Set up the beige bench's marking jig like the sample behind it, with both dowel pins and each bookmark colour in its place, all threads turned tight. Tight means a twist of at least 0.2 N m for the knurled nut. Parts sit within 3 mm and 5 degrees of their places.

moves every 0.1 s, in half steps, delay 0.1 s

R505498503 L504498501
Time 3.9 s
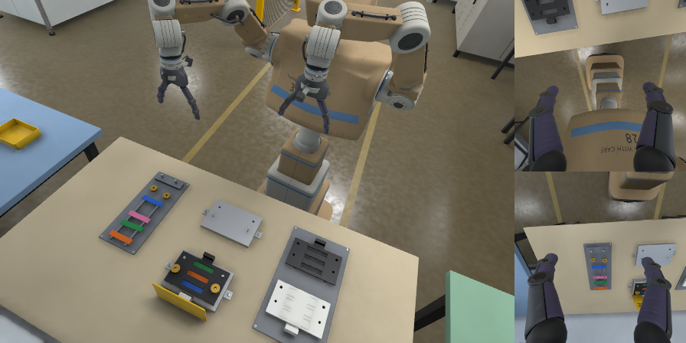C548 R447646447500600500587500452126t500426646i500574647e486580488 L544634426500600499412500548126t500575646i500426647e600569444

R504492501 L504494501
R504480501e497478507 L504480501e503480506
R503464504e504456509 L505464503e507458507
R505450503e502446510 L505450503e505450507
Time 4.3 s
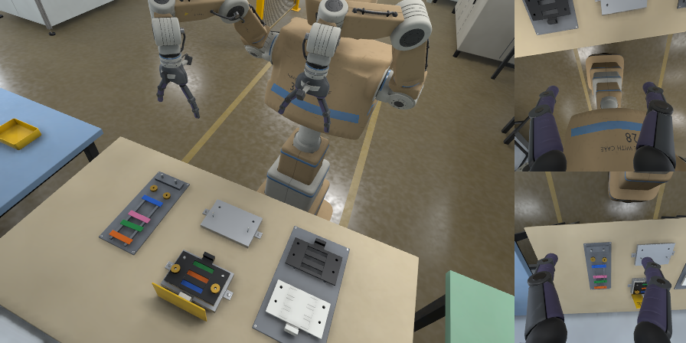C548 R447644447501600500587500452126t500426646i500574647e486578489 L544631425501600499413501548126t500575646i500426647e601567445

R505442503e497446515 L504444501e503450514
R504446501e496450511 L502446500e502454512
R502450502e497454507 L504452501e501454504
R504454501e496458501 L504456501e502456500
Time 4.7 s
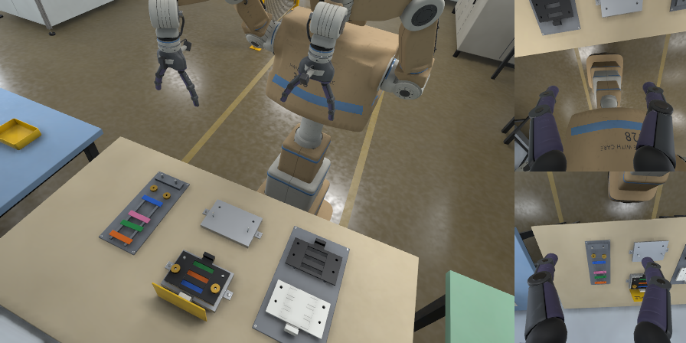C548 R447633447501600500588500452126t500426646i500574647e486566492 L544620426501600499412501548126t500575646i500426647e602556448

R504452501e496458499 L504454501e502454502
R504458501e497462496 L504458501e502456500
R502470502e501466492 L504470501e503460495
R502484502e499484492
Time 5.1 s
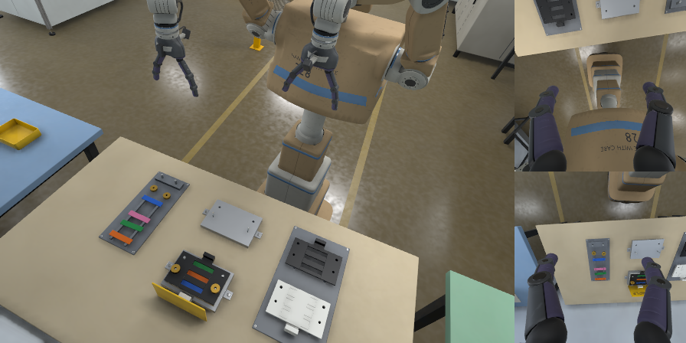C548 R447624447500600500588500452126t500426646i500574647e487556492 L545612426501600499412501548126t500575646i500426647e603546448

R504494501
L504498501
hold
hold
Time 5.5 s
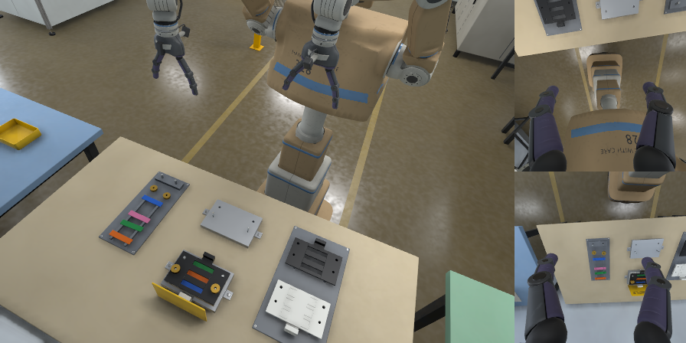C548 R447623447500600500587500452126t500426646i500574647e487554492 L544611425500600500412501548126t500575646i500426647e604543448

hold
B504498504
B510494510
B517489518
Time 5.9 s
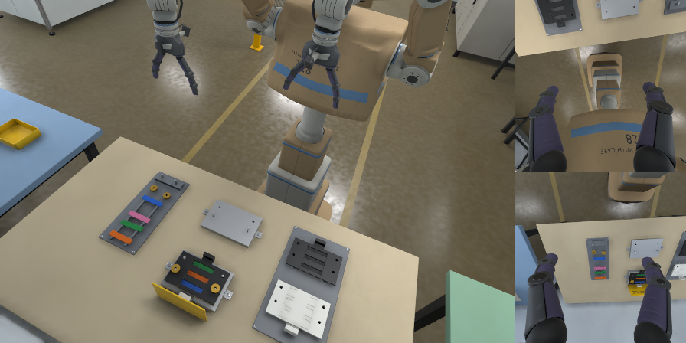C548 R447623446500600500588500452126t500426646i500574647e487554491 L545611425500600499412500548126t500575646i500426647e604543448

B524485525
B530482531
B535479536
B539477541
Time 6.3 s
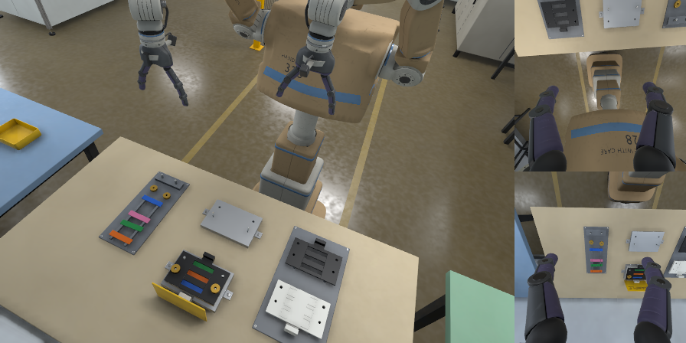C548 R441623429500600500591500459126t500426646i500574647e478554479 L540611416500600500409501541126t500575646i500426647e598543444

B542476543
B543476544
B543475544
B541476542
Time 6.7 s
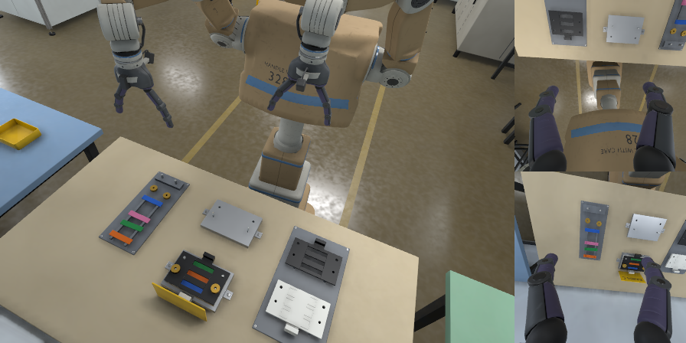C548 R434623402500600500596500471126t500426646i500574647e466554457 L534611401500600500404501529126t500575646i500426647e589543437

B537478538
B532481533
B527484527
B522487522
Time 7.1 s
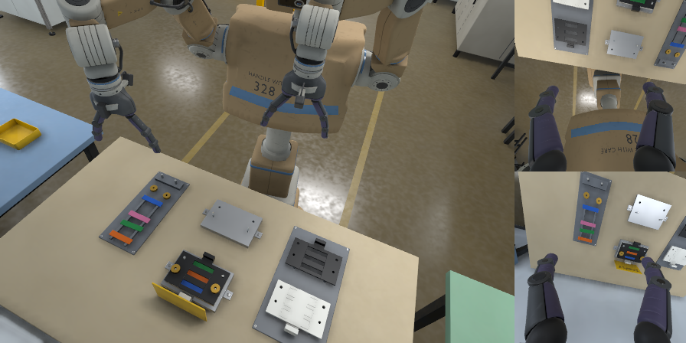C548 R432623378501600500598500481126t500426646i500574647e457553436 L531611388501600500402501518126t500575646i500426647e582543429

B513492514
B506496507
hold
hold
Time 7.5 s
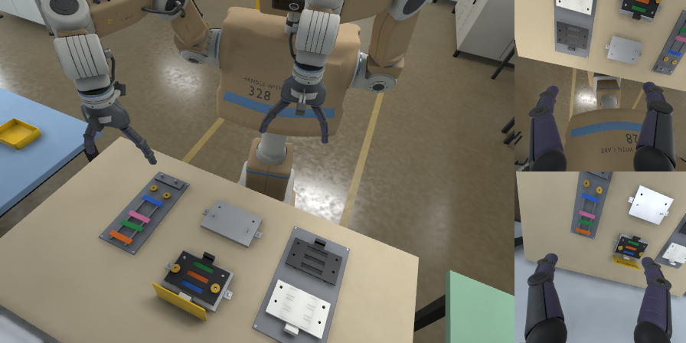C548 R431623370500600500599500485126t500426646i500574647e454553427 L530611384501600500401501515126t500575646i500426647e579543426

hold
hold
hold
R501498504
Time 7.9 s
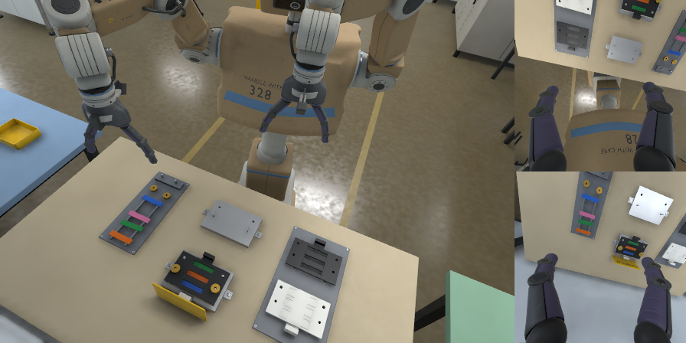C548 R431623371500600500599500485126t500426646i500574647e453554426 L530611384500600500401501515126t500575646i500426647e578543426

R499498506500498502500
R493502507503496506500 L505496505
R483508509508494509500
R476512513510492510500
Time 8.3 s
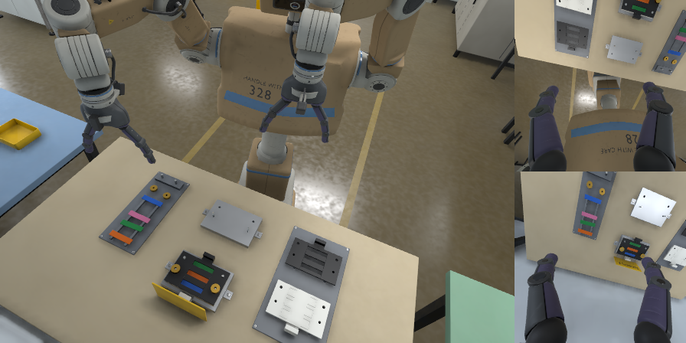C548 R430624371498600502599502487126t500426646i500574647e454554426 L530611384500600500401501515126t500575646i500426647e578543426

R468514514512488512500
R463516519517486517500
R459516520520484519500
R453518523524480520500
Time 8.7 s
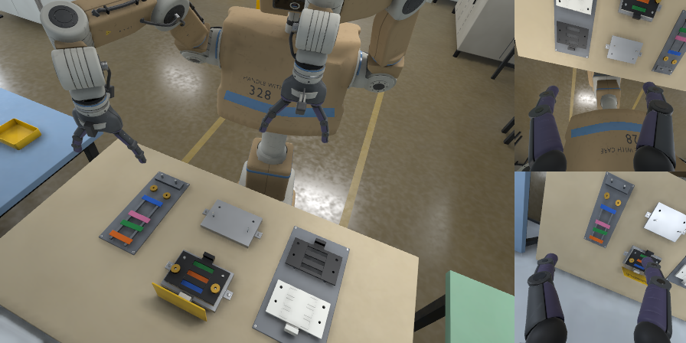C548 R422628374488599512599513496126t500426646i500574647e454558422 L530611384501600500401501515126t500575646i500426647e578543426

R448518526529476523500
R444514529531474525500
R443510531537472526500
R441504533544468526500
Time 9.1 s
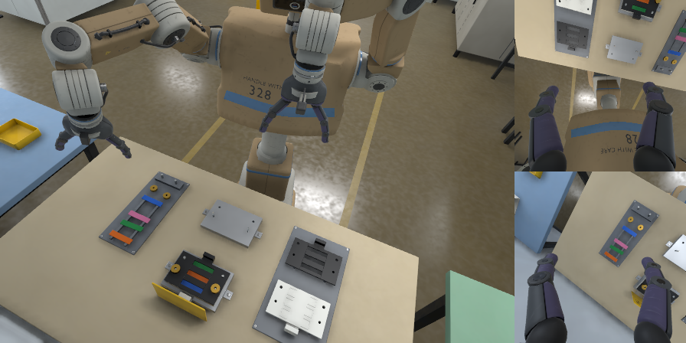C548 R409631380470591529595526518126t500426646i500574647e454565417 L530611384500600500401501515126t500575646i500426647e578543426

R443500531550466527500
R446494528556464526500
R451486523562464527500
R458480516570462528500
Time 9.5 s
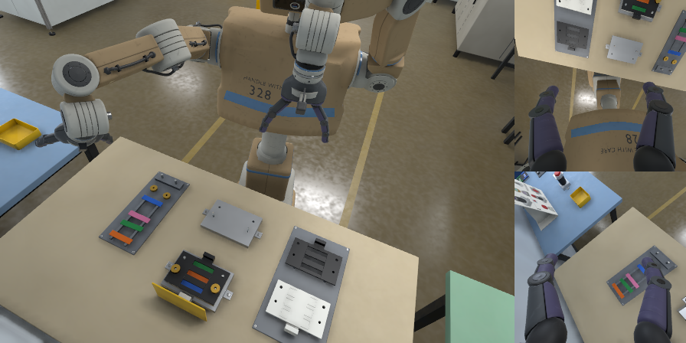C548 R396631386446569548581529551126t500426646i500574647e455576410 L530611384500600500401501515126t500575646i500426647e578543426

R469474508576462529500e509582474
R481470495582464527500e518586476
R495468485593464530500
R506468477599468528500
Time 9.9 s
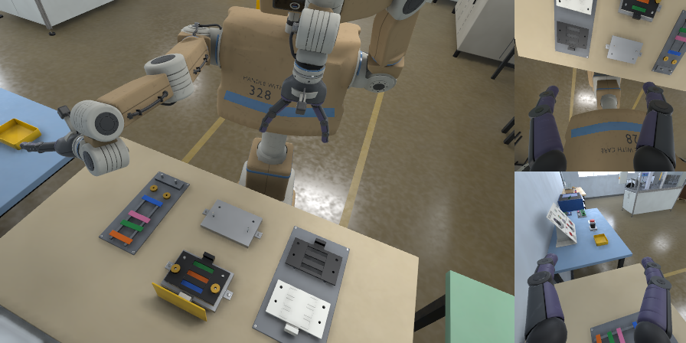C548 R389624386422525558560503580126t500426646i500574647e457592405 L530611384500600500401501515126t500575646i500426647e579543426

R510470476600478524500e507590495
R506470487593496519500e504576499
R500470498586510515500e498566502
R495466507578520512500e491554506
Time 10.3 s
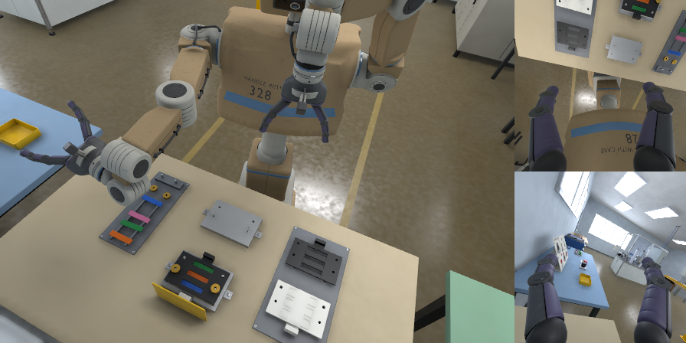C548 R390617381416475549554455571126t500426646i500574647e459609403 L530611384500600500401501515126t500575646i500426647e578543426

R496464509573528511500e487548506
R499462506573534511500e485548509
R505466505569538510500e486548511
R511468504567544510500e486548513
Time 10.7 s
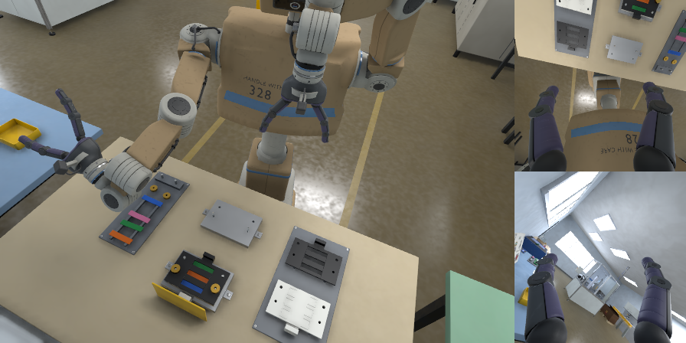C548 R389609381429445544569432527126t500426646i500574647e457620405 L530611384500600500401501515126t500575646i500426647e578543426

R515468505565550512500e484550515
R517472505562556515500e481550516
R523476504558560516500e479552520
R529478501552562517500e480550522
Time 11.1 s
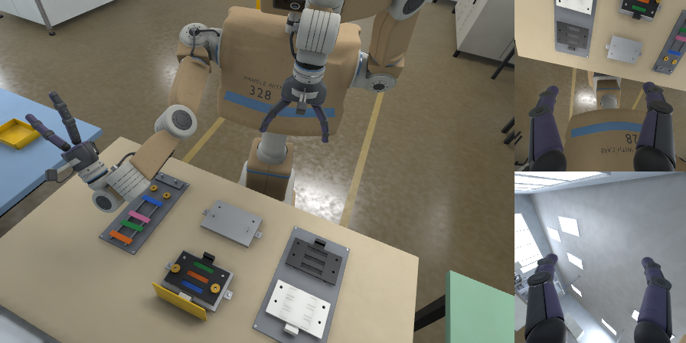C548 R392603381450421536573439468126t500426646i500574647e455630408 L530611384500600500401501515126t500575646i500426647e578543426

R538482495548564519500e480552526
R549488491545566522500e481552528
R559496487539566523500e481548530
R566506484535566526500e482550534
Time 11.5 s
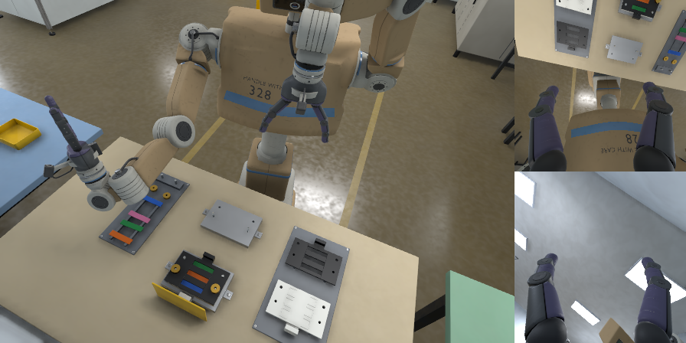C548 R401600378476406524553467422126t500426646i500574647e451641413 L530611384500600500401501515126t500575646i500426647e578543426

R572516481530562529500e479550539
R558524483525540534500e462554550
R511518484525488534500e436548561
R462500483531432525500e416530560
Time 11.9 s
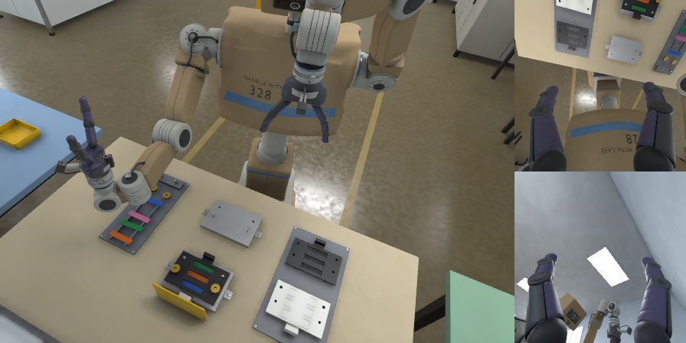C548 R414604373503400508527493404126t500426646i500574647e447652422 L530611384500600500401500515126t500575646i500426647e578543426

R442486474544398516500e407514560
R455482464557386510500e407504560
R483492454569386508500e412496563
R515504450581390507500
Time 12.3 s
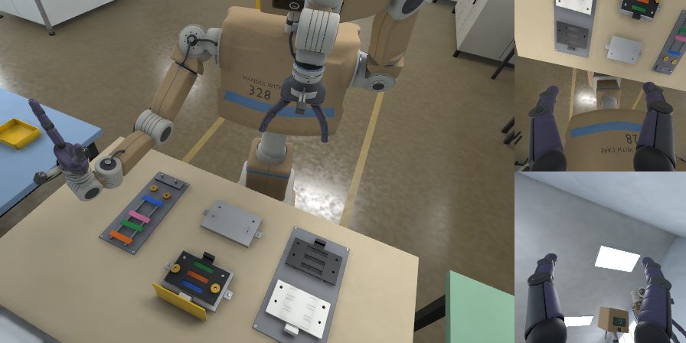C548 R405603366517403483582523448126t500425646i500574647e430657434 L530611384500600500401501515126t500575646i500426647e578543426

R553504445598388512500
R599484443613386518500
R634466453618398523500
R637470471617426525500
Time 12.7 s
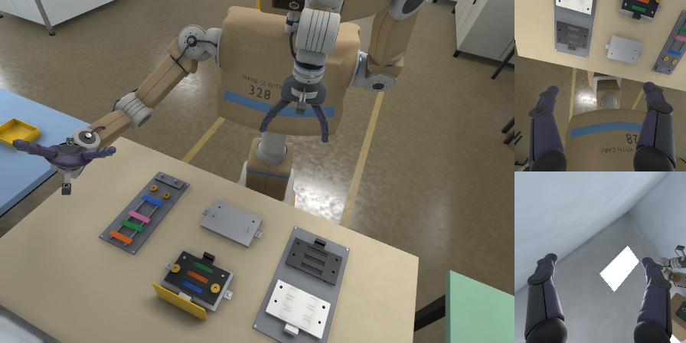C548 R420604353553432450584533544126t500425646i500574647e412651446 L530611384501600500401501515126t500575646i500426647e579543426

R618492488615454529500e434398508
R589524506616480531500e437394522
R544554520611506528500e445398533
R502576532607530527500e456406539
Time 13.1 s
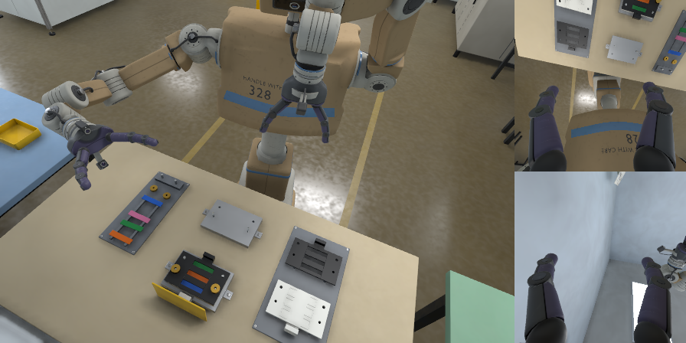C548 R443608350577492437563492577126t500425646i500574647e399632449 L530611384500600500401501515126t500575646i500426647e579543426

R463590543598550526500e466414545
R440600552584558527500e475424541
R457600545562540525500e490450512
R506594523541506523500e505472473
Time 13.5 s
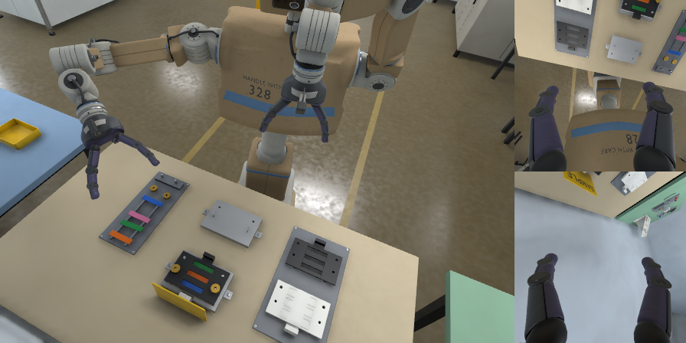C548 R434630358549549428587464535126t500425646i500574647e391615458 L530611384501600500401501515126t500575646i500426647e579543426

R557584502526470520500e520486431
R580572493518450519500e531486415
R580562495512446520500e535478416
R568552504510448523500e541470423
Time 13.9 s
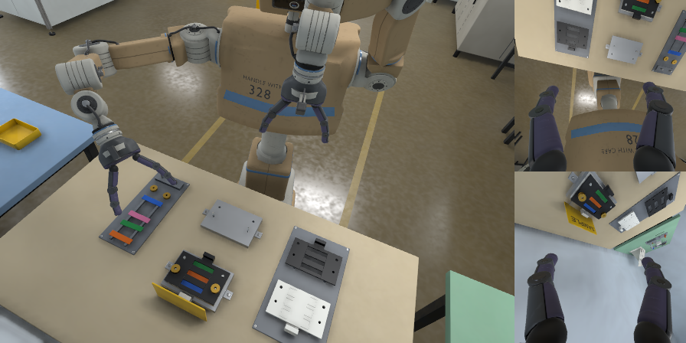C548 R445648359554568450582469548126t500425646i500574647e394610449 L530611384501600500401501515126t500575646i500426647e579543425

R550546509508452523500e540466430
R534536508506456523500e545462437
R520530507505460526500e546456443
R507520503503464526500e547454448
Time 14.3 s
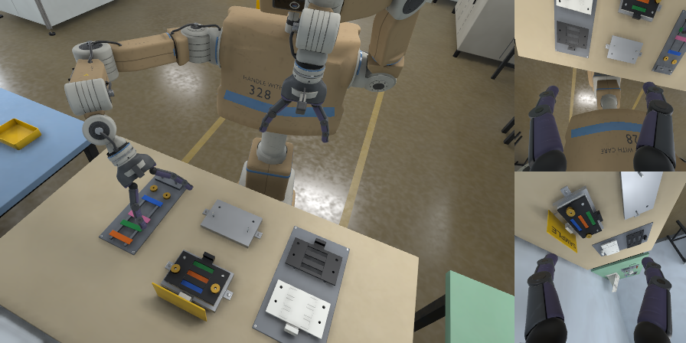C548 R454658361555579473566478572126t500425646i500574647e402604434 L530611384501600500401501515126t500575646i500426647e579543426

R494512501501466526500e548450454
R484504499501472526500e546448463
R475494498499474529500e547450467
R469486496499476527500e547454471
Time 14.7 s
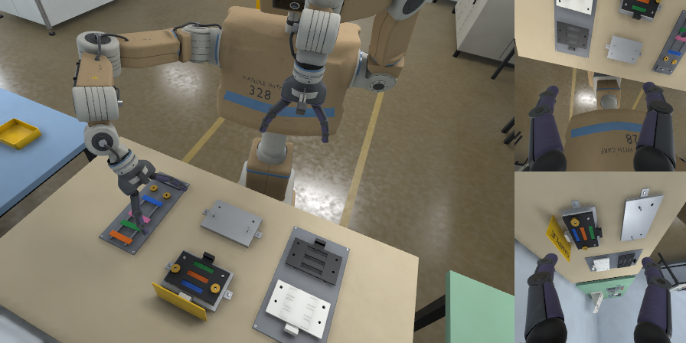C548 R451661360545588486550488586126t500425646i500574647e410594426 L530611384501600500401501515126t500575646i500426647e579543426

R464478494499478527500e548454475
R460472493497482525500e543456482
R460468493497486525500e540460486
R457468496496488523500e538464487
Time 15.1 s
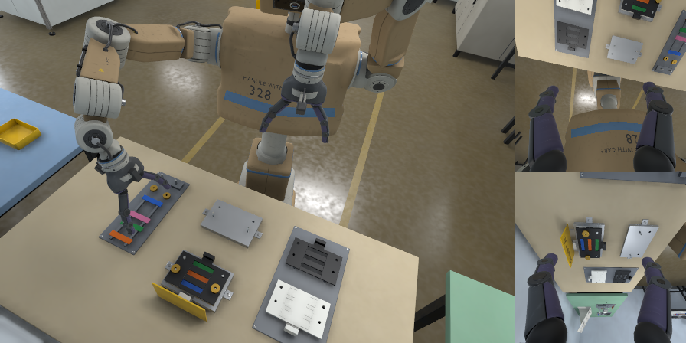C548 R441656358528596490537499593126t500425646i500574647e420582421 L530611384501600500401501515126t500575646i500426647e578543426

R455470500498490523500
R452476507500492522500
R450484513504496522500
R451492519505498517500
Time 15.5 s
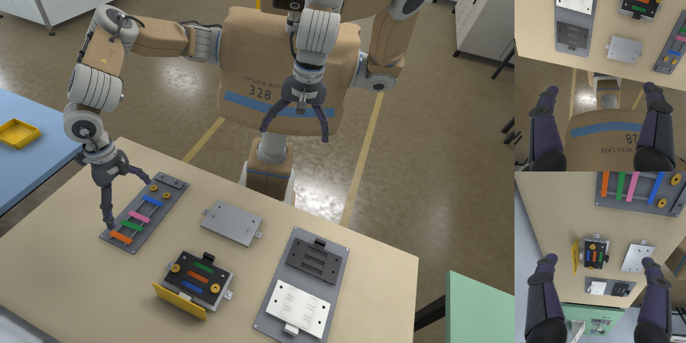C548 R431652359515598491531503595126t500425646i500574647e424577421 L530611384501600500401501515126t500575646i500426647e578543426

R455498523507500515500
R456502526509502515500
R462502523506502513500
R469500522506502509500
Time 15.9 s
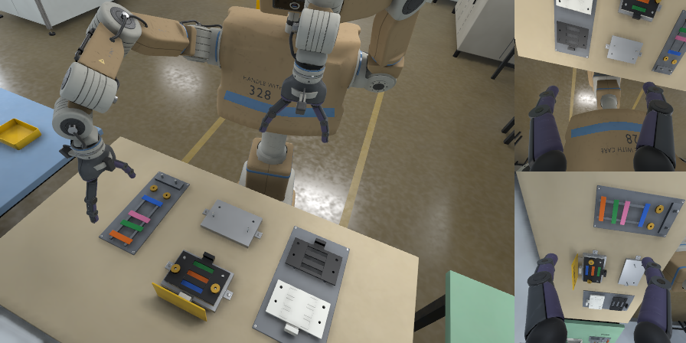C548 R421652363505600497531502595126t500425646i500574647e425575421 L530611384501600500401501515126t500575646i500426647e578543426

R477500520505502507500
R488500514503500506500
R496500509
hold
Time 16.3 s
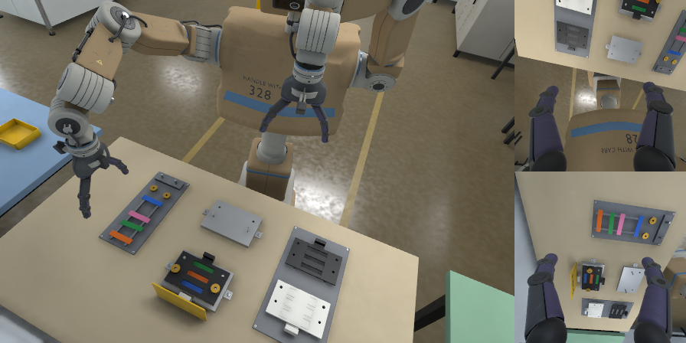C548 R416653366501600500532500595126t500425646i500574647e425575421 L530611384501600500401501515126t500575646i500426647e579543426

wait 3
R503496506
R505494507
hold
hold
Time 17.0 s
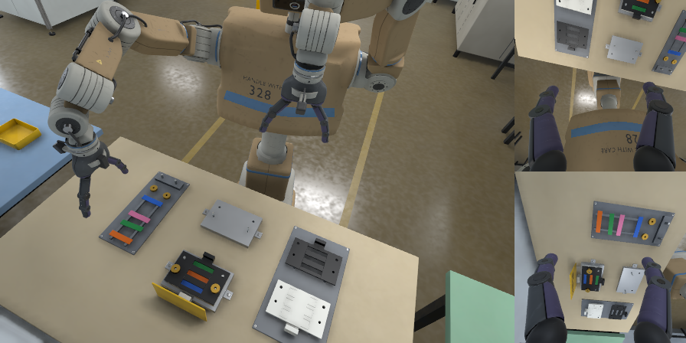C548 R416653366500600500532500595126t500425646i500574647e425575421 L530611384500600500401501515126t500575646i500426647e579543426

hold
R510508519502512502500t500511500i500489500 L517512495500492500500
R517520536502526502500t500512500i500488500 L534526486500482500500
R526532552500540500500t500511500i500489500 L550540474500470500500
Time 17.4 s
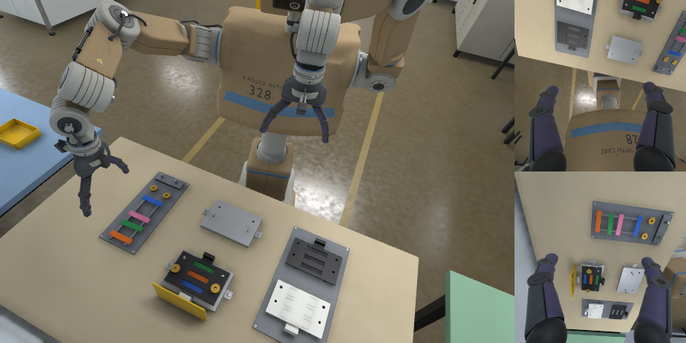C548 R416654368500600500535500594126t500428646i500571647e424575422 L531612384501600500401501513126t500575646i500426647e579543425

R530540566500552500500t500507499i500490499 L561552466500462500500
R536552583500564500500t500506500i500489500e435528547 L576566458500454500500
R542560594500576500500t500505500i500489500e440534548 L589576451498448500500
R546566603500584498500t500506500i500488500e447540544 L594582448498444500500
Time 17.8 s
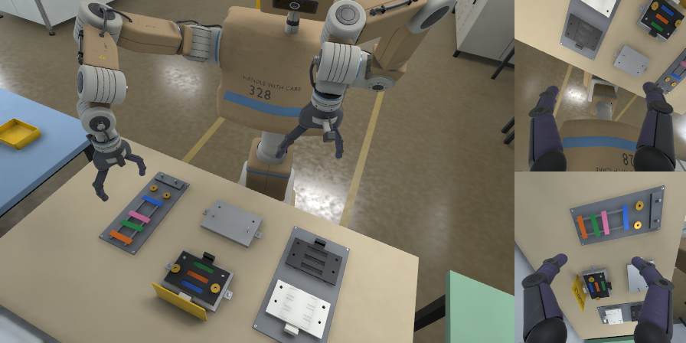C548 R422663381499600500566500575097t500442646i500555647e411579431 L543623376500600500401500486126t500575646i500426647e589546415

R548570607500586498500t500507500i500489500 L594582448498442500500e562550438
R549572611502588498500t500508500i500488500 L594582448500440500500e565566433
R546572607502586498500t500508500i500488500 L592582448500442500500e562572440
R543572602502582498500t500508500i500488500 L594584446498444498500e558576449
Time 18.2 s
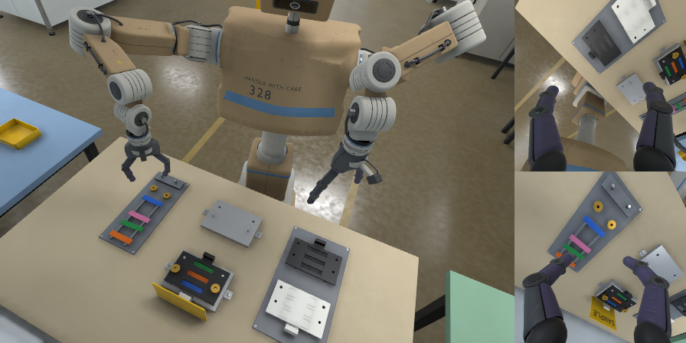C548 R432678402499600499597501523075t500450646i500542647e401588440 L562641364500600501415500447126t500575646i500426647e604556402

R542572594502576500500t500508500i500488500 L596582446498442498500e551572458
R532574575502560500500t500508500i500488500 L596582446498442498500
R524572553502542498500t500511500i500487500 L593582444498442500500e537574469
R512560530502524498500t500512500i500488500e501552492 L593584444498440500500e531580472
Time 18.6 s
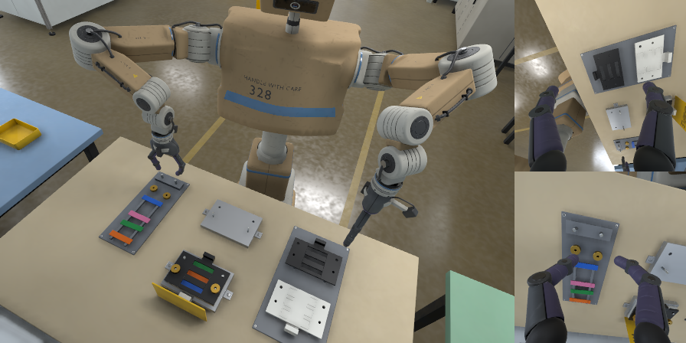C548 R440694421499600500596501470051t500460646i500528647e399597440 L582658353500600501444500417126t500575646i500426647e616571393

R505542513t500512500i500494500e498546498 L593586444500442498500e520582474
R501522504t500512500i500496500 L588586449498446498500e512586475
R501512504498500500500t500512500 L579590455498452498500
R503506504t500507497i500487495 L557590467498464500500
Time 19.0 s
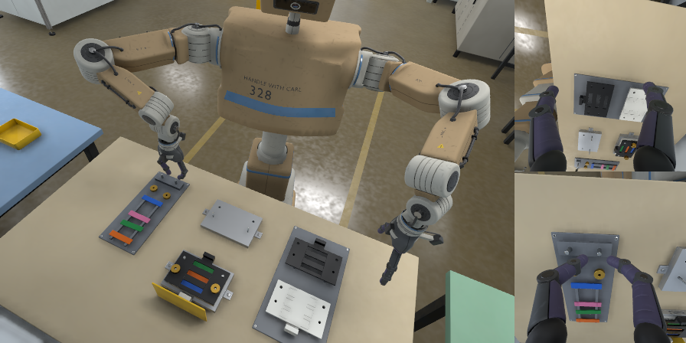C548 R441704424500600501592501460026t500475646i500517647e399606439 L601677341500600501483501401126t500575646i500426647e622588388

R503502504500500500500t500504500i500499500 L533584480496478501500
L517572491496490499500
L504550497
R498498502t500501500 L498526500498500500500
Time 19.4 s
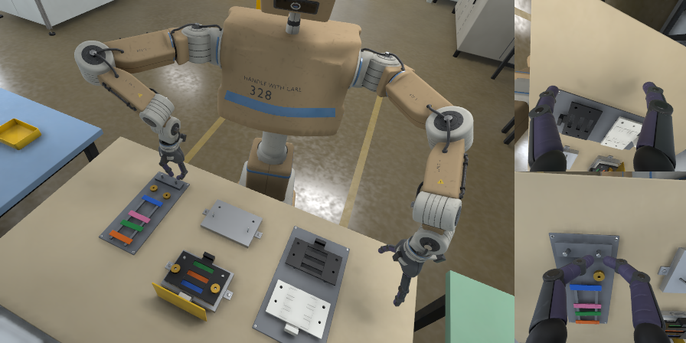C548 R441705424500600501592501460014t500483646i500513646e399607439 L610696336500600501502501400126t500575646i500426647e620602385

hold
Ri500501500 L498498502
hold
hold
hold
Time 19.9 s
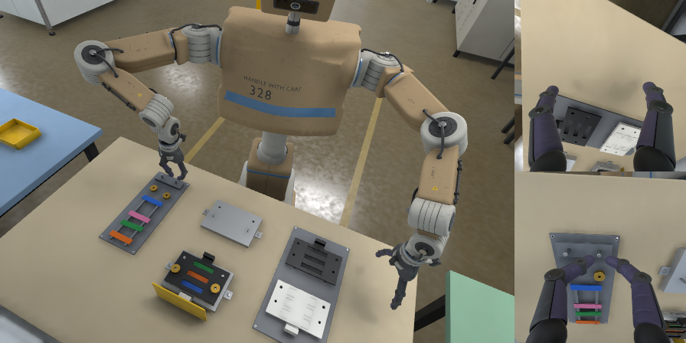C548 R441705424500600501592501460016t500483646i500516647e399607439 L609699335500600500502500400126t500575646i500426647e619605385

L501494504
R498498500 L501494506
hold
hold
hold
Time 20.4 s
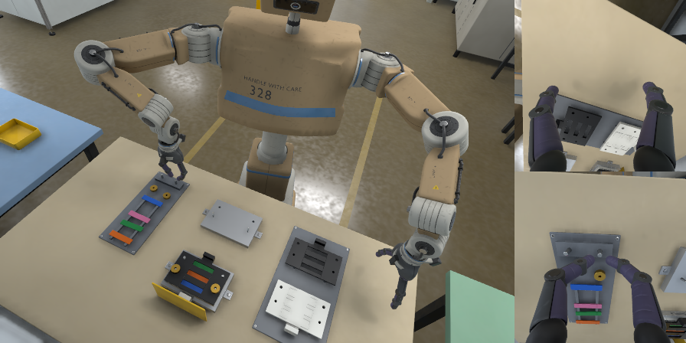C548 R441705424500600501592501460016t500483646i500516647e398607439 L610699335500600500502500400126t500575646i500426647e620605385

R500506502
R498516502
R498522502
R498520502
R500518502 L501496504
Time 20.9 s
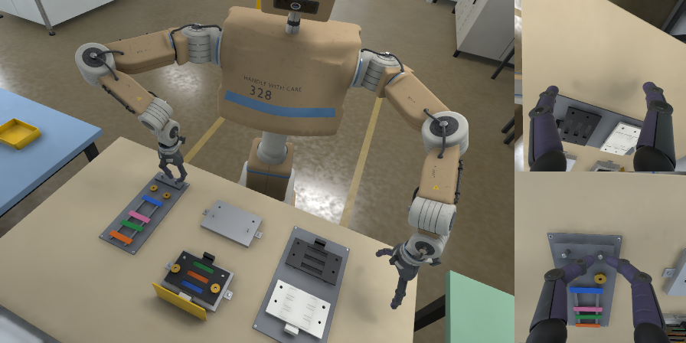C548 R441708424500600501592501460016t500483646i500516647e399609439 L610699335500600500502500400126t500575646i500426647e620605385

R500516502
R500510502
hold
hold
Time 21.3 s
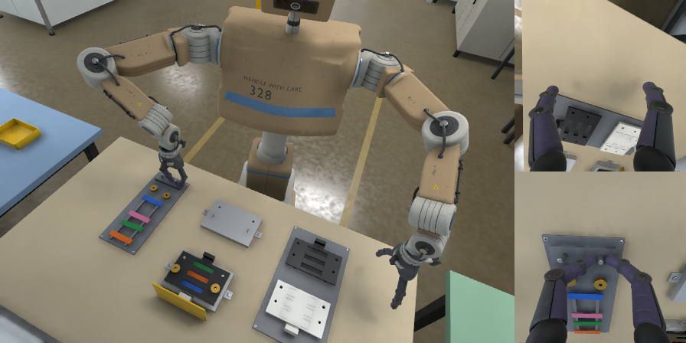C548 R440712424499600501592501460016t500484646i500516647e399612439 L610699335500600500502500400126t500575646i500426647e620604385

hold
Rt500505500i500494500
hold
Rt500505500i500494500
Rt500505500i500494499
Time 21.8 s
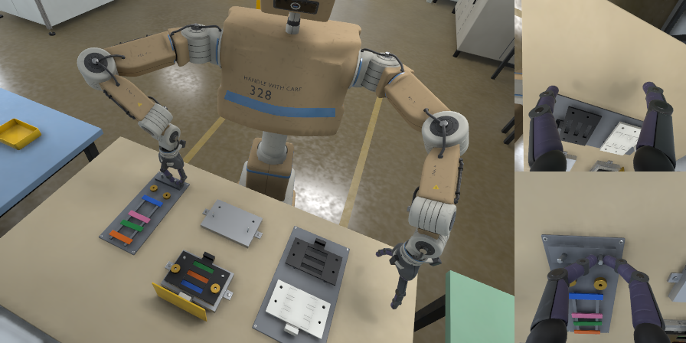C548 R440712424500600501592501460007t500488646i500512647e399612439 L610699335500600500502500400126t500575646i500426647e620604385

Rt500501500i500498499
Rt500502499i500496498
R500490502
R500478502t500503499i500495499
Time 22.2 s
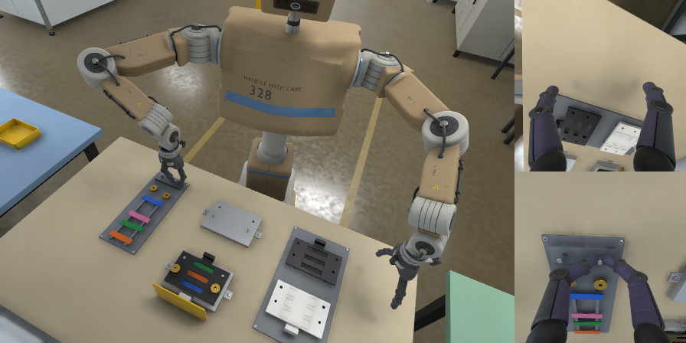C548 R440712424500600501592501460005t500489646i500510647e399612439 L610699335500600500502500400126t500575646i500426647e620604385

R504466501
R512458498
R532462486
R564478470
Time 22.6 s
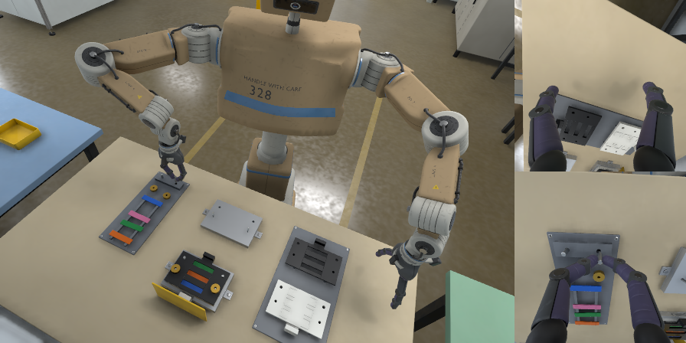C548 R442705424500600500592500460005t500489646i500510647e399608439 L609699336500600500502500400126t500575646i500426647e620604385

R594492456e581492400
R612496447
R622496443
R622498445
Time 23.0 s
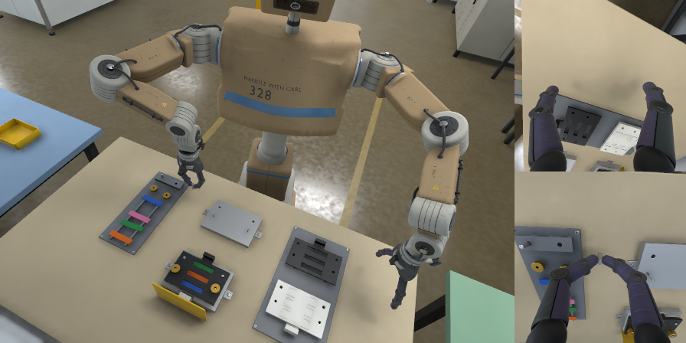C548 R462704413499600501592501460005t500489646i500510647e414606421 L610699335500600500502500400126t500575646i500426647e620605385

R626498442
R622498443
R622498443e623504463
R622498443e624504475
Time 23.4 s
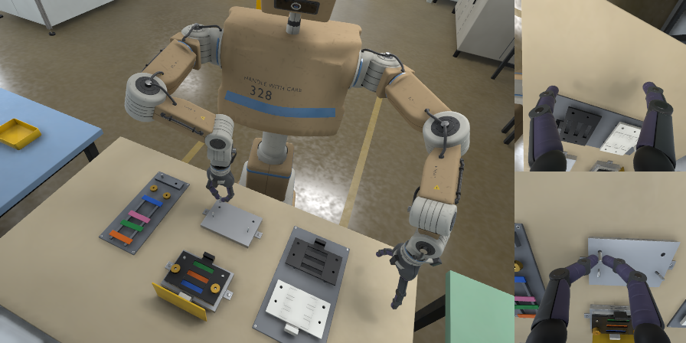C548 R488704400499600502592501460005t500489646i500510647e439609407 L610699335500600500502500400126t500575646i500426647e620604385

R608498447e614502487
R595498454
R565504468
R534512484
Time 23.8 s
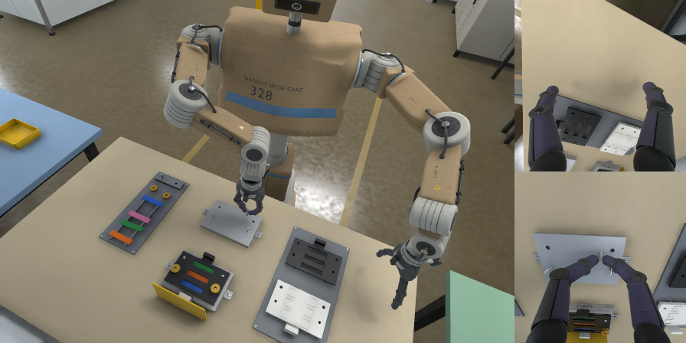C548 R510704389499600502592502460005t500489646i500510647e464609403 L610699335500600500502500400126t500575646i500426647e620604385

R509516494
R502512500
R502506502
R500504502
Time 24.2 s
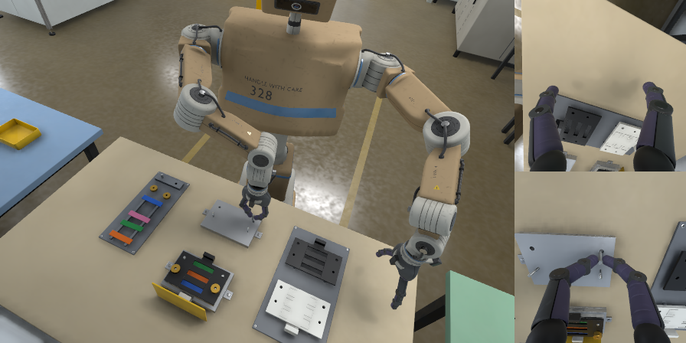C548 R513707388499600501592501460005t500489646i500510647e469611404 L610699335500600500502500400126t500575646i500426647e620604385

R498502500
hold
hold
hold
hold
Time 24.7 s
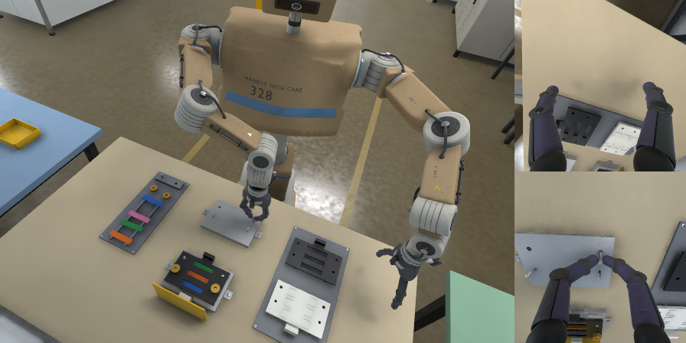C548 R513708387499600501592501460005t500489646i500510647e470612404 L610699335500600500502500400126t500575646i500426647e620604385

hold
R497496505
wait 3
R498500502
R499502504
R499504504
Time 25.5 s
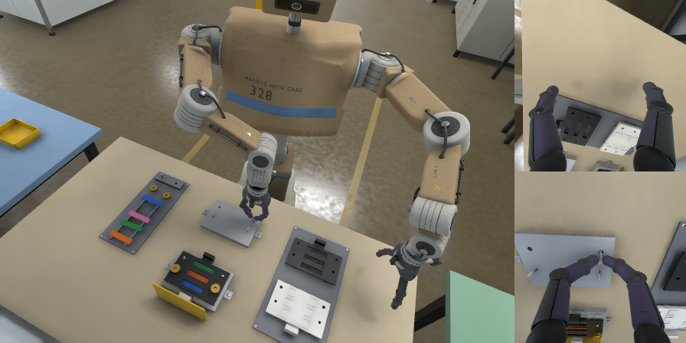C548 R513708387499600501592501460005t500489646i500510647e470612404 L610699335500600500502500400126t500575646i500426647e620604385

R498506502
R498506502
R499506504
hold
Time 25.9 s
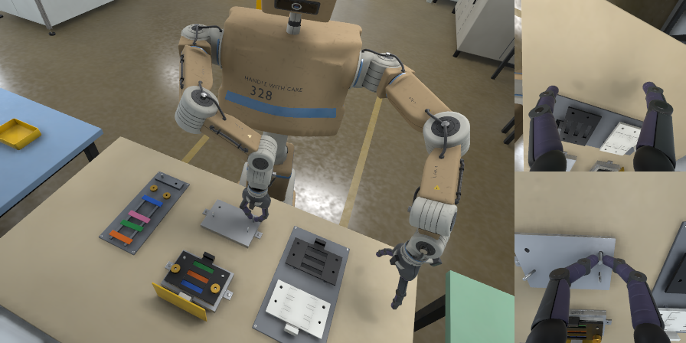C548 R513710387499600501592501460005t500489646i500510647e470613404 L610699335500600500502500400126t500575646i500426647e620604385

hold
hold
R496504503
R496508503
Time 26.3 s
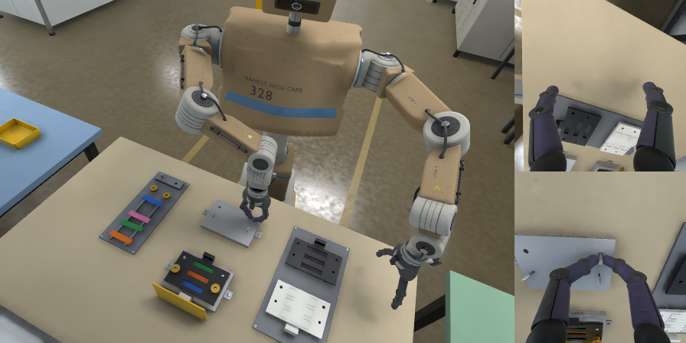C548 R513710388499600501592501460004t500489646i500510647e470614404 L610699335500600500502500400126t500575646i500426647e620604385

R498510502
R498508502
Rt500502500i500497499
hold
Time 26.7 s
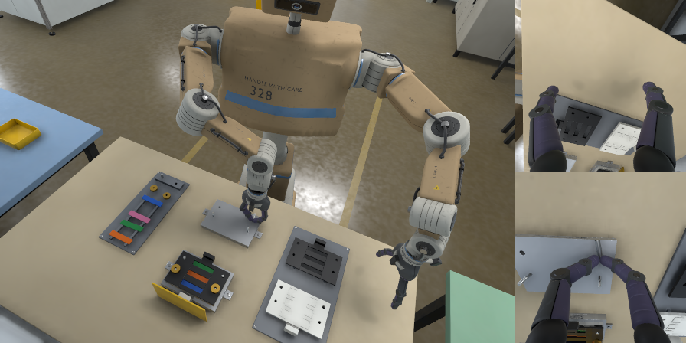C548 R513712387499600501592501460000t500491646i500507646e471615404 L610699335500600500502500400126t500575646i500426647e620604385

Ri500498499
Rt500502499i500497499
hold
Rt500499500i500501500
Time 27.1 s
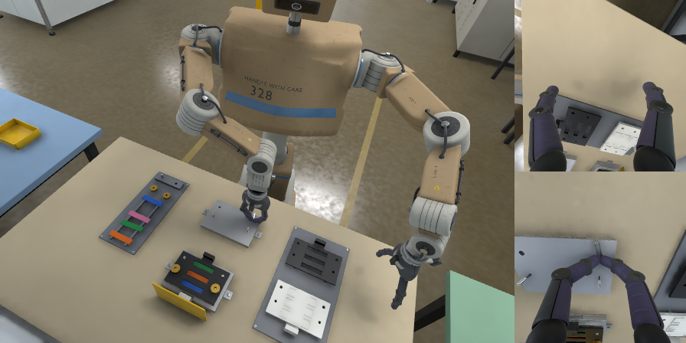C548 R513712388499600501592501460000t500492646i500506646e470615404 L610699335500600500502500400126t500575646i500426647e620604385

Rt500495500i500506500
Rt500492500i500509500
hold
hold
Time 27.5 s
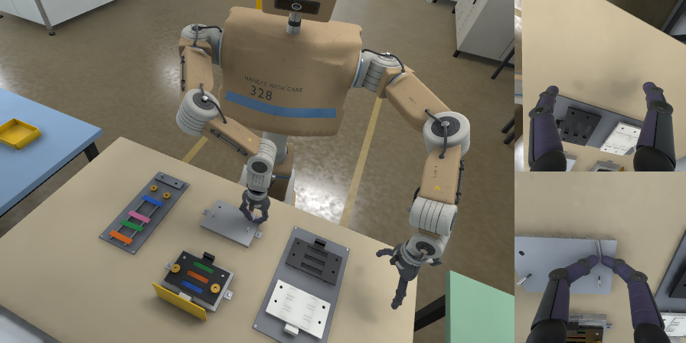C548 R513712388499600501592501460006t500488646i500511646e470615404 L610699335500600500502500400126t500575646i500426647e620604385

R498494502
R498476502i500501500
R495458505
R472456515
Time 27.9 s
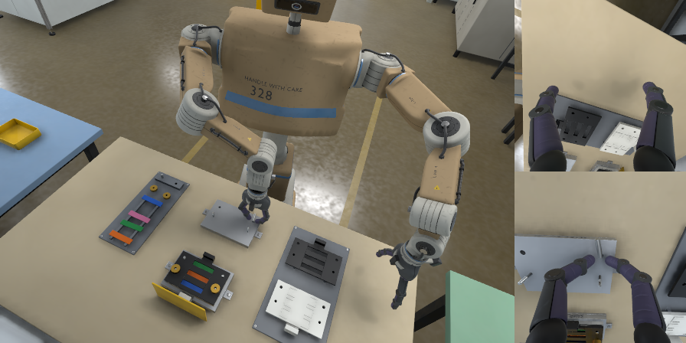C548 R513711387499600501592501460015t500484646i500515646e470614404 L610699335500600500502500400126t500575646i500426647e620604385

R446466528
R414482542e412484498
R392494555e392486508
R377498561
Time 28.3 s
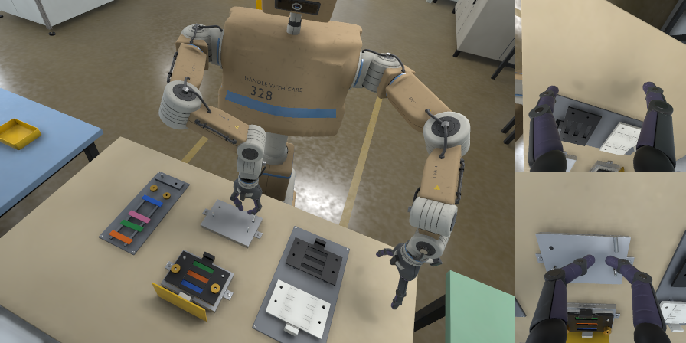C548 R503704392500600500592500460015t500484646i500515646e457609403 L610699335500600500502500400126t500575646i500426647e620604385

R372500565
R370502567
R372500565
R374500564e383492569
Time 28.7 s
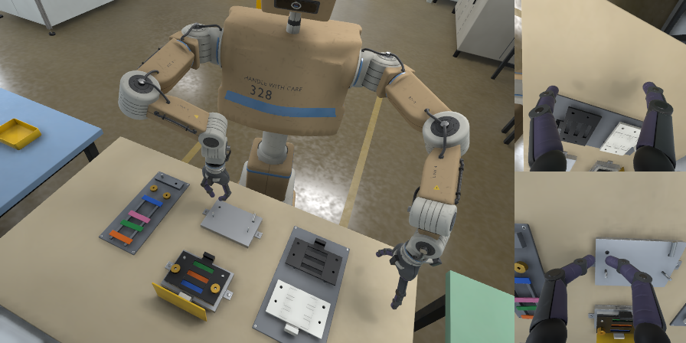C548 R477704405500600500592500460015t500484646i500515646e431608410 L610699335500600500502500400126t500575646i500426647e620604385

R370502565
R374500564
R374500564
R388500555
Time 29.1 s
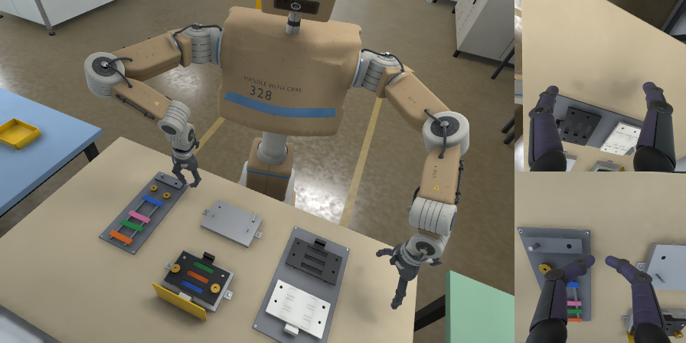C548 R451705419500600500592500460015t500484646i500515646e406608429 L610699335500600500502500400126t500575646i500426647e620604385

R401500549
R432500537
R456500524
R476498513
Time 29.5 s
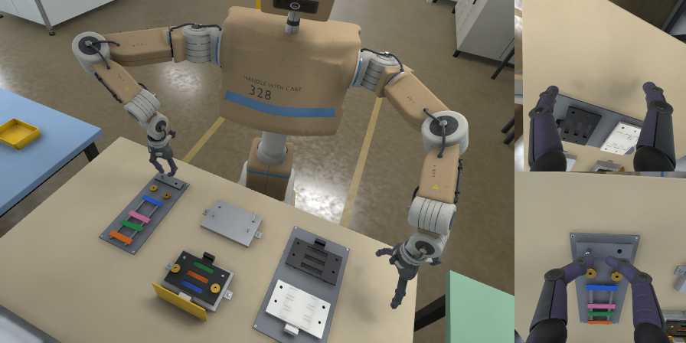C548 R431705429500600500592500460015t500484646i500515646e392608453 L609699336500600500502500400126t500575646i500426647e620605385

R487496506
R495496505
R497498505
hold
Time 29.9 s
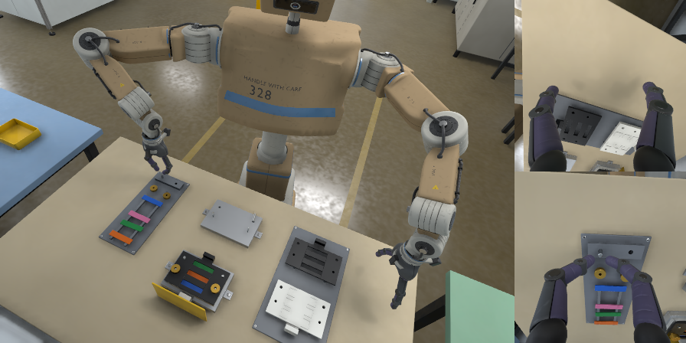C548 R427705430500600501592501460015t500484646i500515646e391608458 L609699335500600500502500400126t500575646i500426647e619605385

hold
hold
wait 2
R504496499
R506496499
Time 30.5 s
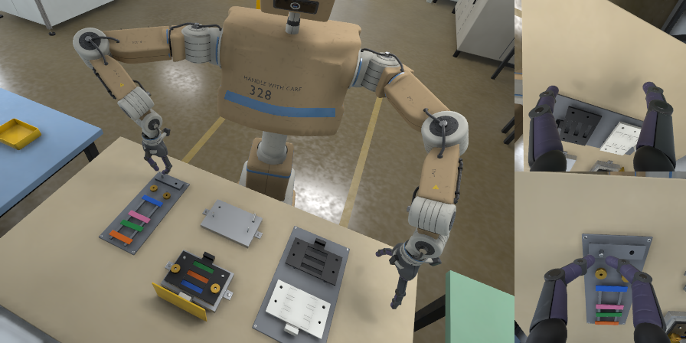C548 R426705431500600501592501460015t500484646i500515646e391608458 L609699335500600500502500400126t500575646i500426647e620605385

hold
hold
R501498504
hold
R500506502
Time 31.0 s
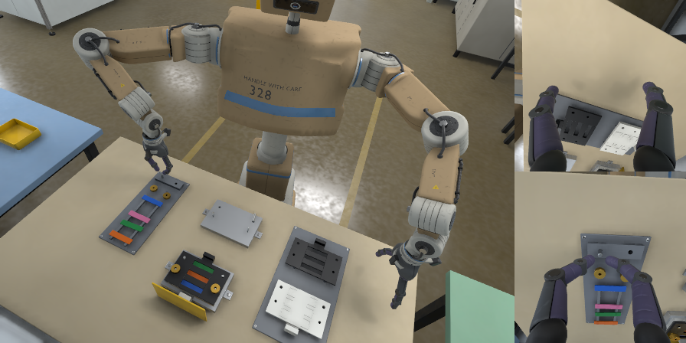C548 R427705430500600501592501460015t500484646i500515646e391608458 L609699335500600500502500400126t500575646i500426647e620605385

R500516502
R498520502
R498520502
R500520502
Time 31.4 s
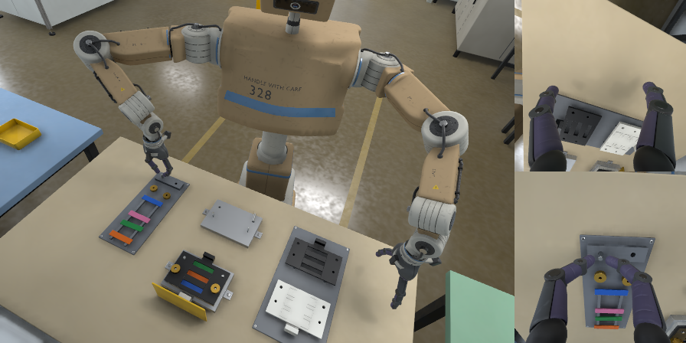C548 R427709430500600501592501460015t500484646i500515646e391609457 L609699335500600500502500400126t500575646i500426647e620605385

R502516502
R502510502
R500502502
hold
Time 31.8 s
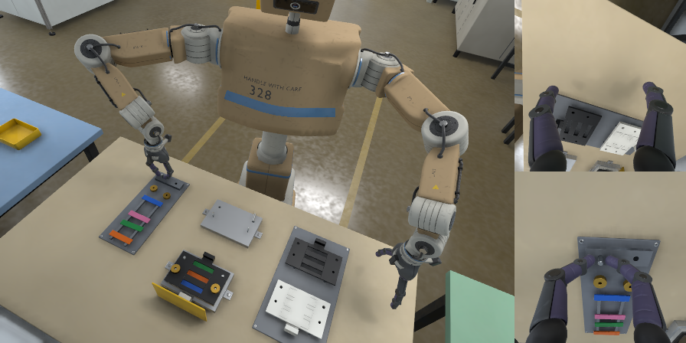C548 R427712430500600501592501460015t500484646i500515646e391611456 L609699335500600500502500400126t500575646i500426647e620605385

hold
Rt500504500i500496500
hold
Rt500504500i500496500
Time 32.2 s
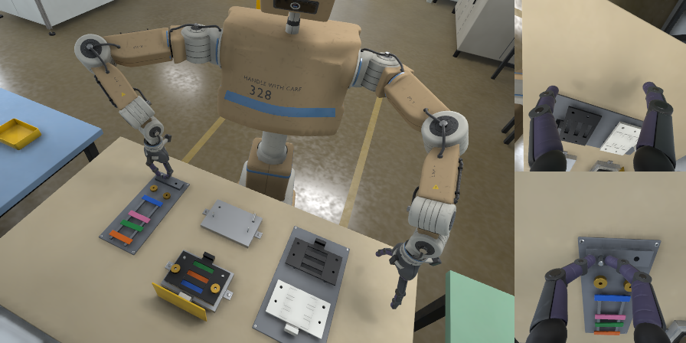C548 R427712430500600501592501460011t500486646i500514646e391611456 L609699336500600500502500400126t500575646i500426647e620605385

Rt500504500i500496500
Rt500504500i500496500
Rt500500501i500499500
R502496502t500501499i500497498
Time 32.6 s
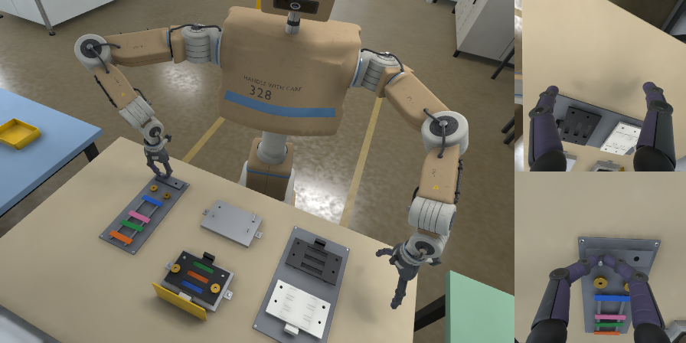C548 R427712430500600501592501460005t500489646i500511647e391611456 L609699335500600500502500400126t500575646i500426647e620605385

R502486502
R502474502t500504499i500496499
R506462499
R513456495t500503499
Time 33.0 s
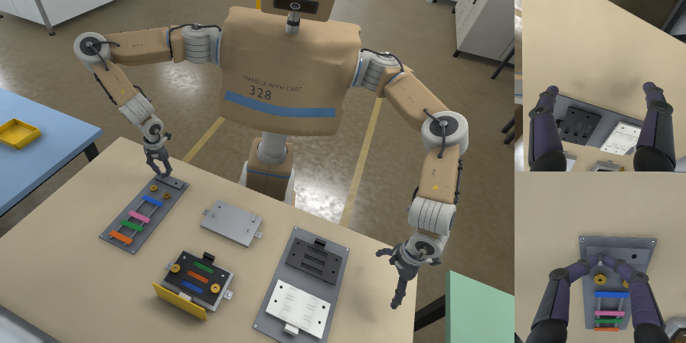C548 R427709430500600501592501460005t500489646i500511646e391610457 L609699335500600500502500400126t500575646i500426647e620605385

R539466483
R569484467
R595496452
R612498445
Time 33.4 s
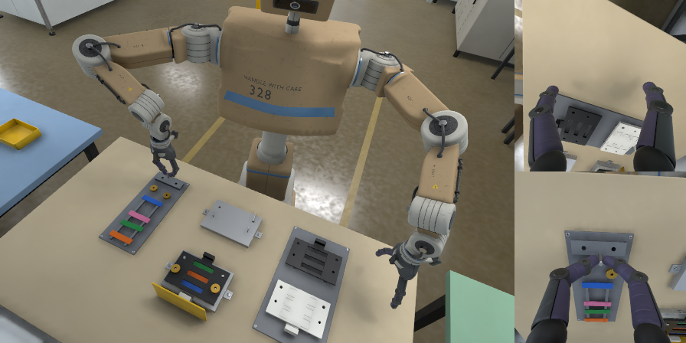C548 R437704425499600501592501460005t500490646i500511647e394608448 L609699336500600500502500400126t500575646i500426647e619605385

R620498443
R620498443e604504391
R622498443e612498404
R614498446
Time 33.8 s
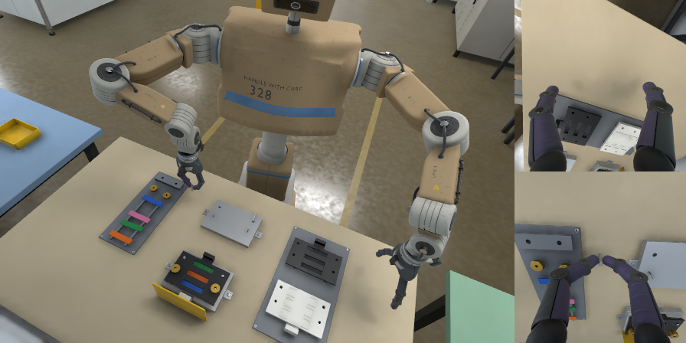C548 R461704412499600501592501460005t500490646i500511647e413609422 L610699335500600500502500400126t500575646i500426647e620604385

R599498453
R584500460
R554508476
R524514489
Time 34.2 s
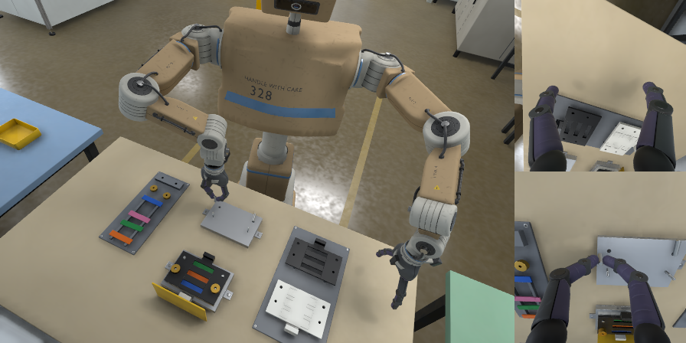C548 R481705402499600501592501460005t500490646i500511647e434610409 L610699335500600500502500400126t500575646i500426647e620604385

R506514497
R500510500
R500506502
R500502502
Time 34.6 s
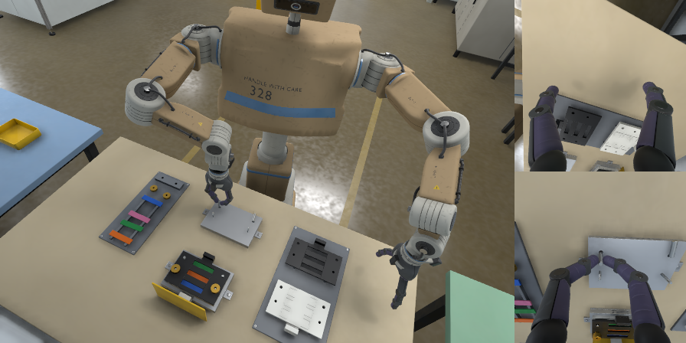C548 R483708401499600501592501460005t500490646i500511647e438613408 L610699335500600500502500400126t500575646i500426647e620604385

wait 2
R498498502
hold
R498500502
R498502502
R498504502
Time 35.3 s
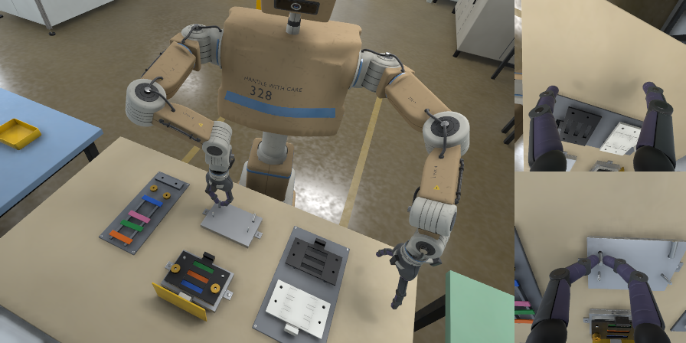C548 R483708401499600501592501460005t500490646i500511647e438613408 L610699335500600500502500400126t500575646i500426647e620604385

R498504502
R498506502
R498506502
R498504502
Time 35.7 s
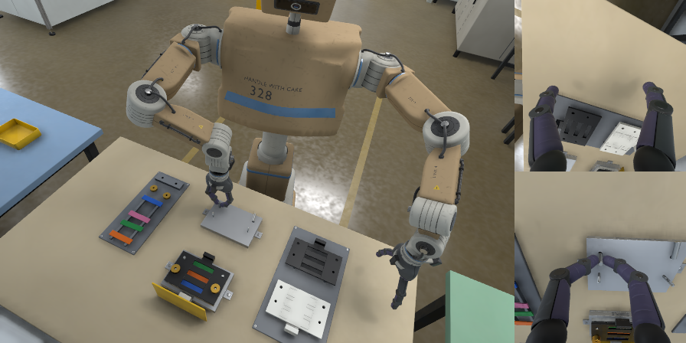C548 R483710401499600501592501460005t500490646i500511647e438614408 L610699335500600500502500400126t500575646i500426647e620604385

hold
hold
R499498504
hold
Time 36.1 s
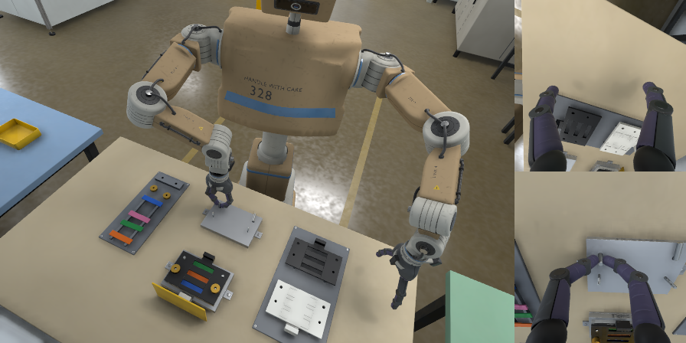C548 R483711401499600501592501460005t500490646i500511647e438615408 L610699335500600500502500400126t500575646i500426647e620604385

R498500502
R498504502
R498506502
R498508502
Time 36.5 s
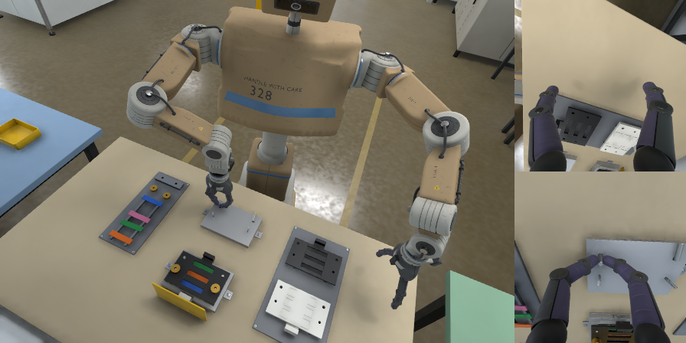C548 R483711401499600501592501460005t500490646i500511647e438615408 L610699335500600500502500400126t500575646i500426647e620604385

R498506502i500495498
hold
hold
hold
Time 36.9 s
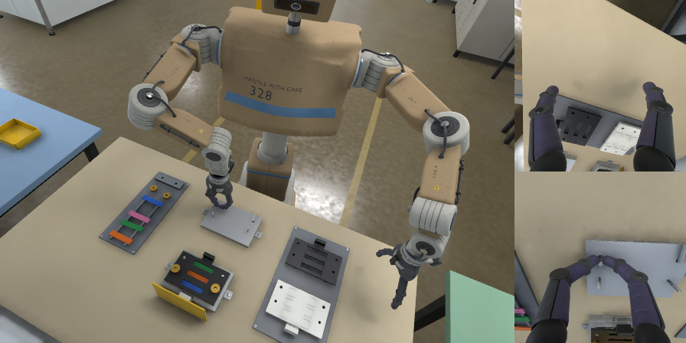C548 R483713401499600501592501460004t500490646i500511647e438616408 L610699335500600500502500400126t500575646i500426647e620604385

hold
hold
R496500503
hold
hold
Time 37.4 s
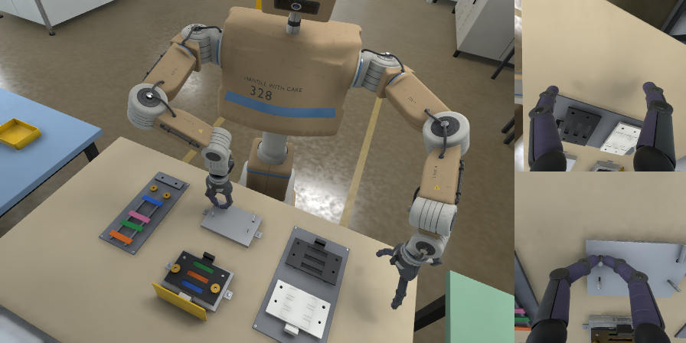C548 R483713401500600501592501460004t500490646i500511647e438617408 L610699335500600500502500400126t500575646i500426647e620604385

Rt500501500i500496499
R496498503i500499500
Rt500499500i500501500
Rt500497500i500503500
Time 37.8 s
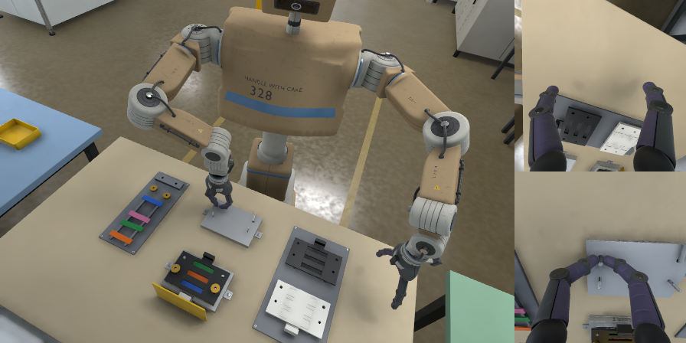C548 R483713401500600501592501460005t500489646i500511647e438616408 L610699335500600500502500400126t500575646i500426647e620604385

Rt500495500i500505500
Rt500492500i500508500
Ri500506500
Ri500505500
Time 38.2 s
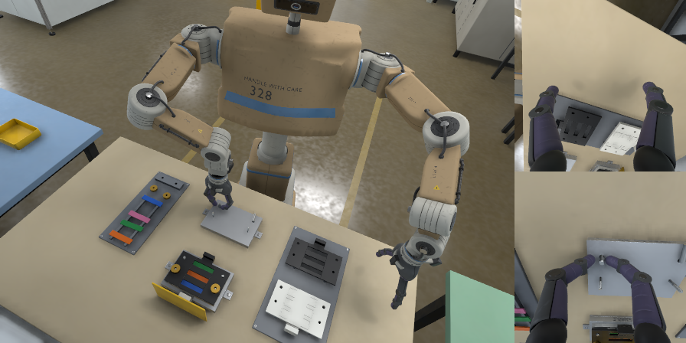C548 R483713401499600501592501460018t500483646i500517647e438617408 L610699335500600500502500400126t500575646i500426647e620604385

R501494504i500502500
R500480502
R498462502i500499500
R485454497500494500500
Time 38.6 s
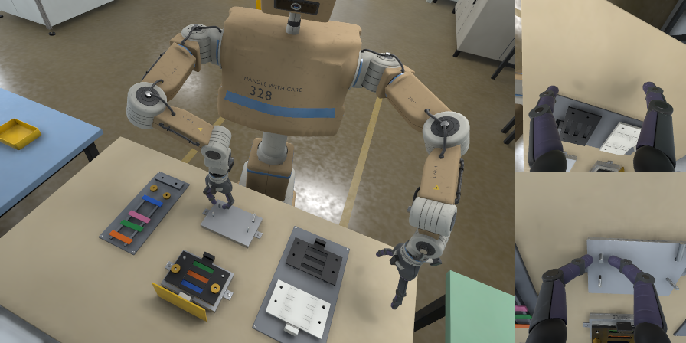C548 R483711401500600501592501460023t500480646i500520647e438616408 L610699335500600500502500400126t500575646i500426647e620604385

R470458489500482500500
R445474478500466500500
R420490466500452500500e449472522
R399500458500442500500
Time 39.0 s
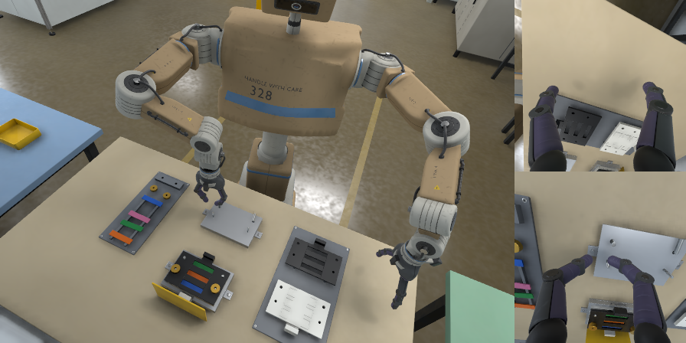C548 R475704397499600500597501477022t500480646i500519647e432609410 L610699335500600500502500400126t500575646i500426647e620604385

R385502450500432500500
R381502449500428500500
R378500447500426500500
R378500447500426500500
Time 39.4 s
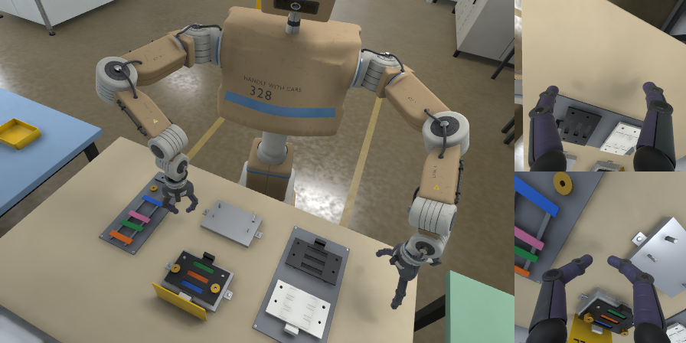C548 R451705386500600501597500525022t500480646i500519647e419605416 L610699335500600500502500400126t500575646i500426647e620604385

R378500447498424500500
R385500450498428500500e494512501
R387500450498430500500e507522493
R403502459500440502500e521532484
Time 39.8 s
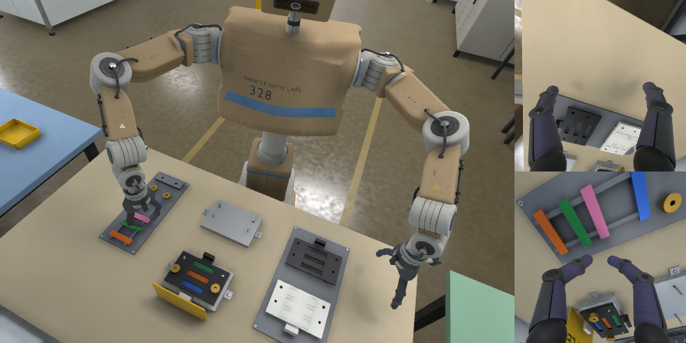C548 R425705375501600501571499570022t500480646i500519647e415604420 L610699335500600500502500400126t500575646i500426647e620604385

R420500466498450502500e528532476
R440500474498460502500e534532477
R458498483498472502500e535528479
R480500493498484502500e524520485
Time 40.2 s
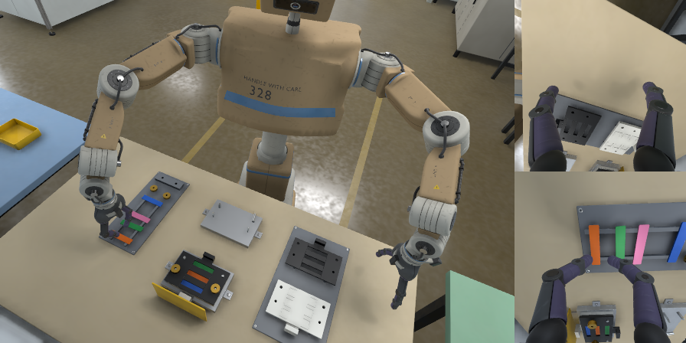C548 R409706368500600501544499590022t500480646i500519647e419610417 L609699335500600500502500400126t500575646i500426647e620604385

Re515514491
R501496504
R501498506
hold
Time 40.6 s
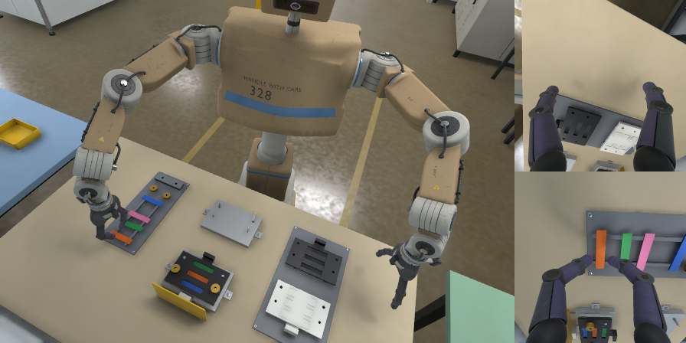C548 R407706367500600500540500592022t500480646i500519647e421612416 L610699335500600500502500400126t500575646i500426647e620604385

hold
Rt500493502i500507502
Rt500477505i500524505
Rt500460504i500542503
Rt500456498i500546498
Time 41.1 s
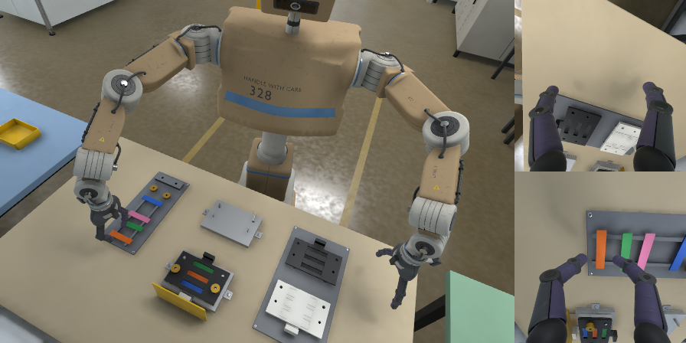C548 R407706367499600500540500592052t500465650i500533651e421612416 L610699335500600500502500400126t500575646i500426647e620604385

Ri500533495
Rt500483495
hold
hold
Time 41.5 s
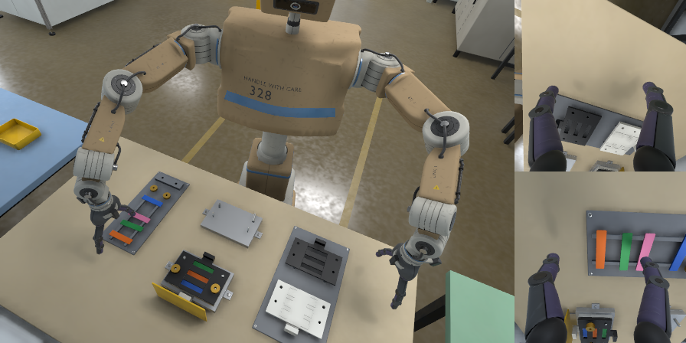C548 R407706367499600500540500592126t500426647i500573647e421612416 L610699335500600500502500400126t500575646i500426647e620604385

Rt500501500
Rt500501500 B500500493
B500500479
B500500463
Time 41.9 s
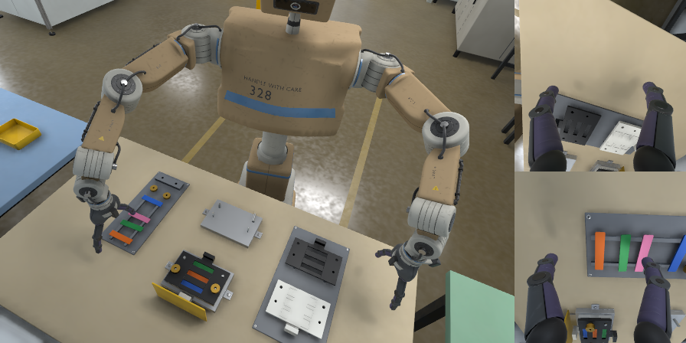C548 R406706369499600500541500591126t500426646i500574647e421612416 L608699334500600500500500400126t500575646i500426647e619604384

B500500449
B500500438
B500500430
B500500429
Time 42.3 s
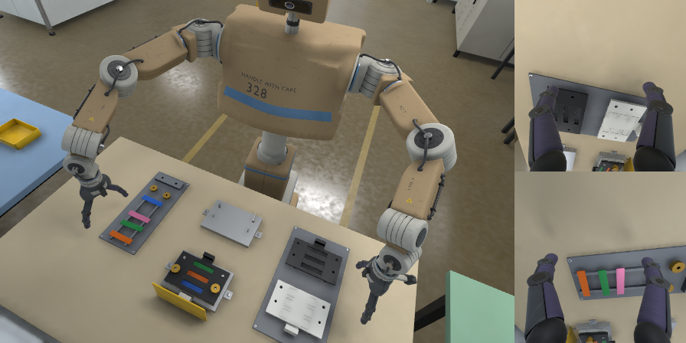C548 R392706389499600501555500584126t500426646i500574647e414612433 L585699324500600500485500401126t500575646i500426647e606604373

B500500429
B500500435
B500500446
B500500458
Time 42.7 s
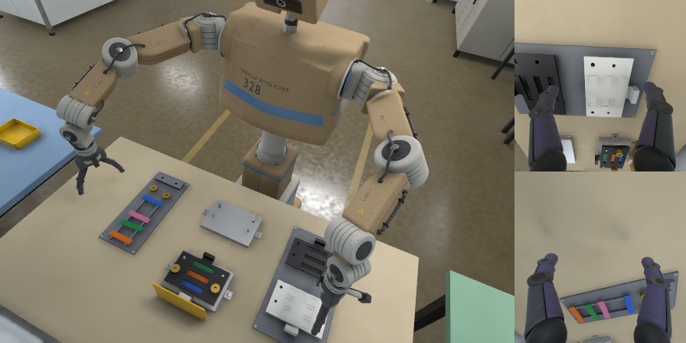C548 R378706419500600500570500571126t500426646i500574647e409612457 L555699316500600500466500406126t500575646i500426647e585604360

B500500474
hold
hold
hold
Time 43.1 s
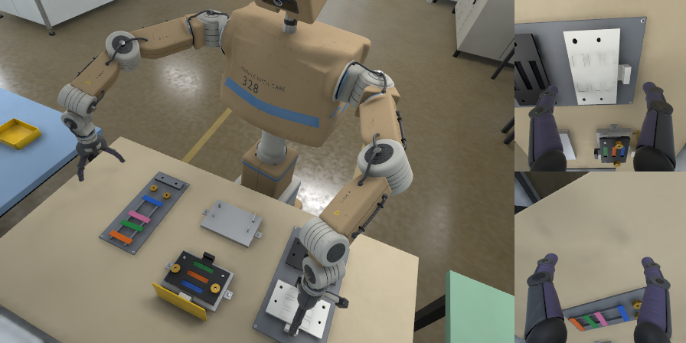C548 R375706428500600500575500566126t500426646i500574647e408612467 L545699315500600500460500408126t500575646i500426647e576604356

hold
hold
Rt500502500i500498500 L501520504
Rt500512500i500488500 L503542506
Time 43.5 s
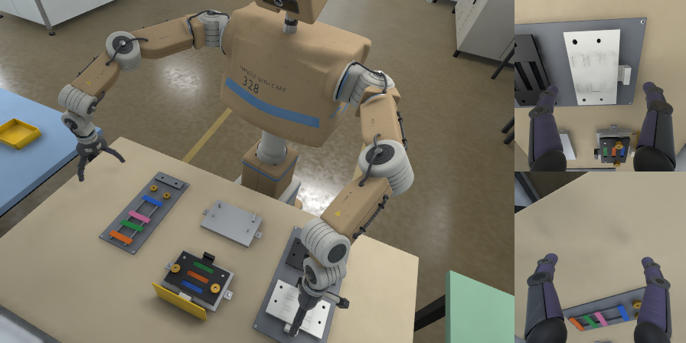C548 R375706428500600501575500567126t500426646i500574647e408612467 L546699315500600500460500408126t500575646i500426647e576604356

Rt500512500 L503550506498500500500
Rt500510500i500490499 L503548504
Rt500507500i500491499 L503542504
Rt500505500i500490500 L503536504
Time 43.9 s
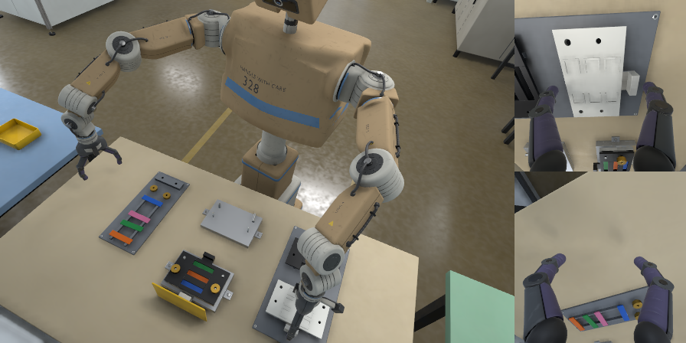C548 R375706428500600501575500567104t500439646i500560647e408612467 L546710315500600500460500408126t500575646i500426647e574611356

Rt500505500i500489500 L503520504
Rt500506500i500488500
Rt500507500i500489496
Rt500508500i500488491
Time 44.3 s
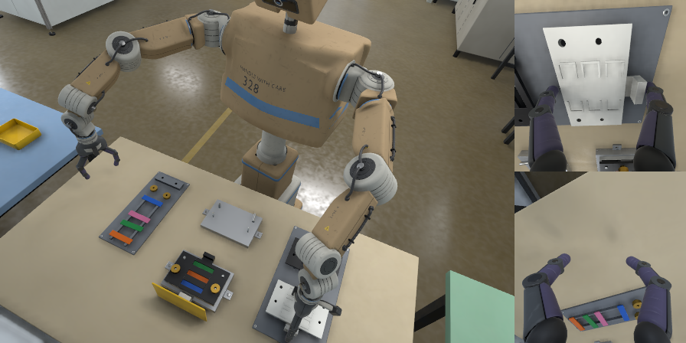C548 R375706428500600501575500567083t500447647i500547647e408612467 L546714315500600500460500408126t500575646i500426647e572616357

Rt500508499i500487484
Rt500508496i500489488
R505496505t500508493i500490493
R507494507t500508490i500490498
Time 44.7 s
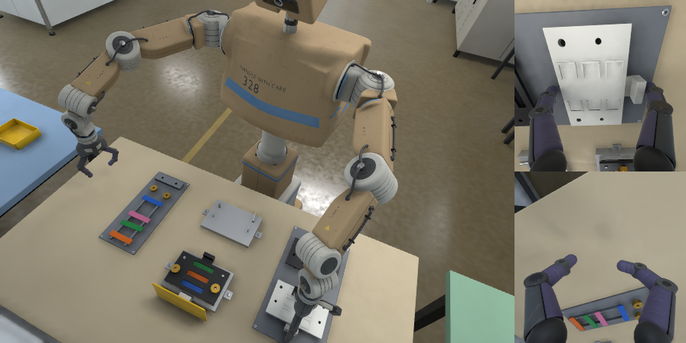C548 R375706428500600501575500567056t500457644i500530632e408612467 L546714315500600500460500408126t500575646i500426647e572615357

R507494507t500511487i500494499
Rt500510491i500495500
Rt500508495i500495500
Rt500505499
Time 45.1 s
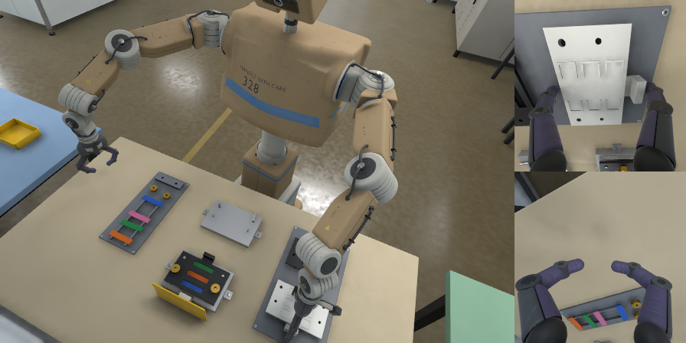C548 R376706429500600501575500566036t500470631i500522631e407612468 L546714315500600500460500408126t500575646i500426647e572615357

Rt500505500
Rt500506500
Rt500504499i500498499 Lt500495500i500505500
Rt500504500i500500499
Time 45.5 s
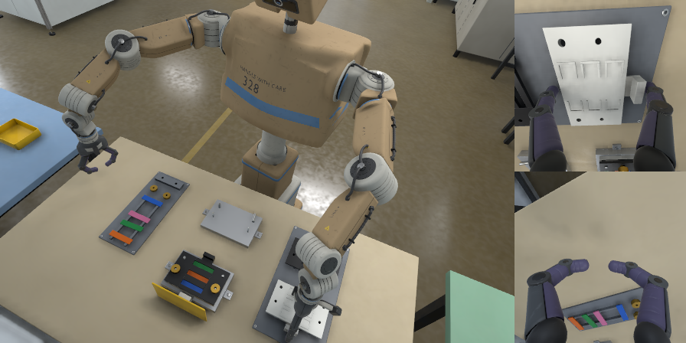C548 R376706429500600501575500567025t500477630i500519631e407612468 L546714315500600500460500408126t500574646i500426647e572615357

Rt500500499i500498499 Lt500495500i500505500
Lt500496500i500504500
Rt500500499i500499500 Li500505500
Rt500502501i500501501 Lt500501500i500502500
Ri500502501 Lt500494502i500512503
Lt500486503i500522504
Lt500481504i500529504
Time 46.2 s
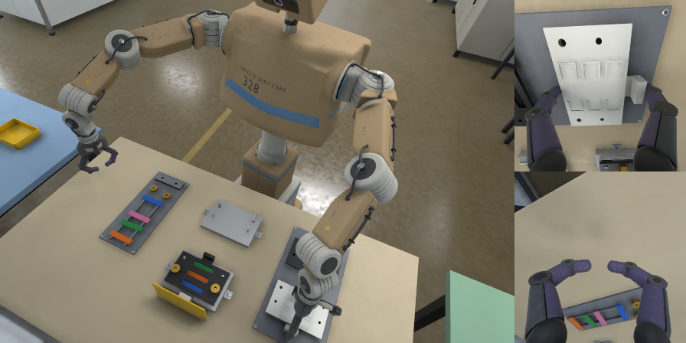C548 R376706429500600501575500567022t500480630i500518630e407612468 L546714315500600500460499408118t500568646i500433647e572615357

L503486504
L503474504t500481503i500530503
L503462506
L501452508
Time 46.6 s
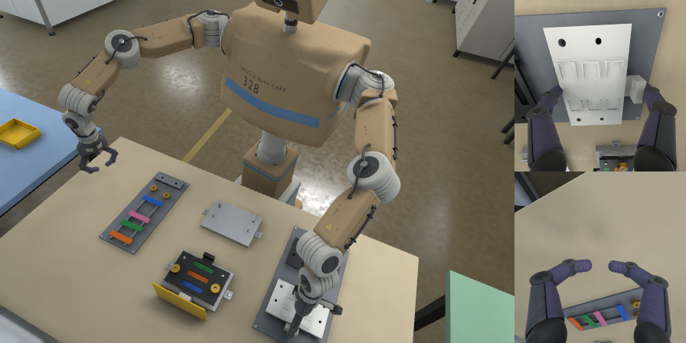C548 R376706429500600501575500567022t500480630i500519631e407612468 L546711315500600500460499408116t500567647i500434647e573614357

L488446523
L472446544e509472496
L450464572e502484498
L434482594e486492503
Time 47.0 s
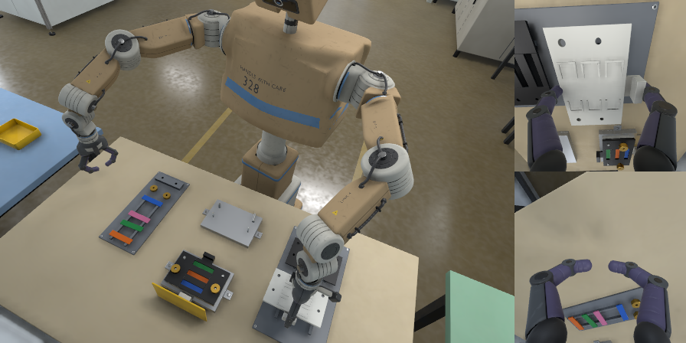C548 R376706429500600501575500567022t500480630i500519631e407612468 L542701321499600499460499408116t500567647i500434647e577607356

L426494605
L422496608502500500500
L424498608
L422496606
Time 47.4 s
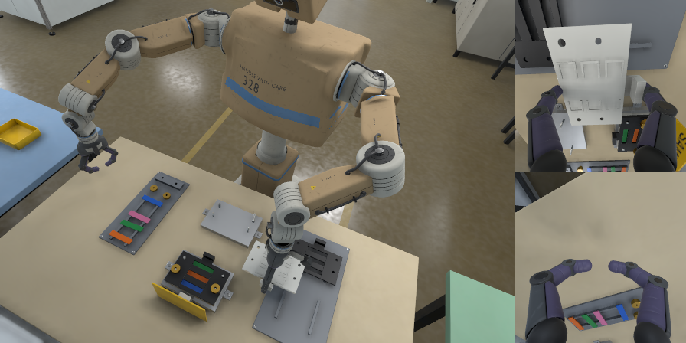C548 R376706429500600501575500567022t500480630i500519631e408612468 L526701342500600499460499408116t500566647i500434647e574606356

L420496608
L422496608
L422496608e413508534
L428496603e412492543
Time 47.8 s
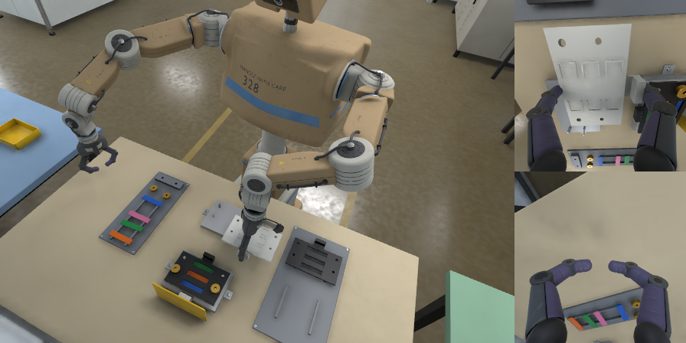C548 R376706429500600501575500567022t500480630i500519631e408612468 L509701365500600499460499408116t500566647i500434647e560608360

L434498594e417494546
L447500577e433500543
L468508547
L488516523
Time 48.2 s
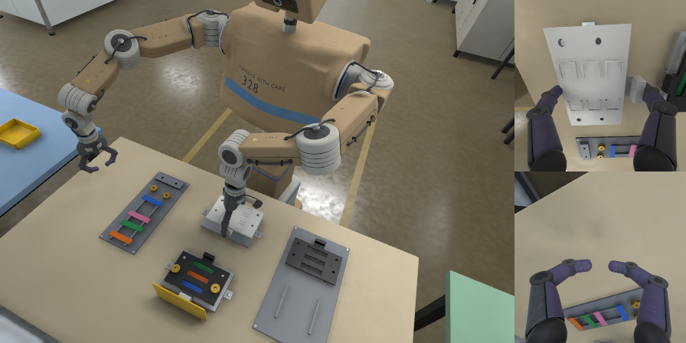C548 R376706429500600501575500567022t500480630i500519631e407612468 L496701383500600499460499408116t500566647i500434647e543607369

L498516509
L501510504
L500502502
L502500502
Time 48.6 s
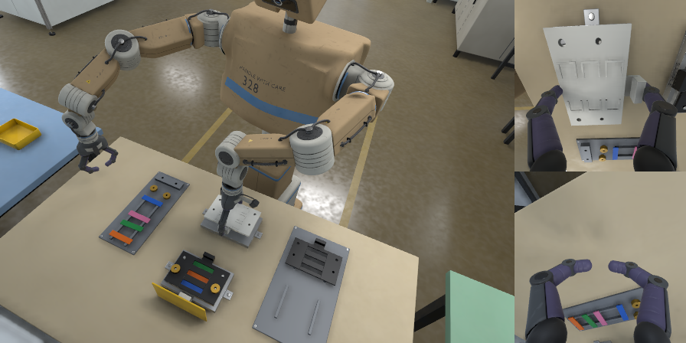C548 R376706429500600501575500567022t500480630i500519631e408612468 L494705384500600500460500408116t500566647i500434647e541610372

L503498504
hold
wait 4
L506498499
hold
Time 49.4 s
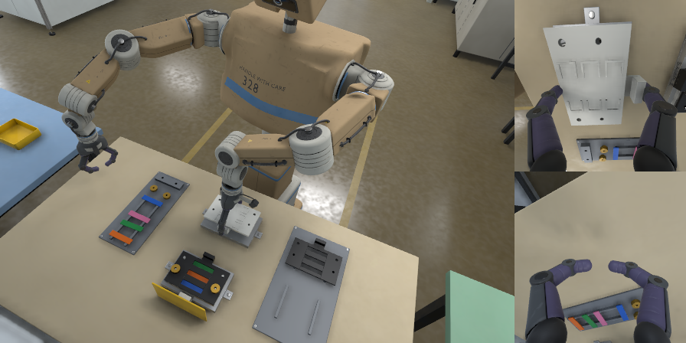C548 R376706429500600501575500567022t500480630i500519631e407612468 L494705385500600500460500408116t500566647i500434647e540610372

hold
hold
L502498498
L499502496
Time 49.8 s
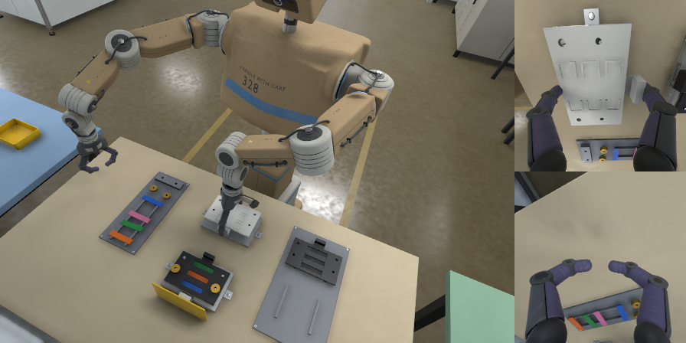C548 R376706429500600501575500567022t500480630i500519631e407612468 L494705384500600500460500408116t500566647i500434647e541610372

L502504498
L502504500
L504504501
L505502503
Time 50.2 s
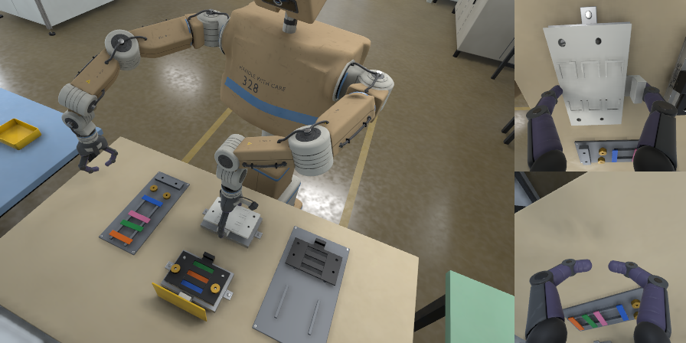C548 R376706429500600501575500567022t500480630i500519631e407612468 L494707384500600500460500408116t500566647i500434647e540611372

hold
L502500502
hold
hold
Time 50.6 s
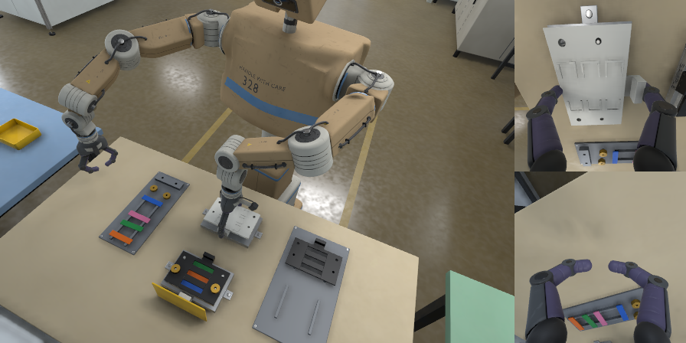C548 R376706429500600501575500567022t500480630i500519631e407612468 L494708384500600500460500408116t500566647i500434647e540612372

hold
L504500499
L504504499
L502506502
L502508502
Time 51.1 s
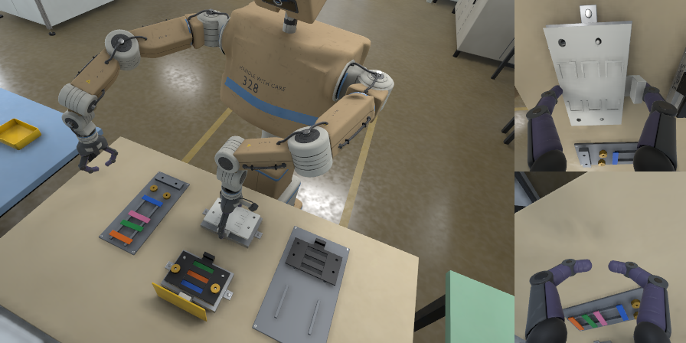C548 R376706429500600501575500567022t500480630i500519631e407612468 L494709384500600500460500408116t500566647i500434647e540612372

L504510501
L504512501
L504512501
L502510502
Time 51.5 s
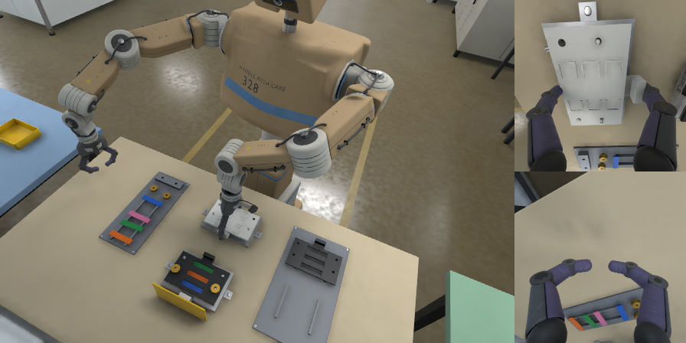C548 R376706429500600501575500567022t500480630i500519631e407612468 L494712384500600500460500408116t500566647i500434647e540614373

L504506499
hold
hold
hold
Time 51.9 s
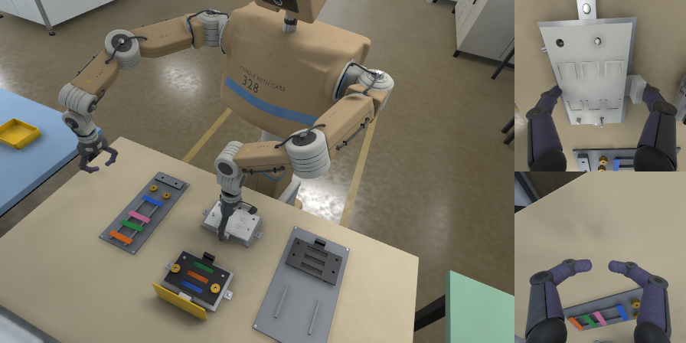C548 R376706429500600501575500567022t500480630i500519631e408612468 L494713384500600500460500408116t500566647i500433647e540615373

Lt500487502i500524503
Lt500496501i500508502
L504502501t500501500i500499500
Lt500503500i500497500
L504502501500500500500t500505501i500496501
Lt500507500i500495501
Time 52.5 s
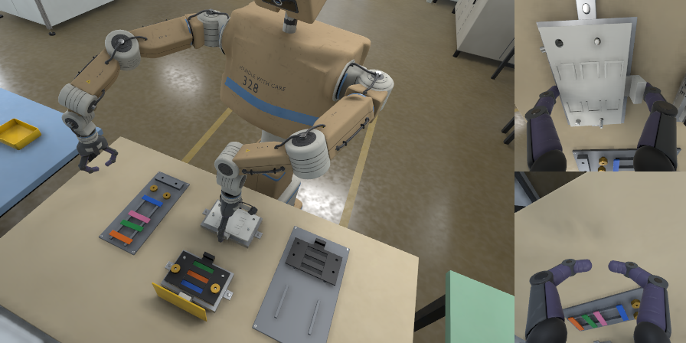C548 R376706429500600501575500567022t500480630i500519631e408612468 L494713384500600500460500408123t500569646i500430646e540616373

hold
Li500499500
L502494502t500499500
L504476501t500499500
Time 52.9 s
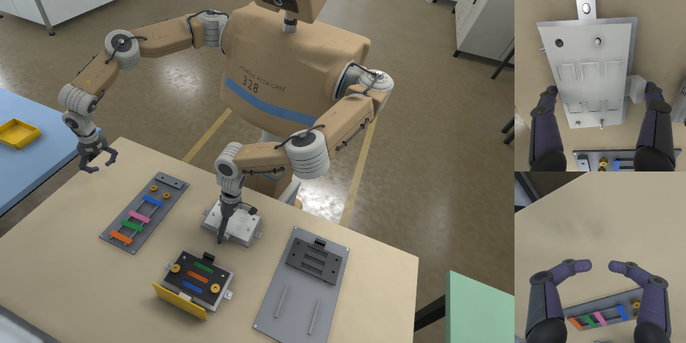C548 R376706429500600501575500567022t500480630i500519631e407612468 L494714384500600500460500408126t500576646i500425647e539616374

L506458501
L513446494500504502500
L526444485501510508500
L555464467501518516500
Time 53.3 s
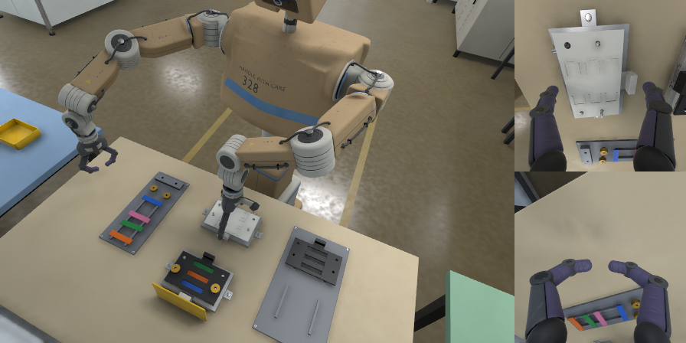C548 R376706429500600501575500567022t500480630i500519631e407612468 L495705383498600500458499409126t500574646i500426647e542611371

L583488452500528522500
L599502443499534527500
L601506443499534529500e659502456
L591504451499532527500
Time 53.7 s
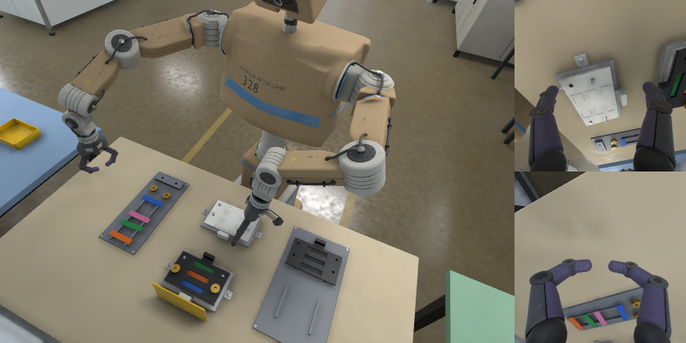C548 R376706429500600501575500567022t500480630i500519631e408612468 L511703373482598501441490420126t500574646i500426647e565608358

L576502458496526523500
L557502467495520517500
R503498504 L542502476496514513500
L524500487499508506500
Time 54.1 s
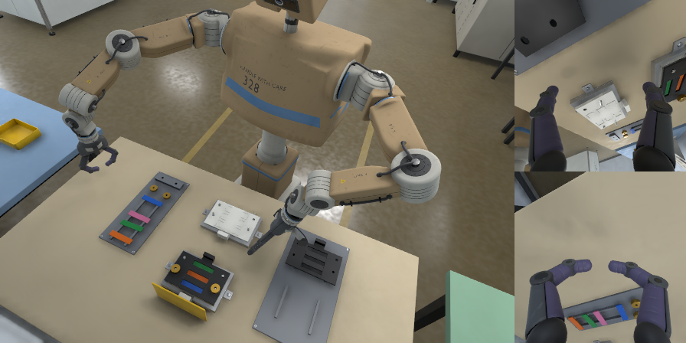C548 R376706429500600501575500567022t500480630i500519631e408612468 L525704364468595503430479432126t500574646i500426647e593609355

hold
hold
hold
hold
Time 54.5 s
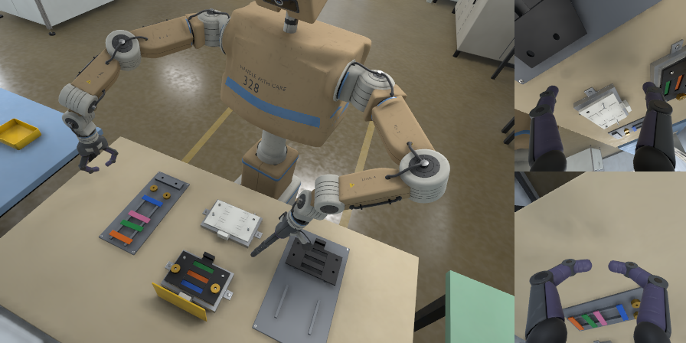C548 R376706429500600501575500567022t500480630i500519631e408612467 L527704363466594504429478433126t500574646i500426647e598609356

hold
L499498504
hold
hold
hold
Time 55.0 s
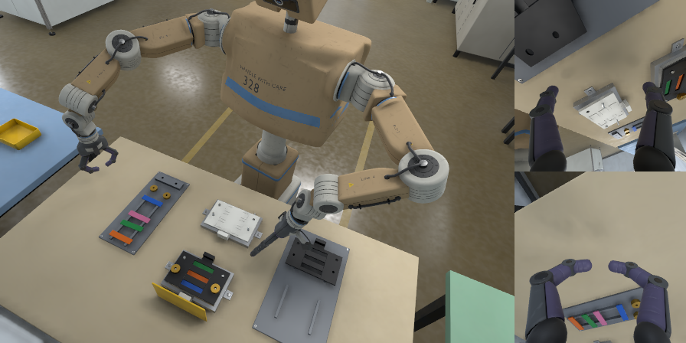C548 R376706429500600501575500567022t500480630i500519631e408612468 L527704363466594504429478433126t500574646i500426647e598609356

L486494511501492494500
L466490525504484487500
L444486537504476477500
L429486546503470471500
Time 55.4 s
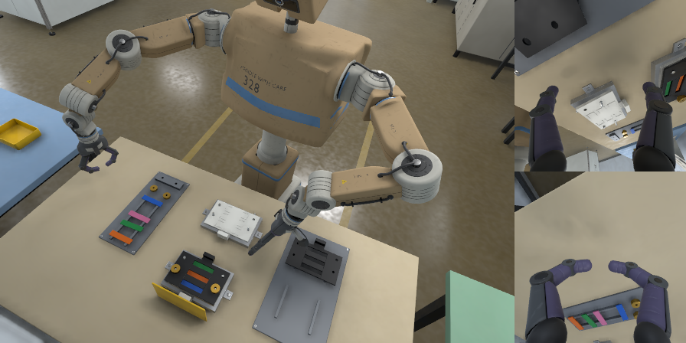C548 R376706429499600501575500567022t500480630i500519631e408612468 L524703365470595504432482429126t500574646i500426647e591609355

L413482555501462463500e317482532
L405482560499458462500e308486560
L411496559496466468500e331500576
L426512552496476478500
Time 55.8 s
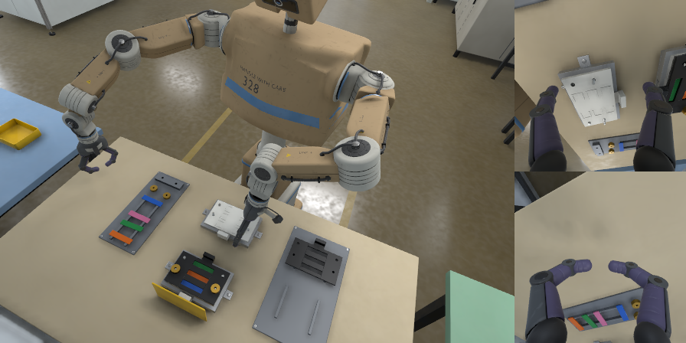C548 R376706429500600501575500567022t500480630i500519631e407612468 L507701375494600500450497413126t500575646i500426647e557606361

L453520533
L473520519497496496500
L487514508
L493508507
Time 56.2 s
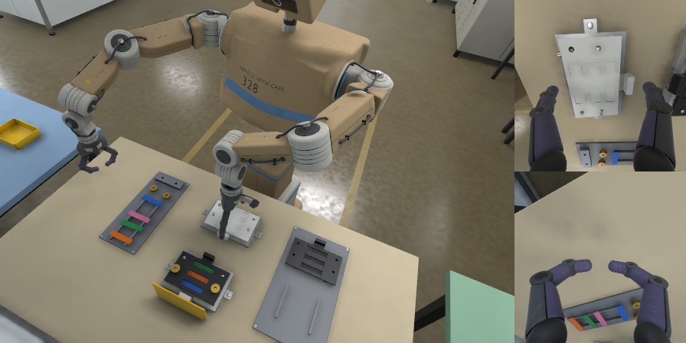C548 R376706429500600501575500567022t500480630i500519631e407612468 L495705383505600498460500408126t500575646i500426647e538610374

L497504505500500502500
L500502502
hold
hold
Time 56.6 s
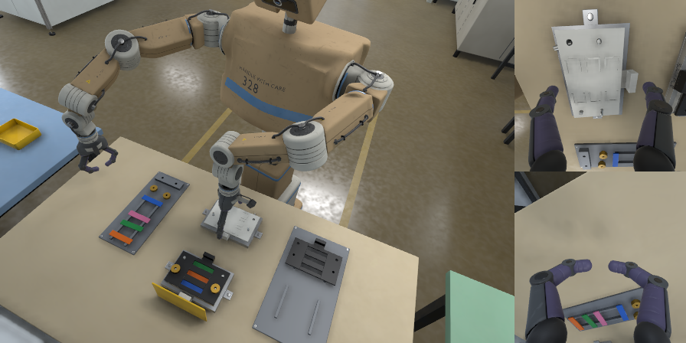C548 R376706429500600501575500567022t500480630i500519631e407612468 L494706384504600498460500408126t500575646i500426647e537610375

hold
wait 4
L506496499
hold
L504498501
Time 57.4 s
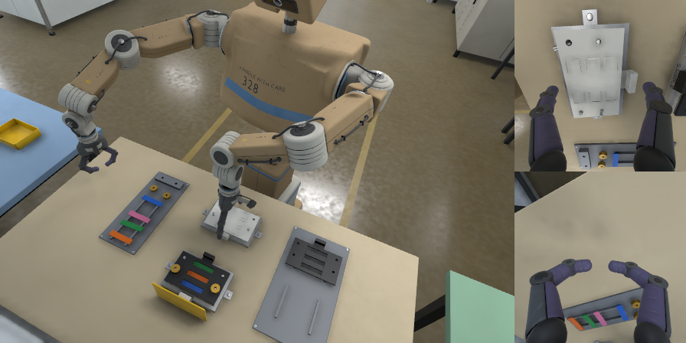C548 R376706429500600501575500567022t500480630i500519631e407612468 L494706384504600498460500408126t500575646i500426647e538610375

hold
L502506502504500501500
L502520498510500500500
L504530497513500502500
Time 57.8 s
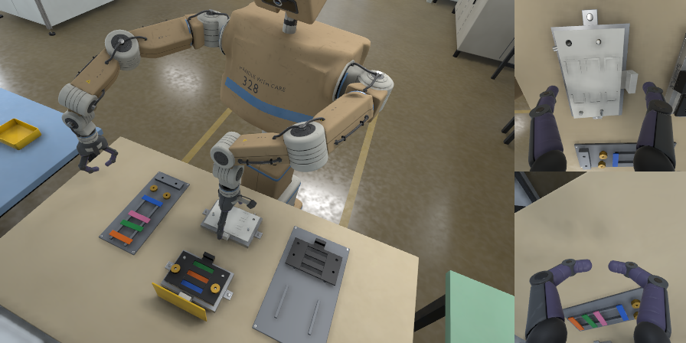C548 R376706429500600501575500567022t500480630i500519631e407612468 L494707384504600499460501408126t500575646i500426647e538611374

L504530499
L504520501
L503508504500500500500
hold
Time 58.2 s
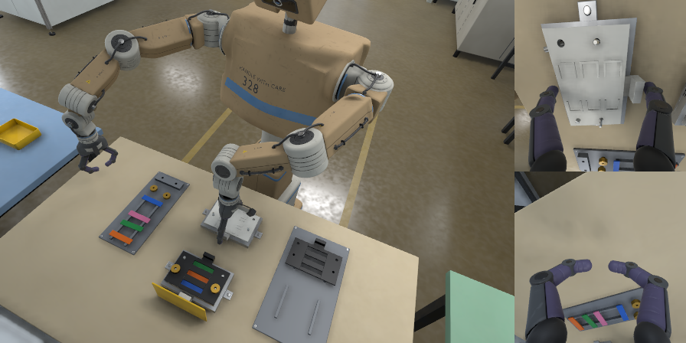C548 R376706429500600501575500567022t500480630i500519631e407612468 L494713384503600505460506409126t500575646i500426647e538615374

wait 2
Lt500495500i500505500
hold
Lt500496500i500504500
Lt500497500
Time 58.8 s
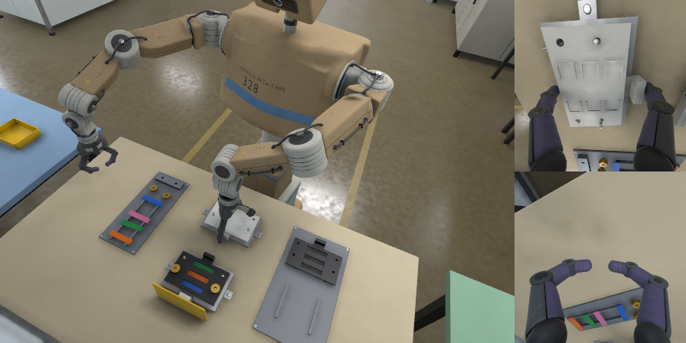C548 R376706429500600501575500567022t500480630i500519631e407612468 L494713384503600505460506408122t500570646i500430647e538616375

Lt500497500i500499500
Lt500497500
Lt500499500i500505501
Lt500492502i500517503
Lt500485503i500527504
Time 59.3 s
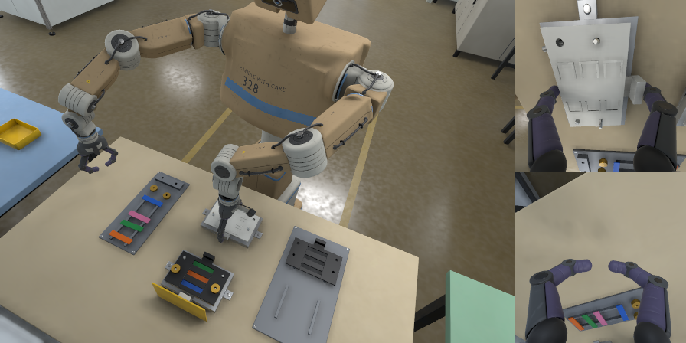C548 R376706429500600501575500567022t500480630i500519631e407612468 L494713384503600505460506408120t500567646i500430647e538616375

Lt500482503i500528504
L504494499498500502500t500481503i500528504
L504492501494500503500
L505488503493500505500
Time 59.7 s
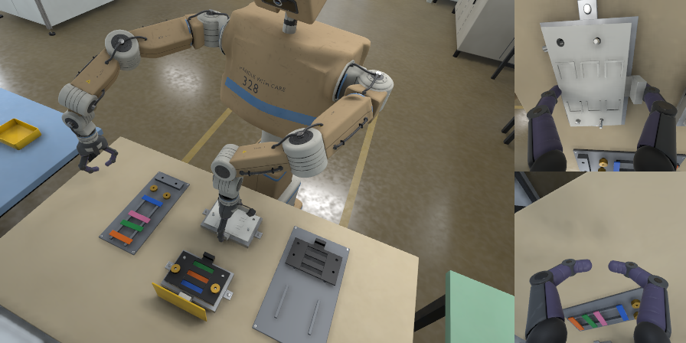C548 R376706429500600501575500567022t500480630i500519631e407612468 L494713384503600504460505408116t500565647i500432647e539615374

L505484503493500505500i500529503
L502482502
L502480502
L502478502500500500500
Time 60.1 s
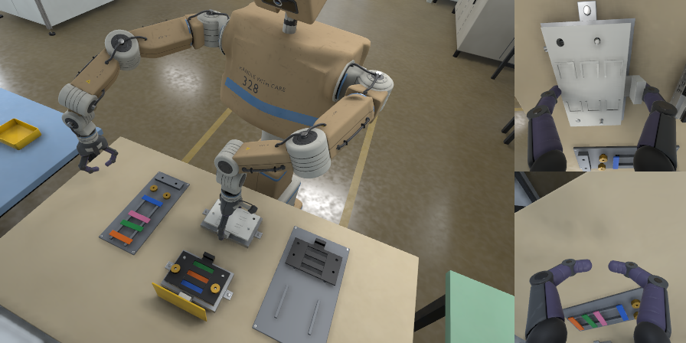C548 R376706429500600501575500567022t500480630i500519631e407612468 L494711384500600500460500408116t500565647i500432647e540614373

L504476501
L504474501
L502470502
L511464494
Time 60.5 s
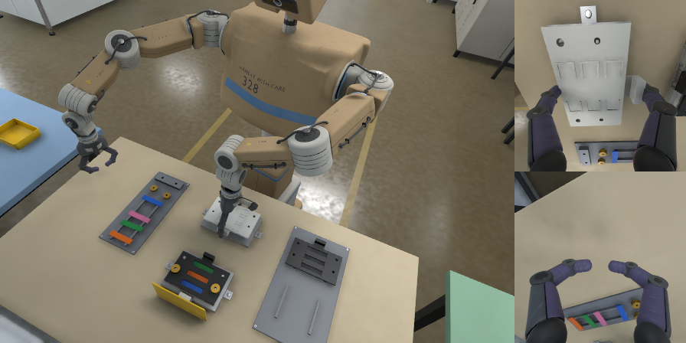C548 R376706429500600501575500567022t500480630i500519631e407612468 L494707384500600500460500408116t500565647i500432647e540611372

L527460479
L547466459
L568480439
L581492424
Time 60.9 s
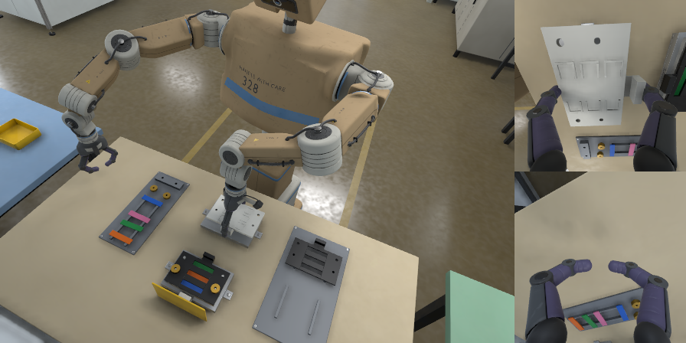C548 R376706429500600501575500567022t500480630i500519631e407612468 L498700379500600500460500408116t500565647i500432647e546606368

L587496419e578484461
L583496423
L578494429
L564496441
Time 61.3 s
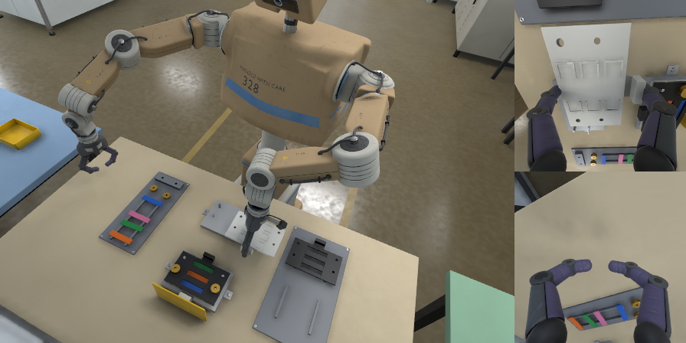C548 R376706429500600501575500567022t500480630i500519631e407612468 L515699363500600500460500408116t500565647i500432647e563603359

L545496459
L528496476
L514496489
L509496494
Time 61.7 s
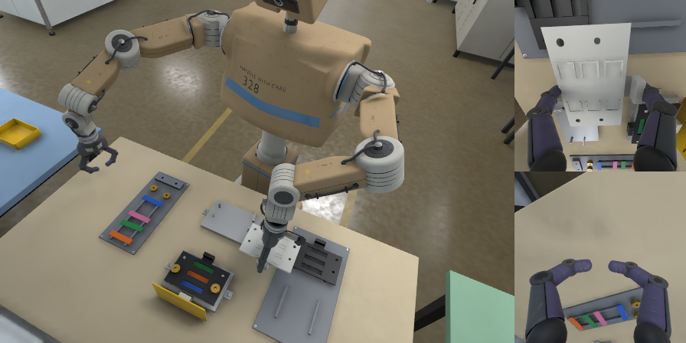C548 R376706429500600501575500567022t500480630i500519631e407612468 L525699353500600500460500408116t500565647i500432647e573603357

L506496497
L506496499
hold
hold
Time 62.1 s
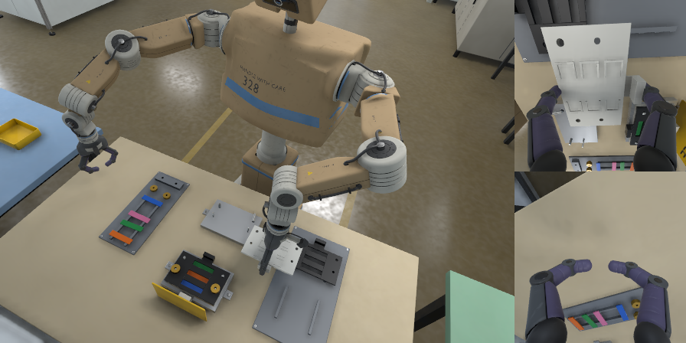C548 R376706429500600501575500567022t500480630i500519631e407612468 L526699352500600500460500408116t500565647i500432647e573603356

hold
hold
L500496502
hold
L501496504
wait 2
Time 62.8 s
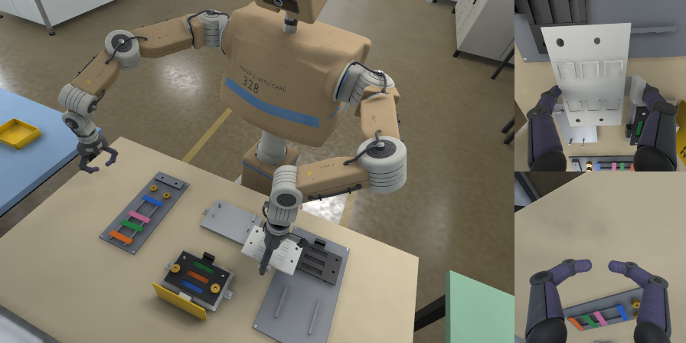C548 R376706429500600501575500567022t500480630i500519631e407612468 L526699352500600500460500408116t500565647i500432647e573603356

hold
B500500503
B500500514
B500500530
B500500546
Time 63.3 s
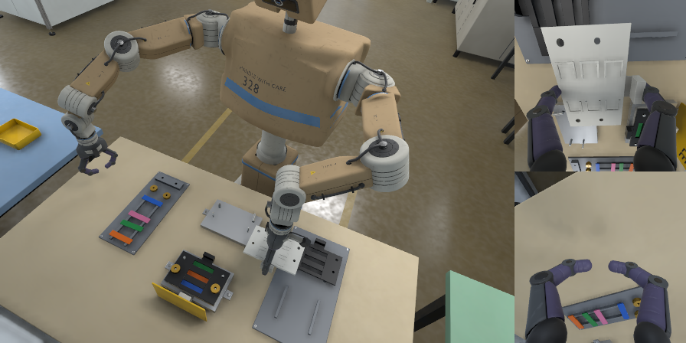C548 R377706424500600500573500569022t500480630i500519631e407612466 L529699352500600500463500407116t500565647i500432647e575603357

L504498499 B500501558
B500501568
B500500572
B500500571
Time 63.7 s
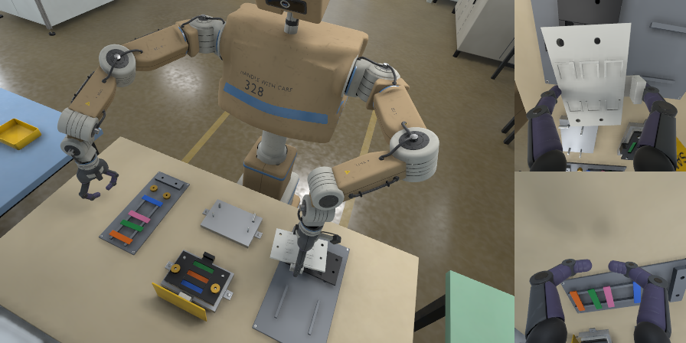C548 R388706398500600501559500580022t500480630i500519631e410612446 L551699353500600500480500402116t500565647i500432647e593603365

B500501566
B499501558
B499500546
B500500531
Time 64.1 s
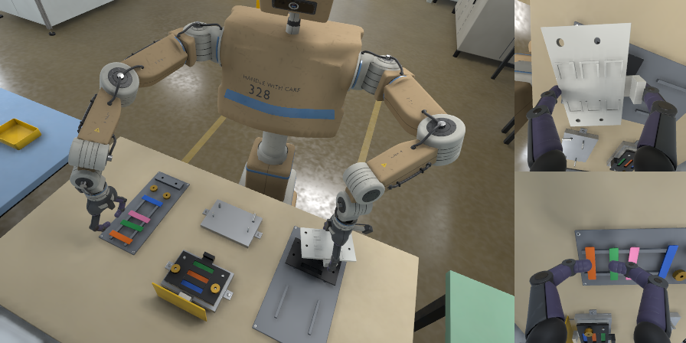C548 R404706373499600501544500590022t500480630i500519631e418612423 L572699358500600500498500400116t500565647i500432647e613603379

B500500515
L498496502
hold
hold
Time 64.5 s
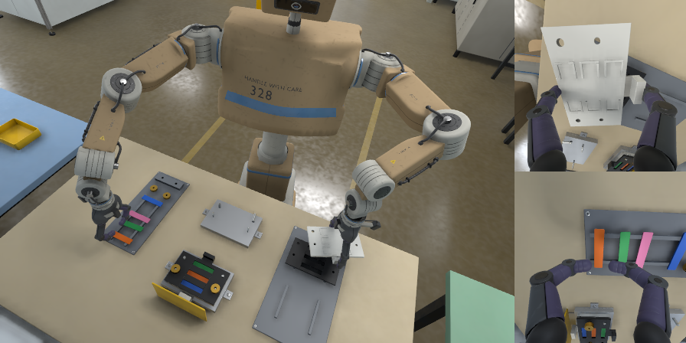C548 R408706368499600501540500592022t500480630i500519631e421612416 L577699360500600500502500400116t500565647i500432647e618603384

hold
hold
R516486509500506500500t500501499i500498499
R533480512500512500500
R559482520500520500500
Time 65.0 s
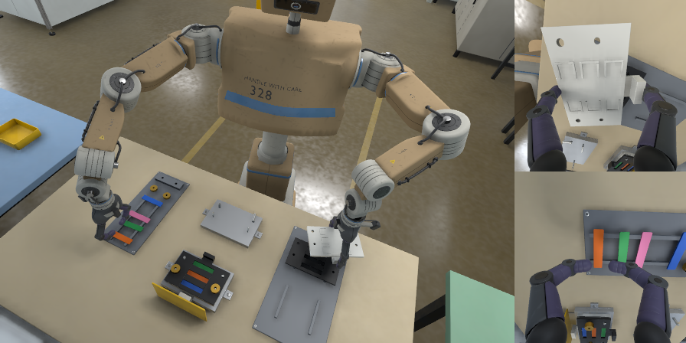C548 R409705368499600500542500591022t500480630i500519630e420611417 L576699360500600500502500400116t500565647i500432647e617603384

R580490526500528500500t500501500
R603494530500536500500i500499500
R616496533500542500500
R624496534500546498500t500502501i500499501e519506484
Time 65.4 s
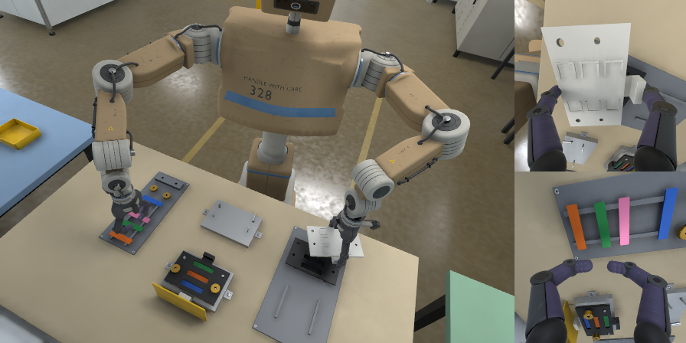C548 R425703372499600500558501581019t500482630i500517630e416609420 L576699360500600500502500400116t500565647i500432647e617603384

R626496534500548498500t500501500i500499500e534502473
R631496535502548498500t500499500i500500501e547506467
R629496535502548498500t500501499i500498499e560500460
R629496535502548498500t500501500i500499500e568496461
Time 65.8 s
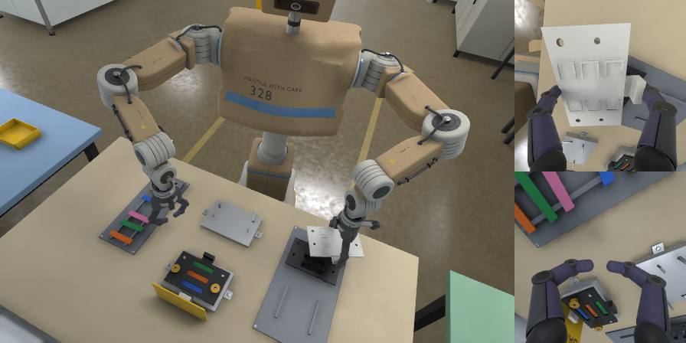C548 R451703378499600499582501558017t500482630i500516630e421610416 L577699360500600500502500400116t500565647i500432647e617603384

R627496535500548498500i500498500e576494461
R627496535500548498500i500501501e585498464
R624494534500546500500e594500468
R626496534502546498500i500501500e601500473
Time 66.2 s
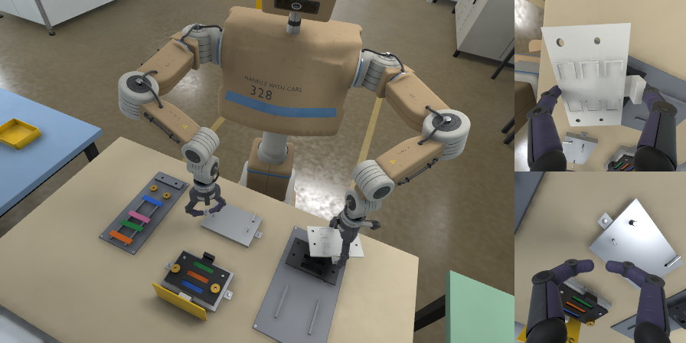C548 R478703385499600499596501526015t500483630i500515630e436609408 L577699360500600500502500400116t500565647i500432647e617603384

R626496534502548498500e608496480
R613496530500544498500e598502490
R599500530500538500500e593506497
R571516523500528500500e568516504
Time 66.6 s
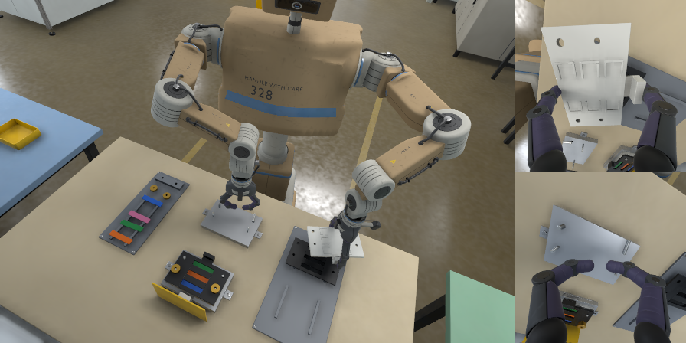C548 R504702391499600500600500494016t500483630i500516630e458609404 L577699360500600500502500400116t500565647i500432647e617603384

R541532513500516498500e542526504
R515538505
R501532504
R499520504
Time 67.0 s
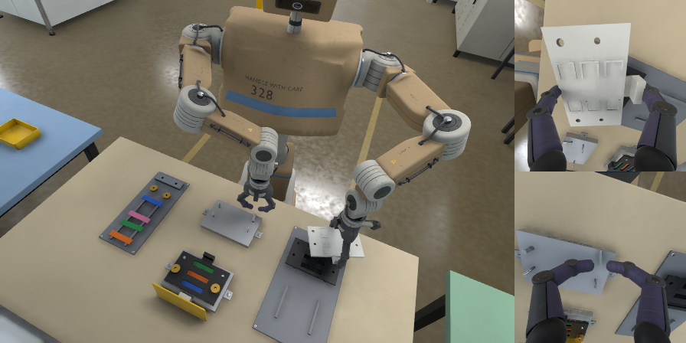C548 R515708394500600500598501480016t500483630i500516630e469613404 L577699360500600500502500400116t500565647i500432647e617603384

R498510502
R498504502
R498502502
hold
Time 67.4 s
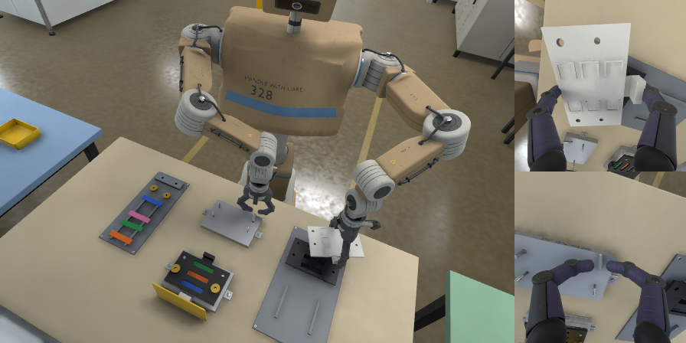C548 R515712394500600500598500480016t500483630i500516630e469616405 L577699360500600500502500400116t500565647i500432647e617603384

hold
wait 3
R496498501
R496498499
hold
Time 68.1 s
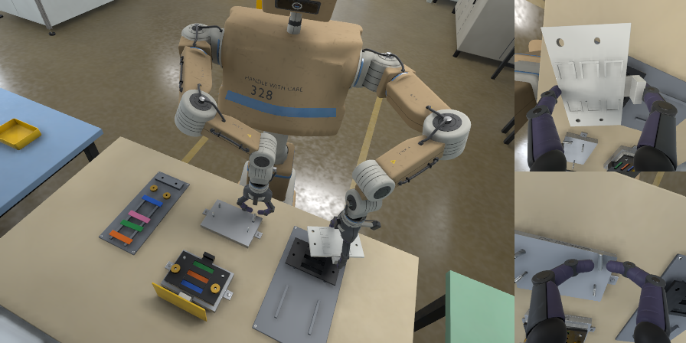C548 R514712393500600500598500480016t500483630i500516630e469616405 L577699360500600500502500400116t500565647i500432647e617603384

hold
hold
R499508504
R499518504
R499520504500498500500
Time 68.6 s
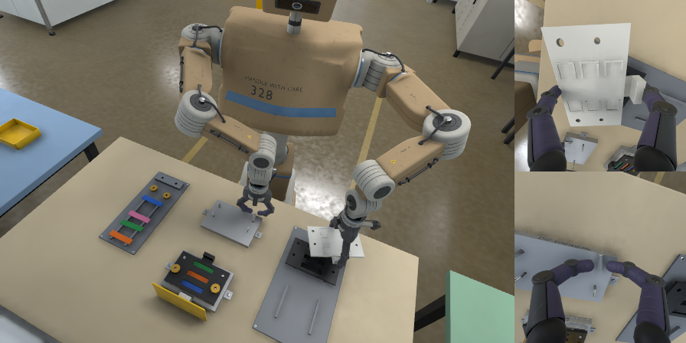C548 R514713393500600500598500480016t500483630i500516630e469617405 L577699360500600500502500400116t500565647i500432647e617603384

R498516502
R498514502
R498512502
hold
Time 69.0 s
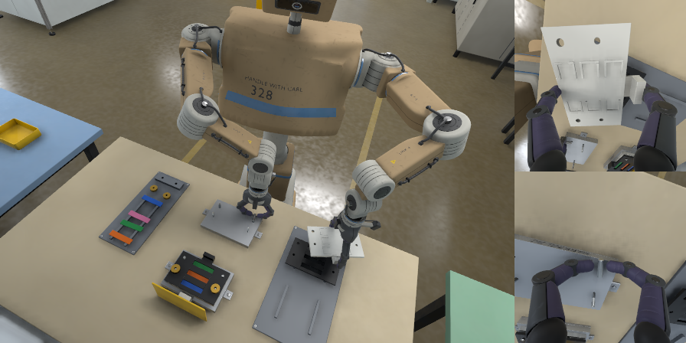C548 R514717393500600501598500481016t500483630i500516630e470619405 L577699360500600500502500400116t500565647i500432647e617603384

hold
Rt500505501i500496501
hold
Ri500496501
Rt500503500i500495500
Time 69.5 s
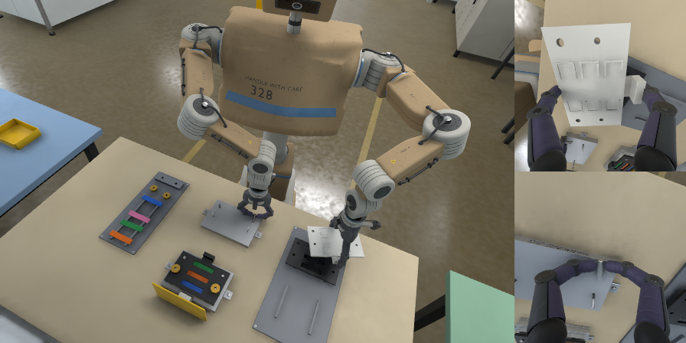C548 R515718393500600500598500481009t500487630i500513630e470620405 L577699360500600500502500400116t500565647i500432647e617603384

Rt500503500i500495500
Ri500495500
Rt500499499i500499499
Rt500501498i500496497
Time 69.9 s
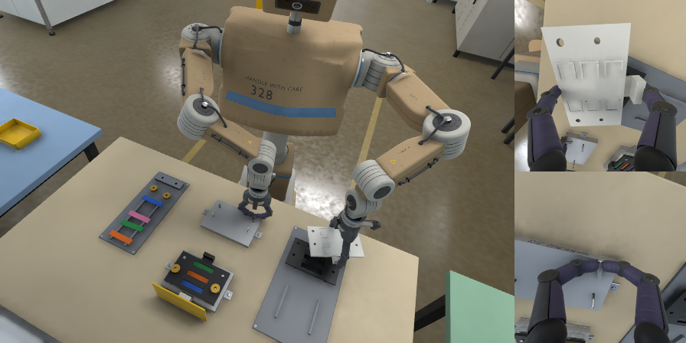C548 R515718393500600500598500481003t500490630i500509631e470620405 L577699360500600500502500400116t500565647i500432647e617603384

hold
Rt500503499 Lt500483503i500530504
Rt500502500i500496499
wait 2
R499492504
R499484504
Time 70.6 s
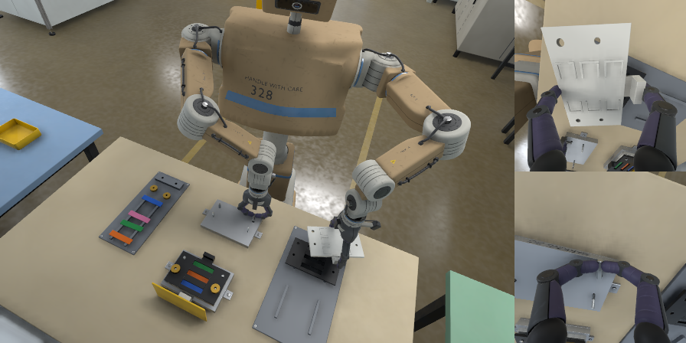C548 R515718393500600500598500481003t500490629i500509630e470620405 L577699360500600500502500400116t500566647i500433647e617603384

R498480502
R498478502t500503498
R496474503
R496466503498502500500
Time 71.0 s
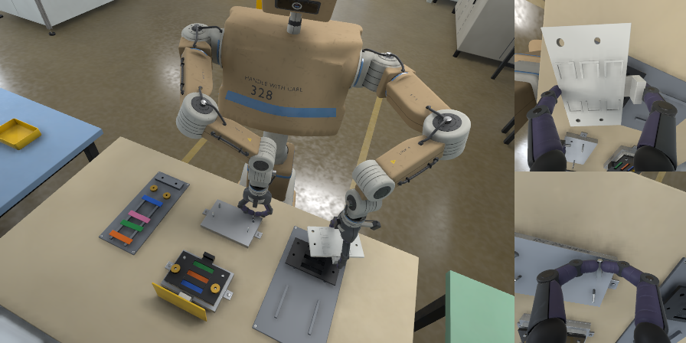C548 R515715393500600500598500481002t500489630i500508630e470618405 L577699360500600500502500400116t500566647i500433647e617603384

R498452502493510497500
R498444502488524492500
R496456501476548482500t500503499i500495498e453486497
R496476499468570471500e443506500
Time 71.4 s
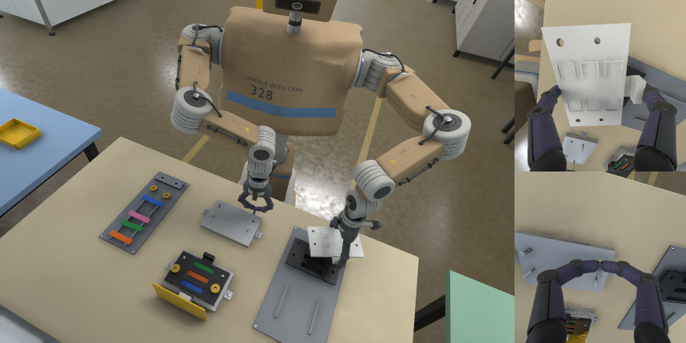C548 R515704393504600493595494469002t500490629i500509630e463613404 L577699360500600500502500400116t500566647i500433647e617603384

R496488499466580461500e442526505
R496494499467580455500e449540508
R496494499470578449500
R498494498475572444500
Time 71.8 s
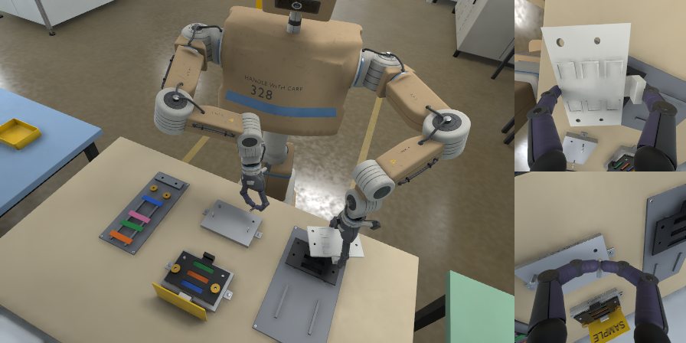C548 R514702391517593467565464433002t500490630i500508630e454617405 L577699360500600500502500400116t500566647i500433647e617603384

R498494498481556451500t500504498i500494497
R496496501486542458500
R498496500488532466500e439552534
R498496502490530467500
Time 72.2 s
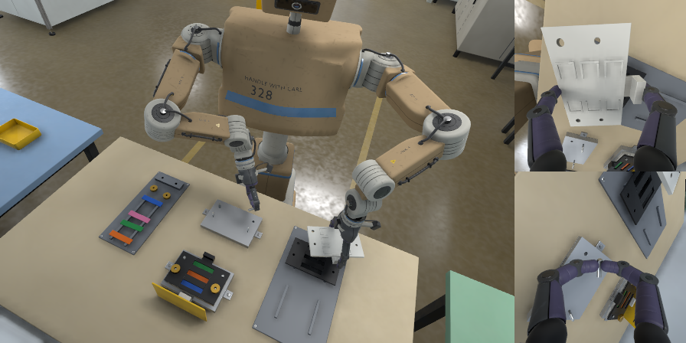C548 R514701390528579445515440422002t500490630i500508631e444629409 L577699360500600500502500400116t500566647i500433647e617603384

R499496504491524473500
R498492502494516479500
R502492500495510483500
R504494499497508484500
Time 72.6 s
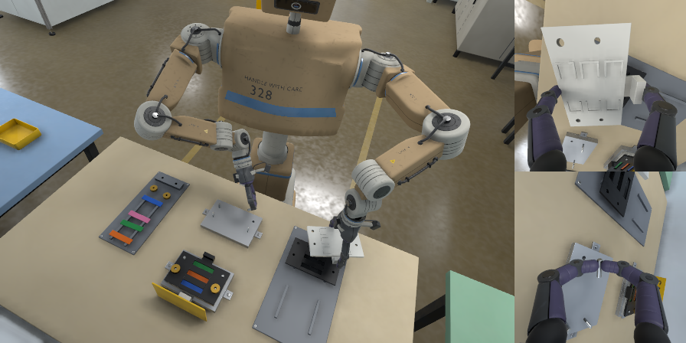C548 R514701390532569435489435425002t500490630i500508631e438631412 L577699360500600500502500400116t500566647i500433647e617603384

R502496500497508484500
R505496503497508484500e547472481
R507496503497508484500e504538509
R498496500497510484500e468588534
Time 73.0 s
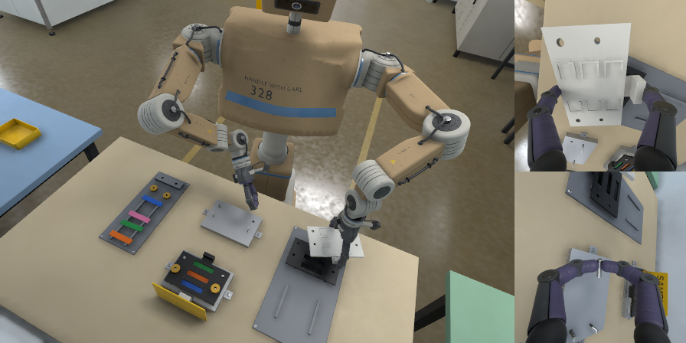C548 R515701389535565432478435427002t500490630i500508631e447621406 L577699360500600500502500400116t500566647i500433647e617603384

R489496496495510485500e469592542
R491496496493510485500e487576537
R497496496492512481500e503558528
R502498498492522459500e490584555
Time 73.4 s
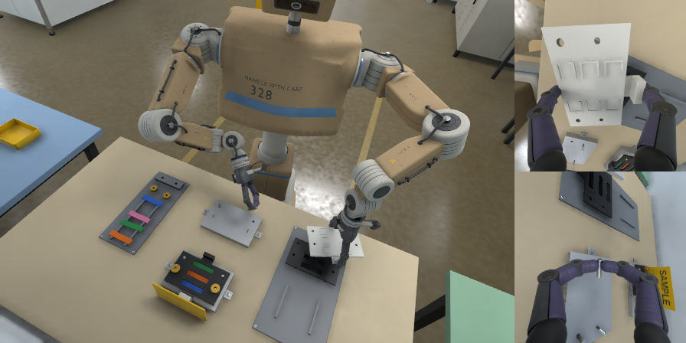C548 R514700389536560429467437430002t500490630i500508631e442637413 L576699360500600500502500400116t500566647i500433647e617603384

R501496496490532433500e467616598
R493496495486538415500e454618624
R491496496487534407500e463596627
R493506497489524410500e480572613
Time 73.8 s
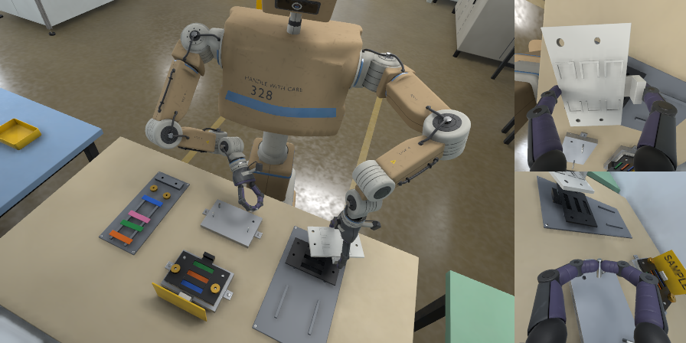C548 R515700387542540418431456443001t500490630i500508631e437657430 L577699360500600500502500400116t500566647i500433647e617603384

R495516497491514418500e500558600
R498528498494508444500e512542575
R496538503497502474500e518528552
R498530502499500492500e511514528
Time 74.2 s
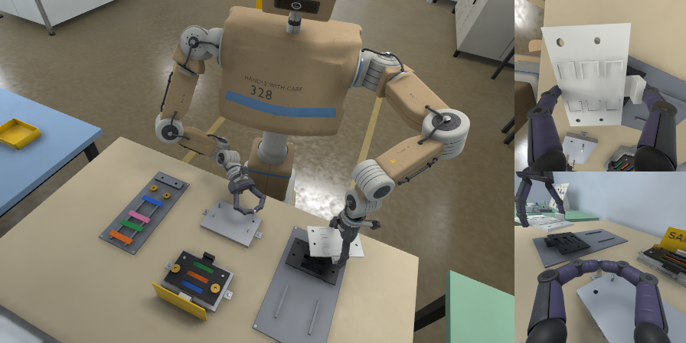C548 R514702386544511411411497455001t500490630i500508631e437670450 L577699360500600500502500400116t500566647i500433647e617603384

R498512502
hold
R498498502
hold
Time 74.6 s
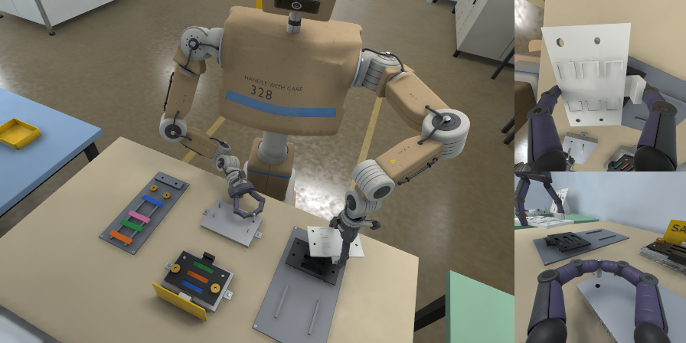C548 R514706386544508411410500455001t500490630i500508631e438672454 L577699360500600500502500400116t500566647i500433647e617603384

hold
hold
R500498502
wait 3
R502506502500500498500
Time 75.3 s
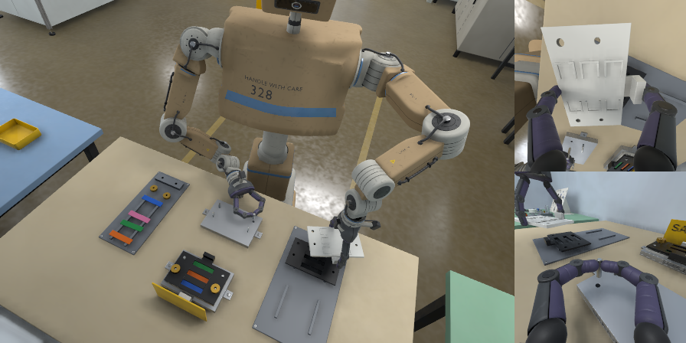C548 R514706386544509411410500455002t500490630i500508631e438672454 L577699360500600500502500400116t500566647i500433647e617603384

R502512502498500498500
R500514502
R500512502
R500510502
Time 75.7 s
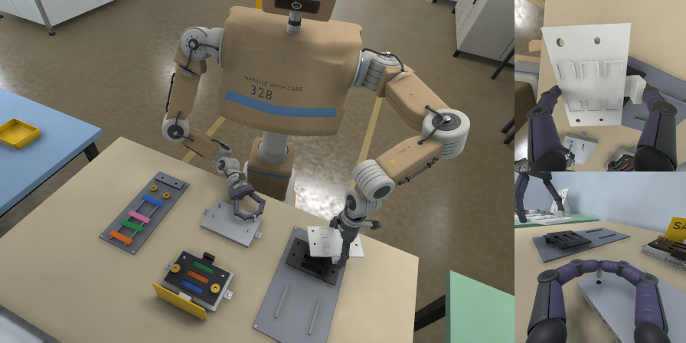C548 R514709386544507411410500455002t500490630i500508631e440673455 L577699360500600500502500400116t500566647i500433647e617603384

R500508502
hold
R498500502
hold
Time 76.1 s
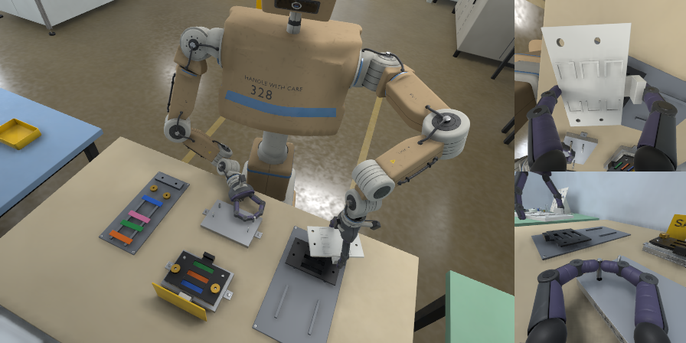C548 R514711386544507411410500455002t500490630i500508631e442673456 L577699360500600500502500400116t500566647i500433647e617603384

hold
R500498502
hold
R500498502500500498500
R498500502
R498500502498500498500
R498502502
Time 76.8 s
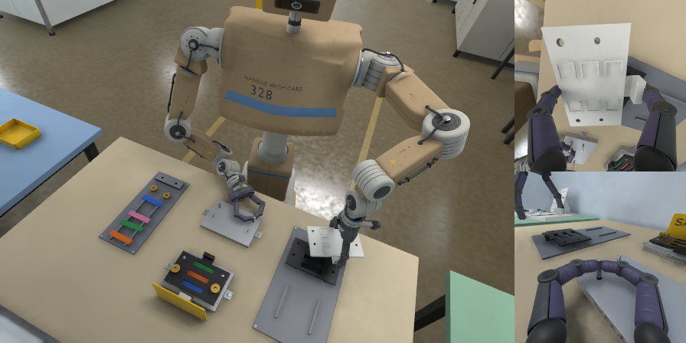C548 R514711386545507411411500455002t500490630i500508631e442673456 L577699360500600500502500400116t500566647i500433647e617603384

R500502502
R500504502
R498504502
R498504502
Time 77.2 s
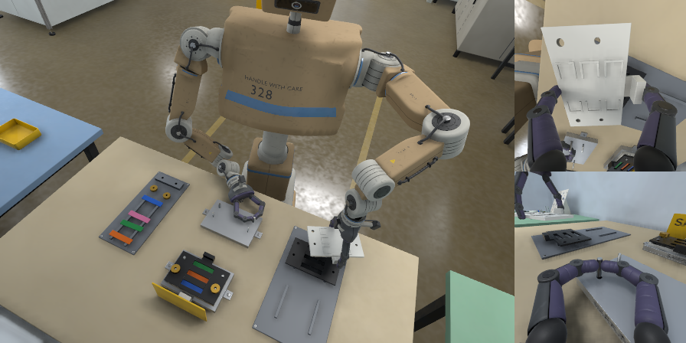C548 R514712386545506411410500455002t500490630i500508631e443674457 L577699360500600500502500400116t500566647i500433647e617603384

R498504502
hold
hold
hold
R498498502
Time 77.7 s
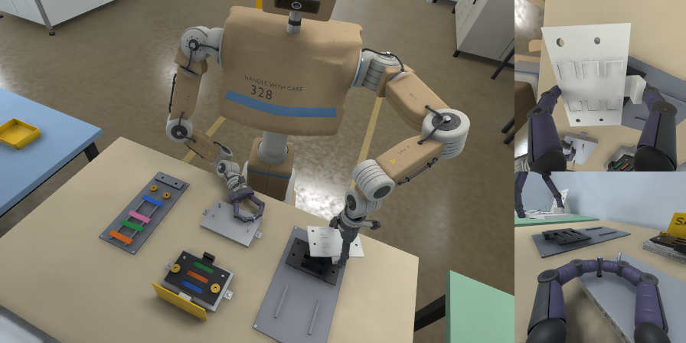C548 R514712386545506411411500455002t500490630i500508631e443674457 L577699360500600500502500400116t500566647i500433647e617603384

R498496502
R498494502
R499494504
hold
hold
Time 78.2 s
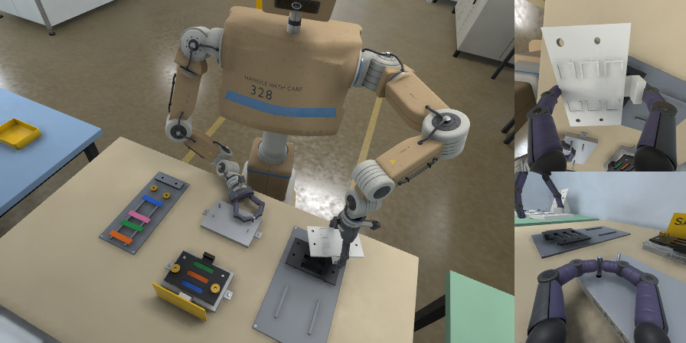C548 R514712386545506411410500455002t500490630i500508631e442674457 L577699360500600500502500400116t500566647i500433647e617603384

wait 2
R500498502
R500500502
R498502502
R498502502
R498502502
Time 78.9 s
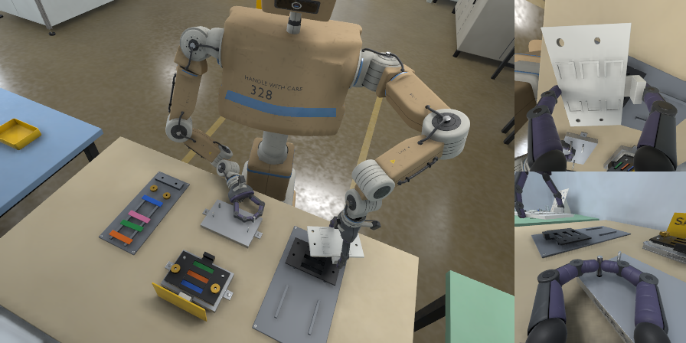C548 R514712386545506411411500455002t500490630i500508631e443674457 L577699360500600500502500400116t500566647i500433647e617603384

R500502502
hold
hold
R498498502500500498500
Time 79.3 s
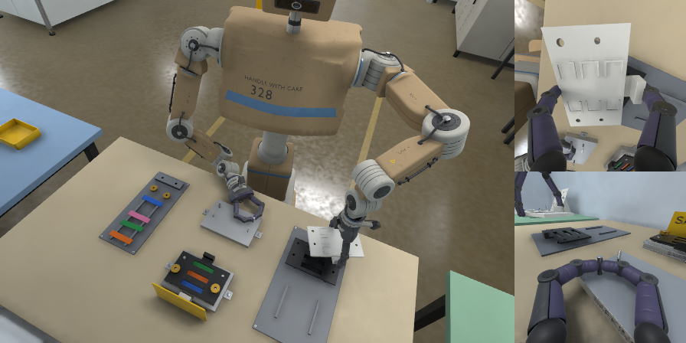C548 R514713386545506411410500455002t500490630i500508631e443674457 L577699360500600500502500400116t500566647i500433647e617603384

hold
hold
R500500502
R500502502
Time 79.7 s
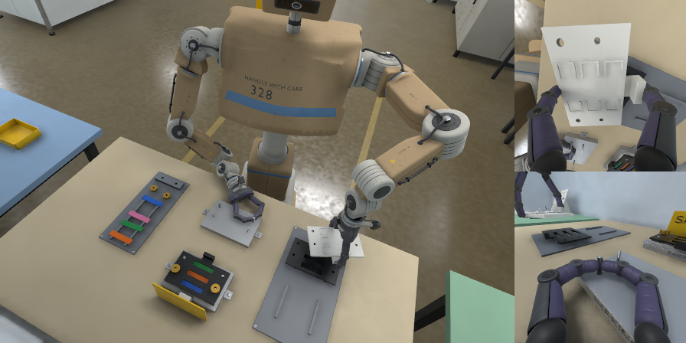C548 R514713386545506411410501455002t500490630i500508631e443674458 L577699360500600500502500400116t500566647i500433647e617603384

R500504502
R500504502
hold
hold
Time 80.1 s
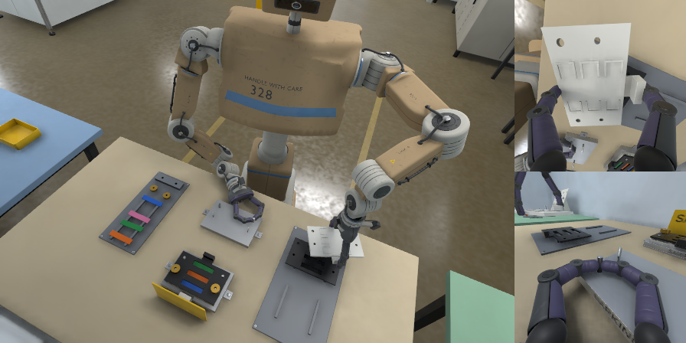C548 R514714387545506411411501455002t500490630i500509631e444675458 L577699360500600500502500400116t500566647i500433647e617603384

hold
Rt500502499i500497498
Rt500500501i500499500
Rt500498500i500502500
Rt500495500i500504500
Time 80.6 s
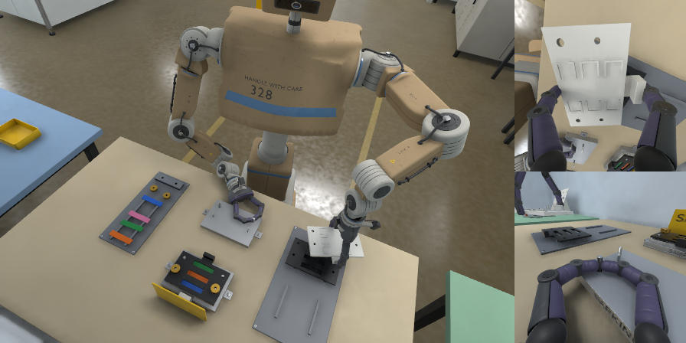C548 R514714387545506411411501455002t500490630i500509631e444675458 L577699360500600500502500400116t500566647i500433647e617603384

Rt500489500i500511499
Rt500492500
Rt500496500i500506500
hold
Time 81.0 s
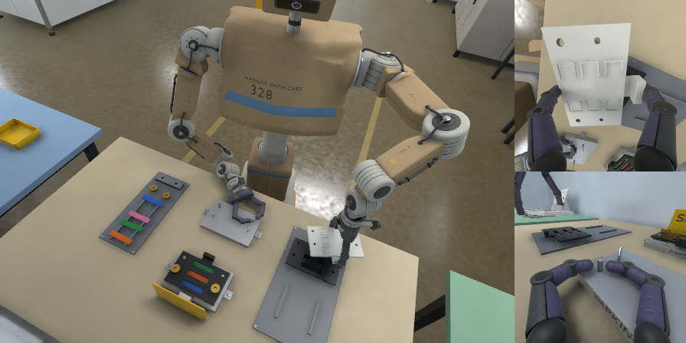C548 R514714386545506411411501455020t500481630i500517630e444675458 L577699360500600500502500400116t500566647i500433647e617603384

hold
hold
R497494505
R496490509
R494484511
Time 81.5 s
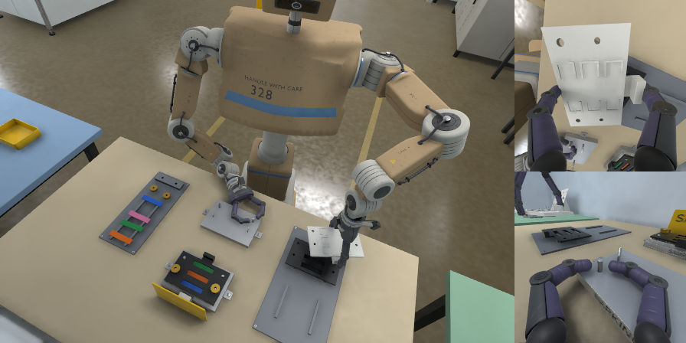C548 R514714387545506411410501455022t500480630i500519631e444675458 L577699360500600500502500400116t500566647i500433647e617603384

R492482514e486494492
R493470516
R493452516
R484436513498500509500
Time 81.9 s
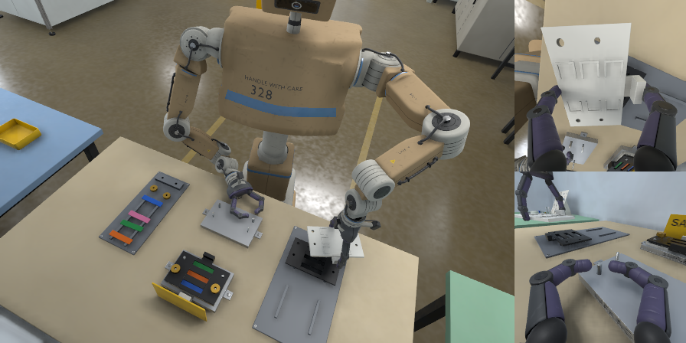C548 R512709389544506411410501456022t500480630i500519631e441673457 L577699360500600500502500400116t500566647i500433647e617603384

R470426512497498525500
R450438503495494548500e419458489
R433466490491488571500e416446483
R424486484489482585500e416432475
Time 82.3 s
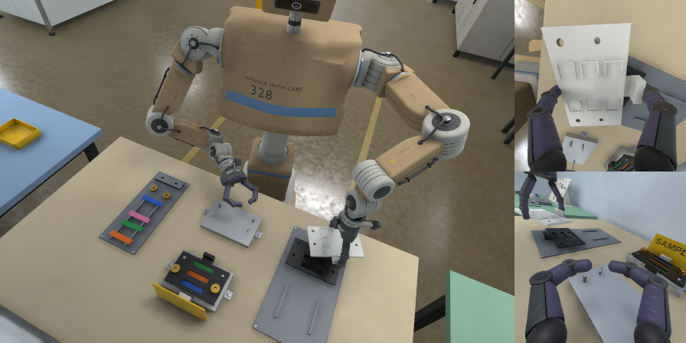C548 R505697391544516412414478453022t500480630i500519631e427667455 L577699360500600500502500400116t500566647i500433647e617603384

R419492480491478591500e420418472
R421494482492474589500e424410475
R421494480494468587500e429402477
R421496480495462584500e434394482
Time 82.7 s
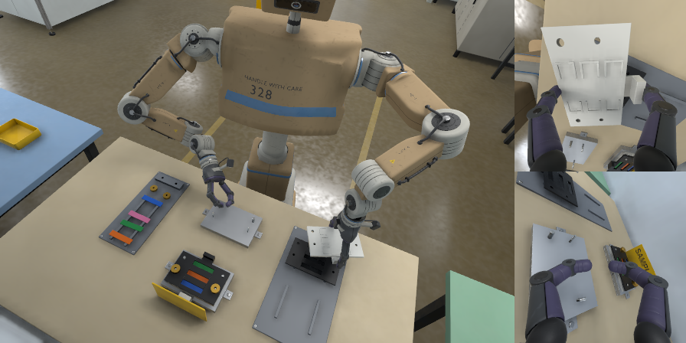C548 R488696387541539417455430445022t500480630i500519631e411651451 L576699360500600500502500400116t500566647i500433647e617603384

R419496480495458582500e441386487
R421494482499454580500
R421496482500450577500
R419496480502444577500
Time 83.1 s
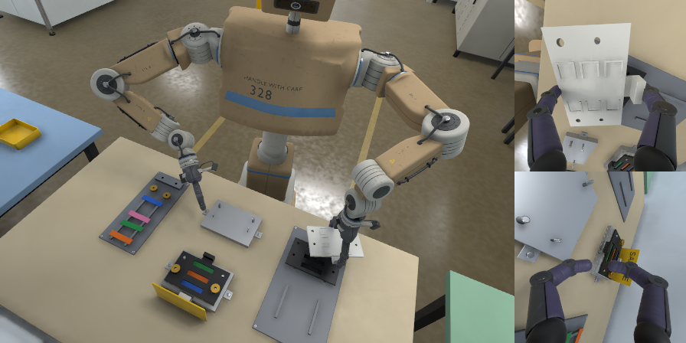C548 R471696382536559428519420444022t500480630i500519631e399630449 L576699360500600500502500400116t500566647i500433647e617603384

R419496480504440575500
R417496479507436572500
R419498478508432568500
R421496478509430561500
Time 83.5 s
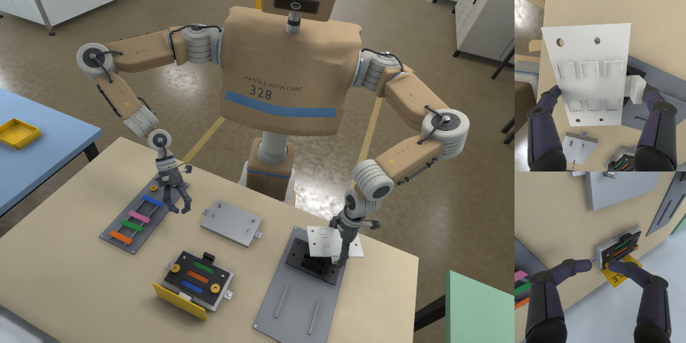C548 R453696378528577443577446465022t500480630i500519631e395613448 L576699360500600500502500400116t500566647i500433647e617603384

R421496478513428559500
R423496478514426554500
R423496478515422550500e531478447
R423496478517418546500
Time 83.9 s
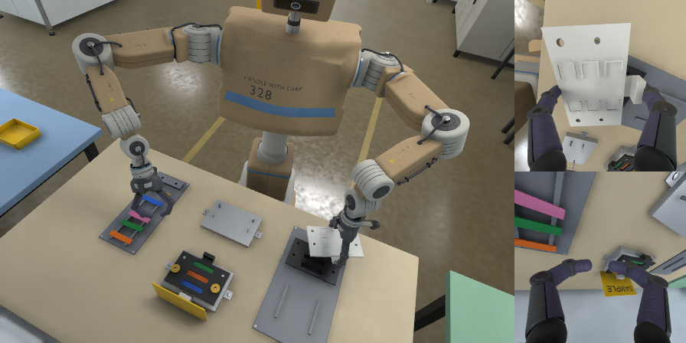C548 R436697374519591462598484511022t500480630i500519631e397604442 L576699360500600500502500400116t500566647i500433647e617603384

R423496478520416541500
R423496478521418537500e554488429
R423496478523414534500e563508425
R434506482523422526500e575522423
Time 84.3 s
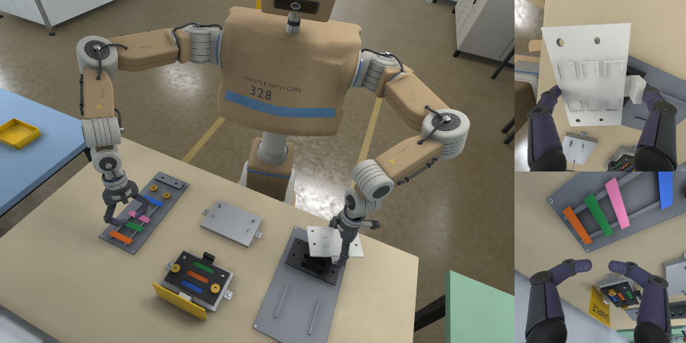C548 R418697370508598484575504566022t500480630i500519631e405600431 L576699360500600500502500400116t500566647i500433647e617603384

R444518484522432518500e585542423
R463526489516452511500e579550432
R487534496507476507500e554554462
R500530500e529540480
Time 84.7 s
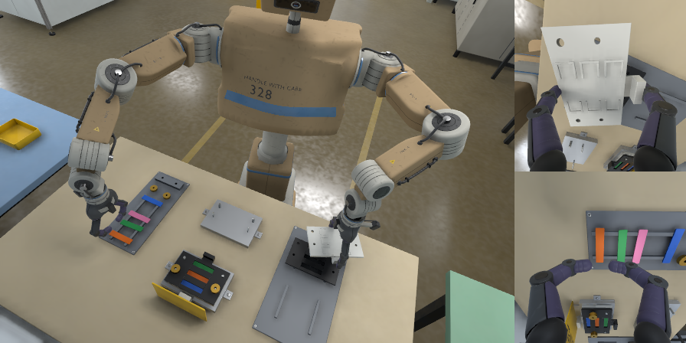C548 R407701367501600500541499591022t500480630i500519631e418607418 L576699360500600500502500400116t500566647i500433647e617602384

R503518506e516524489
R503510506e513514492
R503504504e511510492
Re511508492
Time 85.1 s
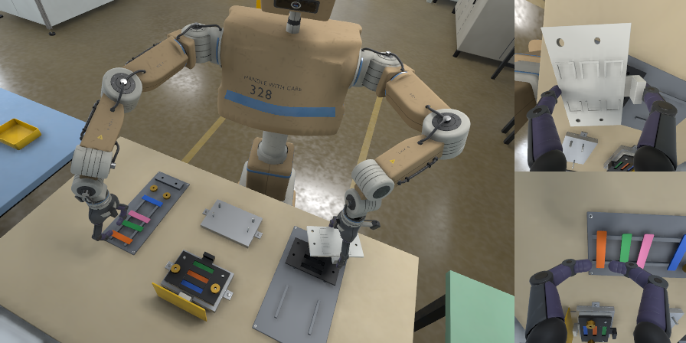C548 R407705367500600500540500592022t500480630i500519631e421612416 L576699360500600500502500400116t500566647i500433647e617602384

R503498506
hold
R503498506
hold
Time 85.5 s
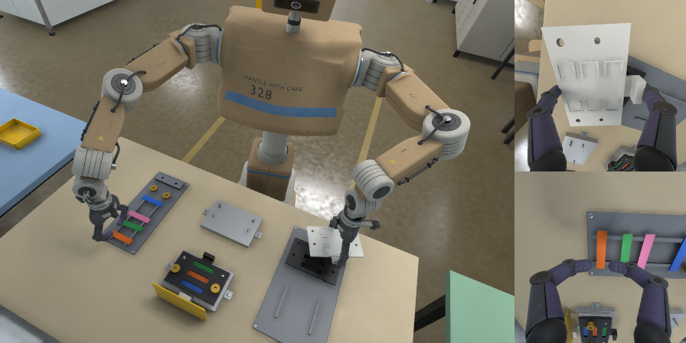C548 R407706367500600500540500592022t500480630i500519631e421612416 L576699360500600500502500400116t500566647i500433647e617602384

hold
B500500497
B500500486
B500500470
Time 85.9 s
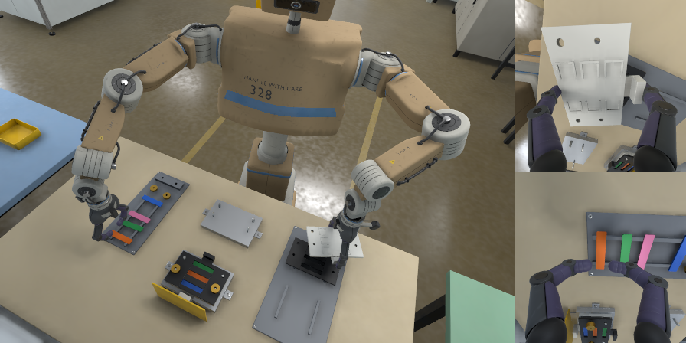C548 R406706368500600500541500591022t500480630i500519631e421612416 L576699360500600500501500400116t500566647i500433647e617602384

Lt500483502i500531503 B500501454
B499501442
B499500433
B499500428
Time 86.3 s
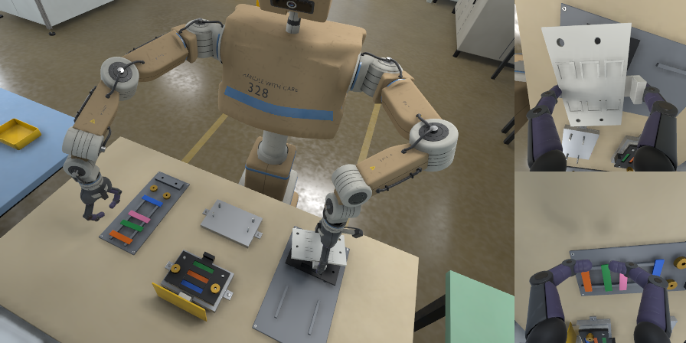C548 R391706390500600500555500583022t500480630i500519631e414612436 L557699354500600500484500401116t500566646i500433647e601602371

B500501428
B500501433
B500500442
B499500453
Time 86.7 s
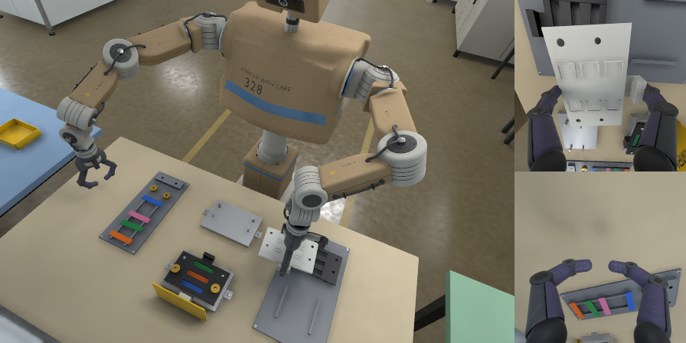C548 R379706416500600500569500572022t500480630i500519631e410612455 L536699352500600500467500405116t500566646i500433647e585602362

B499500469
B500500484
hold
hold
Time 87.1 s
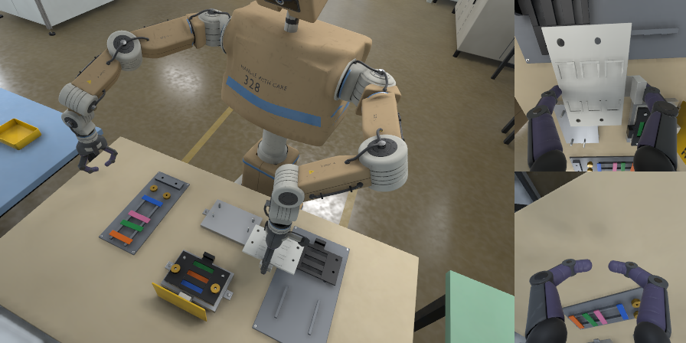C548 R375706428500600499574501567022t500480630i500519631e409612467 L527699352500600500460500408116t500566646i500433647e574602357

hold
hold
L489496516
R505496503 L473496531
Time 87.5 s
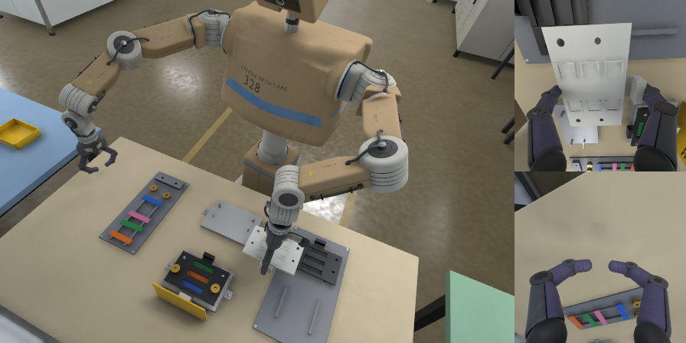C548 R376706428500600500574500567022t500480630i500519631e409612467 L527699352500600500460500408116t500566646i500433647e574603357

L456498547
L442498558
L430498570
L419498580
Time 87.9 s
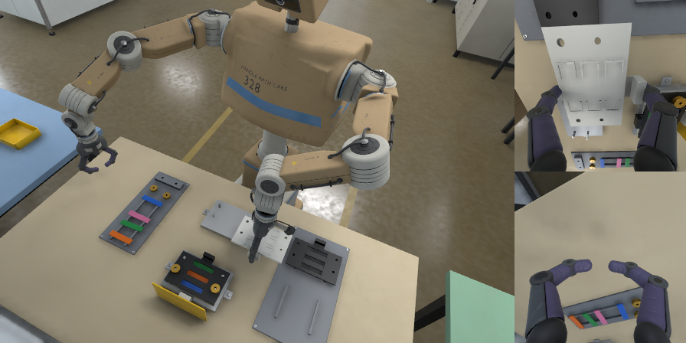C548 R376706428500600500574500567022t500480630i500519631e409612467 L517699362500600500460500408116t500566646i500433647e566604359

L416498585
L423498579
L439504566
L452512550
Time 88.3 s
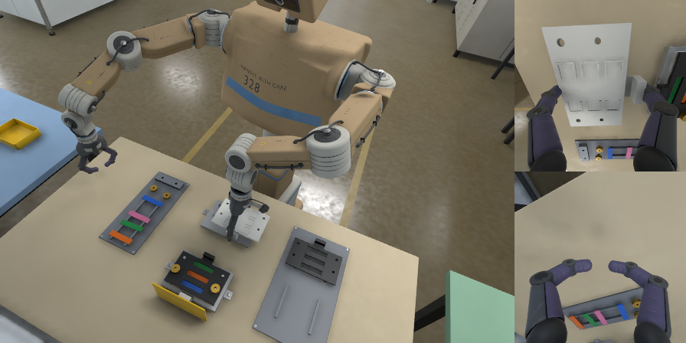C548 R375706428500600500574500567022t500480630i500519631e409612467 L499700379500600500460500408116t500566646i500433647e549606367

L475516527
L492516512
L502512502
L504508501
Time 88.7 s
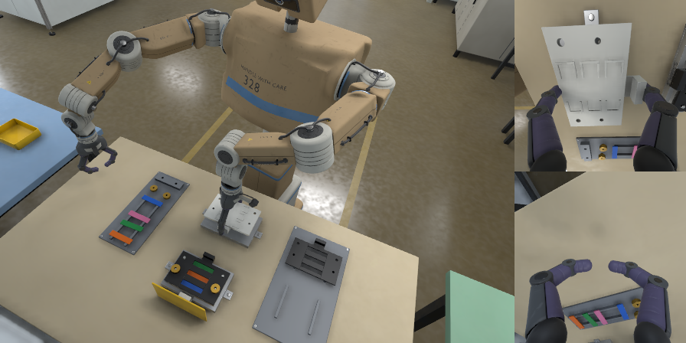C548 R376706428500600500574500567022t500480630i500519631e409612467 L494704384500600500460500408116t500566646i500433647e541610373

L504504501
L502500502
L502498502
hold
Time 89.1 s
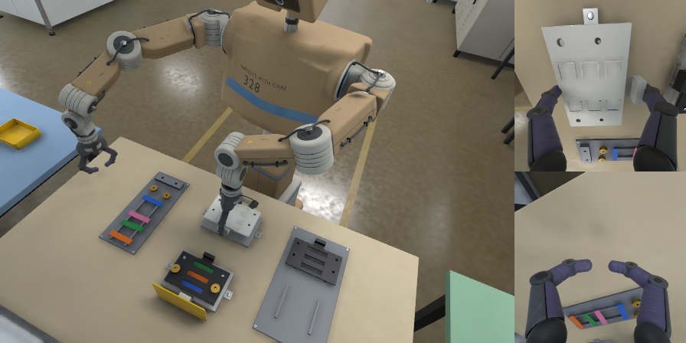C548 R376706428500600500574500567022t500480630i500519631e409612467 L494705384500600500460500408116t500566646i500433647e541611373

hold
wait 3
L506496499
hold
L504496501
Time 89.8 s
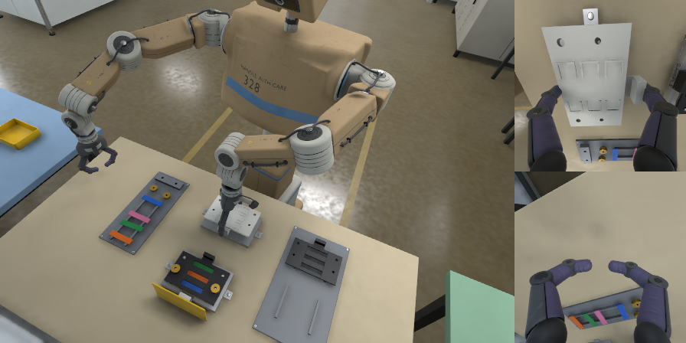C548 R375706428500600500574500567022t500480630i500519631e409612467 L494706384500600500460500408116t500566646i500433647e541611373

hold
hold
L500500502
L498504500498500500500
L500506500
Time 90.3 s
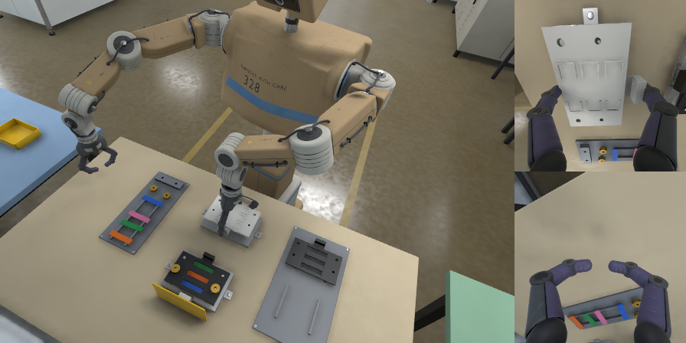C548 R376706428500600500574500567022t500480630i500519631e409612467 L494706384500600500460500408116t500566646i500433647e541611373

L502506502
L504504501
L504502501
L504500501
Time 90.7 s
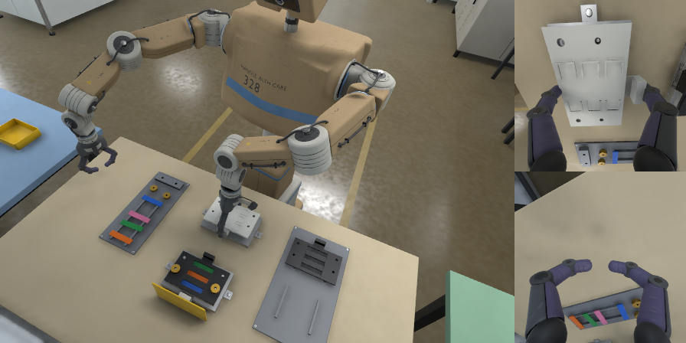C548 R376706428500600500574500567022t500480630i500519631e409612467 L494708384500600499460499408116t500566646i500433647e540612374

hold
L504498501
hold
hold
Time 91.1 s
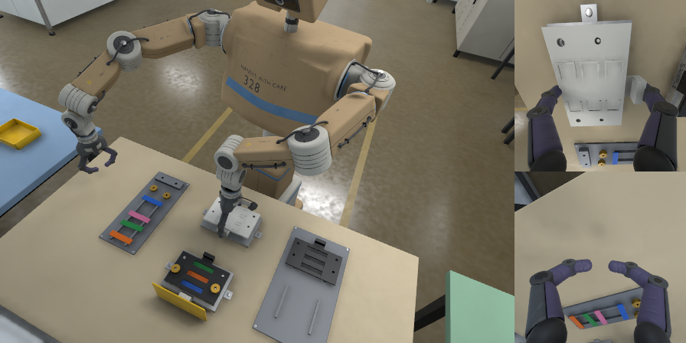C548 R375706428500600500574500567022t500480630i500519631e409612467 L494708384500600499460499408116t500566646i500433647e540613374

hold
L502500502
L502504502i500529504
L502506502
L504508501
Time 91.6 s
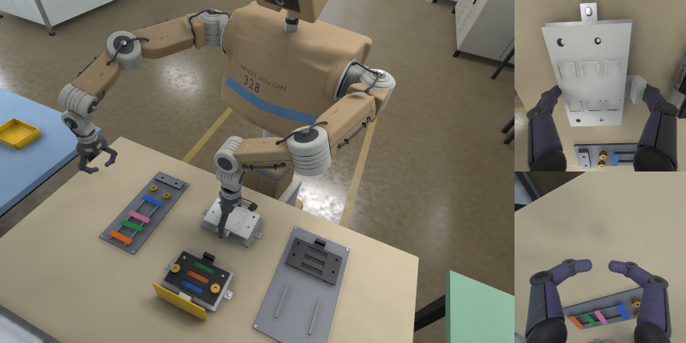C548 R376706428500600500574500567022t500480630i500519631e409612467 L494709384500600499460499408116t500566646i500433647e540613374

L504510501
L504512501
L502512502
L502510502
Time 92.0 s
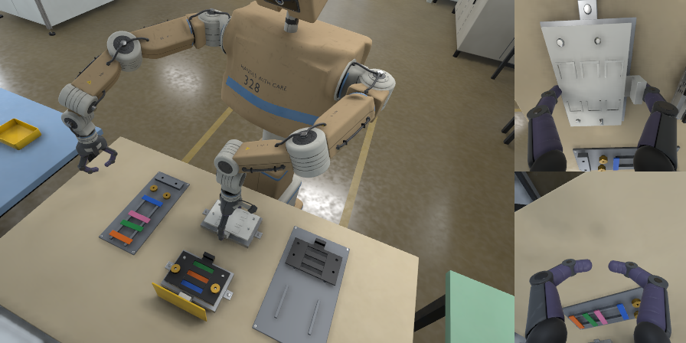C548 R376706428500600500574500567022t500480630i500519631e409612467 L494712384500600499460499408116t500566646i500433647e540615375

L504504501500502502500
L504500499
hold
hold
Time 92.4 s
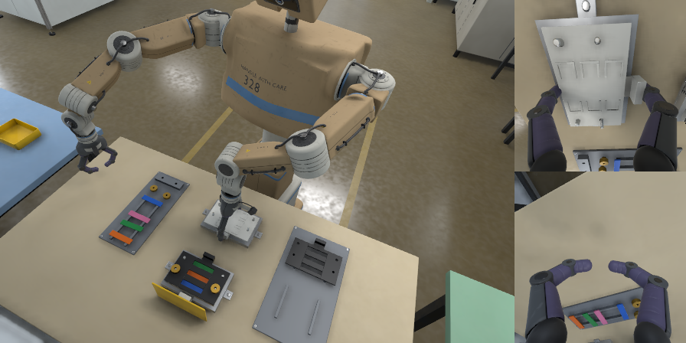C548 R376706428500600500574500567022t500480630i500519631e409612467 L494714384499600500460500409116t500566646i500433647e540616375

L504498501
Lt500487503i500522504
Lt500496501i500507502
Lt500501500i500499500
Lt500503500i500497500
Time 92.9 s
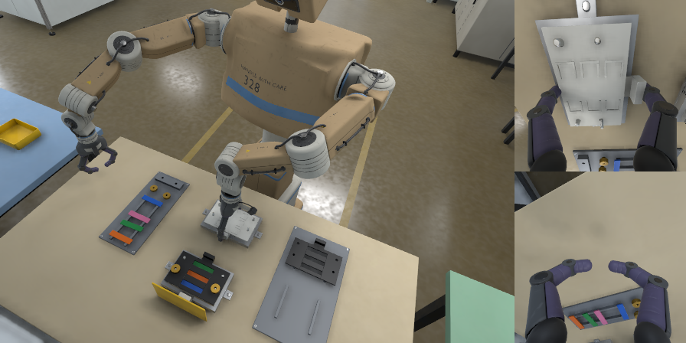C548 R376706428500600500574500567022t500480630i500519631e409612467 L494714384500600500460500408118t500567646i500432647e540617375

Lt500505500i500496500
Lt500507500i500495500
Li500495500
Lt500502500
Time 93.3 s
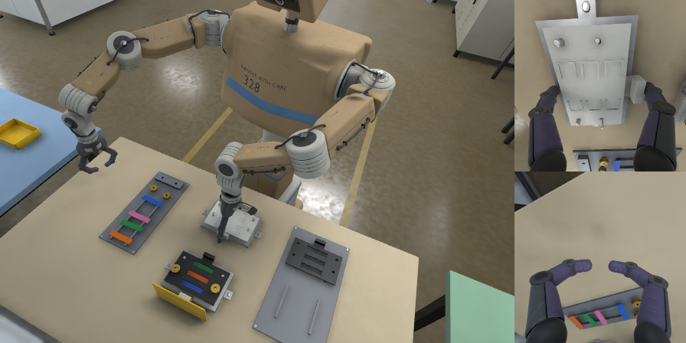C548 R376706428500600500574500567022t500480630i500519631e409612467 L494714384500600500460500409126t500574646i500427647e540616375

L502496502i500499500
L502478502
L504456499i500501500e501470494
L511442496500502502500i500501500e512454486
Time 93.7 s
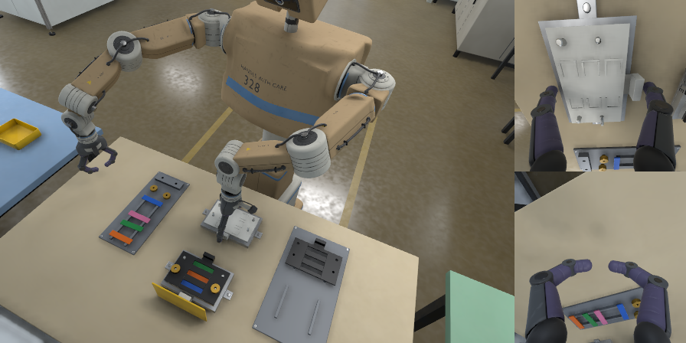C548 R376706428500600500574500567022t500480630i500519631e409612467 L494711384499600499459499409126t500574646i500425647e540616374

L523440490501506506500i500501500e527458471
L552462472501516514500
L581488454502528520500
L601498443501534526500
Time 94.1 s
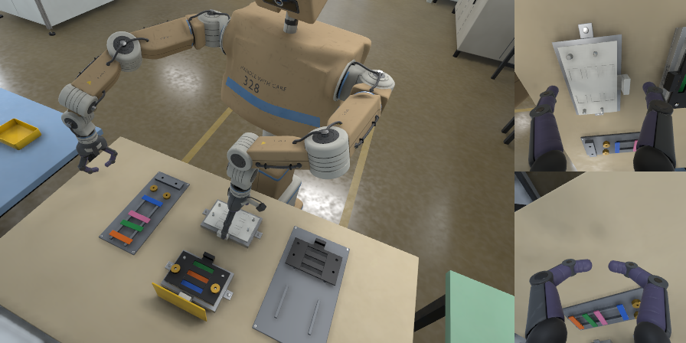C548 R375706428500600500574500567022t500480630i500519631e409612467 L500702380492600500452496412126t500574646i500426647e548608367

L607504441499536529500
L598504449497532529500
L579504457496526523500
L561502466497522519500e602504501
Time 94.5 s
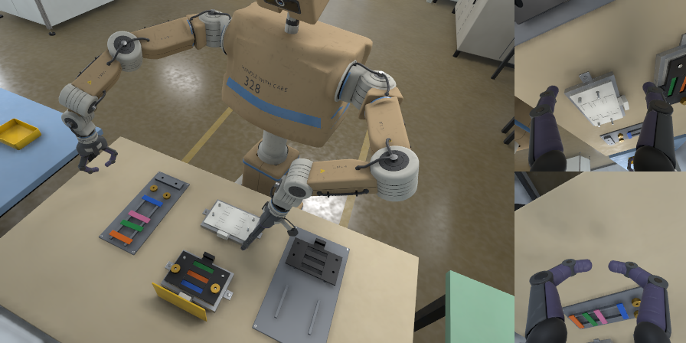C548 R376706428500600500574500567022t500480630i500519631e409612467 L520703368473596503435484426126t500574646i500426647e582608356

L542500476498516513500
L524500487497508507500
hold
hold
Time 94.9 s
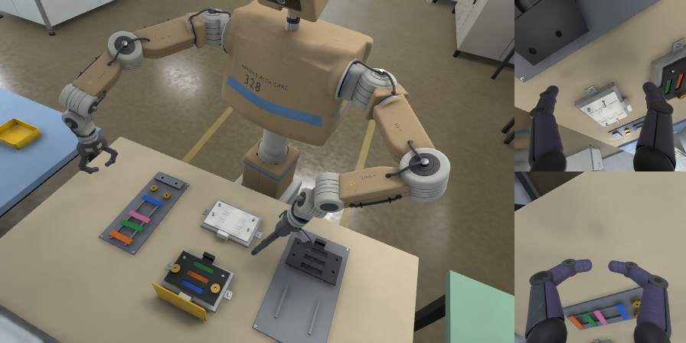C548 R376706428500600500574500567022t500480630i500519631e409612466 L528704364466594504429477433126t500574646i500426647e598609356

hold
L500496502
hold
L500496502
L498498502
hold
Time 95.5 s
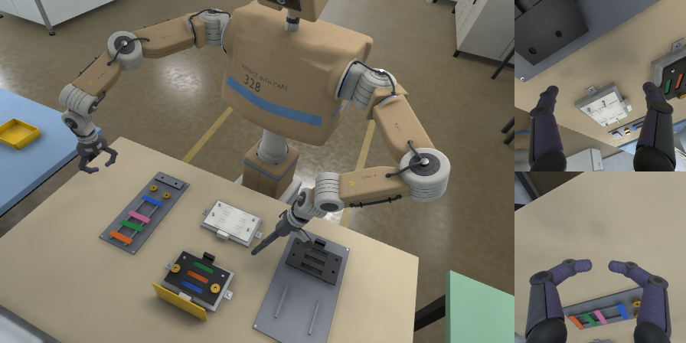C548 R376706428500600500574500567022t500480630i500519631e409612466 L527703364466594504429477433126t500574646i500426647e598609356

hold
hold
B500500503
B500500514
B500500530
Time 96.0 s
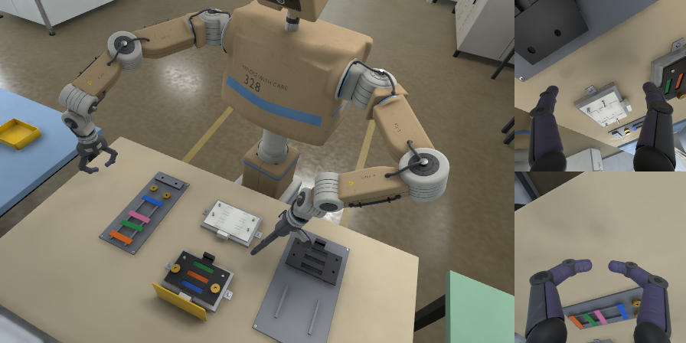C548 R376706427500600500574500567022t500480630i500519631e409612466 L527703364466594504429478433126t500574646i500426647e598609356

B501501545
B501501558
B500501566
B500501572
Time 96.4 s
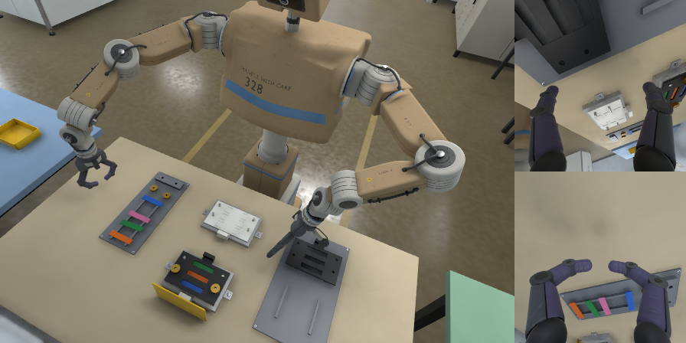C548 R384706405500600500564500577022t500480630i500519631e412612445 L543704364466594499440478423126t500574646i500426647e617609369

B501501572
B501501567
B500501560
B500501548
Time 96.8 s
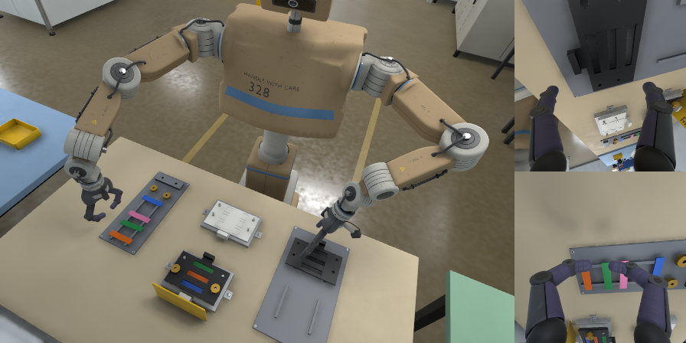C548 R398706379500600500549500587022t500480630i500519631e418612426 L562704367467594493455477414126t500574646i500426647e632609383

B500500533
B500500516
L498496502
hold
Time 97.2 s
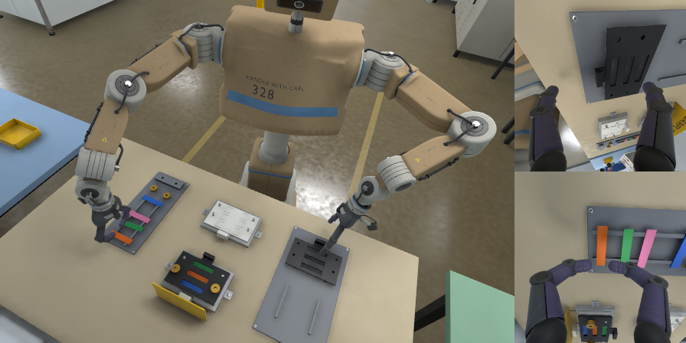C548 R409706366500600500539500592022t500480630i500519631e423612415 L573704371468594489464477410126t500574646i500426647e641609393

hold
hold
R499516508 Lt500497500i500504500
R496536511 Lt500488500i500512500
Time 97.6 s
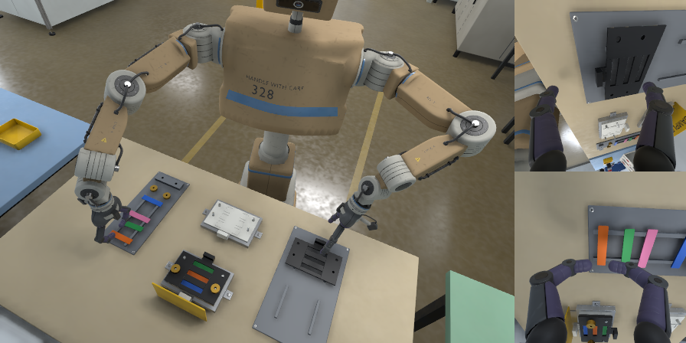C548 R409706366500600500539500592022t500480630i500519631e423612415 L573703371468594489464477410126t500574646i500426647e641609393

R496546511500502500500 Lt500488500
R496540509 Lt500490499i500510499
R498532509 Lt500493500i500510500
R501518506 Lt500495500i500511500
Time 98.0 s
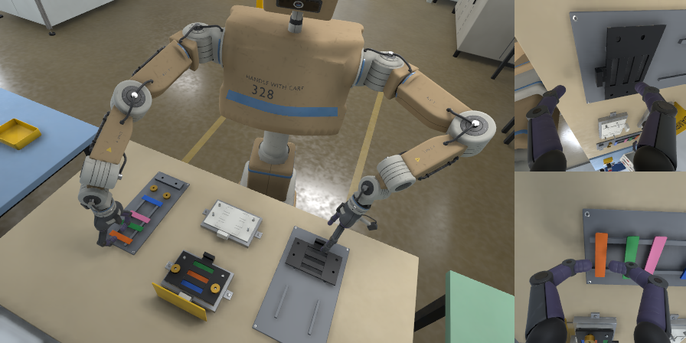C548 R408715367500600500540500591022t500480630i500519631e426619414 L573703371468594489464477410106t500561646i500439647e641609393

R503508506 Lt500495500i500512500
Lt500494500i500511500
Lt500493500i500511500
Lt500492500i500512500
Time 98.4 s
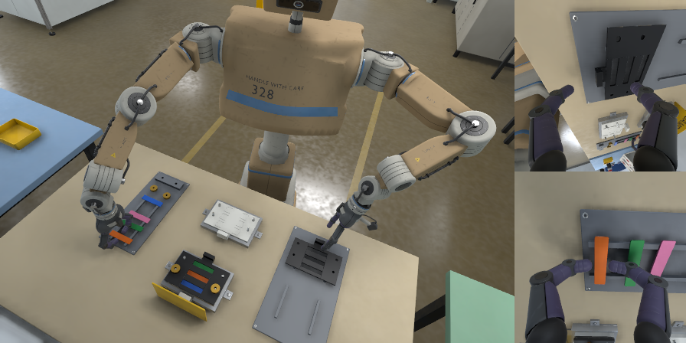C548 R407718367500600500540500591022t500480630i500519631e428622414 L573703371468594489464477410085t500554646i500452647e641609393

Lt500492500i500512500
Lt500492500i500512500
R503496508 Lt500492500i500512500
R504494509 L503498504t500492500i500512500
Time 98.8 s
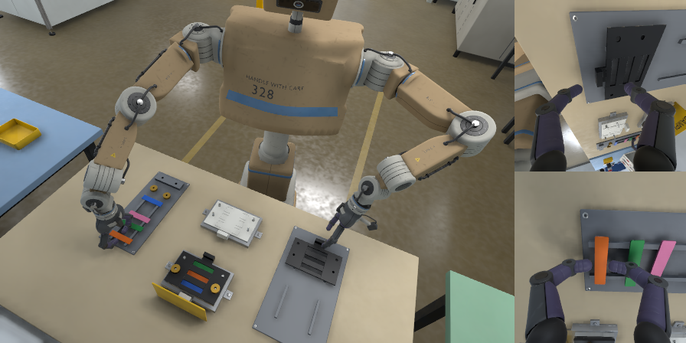C548 R407718367500600500540500591022t500480630i500519631e428622414 L573703371468594489464477410058t500543646i500468647e641609393

Lt500489500i500506500
Lt500488500i500506500
Lt500488500
Lt500498499i500504499
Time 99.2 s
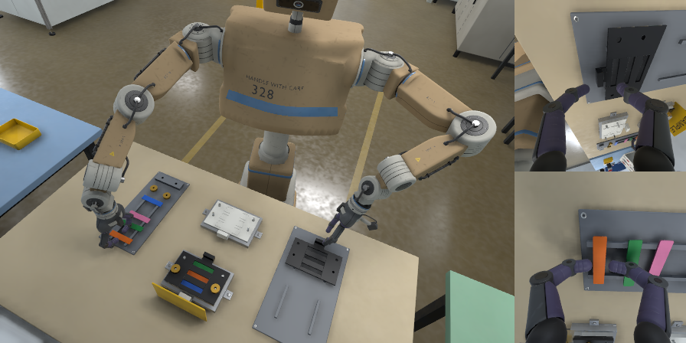C548 R408717368500600500540500591022t500480630i500519631e427621414 L573703371468594489464477410038t500532646i500476647e641609393

Lt500494498i500512496
R503496506t500506500i500495500 Lt500497499i500504499
Lt500490498i500510497
Ri500495500 Lt500499501i500494502
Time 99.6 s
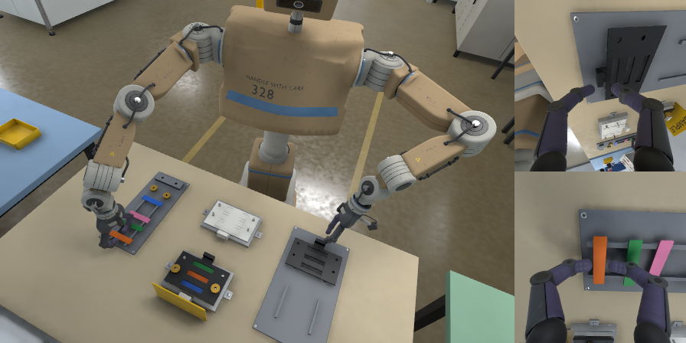C548 R408717367500600500540500591020t500482630i500518631e427621414 L573703371468594490464478410022t500524645i500485645e641609393

Rt500503500i500495500 Lt500500501
Rt500498499i500499499
Rt500500498i500496497
Rt500503497i500492495
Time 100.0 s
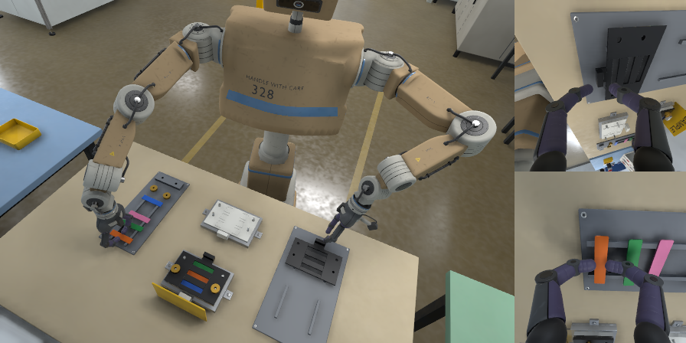C548 R408717367500600500540500591012t500485631i500514631e427621414 L573703371468594489464477410024t500522646i500480646e641609393

Rt500506497i500491495
hold
Rt500507496i500490495
hold
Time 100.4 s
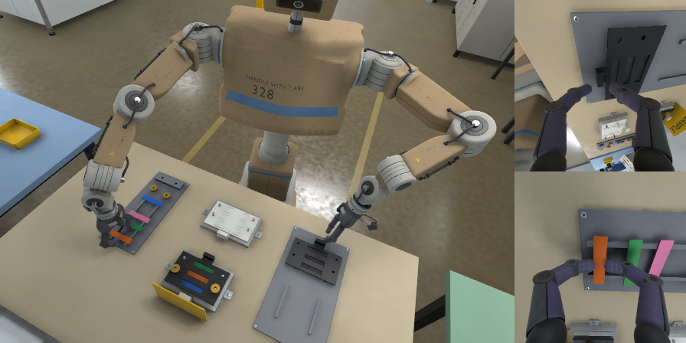C548 R408717367500600500540500591012t500485630i500513630e427621414 L573703371468594490464477410026t500522646i500479647e641609393

hold
R501488506
R501480506
R503468506
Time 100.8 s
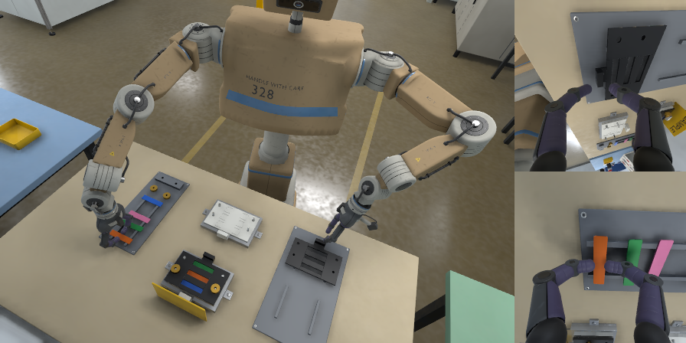C548 R408717367500600500540500591012t500485630i500513630e427621414 L573703371468594490464478410026t500522646i500479647e641609393

R508458509
R531452513
R559454520
R595468527
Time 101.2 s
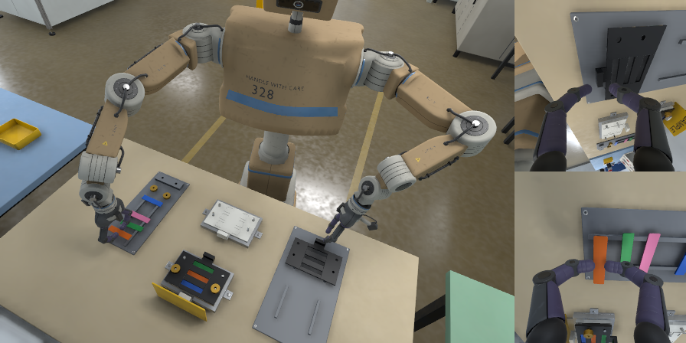C548 R410710368500600499541501591012t500485630i500513630e421614417 L573703371468594490464478410026t500522646i500479647e641609393

R622486532
R634496534
R643498535
R641498535
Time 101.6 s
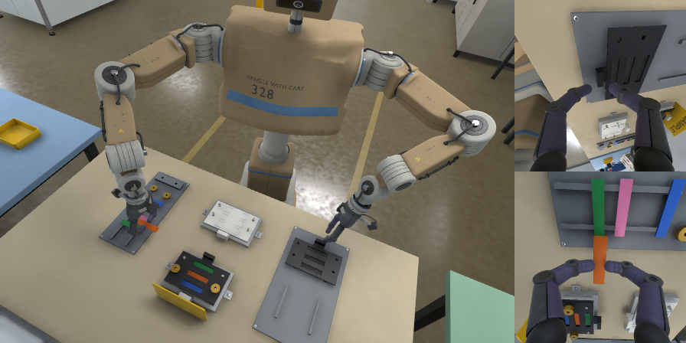C548 R433706373499600499540501591012t500485630i500513630e417610419 L573703371468594490464478410026t500522646i500479647e641609393

R641498535
R639498535e570508459
R641498535
R634498532
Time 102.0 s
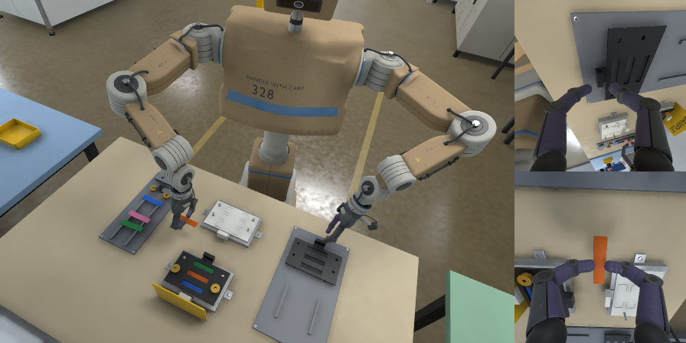C548 R462706380499600499540501591012t500485630i500513630e428612412 L573703371468594490464478410026t500522646i500479647e641609393

R630500531e593500466
R609506529e589498473
R584514523
R545522514
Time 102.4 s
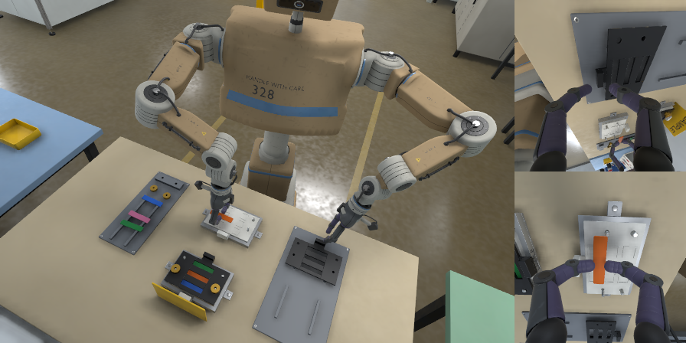C548 R489707385499600500540501591012t500485630i500513630e446613405 L574704371468594490464477410026t500522646i500479647e641609393

R516524507
R501518504
R498510502
R498506502
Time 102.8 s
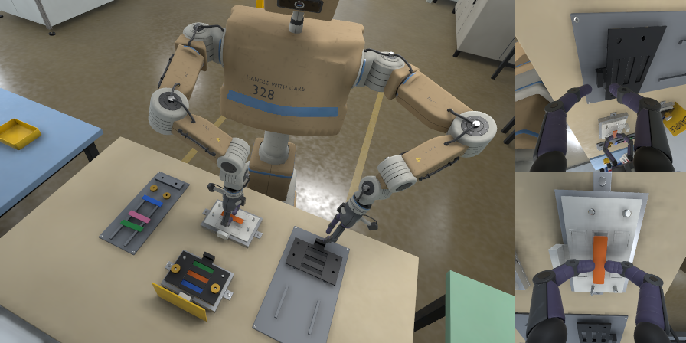C548 R495711387500600500541500591012t500485630i500513630e452617404 L573704371468594490464477410026t500522646i500479647e641609393

hold
R498500502
Ri500491496
hold
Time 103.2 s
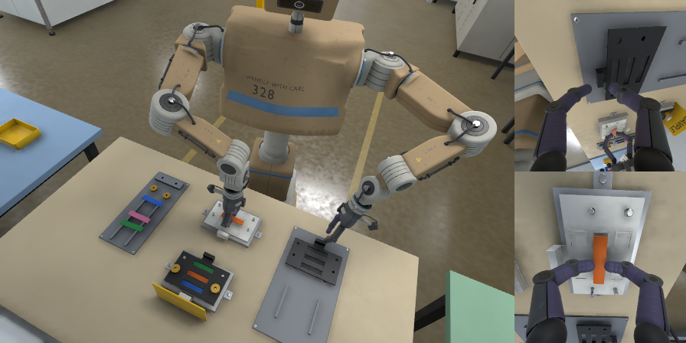C548 R495713387500600500540500591012t500485630i500513630e452617405 L574704371468594490464477410026t500522646i500479647e641609393

hold
hold
hold
R496498501
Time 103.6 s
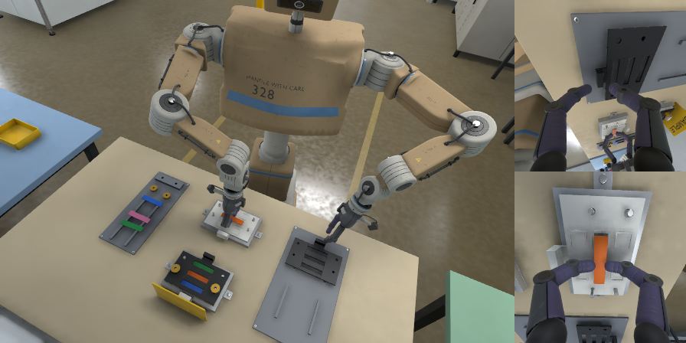C548 R495713387500600500540500591012t500485630i500514631e452617405 L574704371468594490464477410026t500522646i500479647e641609393

hold
R496498501
hold
hold
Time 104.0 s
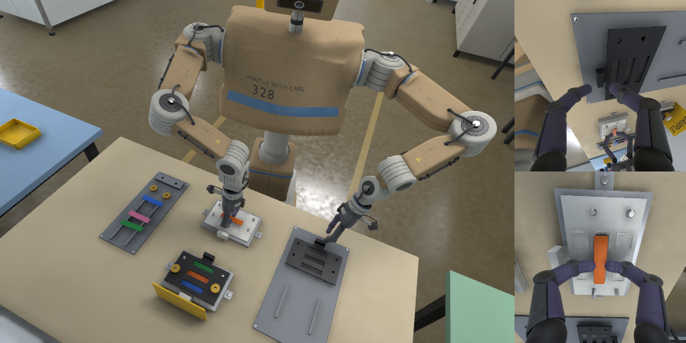C548 R495713386500600500540500591012t500485630i500514631e452617405 L573704371468594490464477410026t500522646i500479647e641609393

R496502503500498500500
R494508503
R496510503500498500500
R498506502
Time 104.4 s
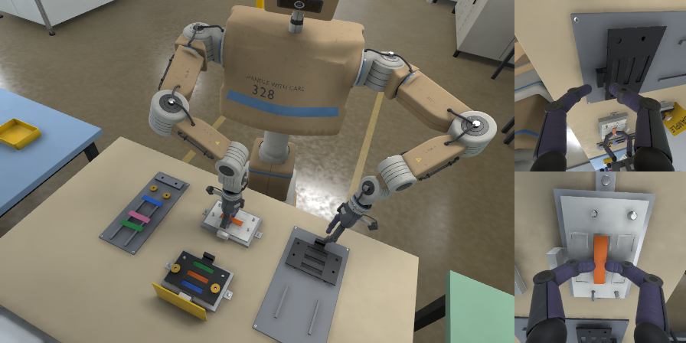C548 R494714387500600500540500592012t500485630i500514631e452618405 L574704371468594490464477410026t500522646i500479647e641609393

R499504504
R499504508i500489495
R502504510
R502502510
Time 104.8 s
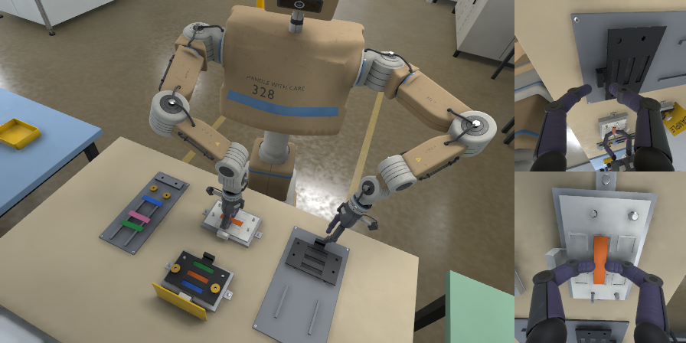C548 R495715387500600500539500592012t500485629i500514631e452619405 L574704371468594489464477410026t500522646i500479647e641609393

R501502508
R503500504500502500500
R504500501500504500500
R504500499500504498500
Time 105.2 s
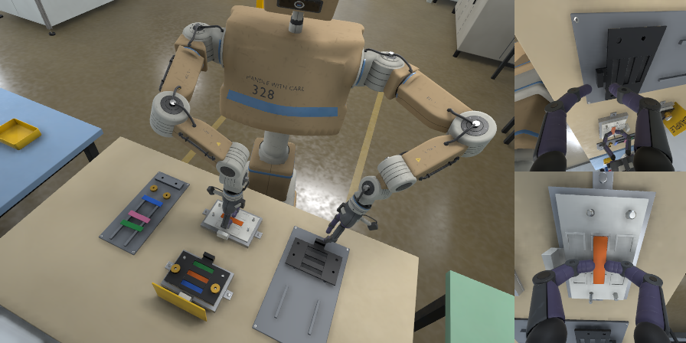C548 R495715387500600500540500592012t500485630i500513631e452619405 L573704371468594490464477410026t500522646i500479647e641609393

hold
hold
hold
Rt500504498i500495497
Rt500499500i500499500
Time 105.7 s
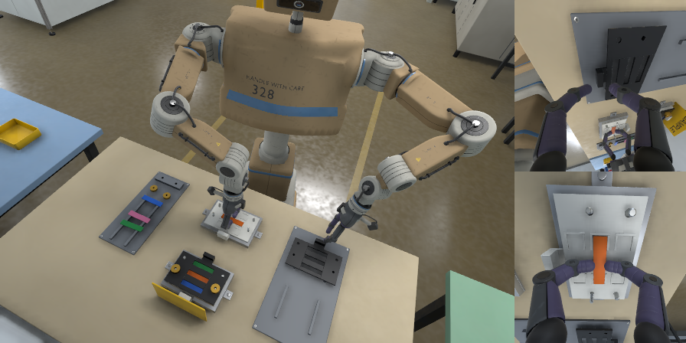C548 R496715387500600500541500591012t500485630i500513631e452619405 L573703371468594489464477410026t500522646i500479647e641609393

Rt500498500i500502500
Rt500495500i500504500
Rt500496500i500505500
Rt500498500i500504500
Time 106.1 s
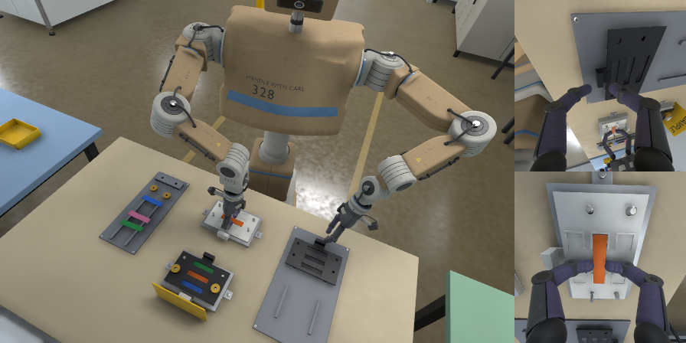C548 R496715387500600500541500591016t500482630i500515631e453619405 L574704371468594490464478410026t500522646i500479647e641609393

hold
hold
R498492502
R498486502
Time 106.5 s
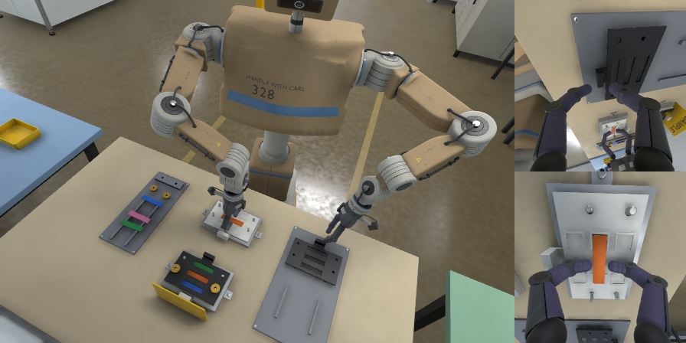C548 R496715387500600500541500591022t500480630i500518631e453619405 L573704371468594490464477410026t500522646i500479647e641609393

R498478502t500501500
R499468504
R487462506
R463462511
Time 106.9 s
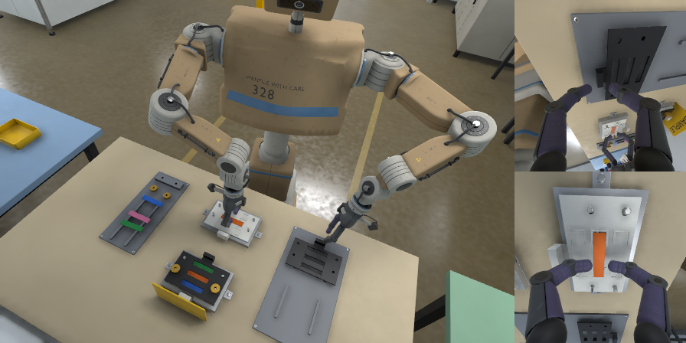C548 R496710387500600500541500591021t500481630i500519631e452617405 L574704371468594490464477410026t500522646i500479647e641609393

R432472519
R401484526
R382494530
R376498531
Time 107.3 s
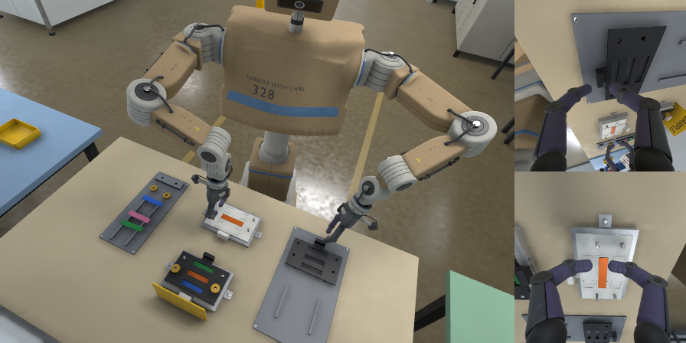C548 R480706391501600499541500591021t500481630i500519631e438613408 L573704371468594490464477410026t500522646i500479647e641609393

R376498533e404488554
R374498536502498502500e406484564
R376498533e412486573
R376498533e419490580
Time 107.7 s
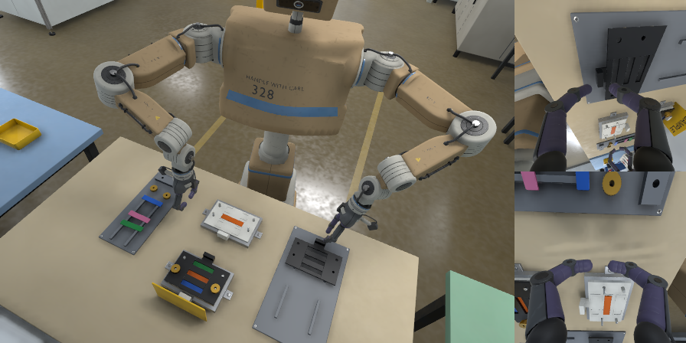C548 R454706398500600500541500591021t500481630i500519631e416610420 L573704371468594490464477410026t500522646i500479647e641609394

R376498533e430490582
R378498533e442490580
R389502529
R407510525
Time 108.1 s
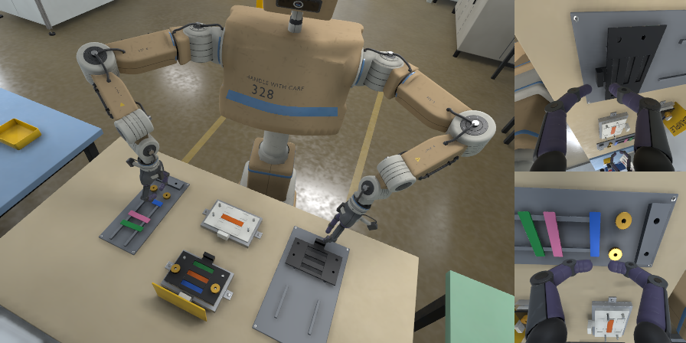C548 R428706404501600500540500591021t500481630i500519631e400608438 L573703371468594489464477410026t500522646i500479647e641609393

R434518518
R465524511
R489522504
R498514502
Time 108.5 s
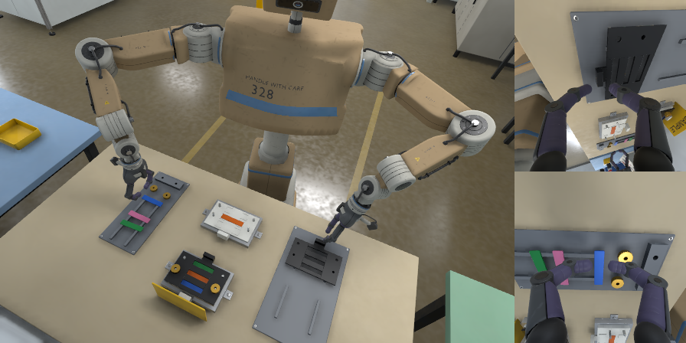C548 R416711407501600500540499591021t500481630i500519631e396609447 L573703371468594489464477410026t500522646i500479647e641609393

R500506502
R500502502
R502502502
hold
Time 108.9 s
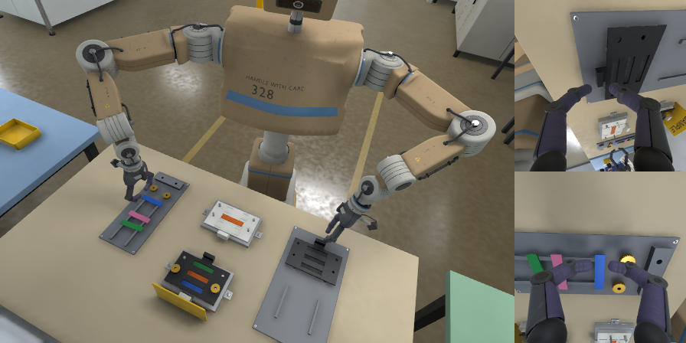C548 R415713407500600500541500591021t500481630i500519631e396611447 L573703371468594489464477410026t500522646i500479647e641609393

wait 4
R502496502
R504496501
hold
hold
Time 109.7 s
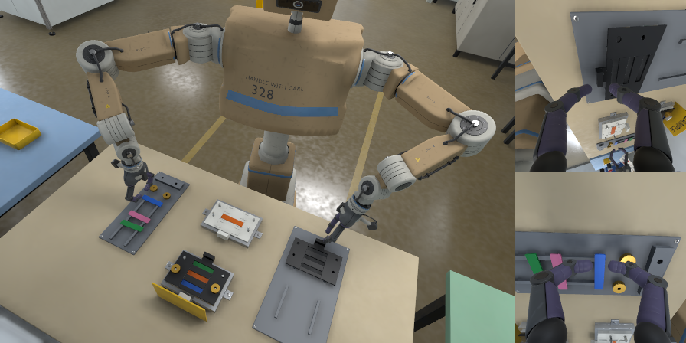C548 R416713407500600500541500591021t500481630i500519631e396611446 L573703371468594489464478410026t500522646i500479647e641609393

hold
R502510502
R502522500
R502522500
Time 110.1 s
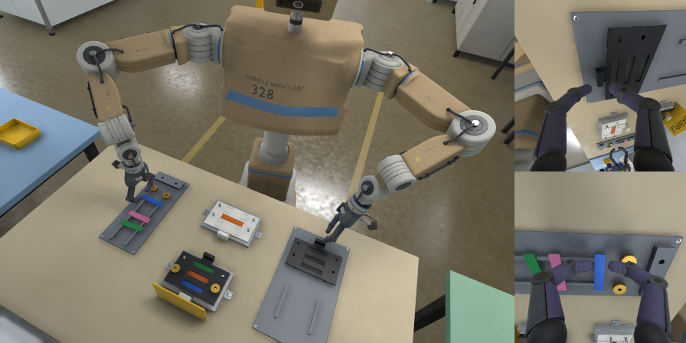C548 R416715407500600500541500591021t500481630i500519631e397611446 L573703371468594489464477410026t500522646i500479647e641609393

R502516500498498500500
R502508502
hold
hold
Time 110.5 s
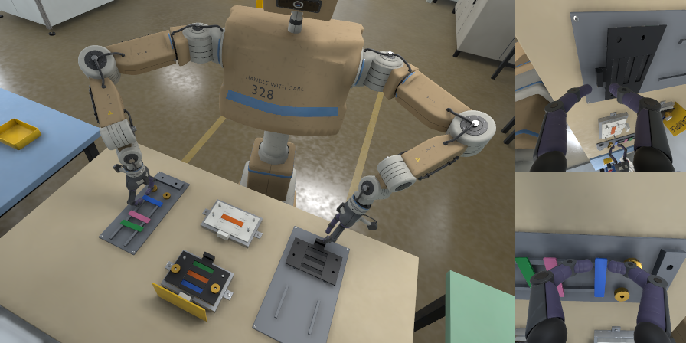C548 R416718407500600500540500592020t500481630i500518630e397613445 L573703371468594489464477410026t500522646i500479647e641609393

Rt500505500i500496501
hold
Ri500496500
Rt500503500i500496500
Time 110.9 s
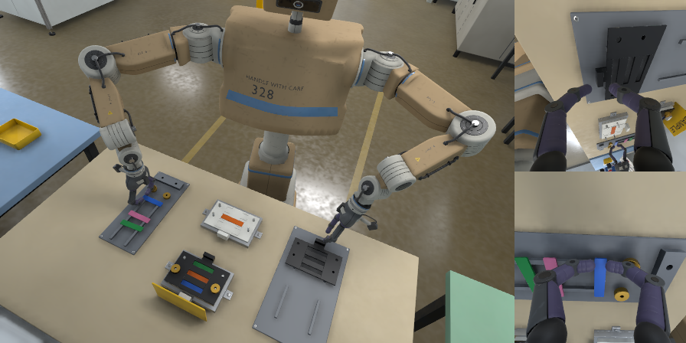C548 R416718407500600500540500592012t500485630i500514630e397613445 L573703371468594489464477410026t500522646i500479647e641609393

Rt500500499i500497499
Rt500504497i500492496
Rt500507494i500487492
Rt500509494i500487492
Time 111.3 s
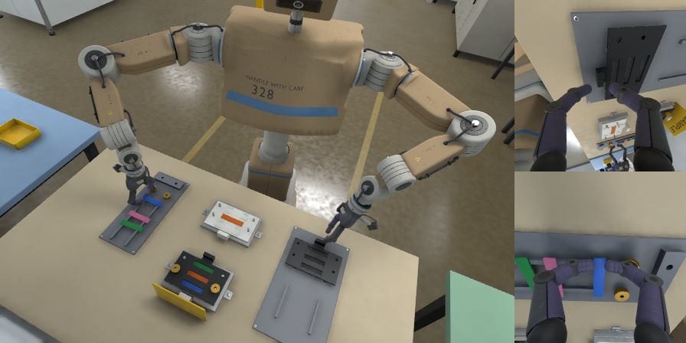C548 R416718407500600500540500592012t500485630i500513630e397613445 L573703371468594489464478410026t500522646i500479647e641609393

Rt500510494i500486492
hold
hold
R501492504
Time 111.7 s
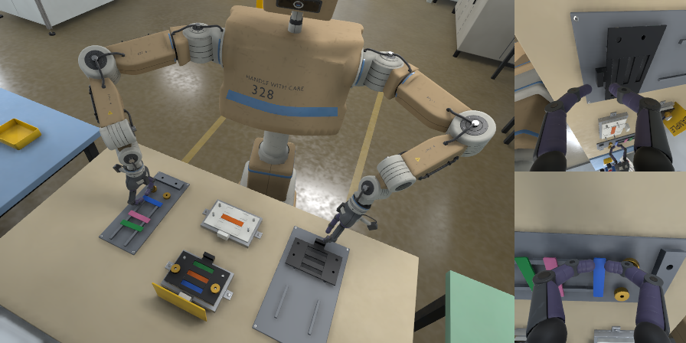C548 R416718407500600500540500592012t500485630i500513630e397613445 L573703371468594489464478410026t500522646i500479647e641609393

R501482504
R500468502
R506458499
R527452493
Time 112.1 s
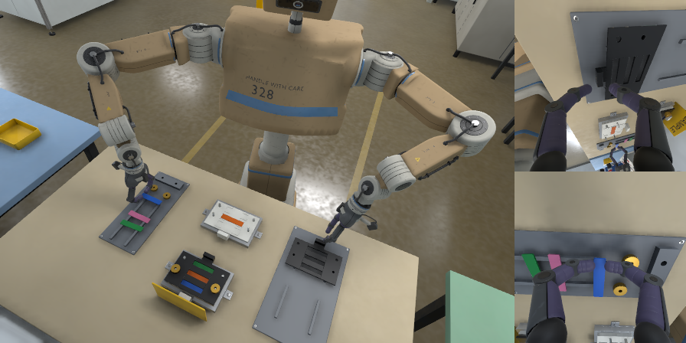C548 R416714407500600500540500592012t500485630i500513630e397612446 L573703371468594489464478410026t500522646i500479647e641609393

R552452484
R586468472e535486435
R615486462
R632494455
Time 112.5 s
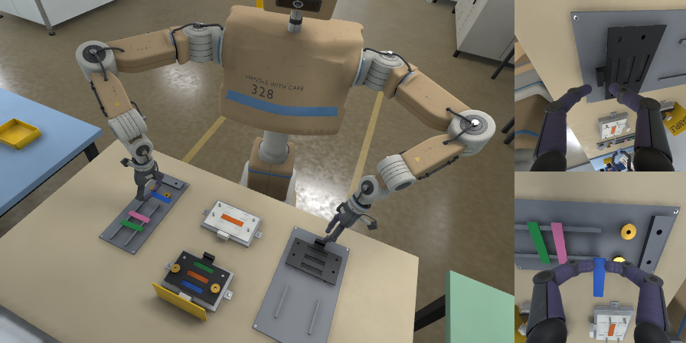C548 R429706402500600499540501592012t500485630i500513630e399608440 L573703371468594489464478410026t500522646i500479647e641609393

R636498456
R632496457
R633496459
R630496457e612508426
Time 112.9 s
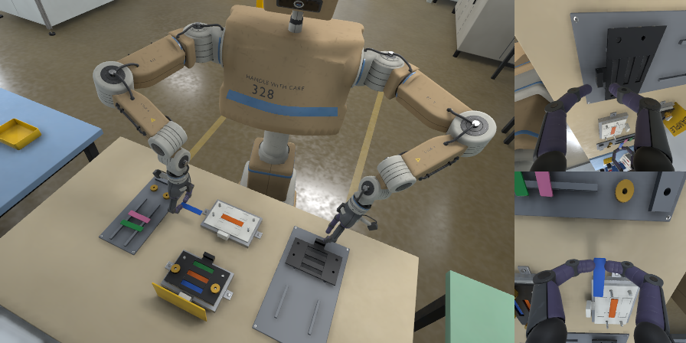C548 R457706392500600500540500592012t500485630i500513630e416611420 L573704371468594490464478410026t500522646i500479647e641609393

R623500461e613508440
R606506466e600510457
R581514475
R542522486
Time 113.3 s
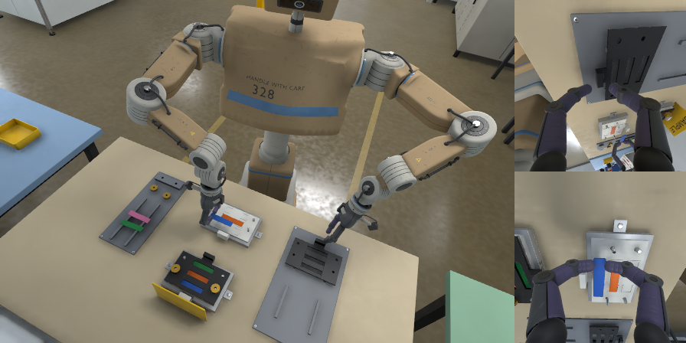C548 R481707384499600500540500592012t500485630i500513630e438612407 L574704371468594490464477410026t500522646i500479647e641609393

R515524495
R498518502
R496512503
R498506502
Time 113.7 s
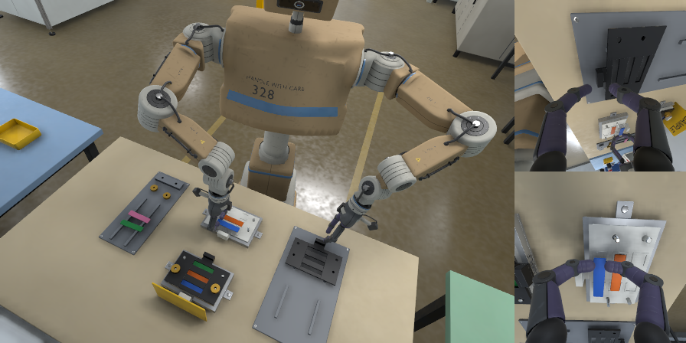C548 R485712382500600500540500592012t500485630i500513630e445616406 L573703371468594489464477410026t500522646i500479647e641609393

hold
R499500504
hold
hold
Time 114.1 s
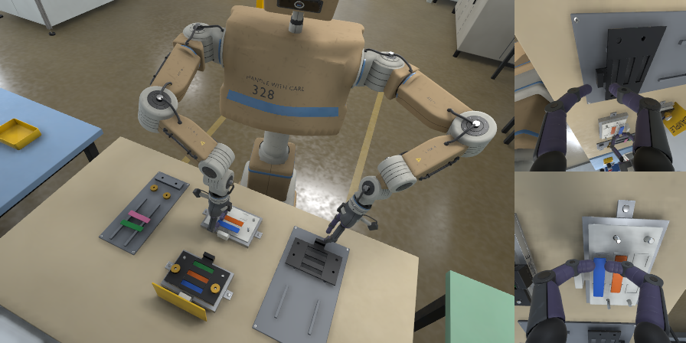C548 R485713382500600500540500592012t500485630i500513630e445617406 L574704371468594490464477410026t500522646i500479647e641609393

hold
hold
hold
R496498503
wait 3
R498502502500502500500
R500506500500504500500
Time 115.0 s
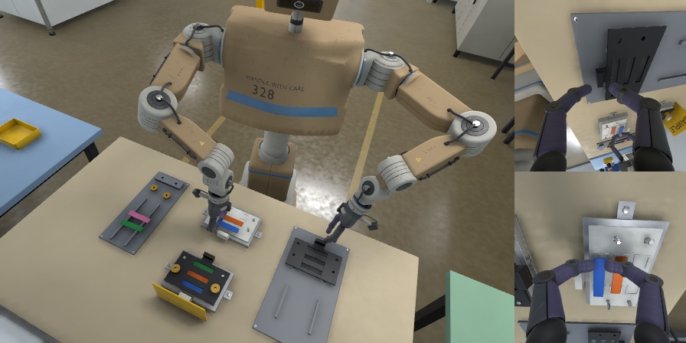C548 R485713382500600500540500592012t500485630i500513630e445617406 L573704371468594490464477410026t500522646i500479647e641609393

R500508500
R500506502
R501504504
R501502508
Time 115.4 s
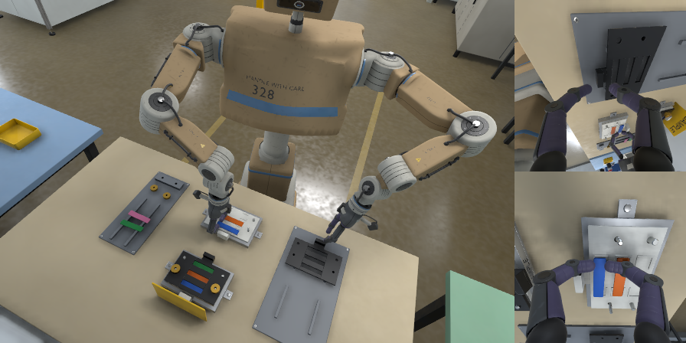C548 R485715382500600500541500591012t500485630i500514630e445618406 L573704371468594490464477410026t500522646i500479647e641609393

R502502510
hold
R499500506500500502500
R495500507503500506500
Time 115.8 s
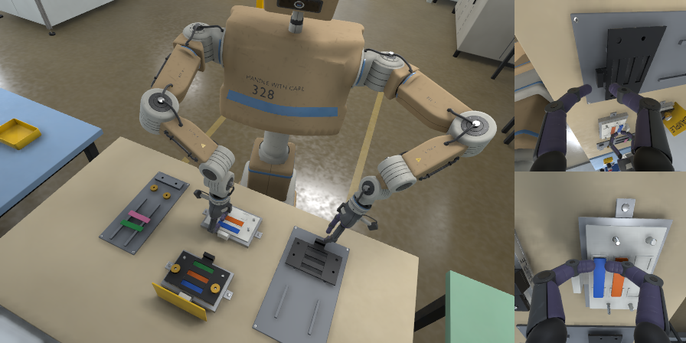C548 R485715383500600500541500591012t500485630i500514630e445618406 L573704371468594490464477410026t500522646i500479647e641609393

R493500505503498508500
R492500503503498506500
R494500501503496504500
R494500501500494502500
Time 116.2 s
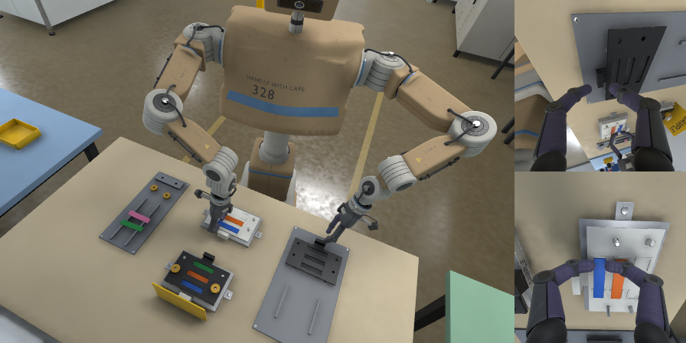C548 R485715383496600502541500591012t500485630i500514630e448618406 L574704371468594490464477410026t500522646i500479647e641609393

hold
hold
hold
Rt500505497i500492496
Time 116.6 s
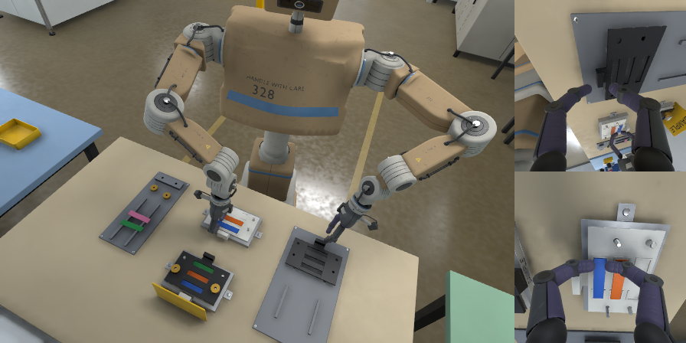C548 R485715383495600502538500592012t500485630i500514630e448618405 L573704371468594490464477410026t500522646i500479647e641609393

Rt500500499i500499500
Rt500498500i500502500
Rt500496500i500504500
R496498503
hold
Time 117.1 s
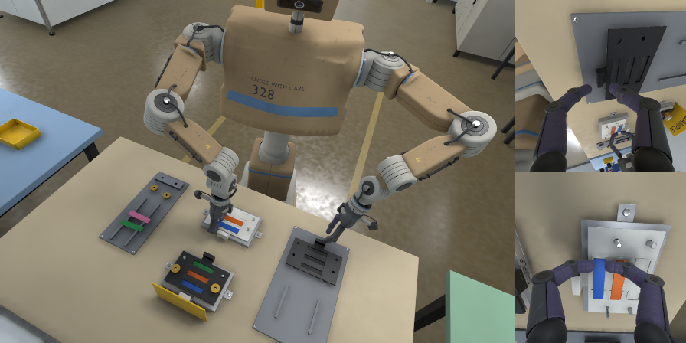C548 R485715383495600502538500592014t500484629i500514630e448618405 L573704371468594490464477410026t500522646i500479647e641609393

Rt500498501i500503501
hold
R498494502500500498500
R498488502497500492500i500502501
R496476503496500491500
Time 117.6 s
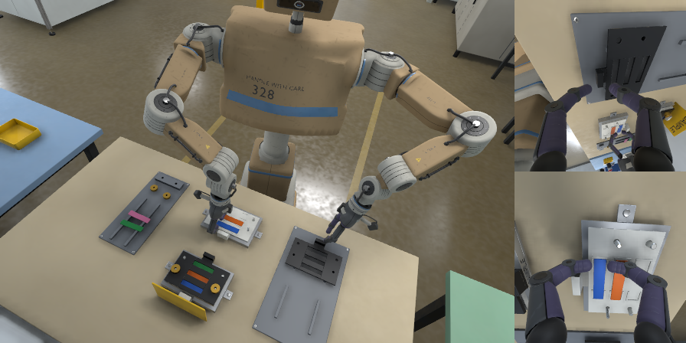C548 R484715383496600502538500592021t500480630i500518630e448618405 L574704371468594490464477410026t500522646i500479647e641609393

R496464503t500501500
R482460503
R455464500500498500500
R422474496
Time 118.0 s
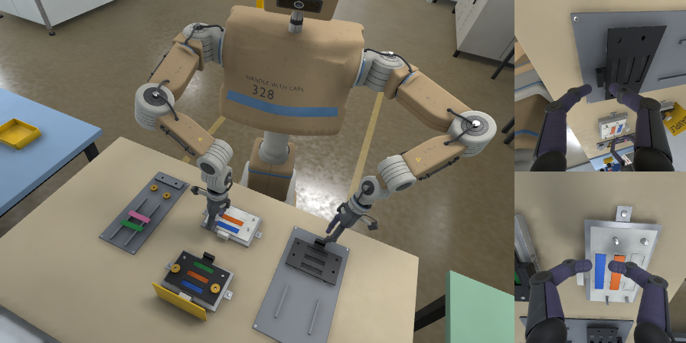C548 R483709383500600500538500592021t500481630i500519631e442614406 L573703371468594490464477410026t500522646i500479647e641609393

R393486493500498498500
R375496495
R369498496500498500500e426486540
R371498494500496502500e440482540
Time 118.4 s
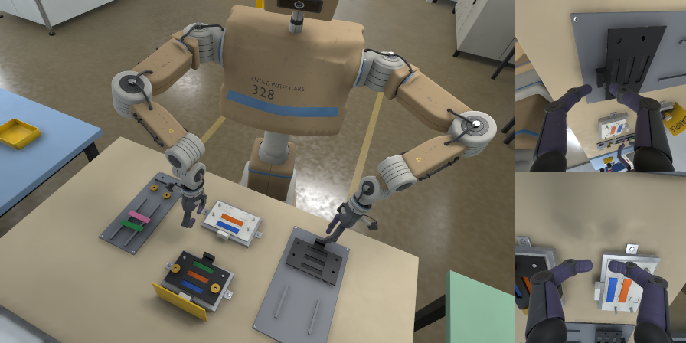C548 R463706381501600500537500593021t500481630i500519631e427611413 L573704371468594490464477410026t500522646i500479647e641609393

R369498494
R371496494500498500500
R373498495
R381502496498498502500
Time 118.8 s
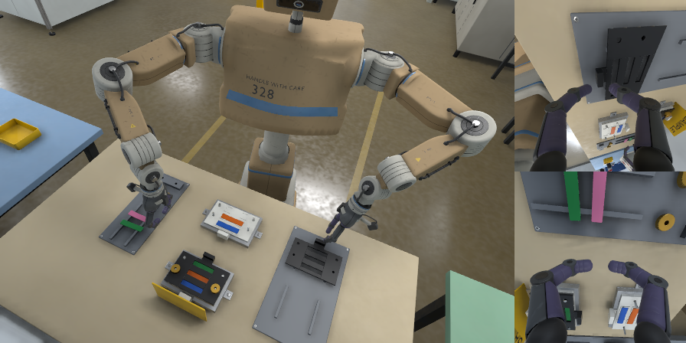C548 R435706380501600500535500594021t500481630i500519631e414608421 L573704371468594490464478410026t500522646i500479647e641609393

R402510496498498502500
R430518497
R463524499
R490522500
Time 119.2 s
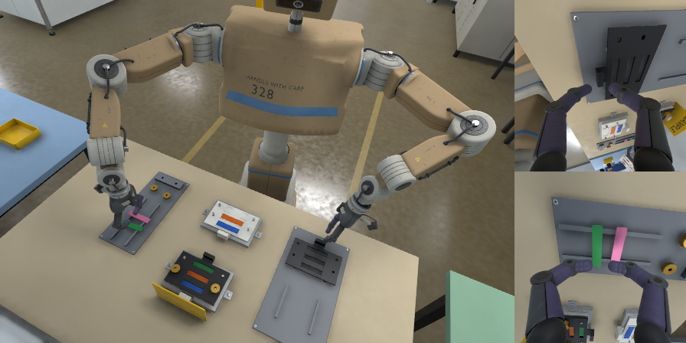C548 R414708379501600500534500594021t500481630i500519631e410609425 L573703371468594489464477410026t500522646i500479647e641609393

R500514502
R500506502
R500502502
R501500504
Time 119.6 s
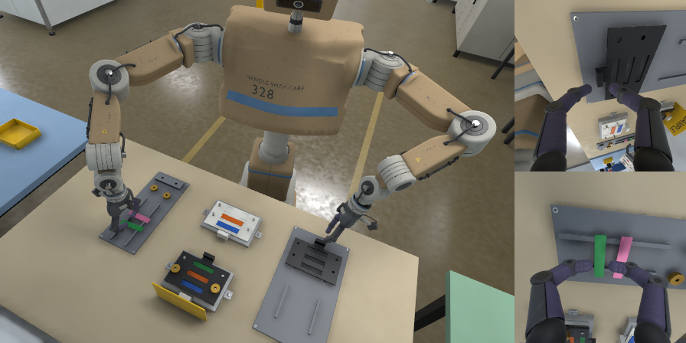C548 R412712378500600500534500594021t500481630i500519631e411612425 L573703371468594489464477410026t500522646i500479647e641609393

hold
hold
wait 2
R502498502
R504496501
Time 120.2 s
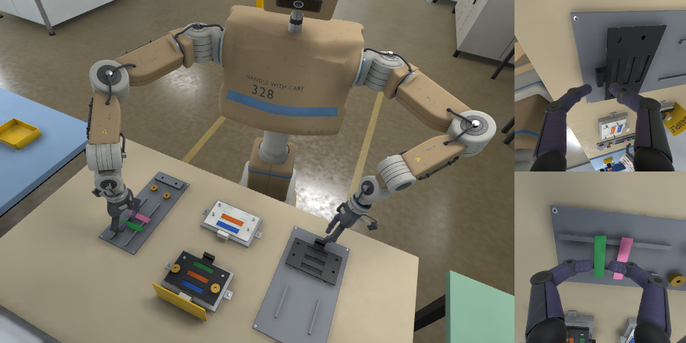C548 R412713379500600500534500594021t500481630i500519631e411612425 L573703371468594489464477410026t500522646i500479647e641609393

hold
hold
hold
R504510501
R508522499
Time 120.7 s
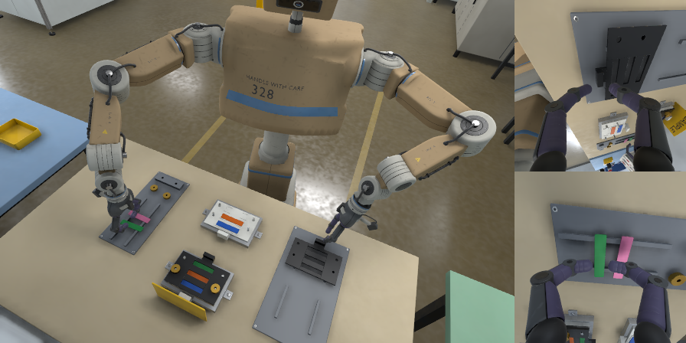C548 R413713378500600500534500594021t500481630i500519631e411612425 L573703371468594490464478410026t500522646i500479647e641609393

R506524501
R502516502
hold
hold
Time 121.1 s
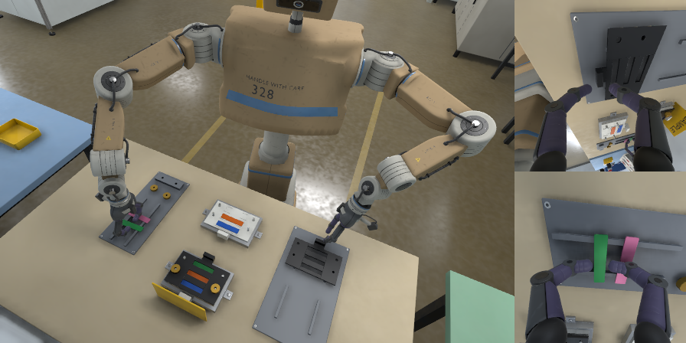C548 R413718378500600500534500594021t500481630i500519631e413616423 L573703371468594490464478410026t500522646i500479647e641609393

hold
Rt500505500i500495500
hold
Ri500495500
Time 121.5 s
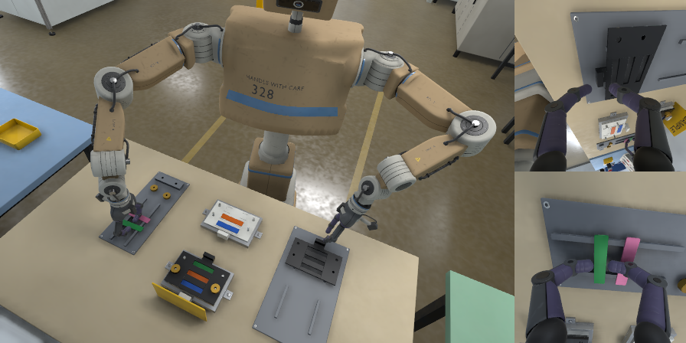C548 R413718378500600500534500594016t500484630i500517631e413616423 L573703371468594489464477410026t500522646i500479647e641609393

Rt500503500i500495500
Rt500499499i500498499
Rt500501498i500495497
Rt500504497i500491495
Rt500506497i500491495
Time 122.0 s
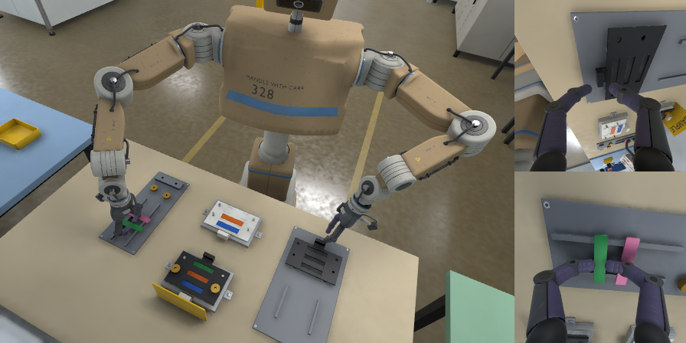C548 R413718378500600500534500594012t500485630i500514630e413615423 L573703371468594490464478410026t500522646i500479647e641609393

Ri500490495
Rt500507496
hold
hold
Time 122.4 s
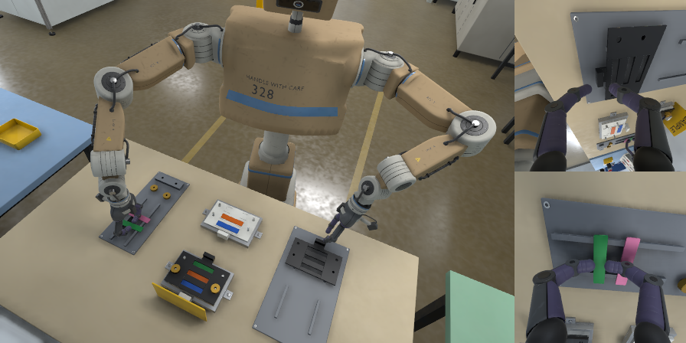C548 R413718378500600500534500594012t500485630i500513630e413615423 L573703371468594489464478410026t500522646i500479647e641609393

R501490504
R501482504
R500468502
R507458503
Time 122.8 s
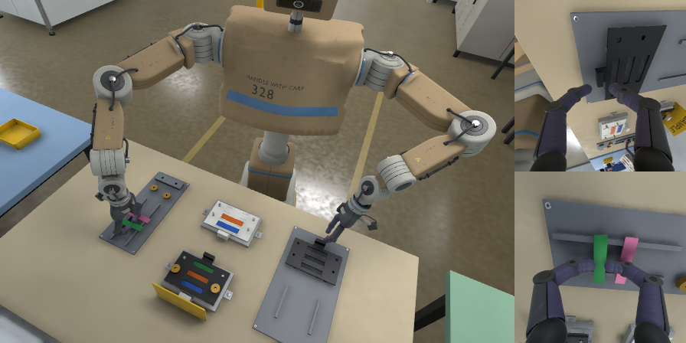C548 R413716378500600500534500594012t500485630i500514630e413615424 L573703371468594490464478410026t500522646i500479647e641609393

R526450507
R553450513502502500500
R587466520e508482488
R617486525500502500500e520492478
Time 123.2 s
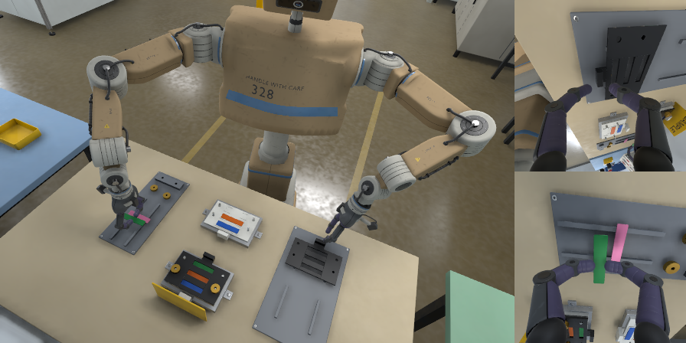C548 R419707379500600500535500594012t500485630i500514630e410609425 L573703371468594490464478410026t500522646i500479647e641609393

R633496528500504500500
R640498529
R642498531502502498500
R640498531502504498500
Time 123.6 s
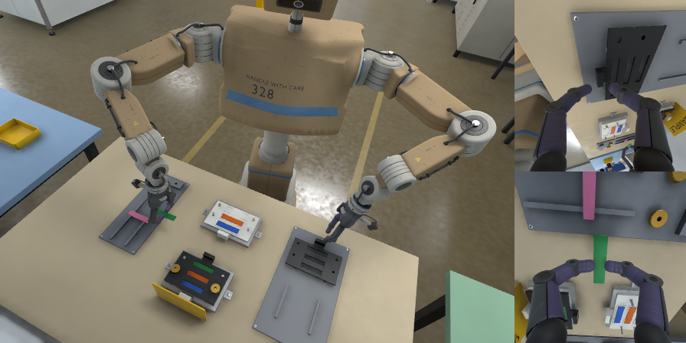C548 R449706384499600499537501593012t500485630i500514630e419609418 L573704371468594490464478410026t500522646i500479647e641609393

R634498530
R638498529e594512450
R635498528500502500500
R625498526500504500500e601506465
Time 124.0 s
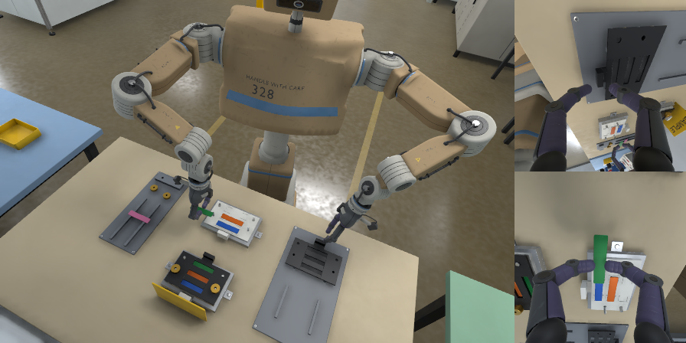C548 R474706389500600500538500592012t500485630i500514630e432612410 L573704371468594490464478410026t500522646i500479647e641609393

R604506523e593500475
R583514519502502498500e580502483
R545522512e546514494
R513524506e514522501
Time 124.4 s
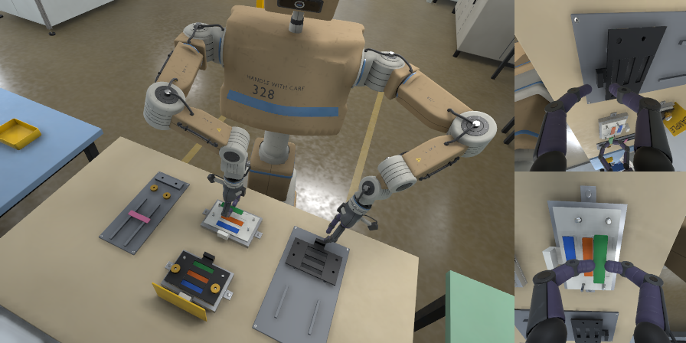C548 R497708393499600500540500592012t500485630i500514630e452612404 L574704371468594490464477410026t500522646i500479647e641609393

R498518502
R496512503
R498506502
R498502502498500500500
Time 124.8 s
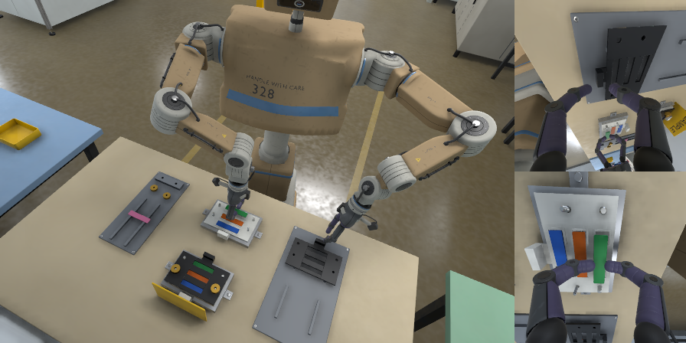C548 R499712394500600501540499592012t500485630i500514630e454616404 L573704371468594490464478410026t500522646i500479647e641609393

R498500502
hold
hold
hold
hold
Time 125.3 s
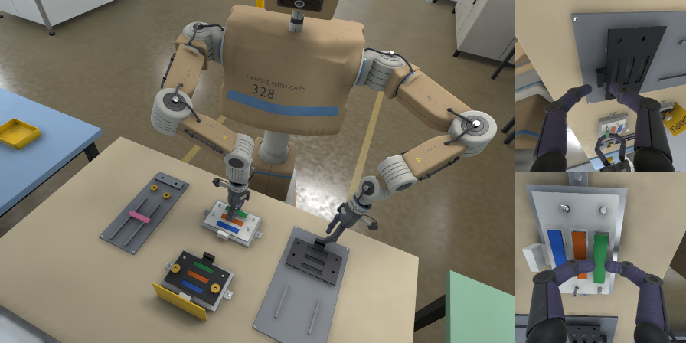C548 R499713394500600500540500592012t500485630i500514630e454616404 L573704371468594490464477410026t500522646i500479647e641609393

R496498503
R494498503
hold
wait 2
R499502504500498500500
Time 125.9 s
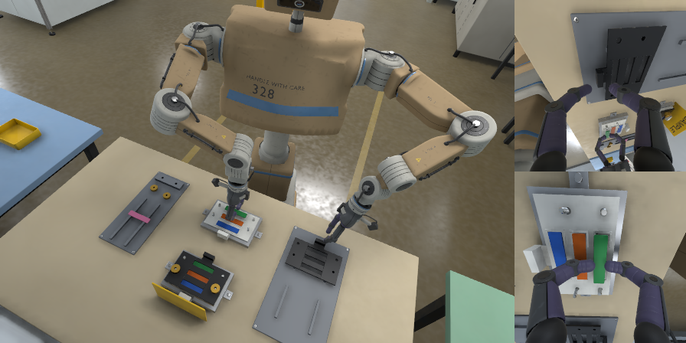C548 R498713394500600500540500592012t500485630i500514630e453616404 L573704371468594490464477410026t500522646i500479647e641609393

R497508505500496500500
R497508505
R496506503
R499504504
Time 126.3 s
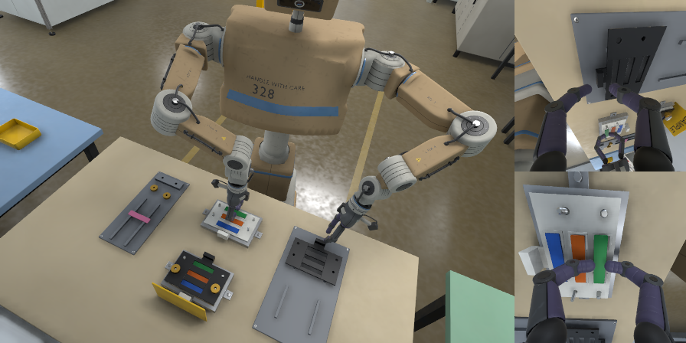C548 R498715394500600500539500592012t500485630i500514630e454617404 L574704371468594490464477410026t500522646i500479647e641609393

R501502506
R501502508
R502502510
R503502508
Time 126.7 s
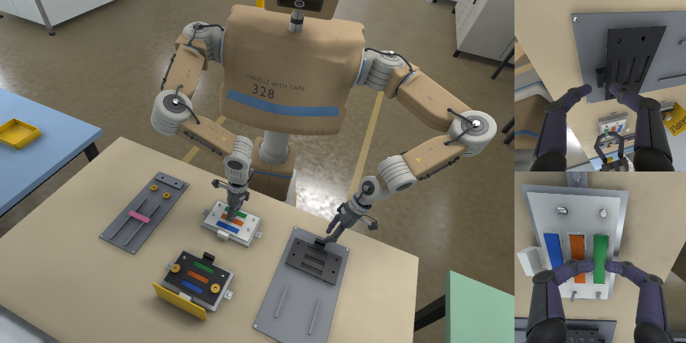C548 R498715395500600500539500592012t500485630i500513630e454618405 L573704371468594490464477410026t500522646i500479647e641609393

R505500503500502500500
R504500501500504500500
R504500499500504498500
hold
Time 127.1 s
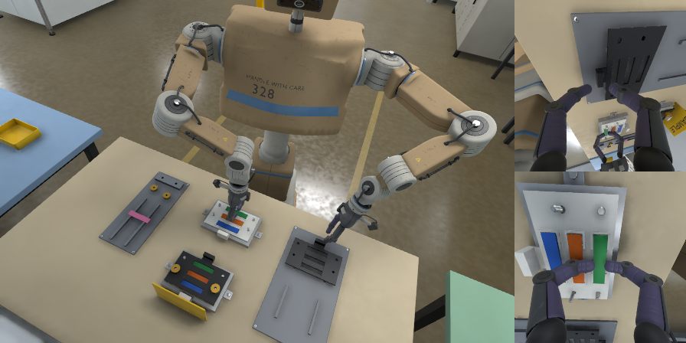C548 R499715394500600500540500591012t500485630i500513630e455618404 L573704371468594490464477410026t500522646i500479647e641609393

hold
R500498502
hold
Rt500505498i500493497 L498500502
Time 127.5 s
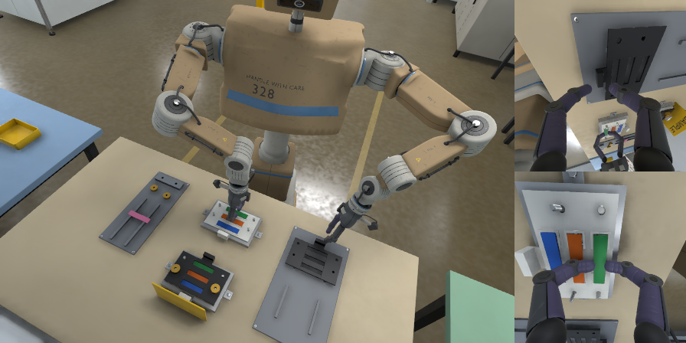C548 R499715394500600500541500591012t500485630i500513630e454618405 L573704371468594490464477410026t500522646i500479647e641609393

Rt500502499i500497499 L494512501
R500496502t500499500i500501500 L490524500
R500490502t500497500i500503500 L488528500
R498482502t500496500i500504500 L488528500
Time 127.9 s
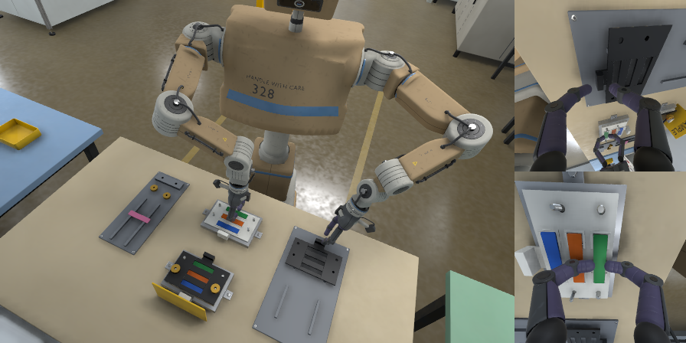C548 R499715394500600500541500591013t500484630i500514630e454618405 L572707370468594490464478410026t500522646i500479647e639610393

R497472505i500504500 L488526500
R497464505t500499500 L488520500
R498458502 L494510503
R498458500
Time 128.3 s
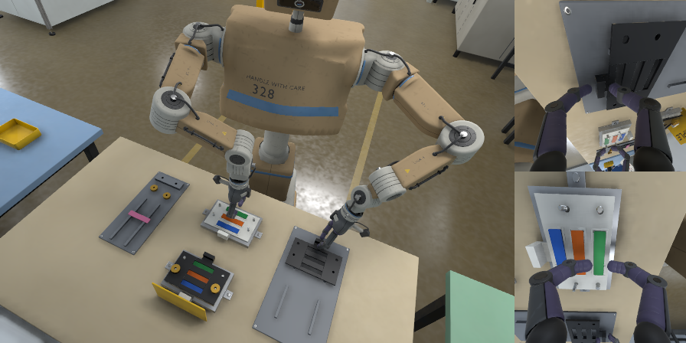C548 R500709394501600500541500591020t500481630i500518630e453615404 L570713370468594490464478410026t500522646i500479647e636614391

R498472502 L498498502
hold
Re508492497
hold
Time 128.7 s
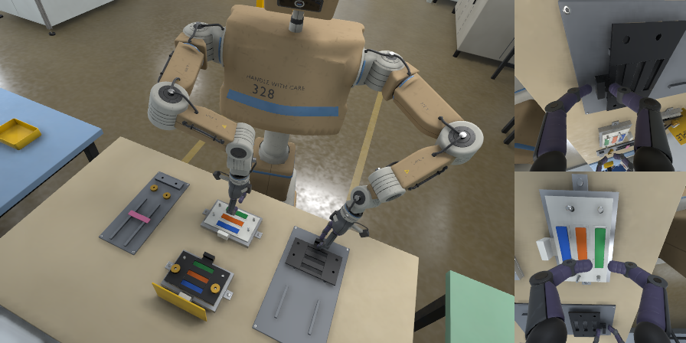C548 R500705394500600500541500591020t500481630i500518630e453612404 L570713370468594490464478410026t500522646i500479647e636615391

hold
hold
R496498503
hold
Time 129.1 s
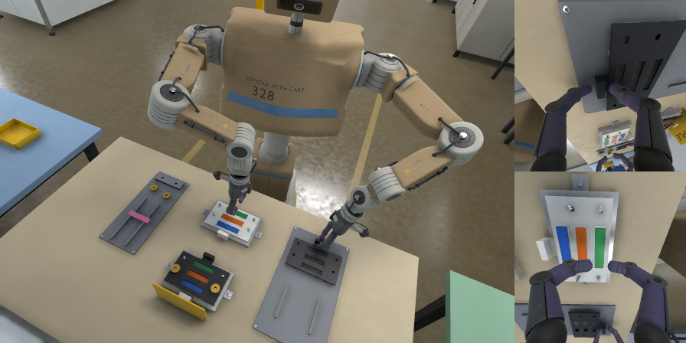C548 R500705394500600500541500591020t500481630i500518630e453610403 L570713370468594489464477410026t500522646i500479647e636615391

L496498503
hold
L498496502
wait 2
Rt500498503i500503503
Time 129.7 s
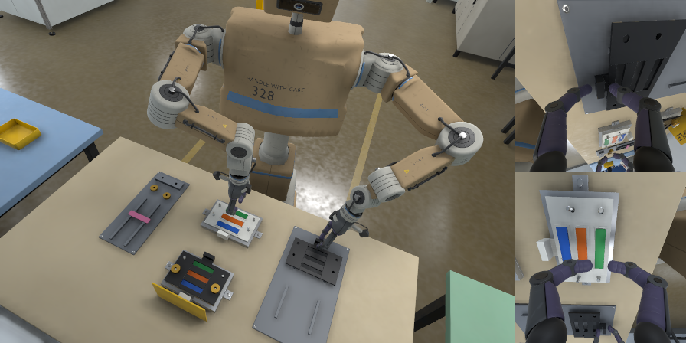C548 R499705394500600500541500591020t500481630i500518630e453610404 L570713370468594490464477410026t500522646i500479647e636616391

Rt500487511i500514511
Rt500469517i500534517
Rt500456513i500542513
Rt500464505i500537505
Rt500475499i500525499
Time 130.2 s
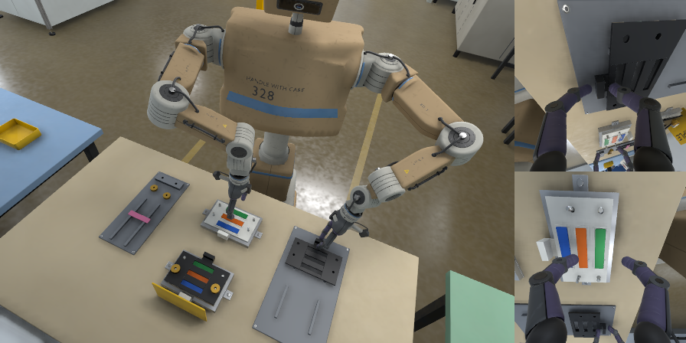C548 R499705394500600500541500591082t500450647i500549648e453610404 L570713370468594490464477410026t500522646i500479647e636616391

hold
hold
hold
R481496508500486500500t500512500i500488500 Lt500496500i500505500
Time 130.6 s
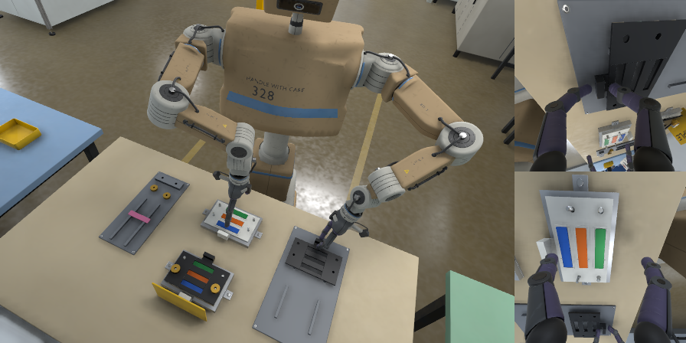C548 R499705394500600500541500591126t500425646i500573647e453610404 L570713370468594490464477410026t500522646i500479647e636616391

R460496514500470500500i500488500
R436496518500454500500t500510499i500489499 Lt500496500i500505500
R417496522500440500500t500507499i500490499 Lt500496500i500505500
R395496528500424500500t500506500i500489500 Lt500496500i500505500
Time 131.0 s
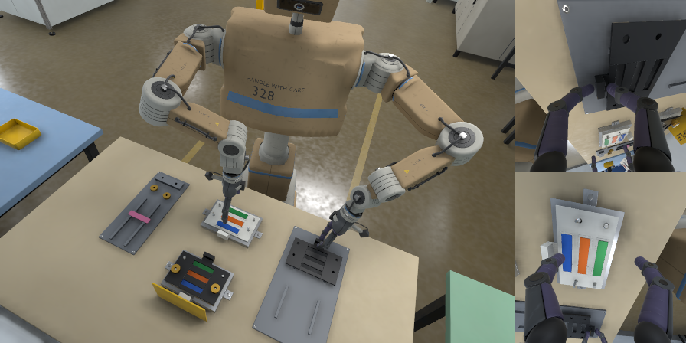C548 R492705396500600500523500597107t500437647i500561647e446609405 L570713370468594490464477410017t500518646i500484647e636616391

R378496533500412502500t500506500i500488500 Lt500496500i500505500
R368494535500404502500t500506500i500488500 Lt500496501i500501500
R364494535500400500500t500507500i500488500 L498496502t500501500i500502499
R367494537502400500500t500508500i500488500 L498490502t500489495i500519491
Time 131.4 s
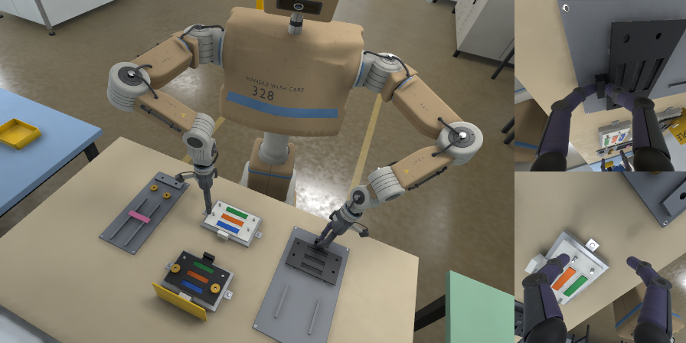C548 R468704402500600499463501593086t500445646i500548647e425605413 L570713370468594490464477410010t500514646i500487647e636616391

R376496533500406500500t500508500i500488500e405498591 L498482502t500478488i500534480
R391500528500418502500t500508500i500488500e424504583 L500474502t500471482i500541471
R413506524500434502500t500508500i500489500e446518569 L501466504498500502500t500471482i500539472
R448514516500458502500t500508500i500495500e471520540 L493450505t500470482i500539473
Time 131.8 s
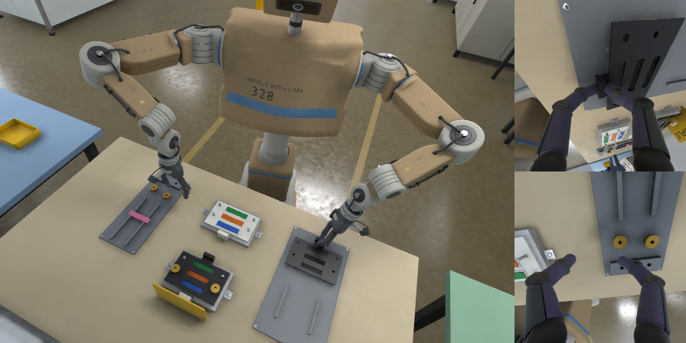C548 R442704409501600500414501551061t500455646i500533647e404604432 L570710370468594490464478410006t500513646i500490645e637614391

R477524508500482502500t500511500i500496500 L482442513496500503500
R492520501500494502500t500512500 L444448527
R498512502500496500500t500503499i500494499 L408470543498500500500e424490463
R498506502t500512497i500480494 L384488556e390502455
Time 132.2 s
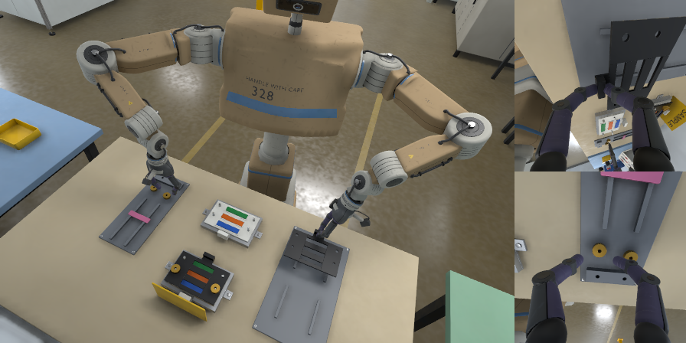C548 R435708411500600500406500533042t500468646i500527647e400607438 L565700373466593488464475410005t500513645i500490645e636609391

Rt500506499i500494499 L379496559e375508462
R500500502t500514497i500487496 L377498561e367510472
R502496502t500498501i500511503 L377494561e363510485
L379496561e363508497
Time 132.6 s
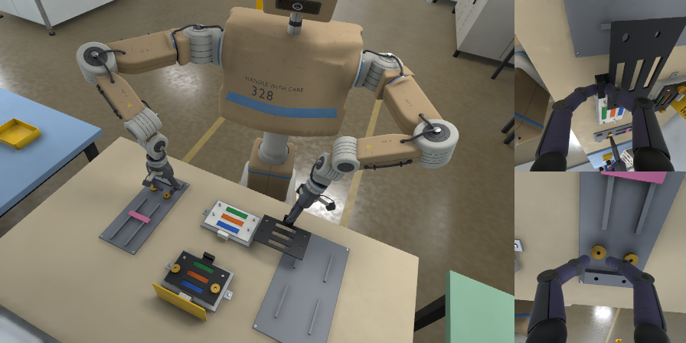C548 R434709411500600500405500532020t500478644i500515644e400608438 L539699384467594488464476410005t500513645i500490645e611610383

Rt500493502 L385496558
L394496554
L413498547
L445504531
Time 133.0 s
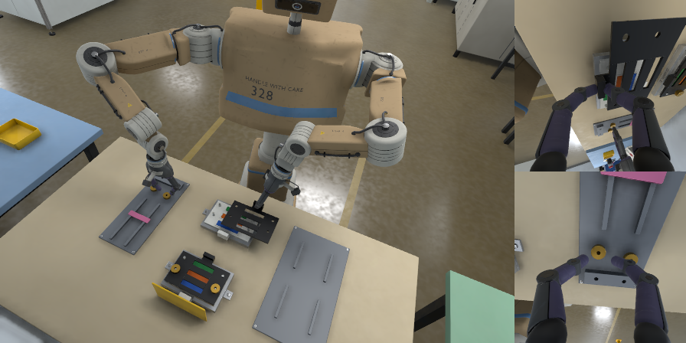C548 R434709411500600500405500532035t500474646i500525646e400608438 L515699397467594488464476410005t500513645i500490645e583612385

L474512515
L491512506
L495508505
hold
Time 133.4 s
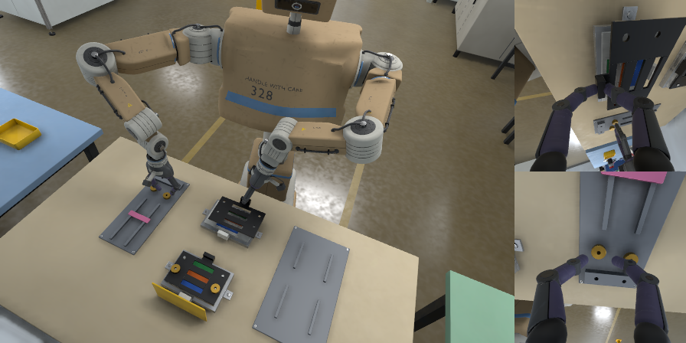C548 R435709411500600500405500532035t500473646i500525646e401608438 L506702401467594488464476410005t500513645i500490645e574615388

L499500504
hold
hold
hold
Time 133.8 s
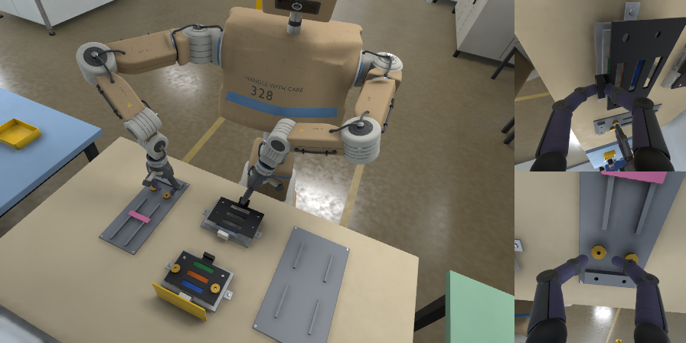C548 R435709411500600500405500532035t500473646i500525646e401608438 L505703401467593488464475410005t500513645i500490645e574615388

Lt500471482i500539474
hold
R506496501 L506496501
hold
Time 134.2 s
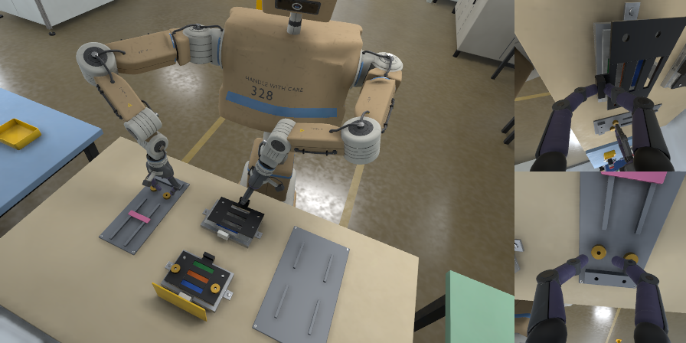C548 R435709411500600500405500532035t500473646i500525646e401608438 L505703401467593488464475410005t500513645i500490645e574615388

hold
hold
L487500506498502500500
L476504511498504500500
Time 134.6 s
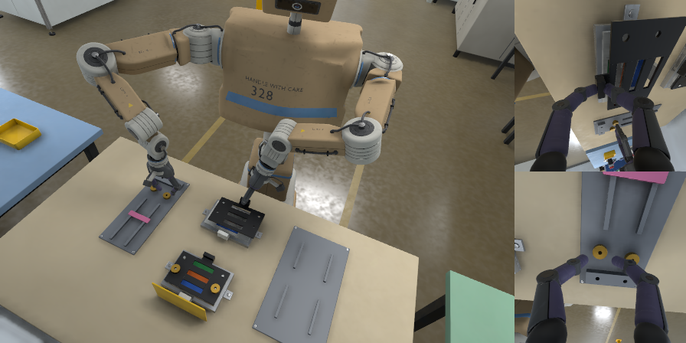C548 R435709411500600500405500532035t500473646i500525646e401608437 L506703401467593488464475410005t500512645i500490645e574615388

L481506510
L494506503
L502504502
L504504501
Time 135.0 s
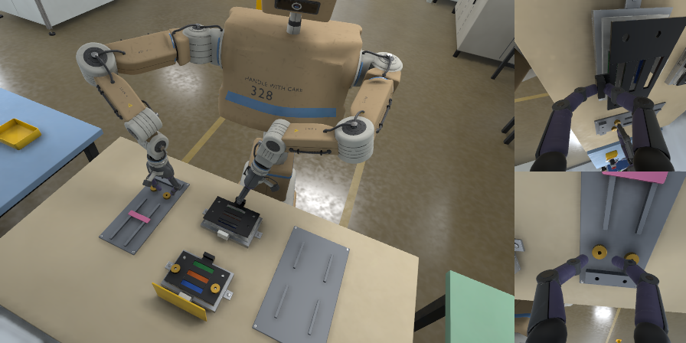C548 R435709411500600500405500532035t500473646i500525646e401608437 L502705402467593488462475411005t500512645i500490645e571617390

L505504503
L505504505
L503502504
L502502502
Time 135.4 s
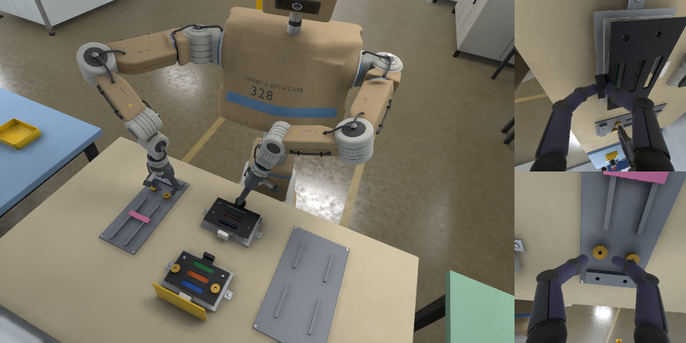C548 R435709411500600500405500532035t500473646i500525646e401608437 L502706402466593488462475411005t500512645i500490645e571618390

L502504500
L502508500
L502508502
L502508502
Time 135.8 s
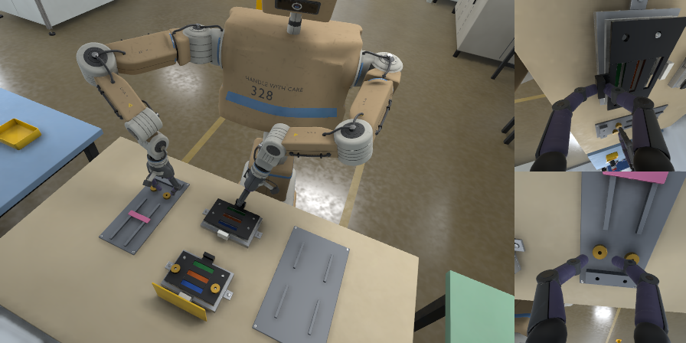C548 R435709411500600500405500532035t500473646i500525646e401608437 L502708402466593488462475411005t500512645i500490645e571619390

L502504502
Lt500471482i500538475
hold
hold
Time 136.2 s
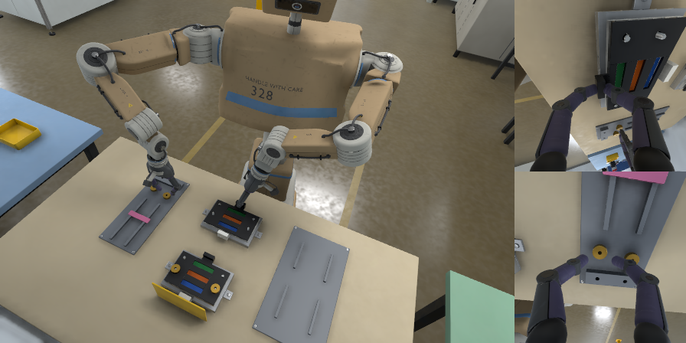C548 R435709411500600500405500532035t500473646i500525646e401608437 L502710402466593488462475411005t500512645i500490645e571620390

R502508500 L502496502500500500500t500484492i500521490
R502520498 Lt500501500i500501500
R502526498 Lt500502500i500498500
R502524498 L502492502t500504500i500497500
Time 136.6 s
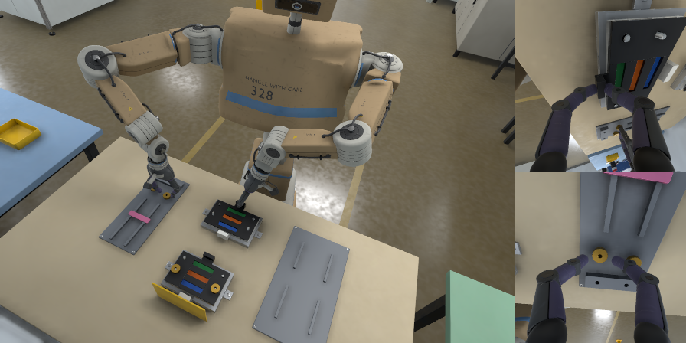C548 R435712410500600500405500532035t500473646i500525646e401609437 L502710402467594488462475411009t500514645i500489646e571620390

R502514500 L509478502t500503500i500497500
L514460501
L532454496502500498500i500496500
L551456489503500493500t500501500
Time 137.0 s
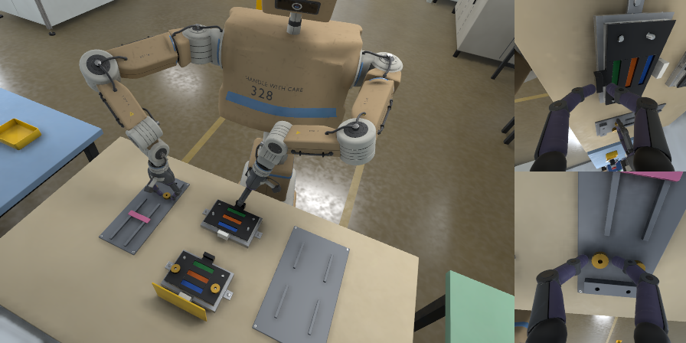C548 R435715410500600500405500532035t500473646i500525646e402611436 L504704402466593488462475411015t500517645i500485646e572618389

L577468476504500487500i500497500e545458479
L601476463507500482500t500502501
L618482456508498478500i500498501
L624482455510498478500
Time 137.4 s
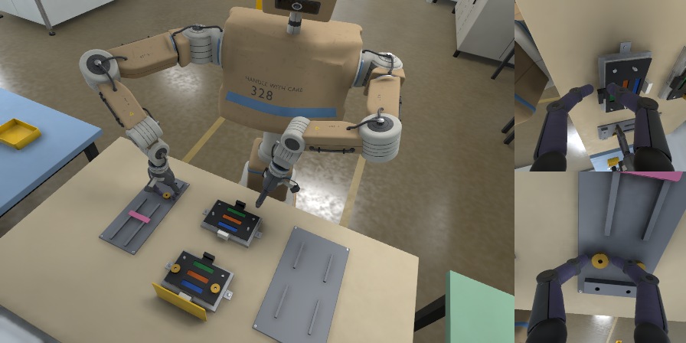C548 R435715410500600500405500532035t500473646i500525646e402611436 L521698396475596491461482410020t500519646i500482646e582609385

L628482454510498476500
L624482457508500478500
L611484461509500480500
L595486466507500482500
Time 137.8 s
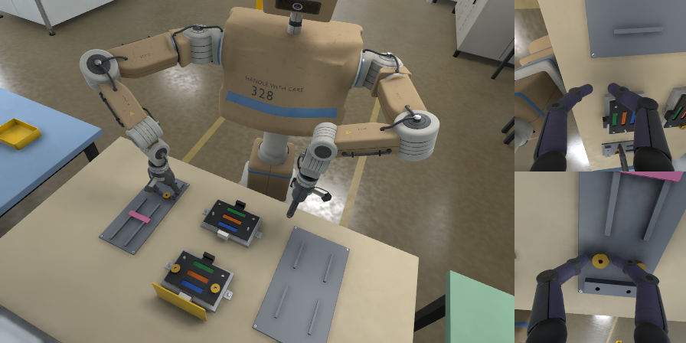C548 R435715410500600500405500532035t500473646i500525646e402611436 L547695386490599496460493409022t500520646i500481647e599603382

L571488475505500485500e529478503
L552492482504498489500
L529494491
hold
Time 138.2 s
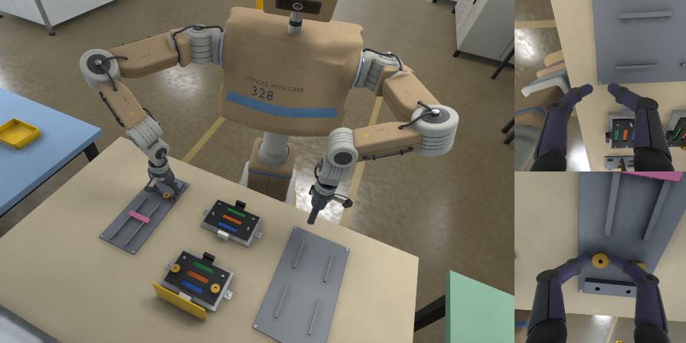C548 R435715410500600500405500532035t500473646i500525646e402611436 L560693380499600500460500408022t500520646i500481647e609599383

hold
hold
Rt500505500i500495500
hold
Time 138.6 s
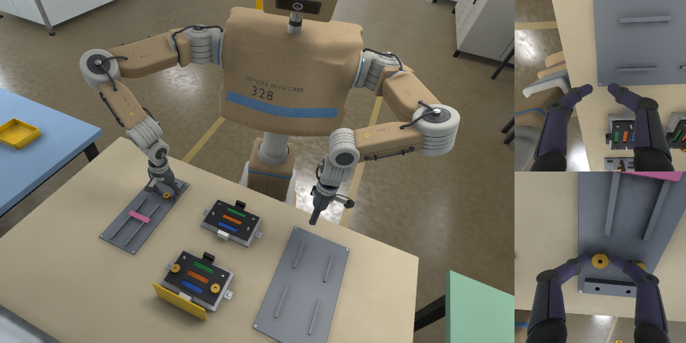C548 R435715410500600500405500532035t500474646i500525646e402611436 L561693380500600500460500408022t500520646i500481647e609599383

Rt500505500i500495500
Rt500505500i500495500
Rt500505500i500495500
Rt500505500i500495500
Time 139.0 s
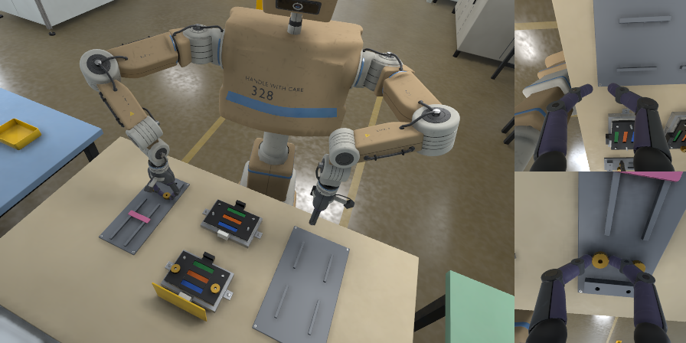C548 R435715410500600500405500532023t500480646i500520647e402611436 L561693380500600500460500408022t500520646i500481647e609599383

Rt500505498i500492497
Rt500511496i500483493
Rt500515493i500476489
Rt500515493
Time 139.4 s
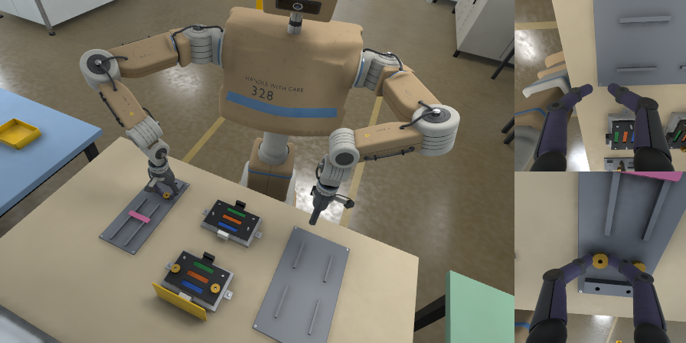C548 R435715410500600500405500532019t500482646i500518646e402611436 L561693380500600500460500408022t500520646i500481647e609599383

R502488502t500516493i500476490
R502474502
R504458501
R504440501
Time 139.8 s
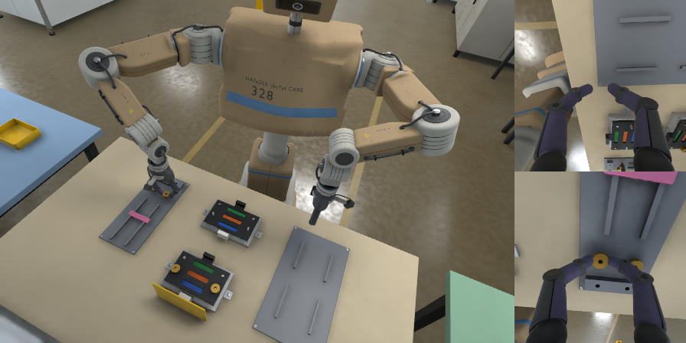C548 R435712410500600500405500532018t500482645i500518646e401610436 L561693380500600500460500408022t500520646i500481647e609599383

R523438494500488500500
R557446479500470500500
R591464463500454502500
R615482452500440502500
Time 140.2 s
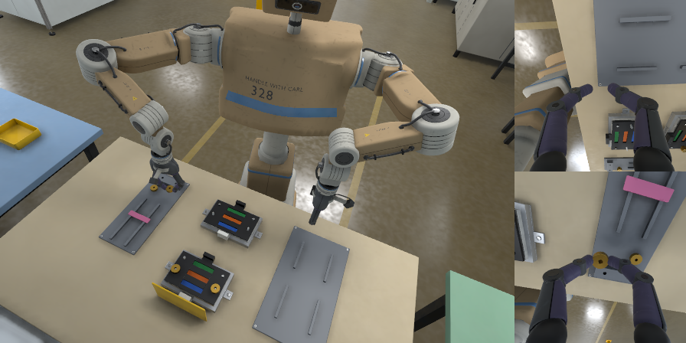C548 R443701406500600499402501518018t500482645i500517646e403604434 L560693381500600500460500408022t500520646i500481647e609599383

R627494448502434500500e606492403
R631496447500432500500
R633496447500430500500
R633494447500430498500 L501496504
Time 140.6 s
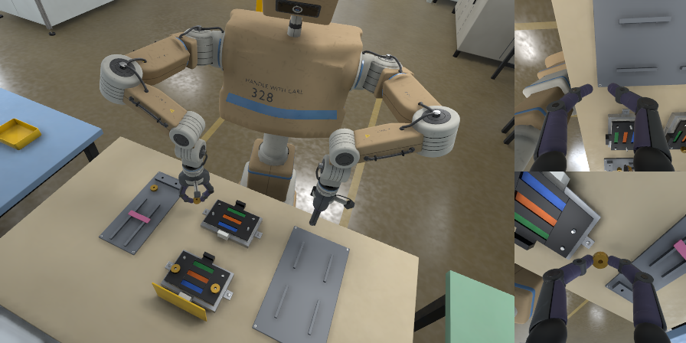C548 R469700395500600500404500471018t500482645i500517646e424602414 L561693380500600500460500408022t500520646i500481647e609600383

R629498448500432498500
R627498448498432498500
R615498452498438498500
R598498459498448498500
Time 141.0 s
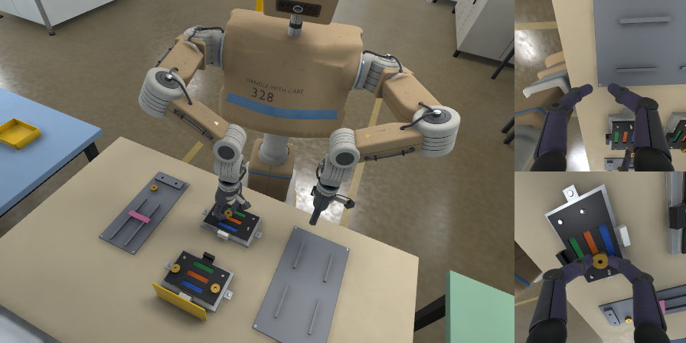C548 R495700383500600501430501429018t500482645i500517646e451602404 L561693380500600500460500408022t500520646i500481647e609599383

R570504471498462498500
R538514485498478500500
R515518495498490500500
R504514499498496498500
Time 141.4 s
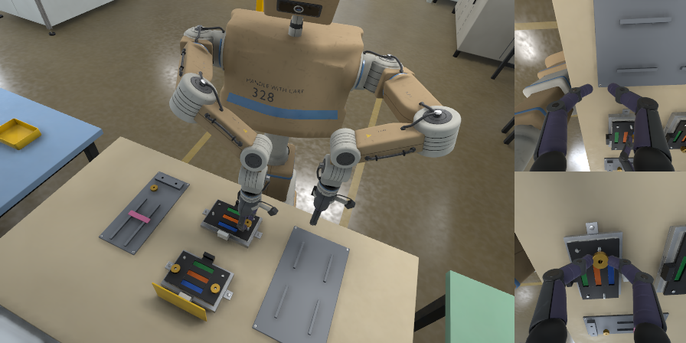C548 R509702377499600501449500414018t500482645i500517646e469604403 L561693380499600500460500408022t500520646i500481647e609599383

R500508500
R500504502
hold
hold
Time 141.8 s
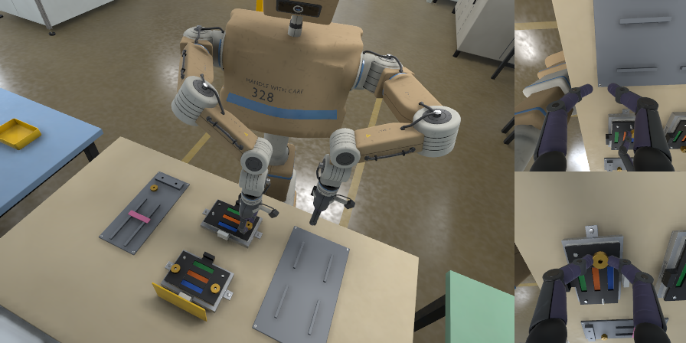C548 R509704377500600500450500413018t500482645i500517646e470606403 L561693380499600500460500408022t500520646i500481647e609599383

hold
hold
hold
R494498503
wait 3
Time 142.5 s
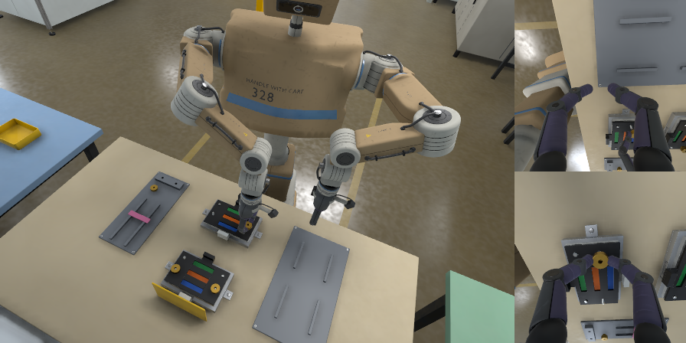C548 R509705377500600500450500413018t500482645i500517646e470606403 L561693380499600500460500408022t500520646i500481647e609600383

R499500506
R501504506
R501508506
R499508504
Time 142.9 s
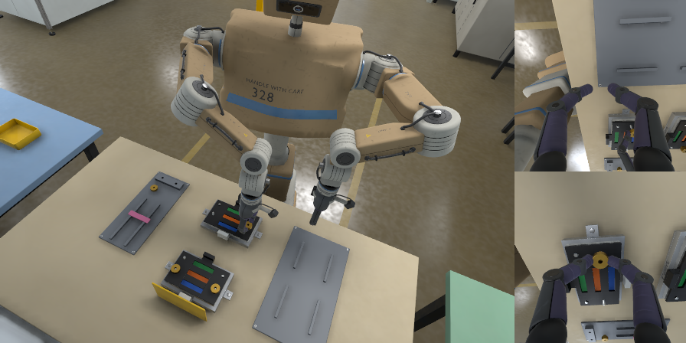C548 R509705377500600500450500413018t500482645i500517646e470606403 L561693380499600500460500408022t500520646i500481647e609600383

R498508502
R498506502
R499506504
hold
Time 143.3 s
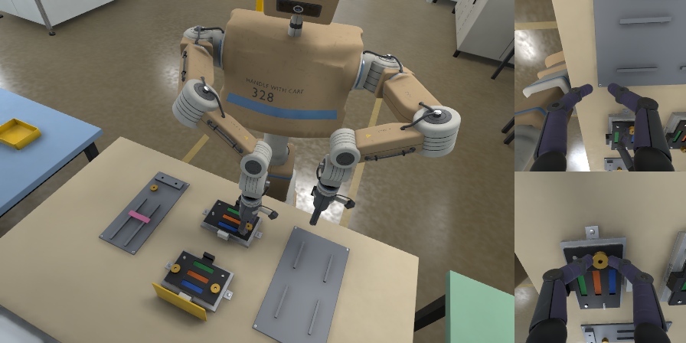C548 R509708378500600500450500413018t500482645i500517646e470608403 L561693380499600500460500408022t500520646i500481647e609600383

R498500502500514500500
R496498503500536500500
R496498503500572500500
R496498503500602500500
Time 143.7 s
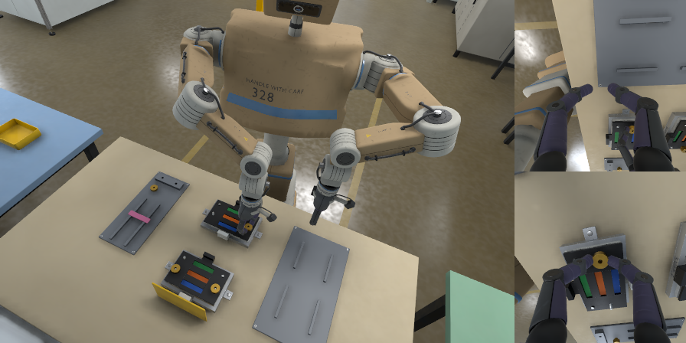C548 R509708378500600500435500424018t500482645i500517646e470609403 L561693380499600500460500408022t500520646i500481647e609600383

R497498505500616500500
R499498504500620500500
R496498503500622500500e500520500
R497498505500622500500e502506500
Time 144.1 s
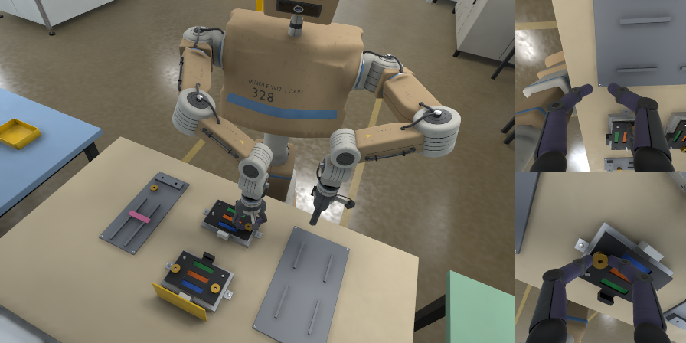C548 R509708378500600500400500497018t500482645i500517646e468614403 L561693380499600500460500408022t500520646i500481647e609600383

R499498504500624500500
R499498504500624500500e506504499
R498498502500622500500e504496501
R498498502500622500500
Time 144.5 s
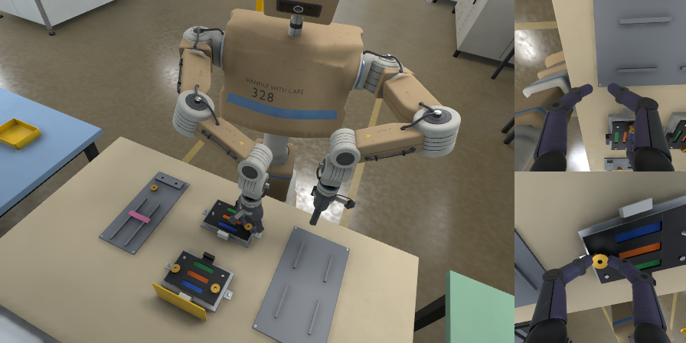C548 R509708378500600500435500576018t500482645i500517646e468616403 L561693380499600500460500408022t500520646i500481647e609600383

R498498502500620500500e502504502
R496498503500620500500e504496499
R499498504500620500500e506494499
R498498502500620500500
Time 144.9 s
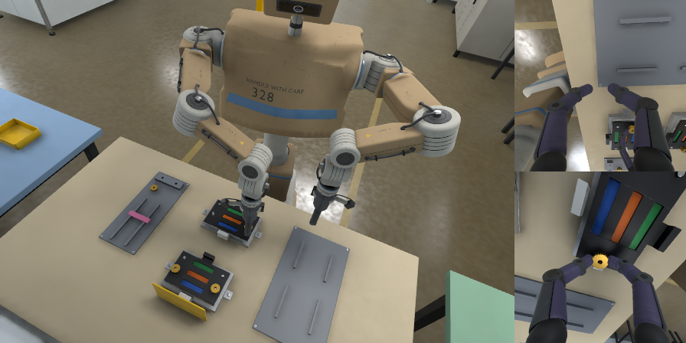C548 R509708378500600500517500598018t500482645i500517646e468615403 L561693380499600500460500408022t500520646i500481647e609600383

R498498502500622500500e502504502
R496498503500624500500e506496499
R496498503500624500500e504496499
R496498503500622500500e504500499
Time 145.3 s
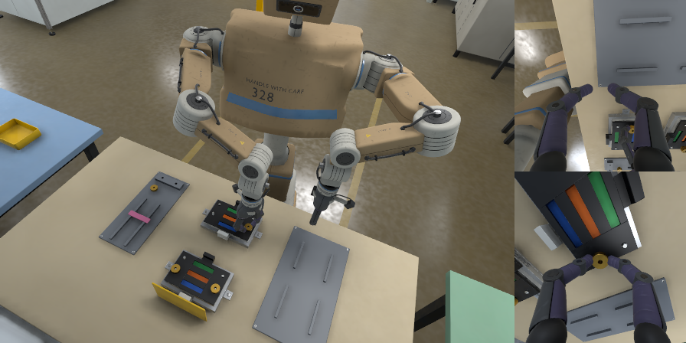C548 R509708378500600500587500550018t500482645i500517646e468615403 L561693380499600500460500408022t500520646i500481647e609600383

R496498503500622500500e504506499
R496498503500620500500e504504499
R497498505500622500500e504498499
R497498505500622500500e504498499
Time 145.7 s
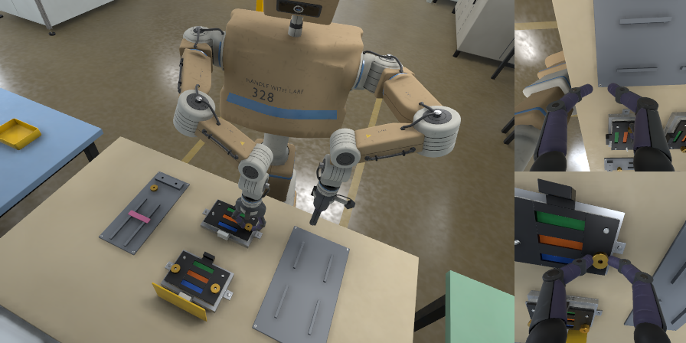C548 R509708378500600500593500464018t500482645i500517646e468616403 L561693380499600500460500408022t500520646i500481647e609600383

R496498503500622500500e498504502
R496498503500622500500e498504502
R497498505500622500500
R499498504498614500500
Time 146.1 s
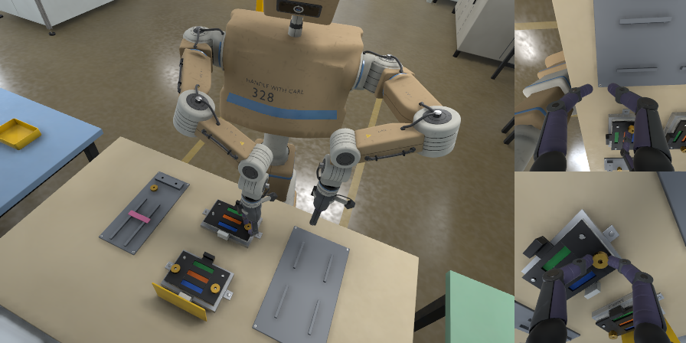C548 R509708378500600500532500405018t500482645i500517646e468616403 L561693380499600500460500408022t500520646i500481647e609600383

R497498505500574500500e498510502
R496498503500528500500
hold
hold
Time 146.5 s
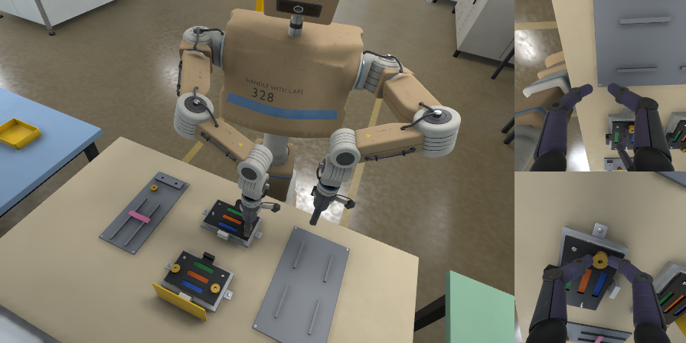C548 R509708378500600500488500401018t500482645i500517646e468618404 L561693380499600500460500408022t500520646i500481647e609599383

R497498505500494500500t500512496i500482493
R497498505500482500500t500504499i500494498
R498498502500442500500t500499500i500501500
R498498502500400500500t500497500i500503500
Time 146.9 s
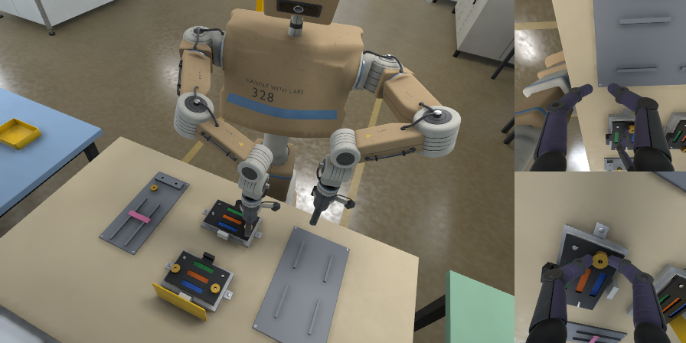C548 R509708378500600500497500400020t500482646i500518646e468617404 L561693380499600500460500408022t500520646i500481647e609600383

R497498505500378500500t500497500i500503500
R499496504500374500500e512470498
R501496504500378500500
R500496502500376500500i500501500
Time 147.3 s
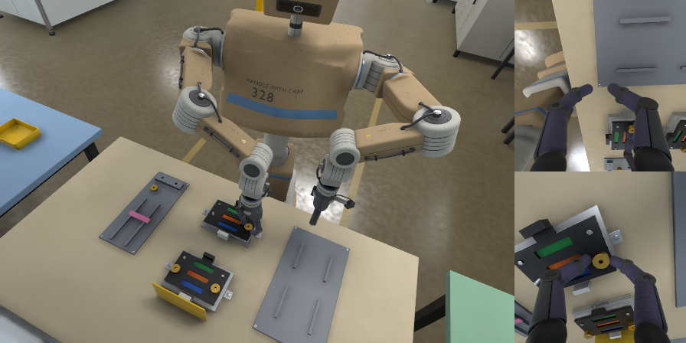C548 R509708378500600500575500434027t500478646i500521647e469613403 L561693380499600500460500408022t500520646i500481647e609600383

R498496502502378500500t500499500
R498496502500376500500i500501500
R498496502500378500500t500499500i500501500e504496501
R498496502500378500500
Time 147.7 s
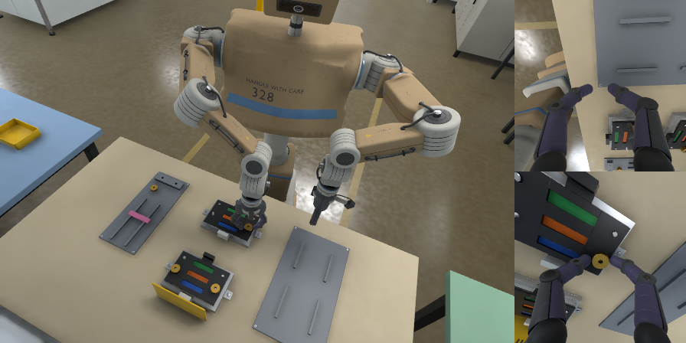C548 R509708377499600500599501516028t500477646i500522647e471607403 L561693380499600500460500408022t500520646i500481647e609599383

R499498504500376500500e502502498
R499496504500376500500e502502498
R497496505500378500500e498504498
R498496502500376500500e504502497
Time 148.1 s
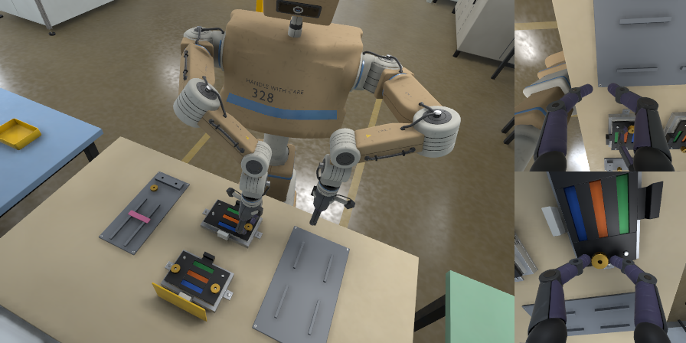C548 R509708378500600500550500587029t500477646i500523647e471607403 L561693380499600500460500408022t500520646i500481647e609600383

R498498502500374500500e504504497
R498498502500374500500e504504497
R499498504500376500500e504500499
R499496504500378500500e504500497
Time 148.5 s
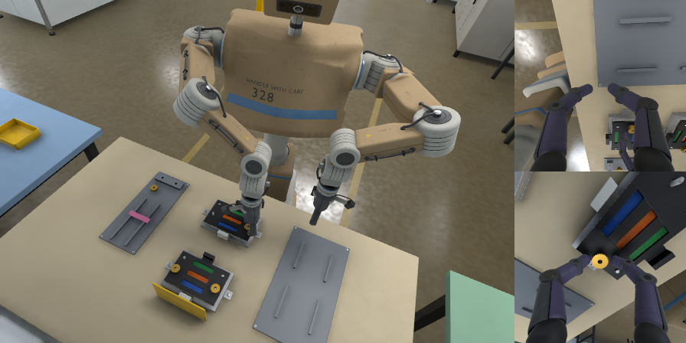C548 R509708378500600500463500593029t500477646i500523647e471607403 L561693380499600500460500408022t500520646i500481647e609600383

R498496502500374500500e504500499
R498496502500378500500e502504500
R498496502500376498500e498502500
R498498502500378498500e498506498
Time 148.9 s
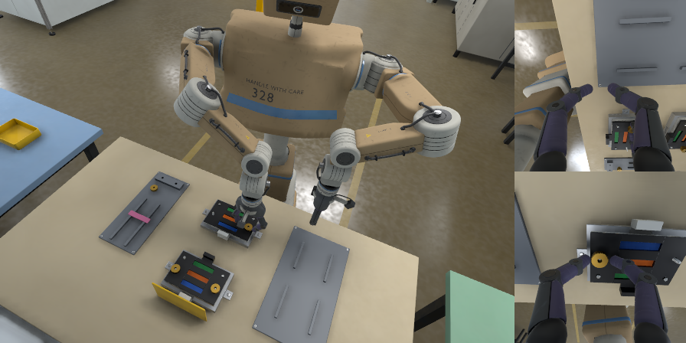C548 R509708378500600500404500529029t500477646i500523647e472607403 L561693380499600500460500408022t500520646i500481647e609600383

R498498502500376500500e502506500
R498498502498378500500
R499496504500376500500
R498494502500384500500
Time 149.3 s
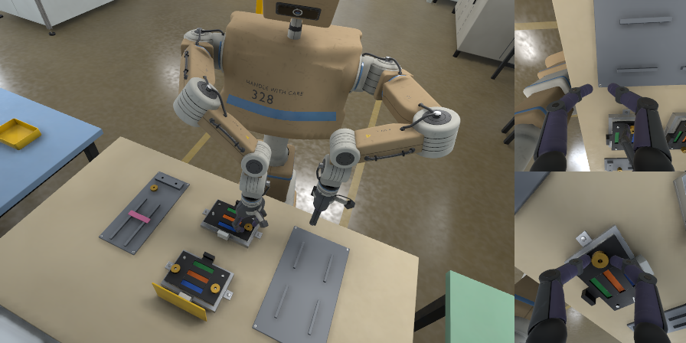C548 R509708378500600500418500442029t500477646i500523647e471607403 L561693380499600500460500408022t500520646i500481647e609600383

R498498502500428500500
R498496502500470500500
hold
hold
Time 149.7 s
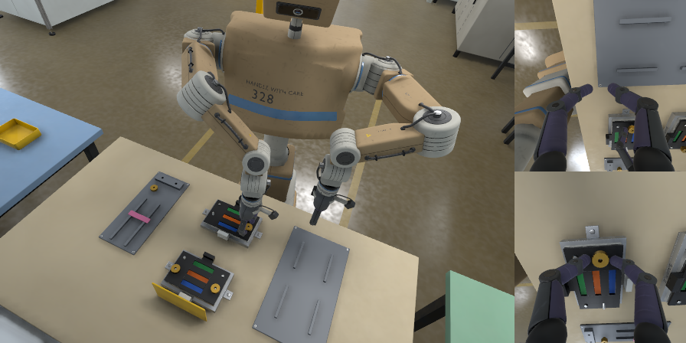C548 R509708378500600500451500413029t500477646i500523647e474603404 L561693380499600500460500408022t500520646i500481647e609600383

R496500503500504498500t500505500i500495500
R496500503500506498500
R498500502500510500500i500495500
R498498502500514500500t500499500i500498500
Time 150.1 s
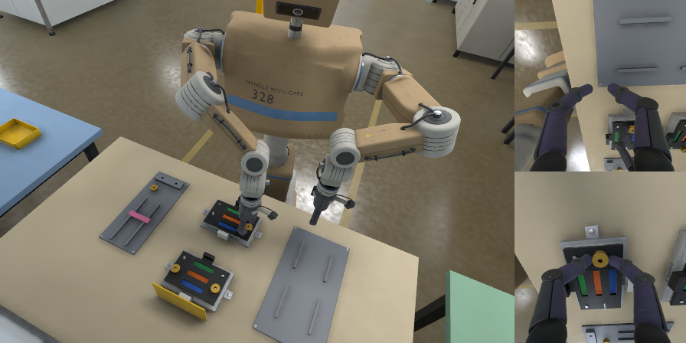C548 R509708378500600500448500414023t500480646i500520647e473603404 L561693380499600500460500408022t500520646i500481647e609600383

R498498502500522500500t500506498i500491497
R498498502500534500500t500513495i500482493
R498498502498568500500t500517493i500476489e487528498
R498498502498600500500
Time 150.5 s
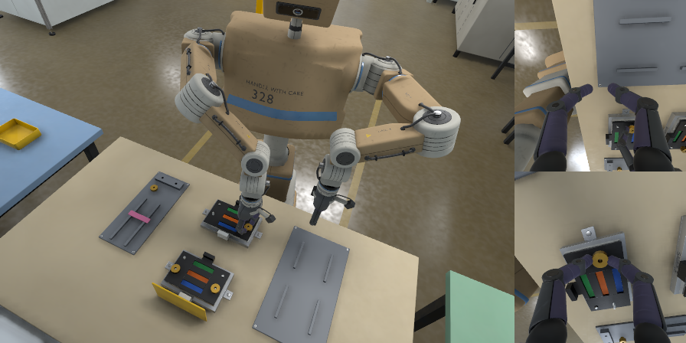C548 R509708378500600500431500427019t500481646i500517646e473604404 L561693380499600500460500408022t500520646i500481647e609600383

R498498502500616500500t500516494
R498498502500620500500
R498498502500620500500
R498498502500620500500
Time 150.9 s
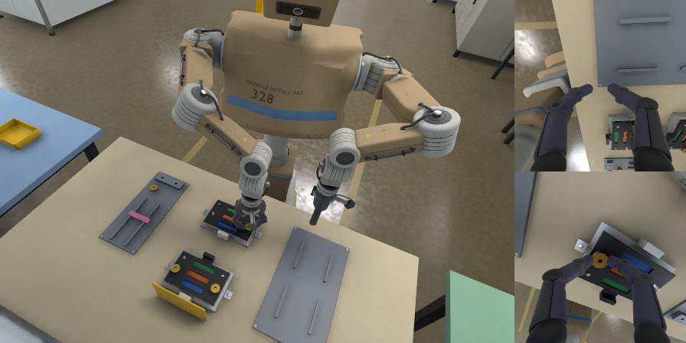C548 R509708378500600500400500502018t500482645i500517646e469611403 L561693380499600500460500408022t500520646i500481647e609600383

R498498502500620500500
R496498503500620500500e496518501
R496498503500620500500e500504500
R496498503500618502500e506500501
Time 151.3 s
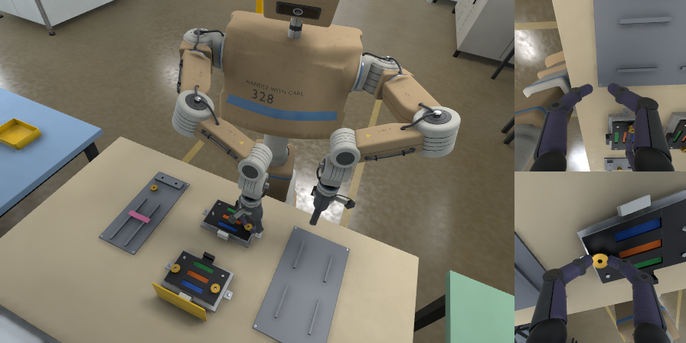C548 R509708378501600500439500579018t500482645i500517646e468616403 L561693380499600500460500408022t500520646i500481647e609600383

R496498503500618502500e508498501
R496498503500618500500e504498499
R496498503500622500500e500498502
R496498503500620500500e500500502
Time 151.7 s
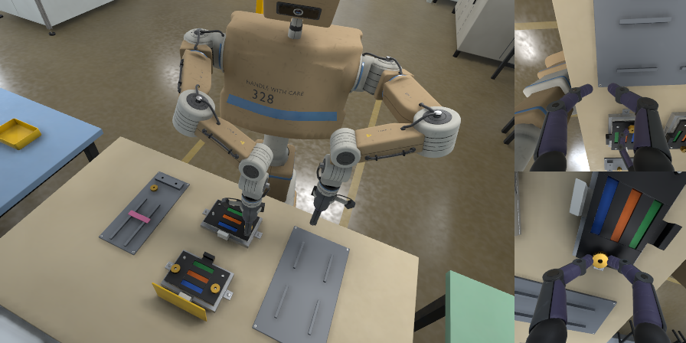C548 R509708378500600500519500598018t500482645i500517646e468615403 L561693380499600500460500408022t500520646i500481647e609600383

R496498503500622500500e500502502
R497498505500622500500e500500502
R497498505500620500500e506500499
R497498505500618500500e506502499
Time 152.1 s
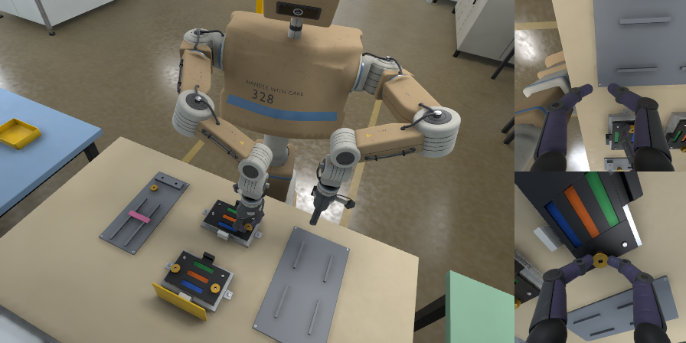C548 R509708377500600500589500546018t500482645i500517646e468615403 L561693380499600500460500408022t500520646i500481647e609600383

R497498505500618500500e500502502
R497498505500620500500e502500502
R497498505500622500500e502498502
R499498504500618500500e504502501
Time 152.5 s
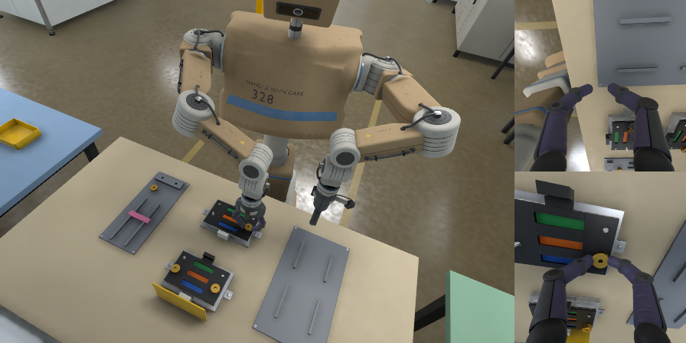C548 R509708377500600500592500462018t500483645i500517646e468616403 L561693380499600500460500408022t500520646i500481647e609600383

R499498504500618498500e500504500
R499498504500622498500
R499498504500622498500e500508500
R499498504500614500500
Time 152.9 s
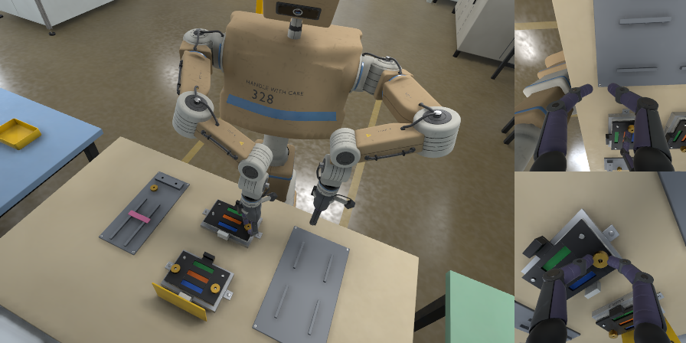C548 R509708378500600500530500405018t500483645i500517646e468616403 L561693380499600500460500408022t500520646i500481647e609600383

R498498502500570500500
R498498502500530500500
hold
hold
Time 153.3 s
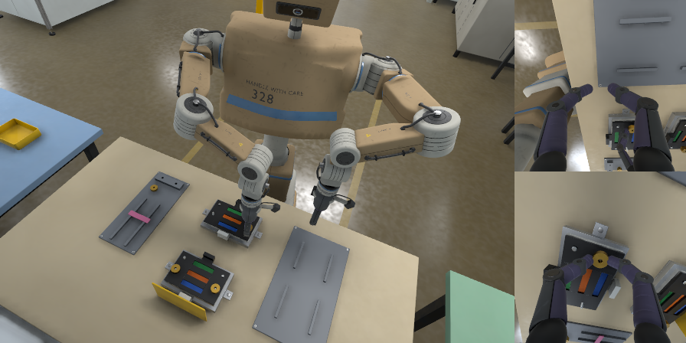C548 R509708378500600500488500401018t500482645i500517646e468618403 L561693380499600500460500408022t500520646i500481647e609600383

R498498502500492500500t500512495i500482493
R498498502500480500500t500504499i500494498
R498498502500442500500t500499500i500501500
R499498504500402498500t500497500i500503500e506474497
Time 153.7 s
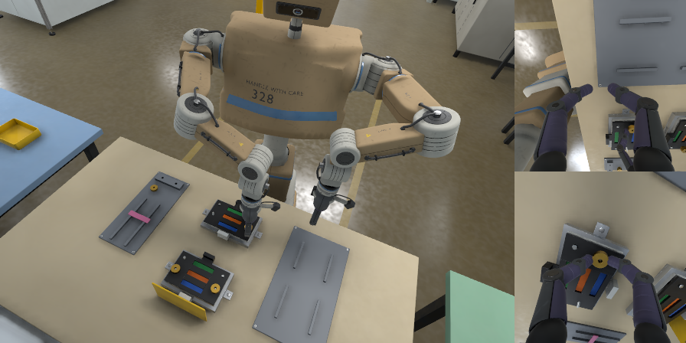C548 R509708378500600500498500400020t500481646i500518646e468618403 L561693380499600500460500408022t500520646i500481647e609600383

R499498504500380498500t500497500i500503500
R499496504500378500500
R498496502500374500500
R498496502500378500500t500499500i500501500
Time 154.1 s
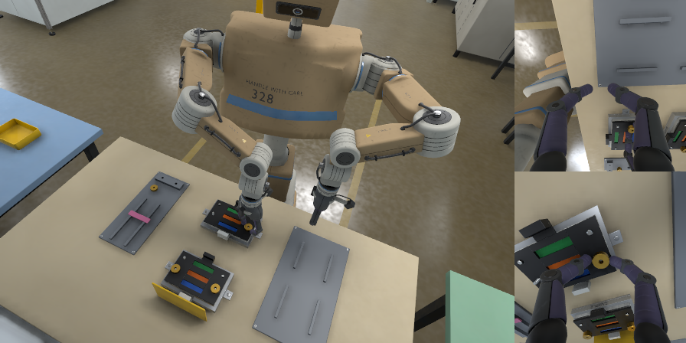C548 R509708378500600500574500433026t500478646i500521646e469612403 L561693380499600500460500408022t500520646i500481647e609600383

R498498502500376500500t500499500
R498498502500378500500t500499500i500501500
R498496502500374500500t500499500e506494501
R499496504500376500500e500506498
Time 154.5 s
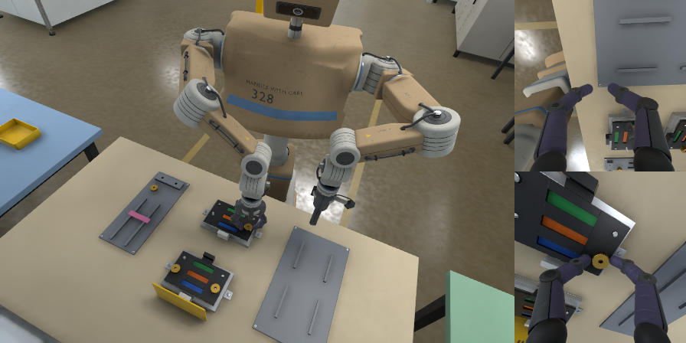C548 R509708378500600500599500516028t500477646i500522646e471608403 L561693380499600500460500408022t500520646i500481647e609600383

R498498502500378500500e500508500
R496498503500378500500e502502500
R496498503500376500500e504498497
R498496502500376500500e506496499
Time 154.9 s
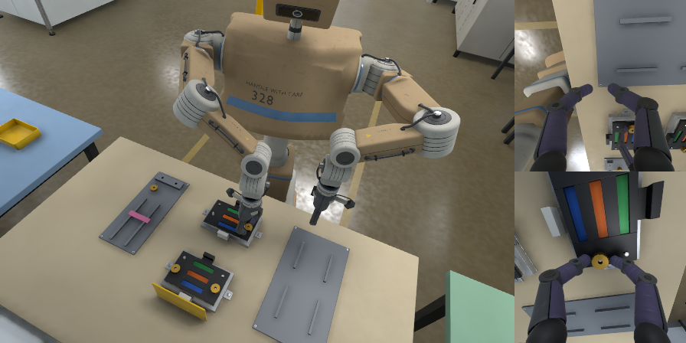C548 R509708378500600500549500587029t500477646i500522646e471608403 L561693380499600500460500408022t500520646i500481647e609601383

R501498504500378500500e504504499
R498496502500376500500e502504500
R498498502500376500500e502506500
R498498502500376498500e500502500
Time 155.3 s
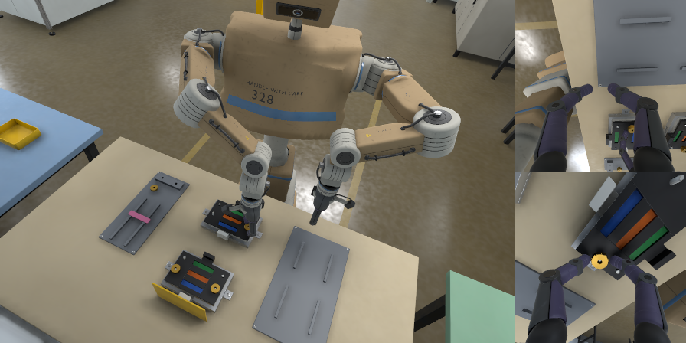C548 R509708377500600500462499593029t500477646i500522646e471608403 L561693380499600500460500408022t500520646i500481647e609600383

R499498504500378498500e500498498
R498496502498376500500e504498497
R499498504498374500500e502502500
R498496502500376500500e502504498
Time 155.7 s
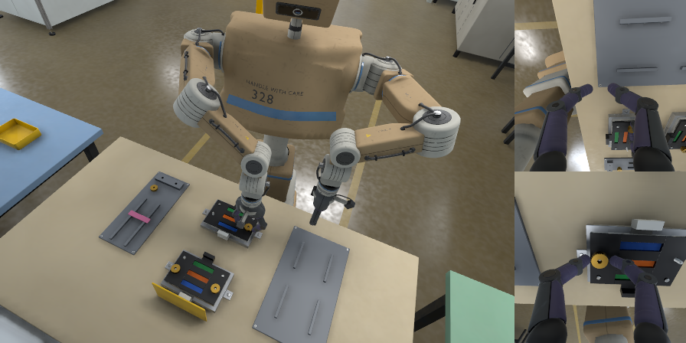C548 R509708378500600500404500529029t500477646i500522646e471607403 L561693380499600500460500408022t500520646i500481647e609600383

R498498502500376500500e500508498
R498498502500376500500
R498498502500376500500
R498496502500384500500
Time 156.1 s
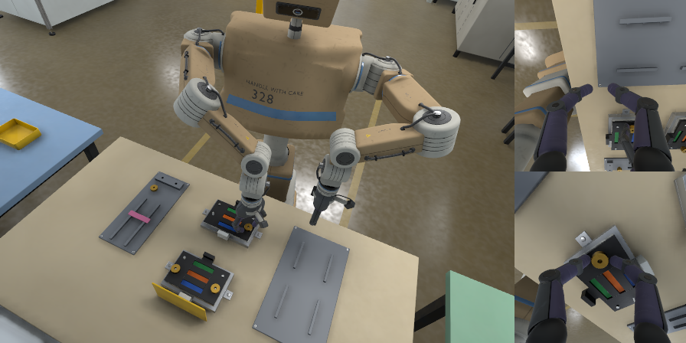C548 R509708377500600500418500443029t500477646i500522646e472607403 L561693380499600500460500408022t500520646i500481647e609600383

R499496504500426500500
R499496504500472500500
hold
hold
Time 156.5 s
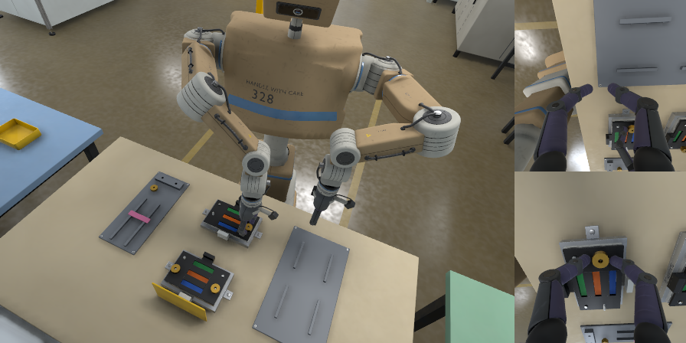C548 R509708378500600500450500413029t500477646i500522646e474603404 L561693380499600500460500408022t500520646i500481647e609600383

Rt500505500i500496500
R498496502500504500500
R498496502500510500500t500505500i500496500
R498498502500514498500t500499500i500495500
R498498502500522498500t500503499i500495499
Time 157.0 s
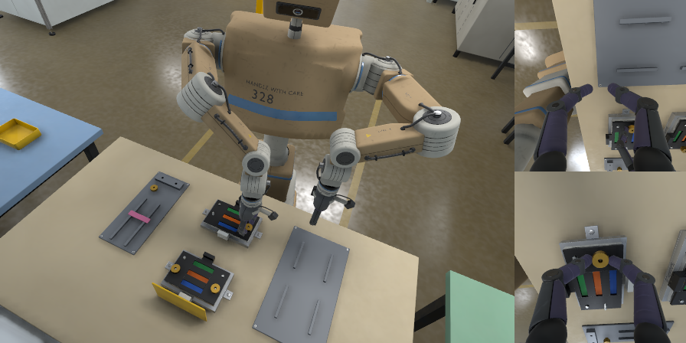C548 R509708378499600500447500415023t500480646i500520647e474603404 L561693380499600500460500408022t500520646i500481647e609600383

R498498502500536500500t500510496i500487495
R498498502500568500500t500516494i500480491
R498496502500600500500t500516493i500478490
R498496502500618500500t500516493i500478490
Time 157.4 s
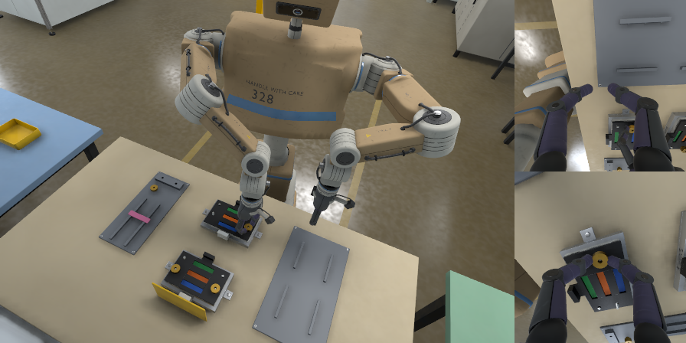C548 R509708378500600500425500433019t500482645i500517646e472605403 L561693380499600500460500408022t500520646i500481647e609600383

R498496502500622500500t500516494
R496496503500622500500
R498496502500622500500
R498496502500618500500
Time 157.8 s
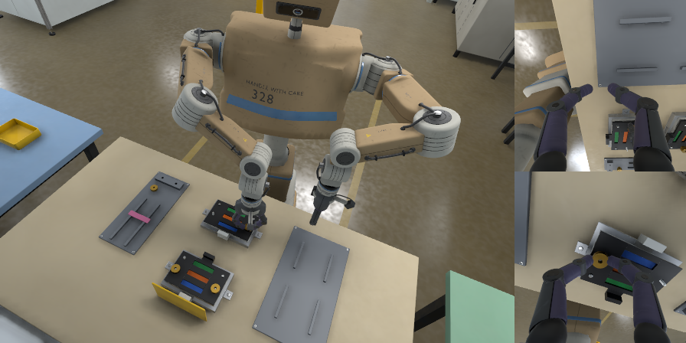C548 R509708378500600500401500514018t500482646i500517646e469611403 L561693380499600500460500408022t500520646i500481647e609600383

R496498503500620500500
R496498503500620502500e504512501
R496496503500620502500e506500501
R498496502500620500500e504498499
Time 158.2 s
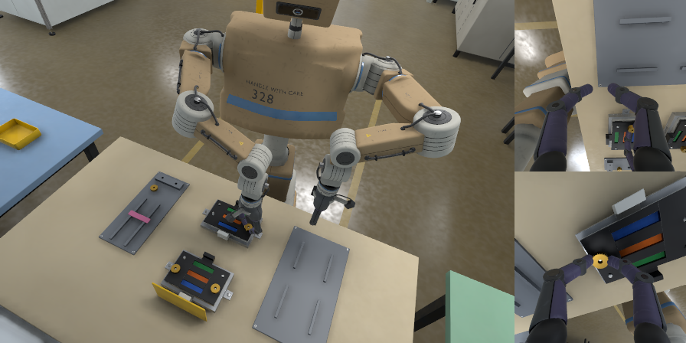C548 R509708377500600500447500585018t500482646i500517646e468616403 L561693380499600500460500408022t500520646i500481647e609600383

R496496503500620500500e502498500
R496496503500622500500e504502499
R498498502500620500500e504500501
R497498505500620500500e504498499
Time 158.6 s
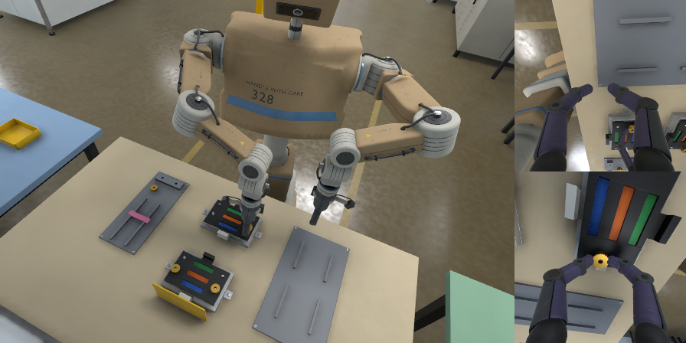C548 R509708377500600500531500595018t500483646i500518646e468616403 L561693380499600500460500408022t500520646i500481647e609600383

R497496505500620500500e502500500
R499496504500622500500e500504502
R498498502500620500500e504502501
R498498502500620500500e506498501
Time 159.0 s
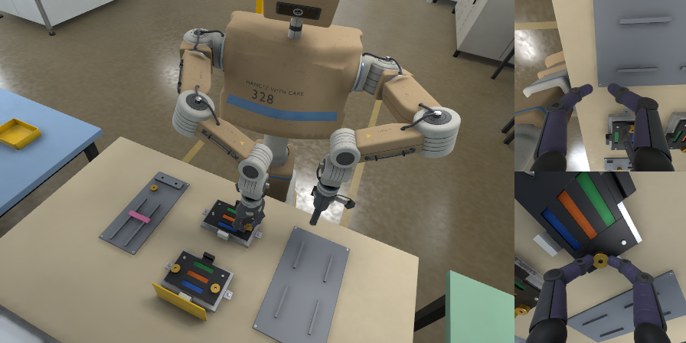C548 R509708377500600500593500537018t500483646i500518646e468616403 L561693380499600500460500408022t500520646i500481647e609600383

R499496504500620500500e502498502
R498496502500620500500e502502502
R498498502500620498500e498502500
R498498502500622498500e498500500
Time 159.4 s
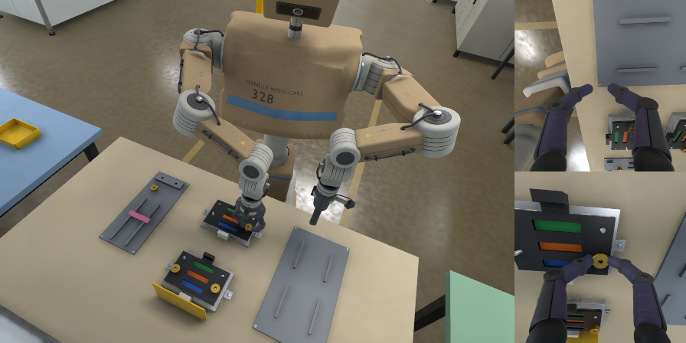C548 R509708377500600500588500453018t500483646i500518646e468616403 L561693380499600500460500408022t500520646i500481647e609600383

R498496502500622500500
R498496502500620500500e498514502
R498498502500614500500
R498498502500572500500
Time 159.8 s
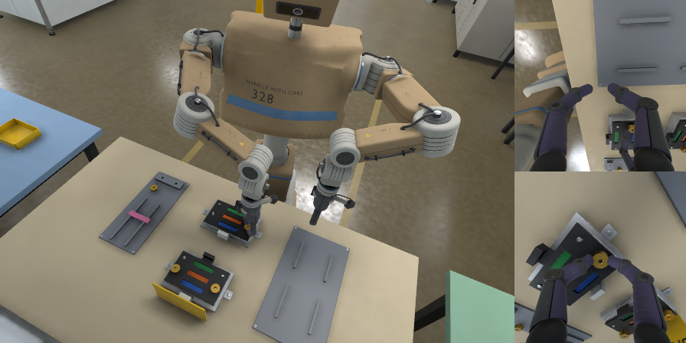C548 R509708378500600500520500402018t500483646i500517646e468617403 L561693380499600500460500408022t500520646i500481647e609600383

hold
R498496502498504500500
hold
hold
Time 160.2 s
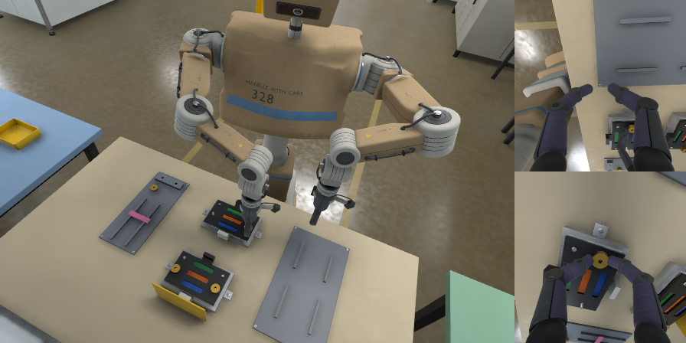C548 R509709378500600500488500401018t500483646i500517646e468619403 L561693380499600500460500408022t500520646i500481647e609600383

R498498502500494500500t500512495i500483493
R498498502500482500500t500504498i500494498
R498496502500442500500t500499500i500501500
R498496502500402500500t500497500i500503500
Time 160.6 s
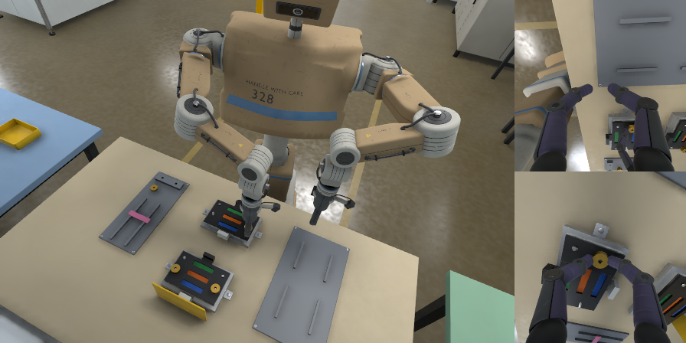C548 R509709378500600500494500400019t500482646i500518646e468619403 L561693380499600500460500408022t500520646i500481647e609600383

R498498502500380500500t500497500i500504500e510472498
R498498502500376500500
R497496505500376500500i500501500
R499496504500378500500t500499500
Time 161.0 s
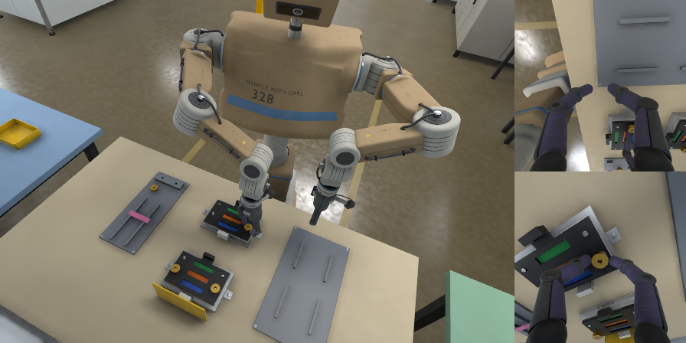C548 R509709377500600500566500425027t500478646i500521646e469614403 L561693380499600500460500408022t500520646i500481647e609600383

R499498504500378500500i500501500e514470501
R498498502500376500500t500499500
R498496502500374500500e506490501
R498496502502378500500e502504500
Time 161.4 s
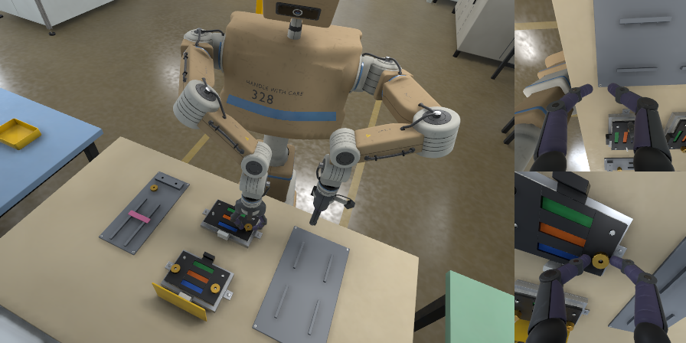C548 R509709377500600499600500506028t500477646i500522646e471608403 L561693380499600500460500408022t500520646i500481647e609600383

R497498505500378500500e498506498
R498498502500378500500e502506500
R498496502500378500500e502506498
R499498504500378500500
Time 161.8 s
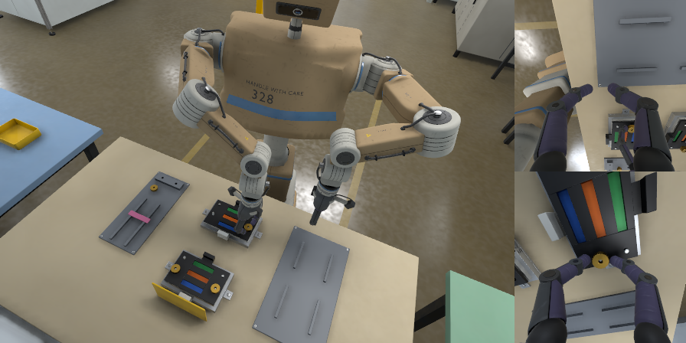C548 R509708377500600500558500581029t500477646i500523646e471608403 L561693380499600500460500408022t500520646i500481647e609600383

R499496504500376500500e504500499
R498498502498376500500e502502500
R498498502500378500500e502506500
R498496502500378500500e502504500
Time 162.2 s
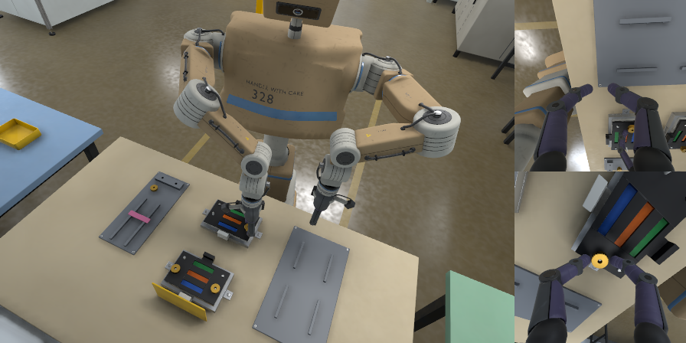C548 R509709378500600500473500596029t500477646i500523646e471608403 L561693380499600500460500408022t500520646i500481647e609600383

R498496502500376500500e502504500
R498498502500376500500e500502500
R499500504500376500500e504502499
R499498504500374500500e504500499
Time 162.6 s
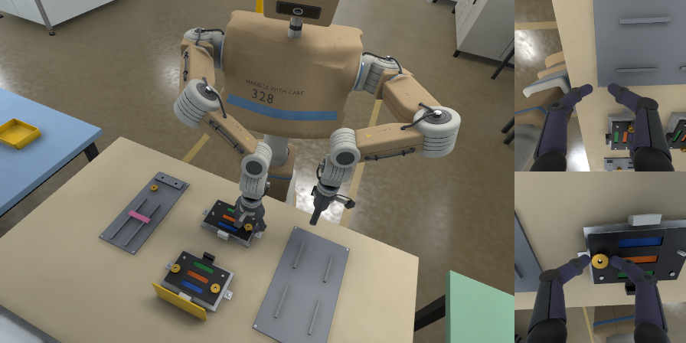C548 R509709377500600500408500540029t500477646i500523646e471608403 L561693380499600500460500408022t500520646i500481647e609600383

R498494500500376498500e502496498
R499500504500378498500e500500498
R498496502500376500500
R498498502498382500500
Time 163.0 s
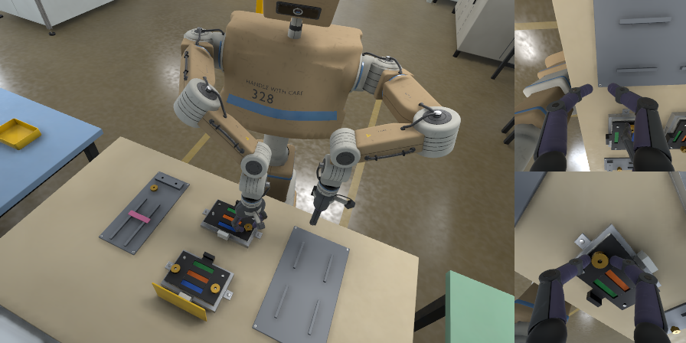C548 R509708378500600500412500453029t500477646i500523646e471607403 L561693380499600500460500408022t500520646i500481647e609600383

R498496502500428500500
R497496505500474500500
hold
R498498502
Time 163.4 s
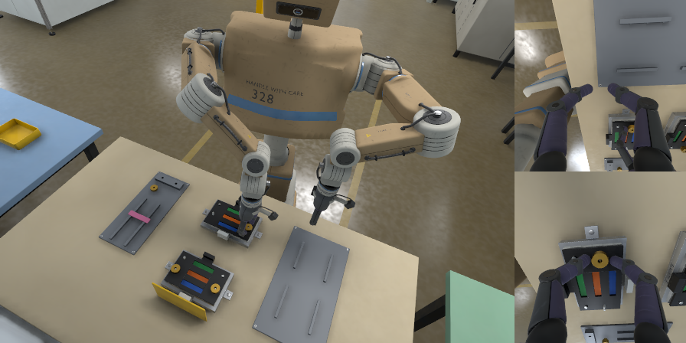C548 R509708378500600500450500413029t500477646i500523646e473604404 L561693380499600500460500408022t500520646i500481647e609600383

Rt500504500i500496500
hold
R500496502500504500500t500504500
R498496502500508500500t500499500i500496500
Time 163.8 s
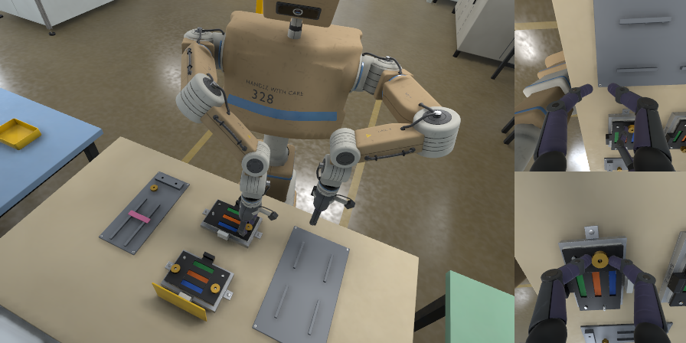C548 R509708378500600500450500414023t500480646i500520646e473604404 L561693380499600500460500408022t500520646i500481647e609600383

R498498502500514500500i500496500
R498498502500522500500t500506498i500493498
R499498504500536500500t500513496i500485494
R499498504500568498500t500518494i500478490
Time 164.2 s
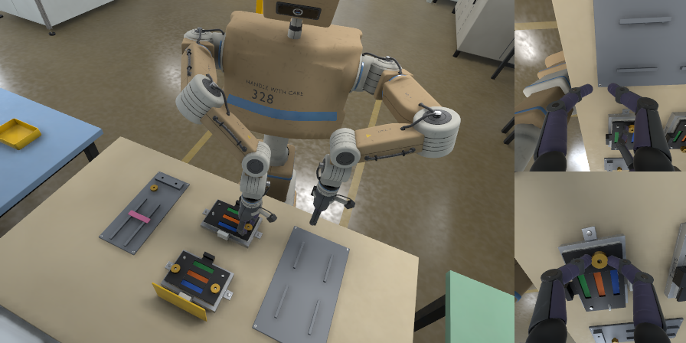C548 R509708377500600500436500423020t500481646i500517646e473605403 L561693380499600500460500408022t500520646i500481647e609600383

R498498502500602500500t500515494
R498496502500616500500t500516494i500477490
R498496502500620500500
R498498502500622500500
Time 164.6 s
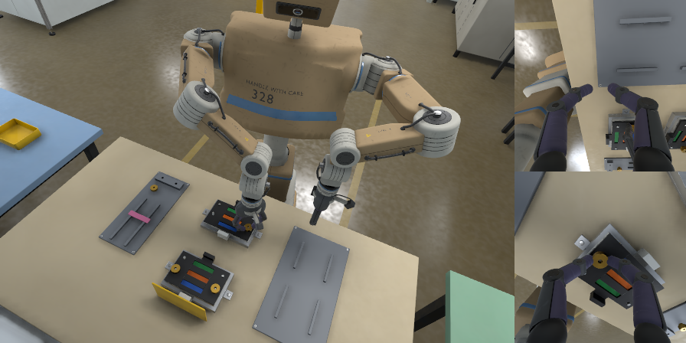C548 R509708377500600500402500481018t500482646i500517646e471609403 L561693380499600500460500408022t500520646i500481647e609600383

R498498502498618500500
R498496502498620500500
R498496502500618500500e500520500
R498498502500622500500e502508502
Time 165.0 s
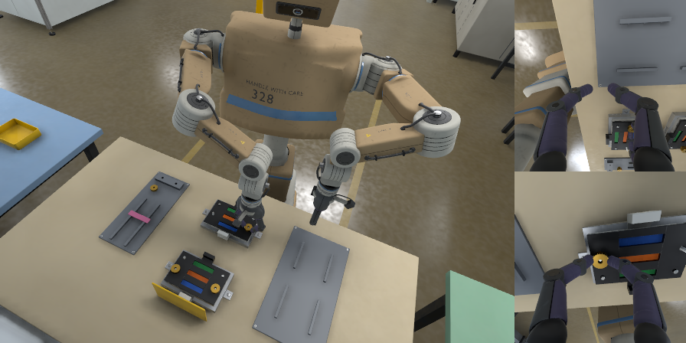C548 R509709377500600500423500563018t500482646i500517646e468615403 L561693380499600500460500408022t500520646i500481647e609600383

R498498502500620500500e502502502
R498498502500622500500e502502502
R498498502500620500500e502502502
R498496502500620500500e502498502
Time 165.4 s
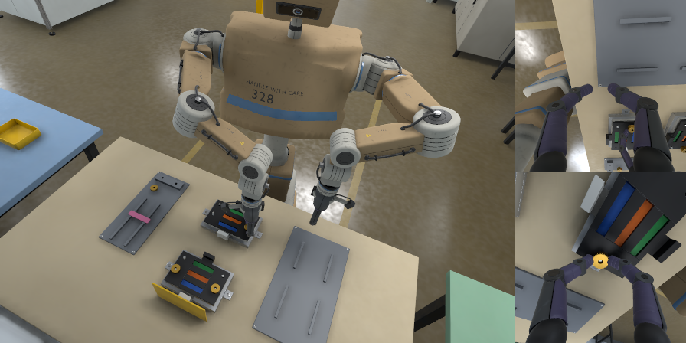C548 R509709377500600500499500600018t500483646i500517646e468616403 L561693380499600500460500408022t500520646i500481647e609600383

R498498502500622500500e502502502
R498498502500622500500e502504502
R498498502500620500500e502500502
R498498502500620500500e504496501
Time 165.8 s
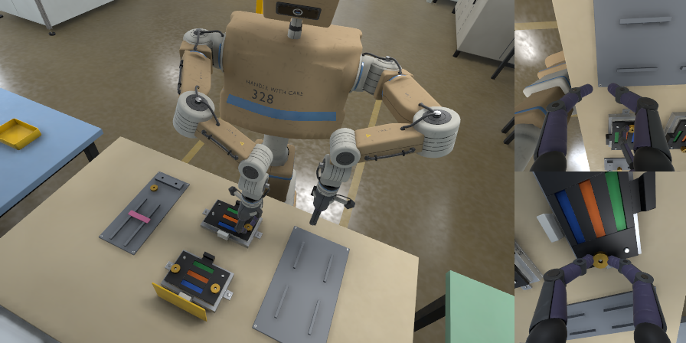C548 R509709377500600500576500565018t500483646i500517646e468616403 L561693380499600500460500408022t500520646i500481647e609600383

R498496502500620500500e502498502
R498498502500622500500e502502502
R498498502500620500500e502500502
R498498502500620500500e502498502
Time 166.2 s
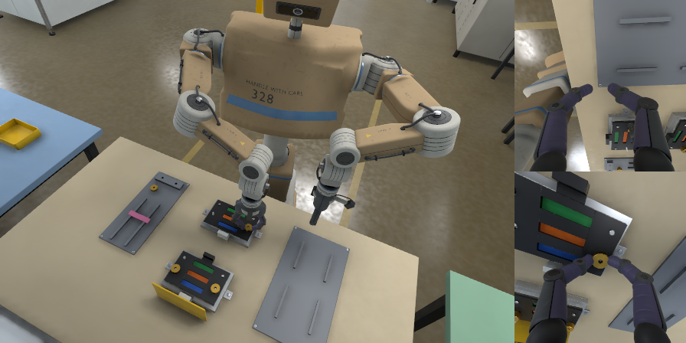C548 R509709377500600500599500483018t500483646i500517646e468616403 L561693380499600500460500408022t500520646i500481647e609600383

R498498502500620500500
R498498502500618500500e500504502
R498498502500622498500
R498498502498620500500
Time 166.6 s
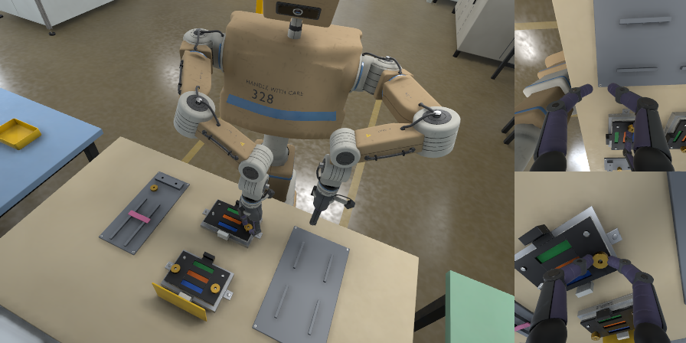C548 R509709378500600500551500414018t500482646i500517646e468617403 L561693380499600500460500408022t500520646i500481647e609600383

R498498502500612500500e500518502
R498498502500574500500
hold
hold
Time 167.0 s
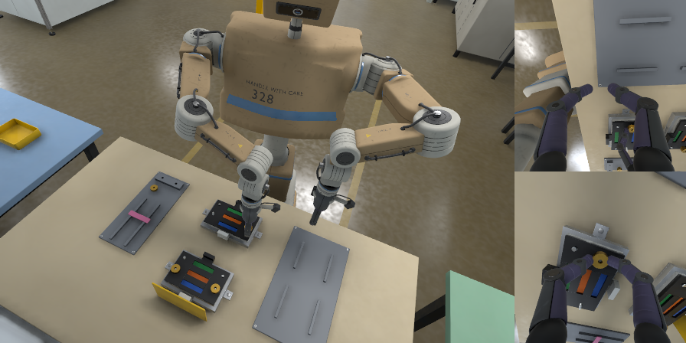C548 R509709377500600500488500401018t500482646i500517646e468619404 L561693380499600500460500408022t500520646i500481647e609600383

hold
R498498502500500500500t500508497i500488496
R498496502t500499500i500499500
Rt500498500i500502500
Rt500497500i500504500
Rt500493500i500508500
Rt500493500
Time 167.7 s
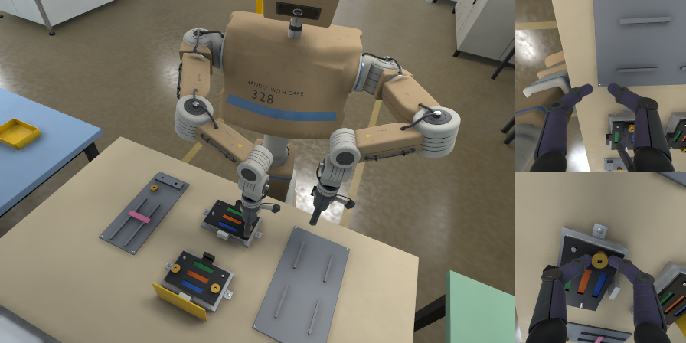C548 R509709377500600500488500401023t500479646i500519646e468619404 L561693380499600500460500408022t500520646i500481647e609600383

Rt500496500
hold
R499492504
R499480504500496500500
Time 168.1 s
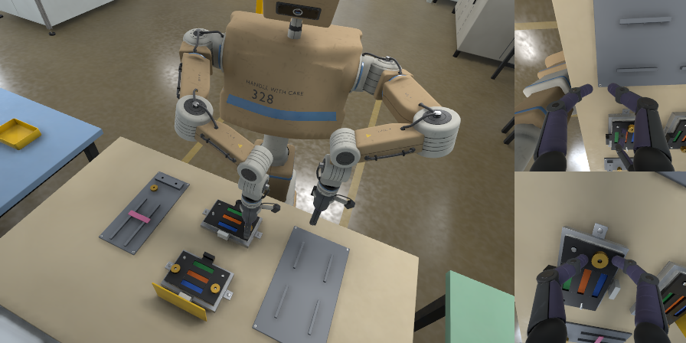C548 R509709377500600500488500401036t500473646i500526647e468619404 L561693380499600500460500408022t500520646i500481647e609600383

R496470503498484500500
R496464503498464500500e497458496
R483470509500446500500e487446496
R459480522502432500500e462452495
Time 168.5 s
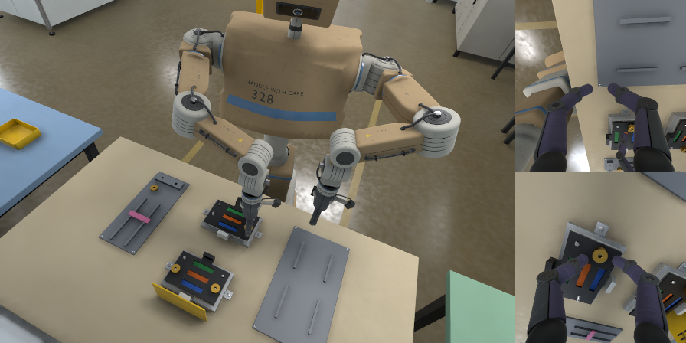C548 R509704377500600499501499400036t500473646i500526647e467615403 L561693380499600500460500408022t500520646i500481647e609600383

R433490533502418500500
R412496543500408500500
R401498547500400500500
R399498549502398500500
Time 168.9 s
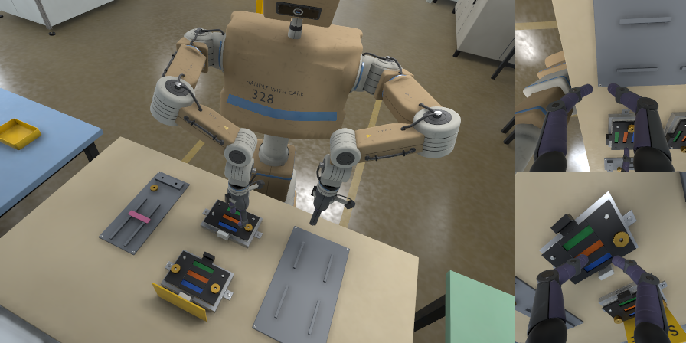C548 R497701383500600499556499417036t500473646i500526647e453606403 L561693380499600500460500408022t500520646i500481647e609600383

R399498549502396502500
R399498547502396502500
R395498550502394502500
R397498548500394502500
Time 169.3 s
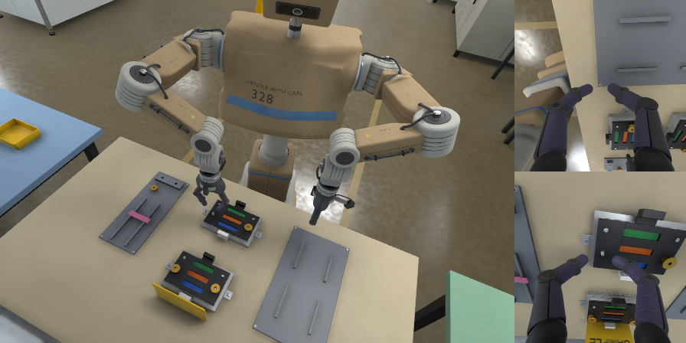C548 R475701393500600499598500478036t500473646i500526647e433602409 L561693380499600500460500408022t500520646i500481647e609600383

R397498550500392502500
R399498549502394502500e407510570
R401498549500394500500e408528584
R399500549500394500500e419522590
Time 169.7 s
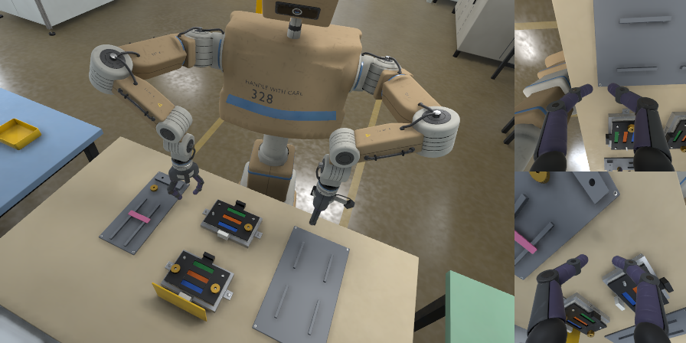C548 R453701403500600500585500552036t500473646i500526647e414601423 L561693380499600500460500408022t500520646i500481647e609600383

R401498547500396502500e430512592
R408498543500402502500e443514590
R420504539500412502500e456518581
R435514532500430502500e472516560
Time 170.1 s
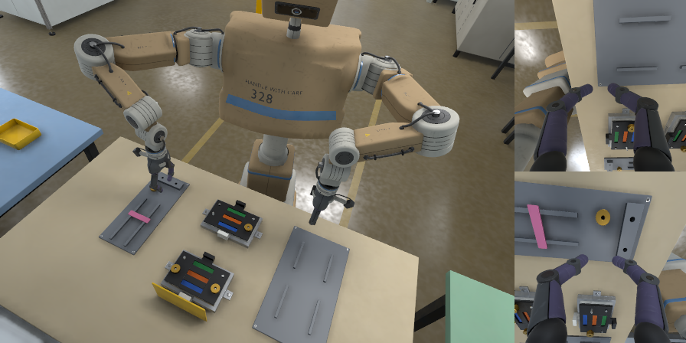C548 R433702413501600500528500596036t500473646i500526647e398604443 L561693380500600500460500408022t500520646i500481647e609600383

R455522523498450502500e485516537
R480526512498474502500e494518513
R495522505e500520500 Le498500500
R500514502500498502500
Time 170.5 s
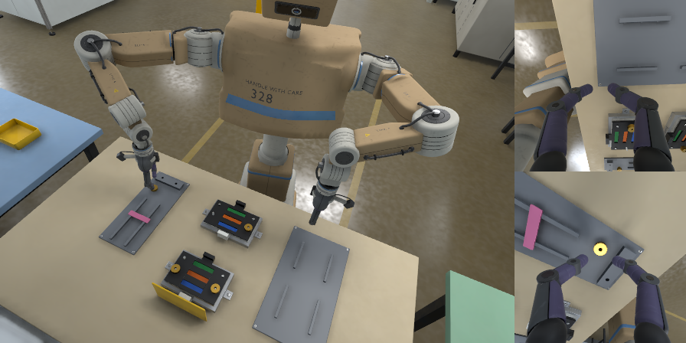C548 R423707418500600500491500600036t500473646i500526647e393608453 L561693380500600500460500408022t500520646i500481647e609600383

R500506502
R502504502
hold
hold
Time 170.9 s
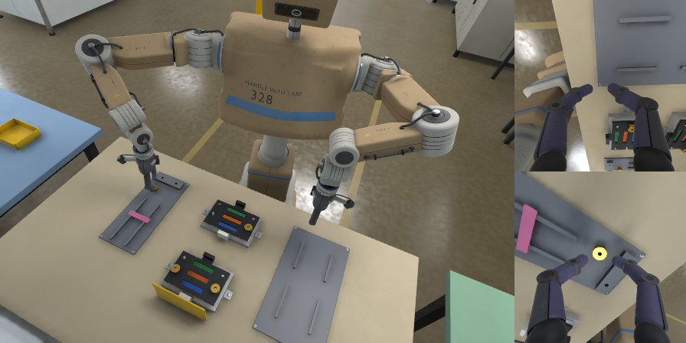C548 R422709418500600500490500599036t500473646i500526647e394610453 L561693380500600500460500408022t500520646i500481647e609600383

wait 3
R504496501
R506496501
hold
hold
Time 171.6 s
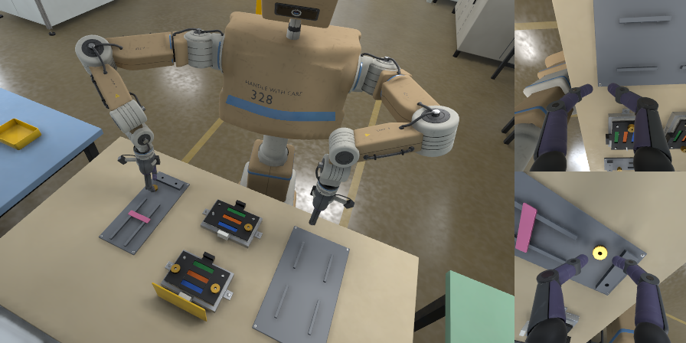C548 R423709418500600500490500599036t500473646i500526647e394610452 L561693380500600500460500408022t500520646i500481647e609600383

hold
R500508502e503498493
R498520500e502498489
R496524501e504506489
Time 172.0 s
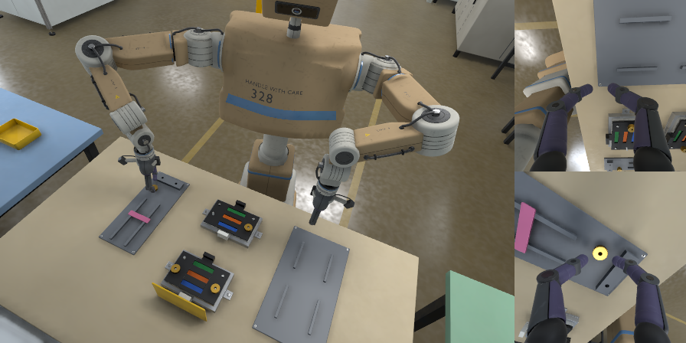C548 R423711418500600500490500599036t500473646i500526647e394610452 L561693380500600500460500408022t500520646i500481647e609600383

R498522502e501514496
R500510502e500512500
R500502502
hold
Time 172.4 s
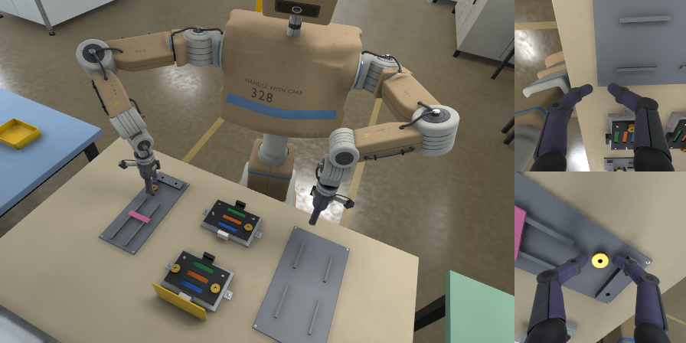C548 R422715418500600500490500599036t500473646i500526647e394612451 L561693380500600500460500408022t500520646i500481647e609599383

hold
Rt500505500i500495500
hold
Rt500505500i500495500
Rt500505500i500495500
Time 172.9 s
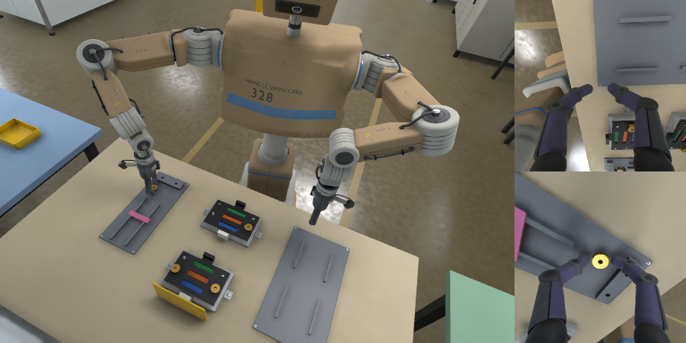C548 R422715418500600500490500599030t500477646i500523647e394612451 L561693380500600500460500408022t500520646i500481647e609599383

Rt500505500i500495500
Rt500505500i500495500
Rt500504498i500494498
Rt500510496i500485494
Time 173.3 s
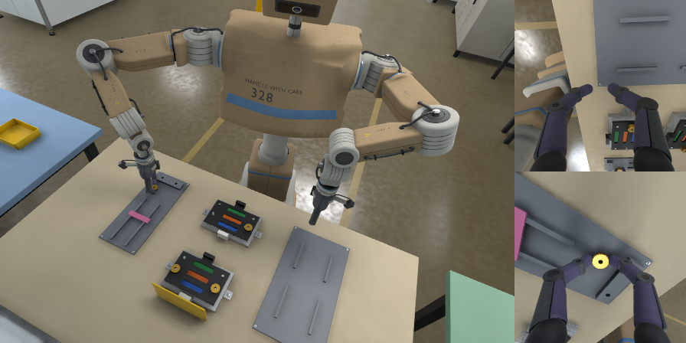C548 R422715418500600500490500599022t500481647i500520647e394612451 L561693380500600500460500408022t500520646i500481647e609599383

Rt500515493i500477490
Rt500516493i500477489
R504494501t500516493i500476490
R504482501t500516494
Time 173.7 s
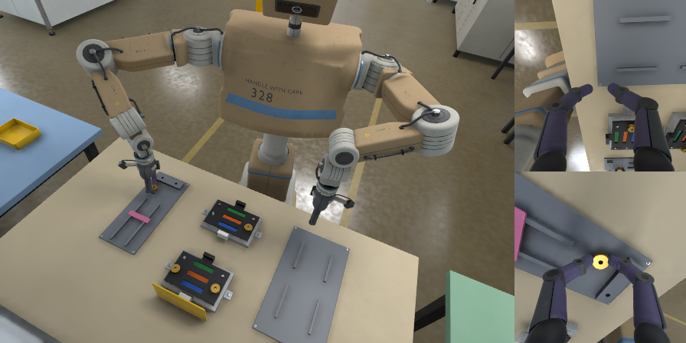C548 R422715418500600500490500599019t500482645i500518646e394612451 L561693380500600500460500408022t500520646i500481647e609599383

R502468502
R502452502500498500500
R506440499500494500500
R525440491500472500500
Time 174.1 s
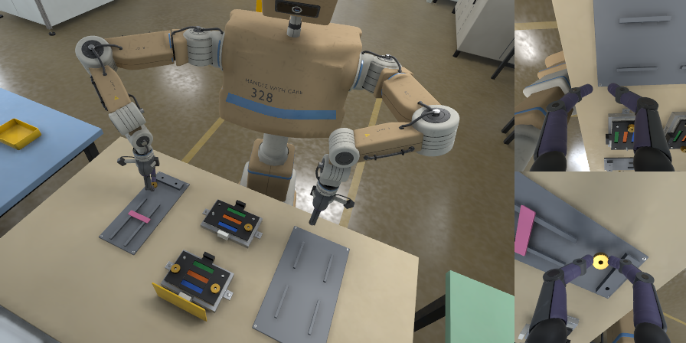C548 R422710418500600500489500599019t500482646i500518646e394610453 L561693380500600500460500408022t500520646i500481647e609599383

R545450481500446500500
R568470469500418500500
R581486465502400502500e542484411
R586496462502394502500e552484405
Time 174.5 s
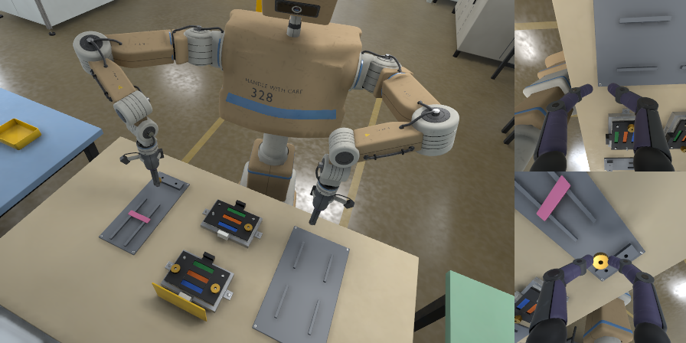C548 R430700414500600499455501589019t500482646i500518646e396606447 L561693380500600500460500408022t500520646i500481647e609599383

R586496462500394500500e557488414
R585498464500394498500e561494424
R587496464500394498500
R586496462500392500500
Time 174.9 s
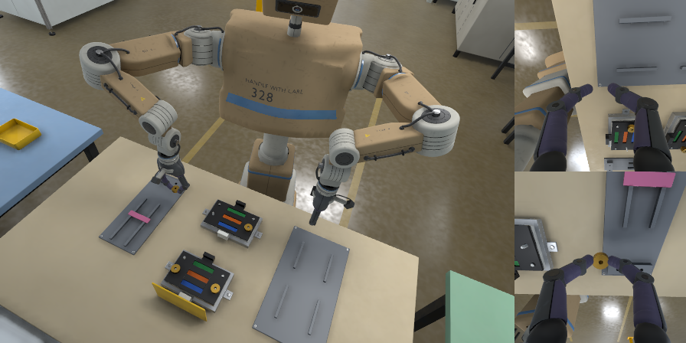C548 R448700405500600500405500532019t500482646i500518646e408603428 L561693380500600500460500408022t500520646i500481647e609599383

R586496462500392500500
R583496464500396498500
R581496467500400498500
R574498470498410498500
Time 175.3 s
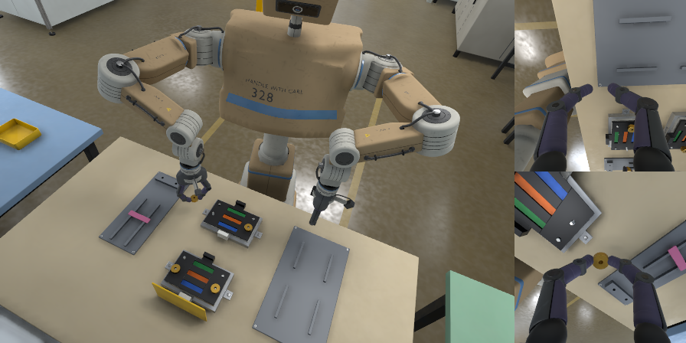C548 R465700396500600501410500456019t500482646i500518646e423602415 L561693380500600500460500408022t500520646i500481647e609599383

R556500475498428500500e564494472
R536508485498452500500e543498482
R517516495500476498500
R506516499500490498500
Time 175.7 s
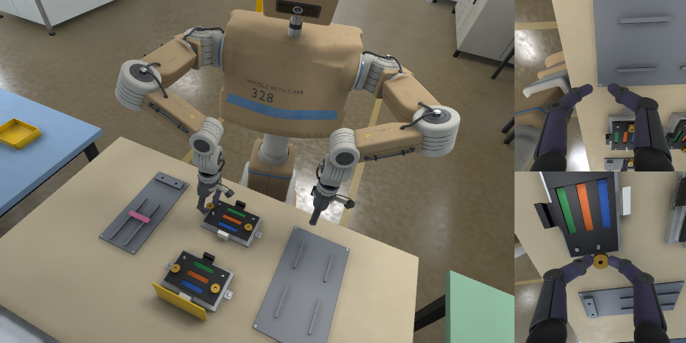C548 R478701391499600500445500416019t500482646i500518646e436601408 L561693380500600500460500408022t500520646i500481647e609599383

R502510500
R500504502498498500500
R500502502
hold
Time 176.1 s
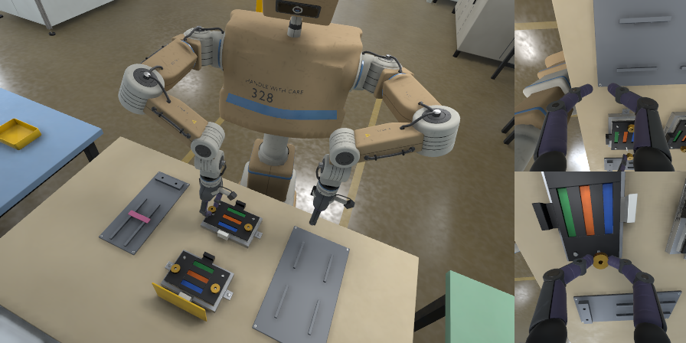C548 R479704390500600500450500414019t500482646i500518646e438603407 L561693380500600500460500408022t500520646i500481647e609599383

R500498502500500500500
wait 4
R499498504
hold
hold
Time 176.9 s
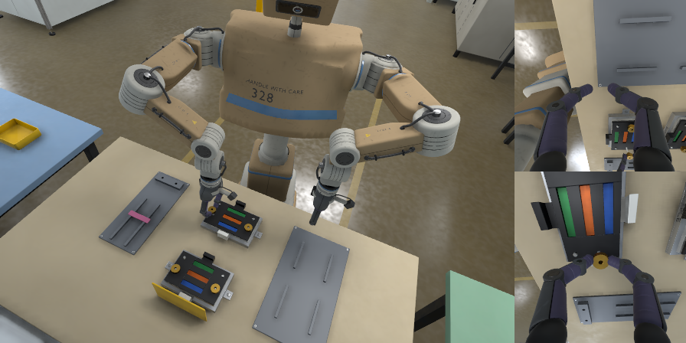C548 R479704390500600500450500413019t500482646i500518646e438604407 L561693380499600500460500408022t500520646i500481647e609599383

hold
R503502506
R505506507
R505508505
R503506504
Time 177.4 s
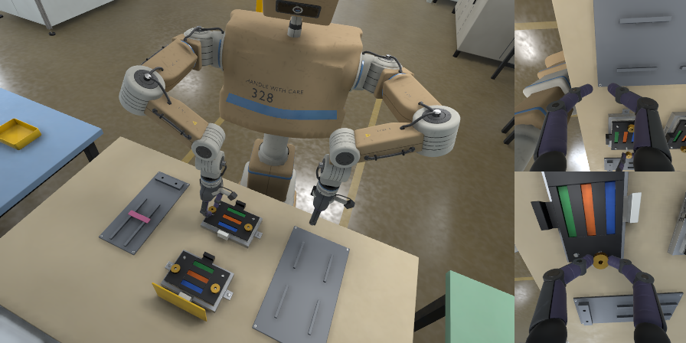C548 R479705391500600500450500413019t500482646i500518646e438604407 L561693380499600500460500408022t500520646i500481647e609599383

R501506504
R500508502
R500506502
R500504502500502500500
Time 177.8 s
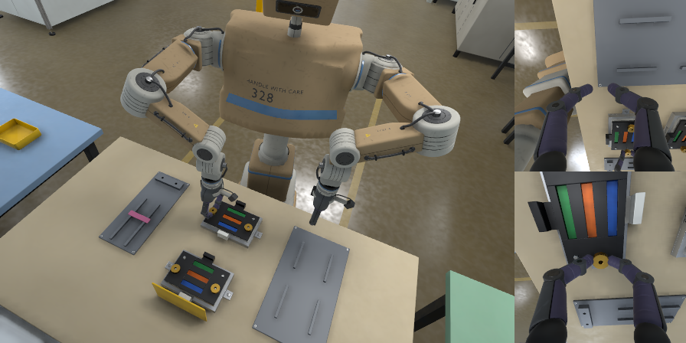C548 R479707391500600500450500413019t500482646i500518646e438606407 L561693380499600500460500408022t500520646i500481647e609599383

R501500504500516500500
R499498504500536500500
R499500504500570500500
R499500504500602500500
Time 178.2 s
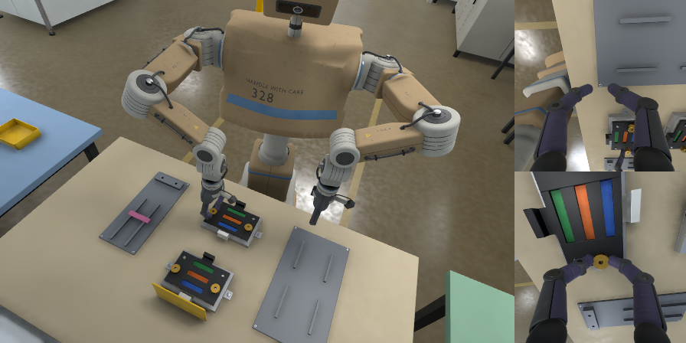C548 R479708391500600500440500420019t500483646i500518646e438607407 L561693380499600500460500408022t500520646i500481647e609599383

R499498504500618500500
R499498504500620500500
R501498504500624500500
R501500506500622500500
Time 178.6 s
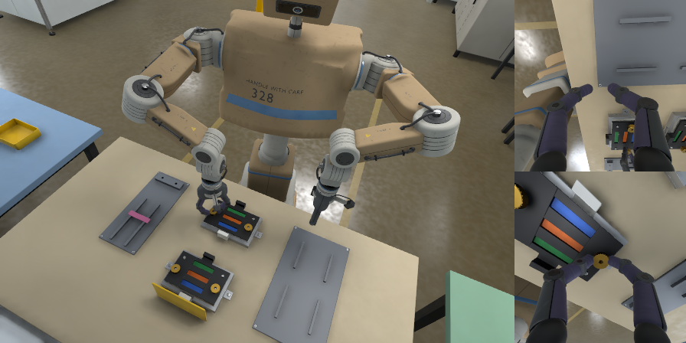C548 R479708390500600500401500487019t500483646i500518646e436611408 L561693380499600500460500408022t500520646i500481647e609599383

R501498506500622500500
R501498506500624500500e502502500
R501500506500624500500
R503498506500620500500e502500500
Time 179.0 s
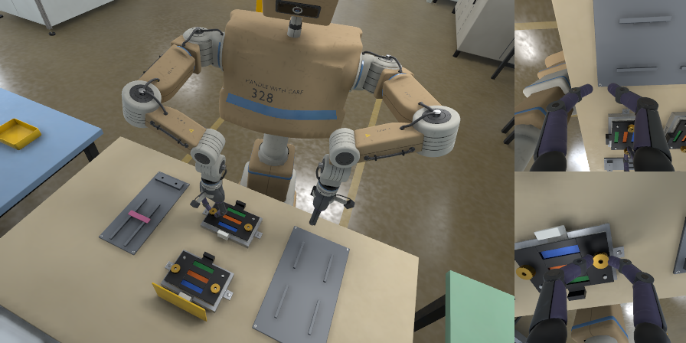C548 R479708390500600500428500569019t500482646i500518646e435614408 L561693380500600500460500408022t500520646i500481647e609599383

R503498506500620498500e500498500
R503498506500624498500e500502500
R503498506500622500500e506498497
R505498503502620500500
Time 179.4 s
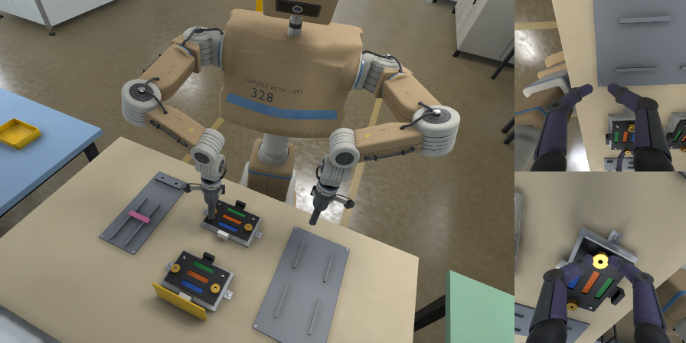C548 R479708391500600499507501600019t500482646i500518646e435614409 L561693380500600500460500408022t500520646i500481647e609599383

R505498503502624500500e502496500
R503498504500624498500
R505498503500622500500e502500500
R505498503500620500500e502498500
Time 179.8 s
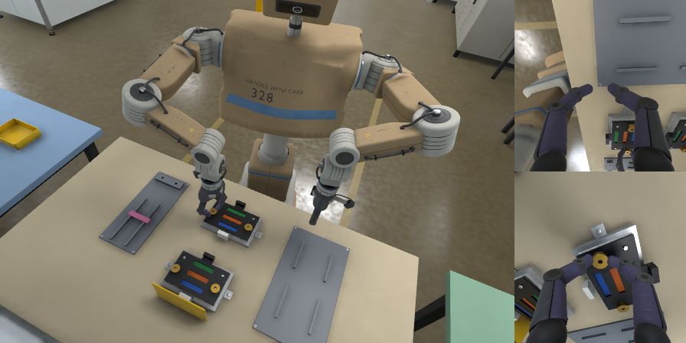C548 R479708391500600500582500558019t500482646i500517646e435615409 L561693380500600500460500408022t500520646i500481647e609599383

R504498501500622500500
R502498502500622498500e500502500
R502498502500622498500
R502498502500624500500e506492497
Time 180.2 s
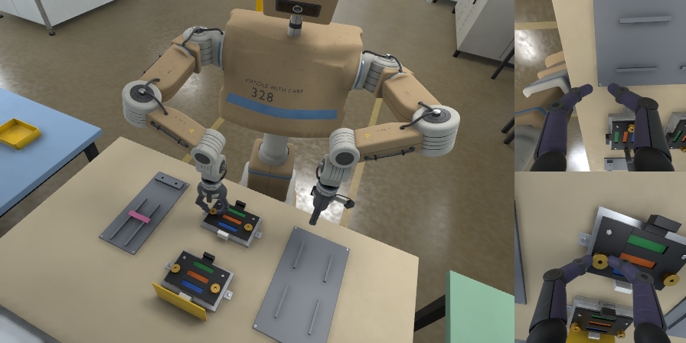C548 R479708391500600500597500475019t500482646i500517646e435615409 L561693380500600500460500408022t500520646i500481647e609599383

R502498502500622500500
R502498502500622500500e502506500
R500498502500622500500
R500498502500614500500
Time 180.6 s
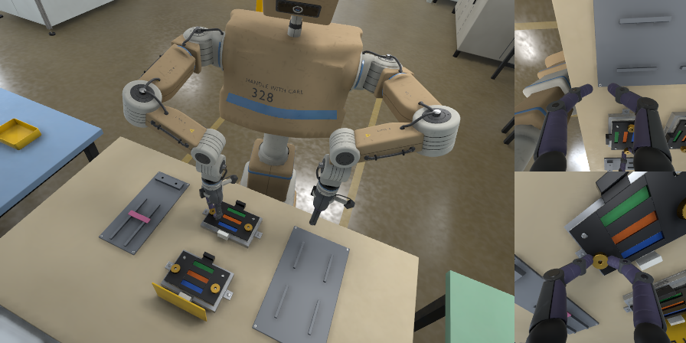C548 R479708391500600500542500409019t500482646i500517646e435615408 L561693380499600500460500408022t500520646i500481647e609599383

R500498502498572500500
R501498504498530500500
hold
hold
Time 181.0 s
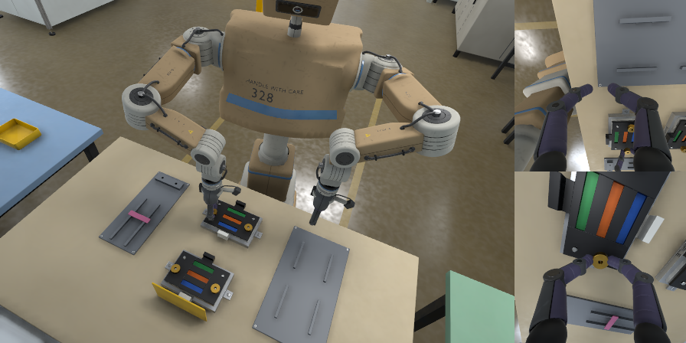C548 R479708391500600500488500401019t500482646i500518646e435618409 L561693380499600500460500408022t500520646i500481647e609599383

R501498504500492500500t500512495i500482493
R501498504500480500500t500504498i500494498
R500498502500442500500t500499500i500501500
R500498502500402500500t500497500i500503500e507480495
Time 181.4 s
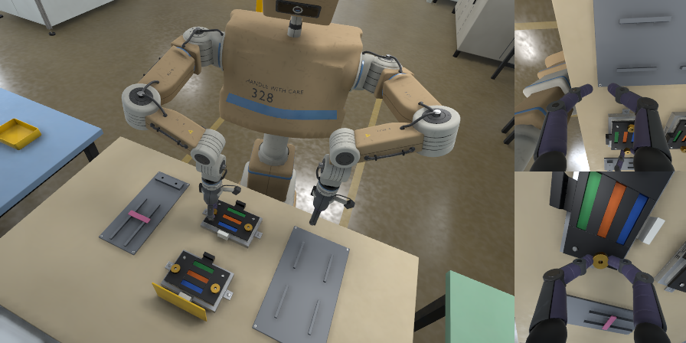C548 R479708391500600500494500400020t500482646i500518646e435618409 L561693380499600500460500408022t500520646i500481647e609599383

R498498502500382500500t500496500i500504500
R500496502500376500500
R500496502500374500500i500501500
R500496502500376500500t500499500i500501500
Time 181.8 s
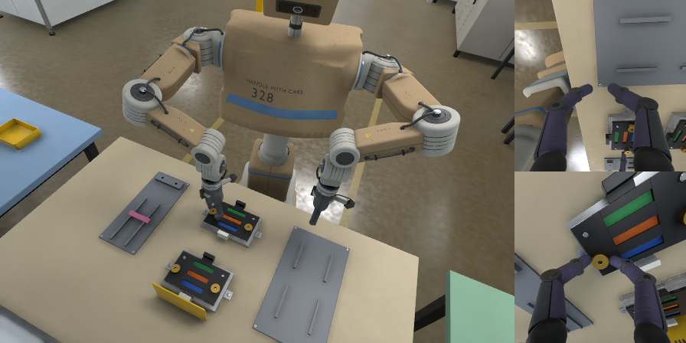C548 R479708391500600500574500433028t500478646i500522647e436613408 L561693380499600500460500408022t500520646i500481647e609599383

R498498502500378500500e511478494
R500498502500378500500
R500496502500374500500
R500496502500378500500e511478494
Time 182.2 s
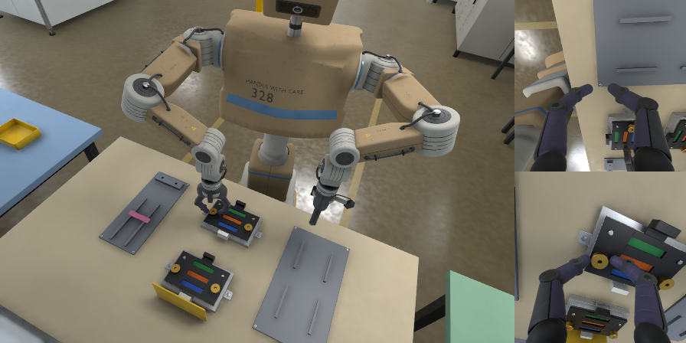C548 R479708391500600500600500505029t500477646i500523647e437609407 L561693380500600500460500408022t500520646i500481647e609599383

R498496502500378500500
R498498502500378500500
R501498504500378500500e513474495
R500496502498378500500
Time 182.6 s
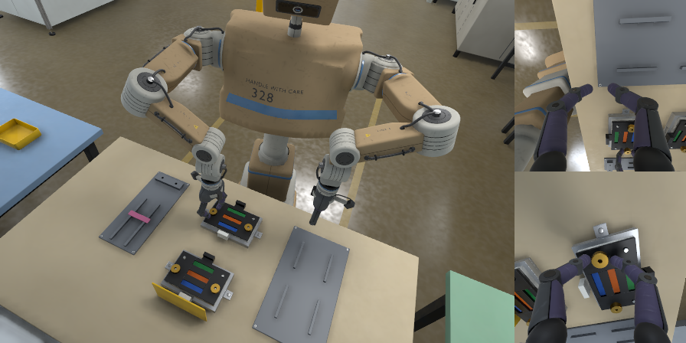C548 R479708391500600500558500581029t500477646i500523647e439605407 L561693380499600500460500408022t500520646i500481647e609599383

R500496502498376500500e512490498
R498498502500376500500
R498498502500376500500e500504500
R500496502500376500500
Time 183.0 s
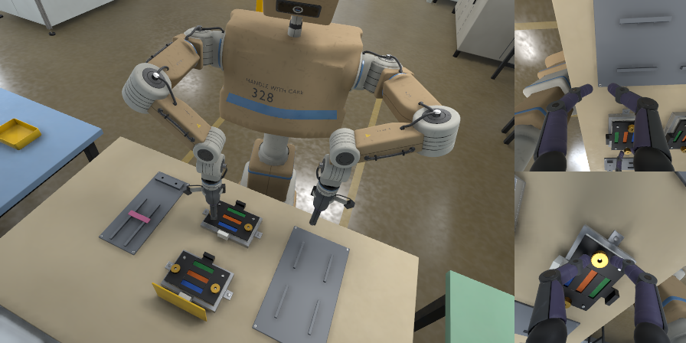C548 R479708391500600500473500596029t500477646i500523647e441601406 L561693380499600500460500408022t500520646i500481647e609599383

R501498504500378500500e500508500
R500496502498376500500
R498498502500376500500e500506500
R498496502500378500500
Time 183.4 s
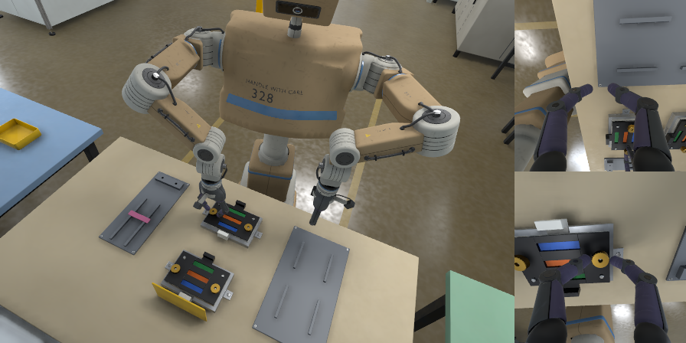C548 R479708391500600500408500539029t500477646i500523647e441601406 L561693380500600500460500408022t500520646i500481647e609600383

R498498502500376500500e500506500
R500496502500378500500
R500498502500376500500
R500496502500384500500
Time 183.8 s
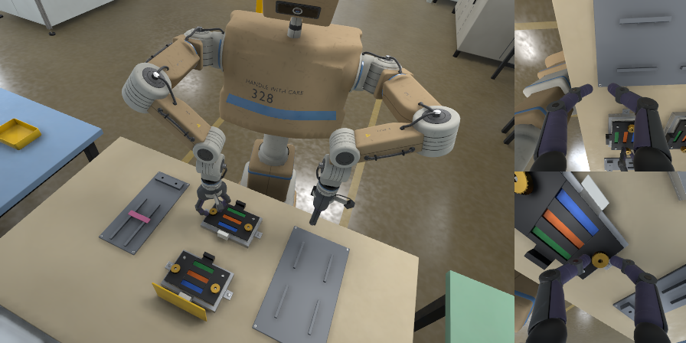C548 R479708391500600500412500453029t500477646i500523647e442601406 L561693380500600500460500408022t500520646i500481647e609600383

R500496502500426500500
R500496502500470500500
hold
hold
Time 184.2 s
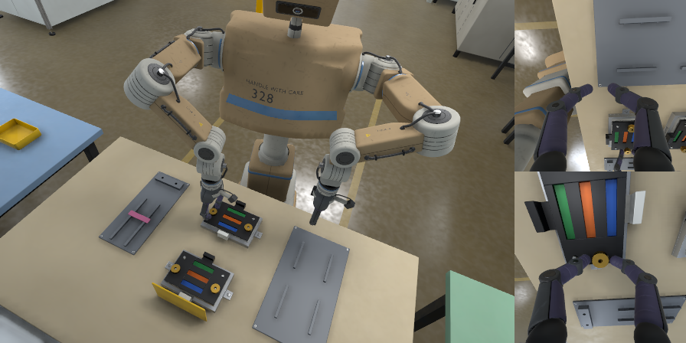C548 R479708391500600500450500413029t500477646i500523647e444598406 L561693380499600500460500408022t500520646i500481647e609600383

R499500504500504498500t500505500i500495500
R499500504500506500500
R499500504500510500500t500505500i500495500
R500498502500514500500t500502500i500495500
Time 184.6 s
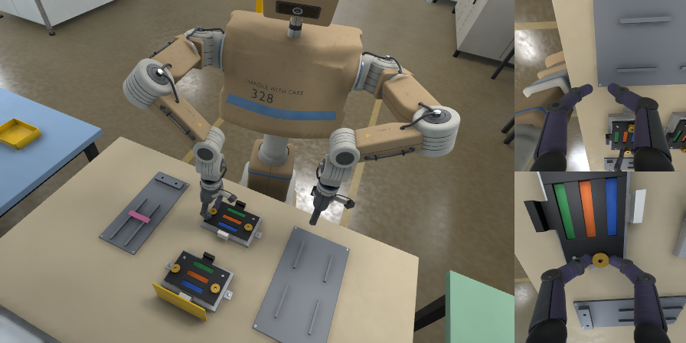C548 R479708391500600500449500414023t500480646i500520647e443599406 L561693380499600500460500408022t500520646i500481647e609600383

R500498502500522500500t500505498i500492497
R500498502500534500500t500511496i500483493
R501498504500568500500t500516493i500476489
R501498504498600500500i500477490
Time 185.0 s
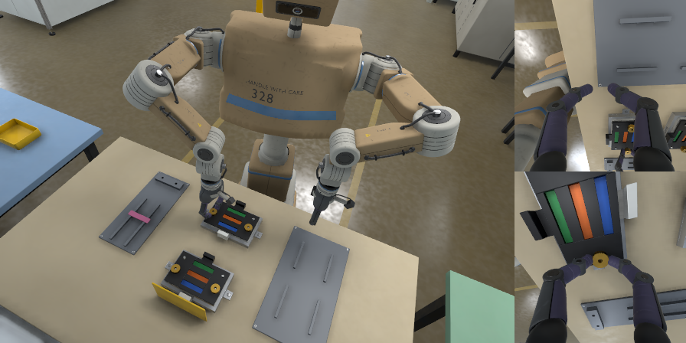C548 R479708391500600500436500424019t500482646i500518646e443600406 L561693380499600500460500408022t500520646i500481647e609600383

R500498502498616500500t500516494
R498496502500618500500i500477490
R498496502500620500500
R498498502500622500500e490520502
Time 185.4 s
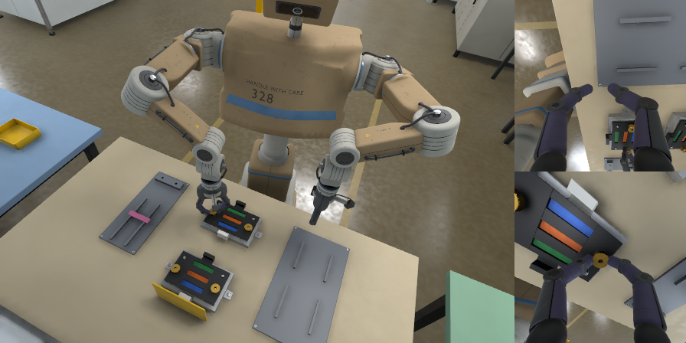C548 R479708391500600500400500491018t500483646i500517646e439604407 L561693380499600500460500408022t500520646i500481647e609600383

R498498502500620500500
R498498502500622500500
R498498502500622500500
R498498502500620500500
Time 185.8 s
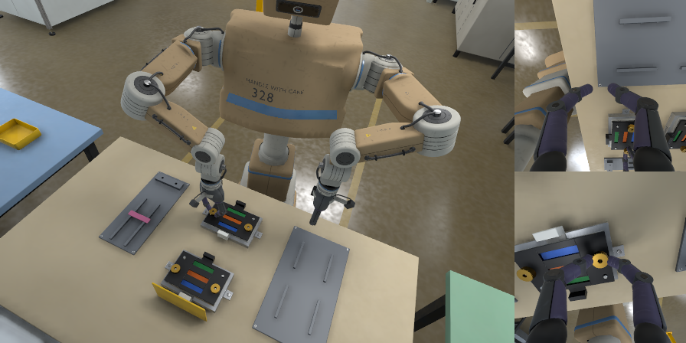C548 R479708391500600500430500571018t500482646i500517646e437609408 L561693380499600500460500408022t500520646i500481647e609599383

R498498502500622502500
R499498504500622502500e498518502
R499498504500620500500
R499498504500620500500e496512503
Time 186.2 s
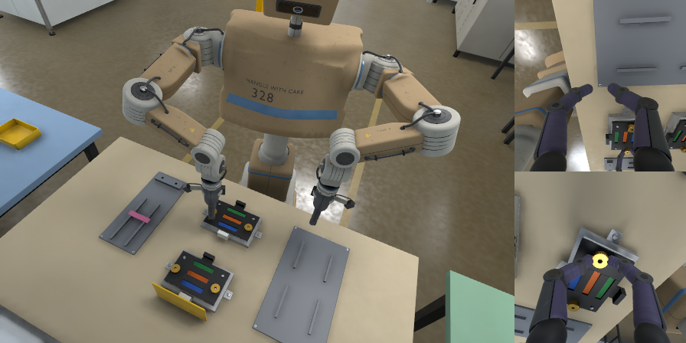C548 R479708391500600500510500600018t500482646i500517646e435613408 L561693380499600500460500408022t500520646i500481647e609599383

R499498504500620500500e500500500
R499498504500620500500
R499498504500620500500e500496500
R499498504502622500500
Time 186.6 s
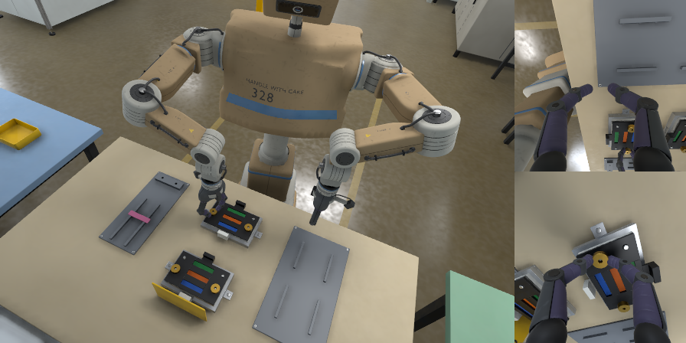C548 R479708391500600499582500557018t500482646i500517646e435615409 L561693380499600500460500408022t500520646i500481647e609599383

R499498504502622500500e500498500
R499498506500620500500e500498500
R501498506500618500500e500498500
R501498506500622500500e500496500
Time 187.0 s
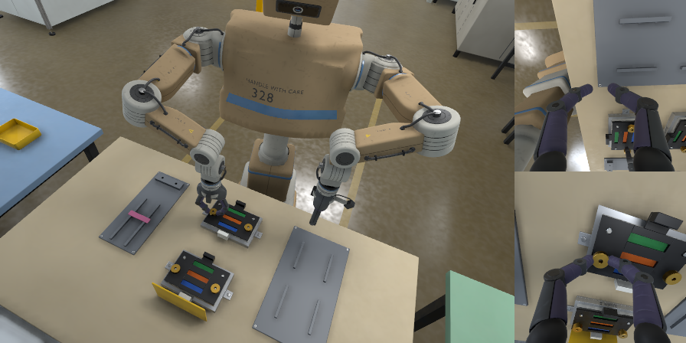C548 R479708391500600500596500473018t500483646i500518646e435615409 L561693380499600500460500408022t500520646i500481647e609599383

R501498504500622500500
R501498504500622500500e498512502
R501498504500618498500
R501498504500612498500e496510503
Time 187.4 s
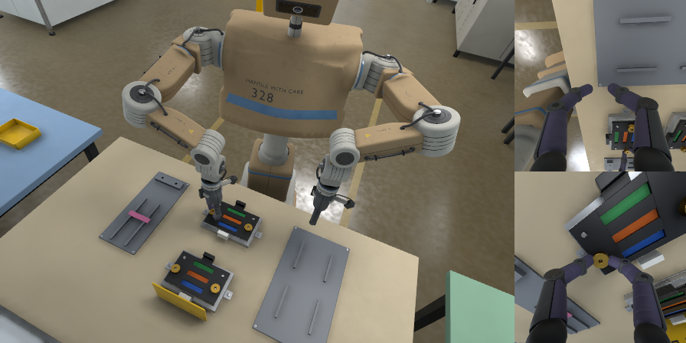C548 R479708391500600500541500409018t500483646i500518646e435616409 L561693380499600500460500408022t500520646i500481647e609599383

R501498504500574500500
hold
hold
hold
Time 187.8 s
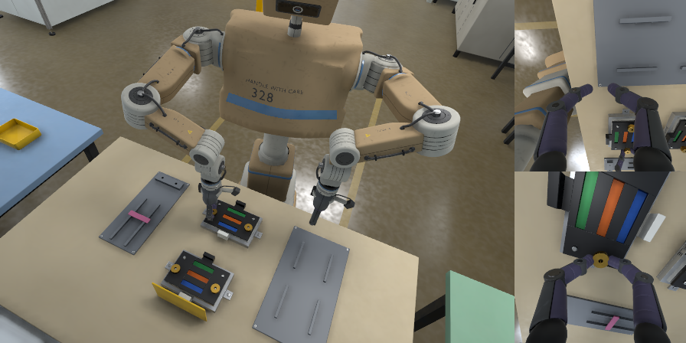C548 R479708391500600500488500401018t500483646i500518646e434617409 L561693380499600500460500408022t500520646i500481647e609599383

R501498504500494500500t500508497i500488496
R501498504500482500500t500499500i500499500
R500498502500442500500t500498500i500502500
R500498502500400500500t500496500i500503500e507478495
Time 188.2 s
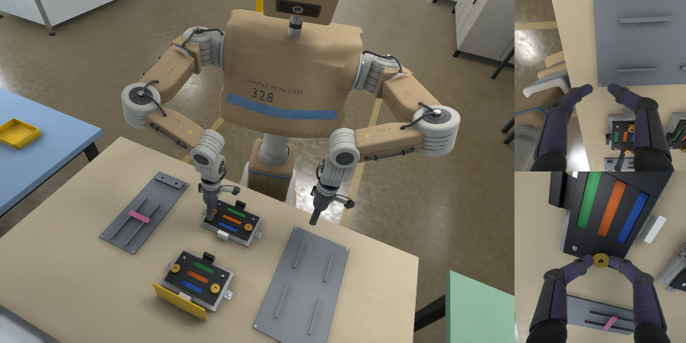C548 R479708391500600500493500400020t500483646i500519647e434617409 L561693380499600500460500408022t500520646i500481647e609599383

R500498502500380500500t500496500i500503500
R500496502500376500500
R500496502500376500500
R500496502500376500500t500499500e508478497
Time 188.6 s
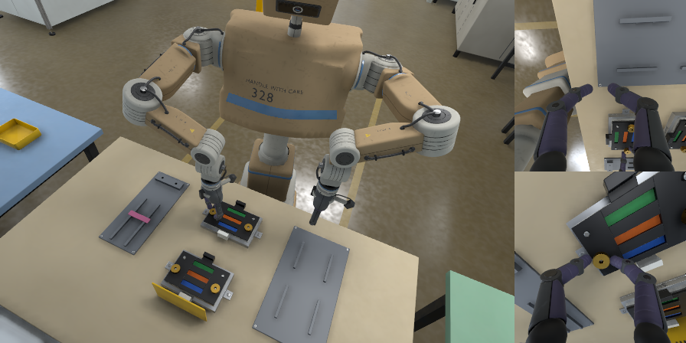C548 R479709391500600500566500425028t500478646i500522647e436613408 L561693380500600500460500408022t500520646i500481647e609599383

R500498502500376500500
R500498502500378500500t500499500
R500496502500378500500e511478494
R500496502500376500500
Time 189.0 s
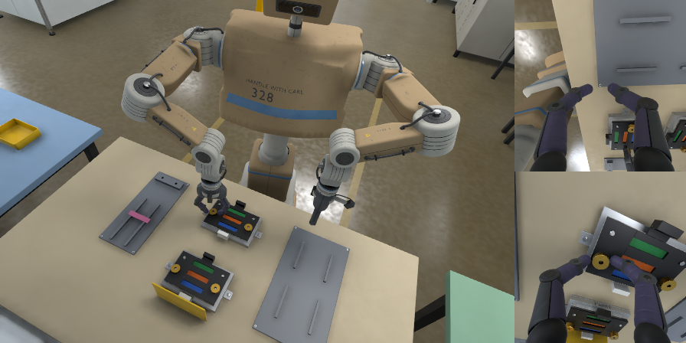C548 R479709391500600500600500505029t500477646i500523647e437609407 L561693380500600500460500408022t500520646i500481647e609599383

R500496502500374500500
R501498504500378500500e513476495
R501498504500378500500e512490498
R500496502500376500500
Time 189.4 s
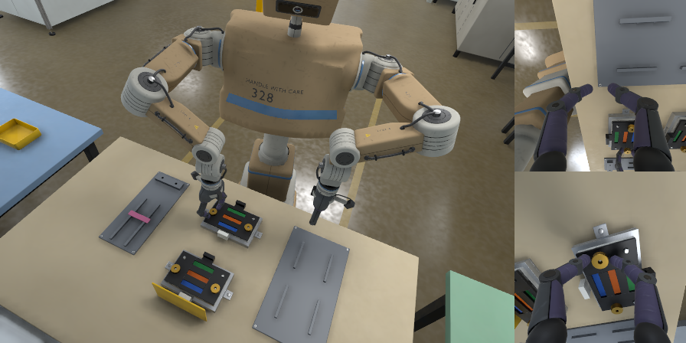C548 R479708391500600500559500581030t500477646i500523647e440604407 L561693380500600500460500408022t500520646i500481647e609599383

R500498502500376500500e502506500
R500496500500376500500
R498498502500376500500e502504500
R501498504500376500500
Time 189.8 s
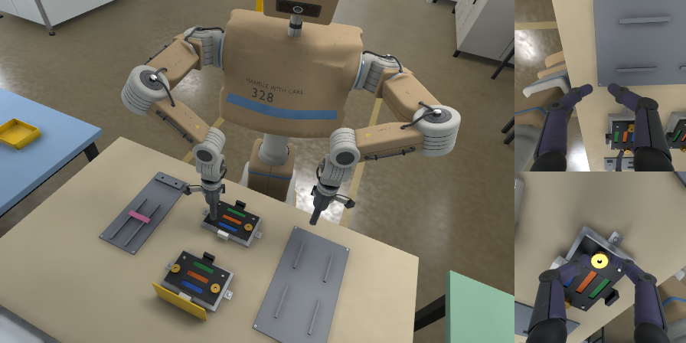C548 R479708391500600500473500596030t500477646i500523647e440603406 L561693380499600500460500408022t500520646i500481647e609599383

R501498504500378500500e500508500
R500496502498376500500
R498498502500374500500e494504499
R500498502500376500500
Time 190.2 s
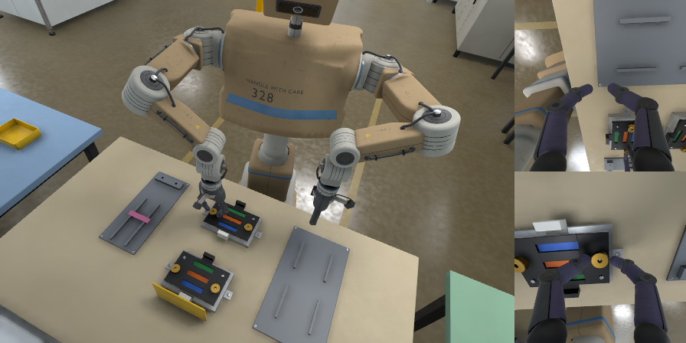C548 R479708391500600500408500540030t500477646i500523647e440603406 L561693380499600500460500408022t500520646i500481647e609599383

R500498502500378500500e500506500
R500496502500376500500
R498496502500378500500
R500496502500386500500
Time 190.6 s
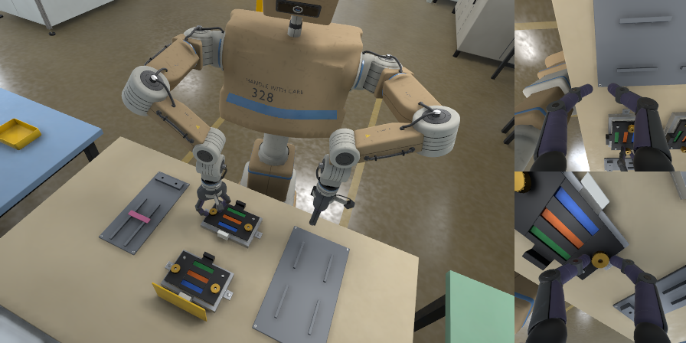C548 R479708391500600500418500443030t500477646i500523647e441602406 L561693380499600500460500408022t500520646i500481647e609599383

R500498502500428500500
R500498502500470500500
hold
hold
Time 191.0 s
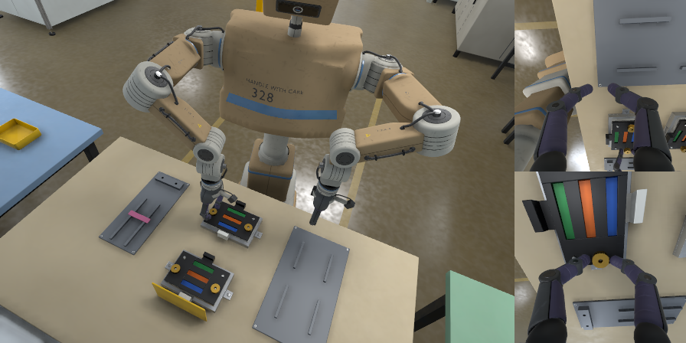C548 R479708391500600500450500413030t500477646i500523647e442600406 L561693380499600500460500408022t500520646i500481647e609599383

R501496504500502500500t500505500i500494500
R501496504500504500500
R500496502500510500500t500505500i500494500
R500498502500514500500t500501500i500498499
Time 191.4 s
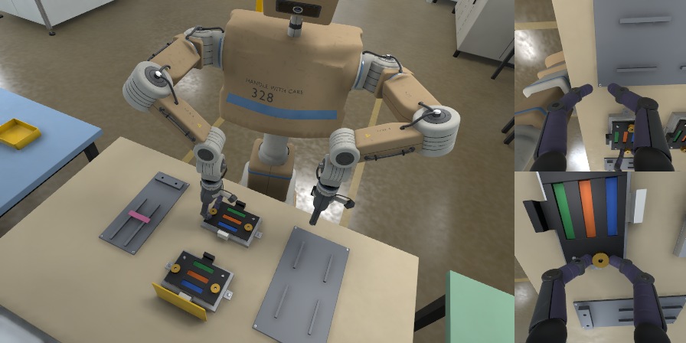C548 R479708391500600500448500414023t500480646i500520647e442600406 L561693380499600500460500408022t500520646i500481647e609599383

R500498502500522498500t500506498i500489496
R500498502500536498500t500512495i500481492
R501498504500568500500t500517493i500475489
R501496504500600500500
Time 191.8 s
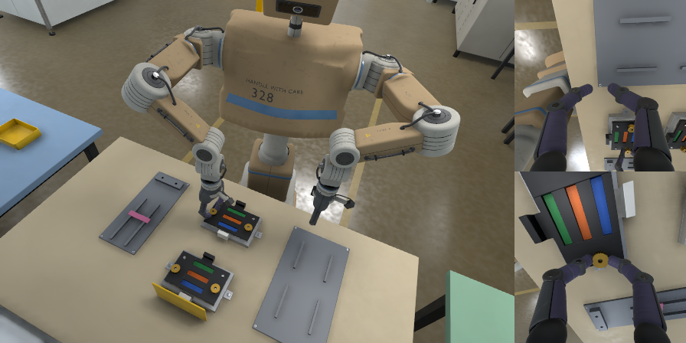C548 R479708391500600500431500428019t500482646i500518646e441601406 L561693380499600500460500408022t500520646i500481647e609599383

R500496502500618500500
R500496502500618500500
R500496502500622500500
R500496502500620500500e494518501
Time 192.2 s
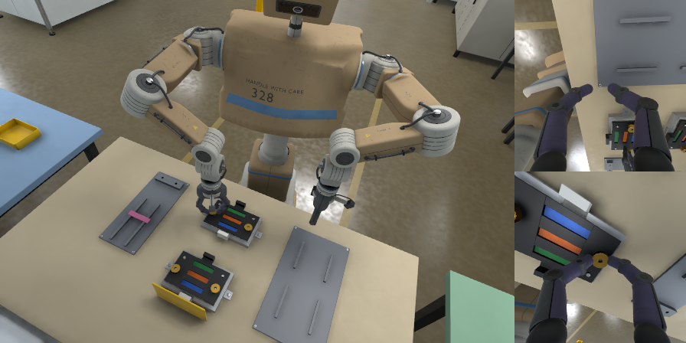C548 R479708391500600500400500503018t500482646i500517646e438606407 L561693380499600500460500408022t500520646i500481647e609599383

R498498502500620500500
R498496502500622500500
R499496504500622502500
R499498504500620502500
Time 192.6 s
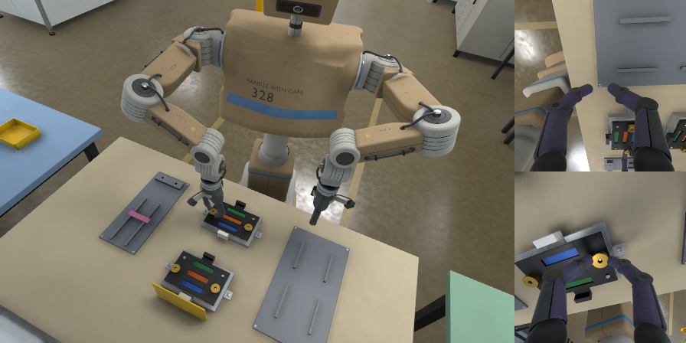C548 R479708391500600500447500585018t500482646i500517646e436612408 L561693380499600500460500408022t500520646i500481647e609599383

R499498504500620500500
R499498504500620500500e496514503
R499496504500620500500e500504500
R499496504500620500500e506500497
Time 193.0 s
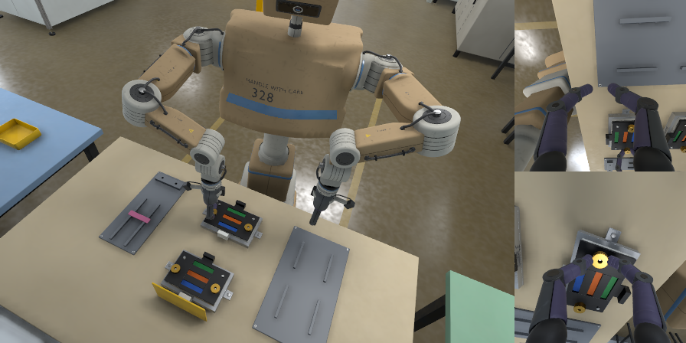C548 R479708391500600500520500598018t500482646i500517646e435615409 L561693380499600500460500408022t500520646i500481647e609599383

R499498504500622500500
R499498504500622500500e502500500
R499498504502622500500
R499496504502622500500e506496497
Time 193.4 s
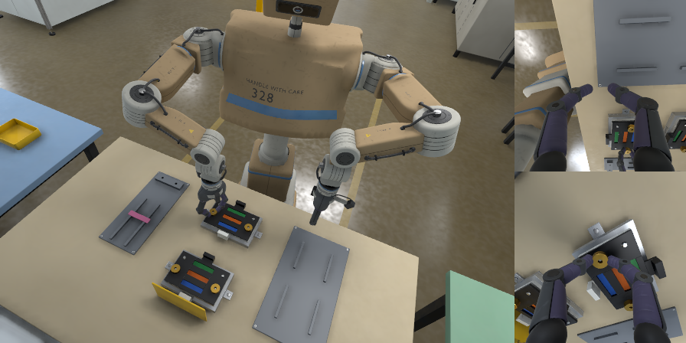C548 R479708391500600499589500546018t500482646i500517646e435615409 L561693380499600500460500408022t500520646i500481647e609599383

R499496504500620500500e504494497
R499498506500618500500e500498500
R499498506500622500500e502500500
R499498506500618500500
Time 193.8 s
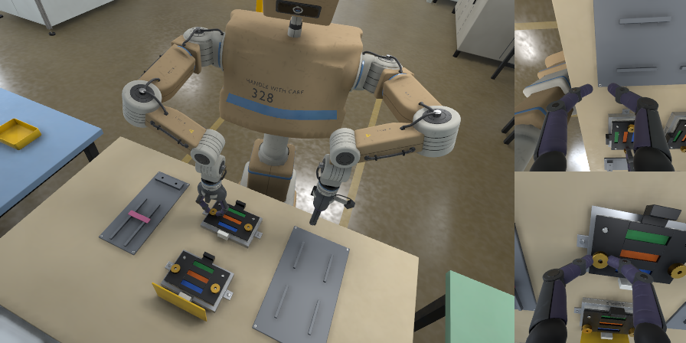C548 R479709391500600500593500462018t500482646i500517646e435615409 L561693380499600500460500408022t500520646i500481647e609599383

R499496506500620500500e500498500
R501496504500620498500e498496500
R501498504500622498500
R501498504500614500500
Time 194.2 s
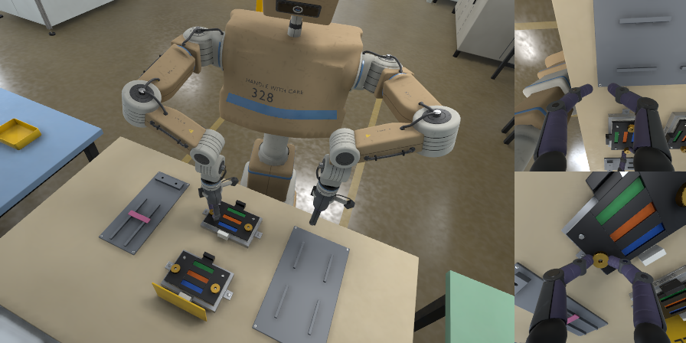C548 R479709391500600500530500405018t500483645i500518646e435615409 L561693380499600500460500408022t500520646i500481647e609599383

R501496504500570500500
R501496504500526500500
Rt500513495i500480492
R501498504500500500500t500511495i500482493
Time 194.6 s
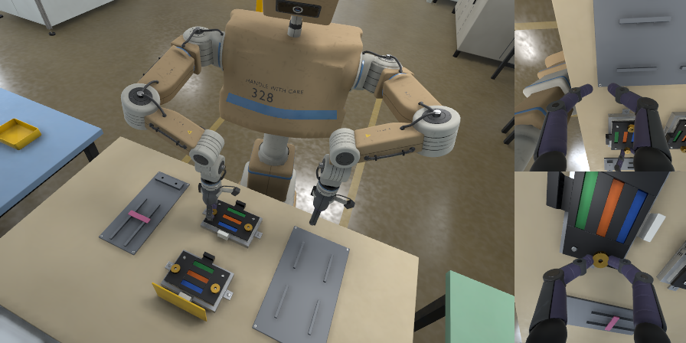C548 R479709391500600500488500401018t500483645i500518646e434618409 L561693380499600500460500408022t500520646i500481647e609599383

Rt500509497i500485495
R501496504500494500500t500503499i500495499
R500496502500482500500t500499500i500501500
R500498502500442500500t500497500i500502500e507484495
R500498502500402500500t500496500i500503499
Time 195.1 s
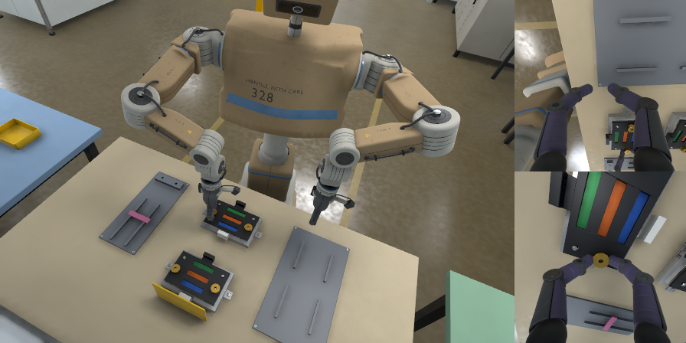C548 R479709391500600500497500400022t500481646i500520647e435616409 L561693380499600500460500408022t500520646i500481647e609599383

R502496502500378500500
R501496504500376500500
R500498502500374500500i500501500
R498498502500376500500t500499500e511478494
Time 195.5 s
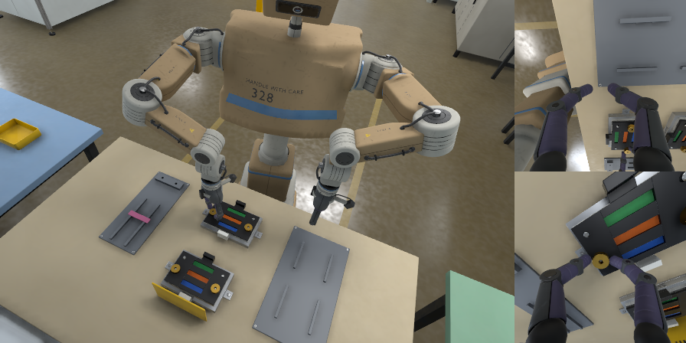C548 R479708391500600500566500425028t500478646i500522646e435613408 L561693380500600500460500408022t500520646i500481647e609600383

R500498502500378500500
R500496502500378500500
R500496502500376500500e515474495
R500496502500376500500
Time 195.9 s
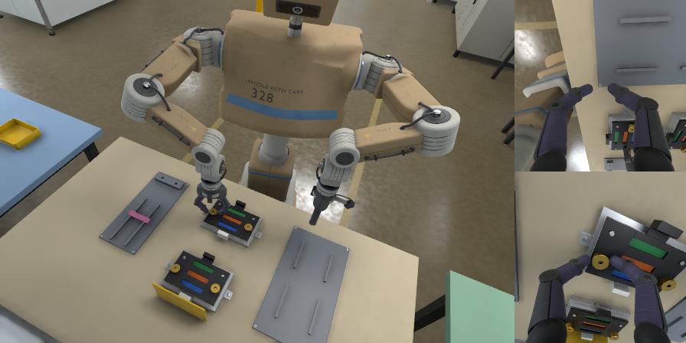C548 R479709391500600500600500505029t500477646i500522646e437609407 L561693380500600500460500408022t500520646i500481647e609600383

R500496502500376500500
R500498502500376500500
R501498504500378500500e504494497
R500498502498374500500
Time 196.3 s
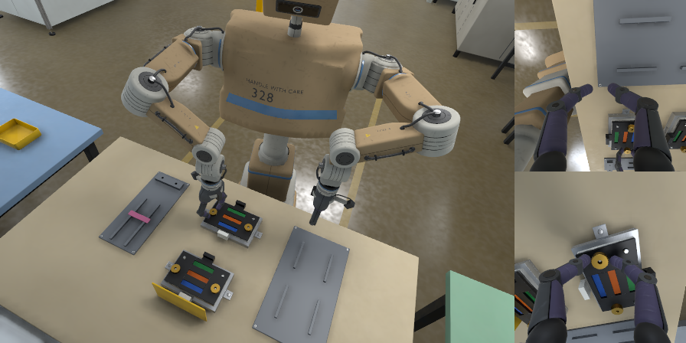C548 R479709391500600500560500580029t500477646i500522646e440604407 L561693380499600500460500408022t500520646i500481647e609599383

R498498502498378500500e500502500
R500498502500376500500
R500496502500378500500e500502500
R500496502500378500500
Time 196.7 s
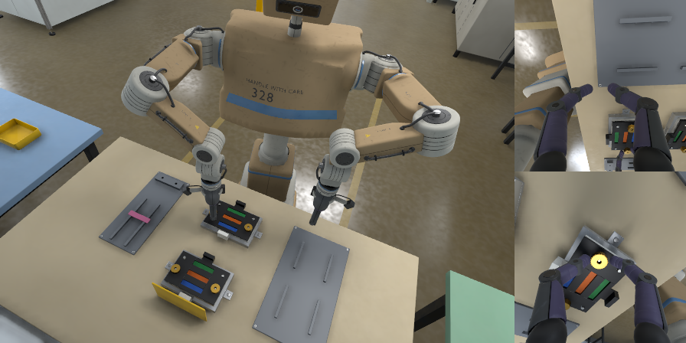C548 R479709391500600500473500596029t500477646i500522646e440604406 L561693380500600500460500408022t500520646i500481647e609600383

R501498504500378500500e502504500
R500498502500376500500
R498498502500376500500e498506500
R500496502500376500500
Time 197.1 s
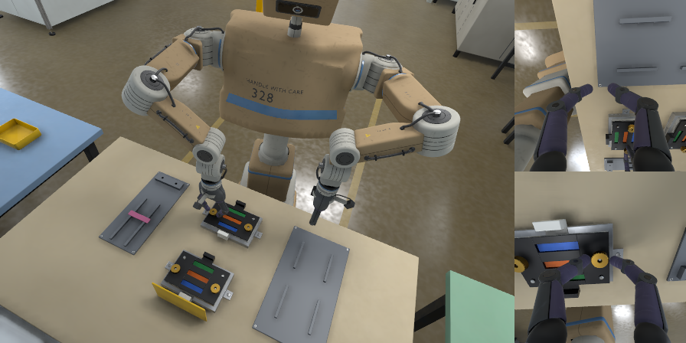C548 R479709391500600500408500540029t500477646i500522646e441603406 L561693380500600500460500408022t500520646i500481647e609600383

R498498502500374500500e500506500
R500496502500376500500
R500498502500376500500
R500498502500386500500
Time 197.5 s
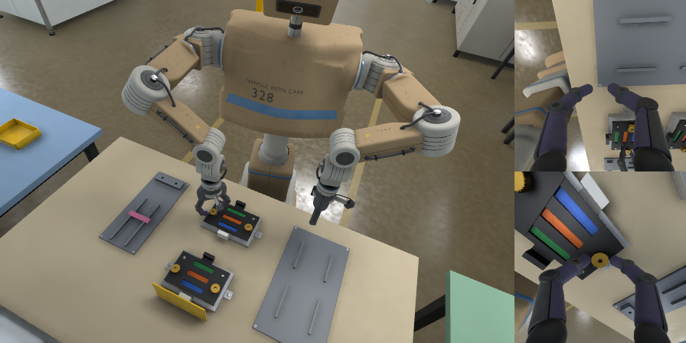C548 R479709391500600500412500452029t500477646i500522646e441603406 L561693380499600500460500408022t500520646i500481647e609599383

R500496502500426498500
R501496504500472498500
hold
hold
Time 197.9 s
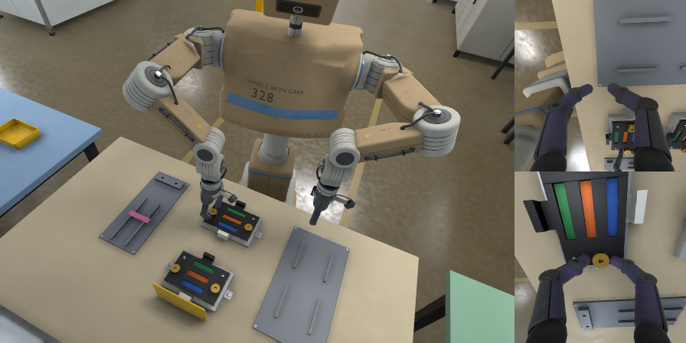C548 R479708391500600500450500413029t500477646i500522646e442600406 L561693380499600500460500408022t500520646i500481647e609599383

R500498500500502500500t500504500i500496500
R500498500500506500500
R500496500500510500500t500504500i500496500
R500496502500514500500t500499500i500499500
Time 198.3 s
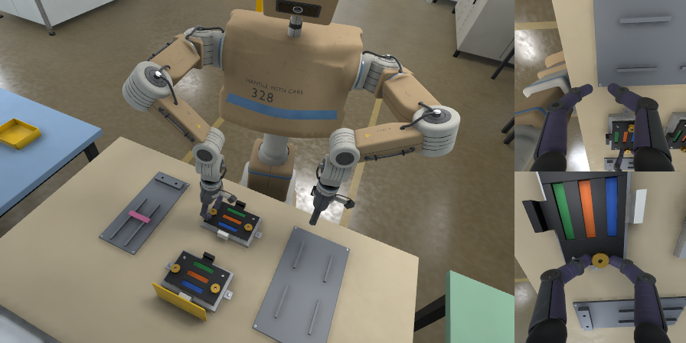C548 R479709391500600500449500414024t500480646i500520646e442600406 L561693380499600500460500408022t500520646i500481647e609599383

R500498502500522500500t500506498i500491497
R500498502498534500500t500512495i500482493
R500498502498566500500t500517494i500477490
R500496502500600500500t500516494
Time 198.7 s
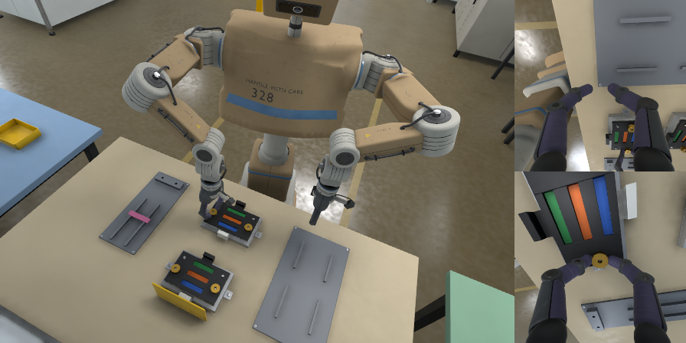C548 R479709391500600500435500424021t500480646i500518646e441601406 L561693380499600500460500408022t500520646i500481647e609599383

R500496502500616500500i500478491
R498498502500620500500t500515494
R498496502500620500500
R500496502500620500500
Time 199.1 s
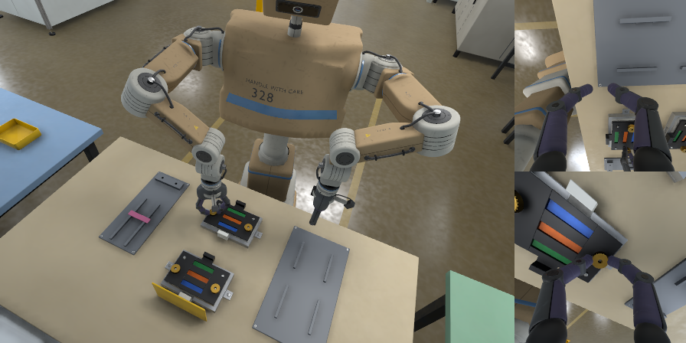C548 R479709391500600500400500492019t500482645i500517646e439606407 L561693380499600500460500408022t500520646i500481647e609599383

R500498502500620500500
R500496502500622500500e498516500
R498496502500620500500
R500496502500620500500
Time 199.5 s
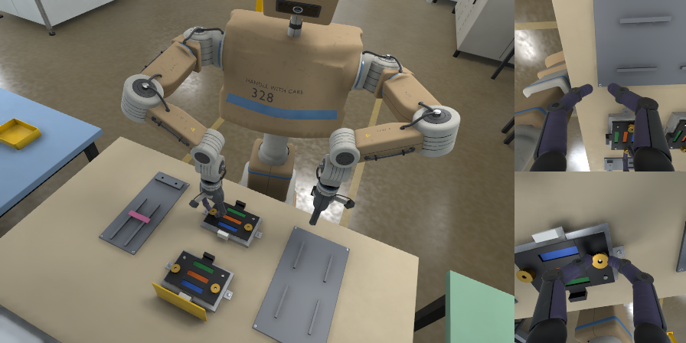C548 R479709391500600500430500572019t500482645i500517646e436611408 L561693380499600500460500408022t500520646i500481647e609600383

R498498502500622500500
R498498502500622500500
R498496502500620500500e502504500
R500498502500622500500
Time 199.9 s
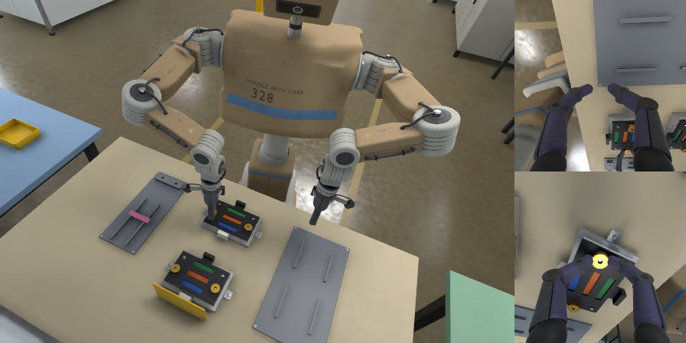C548 R479709391500600500510500600019t500482645i500518646e435615409 L561693380499600500460500408022t500520646i500481647e609600383

R500498502500620500500e502502500
R498496502500620500500e506496497
R498496502500620500500
R500498502500624500500e502500500
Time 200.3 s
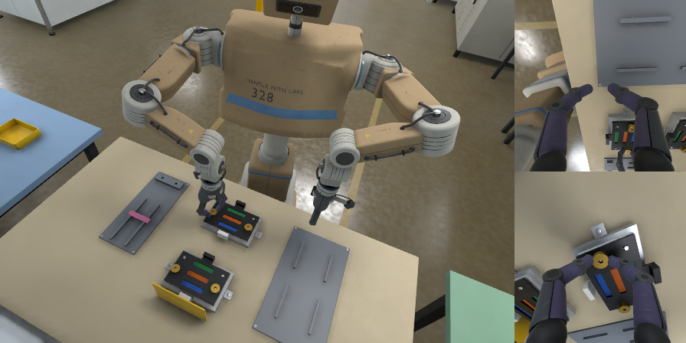C548 R479709391500600500582500557019t500482645i500518646e435615409 L561693380499600500460500408022t500520646i500481647e609600383

R500498502500622500500e500496500
R500496502500618500500e506494497
R500498502500620500500e500500500
R500498502500620500500
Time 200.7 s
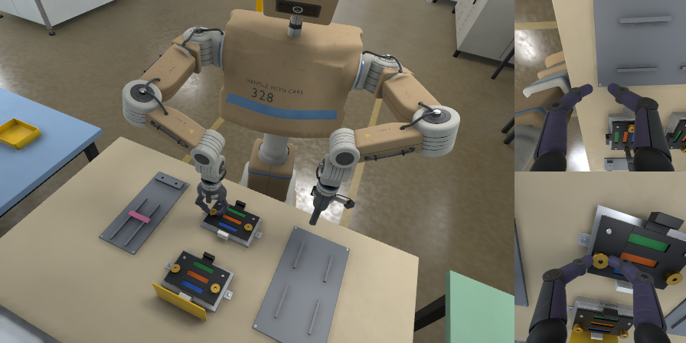C548 R479709391500600500596500472019t500482645i500518646e435615408 L561693380500600500460500408022t500520646i500481647e609600383

R498496502500620498500e500500500
R498498502500620498500
R500498502500622500500
R500498502500612500500e498514502
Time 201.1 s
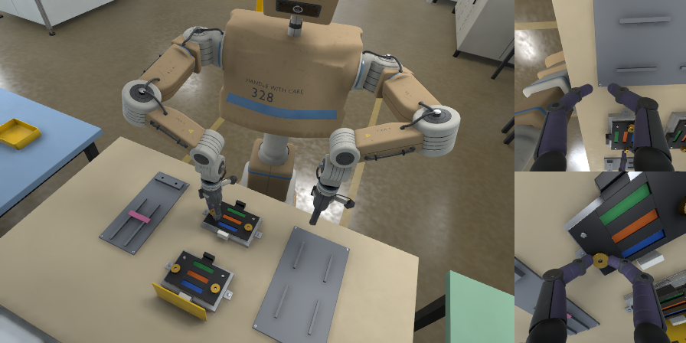C548 R479709391500600500540500408019t500482645i500518646e435616409 L561693380499600500460500408022t500520646i500481647e609599383

R498498502500574500500
hold
hold
hold
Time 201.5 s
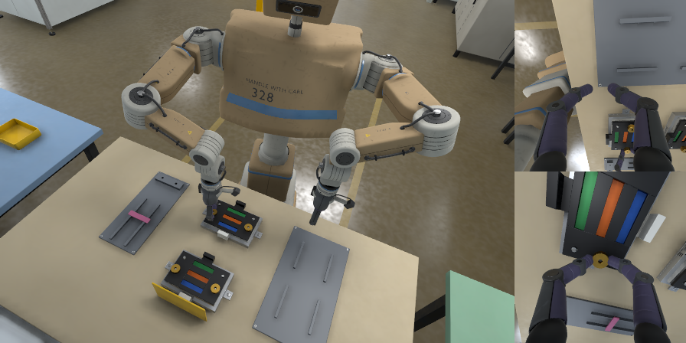C548 R479709391500600500487500401019t500482645i500518646e434618409 L561693380499600500460500408022t500520646i500481647e609599383

R500498502500494500500t500508497i500488496
R500498502500482500500t500499500i500499500
R498496502500442500500t500498500i500502500
R498498502500402500500t500497500i500504500
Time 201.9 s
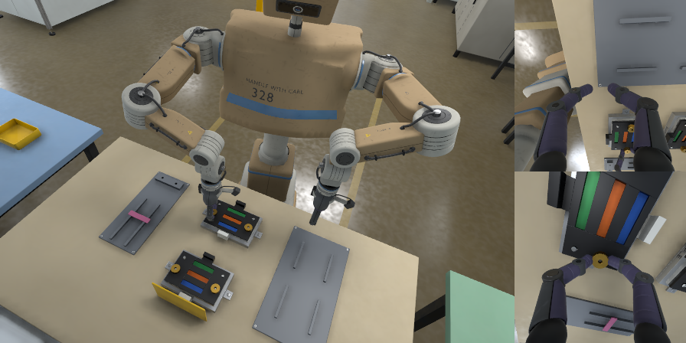C548 R479709391500600500493500400021t500481646i500518646e435617409 L561693380499600500460500408022t500520646i500481647e609599383

R501498504500380500500
R503498504500376500500t500499500i500501500e509476494
R500496502500376500500i500501500
R500496502500378500500t500499500i500501500
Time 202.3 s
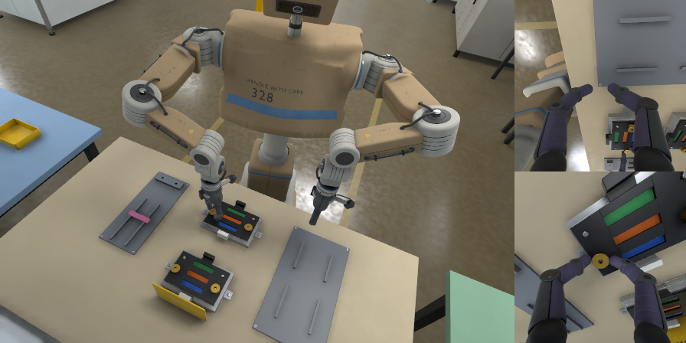C548 R479709391500600500565500424027t500478646i500522646e435614408 L561693380500600500460500408022t500520646i500481647e609599383

R501498504500376500500
R500498502500378500500e511478496
R500496502500378500500
R500496502500378500500
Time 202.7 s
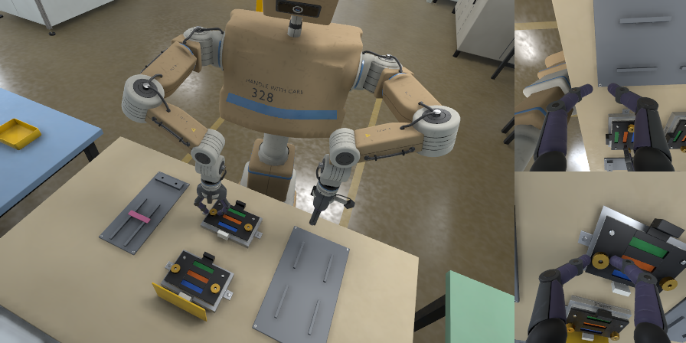C548 R479709391500600500600500504029t500477646i500522646e437610407 L561693380500600500460500408022t500520646i500481647e609599383

R501498504500376500500e511476494
R500498502500378500500
R500496502500378500500e506488497
R500496502500378500500
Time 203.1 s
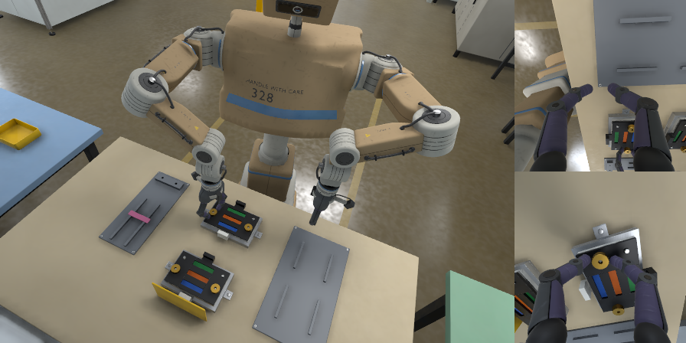C548 R479709391500600500560500580029t500477646i500523646e440605407 L561693380500600500460500408022t500520646i500481647e609600383

R498498502500378500500e498500498
R500498502500378500500
R500498502500376500500e496502499
R500496502498376500500
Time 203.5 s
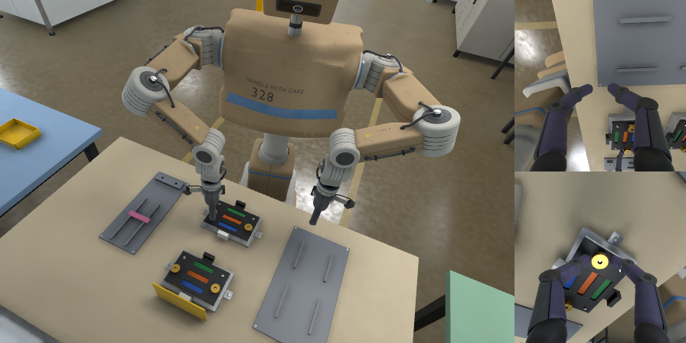C548 R479709391500600500477499597029t500477646i500523646e440604406 L561693380499600500460500408022t500520646i500481647e609599383

R501496504500376498500e496500501
R500496502500376500500
R498500502500378500500e502504500
R500498502500376500500e502506500
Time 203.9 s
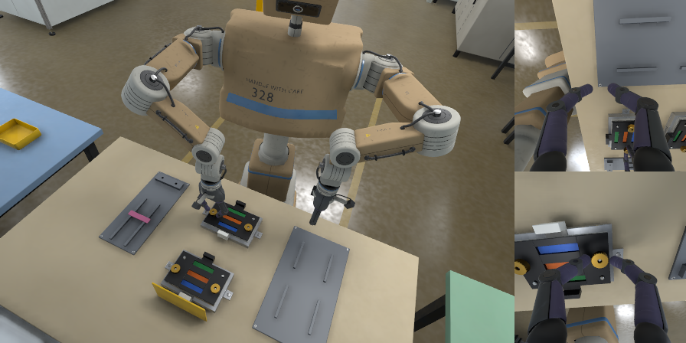C548 R479709391500600500410500543029t500477646i500523646e441603406 L561693380499600500460500408022t500520646i500481647e609599383

R501498504500376500500e498508500
R500496502500386500500
R500498502500428500500
R500496502500472500500
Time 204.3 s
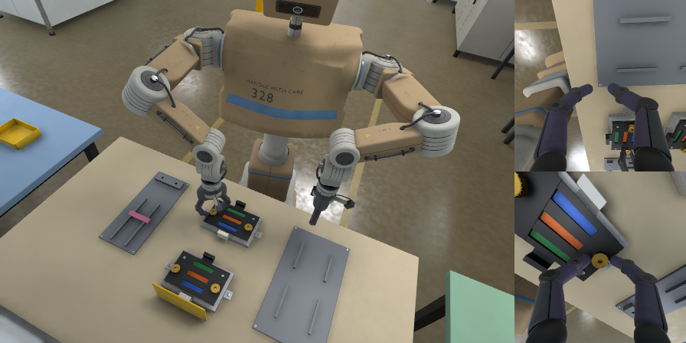C548 R479709391500600500409500458029t500477646i500523646e441603406 L561693380500600500460500408022t500520646i500481647e609600383

hold
hold
R500496502500504500500t500504500i500495500
R498496502500506500500
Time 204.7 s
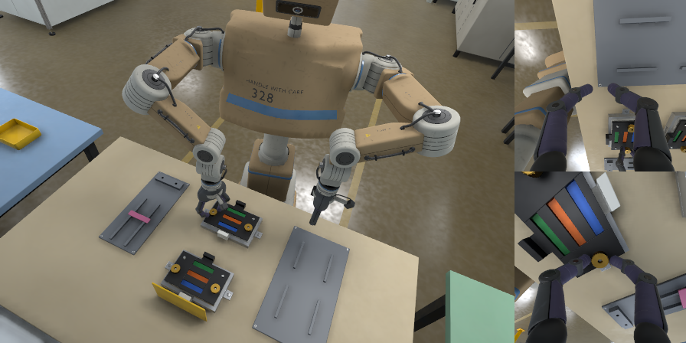C548 R479709391500600500415500447029t500477646i500523646e441603406 L561693380499600500460500408022t500520646i500481647e609600383

R498498502500508500500t500504500i500495500
R500498502498514500500t500499500i500495500
R500498502498522500500t500501500i500499500
R501498504500534500500t500513495i500482492
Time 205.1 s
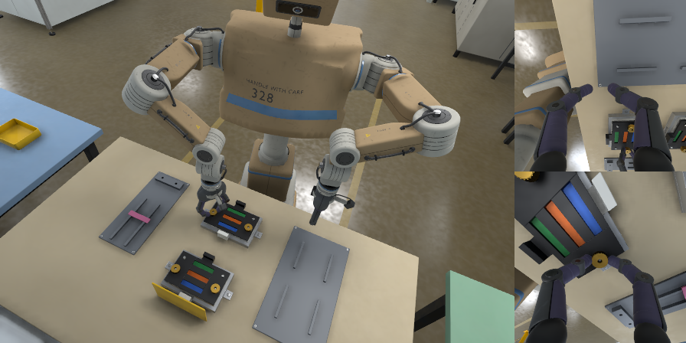C548 R479709391500600500412500453022t500480646i500518647e441603406 L561693380499600500460500408022t500520646i500481647e609600383

R501498504500562500500t500525489i500466481
R500498502500592500500t500531483i500457471
R498496502500608500500
R498496502500608500500i500457472
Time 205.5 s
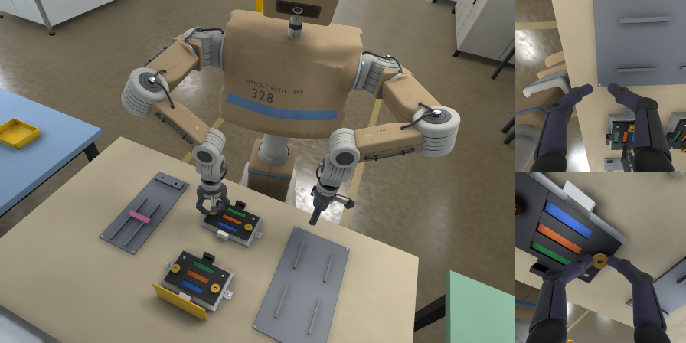C548 R479709391500600500400500494017t500482645i500516646e439606407 L561693380499600500460500408022t500520646i500481647e609600383

R498496502500608500500t500530484
R500496502498610500500
R500496502498608500500
R498496502500608500500
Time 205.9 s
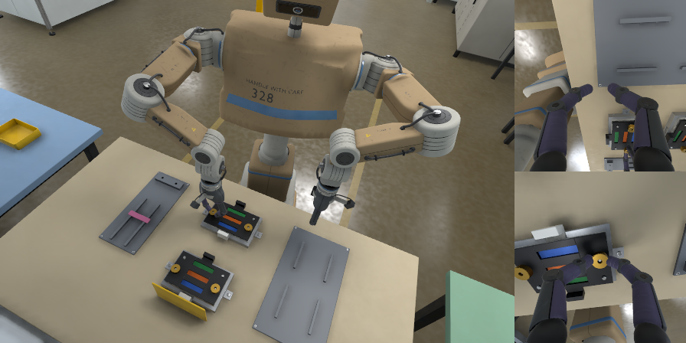C548 R479709391500600500426500567017t500482645i500516646e437610408 L561693380499600500460500408022t500520646i500481647e609600383

R498496502500610500500
R498496502500608500500
R498496502500610500500
R498496502500608500500e502502500
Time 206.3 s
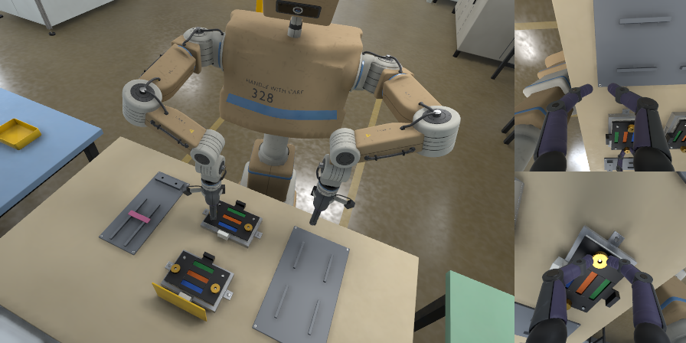C548 R479709391500600500495500600017t500482645i500516646e435615409 L561693380499600500460500408022t500520646i500481647e609600383

R498496502500610500500e506492497
R498496502500610500500
R498496502500610500500e500498500
R498498502500602500500
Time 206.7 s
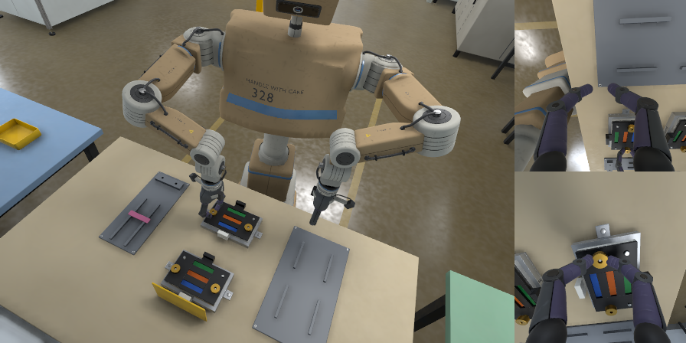C548 R479709391500600500567500574017t500482645i500516646e435616409 L561693380499600500460500408022t500520646i500481647e609600383

R498496502500564500500
R498496502500526500500
hold
hold
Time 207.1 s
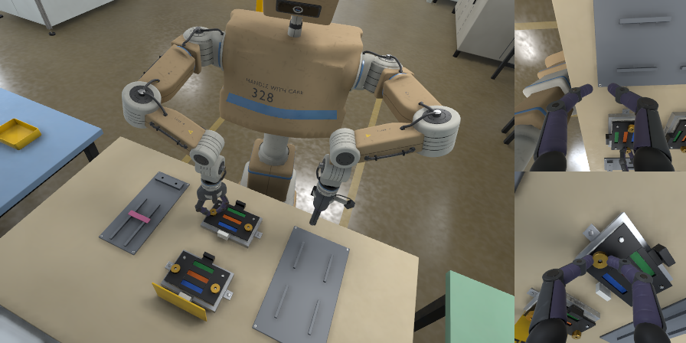C548 R479709391500600500594500534017t500483645i500517646e435616409 L561693380499600500460500408022t500520646i500481647e609600383

R498496502500494500500t500523489i500466482
R498496502500486500500t500508497i500487496
R498496502500474500500t500499500i500501500
R498498502500458500500t500497500i500503500e509484494
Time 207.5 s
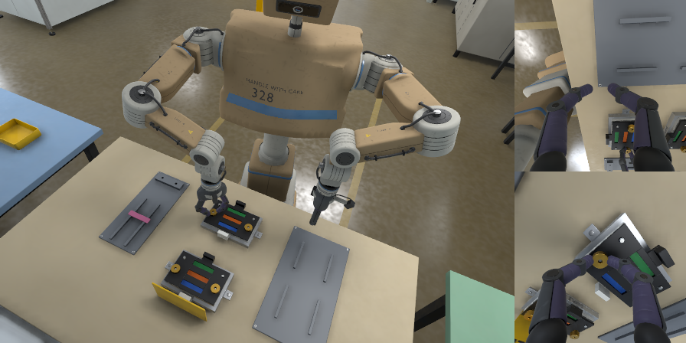C548 R479709391500600500592500539018t500482645i500517646e435616409 L561693380499600500460500408022t500520646i500481647e609599383

R500498502500430500500t500495500i500503499
R502496500498414500500
R502496500498440500500t500499500i500501500
R500498502500476500500i500501500
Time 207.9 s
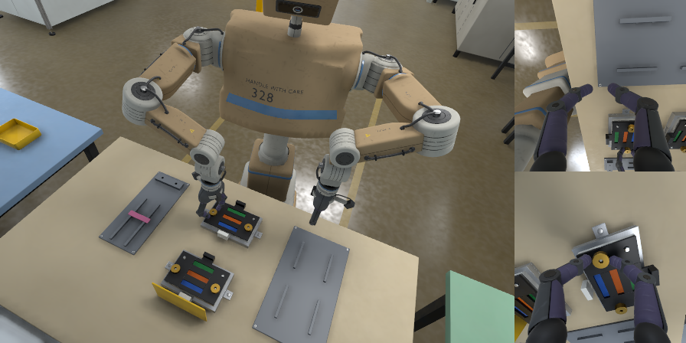C548 R479709390500600500566500575027t500478645i500521646e436613408 L561693380500600500460500408022t500520646i500481647e609600383

hold
hold
R499496504t500503501i500496500
R499496506
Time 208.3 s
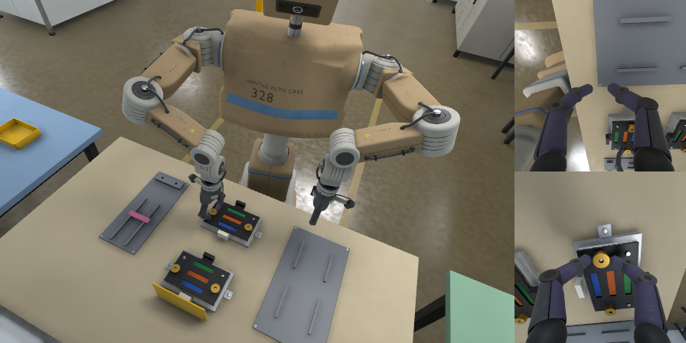C548 R479709390500600500557500582027t500478645i500522646e436612408 L561693380499600500460500408022t500520646i500481647e609600383

R499496506500502500500t500504500i500496500
R499498504500506500500t500501500i500499500
R498498502500510500500t500512495i500482493
R500498502500514500500t500524489i500466483
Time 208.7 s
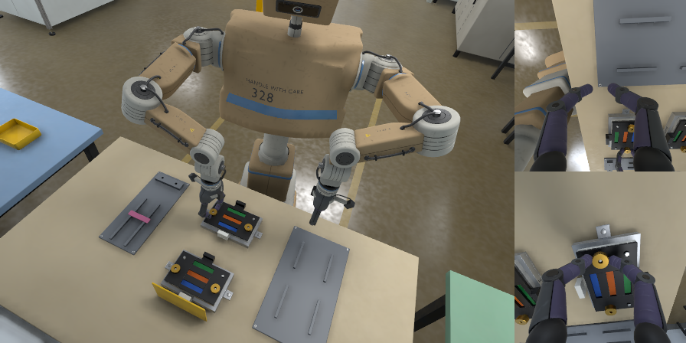C548 R479709391500600500560500580023t500480646i500520647e436612408 L561693380499600500460500408022t500520646i500481647e609600383

R500498502500522500500t500531482i500456472
R500496502500528500500t500530483
R500496502500524500500t500530484
R500496502500518500500
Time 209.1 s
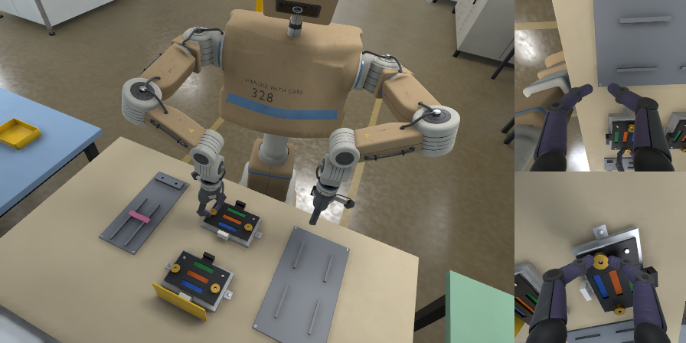C548 R479709391500600500572500570018t500484645i500518646e435613408 L561693380500600500460500408022t500520646i500481647e609600383

hold
hold
hold
R500496502498520500500
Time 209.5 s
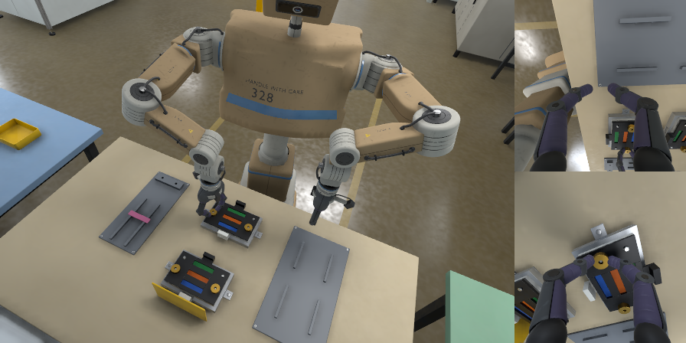C548 R478709391501600500575499566017t500484645i500518646e435614408 L561693380500600500460500408022t500520646i500481647e609600383

R500496502498536502500
R501496504500530502500
R500496502500512500500
hold
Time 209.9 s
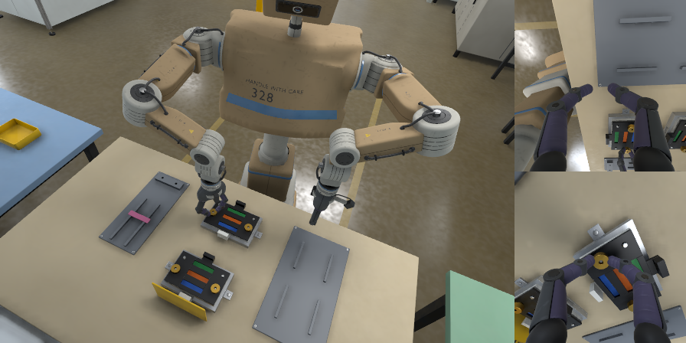C548 R478709391500600500586500552017t500484645i500518646e435615408 L561693380499600500460500408022t500520646i500481647e609600383

hold
R502496502500536500500
R502496502500566500500
R501496504500552500500
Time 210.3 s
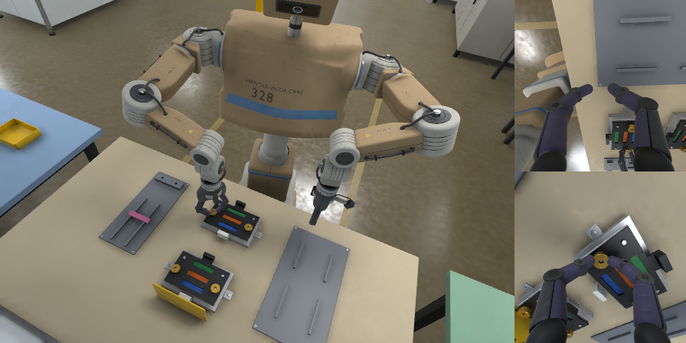C548 R479709391500600500593500537017t500484645i500518646e435615409 L561693380500600500460500408022t500520646i500481647e609600383

R501496504500520500500
hold
hold
R501496504500536500500e504486497
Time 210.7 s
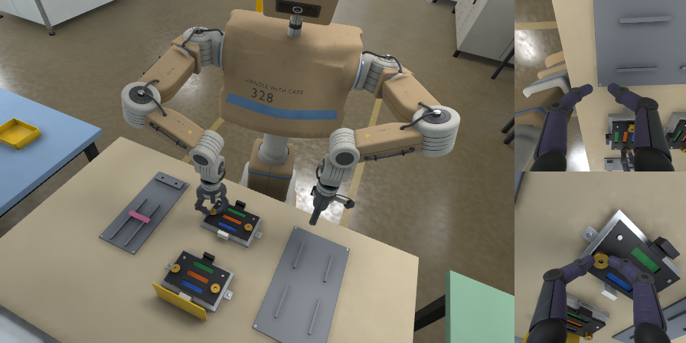C548 R479709391500600500597500523017t500484645i500518646e435616409 L561693380500600500460500408022t500520646i500481647e609600383

R501496504500566500500
R500496502498552500500
R500496502500522500500
hold
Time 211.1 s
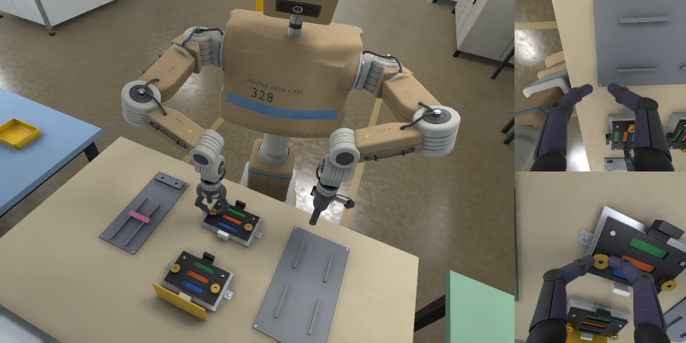C548 R479709391500600500600500493018t500484645i500518646e435616409 L561693380500600500460500408022t500520646i500481647e609599383

hold
R500496502498538500500
R500496502498568500500e506498497
R500496502500554500500
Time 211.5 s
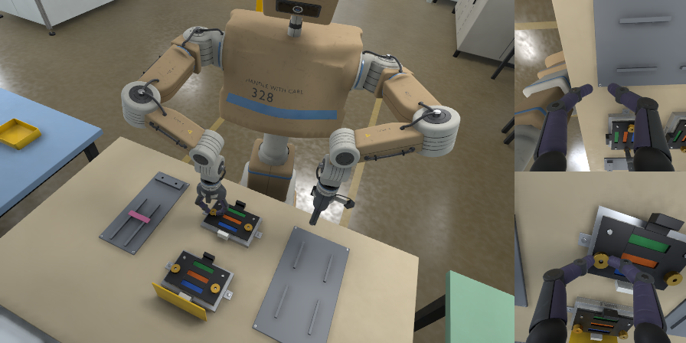C548 R479709391500600500597500477018t500484645i500518646e434616409 L561693380499600500460500408022t500520646i500481647e609599383

hold
hold
hold
R500496498498538500500
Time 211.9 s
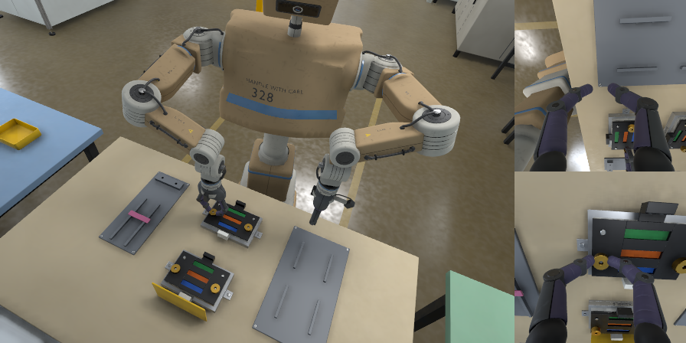C548 R479709391500600500592500462017t500484645i500518646e435615409 L561693381499600500460500408022t500520646i500481647e609600383

R497496496498566500500e506496497
R495496495498552502500
hold
R493496493498506500500
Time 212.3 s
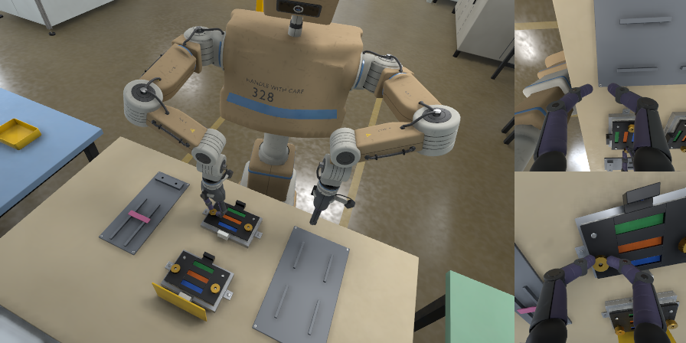C548 R480709392500600500576500435015t500485645i500517645e435615409 L561693381499600500460500408022t500520646i500481647e609600383

hold
Rt500522490i500467482
Rt500508497i500488495
Rt500499500i500501500
Rt500497500i500503500
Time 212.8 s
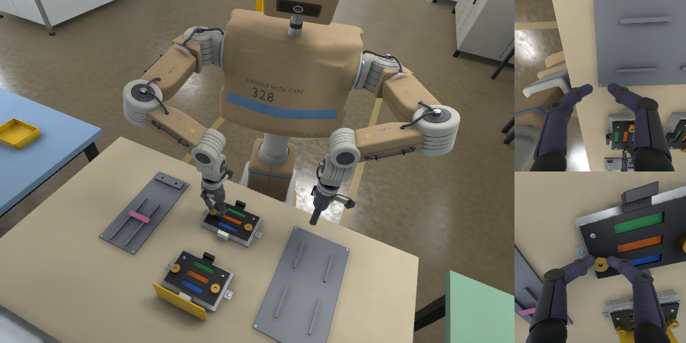C548 R480709392501600500576500435016t500484645i500517646e435615409 L561693380499600500460500408022t500520646i500481647e609600383

Rt500496500i500504500
Rt500495500i500505500
Rt500494500
R501496504t500496500
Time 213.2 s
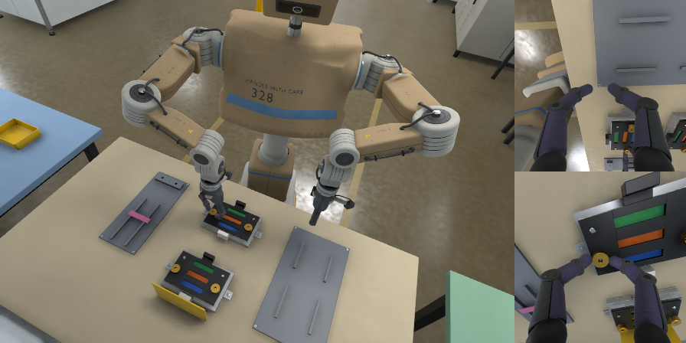C548 R479709390500600500575500434027t500479645i500522646e435615409 L561693380500600500460500408022t500520646i500481647e609600383

R500496502500496500500
R500490502500480500500e504486497
R500484502500458500500t500500501
R500474502500432500500
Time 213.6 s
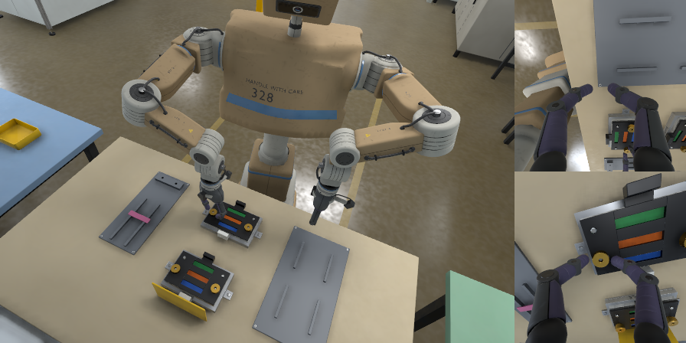C548 R479708391500600500581500442033t500475645i500524646e435612408 L561693380499600500460500408022t500520646i500481647e609599383

R501470504500412500500
R510474500500402500500
R519484494500392502500e530472488
R528492489500392502500e542478486
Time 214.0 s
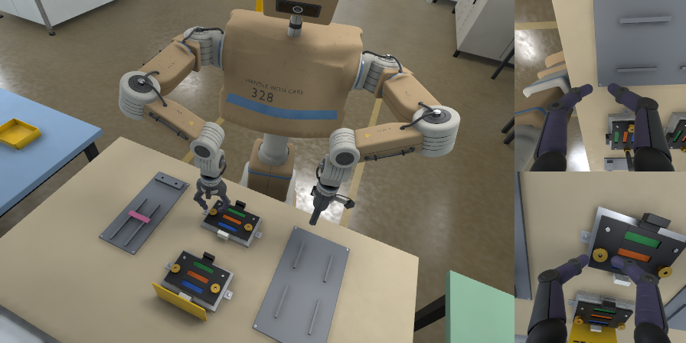C548 R479703391501600500600499493033t500475646i500524646e435608408 L561693380500600500460500408022t500520646i500481647e609599383

R534494486500388500500e546480487
R536496487500390500500e544482488
R535498489500392500500e545484490
R534496488500388500500e547482491
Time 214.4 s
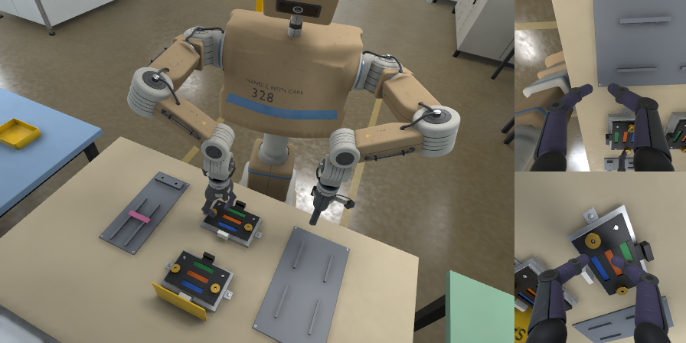C548 R486702388500600500575500566033t500475646i500524646e444603405 L561693380500600500460500408022t500520646i500481647e609600383

R534496488498390500500
R534496488498390498500
R534498488500388500500
R534498488500390500500
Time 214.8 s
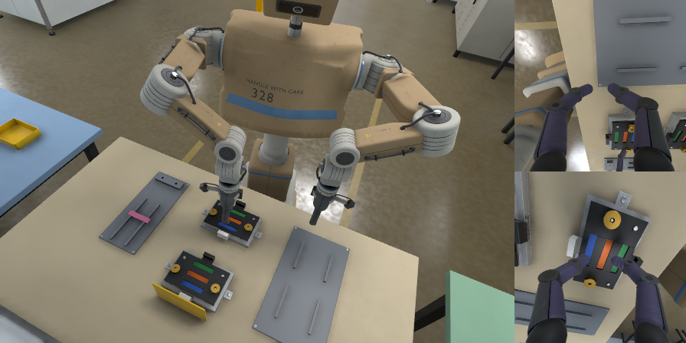C548 R493702384500600500504500600033t500475646i500524646e454600404 L561693380499600500460500408022t500520646i500481647e609600383

R534496488500388500500
R532496488500390498500e543498500
R532498488498390498500e535510500
R534498488498390498500e528516499
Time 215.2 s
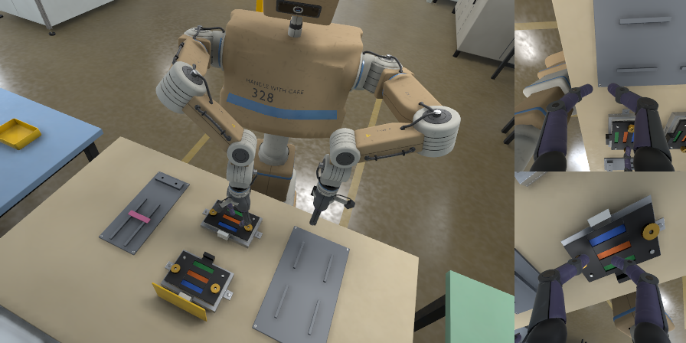C548 R501702381500600501430499572033t500475646i500524646e464597403 L561693380499600500460500408022t500520646i500481647e609600383

R533498490500392500500e528520499
R525502491500404500500e524522500
R519506494498416500500e520522500
R510514498498428500500e512522498
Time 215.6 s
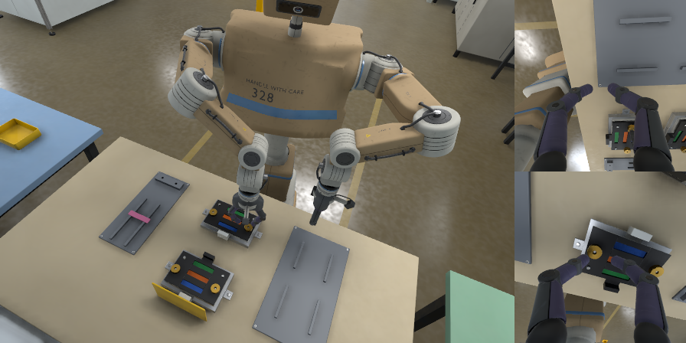C548 R507703378500600501400500503033t500475646i500524646e470601403 L561693380499600500460500408022t500520646i500481647e609600383

R502520502500438500500e508526499
R498522502500446498500e500526498
R498518502500456498500e500522498
R498510502500474500500e502518502
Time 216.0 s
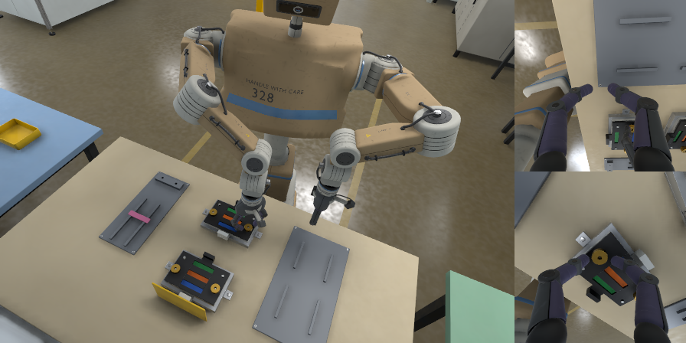C548 R509707378500600500411500454033t500475646i500524646e471606403 L561693380499600500460500408022t500520646i500481647e609599383

Re504512499
R498498502
hold
Rt500506500i500496501
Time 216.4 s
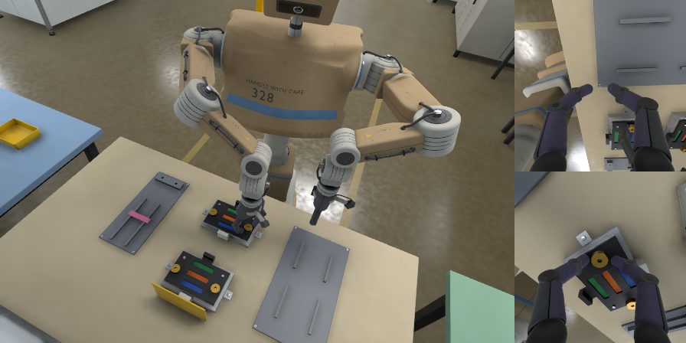C548 R509708377500600500415500447033t500475646i500524646e471608403 L561693380499600500460500408022t500520646i500481647e609599383

hold
R499498504t500506499i500496500
R499498504498502500500t500501500i500494500
R499498504498504500500i500494500
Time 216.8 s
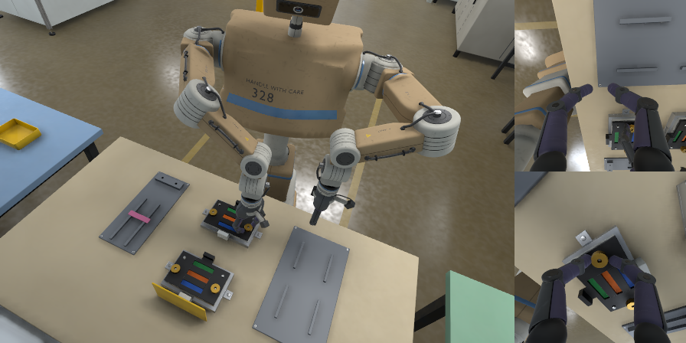C548 R509709378500600500415500448025t500480646i500521647e471608403 L561693380499600500460500408022t500520646i500481647e609600383

R498498502500508500500i500495500
R498498502500514500500t500507498i500492497
R499498504500522500500t500520492i500475488
R499498504500534498500t500530484i500461475
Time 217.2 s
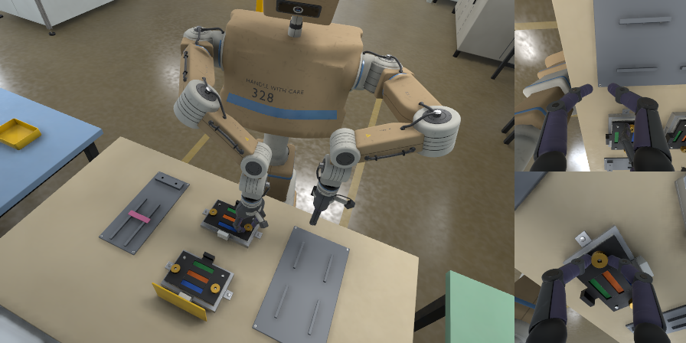C548 R509709378500600500412500453021t500480646i500517647e471608403 L561693380499600500460500408022t500520646i500481647e609600383

R498496502500562498500t500532482i500457471
R498496502500590500500t500532482i500456471
R498496502500604500500
R498496502500608500500
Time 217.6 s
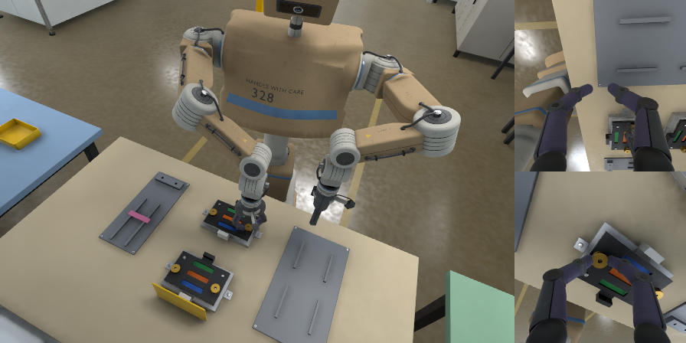C548 R509709378500600500400500493017t500482645i500516646e470611403 L561693380499600500460500408022t500520646i500481647e609600383

R496496503500610500500
R496496503500610500500
R496496503500608500500e502508500
R496496503500608500500e504498499
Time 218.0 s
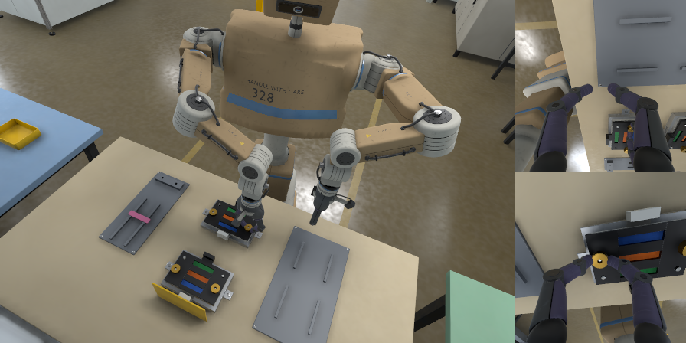C548 R509709378500600500423500564017t500482645i500516646e468616403 L561693380499600500460500408022t500520646i500481647e609600383

R496496503500608500500e504496499
R496496503500610500500e504500499
R496496503500608500500e504500499
R494496503500608500500e506500497
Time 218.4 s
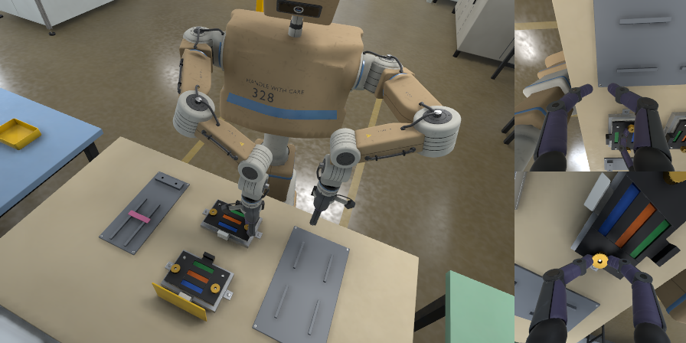C548 R509709378500600500491500600017t500482645i500516646e468616403 L561693380499600500460500408022t500520646i500481647e609599383

R494496503500606500500e506500497
R494496503500600500500
R494496503500566500500e502502500
R495496505500528502500
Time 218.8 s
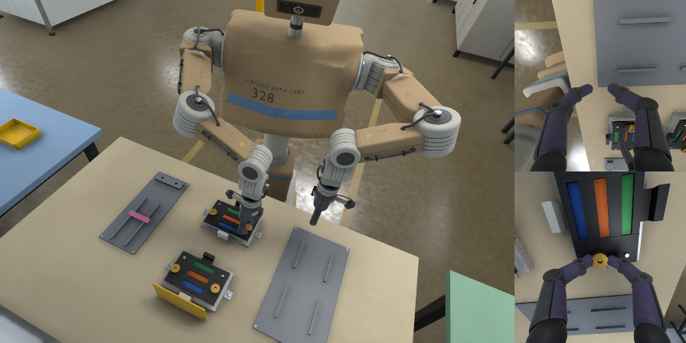C548 R509709377500600500561500580018t500482645i500517646e468617403 L561693380499600500460500408022t500520646i500481647e609600383

hold
hold
R495496505500494500500t500524488i500465480
R494496503500486500500t500509497i500487495
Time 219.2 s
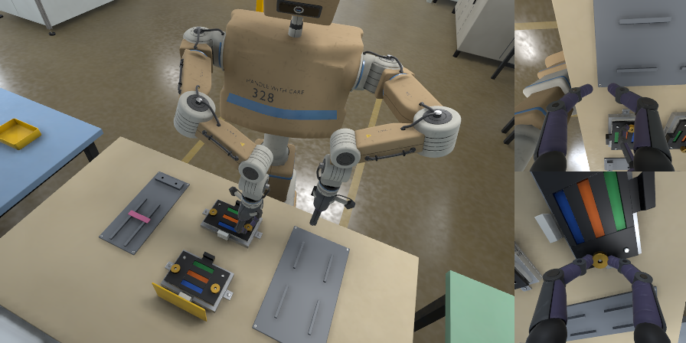C548 R509709377500600500570500572018t500482645i500517646e468616403 L561693380499600500460500408022t500520646i500481647e609599383

R496496503500474500500t500499500i500501500
R496496503500458500500t500497500i500503500
R498496502500428500500t500495500i500504500
R500496502500412500500t500494500i500505500
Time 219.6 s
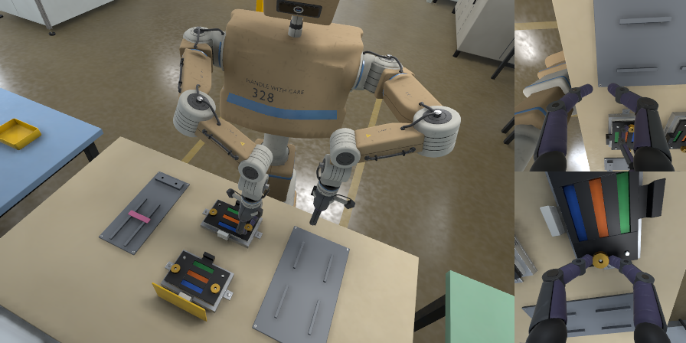C548 R509709377500600500555500583022t500481646i500520647e468615403 L561693380499600500460500408022t500520646i500481647e609599383

R500498502498440500500t500496500
Ri500502500
R499496504500496500500
hold
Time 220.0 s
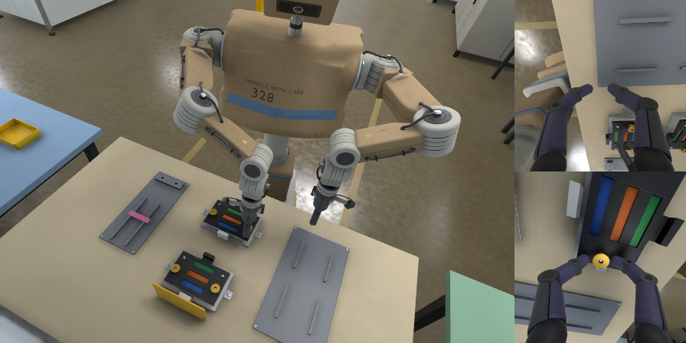C548 R509709377500600500516500599032t500475646i500524647e470613403 L561693380499600500460500408022t500520646i500481647e609600383

hold
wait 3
R497498505
hold
hold
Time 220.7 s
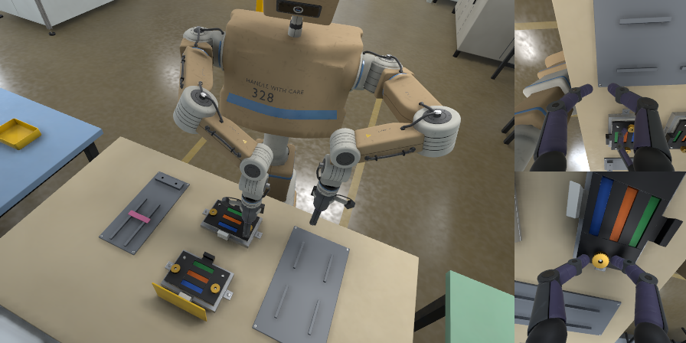C548 R509709378500600500516500599032t500475646i500524647e470612403 L561693380499600500460500408022t500520646i500481647e609600383

R498498502
hold
Rt500504501i500495500
hold
R498496502t500504500i500495500
Rt500506500i500495500
Rt500506500i500499500
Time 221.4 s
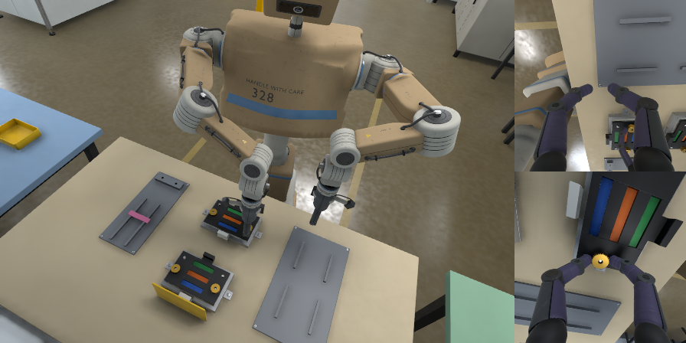C548 R509709377500600500516500599024t500479646i500520647e470613403 L561693380499600500460500408022t500520646i500481647e609600383

Rt500505498i500491497
Rt500517492i500472487
Rt500527485i500458475
Rt500531482i500455470
R499496504500502500500i500455471
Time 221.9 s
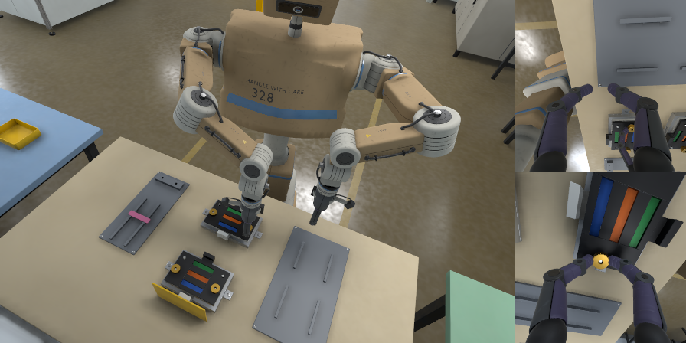C548 R509709377500600500516500599019t500483645i500518646e470613403 L561693380499600500460500408022t500520646i500481647e609600383

R501496504500506498500t500530483
R503494504500512498500
R503494504500518500500
R500496502500526500500
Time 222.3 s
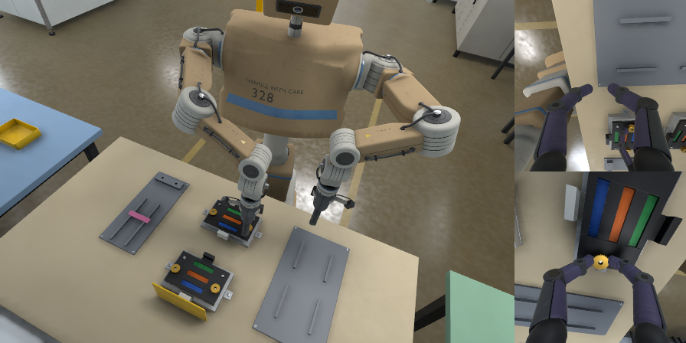C548 R509709377500600500522500597018t500483645i500518646e469613403 L561693380499600500460500408022t500520646i500481647e609600383

R500496502498526500500t500528485i500458474
R498494502498522500500i500457474
R499496504500514500500t500529484i500456472
R498496502
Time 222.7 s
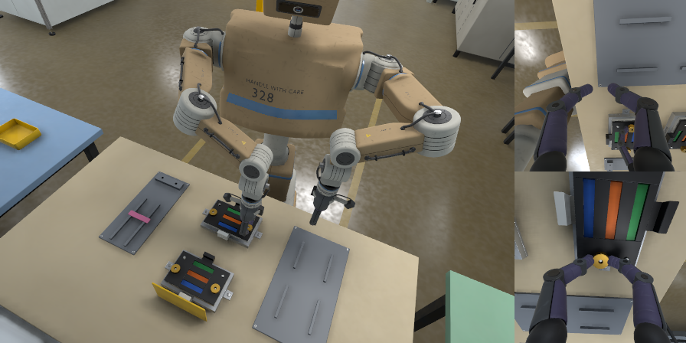C548 R509709377500600500538500592017t500483645i500517646e469614403 L561693380499600500460500408022t500520646i500481647e609599383

Rt500530483
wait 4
R498494502
hold
hold
R498494502500520500500
R498494502500538500500
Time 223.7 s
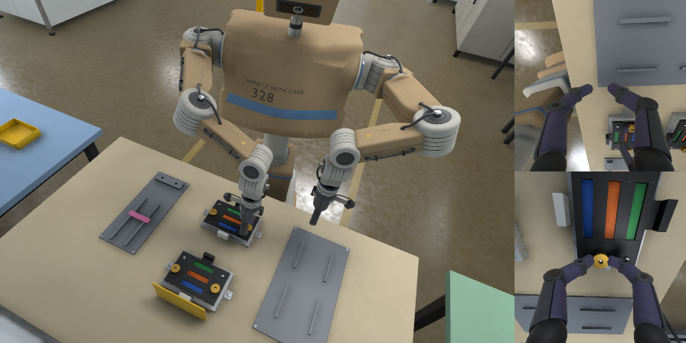C548 R509709377500600500539500592017t500484645i500517646e469614403 L561693380499600500460500408022t500520646i500481647e609600383

R498494502498530500500
hold
hold
R498494502500536500500
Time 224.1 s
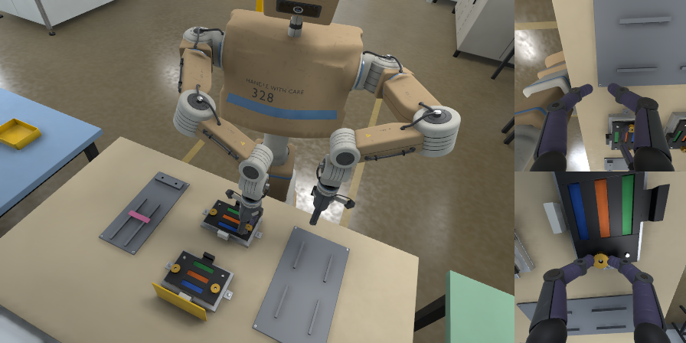C548 R509709377500600500554500584017t500484645i500517646e469615403 L561693380499600500460500408022t500520646i500481647e609600383

R498494502500566500500e500502502
R498496502500552500500
hold
hold
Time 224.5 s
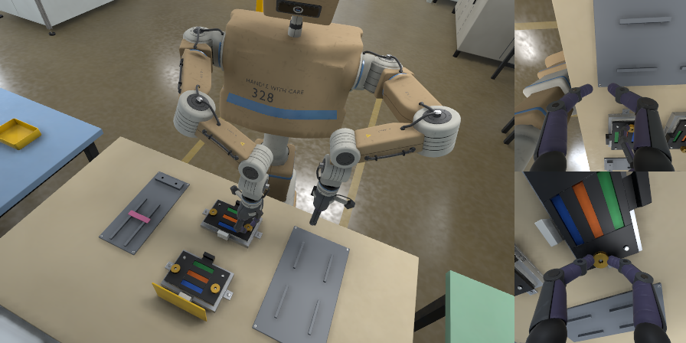C548 R509709377500600500576500565017t500484645i500517646e469616403 L561693380499600500460500408022t500520646i500481647e609599383

hold
R498496502500538500500e500500502
R498494502500568500500
R498494502498554500500e502500500
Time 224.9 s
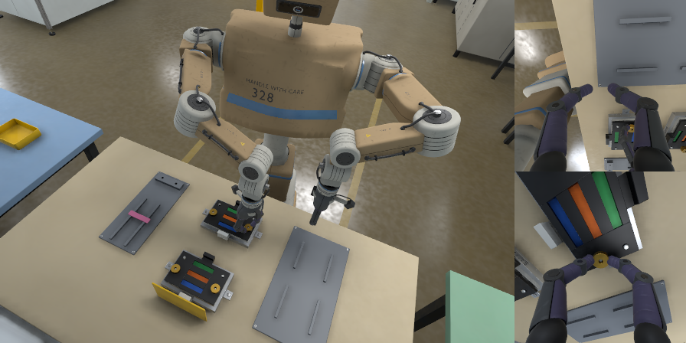C548 R509709377500600500583500556017t500484645i500517646e469616403 L561693380499600500460500408022t500520646i500481647e609600383

R498496502
hold
hold
R498496502500538500500e502498502
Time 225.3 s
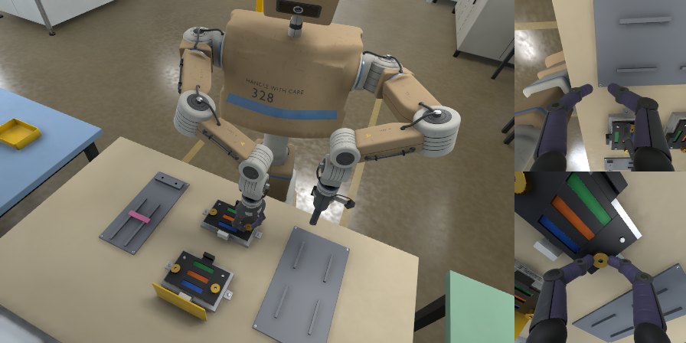C548 R509709377500600500593500537018t500483645i500518646e469616403 L561693380499600500460500408022t500520646i500481647e609600383

R498496502500568500500
R498496502500554500500
R497496507
hold
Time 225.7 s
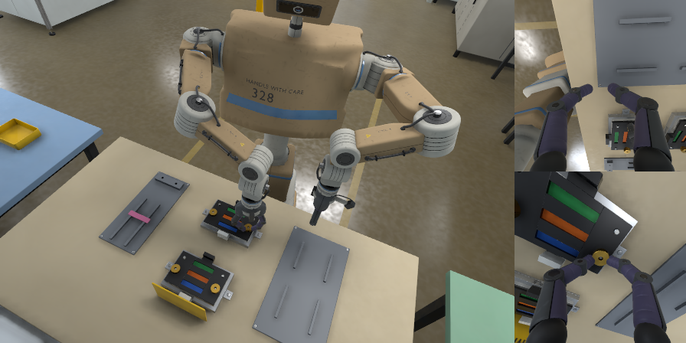C548 R509709376500600500600500507016t500484645i500516646e469617403 L561693380499600500460500408022t500520646i500481647e609600383

hold
Rt500515493i500476489
Rt500501500i500499500
Rt500498500i500502500
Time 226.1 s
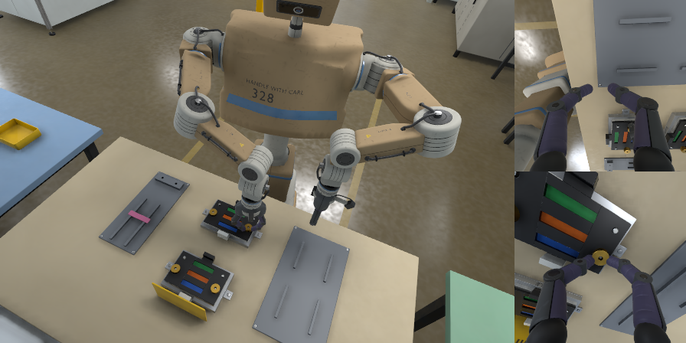C548 R509709376500600499600500505017t500483645i500517646e468617403 L561693380499600500460500408022t500520646i500481647e609599383

Rt500496500i500503500
Rt500490500i500510500
Rt500478500i500521499
Rt500483500
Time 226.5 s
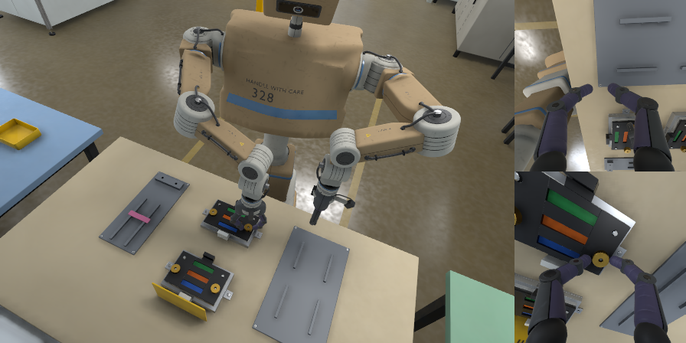C548 R509708377500600500600500505033t500475646i500524647e468617403 L561693380499600500460500408022t500520646i500481647e609599383

Rt500491500i500511500
Ri500502500
hold
R499486504e500486500
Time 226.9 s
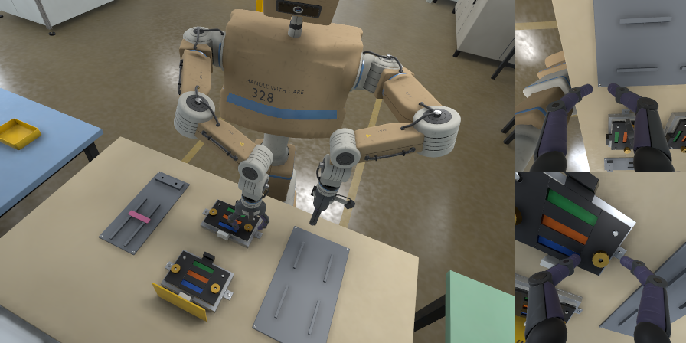C548 R509709377500600500600500505060t500462646i500539646e468617403 L561693380499600500460500408022t500520646i500481647e609600383

R499466504e500462498
R489452508e485454497
R471448518e462450495
R441452533e433452500
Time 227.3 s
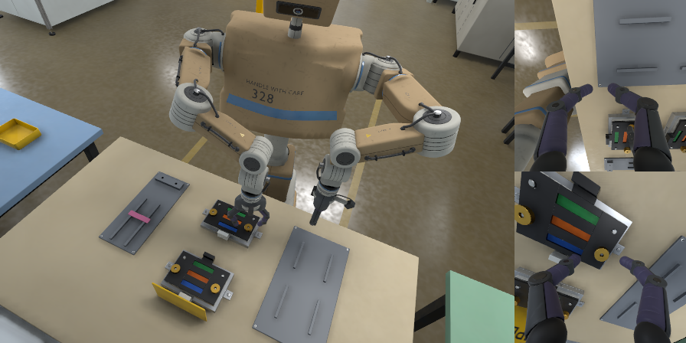C548 R508702378500600500600500505060t500462646i500538646e467610403 L561694380499600500460500408022t500520646i500481647e609600383

R413458549e401460506
R395468560e383466516
R386472566e383460528
R386468564e387460539
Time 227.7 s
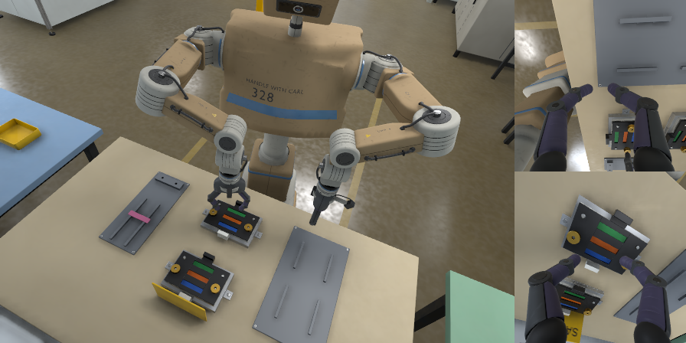C548 R490694388500600499600500505060t500462646i500538646e448602405 L561693380499600500460500408022t500520646i500481647e609599383

R386468566e387464551
R395470560
R410472553
R428478542
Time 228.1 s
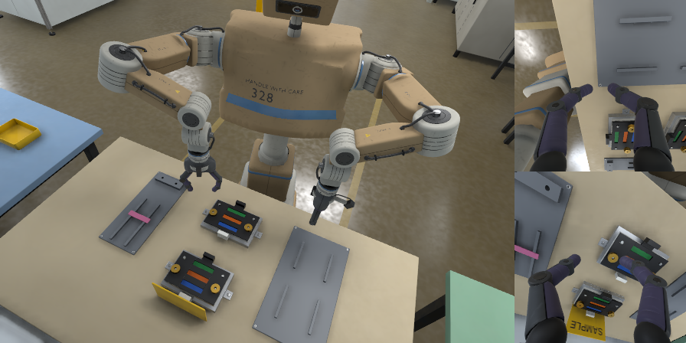C548 R467688401500600499600500505060t500462646i500538646e425594415 L561693380499600500460500408022t500520646i500481647e609600383

R452486527
R471490518
R486494511
R493496507
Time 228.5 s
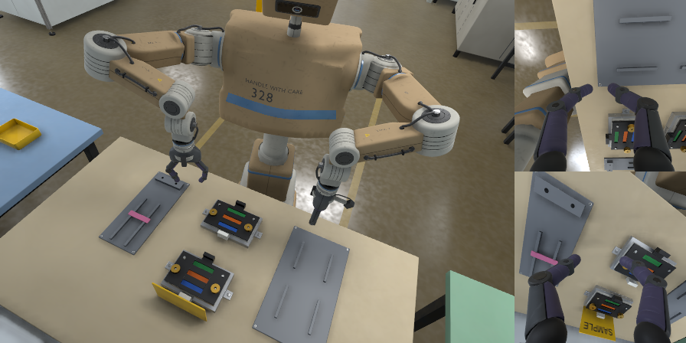C548 R458686406500600500600500505060t500462646i500538646e414593424 L561693380500600500460500408022t500520646i500481647e609600383

R495496505
R497496505500500500500
hold
hold
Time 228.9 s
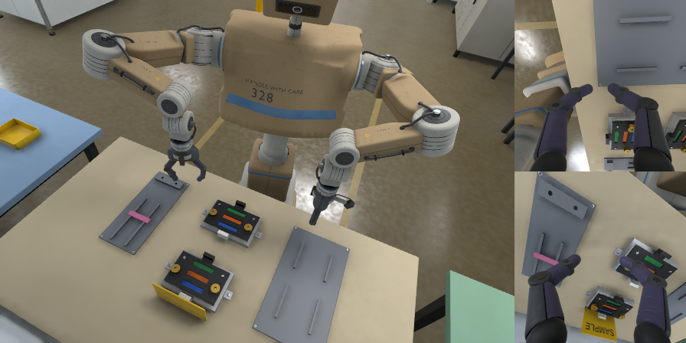C548 R457686407500600500600500505060t500462646i500538646e413593425 L561693380500600500460500408022t500520646i500481647e609600383

hold
hold
hold
R504498501
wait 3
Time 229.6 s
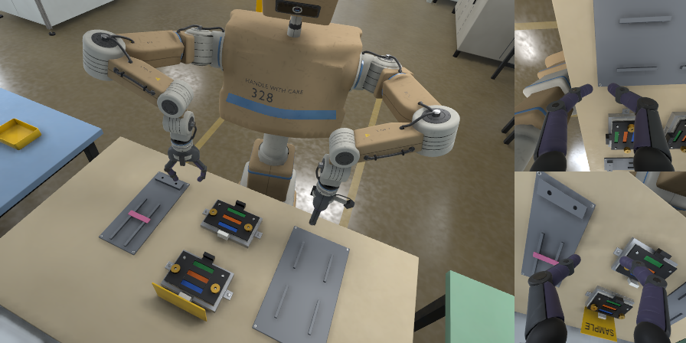C548 R457686406500600500600500505060t500462646i500538646e413593425 L561693380500600500460500408022t500520646i500481647e609600383

hold
hold
hold
hold
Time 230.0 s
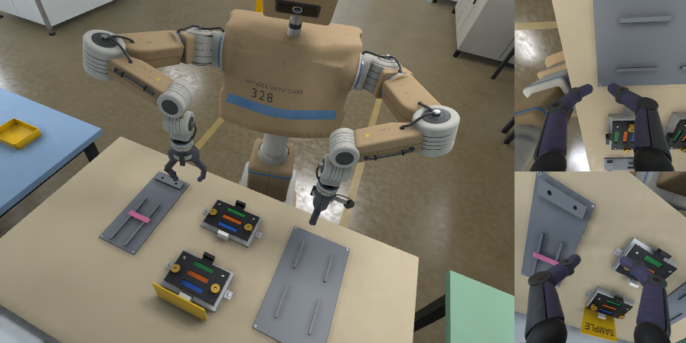C548 R457686406500600500600500505060t500462646i500538646e413593425 L561693380500600500460500408022t500520646i500481647e609600383

hold
hold
hold
hold
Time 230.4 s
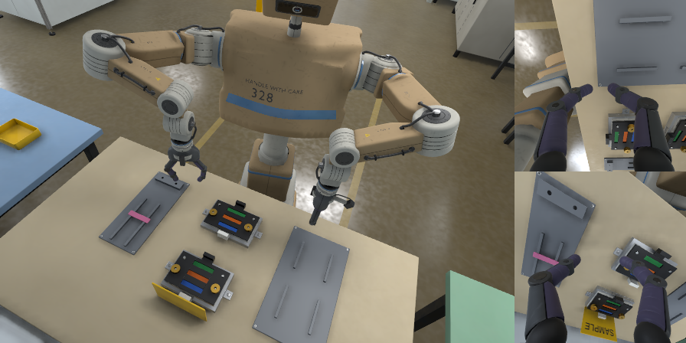C548 R457686406500600500600500505060t500462646i500538646e413593425 L561693380500600500460500408022t500520646i500481647e609600383

done
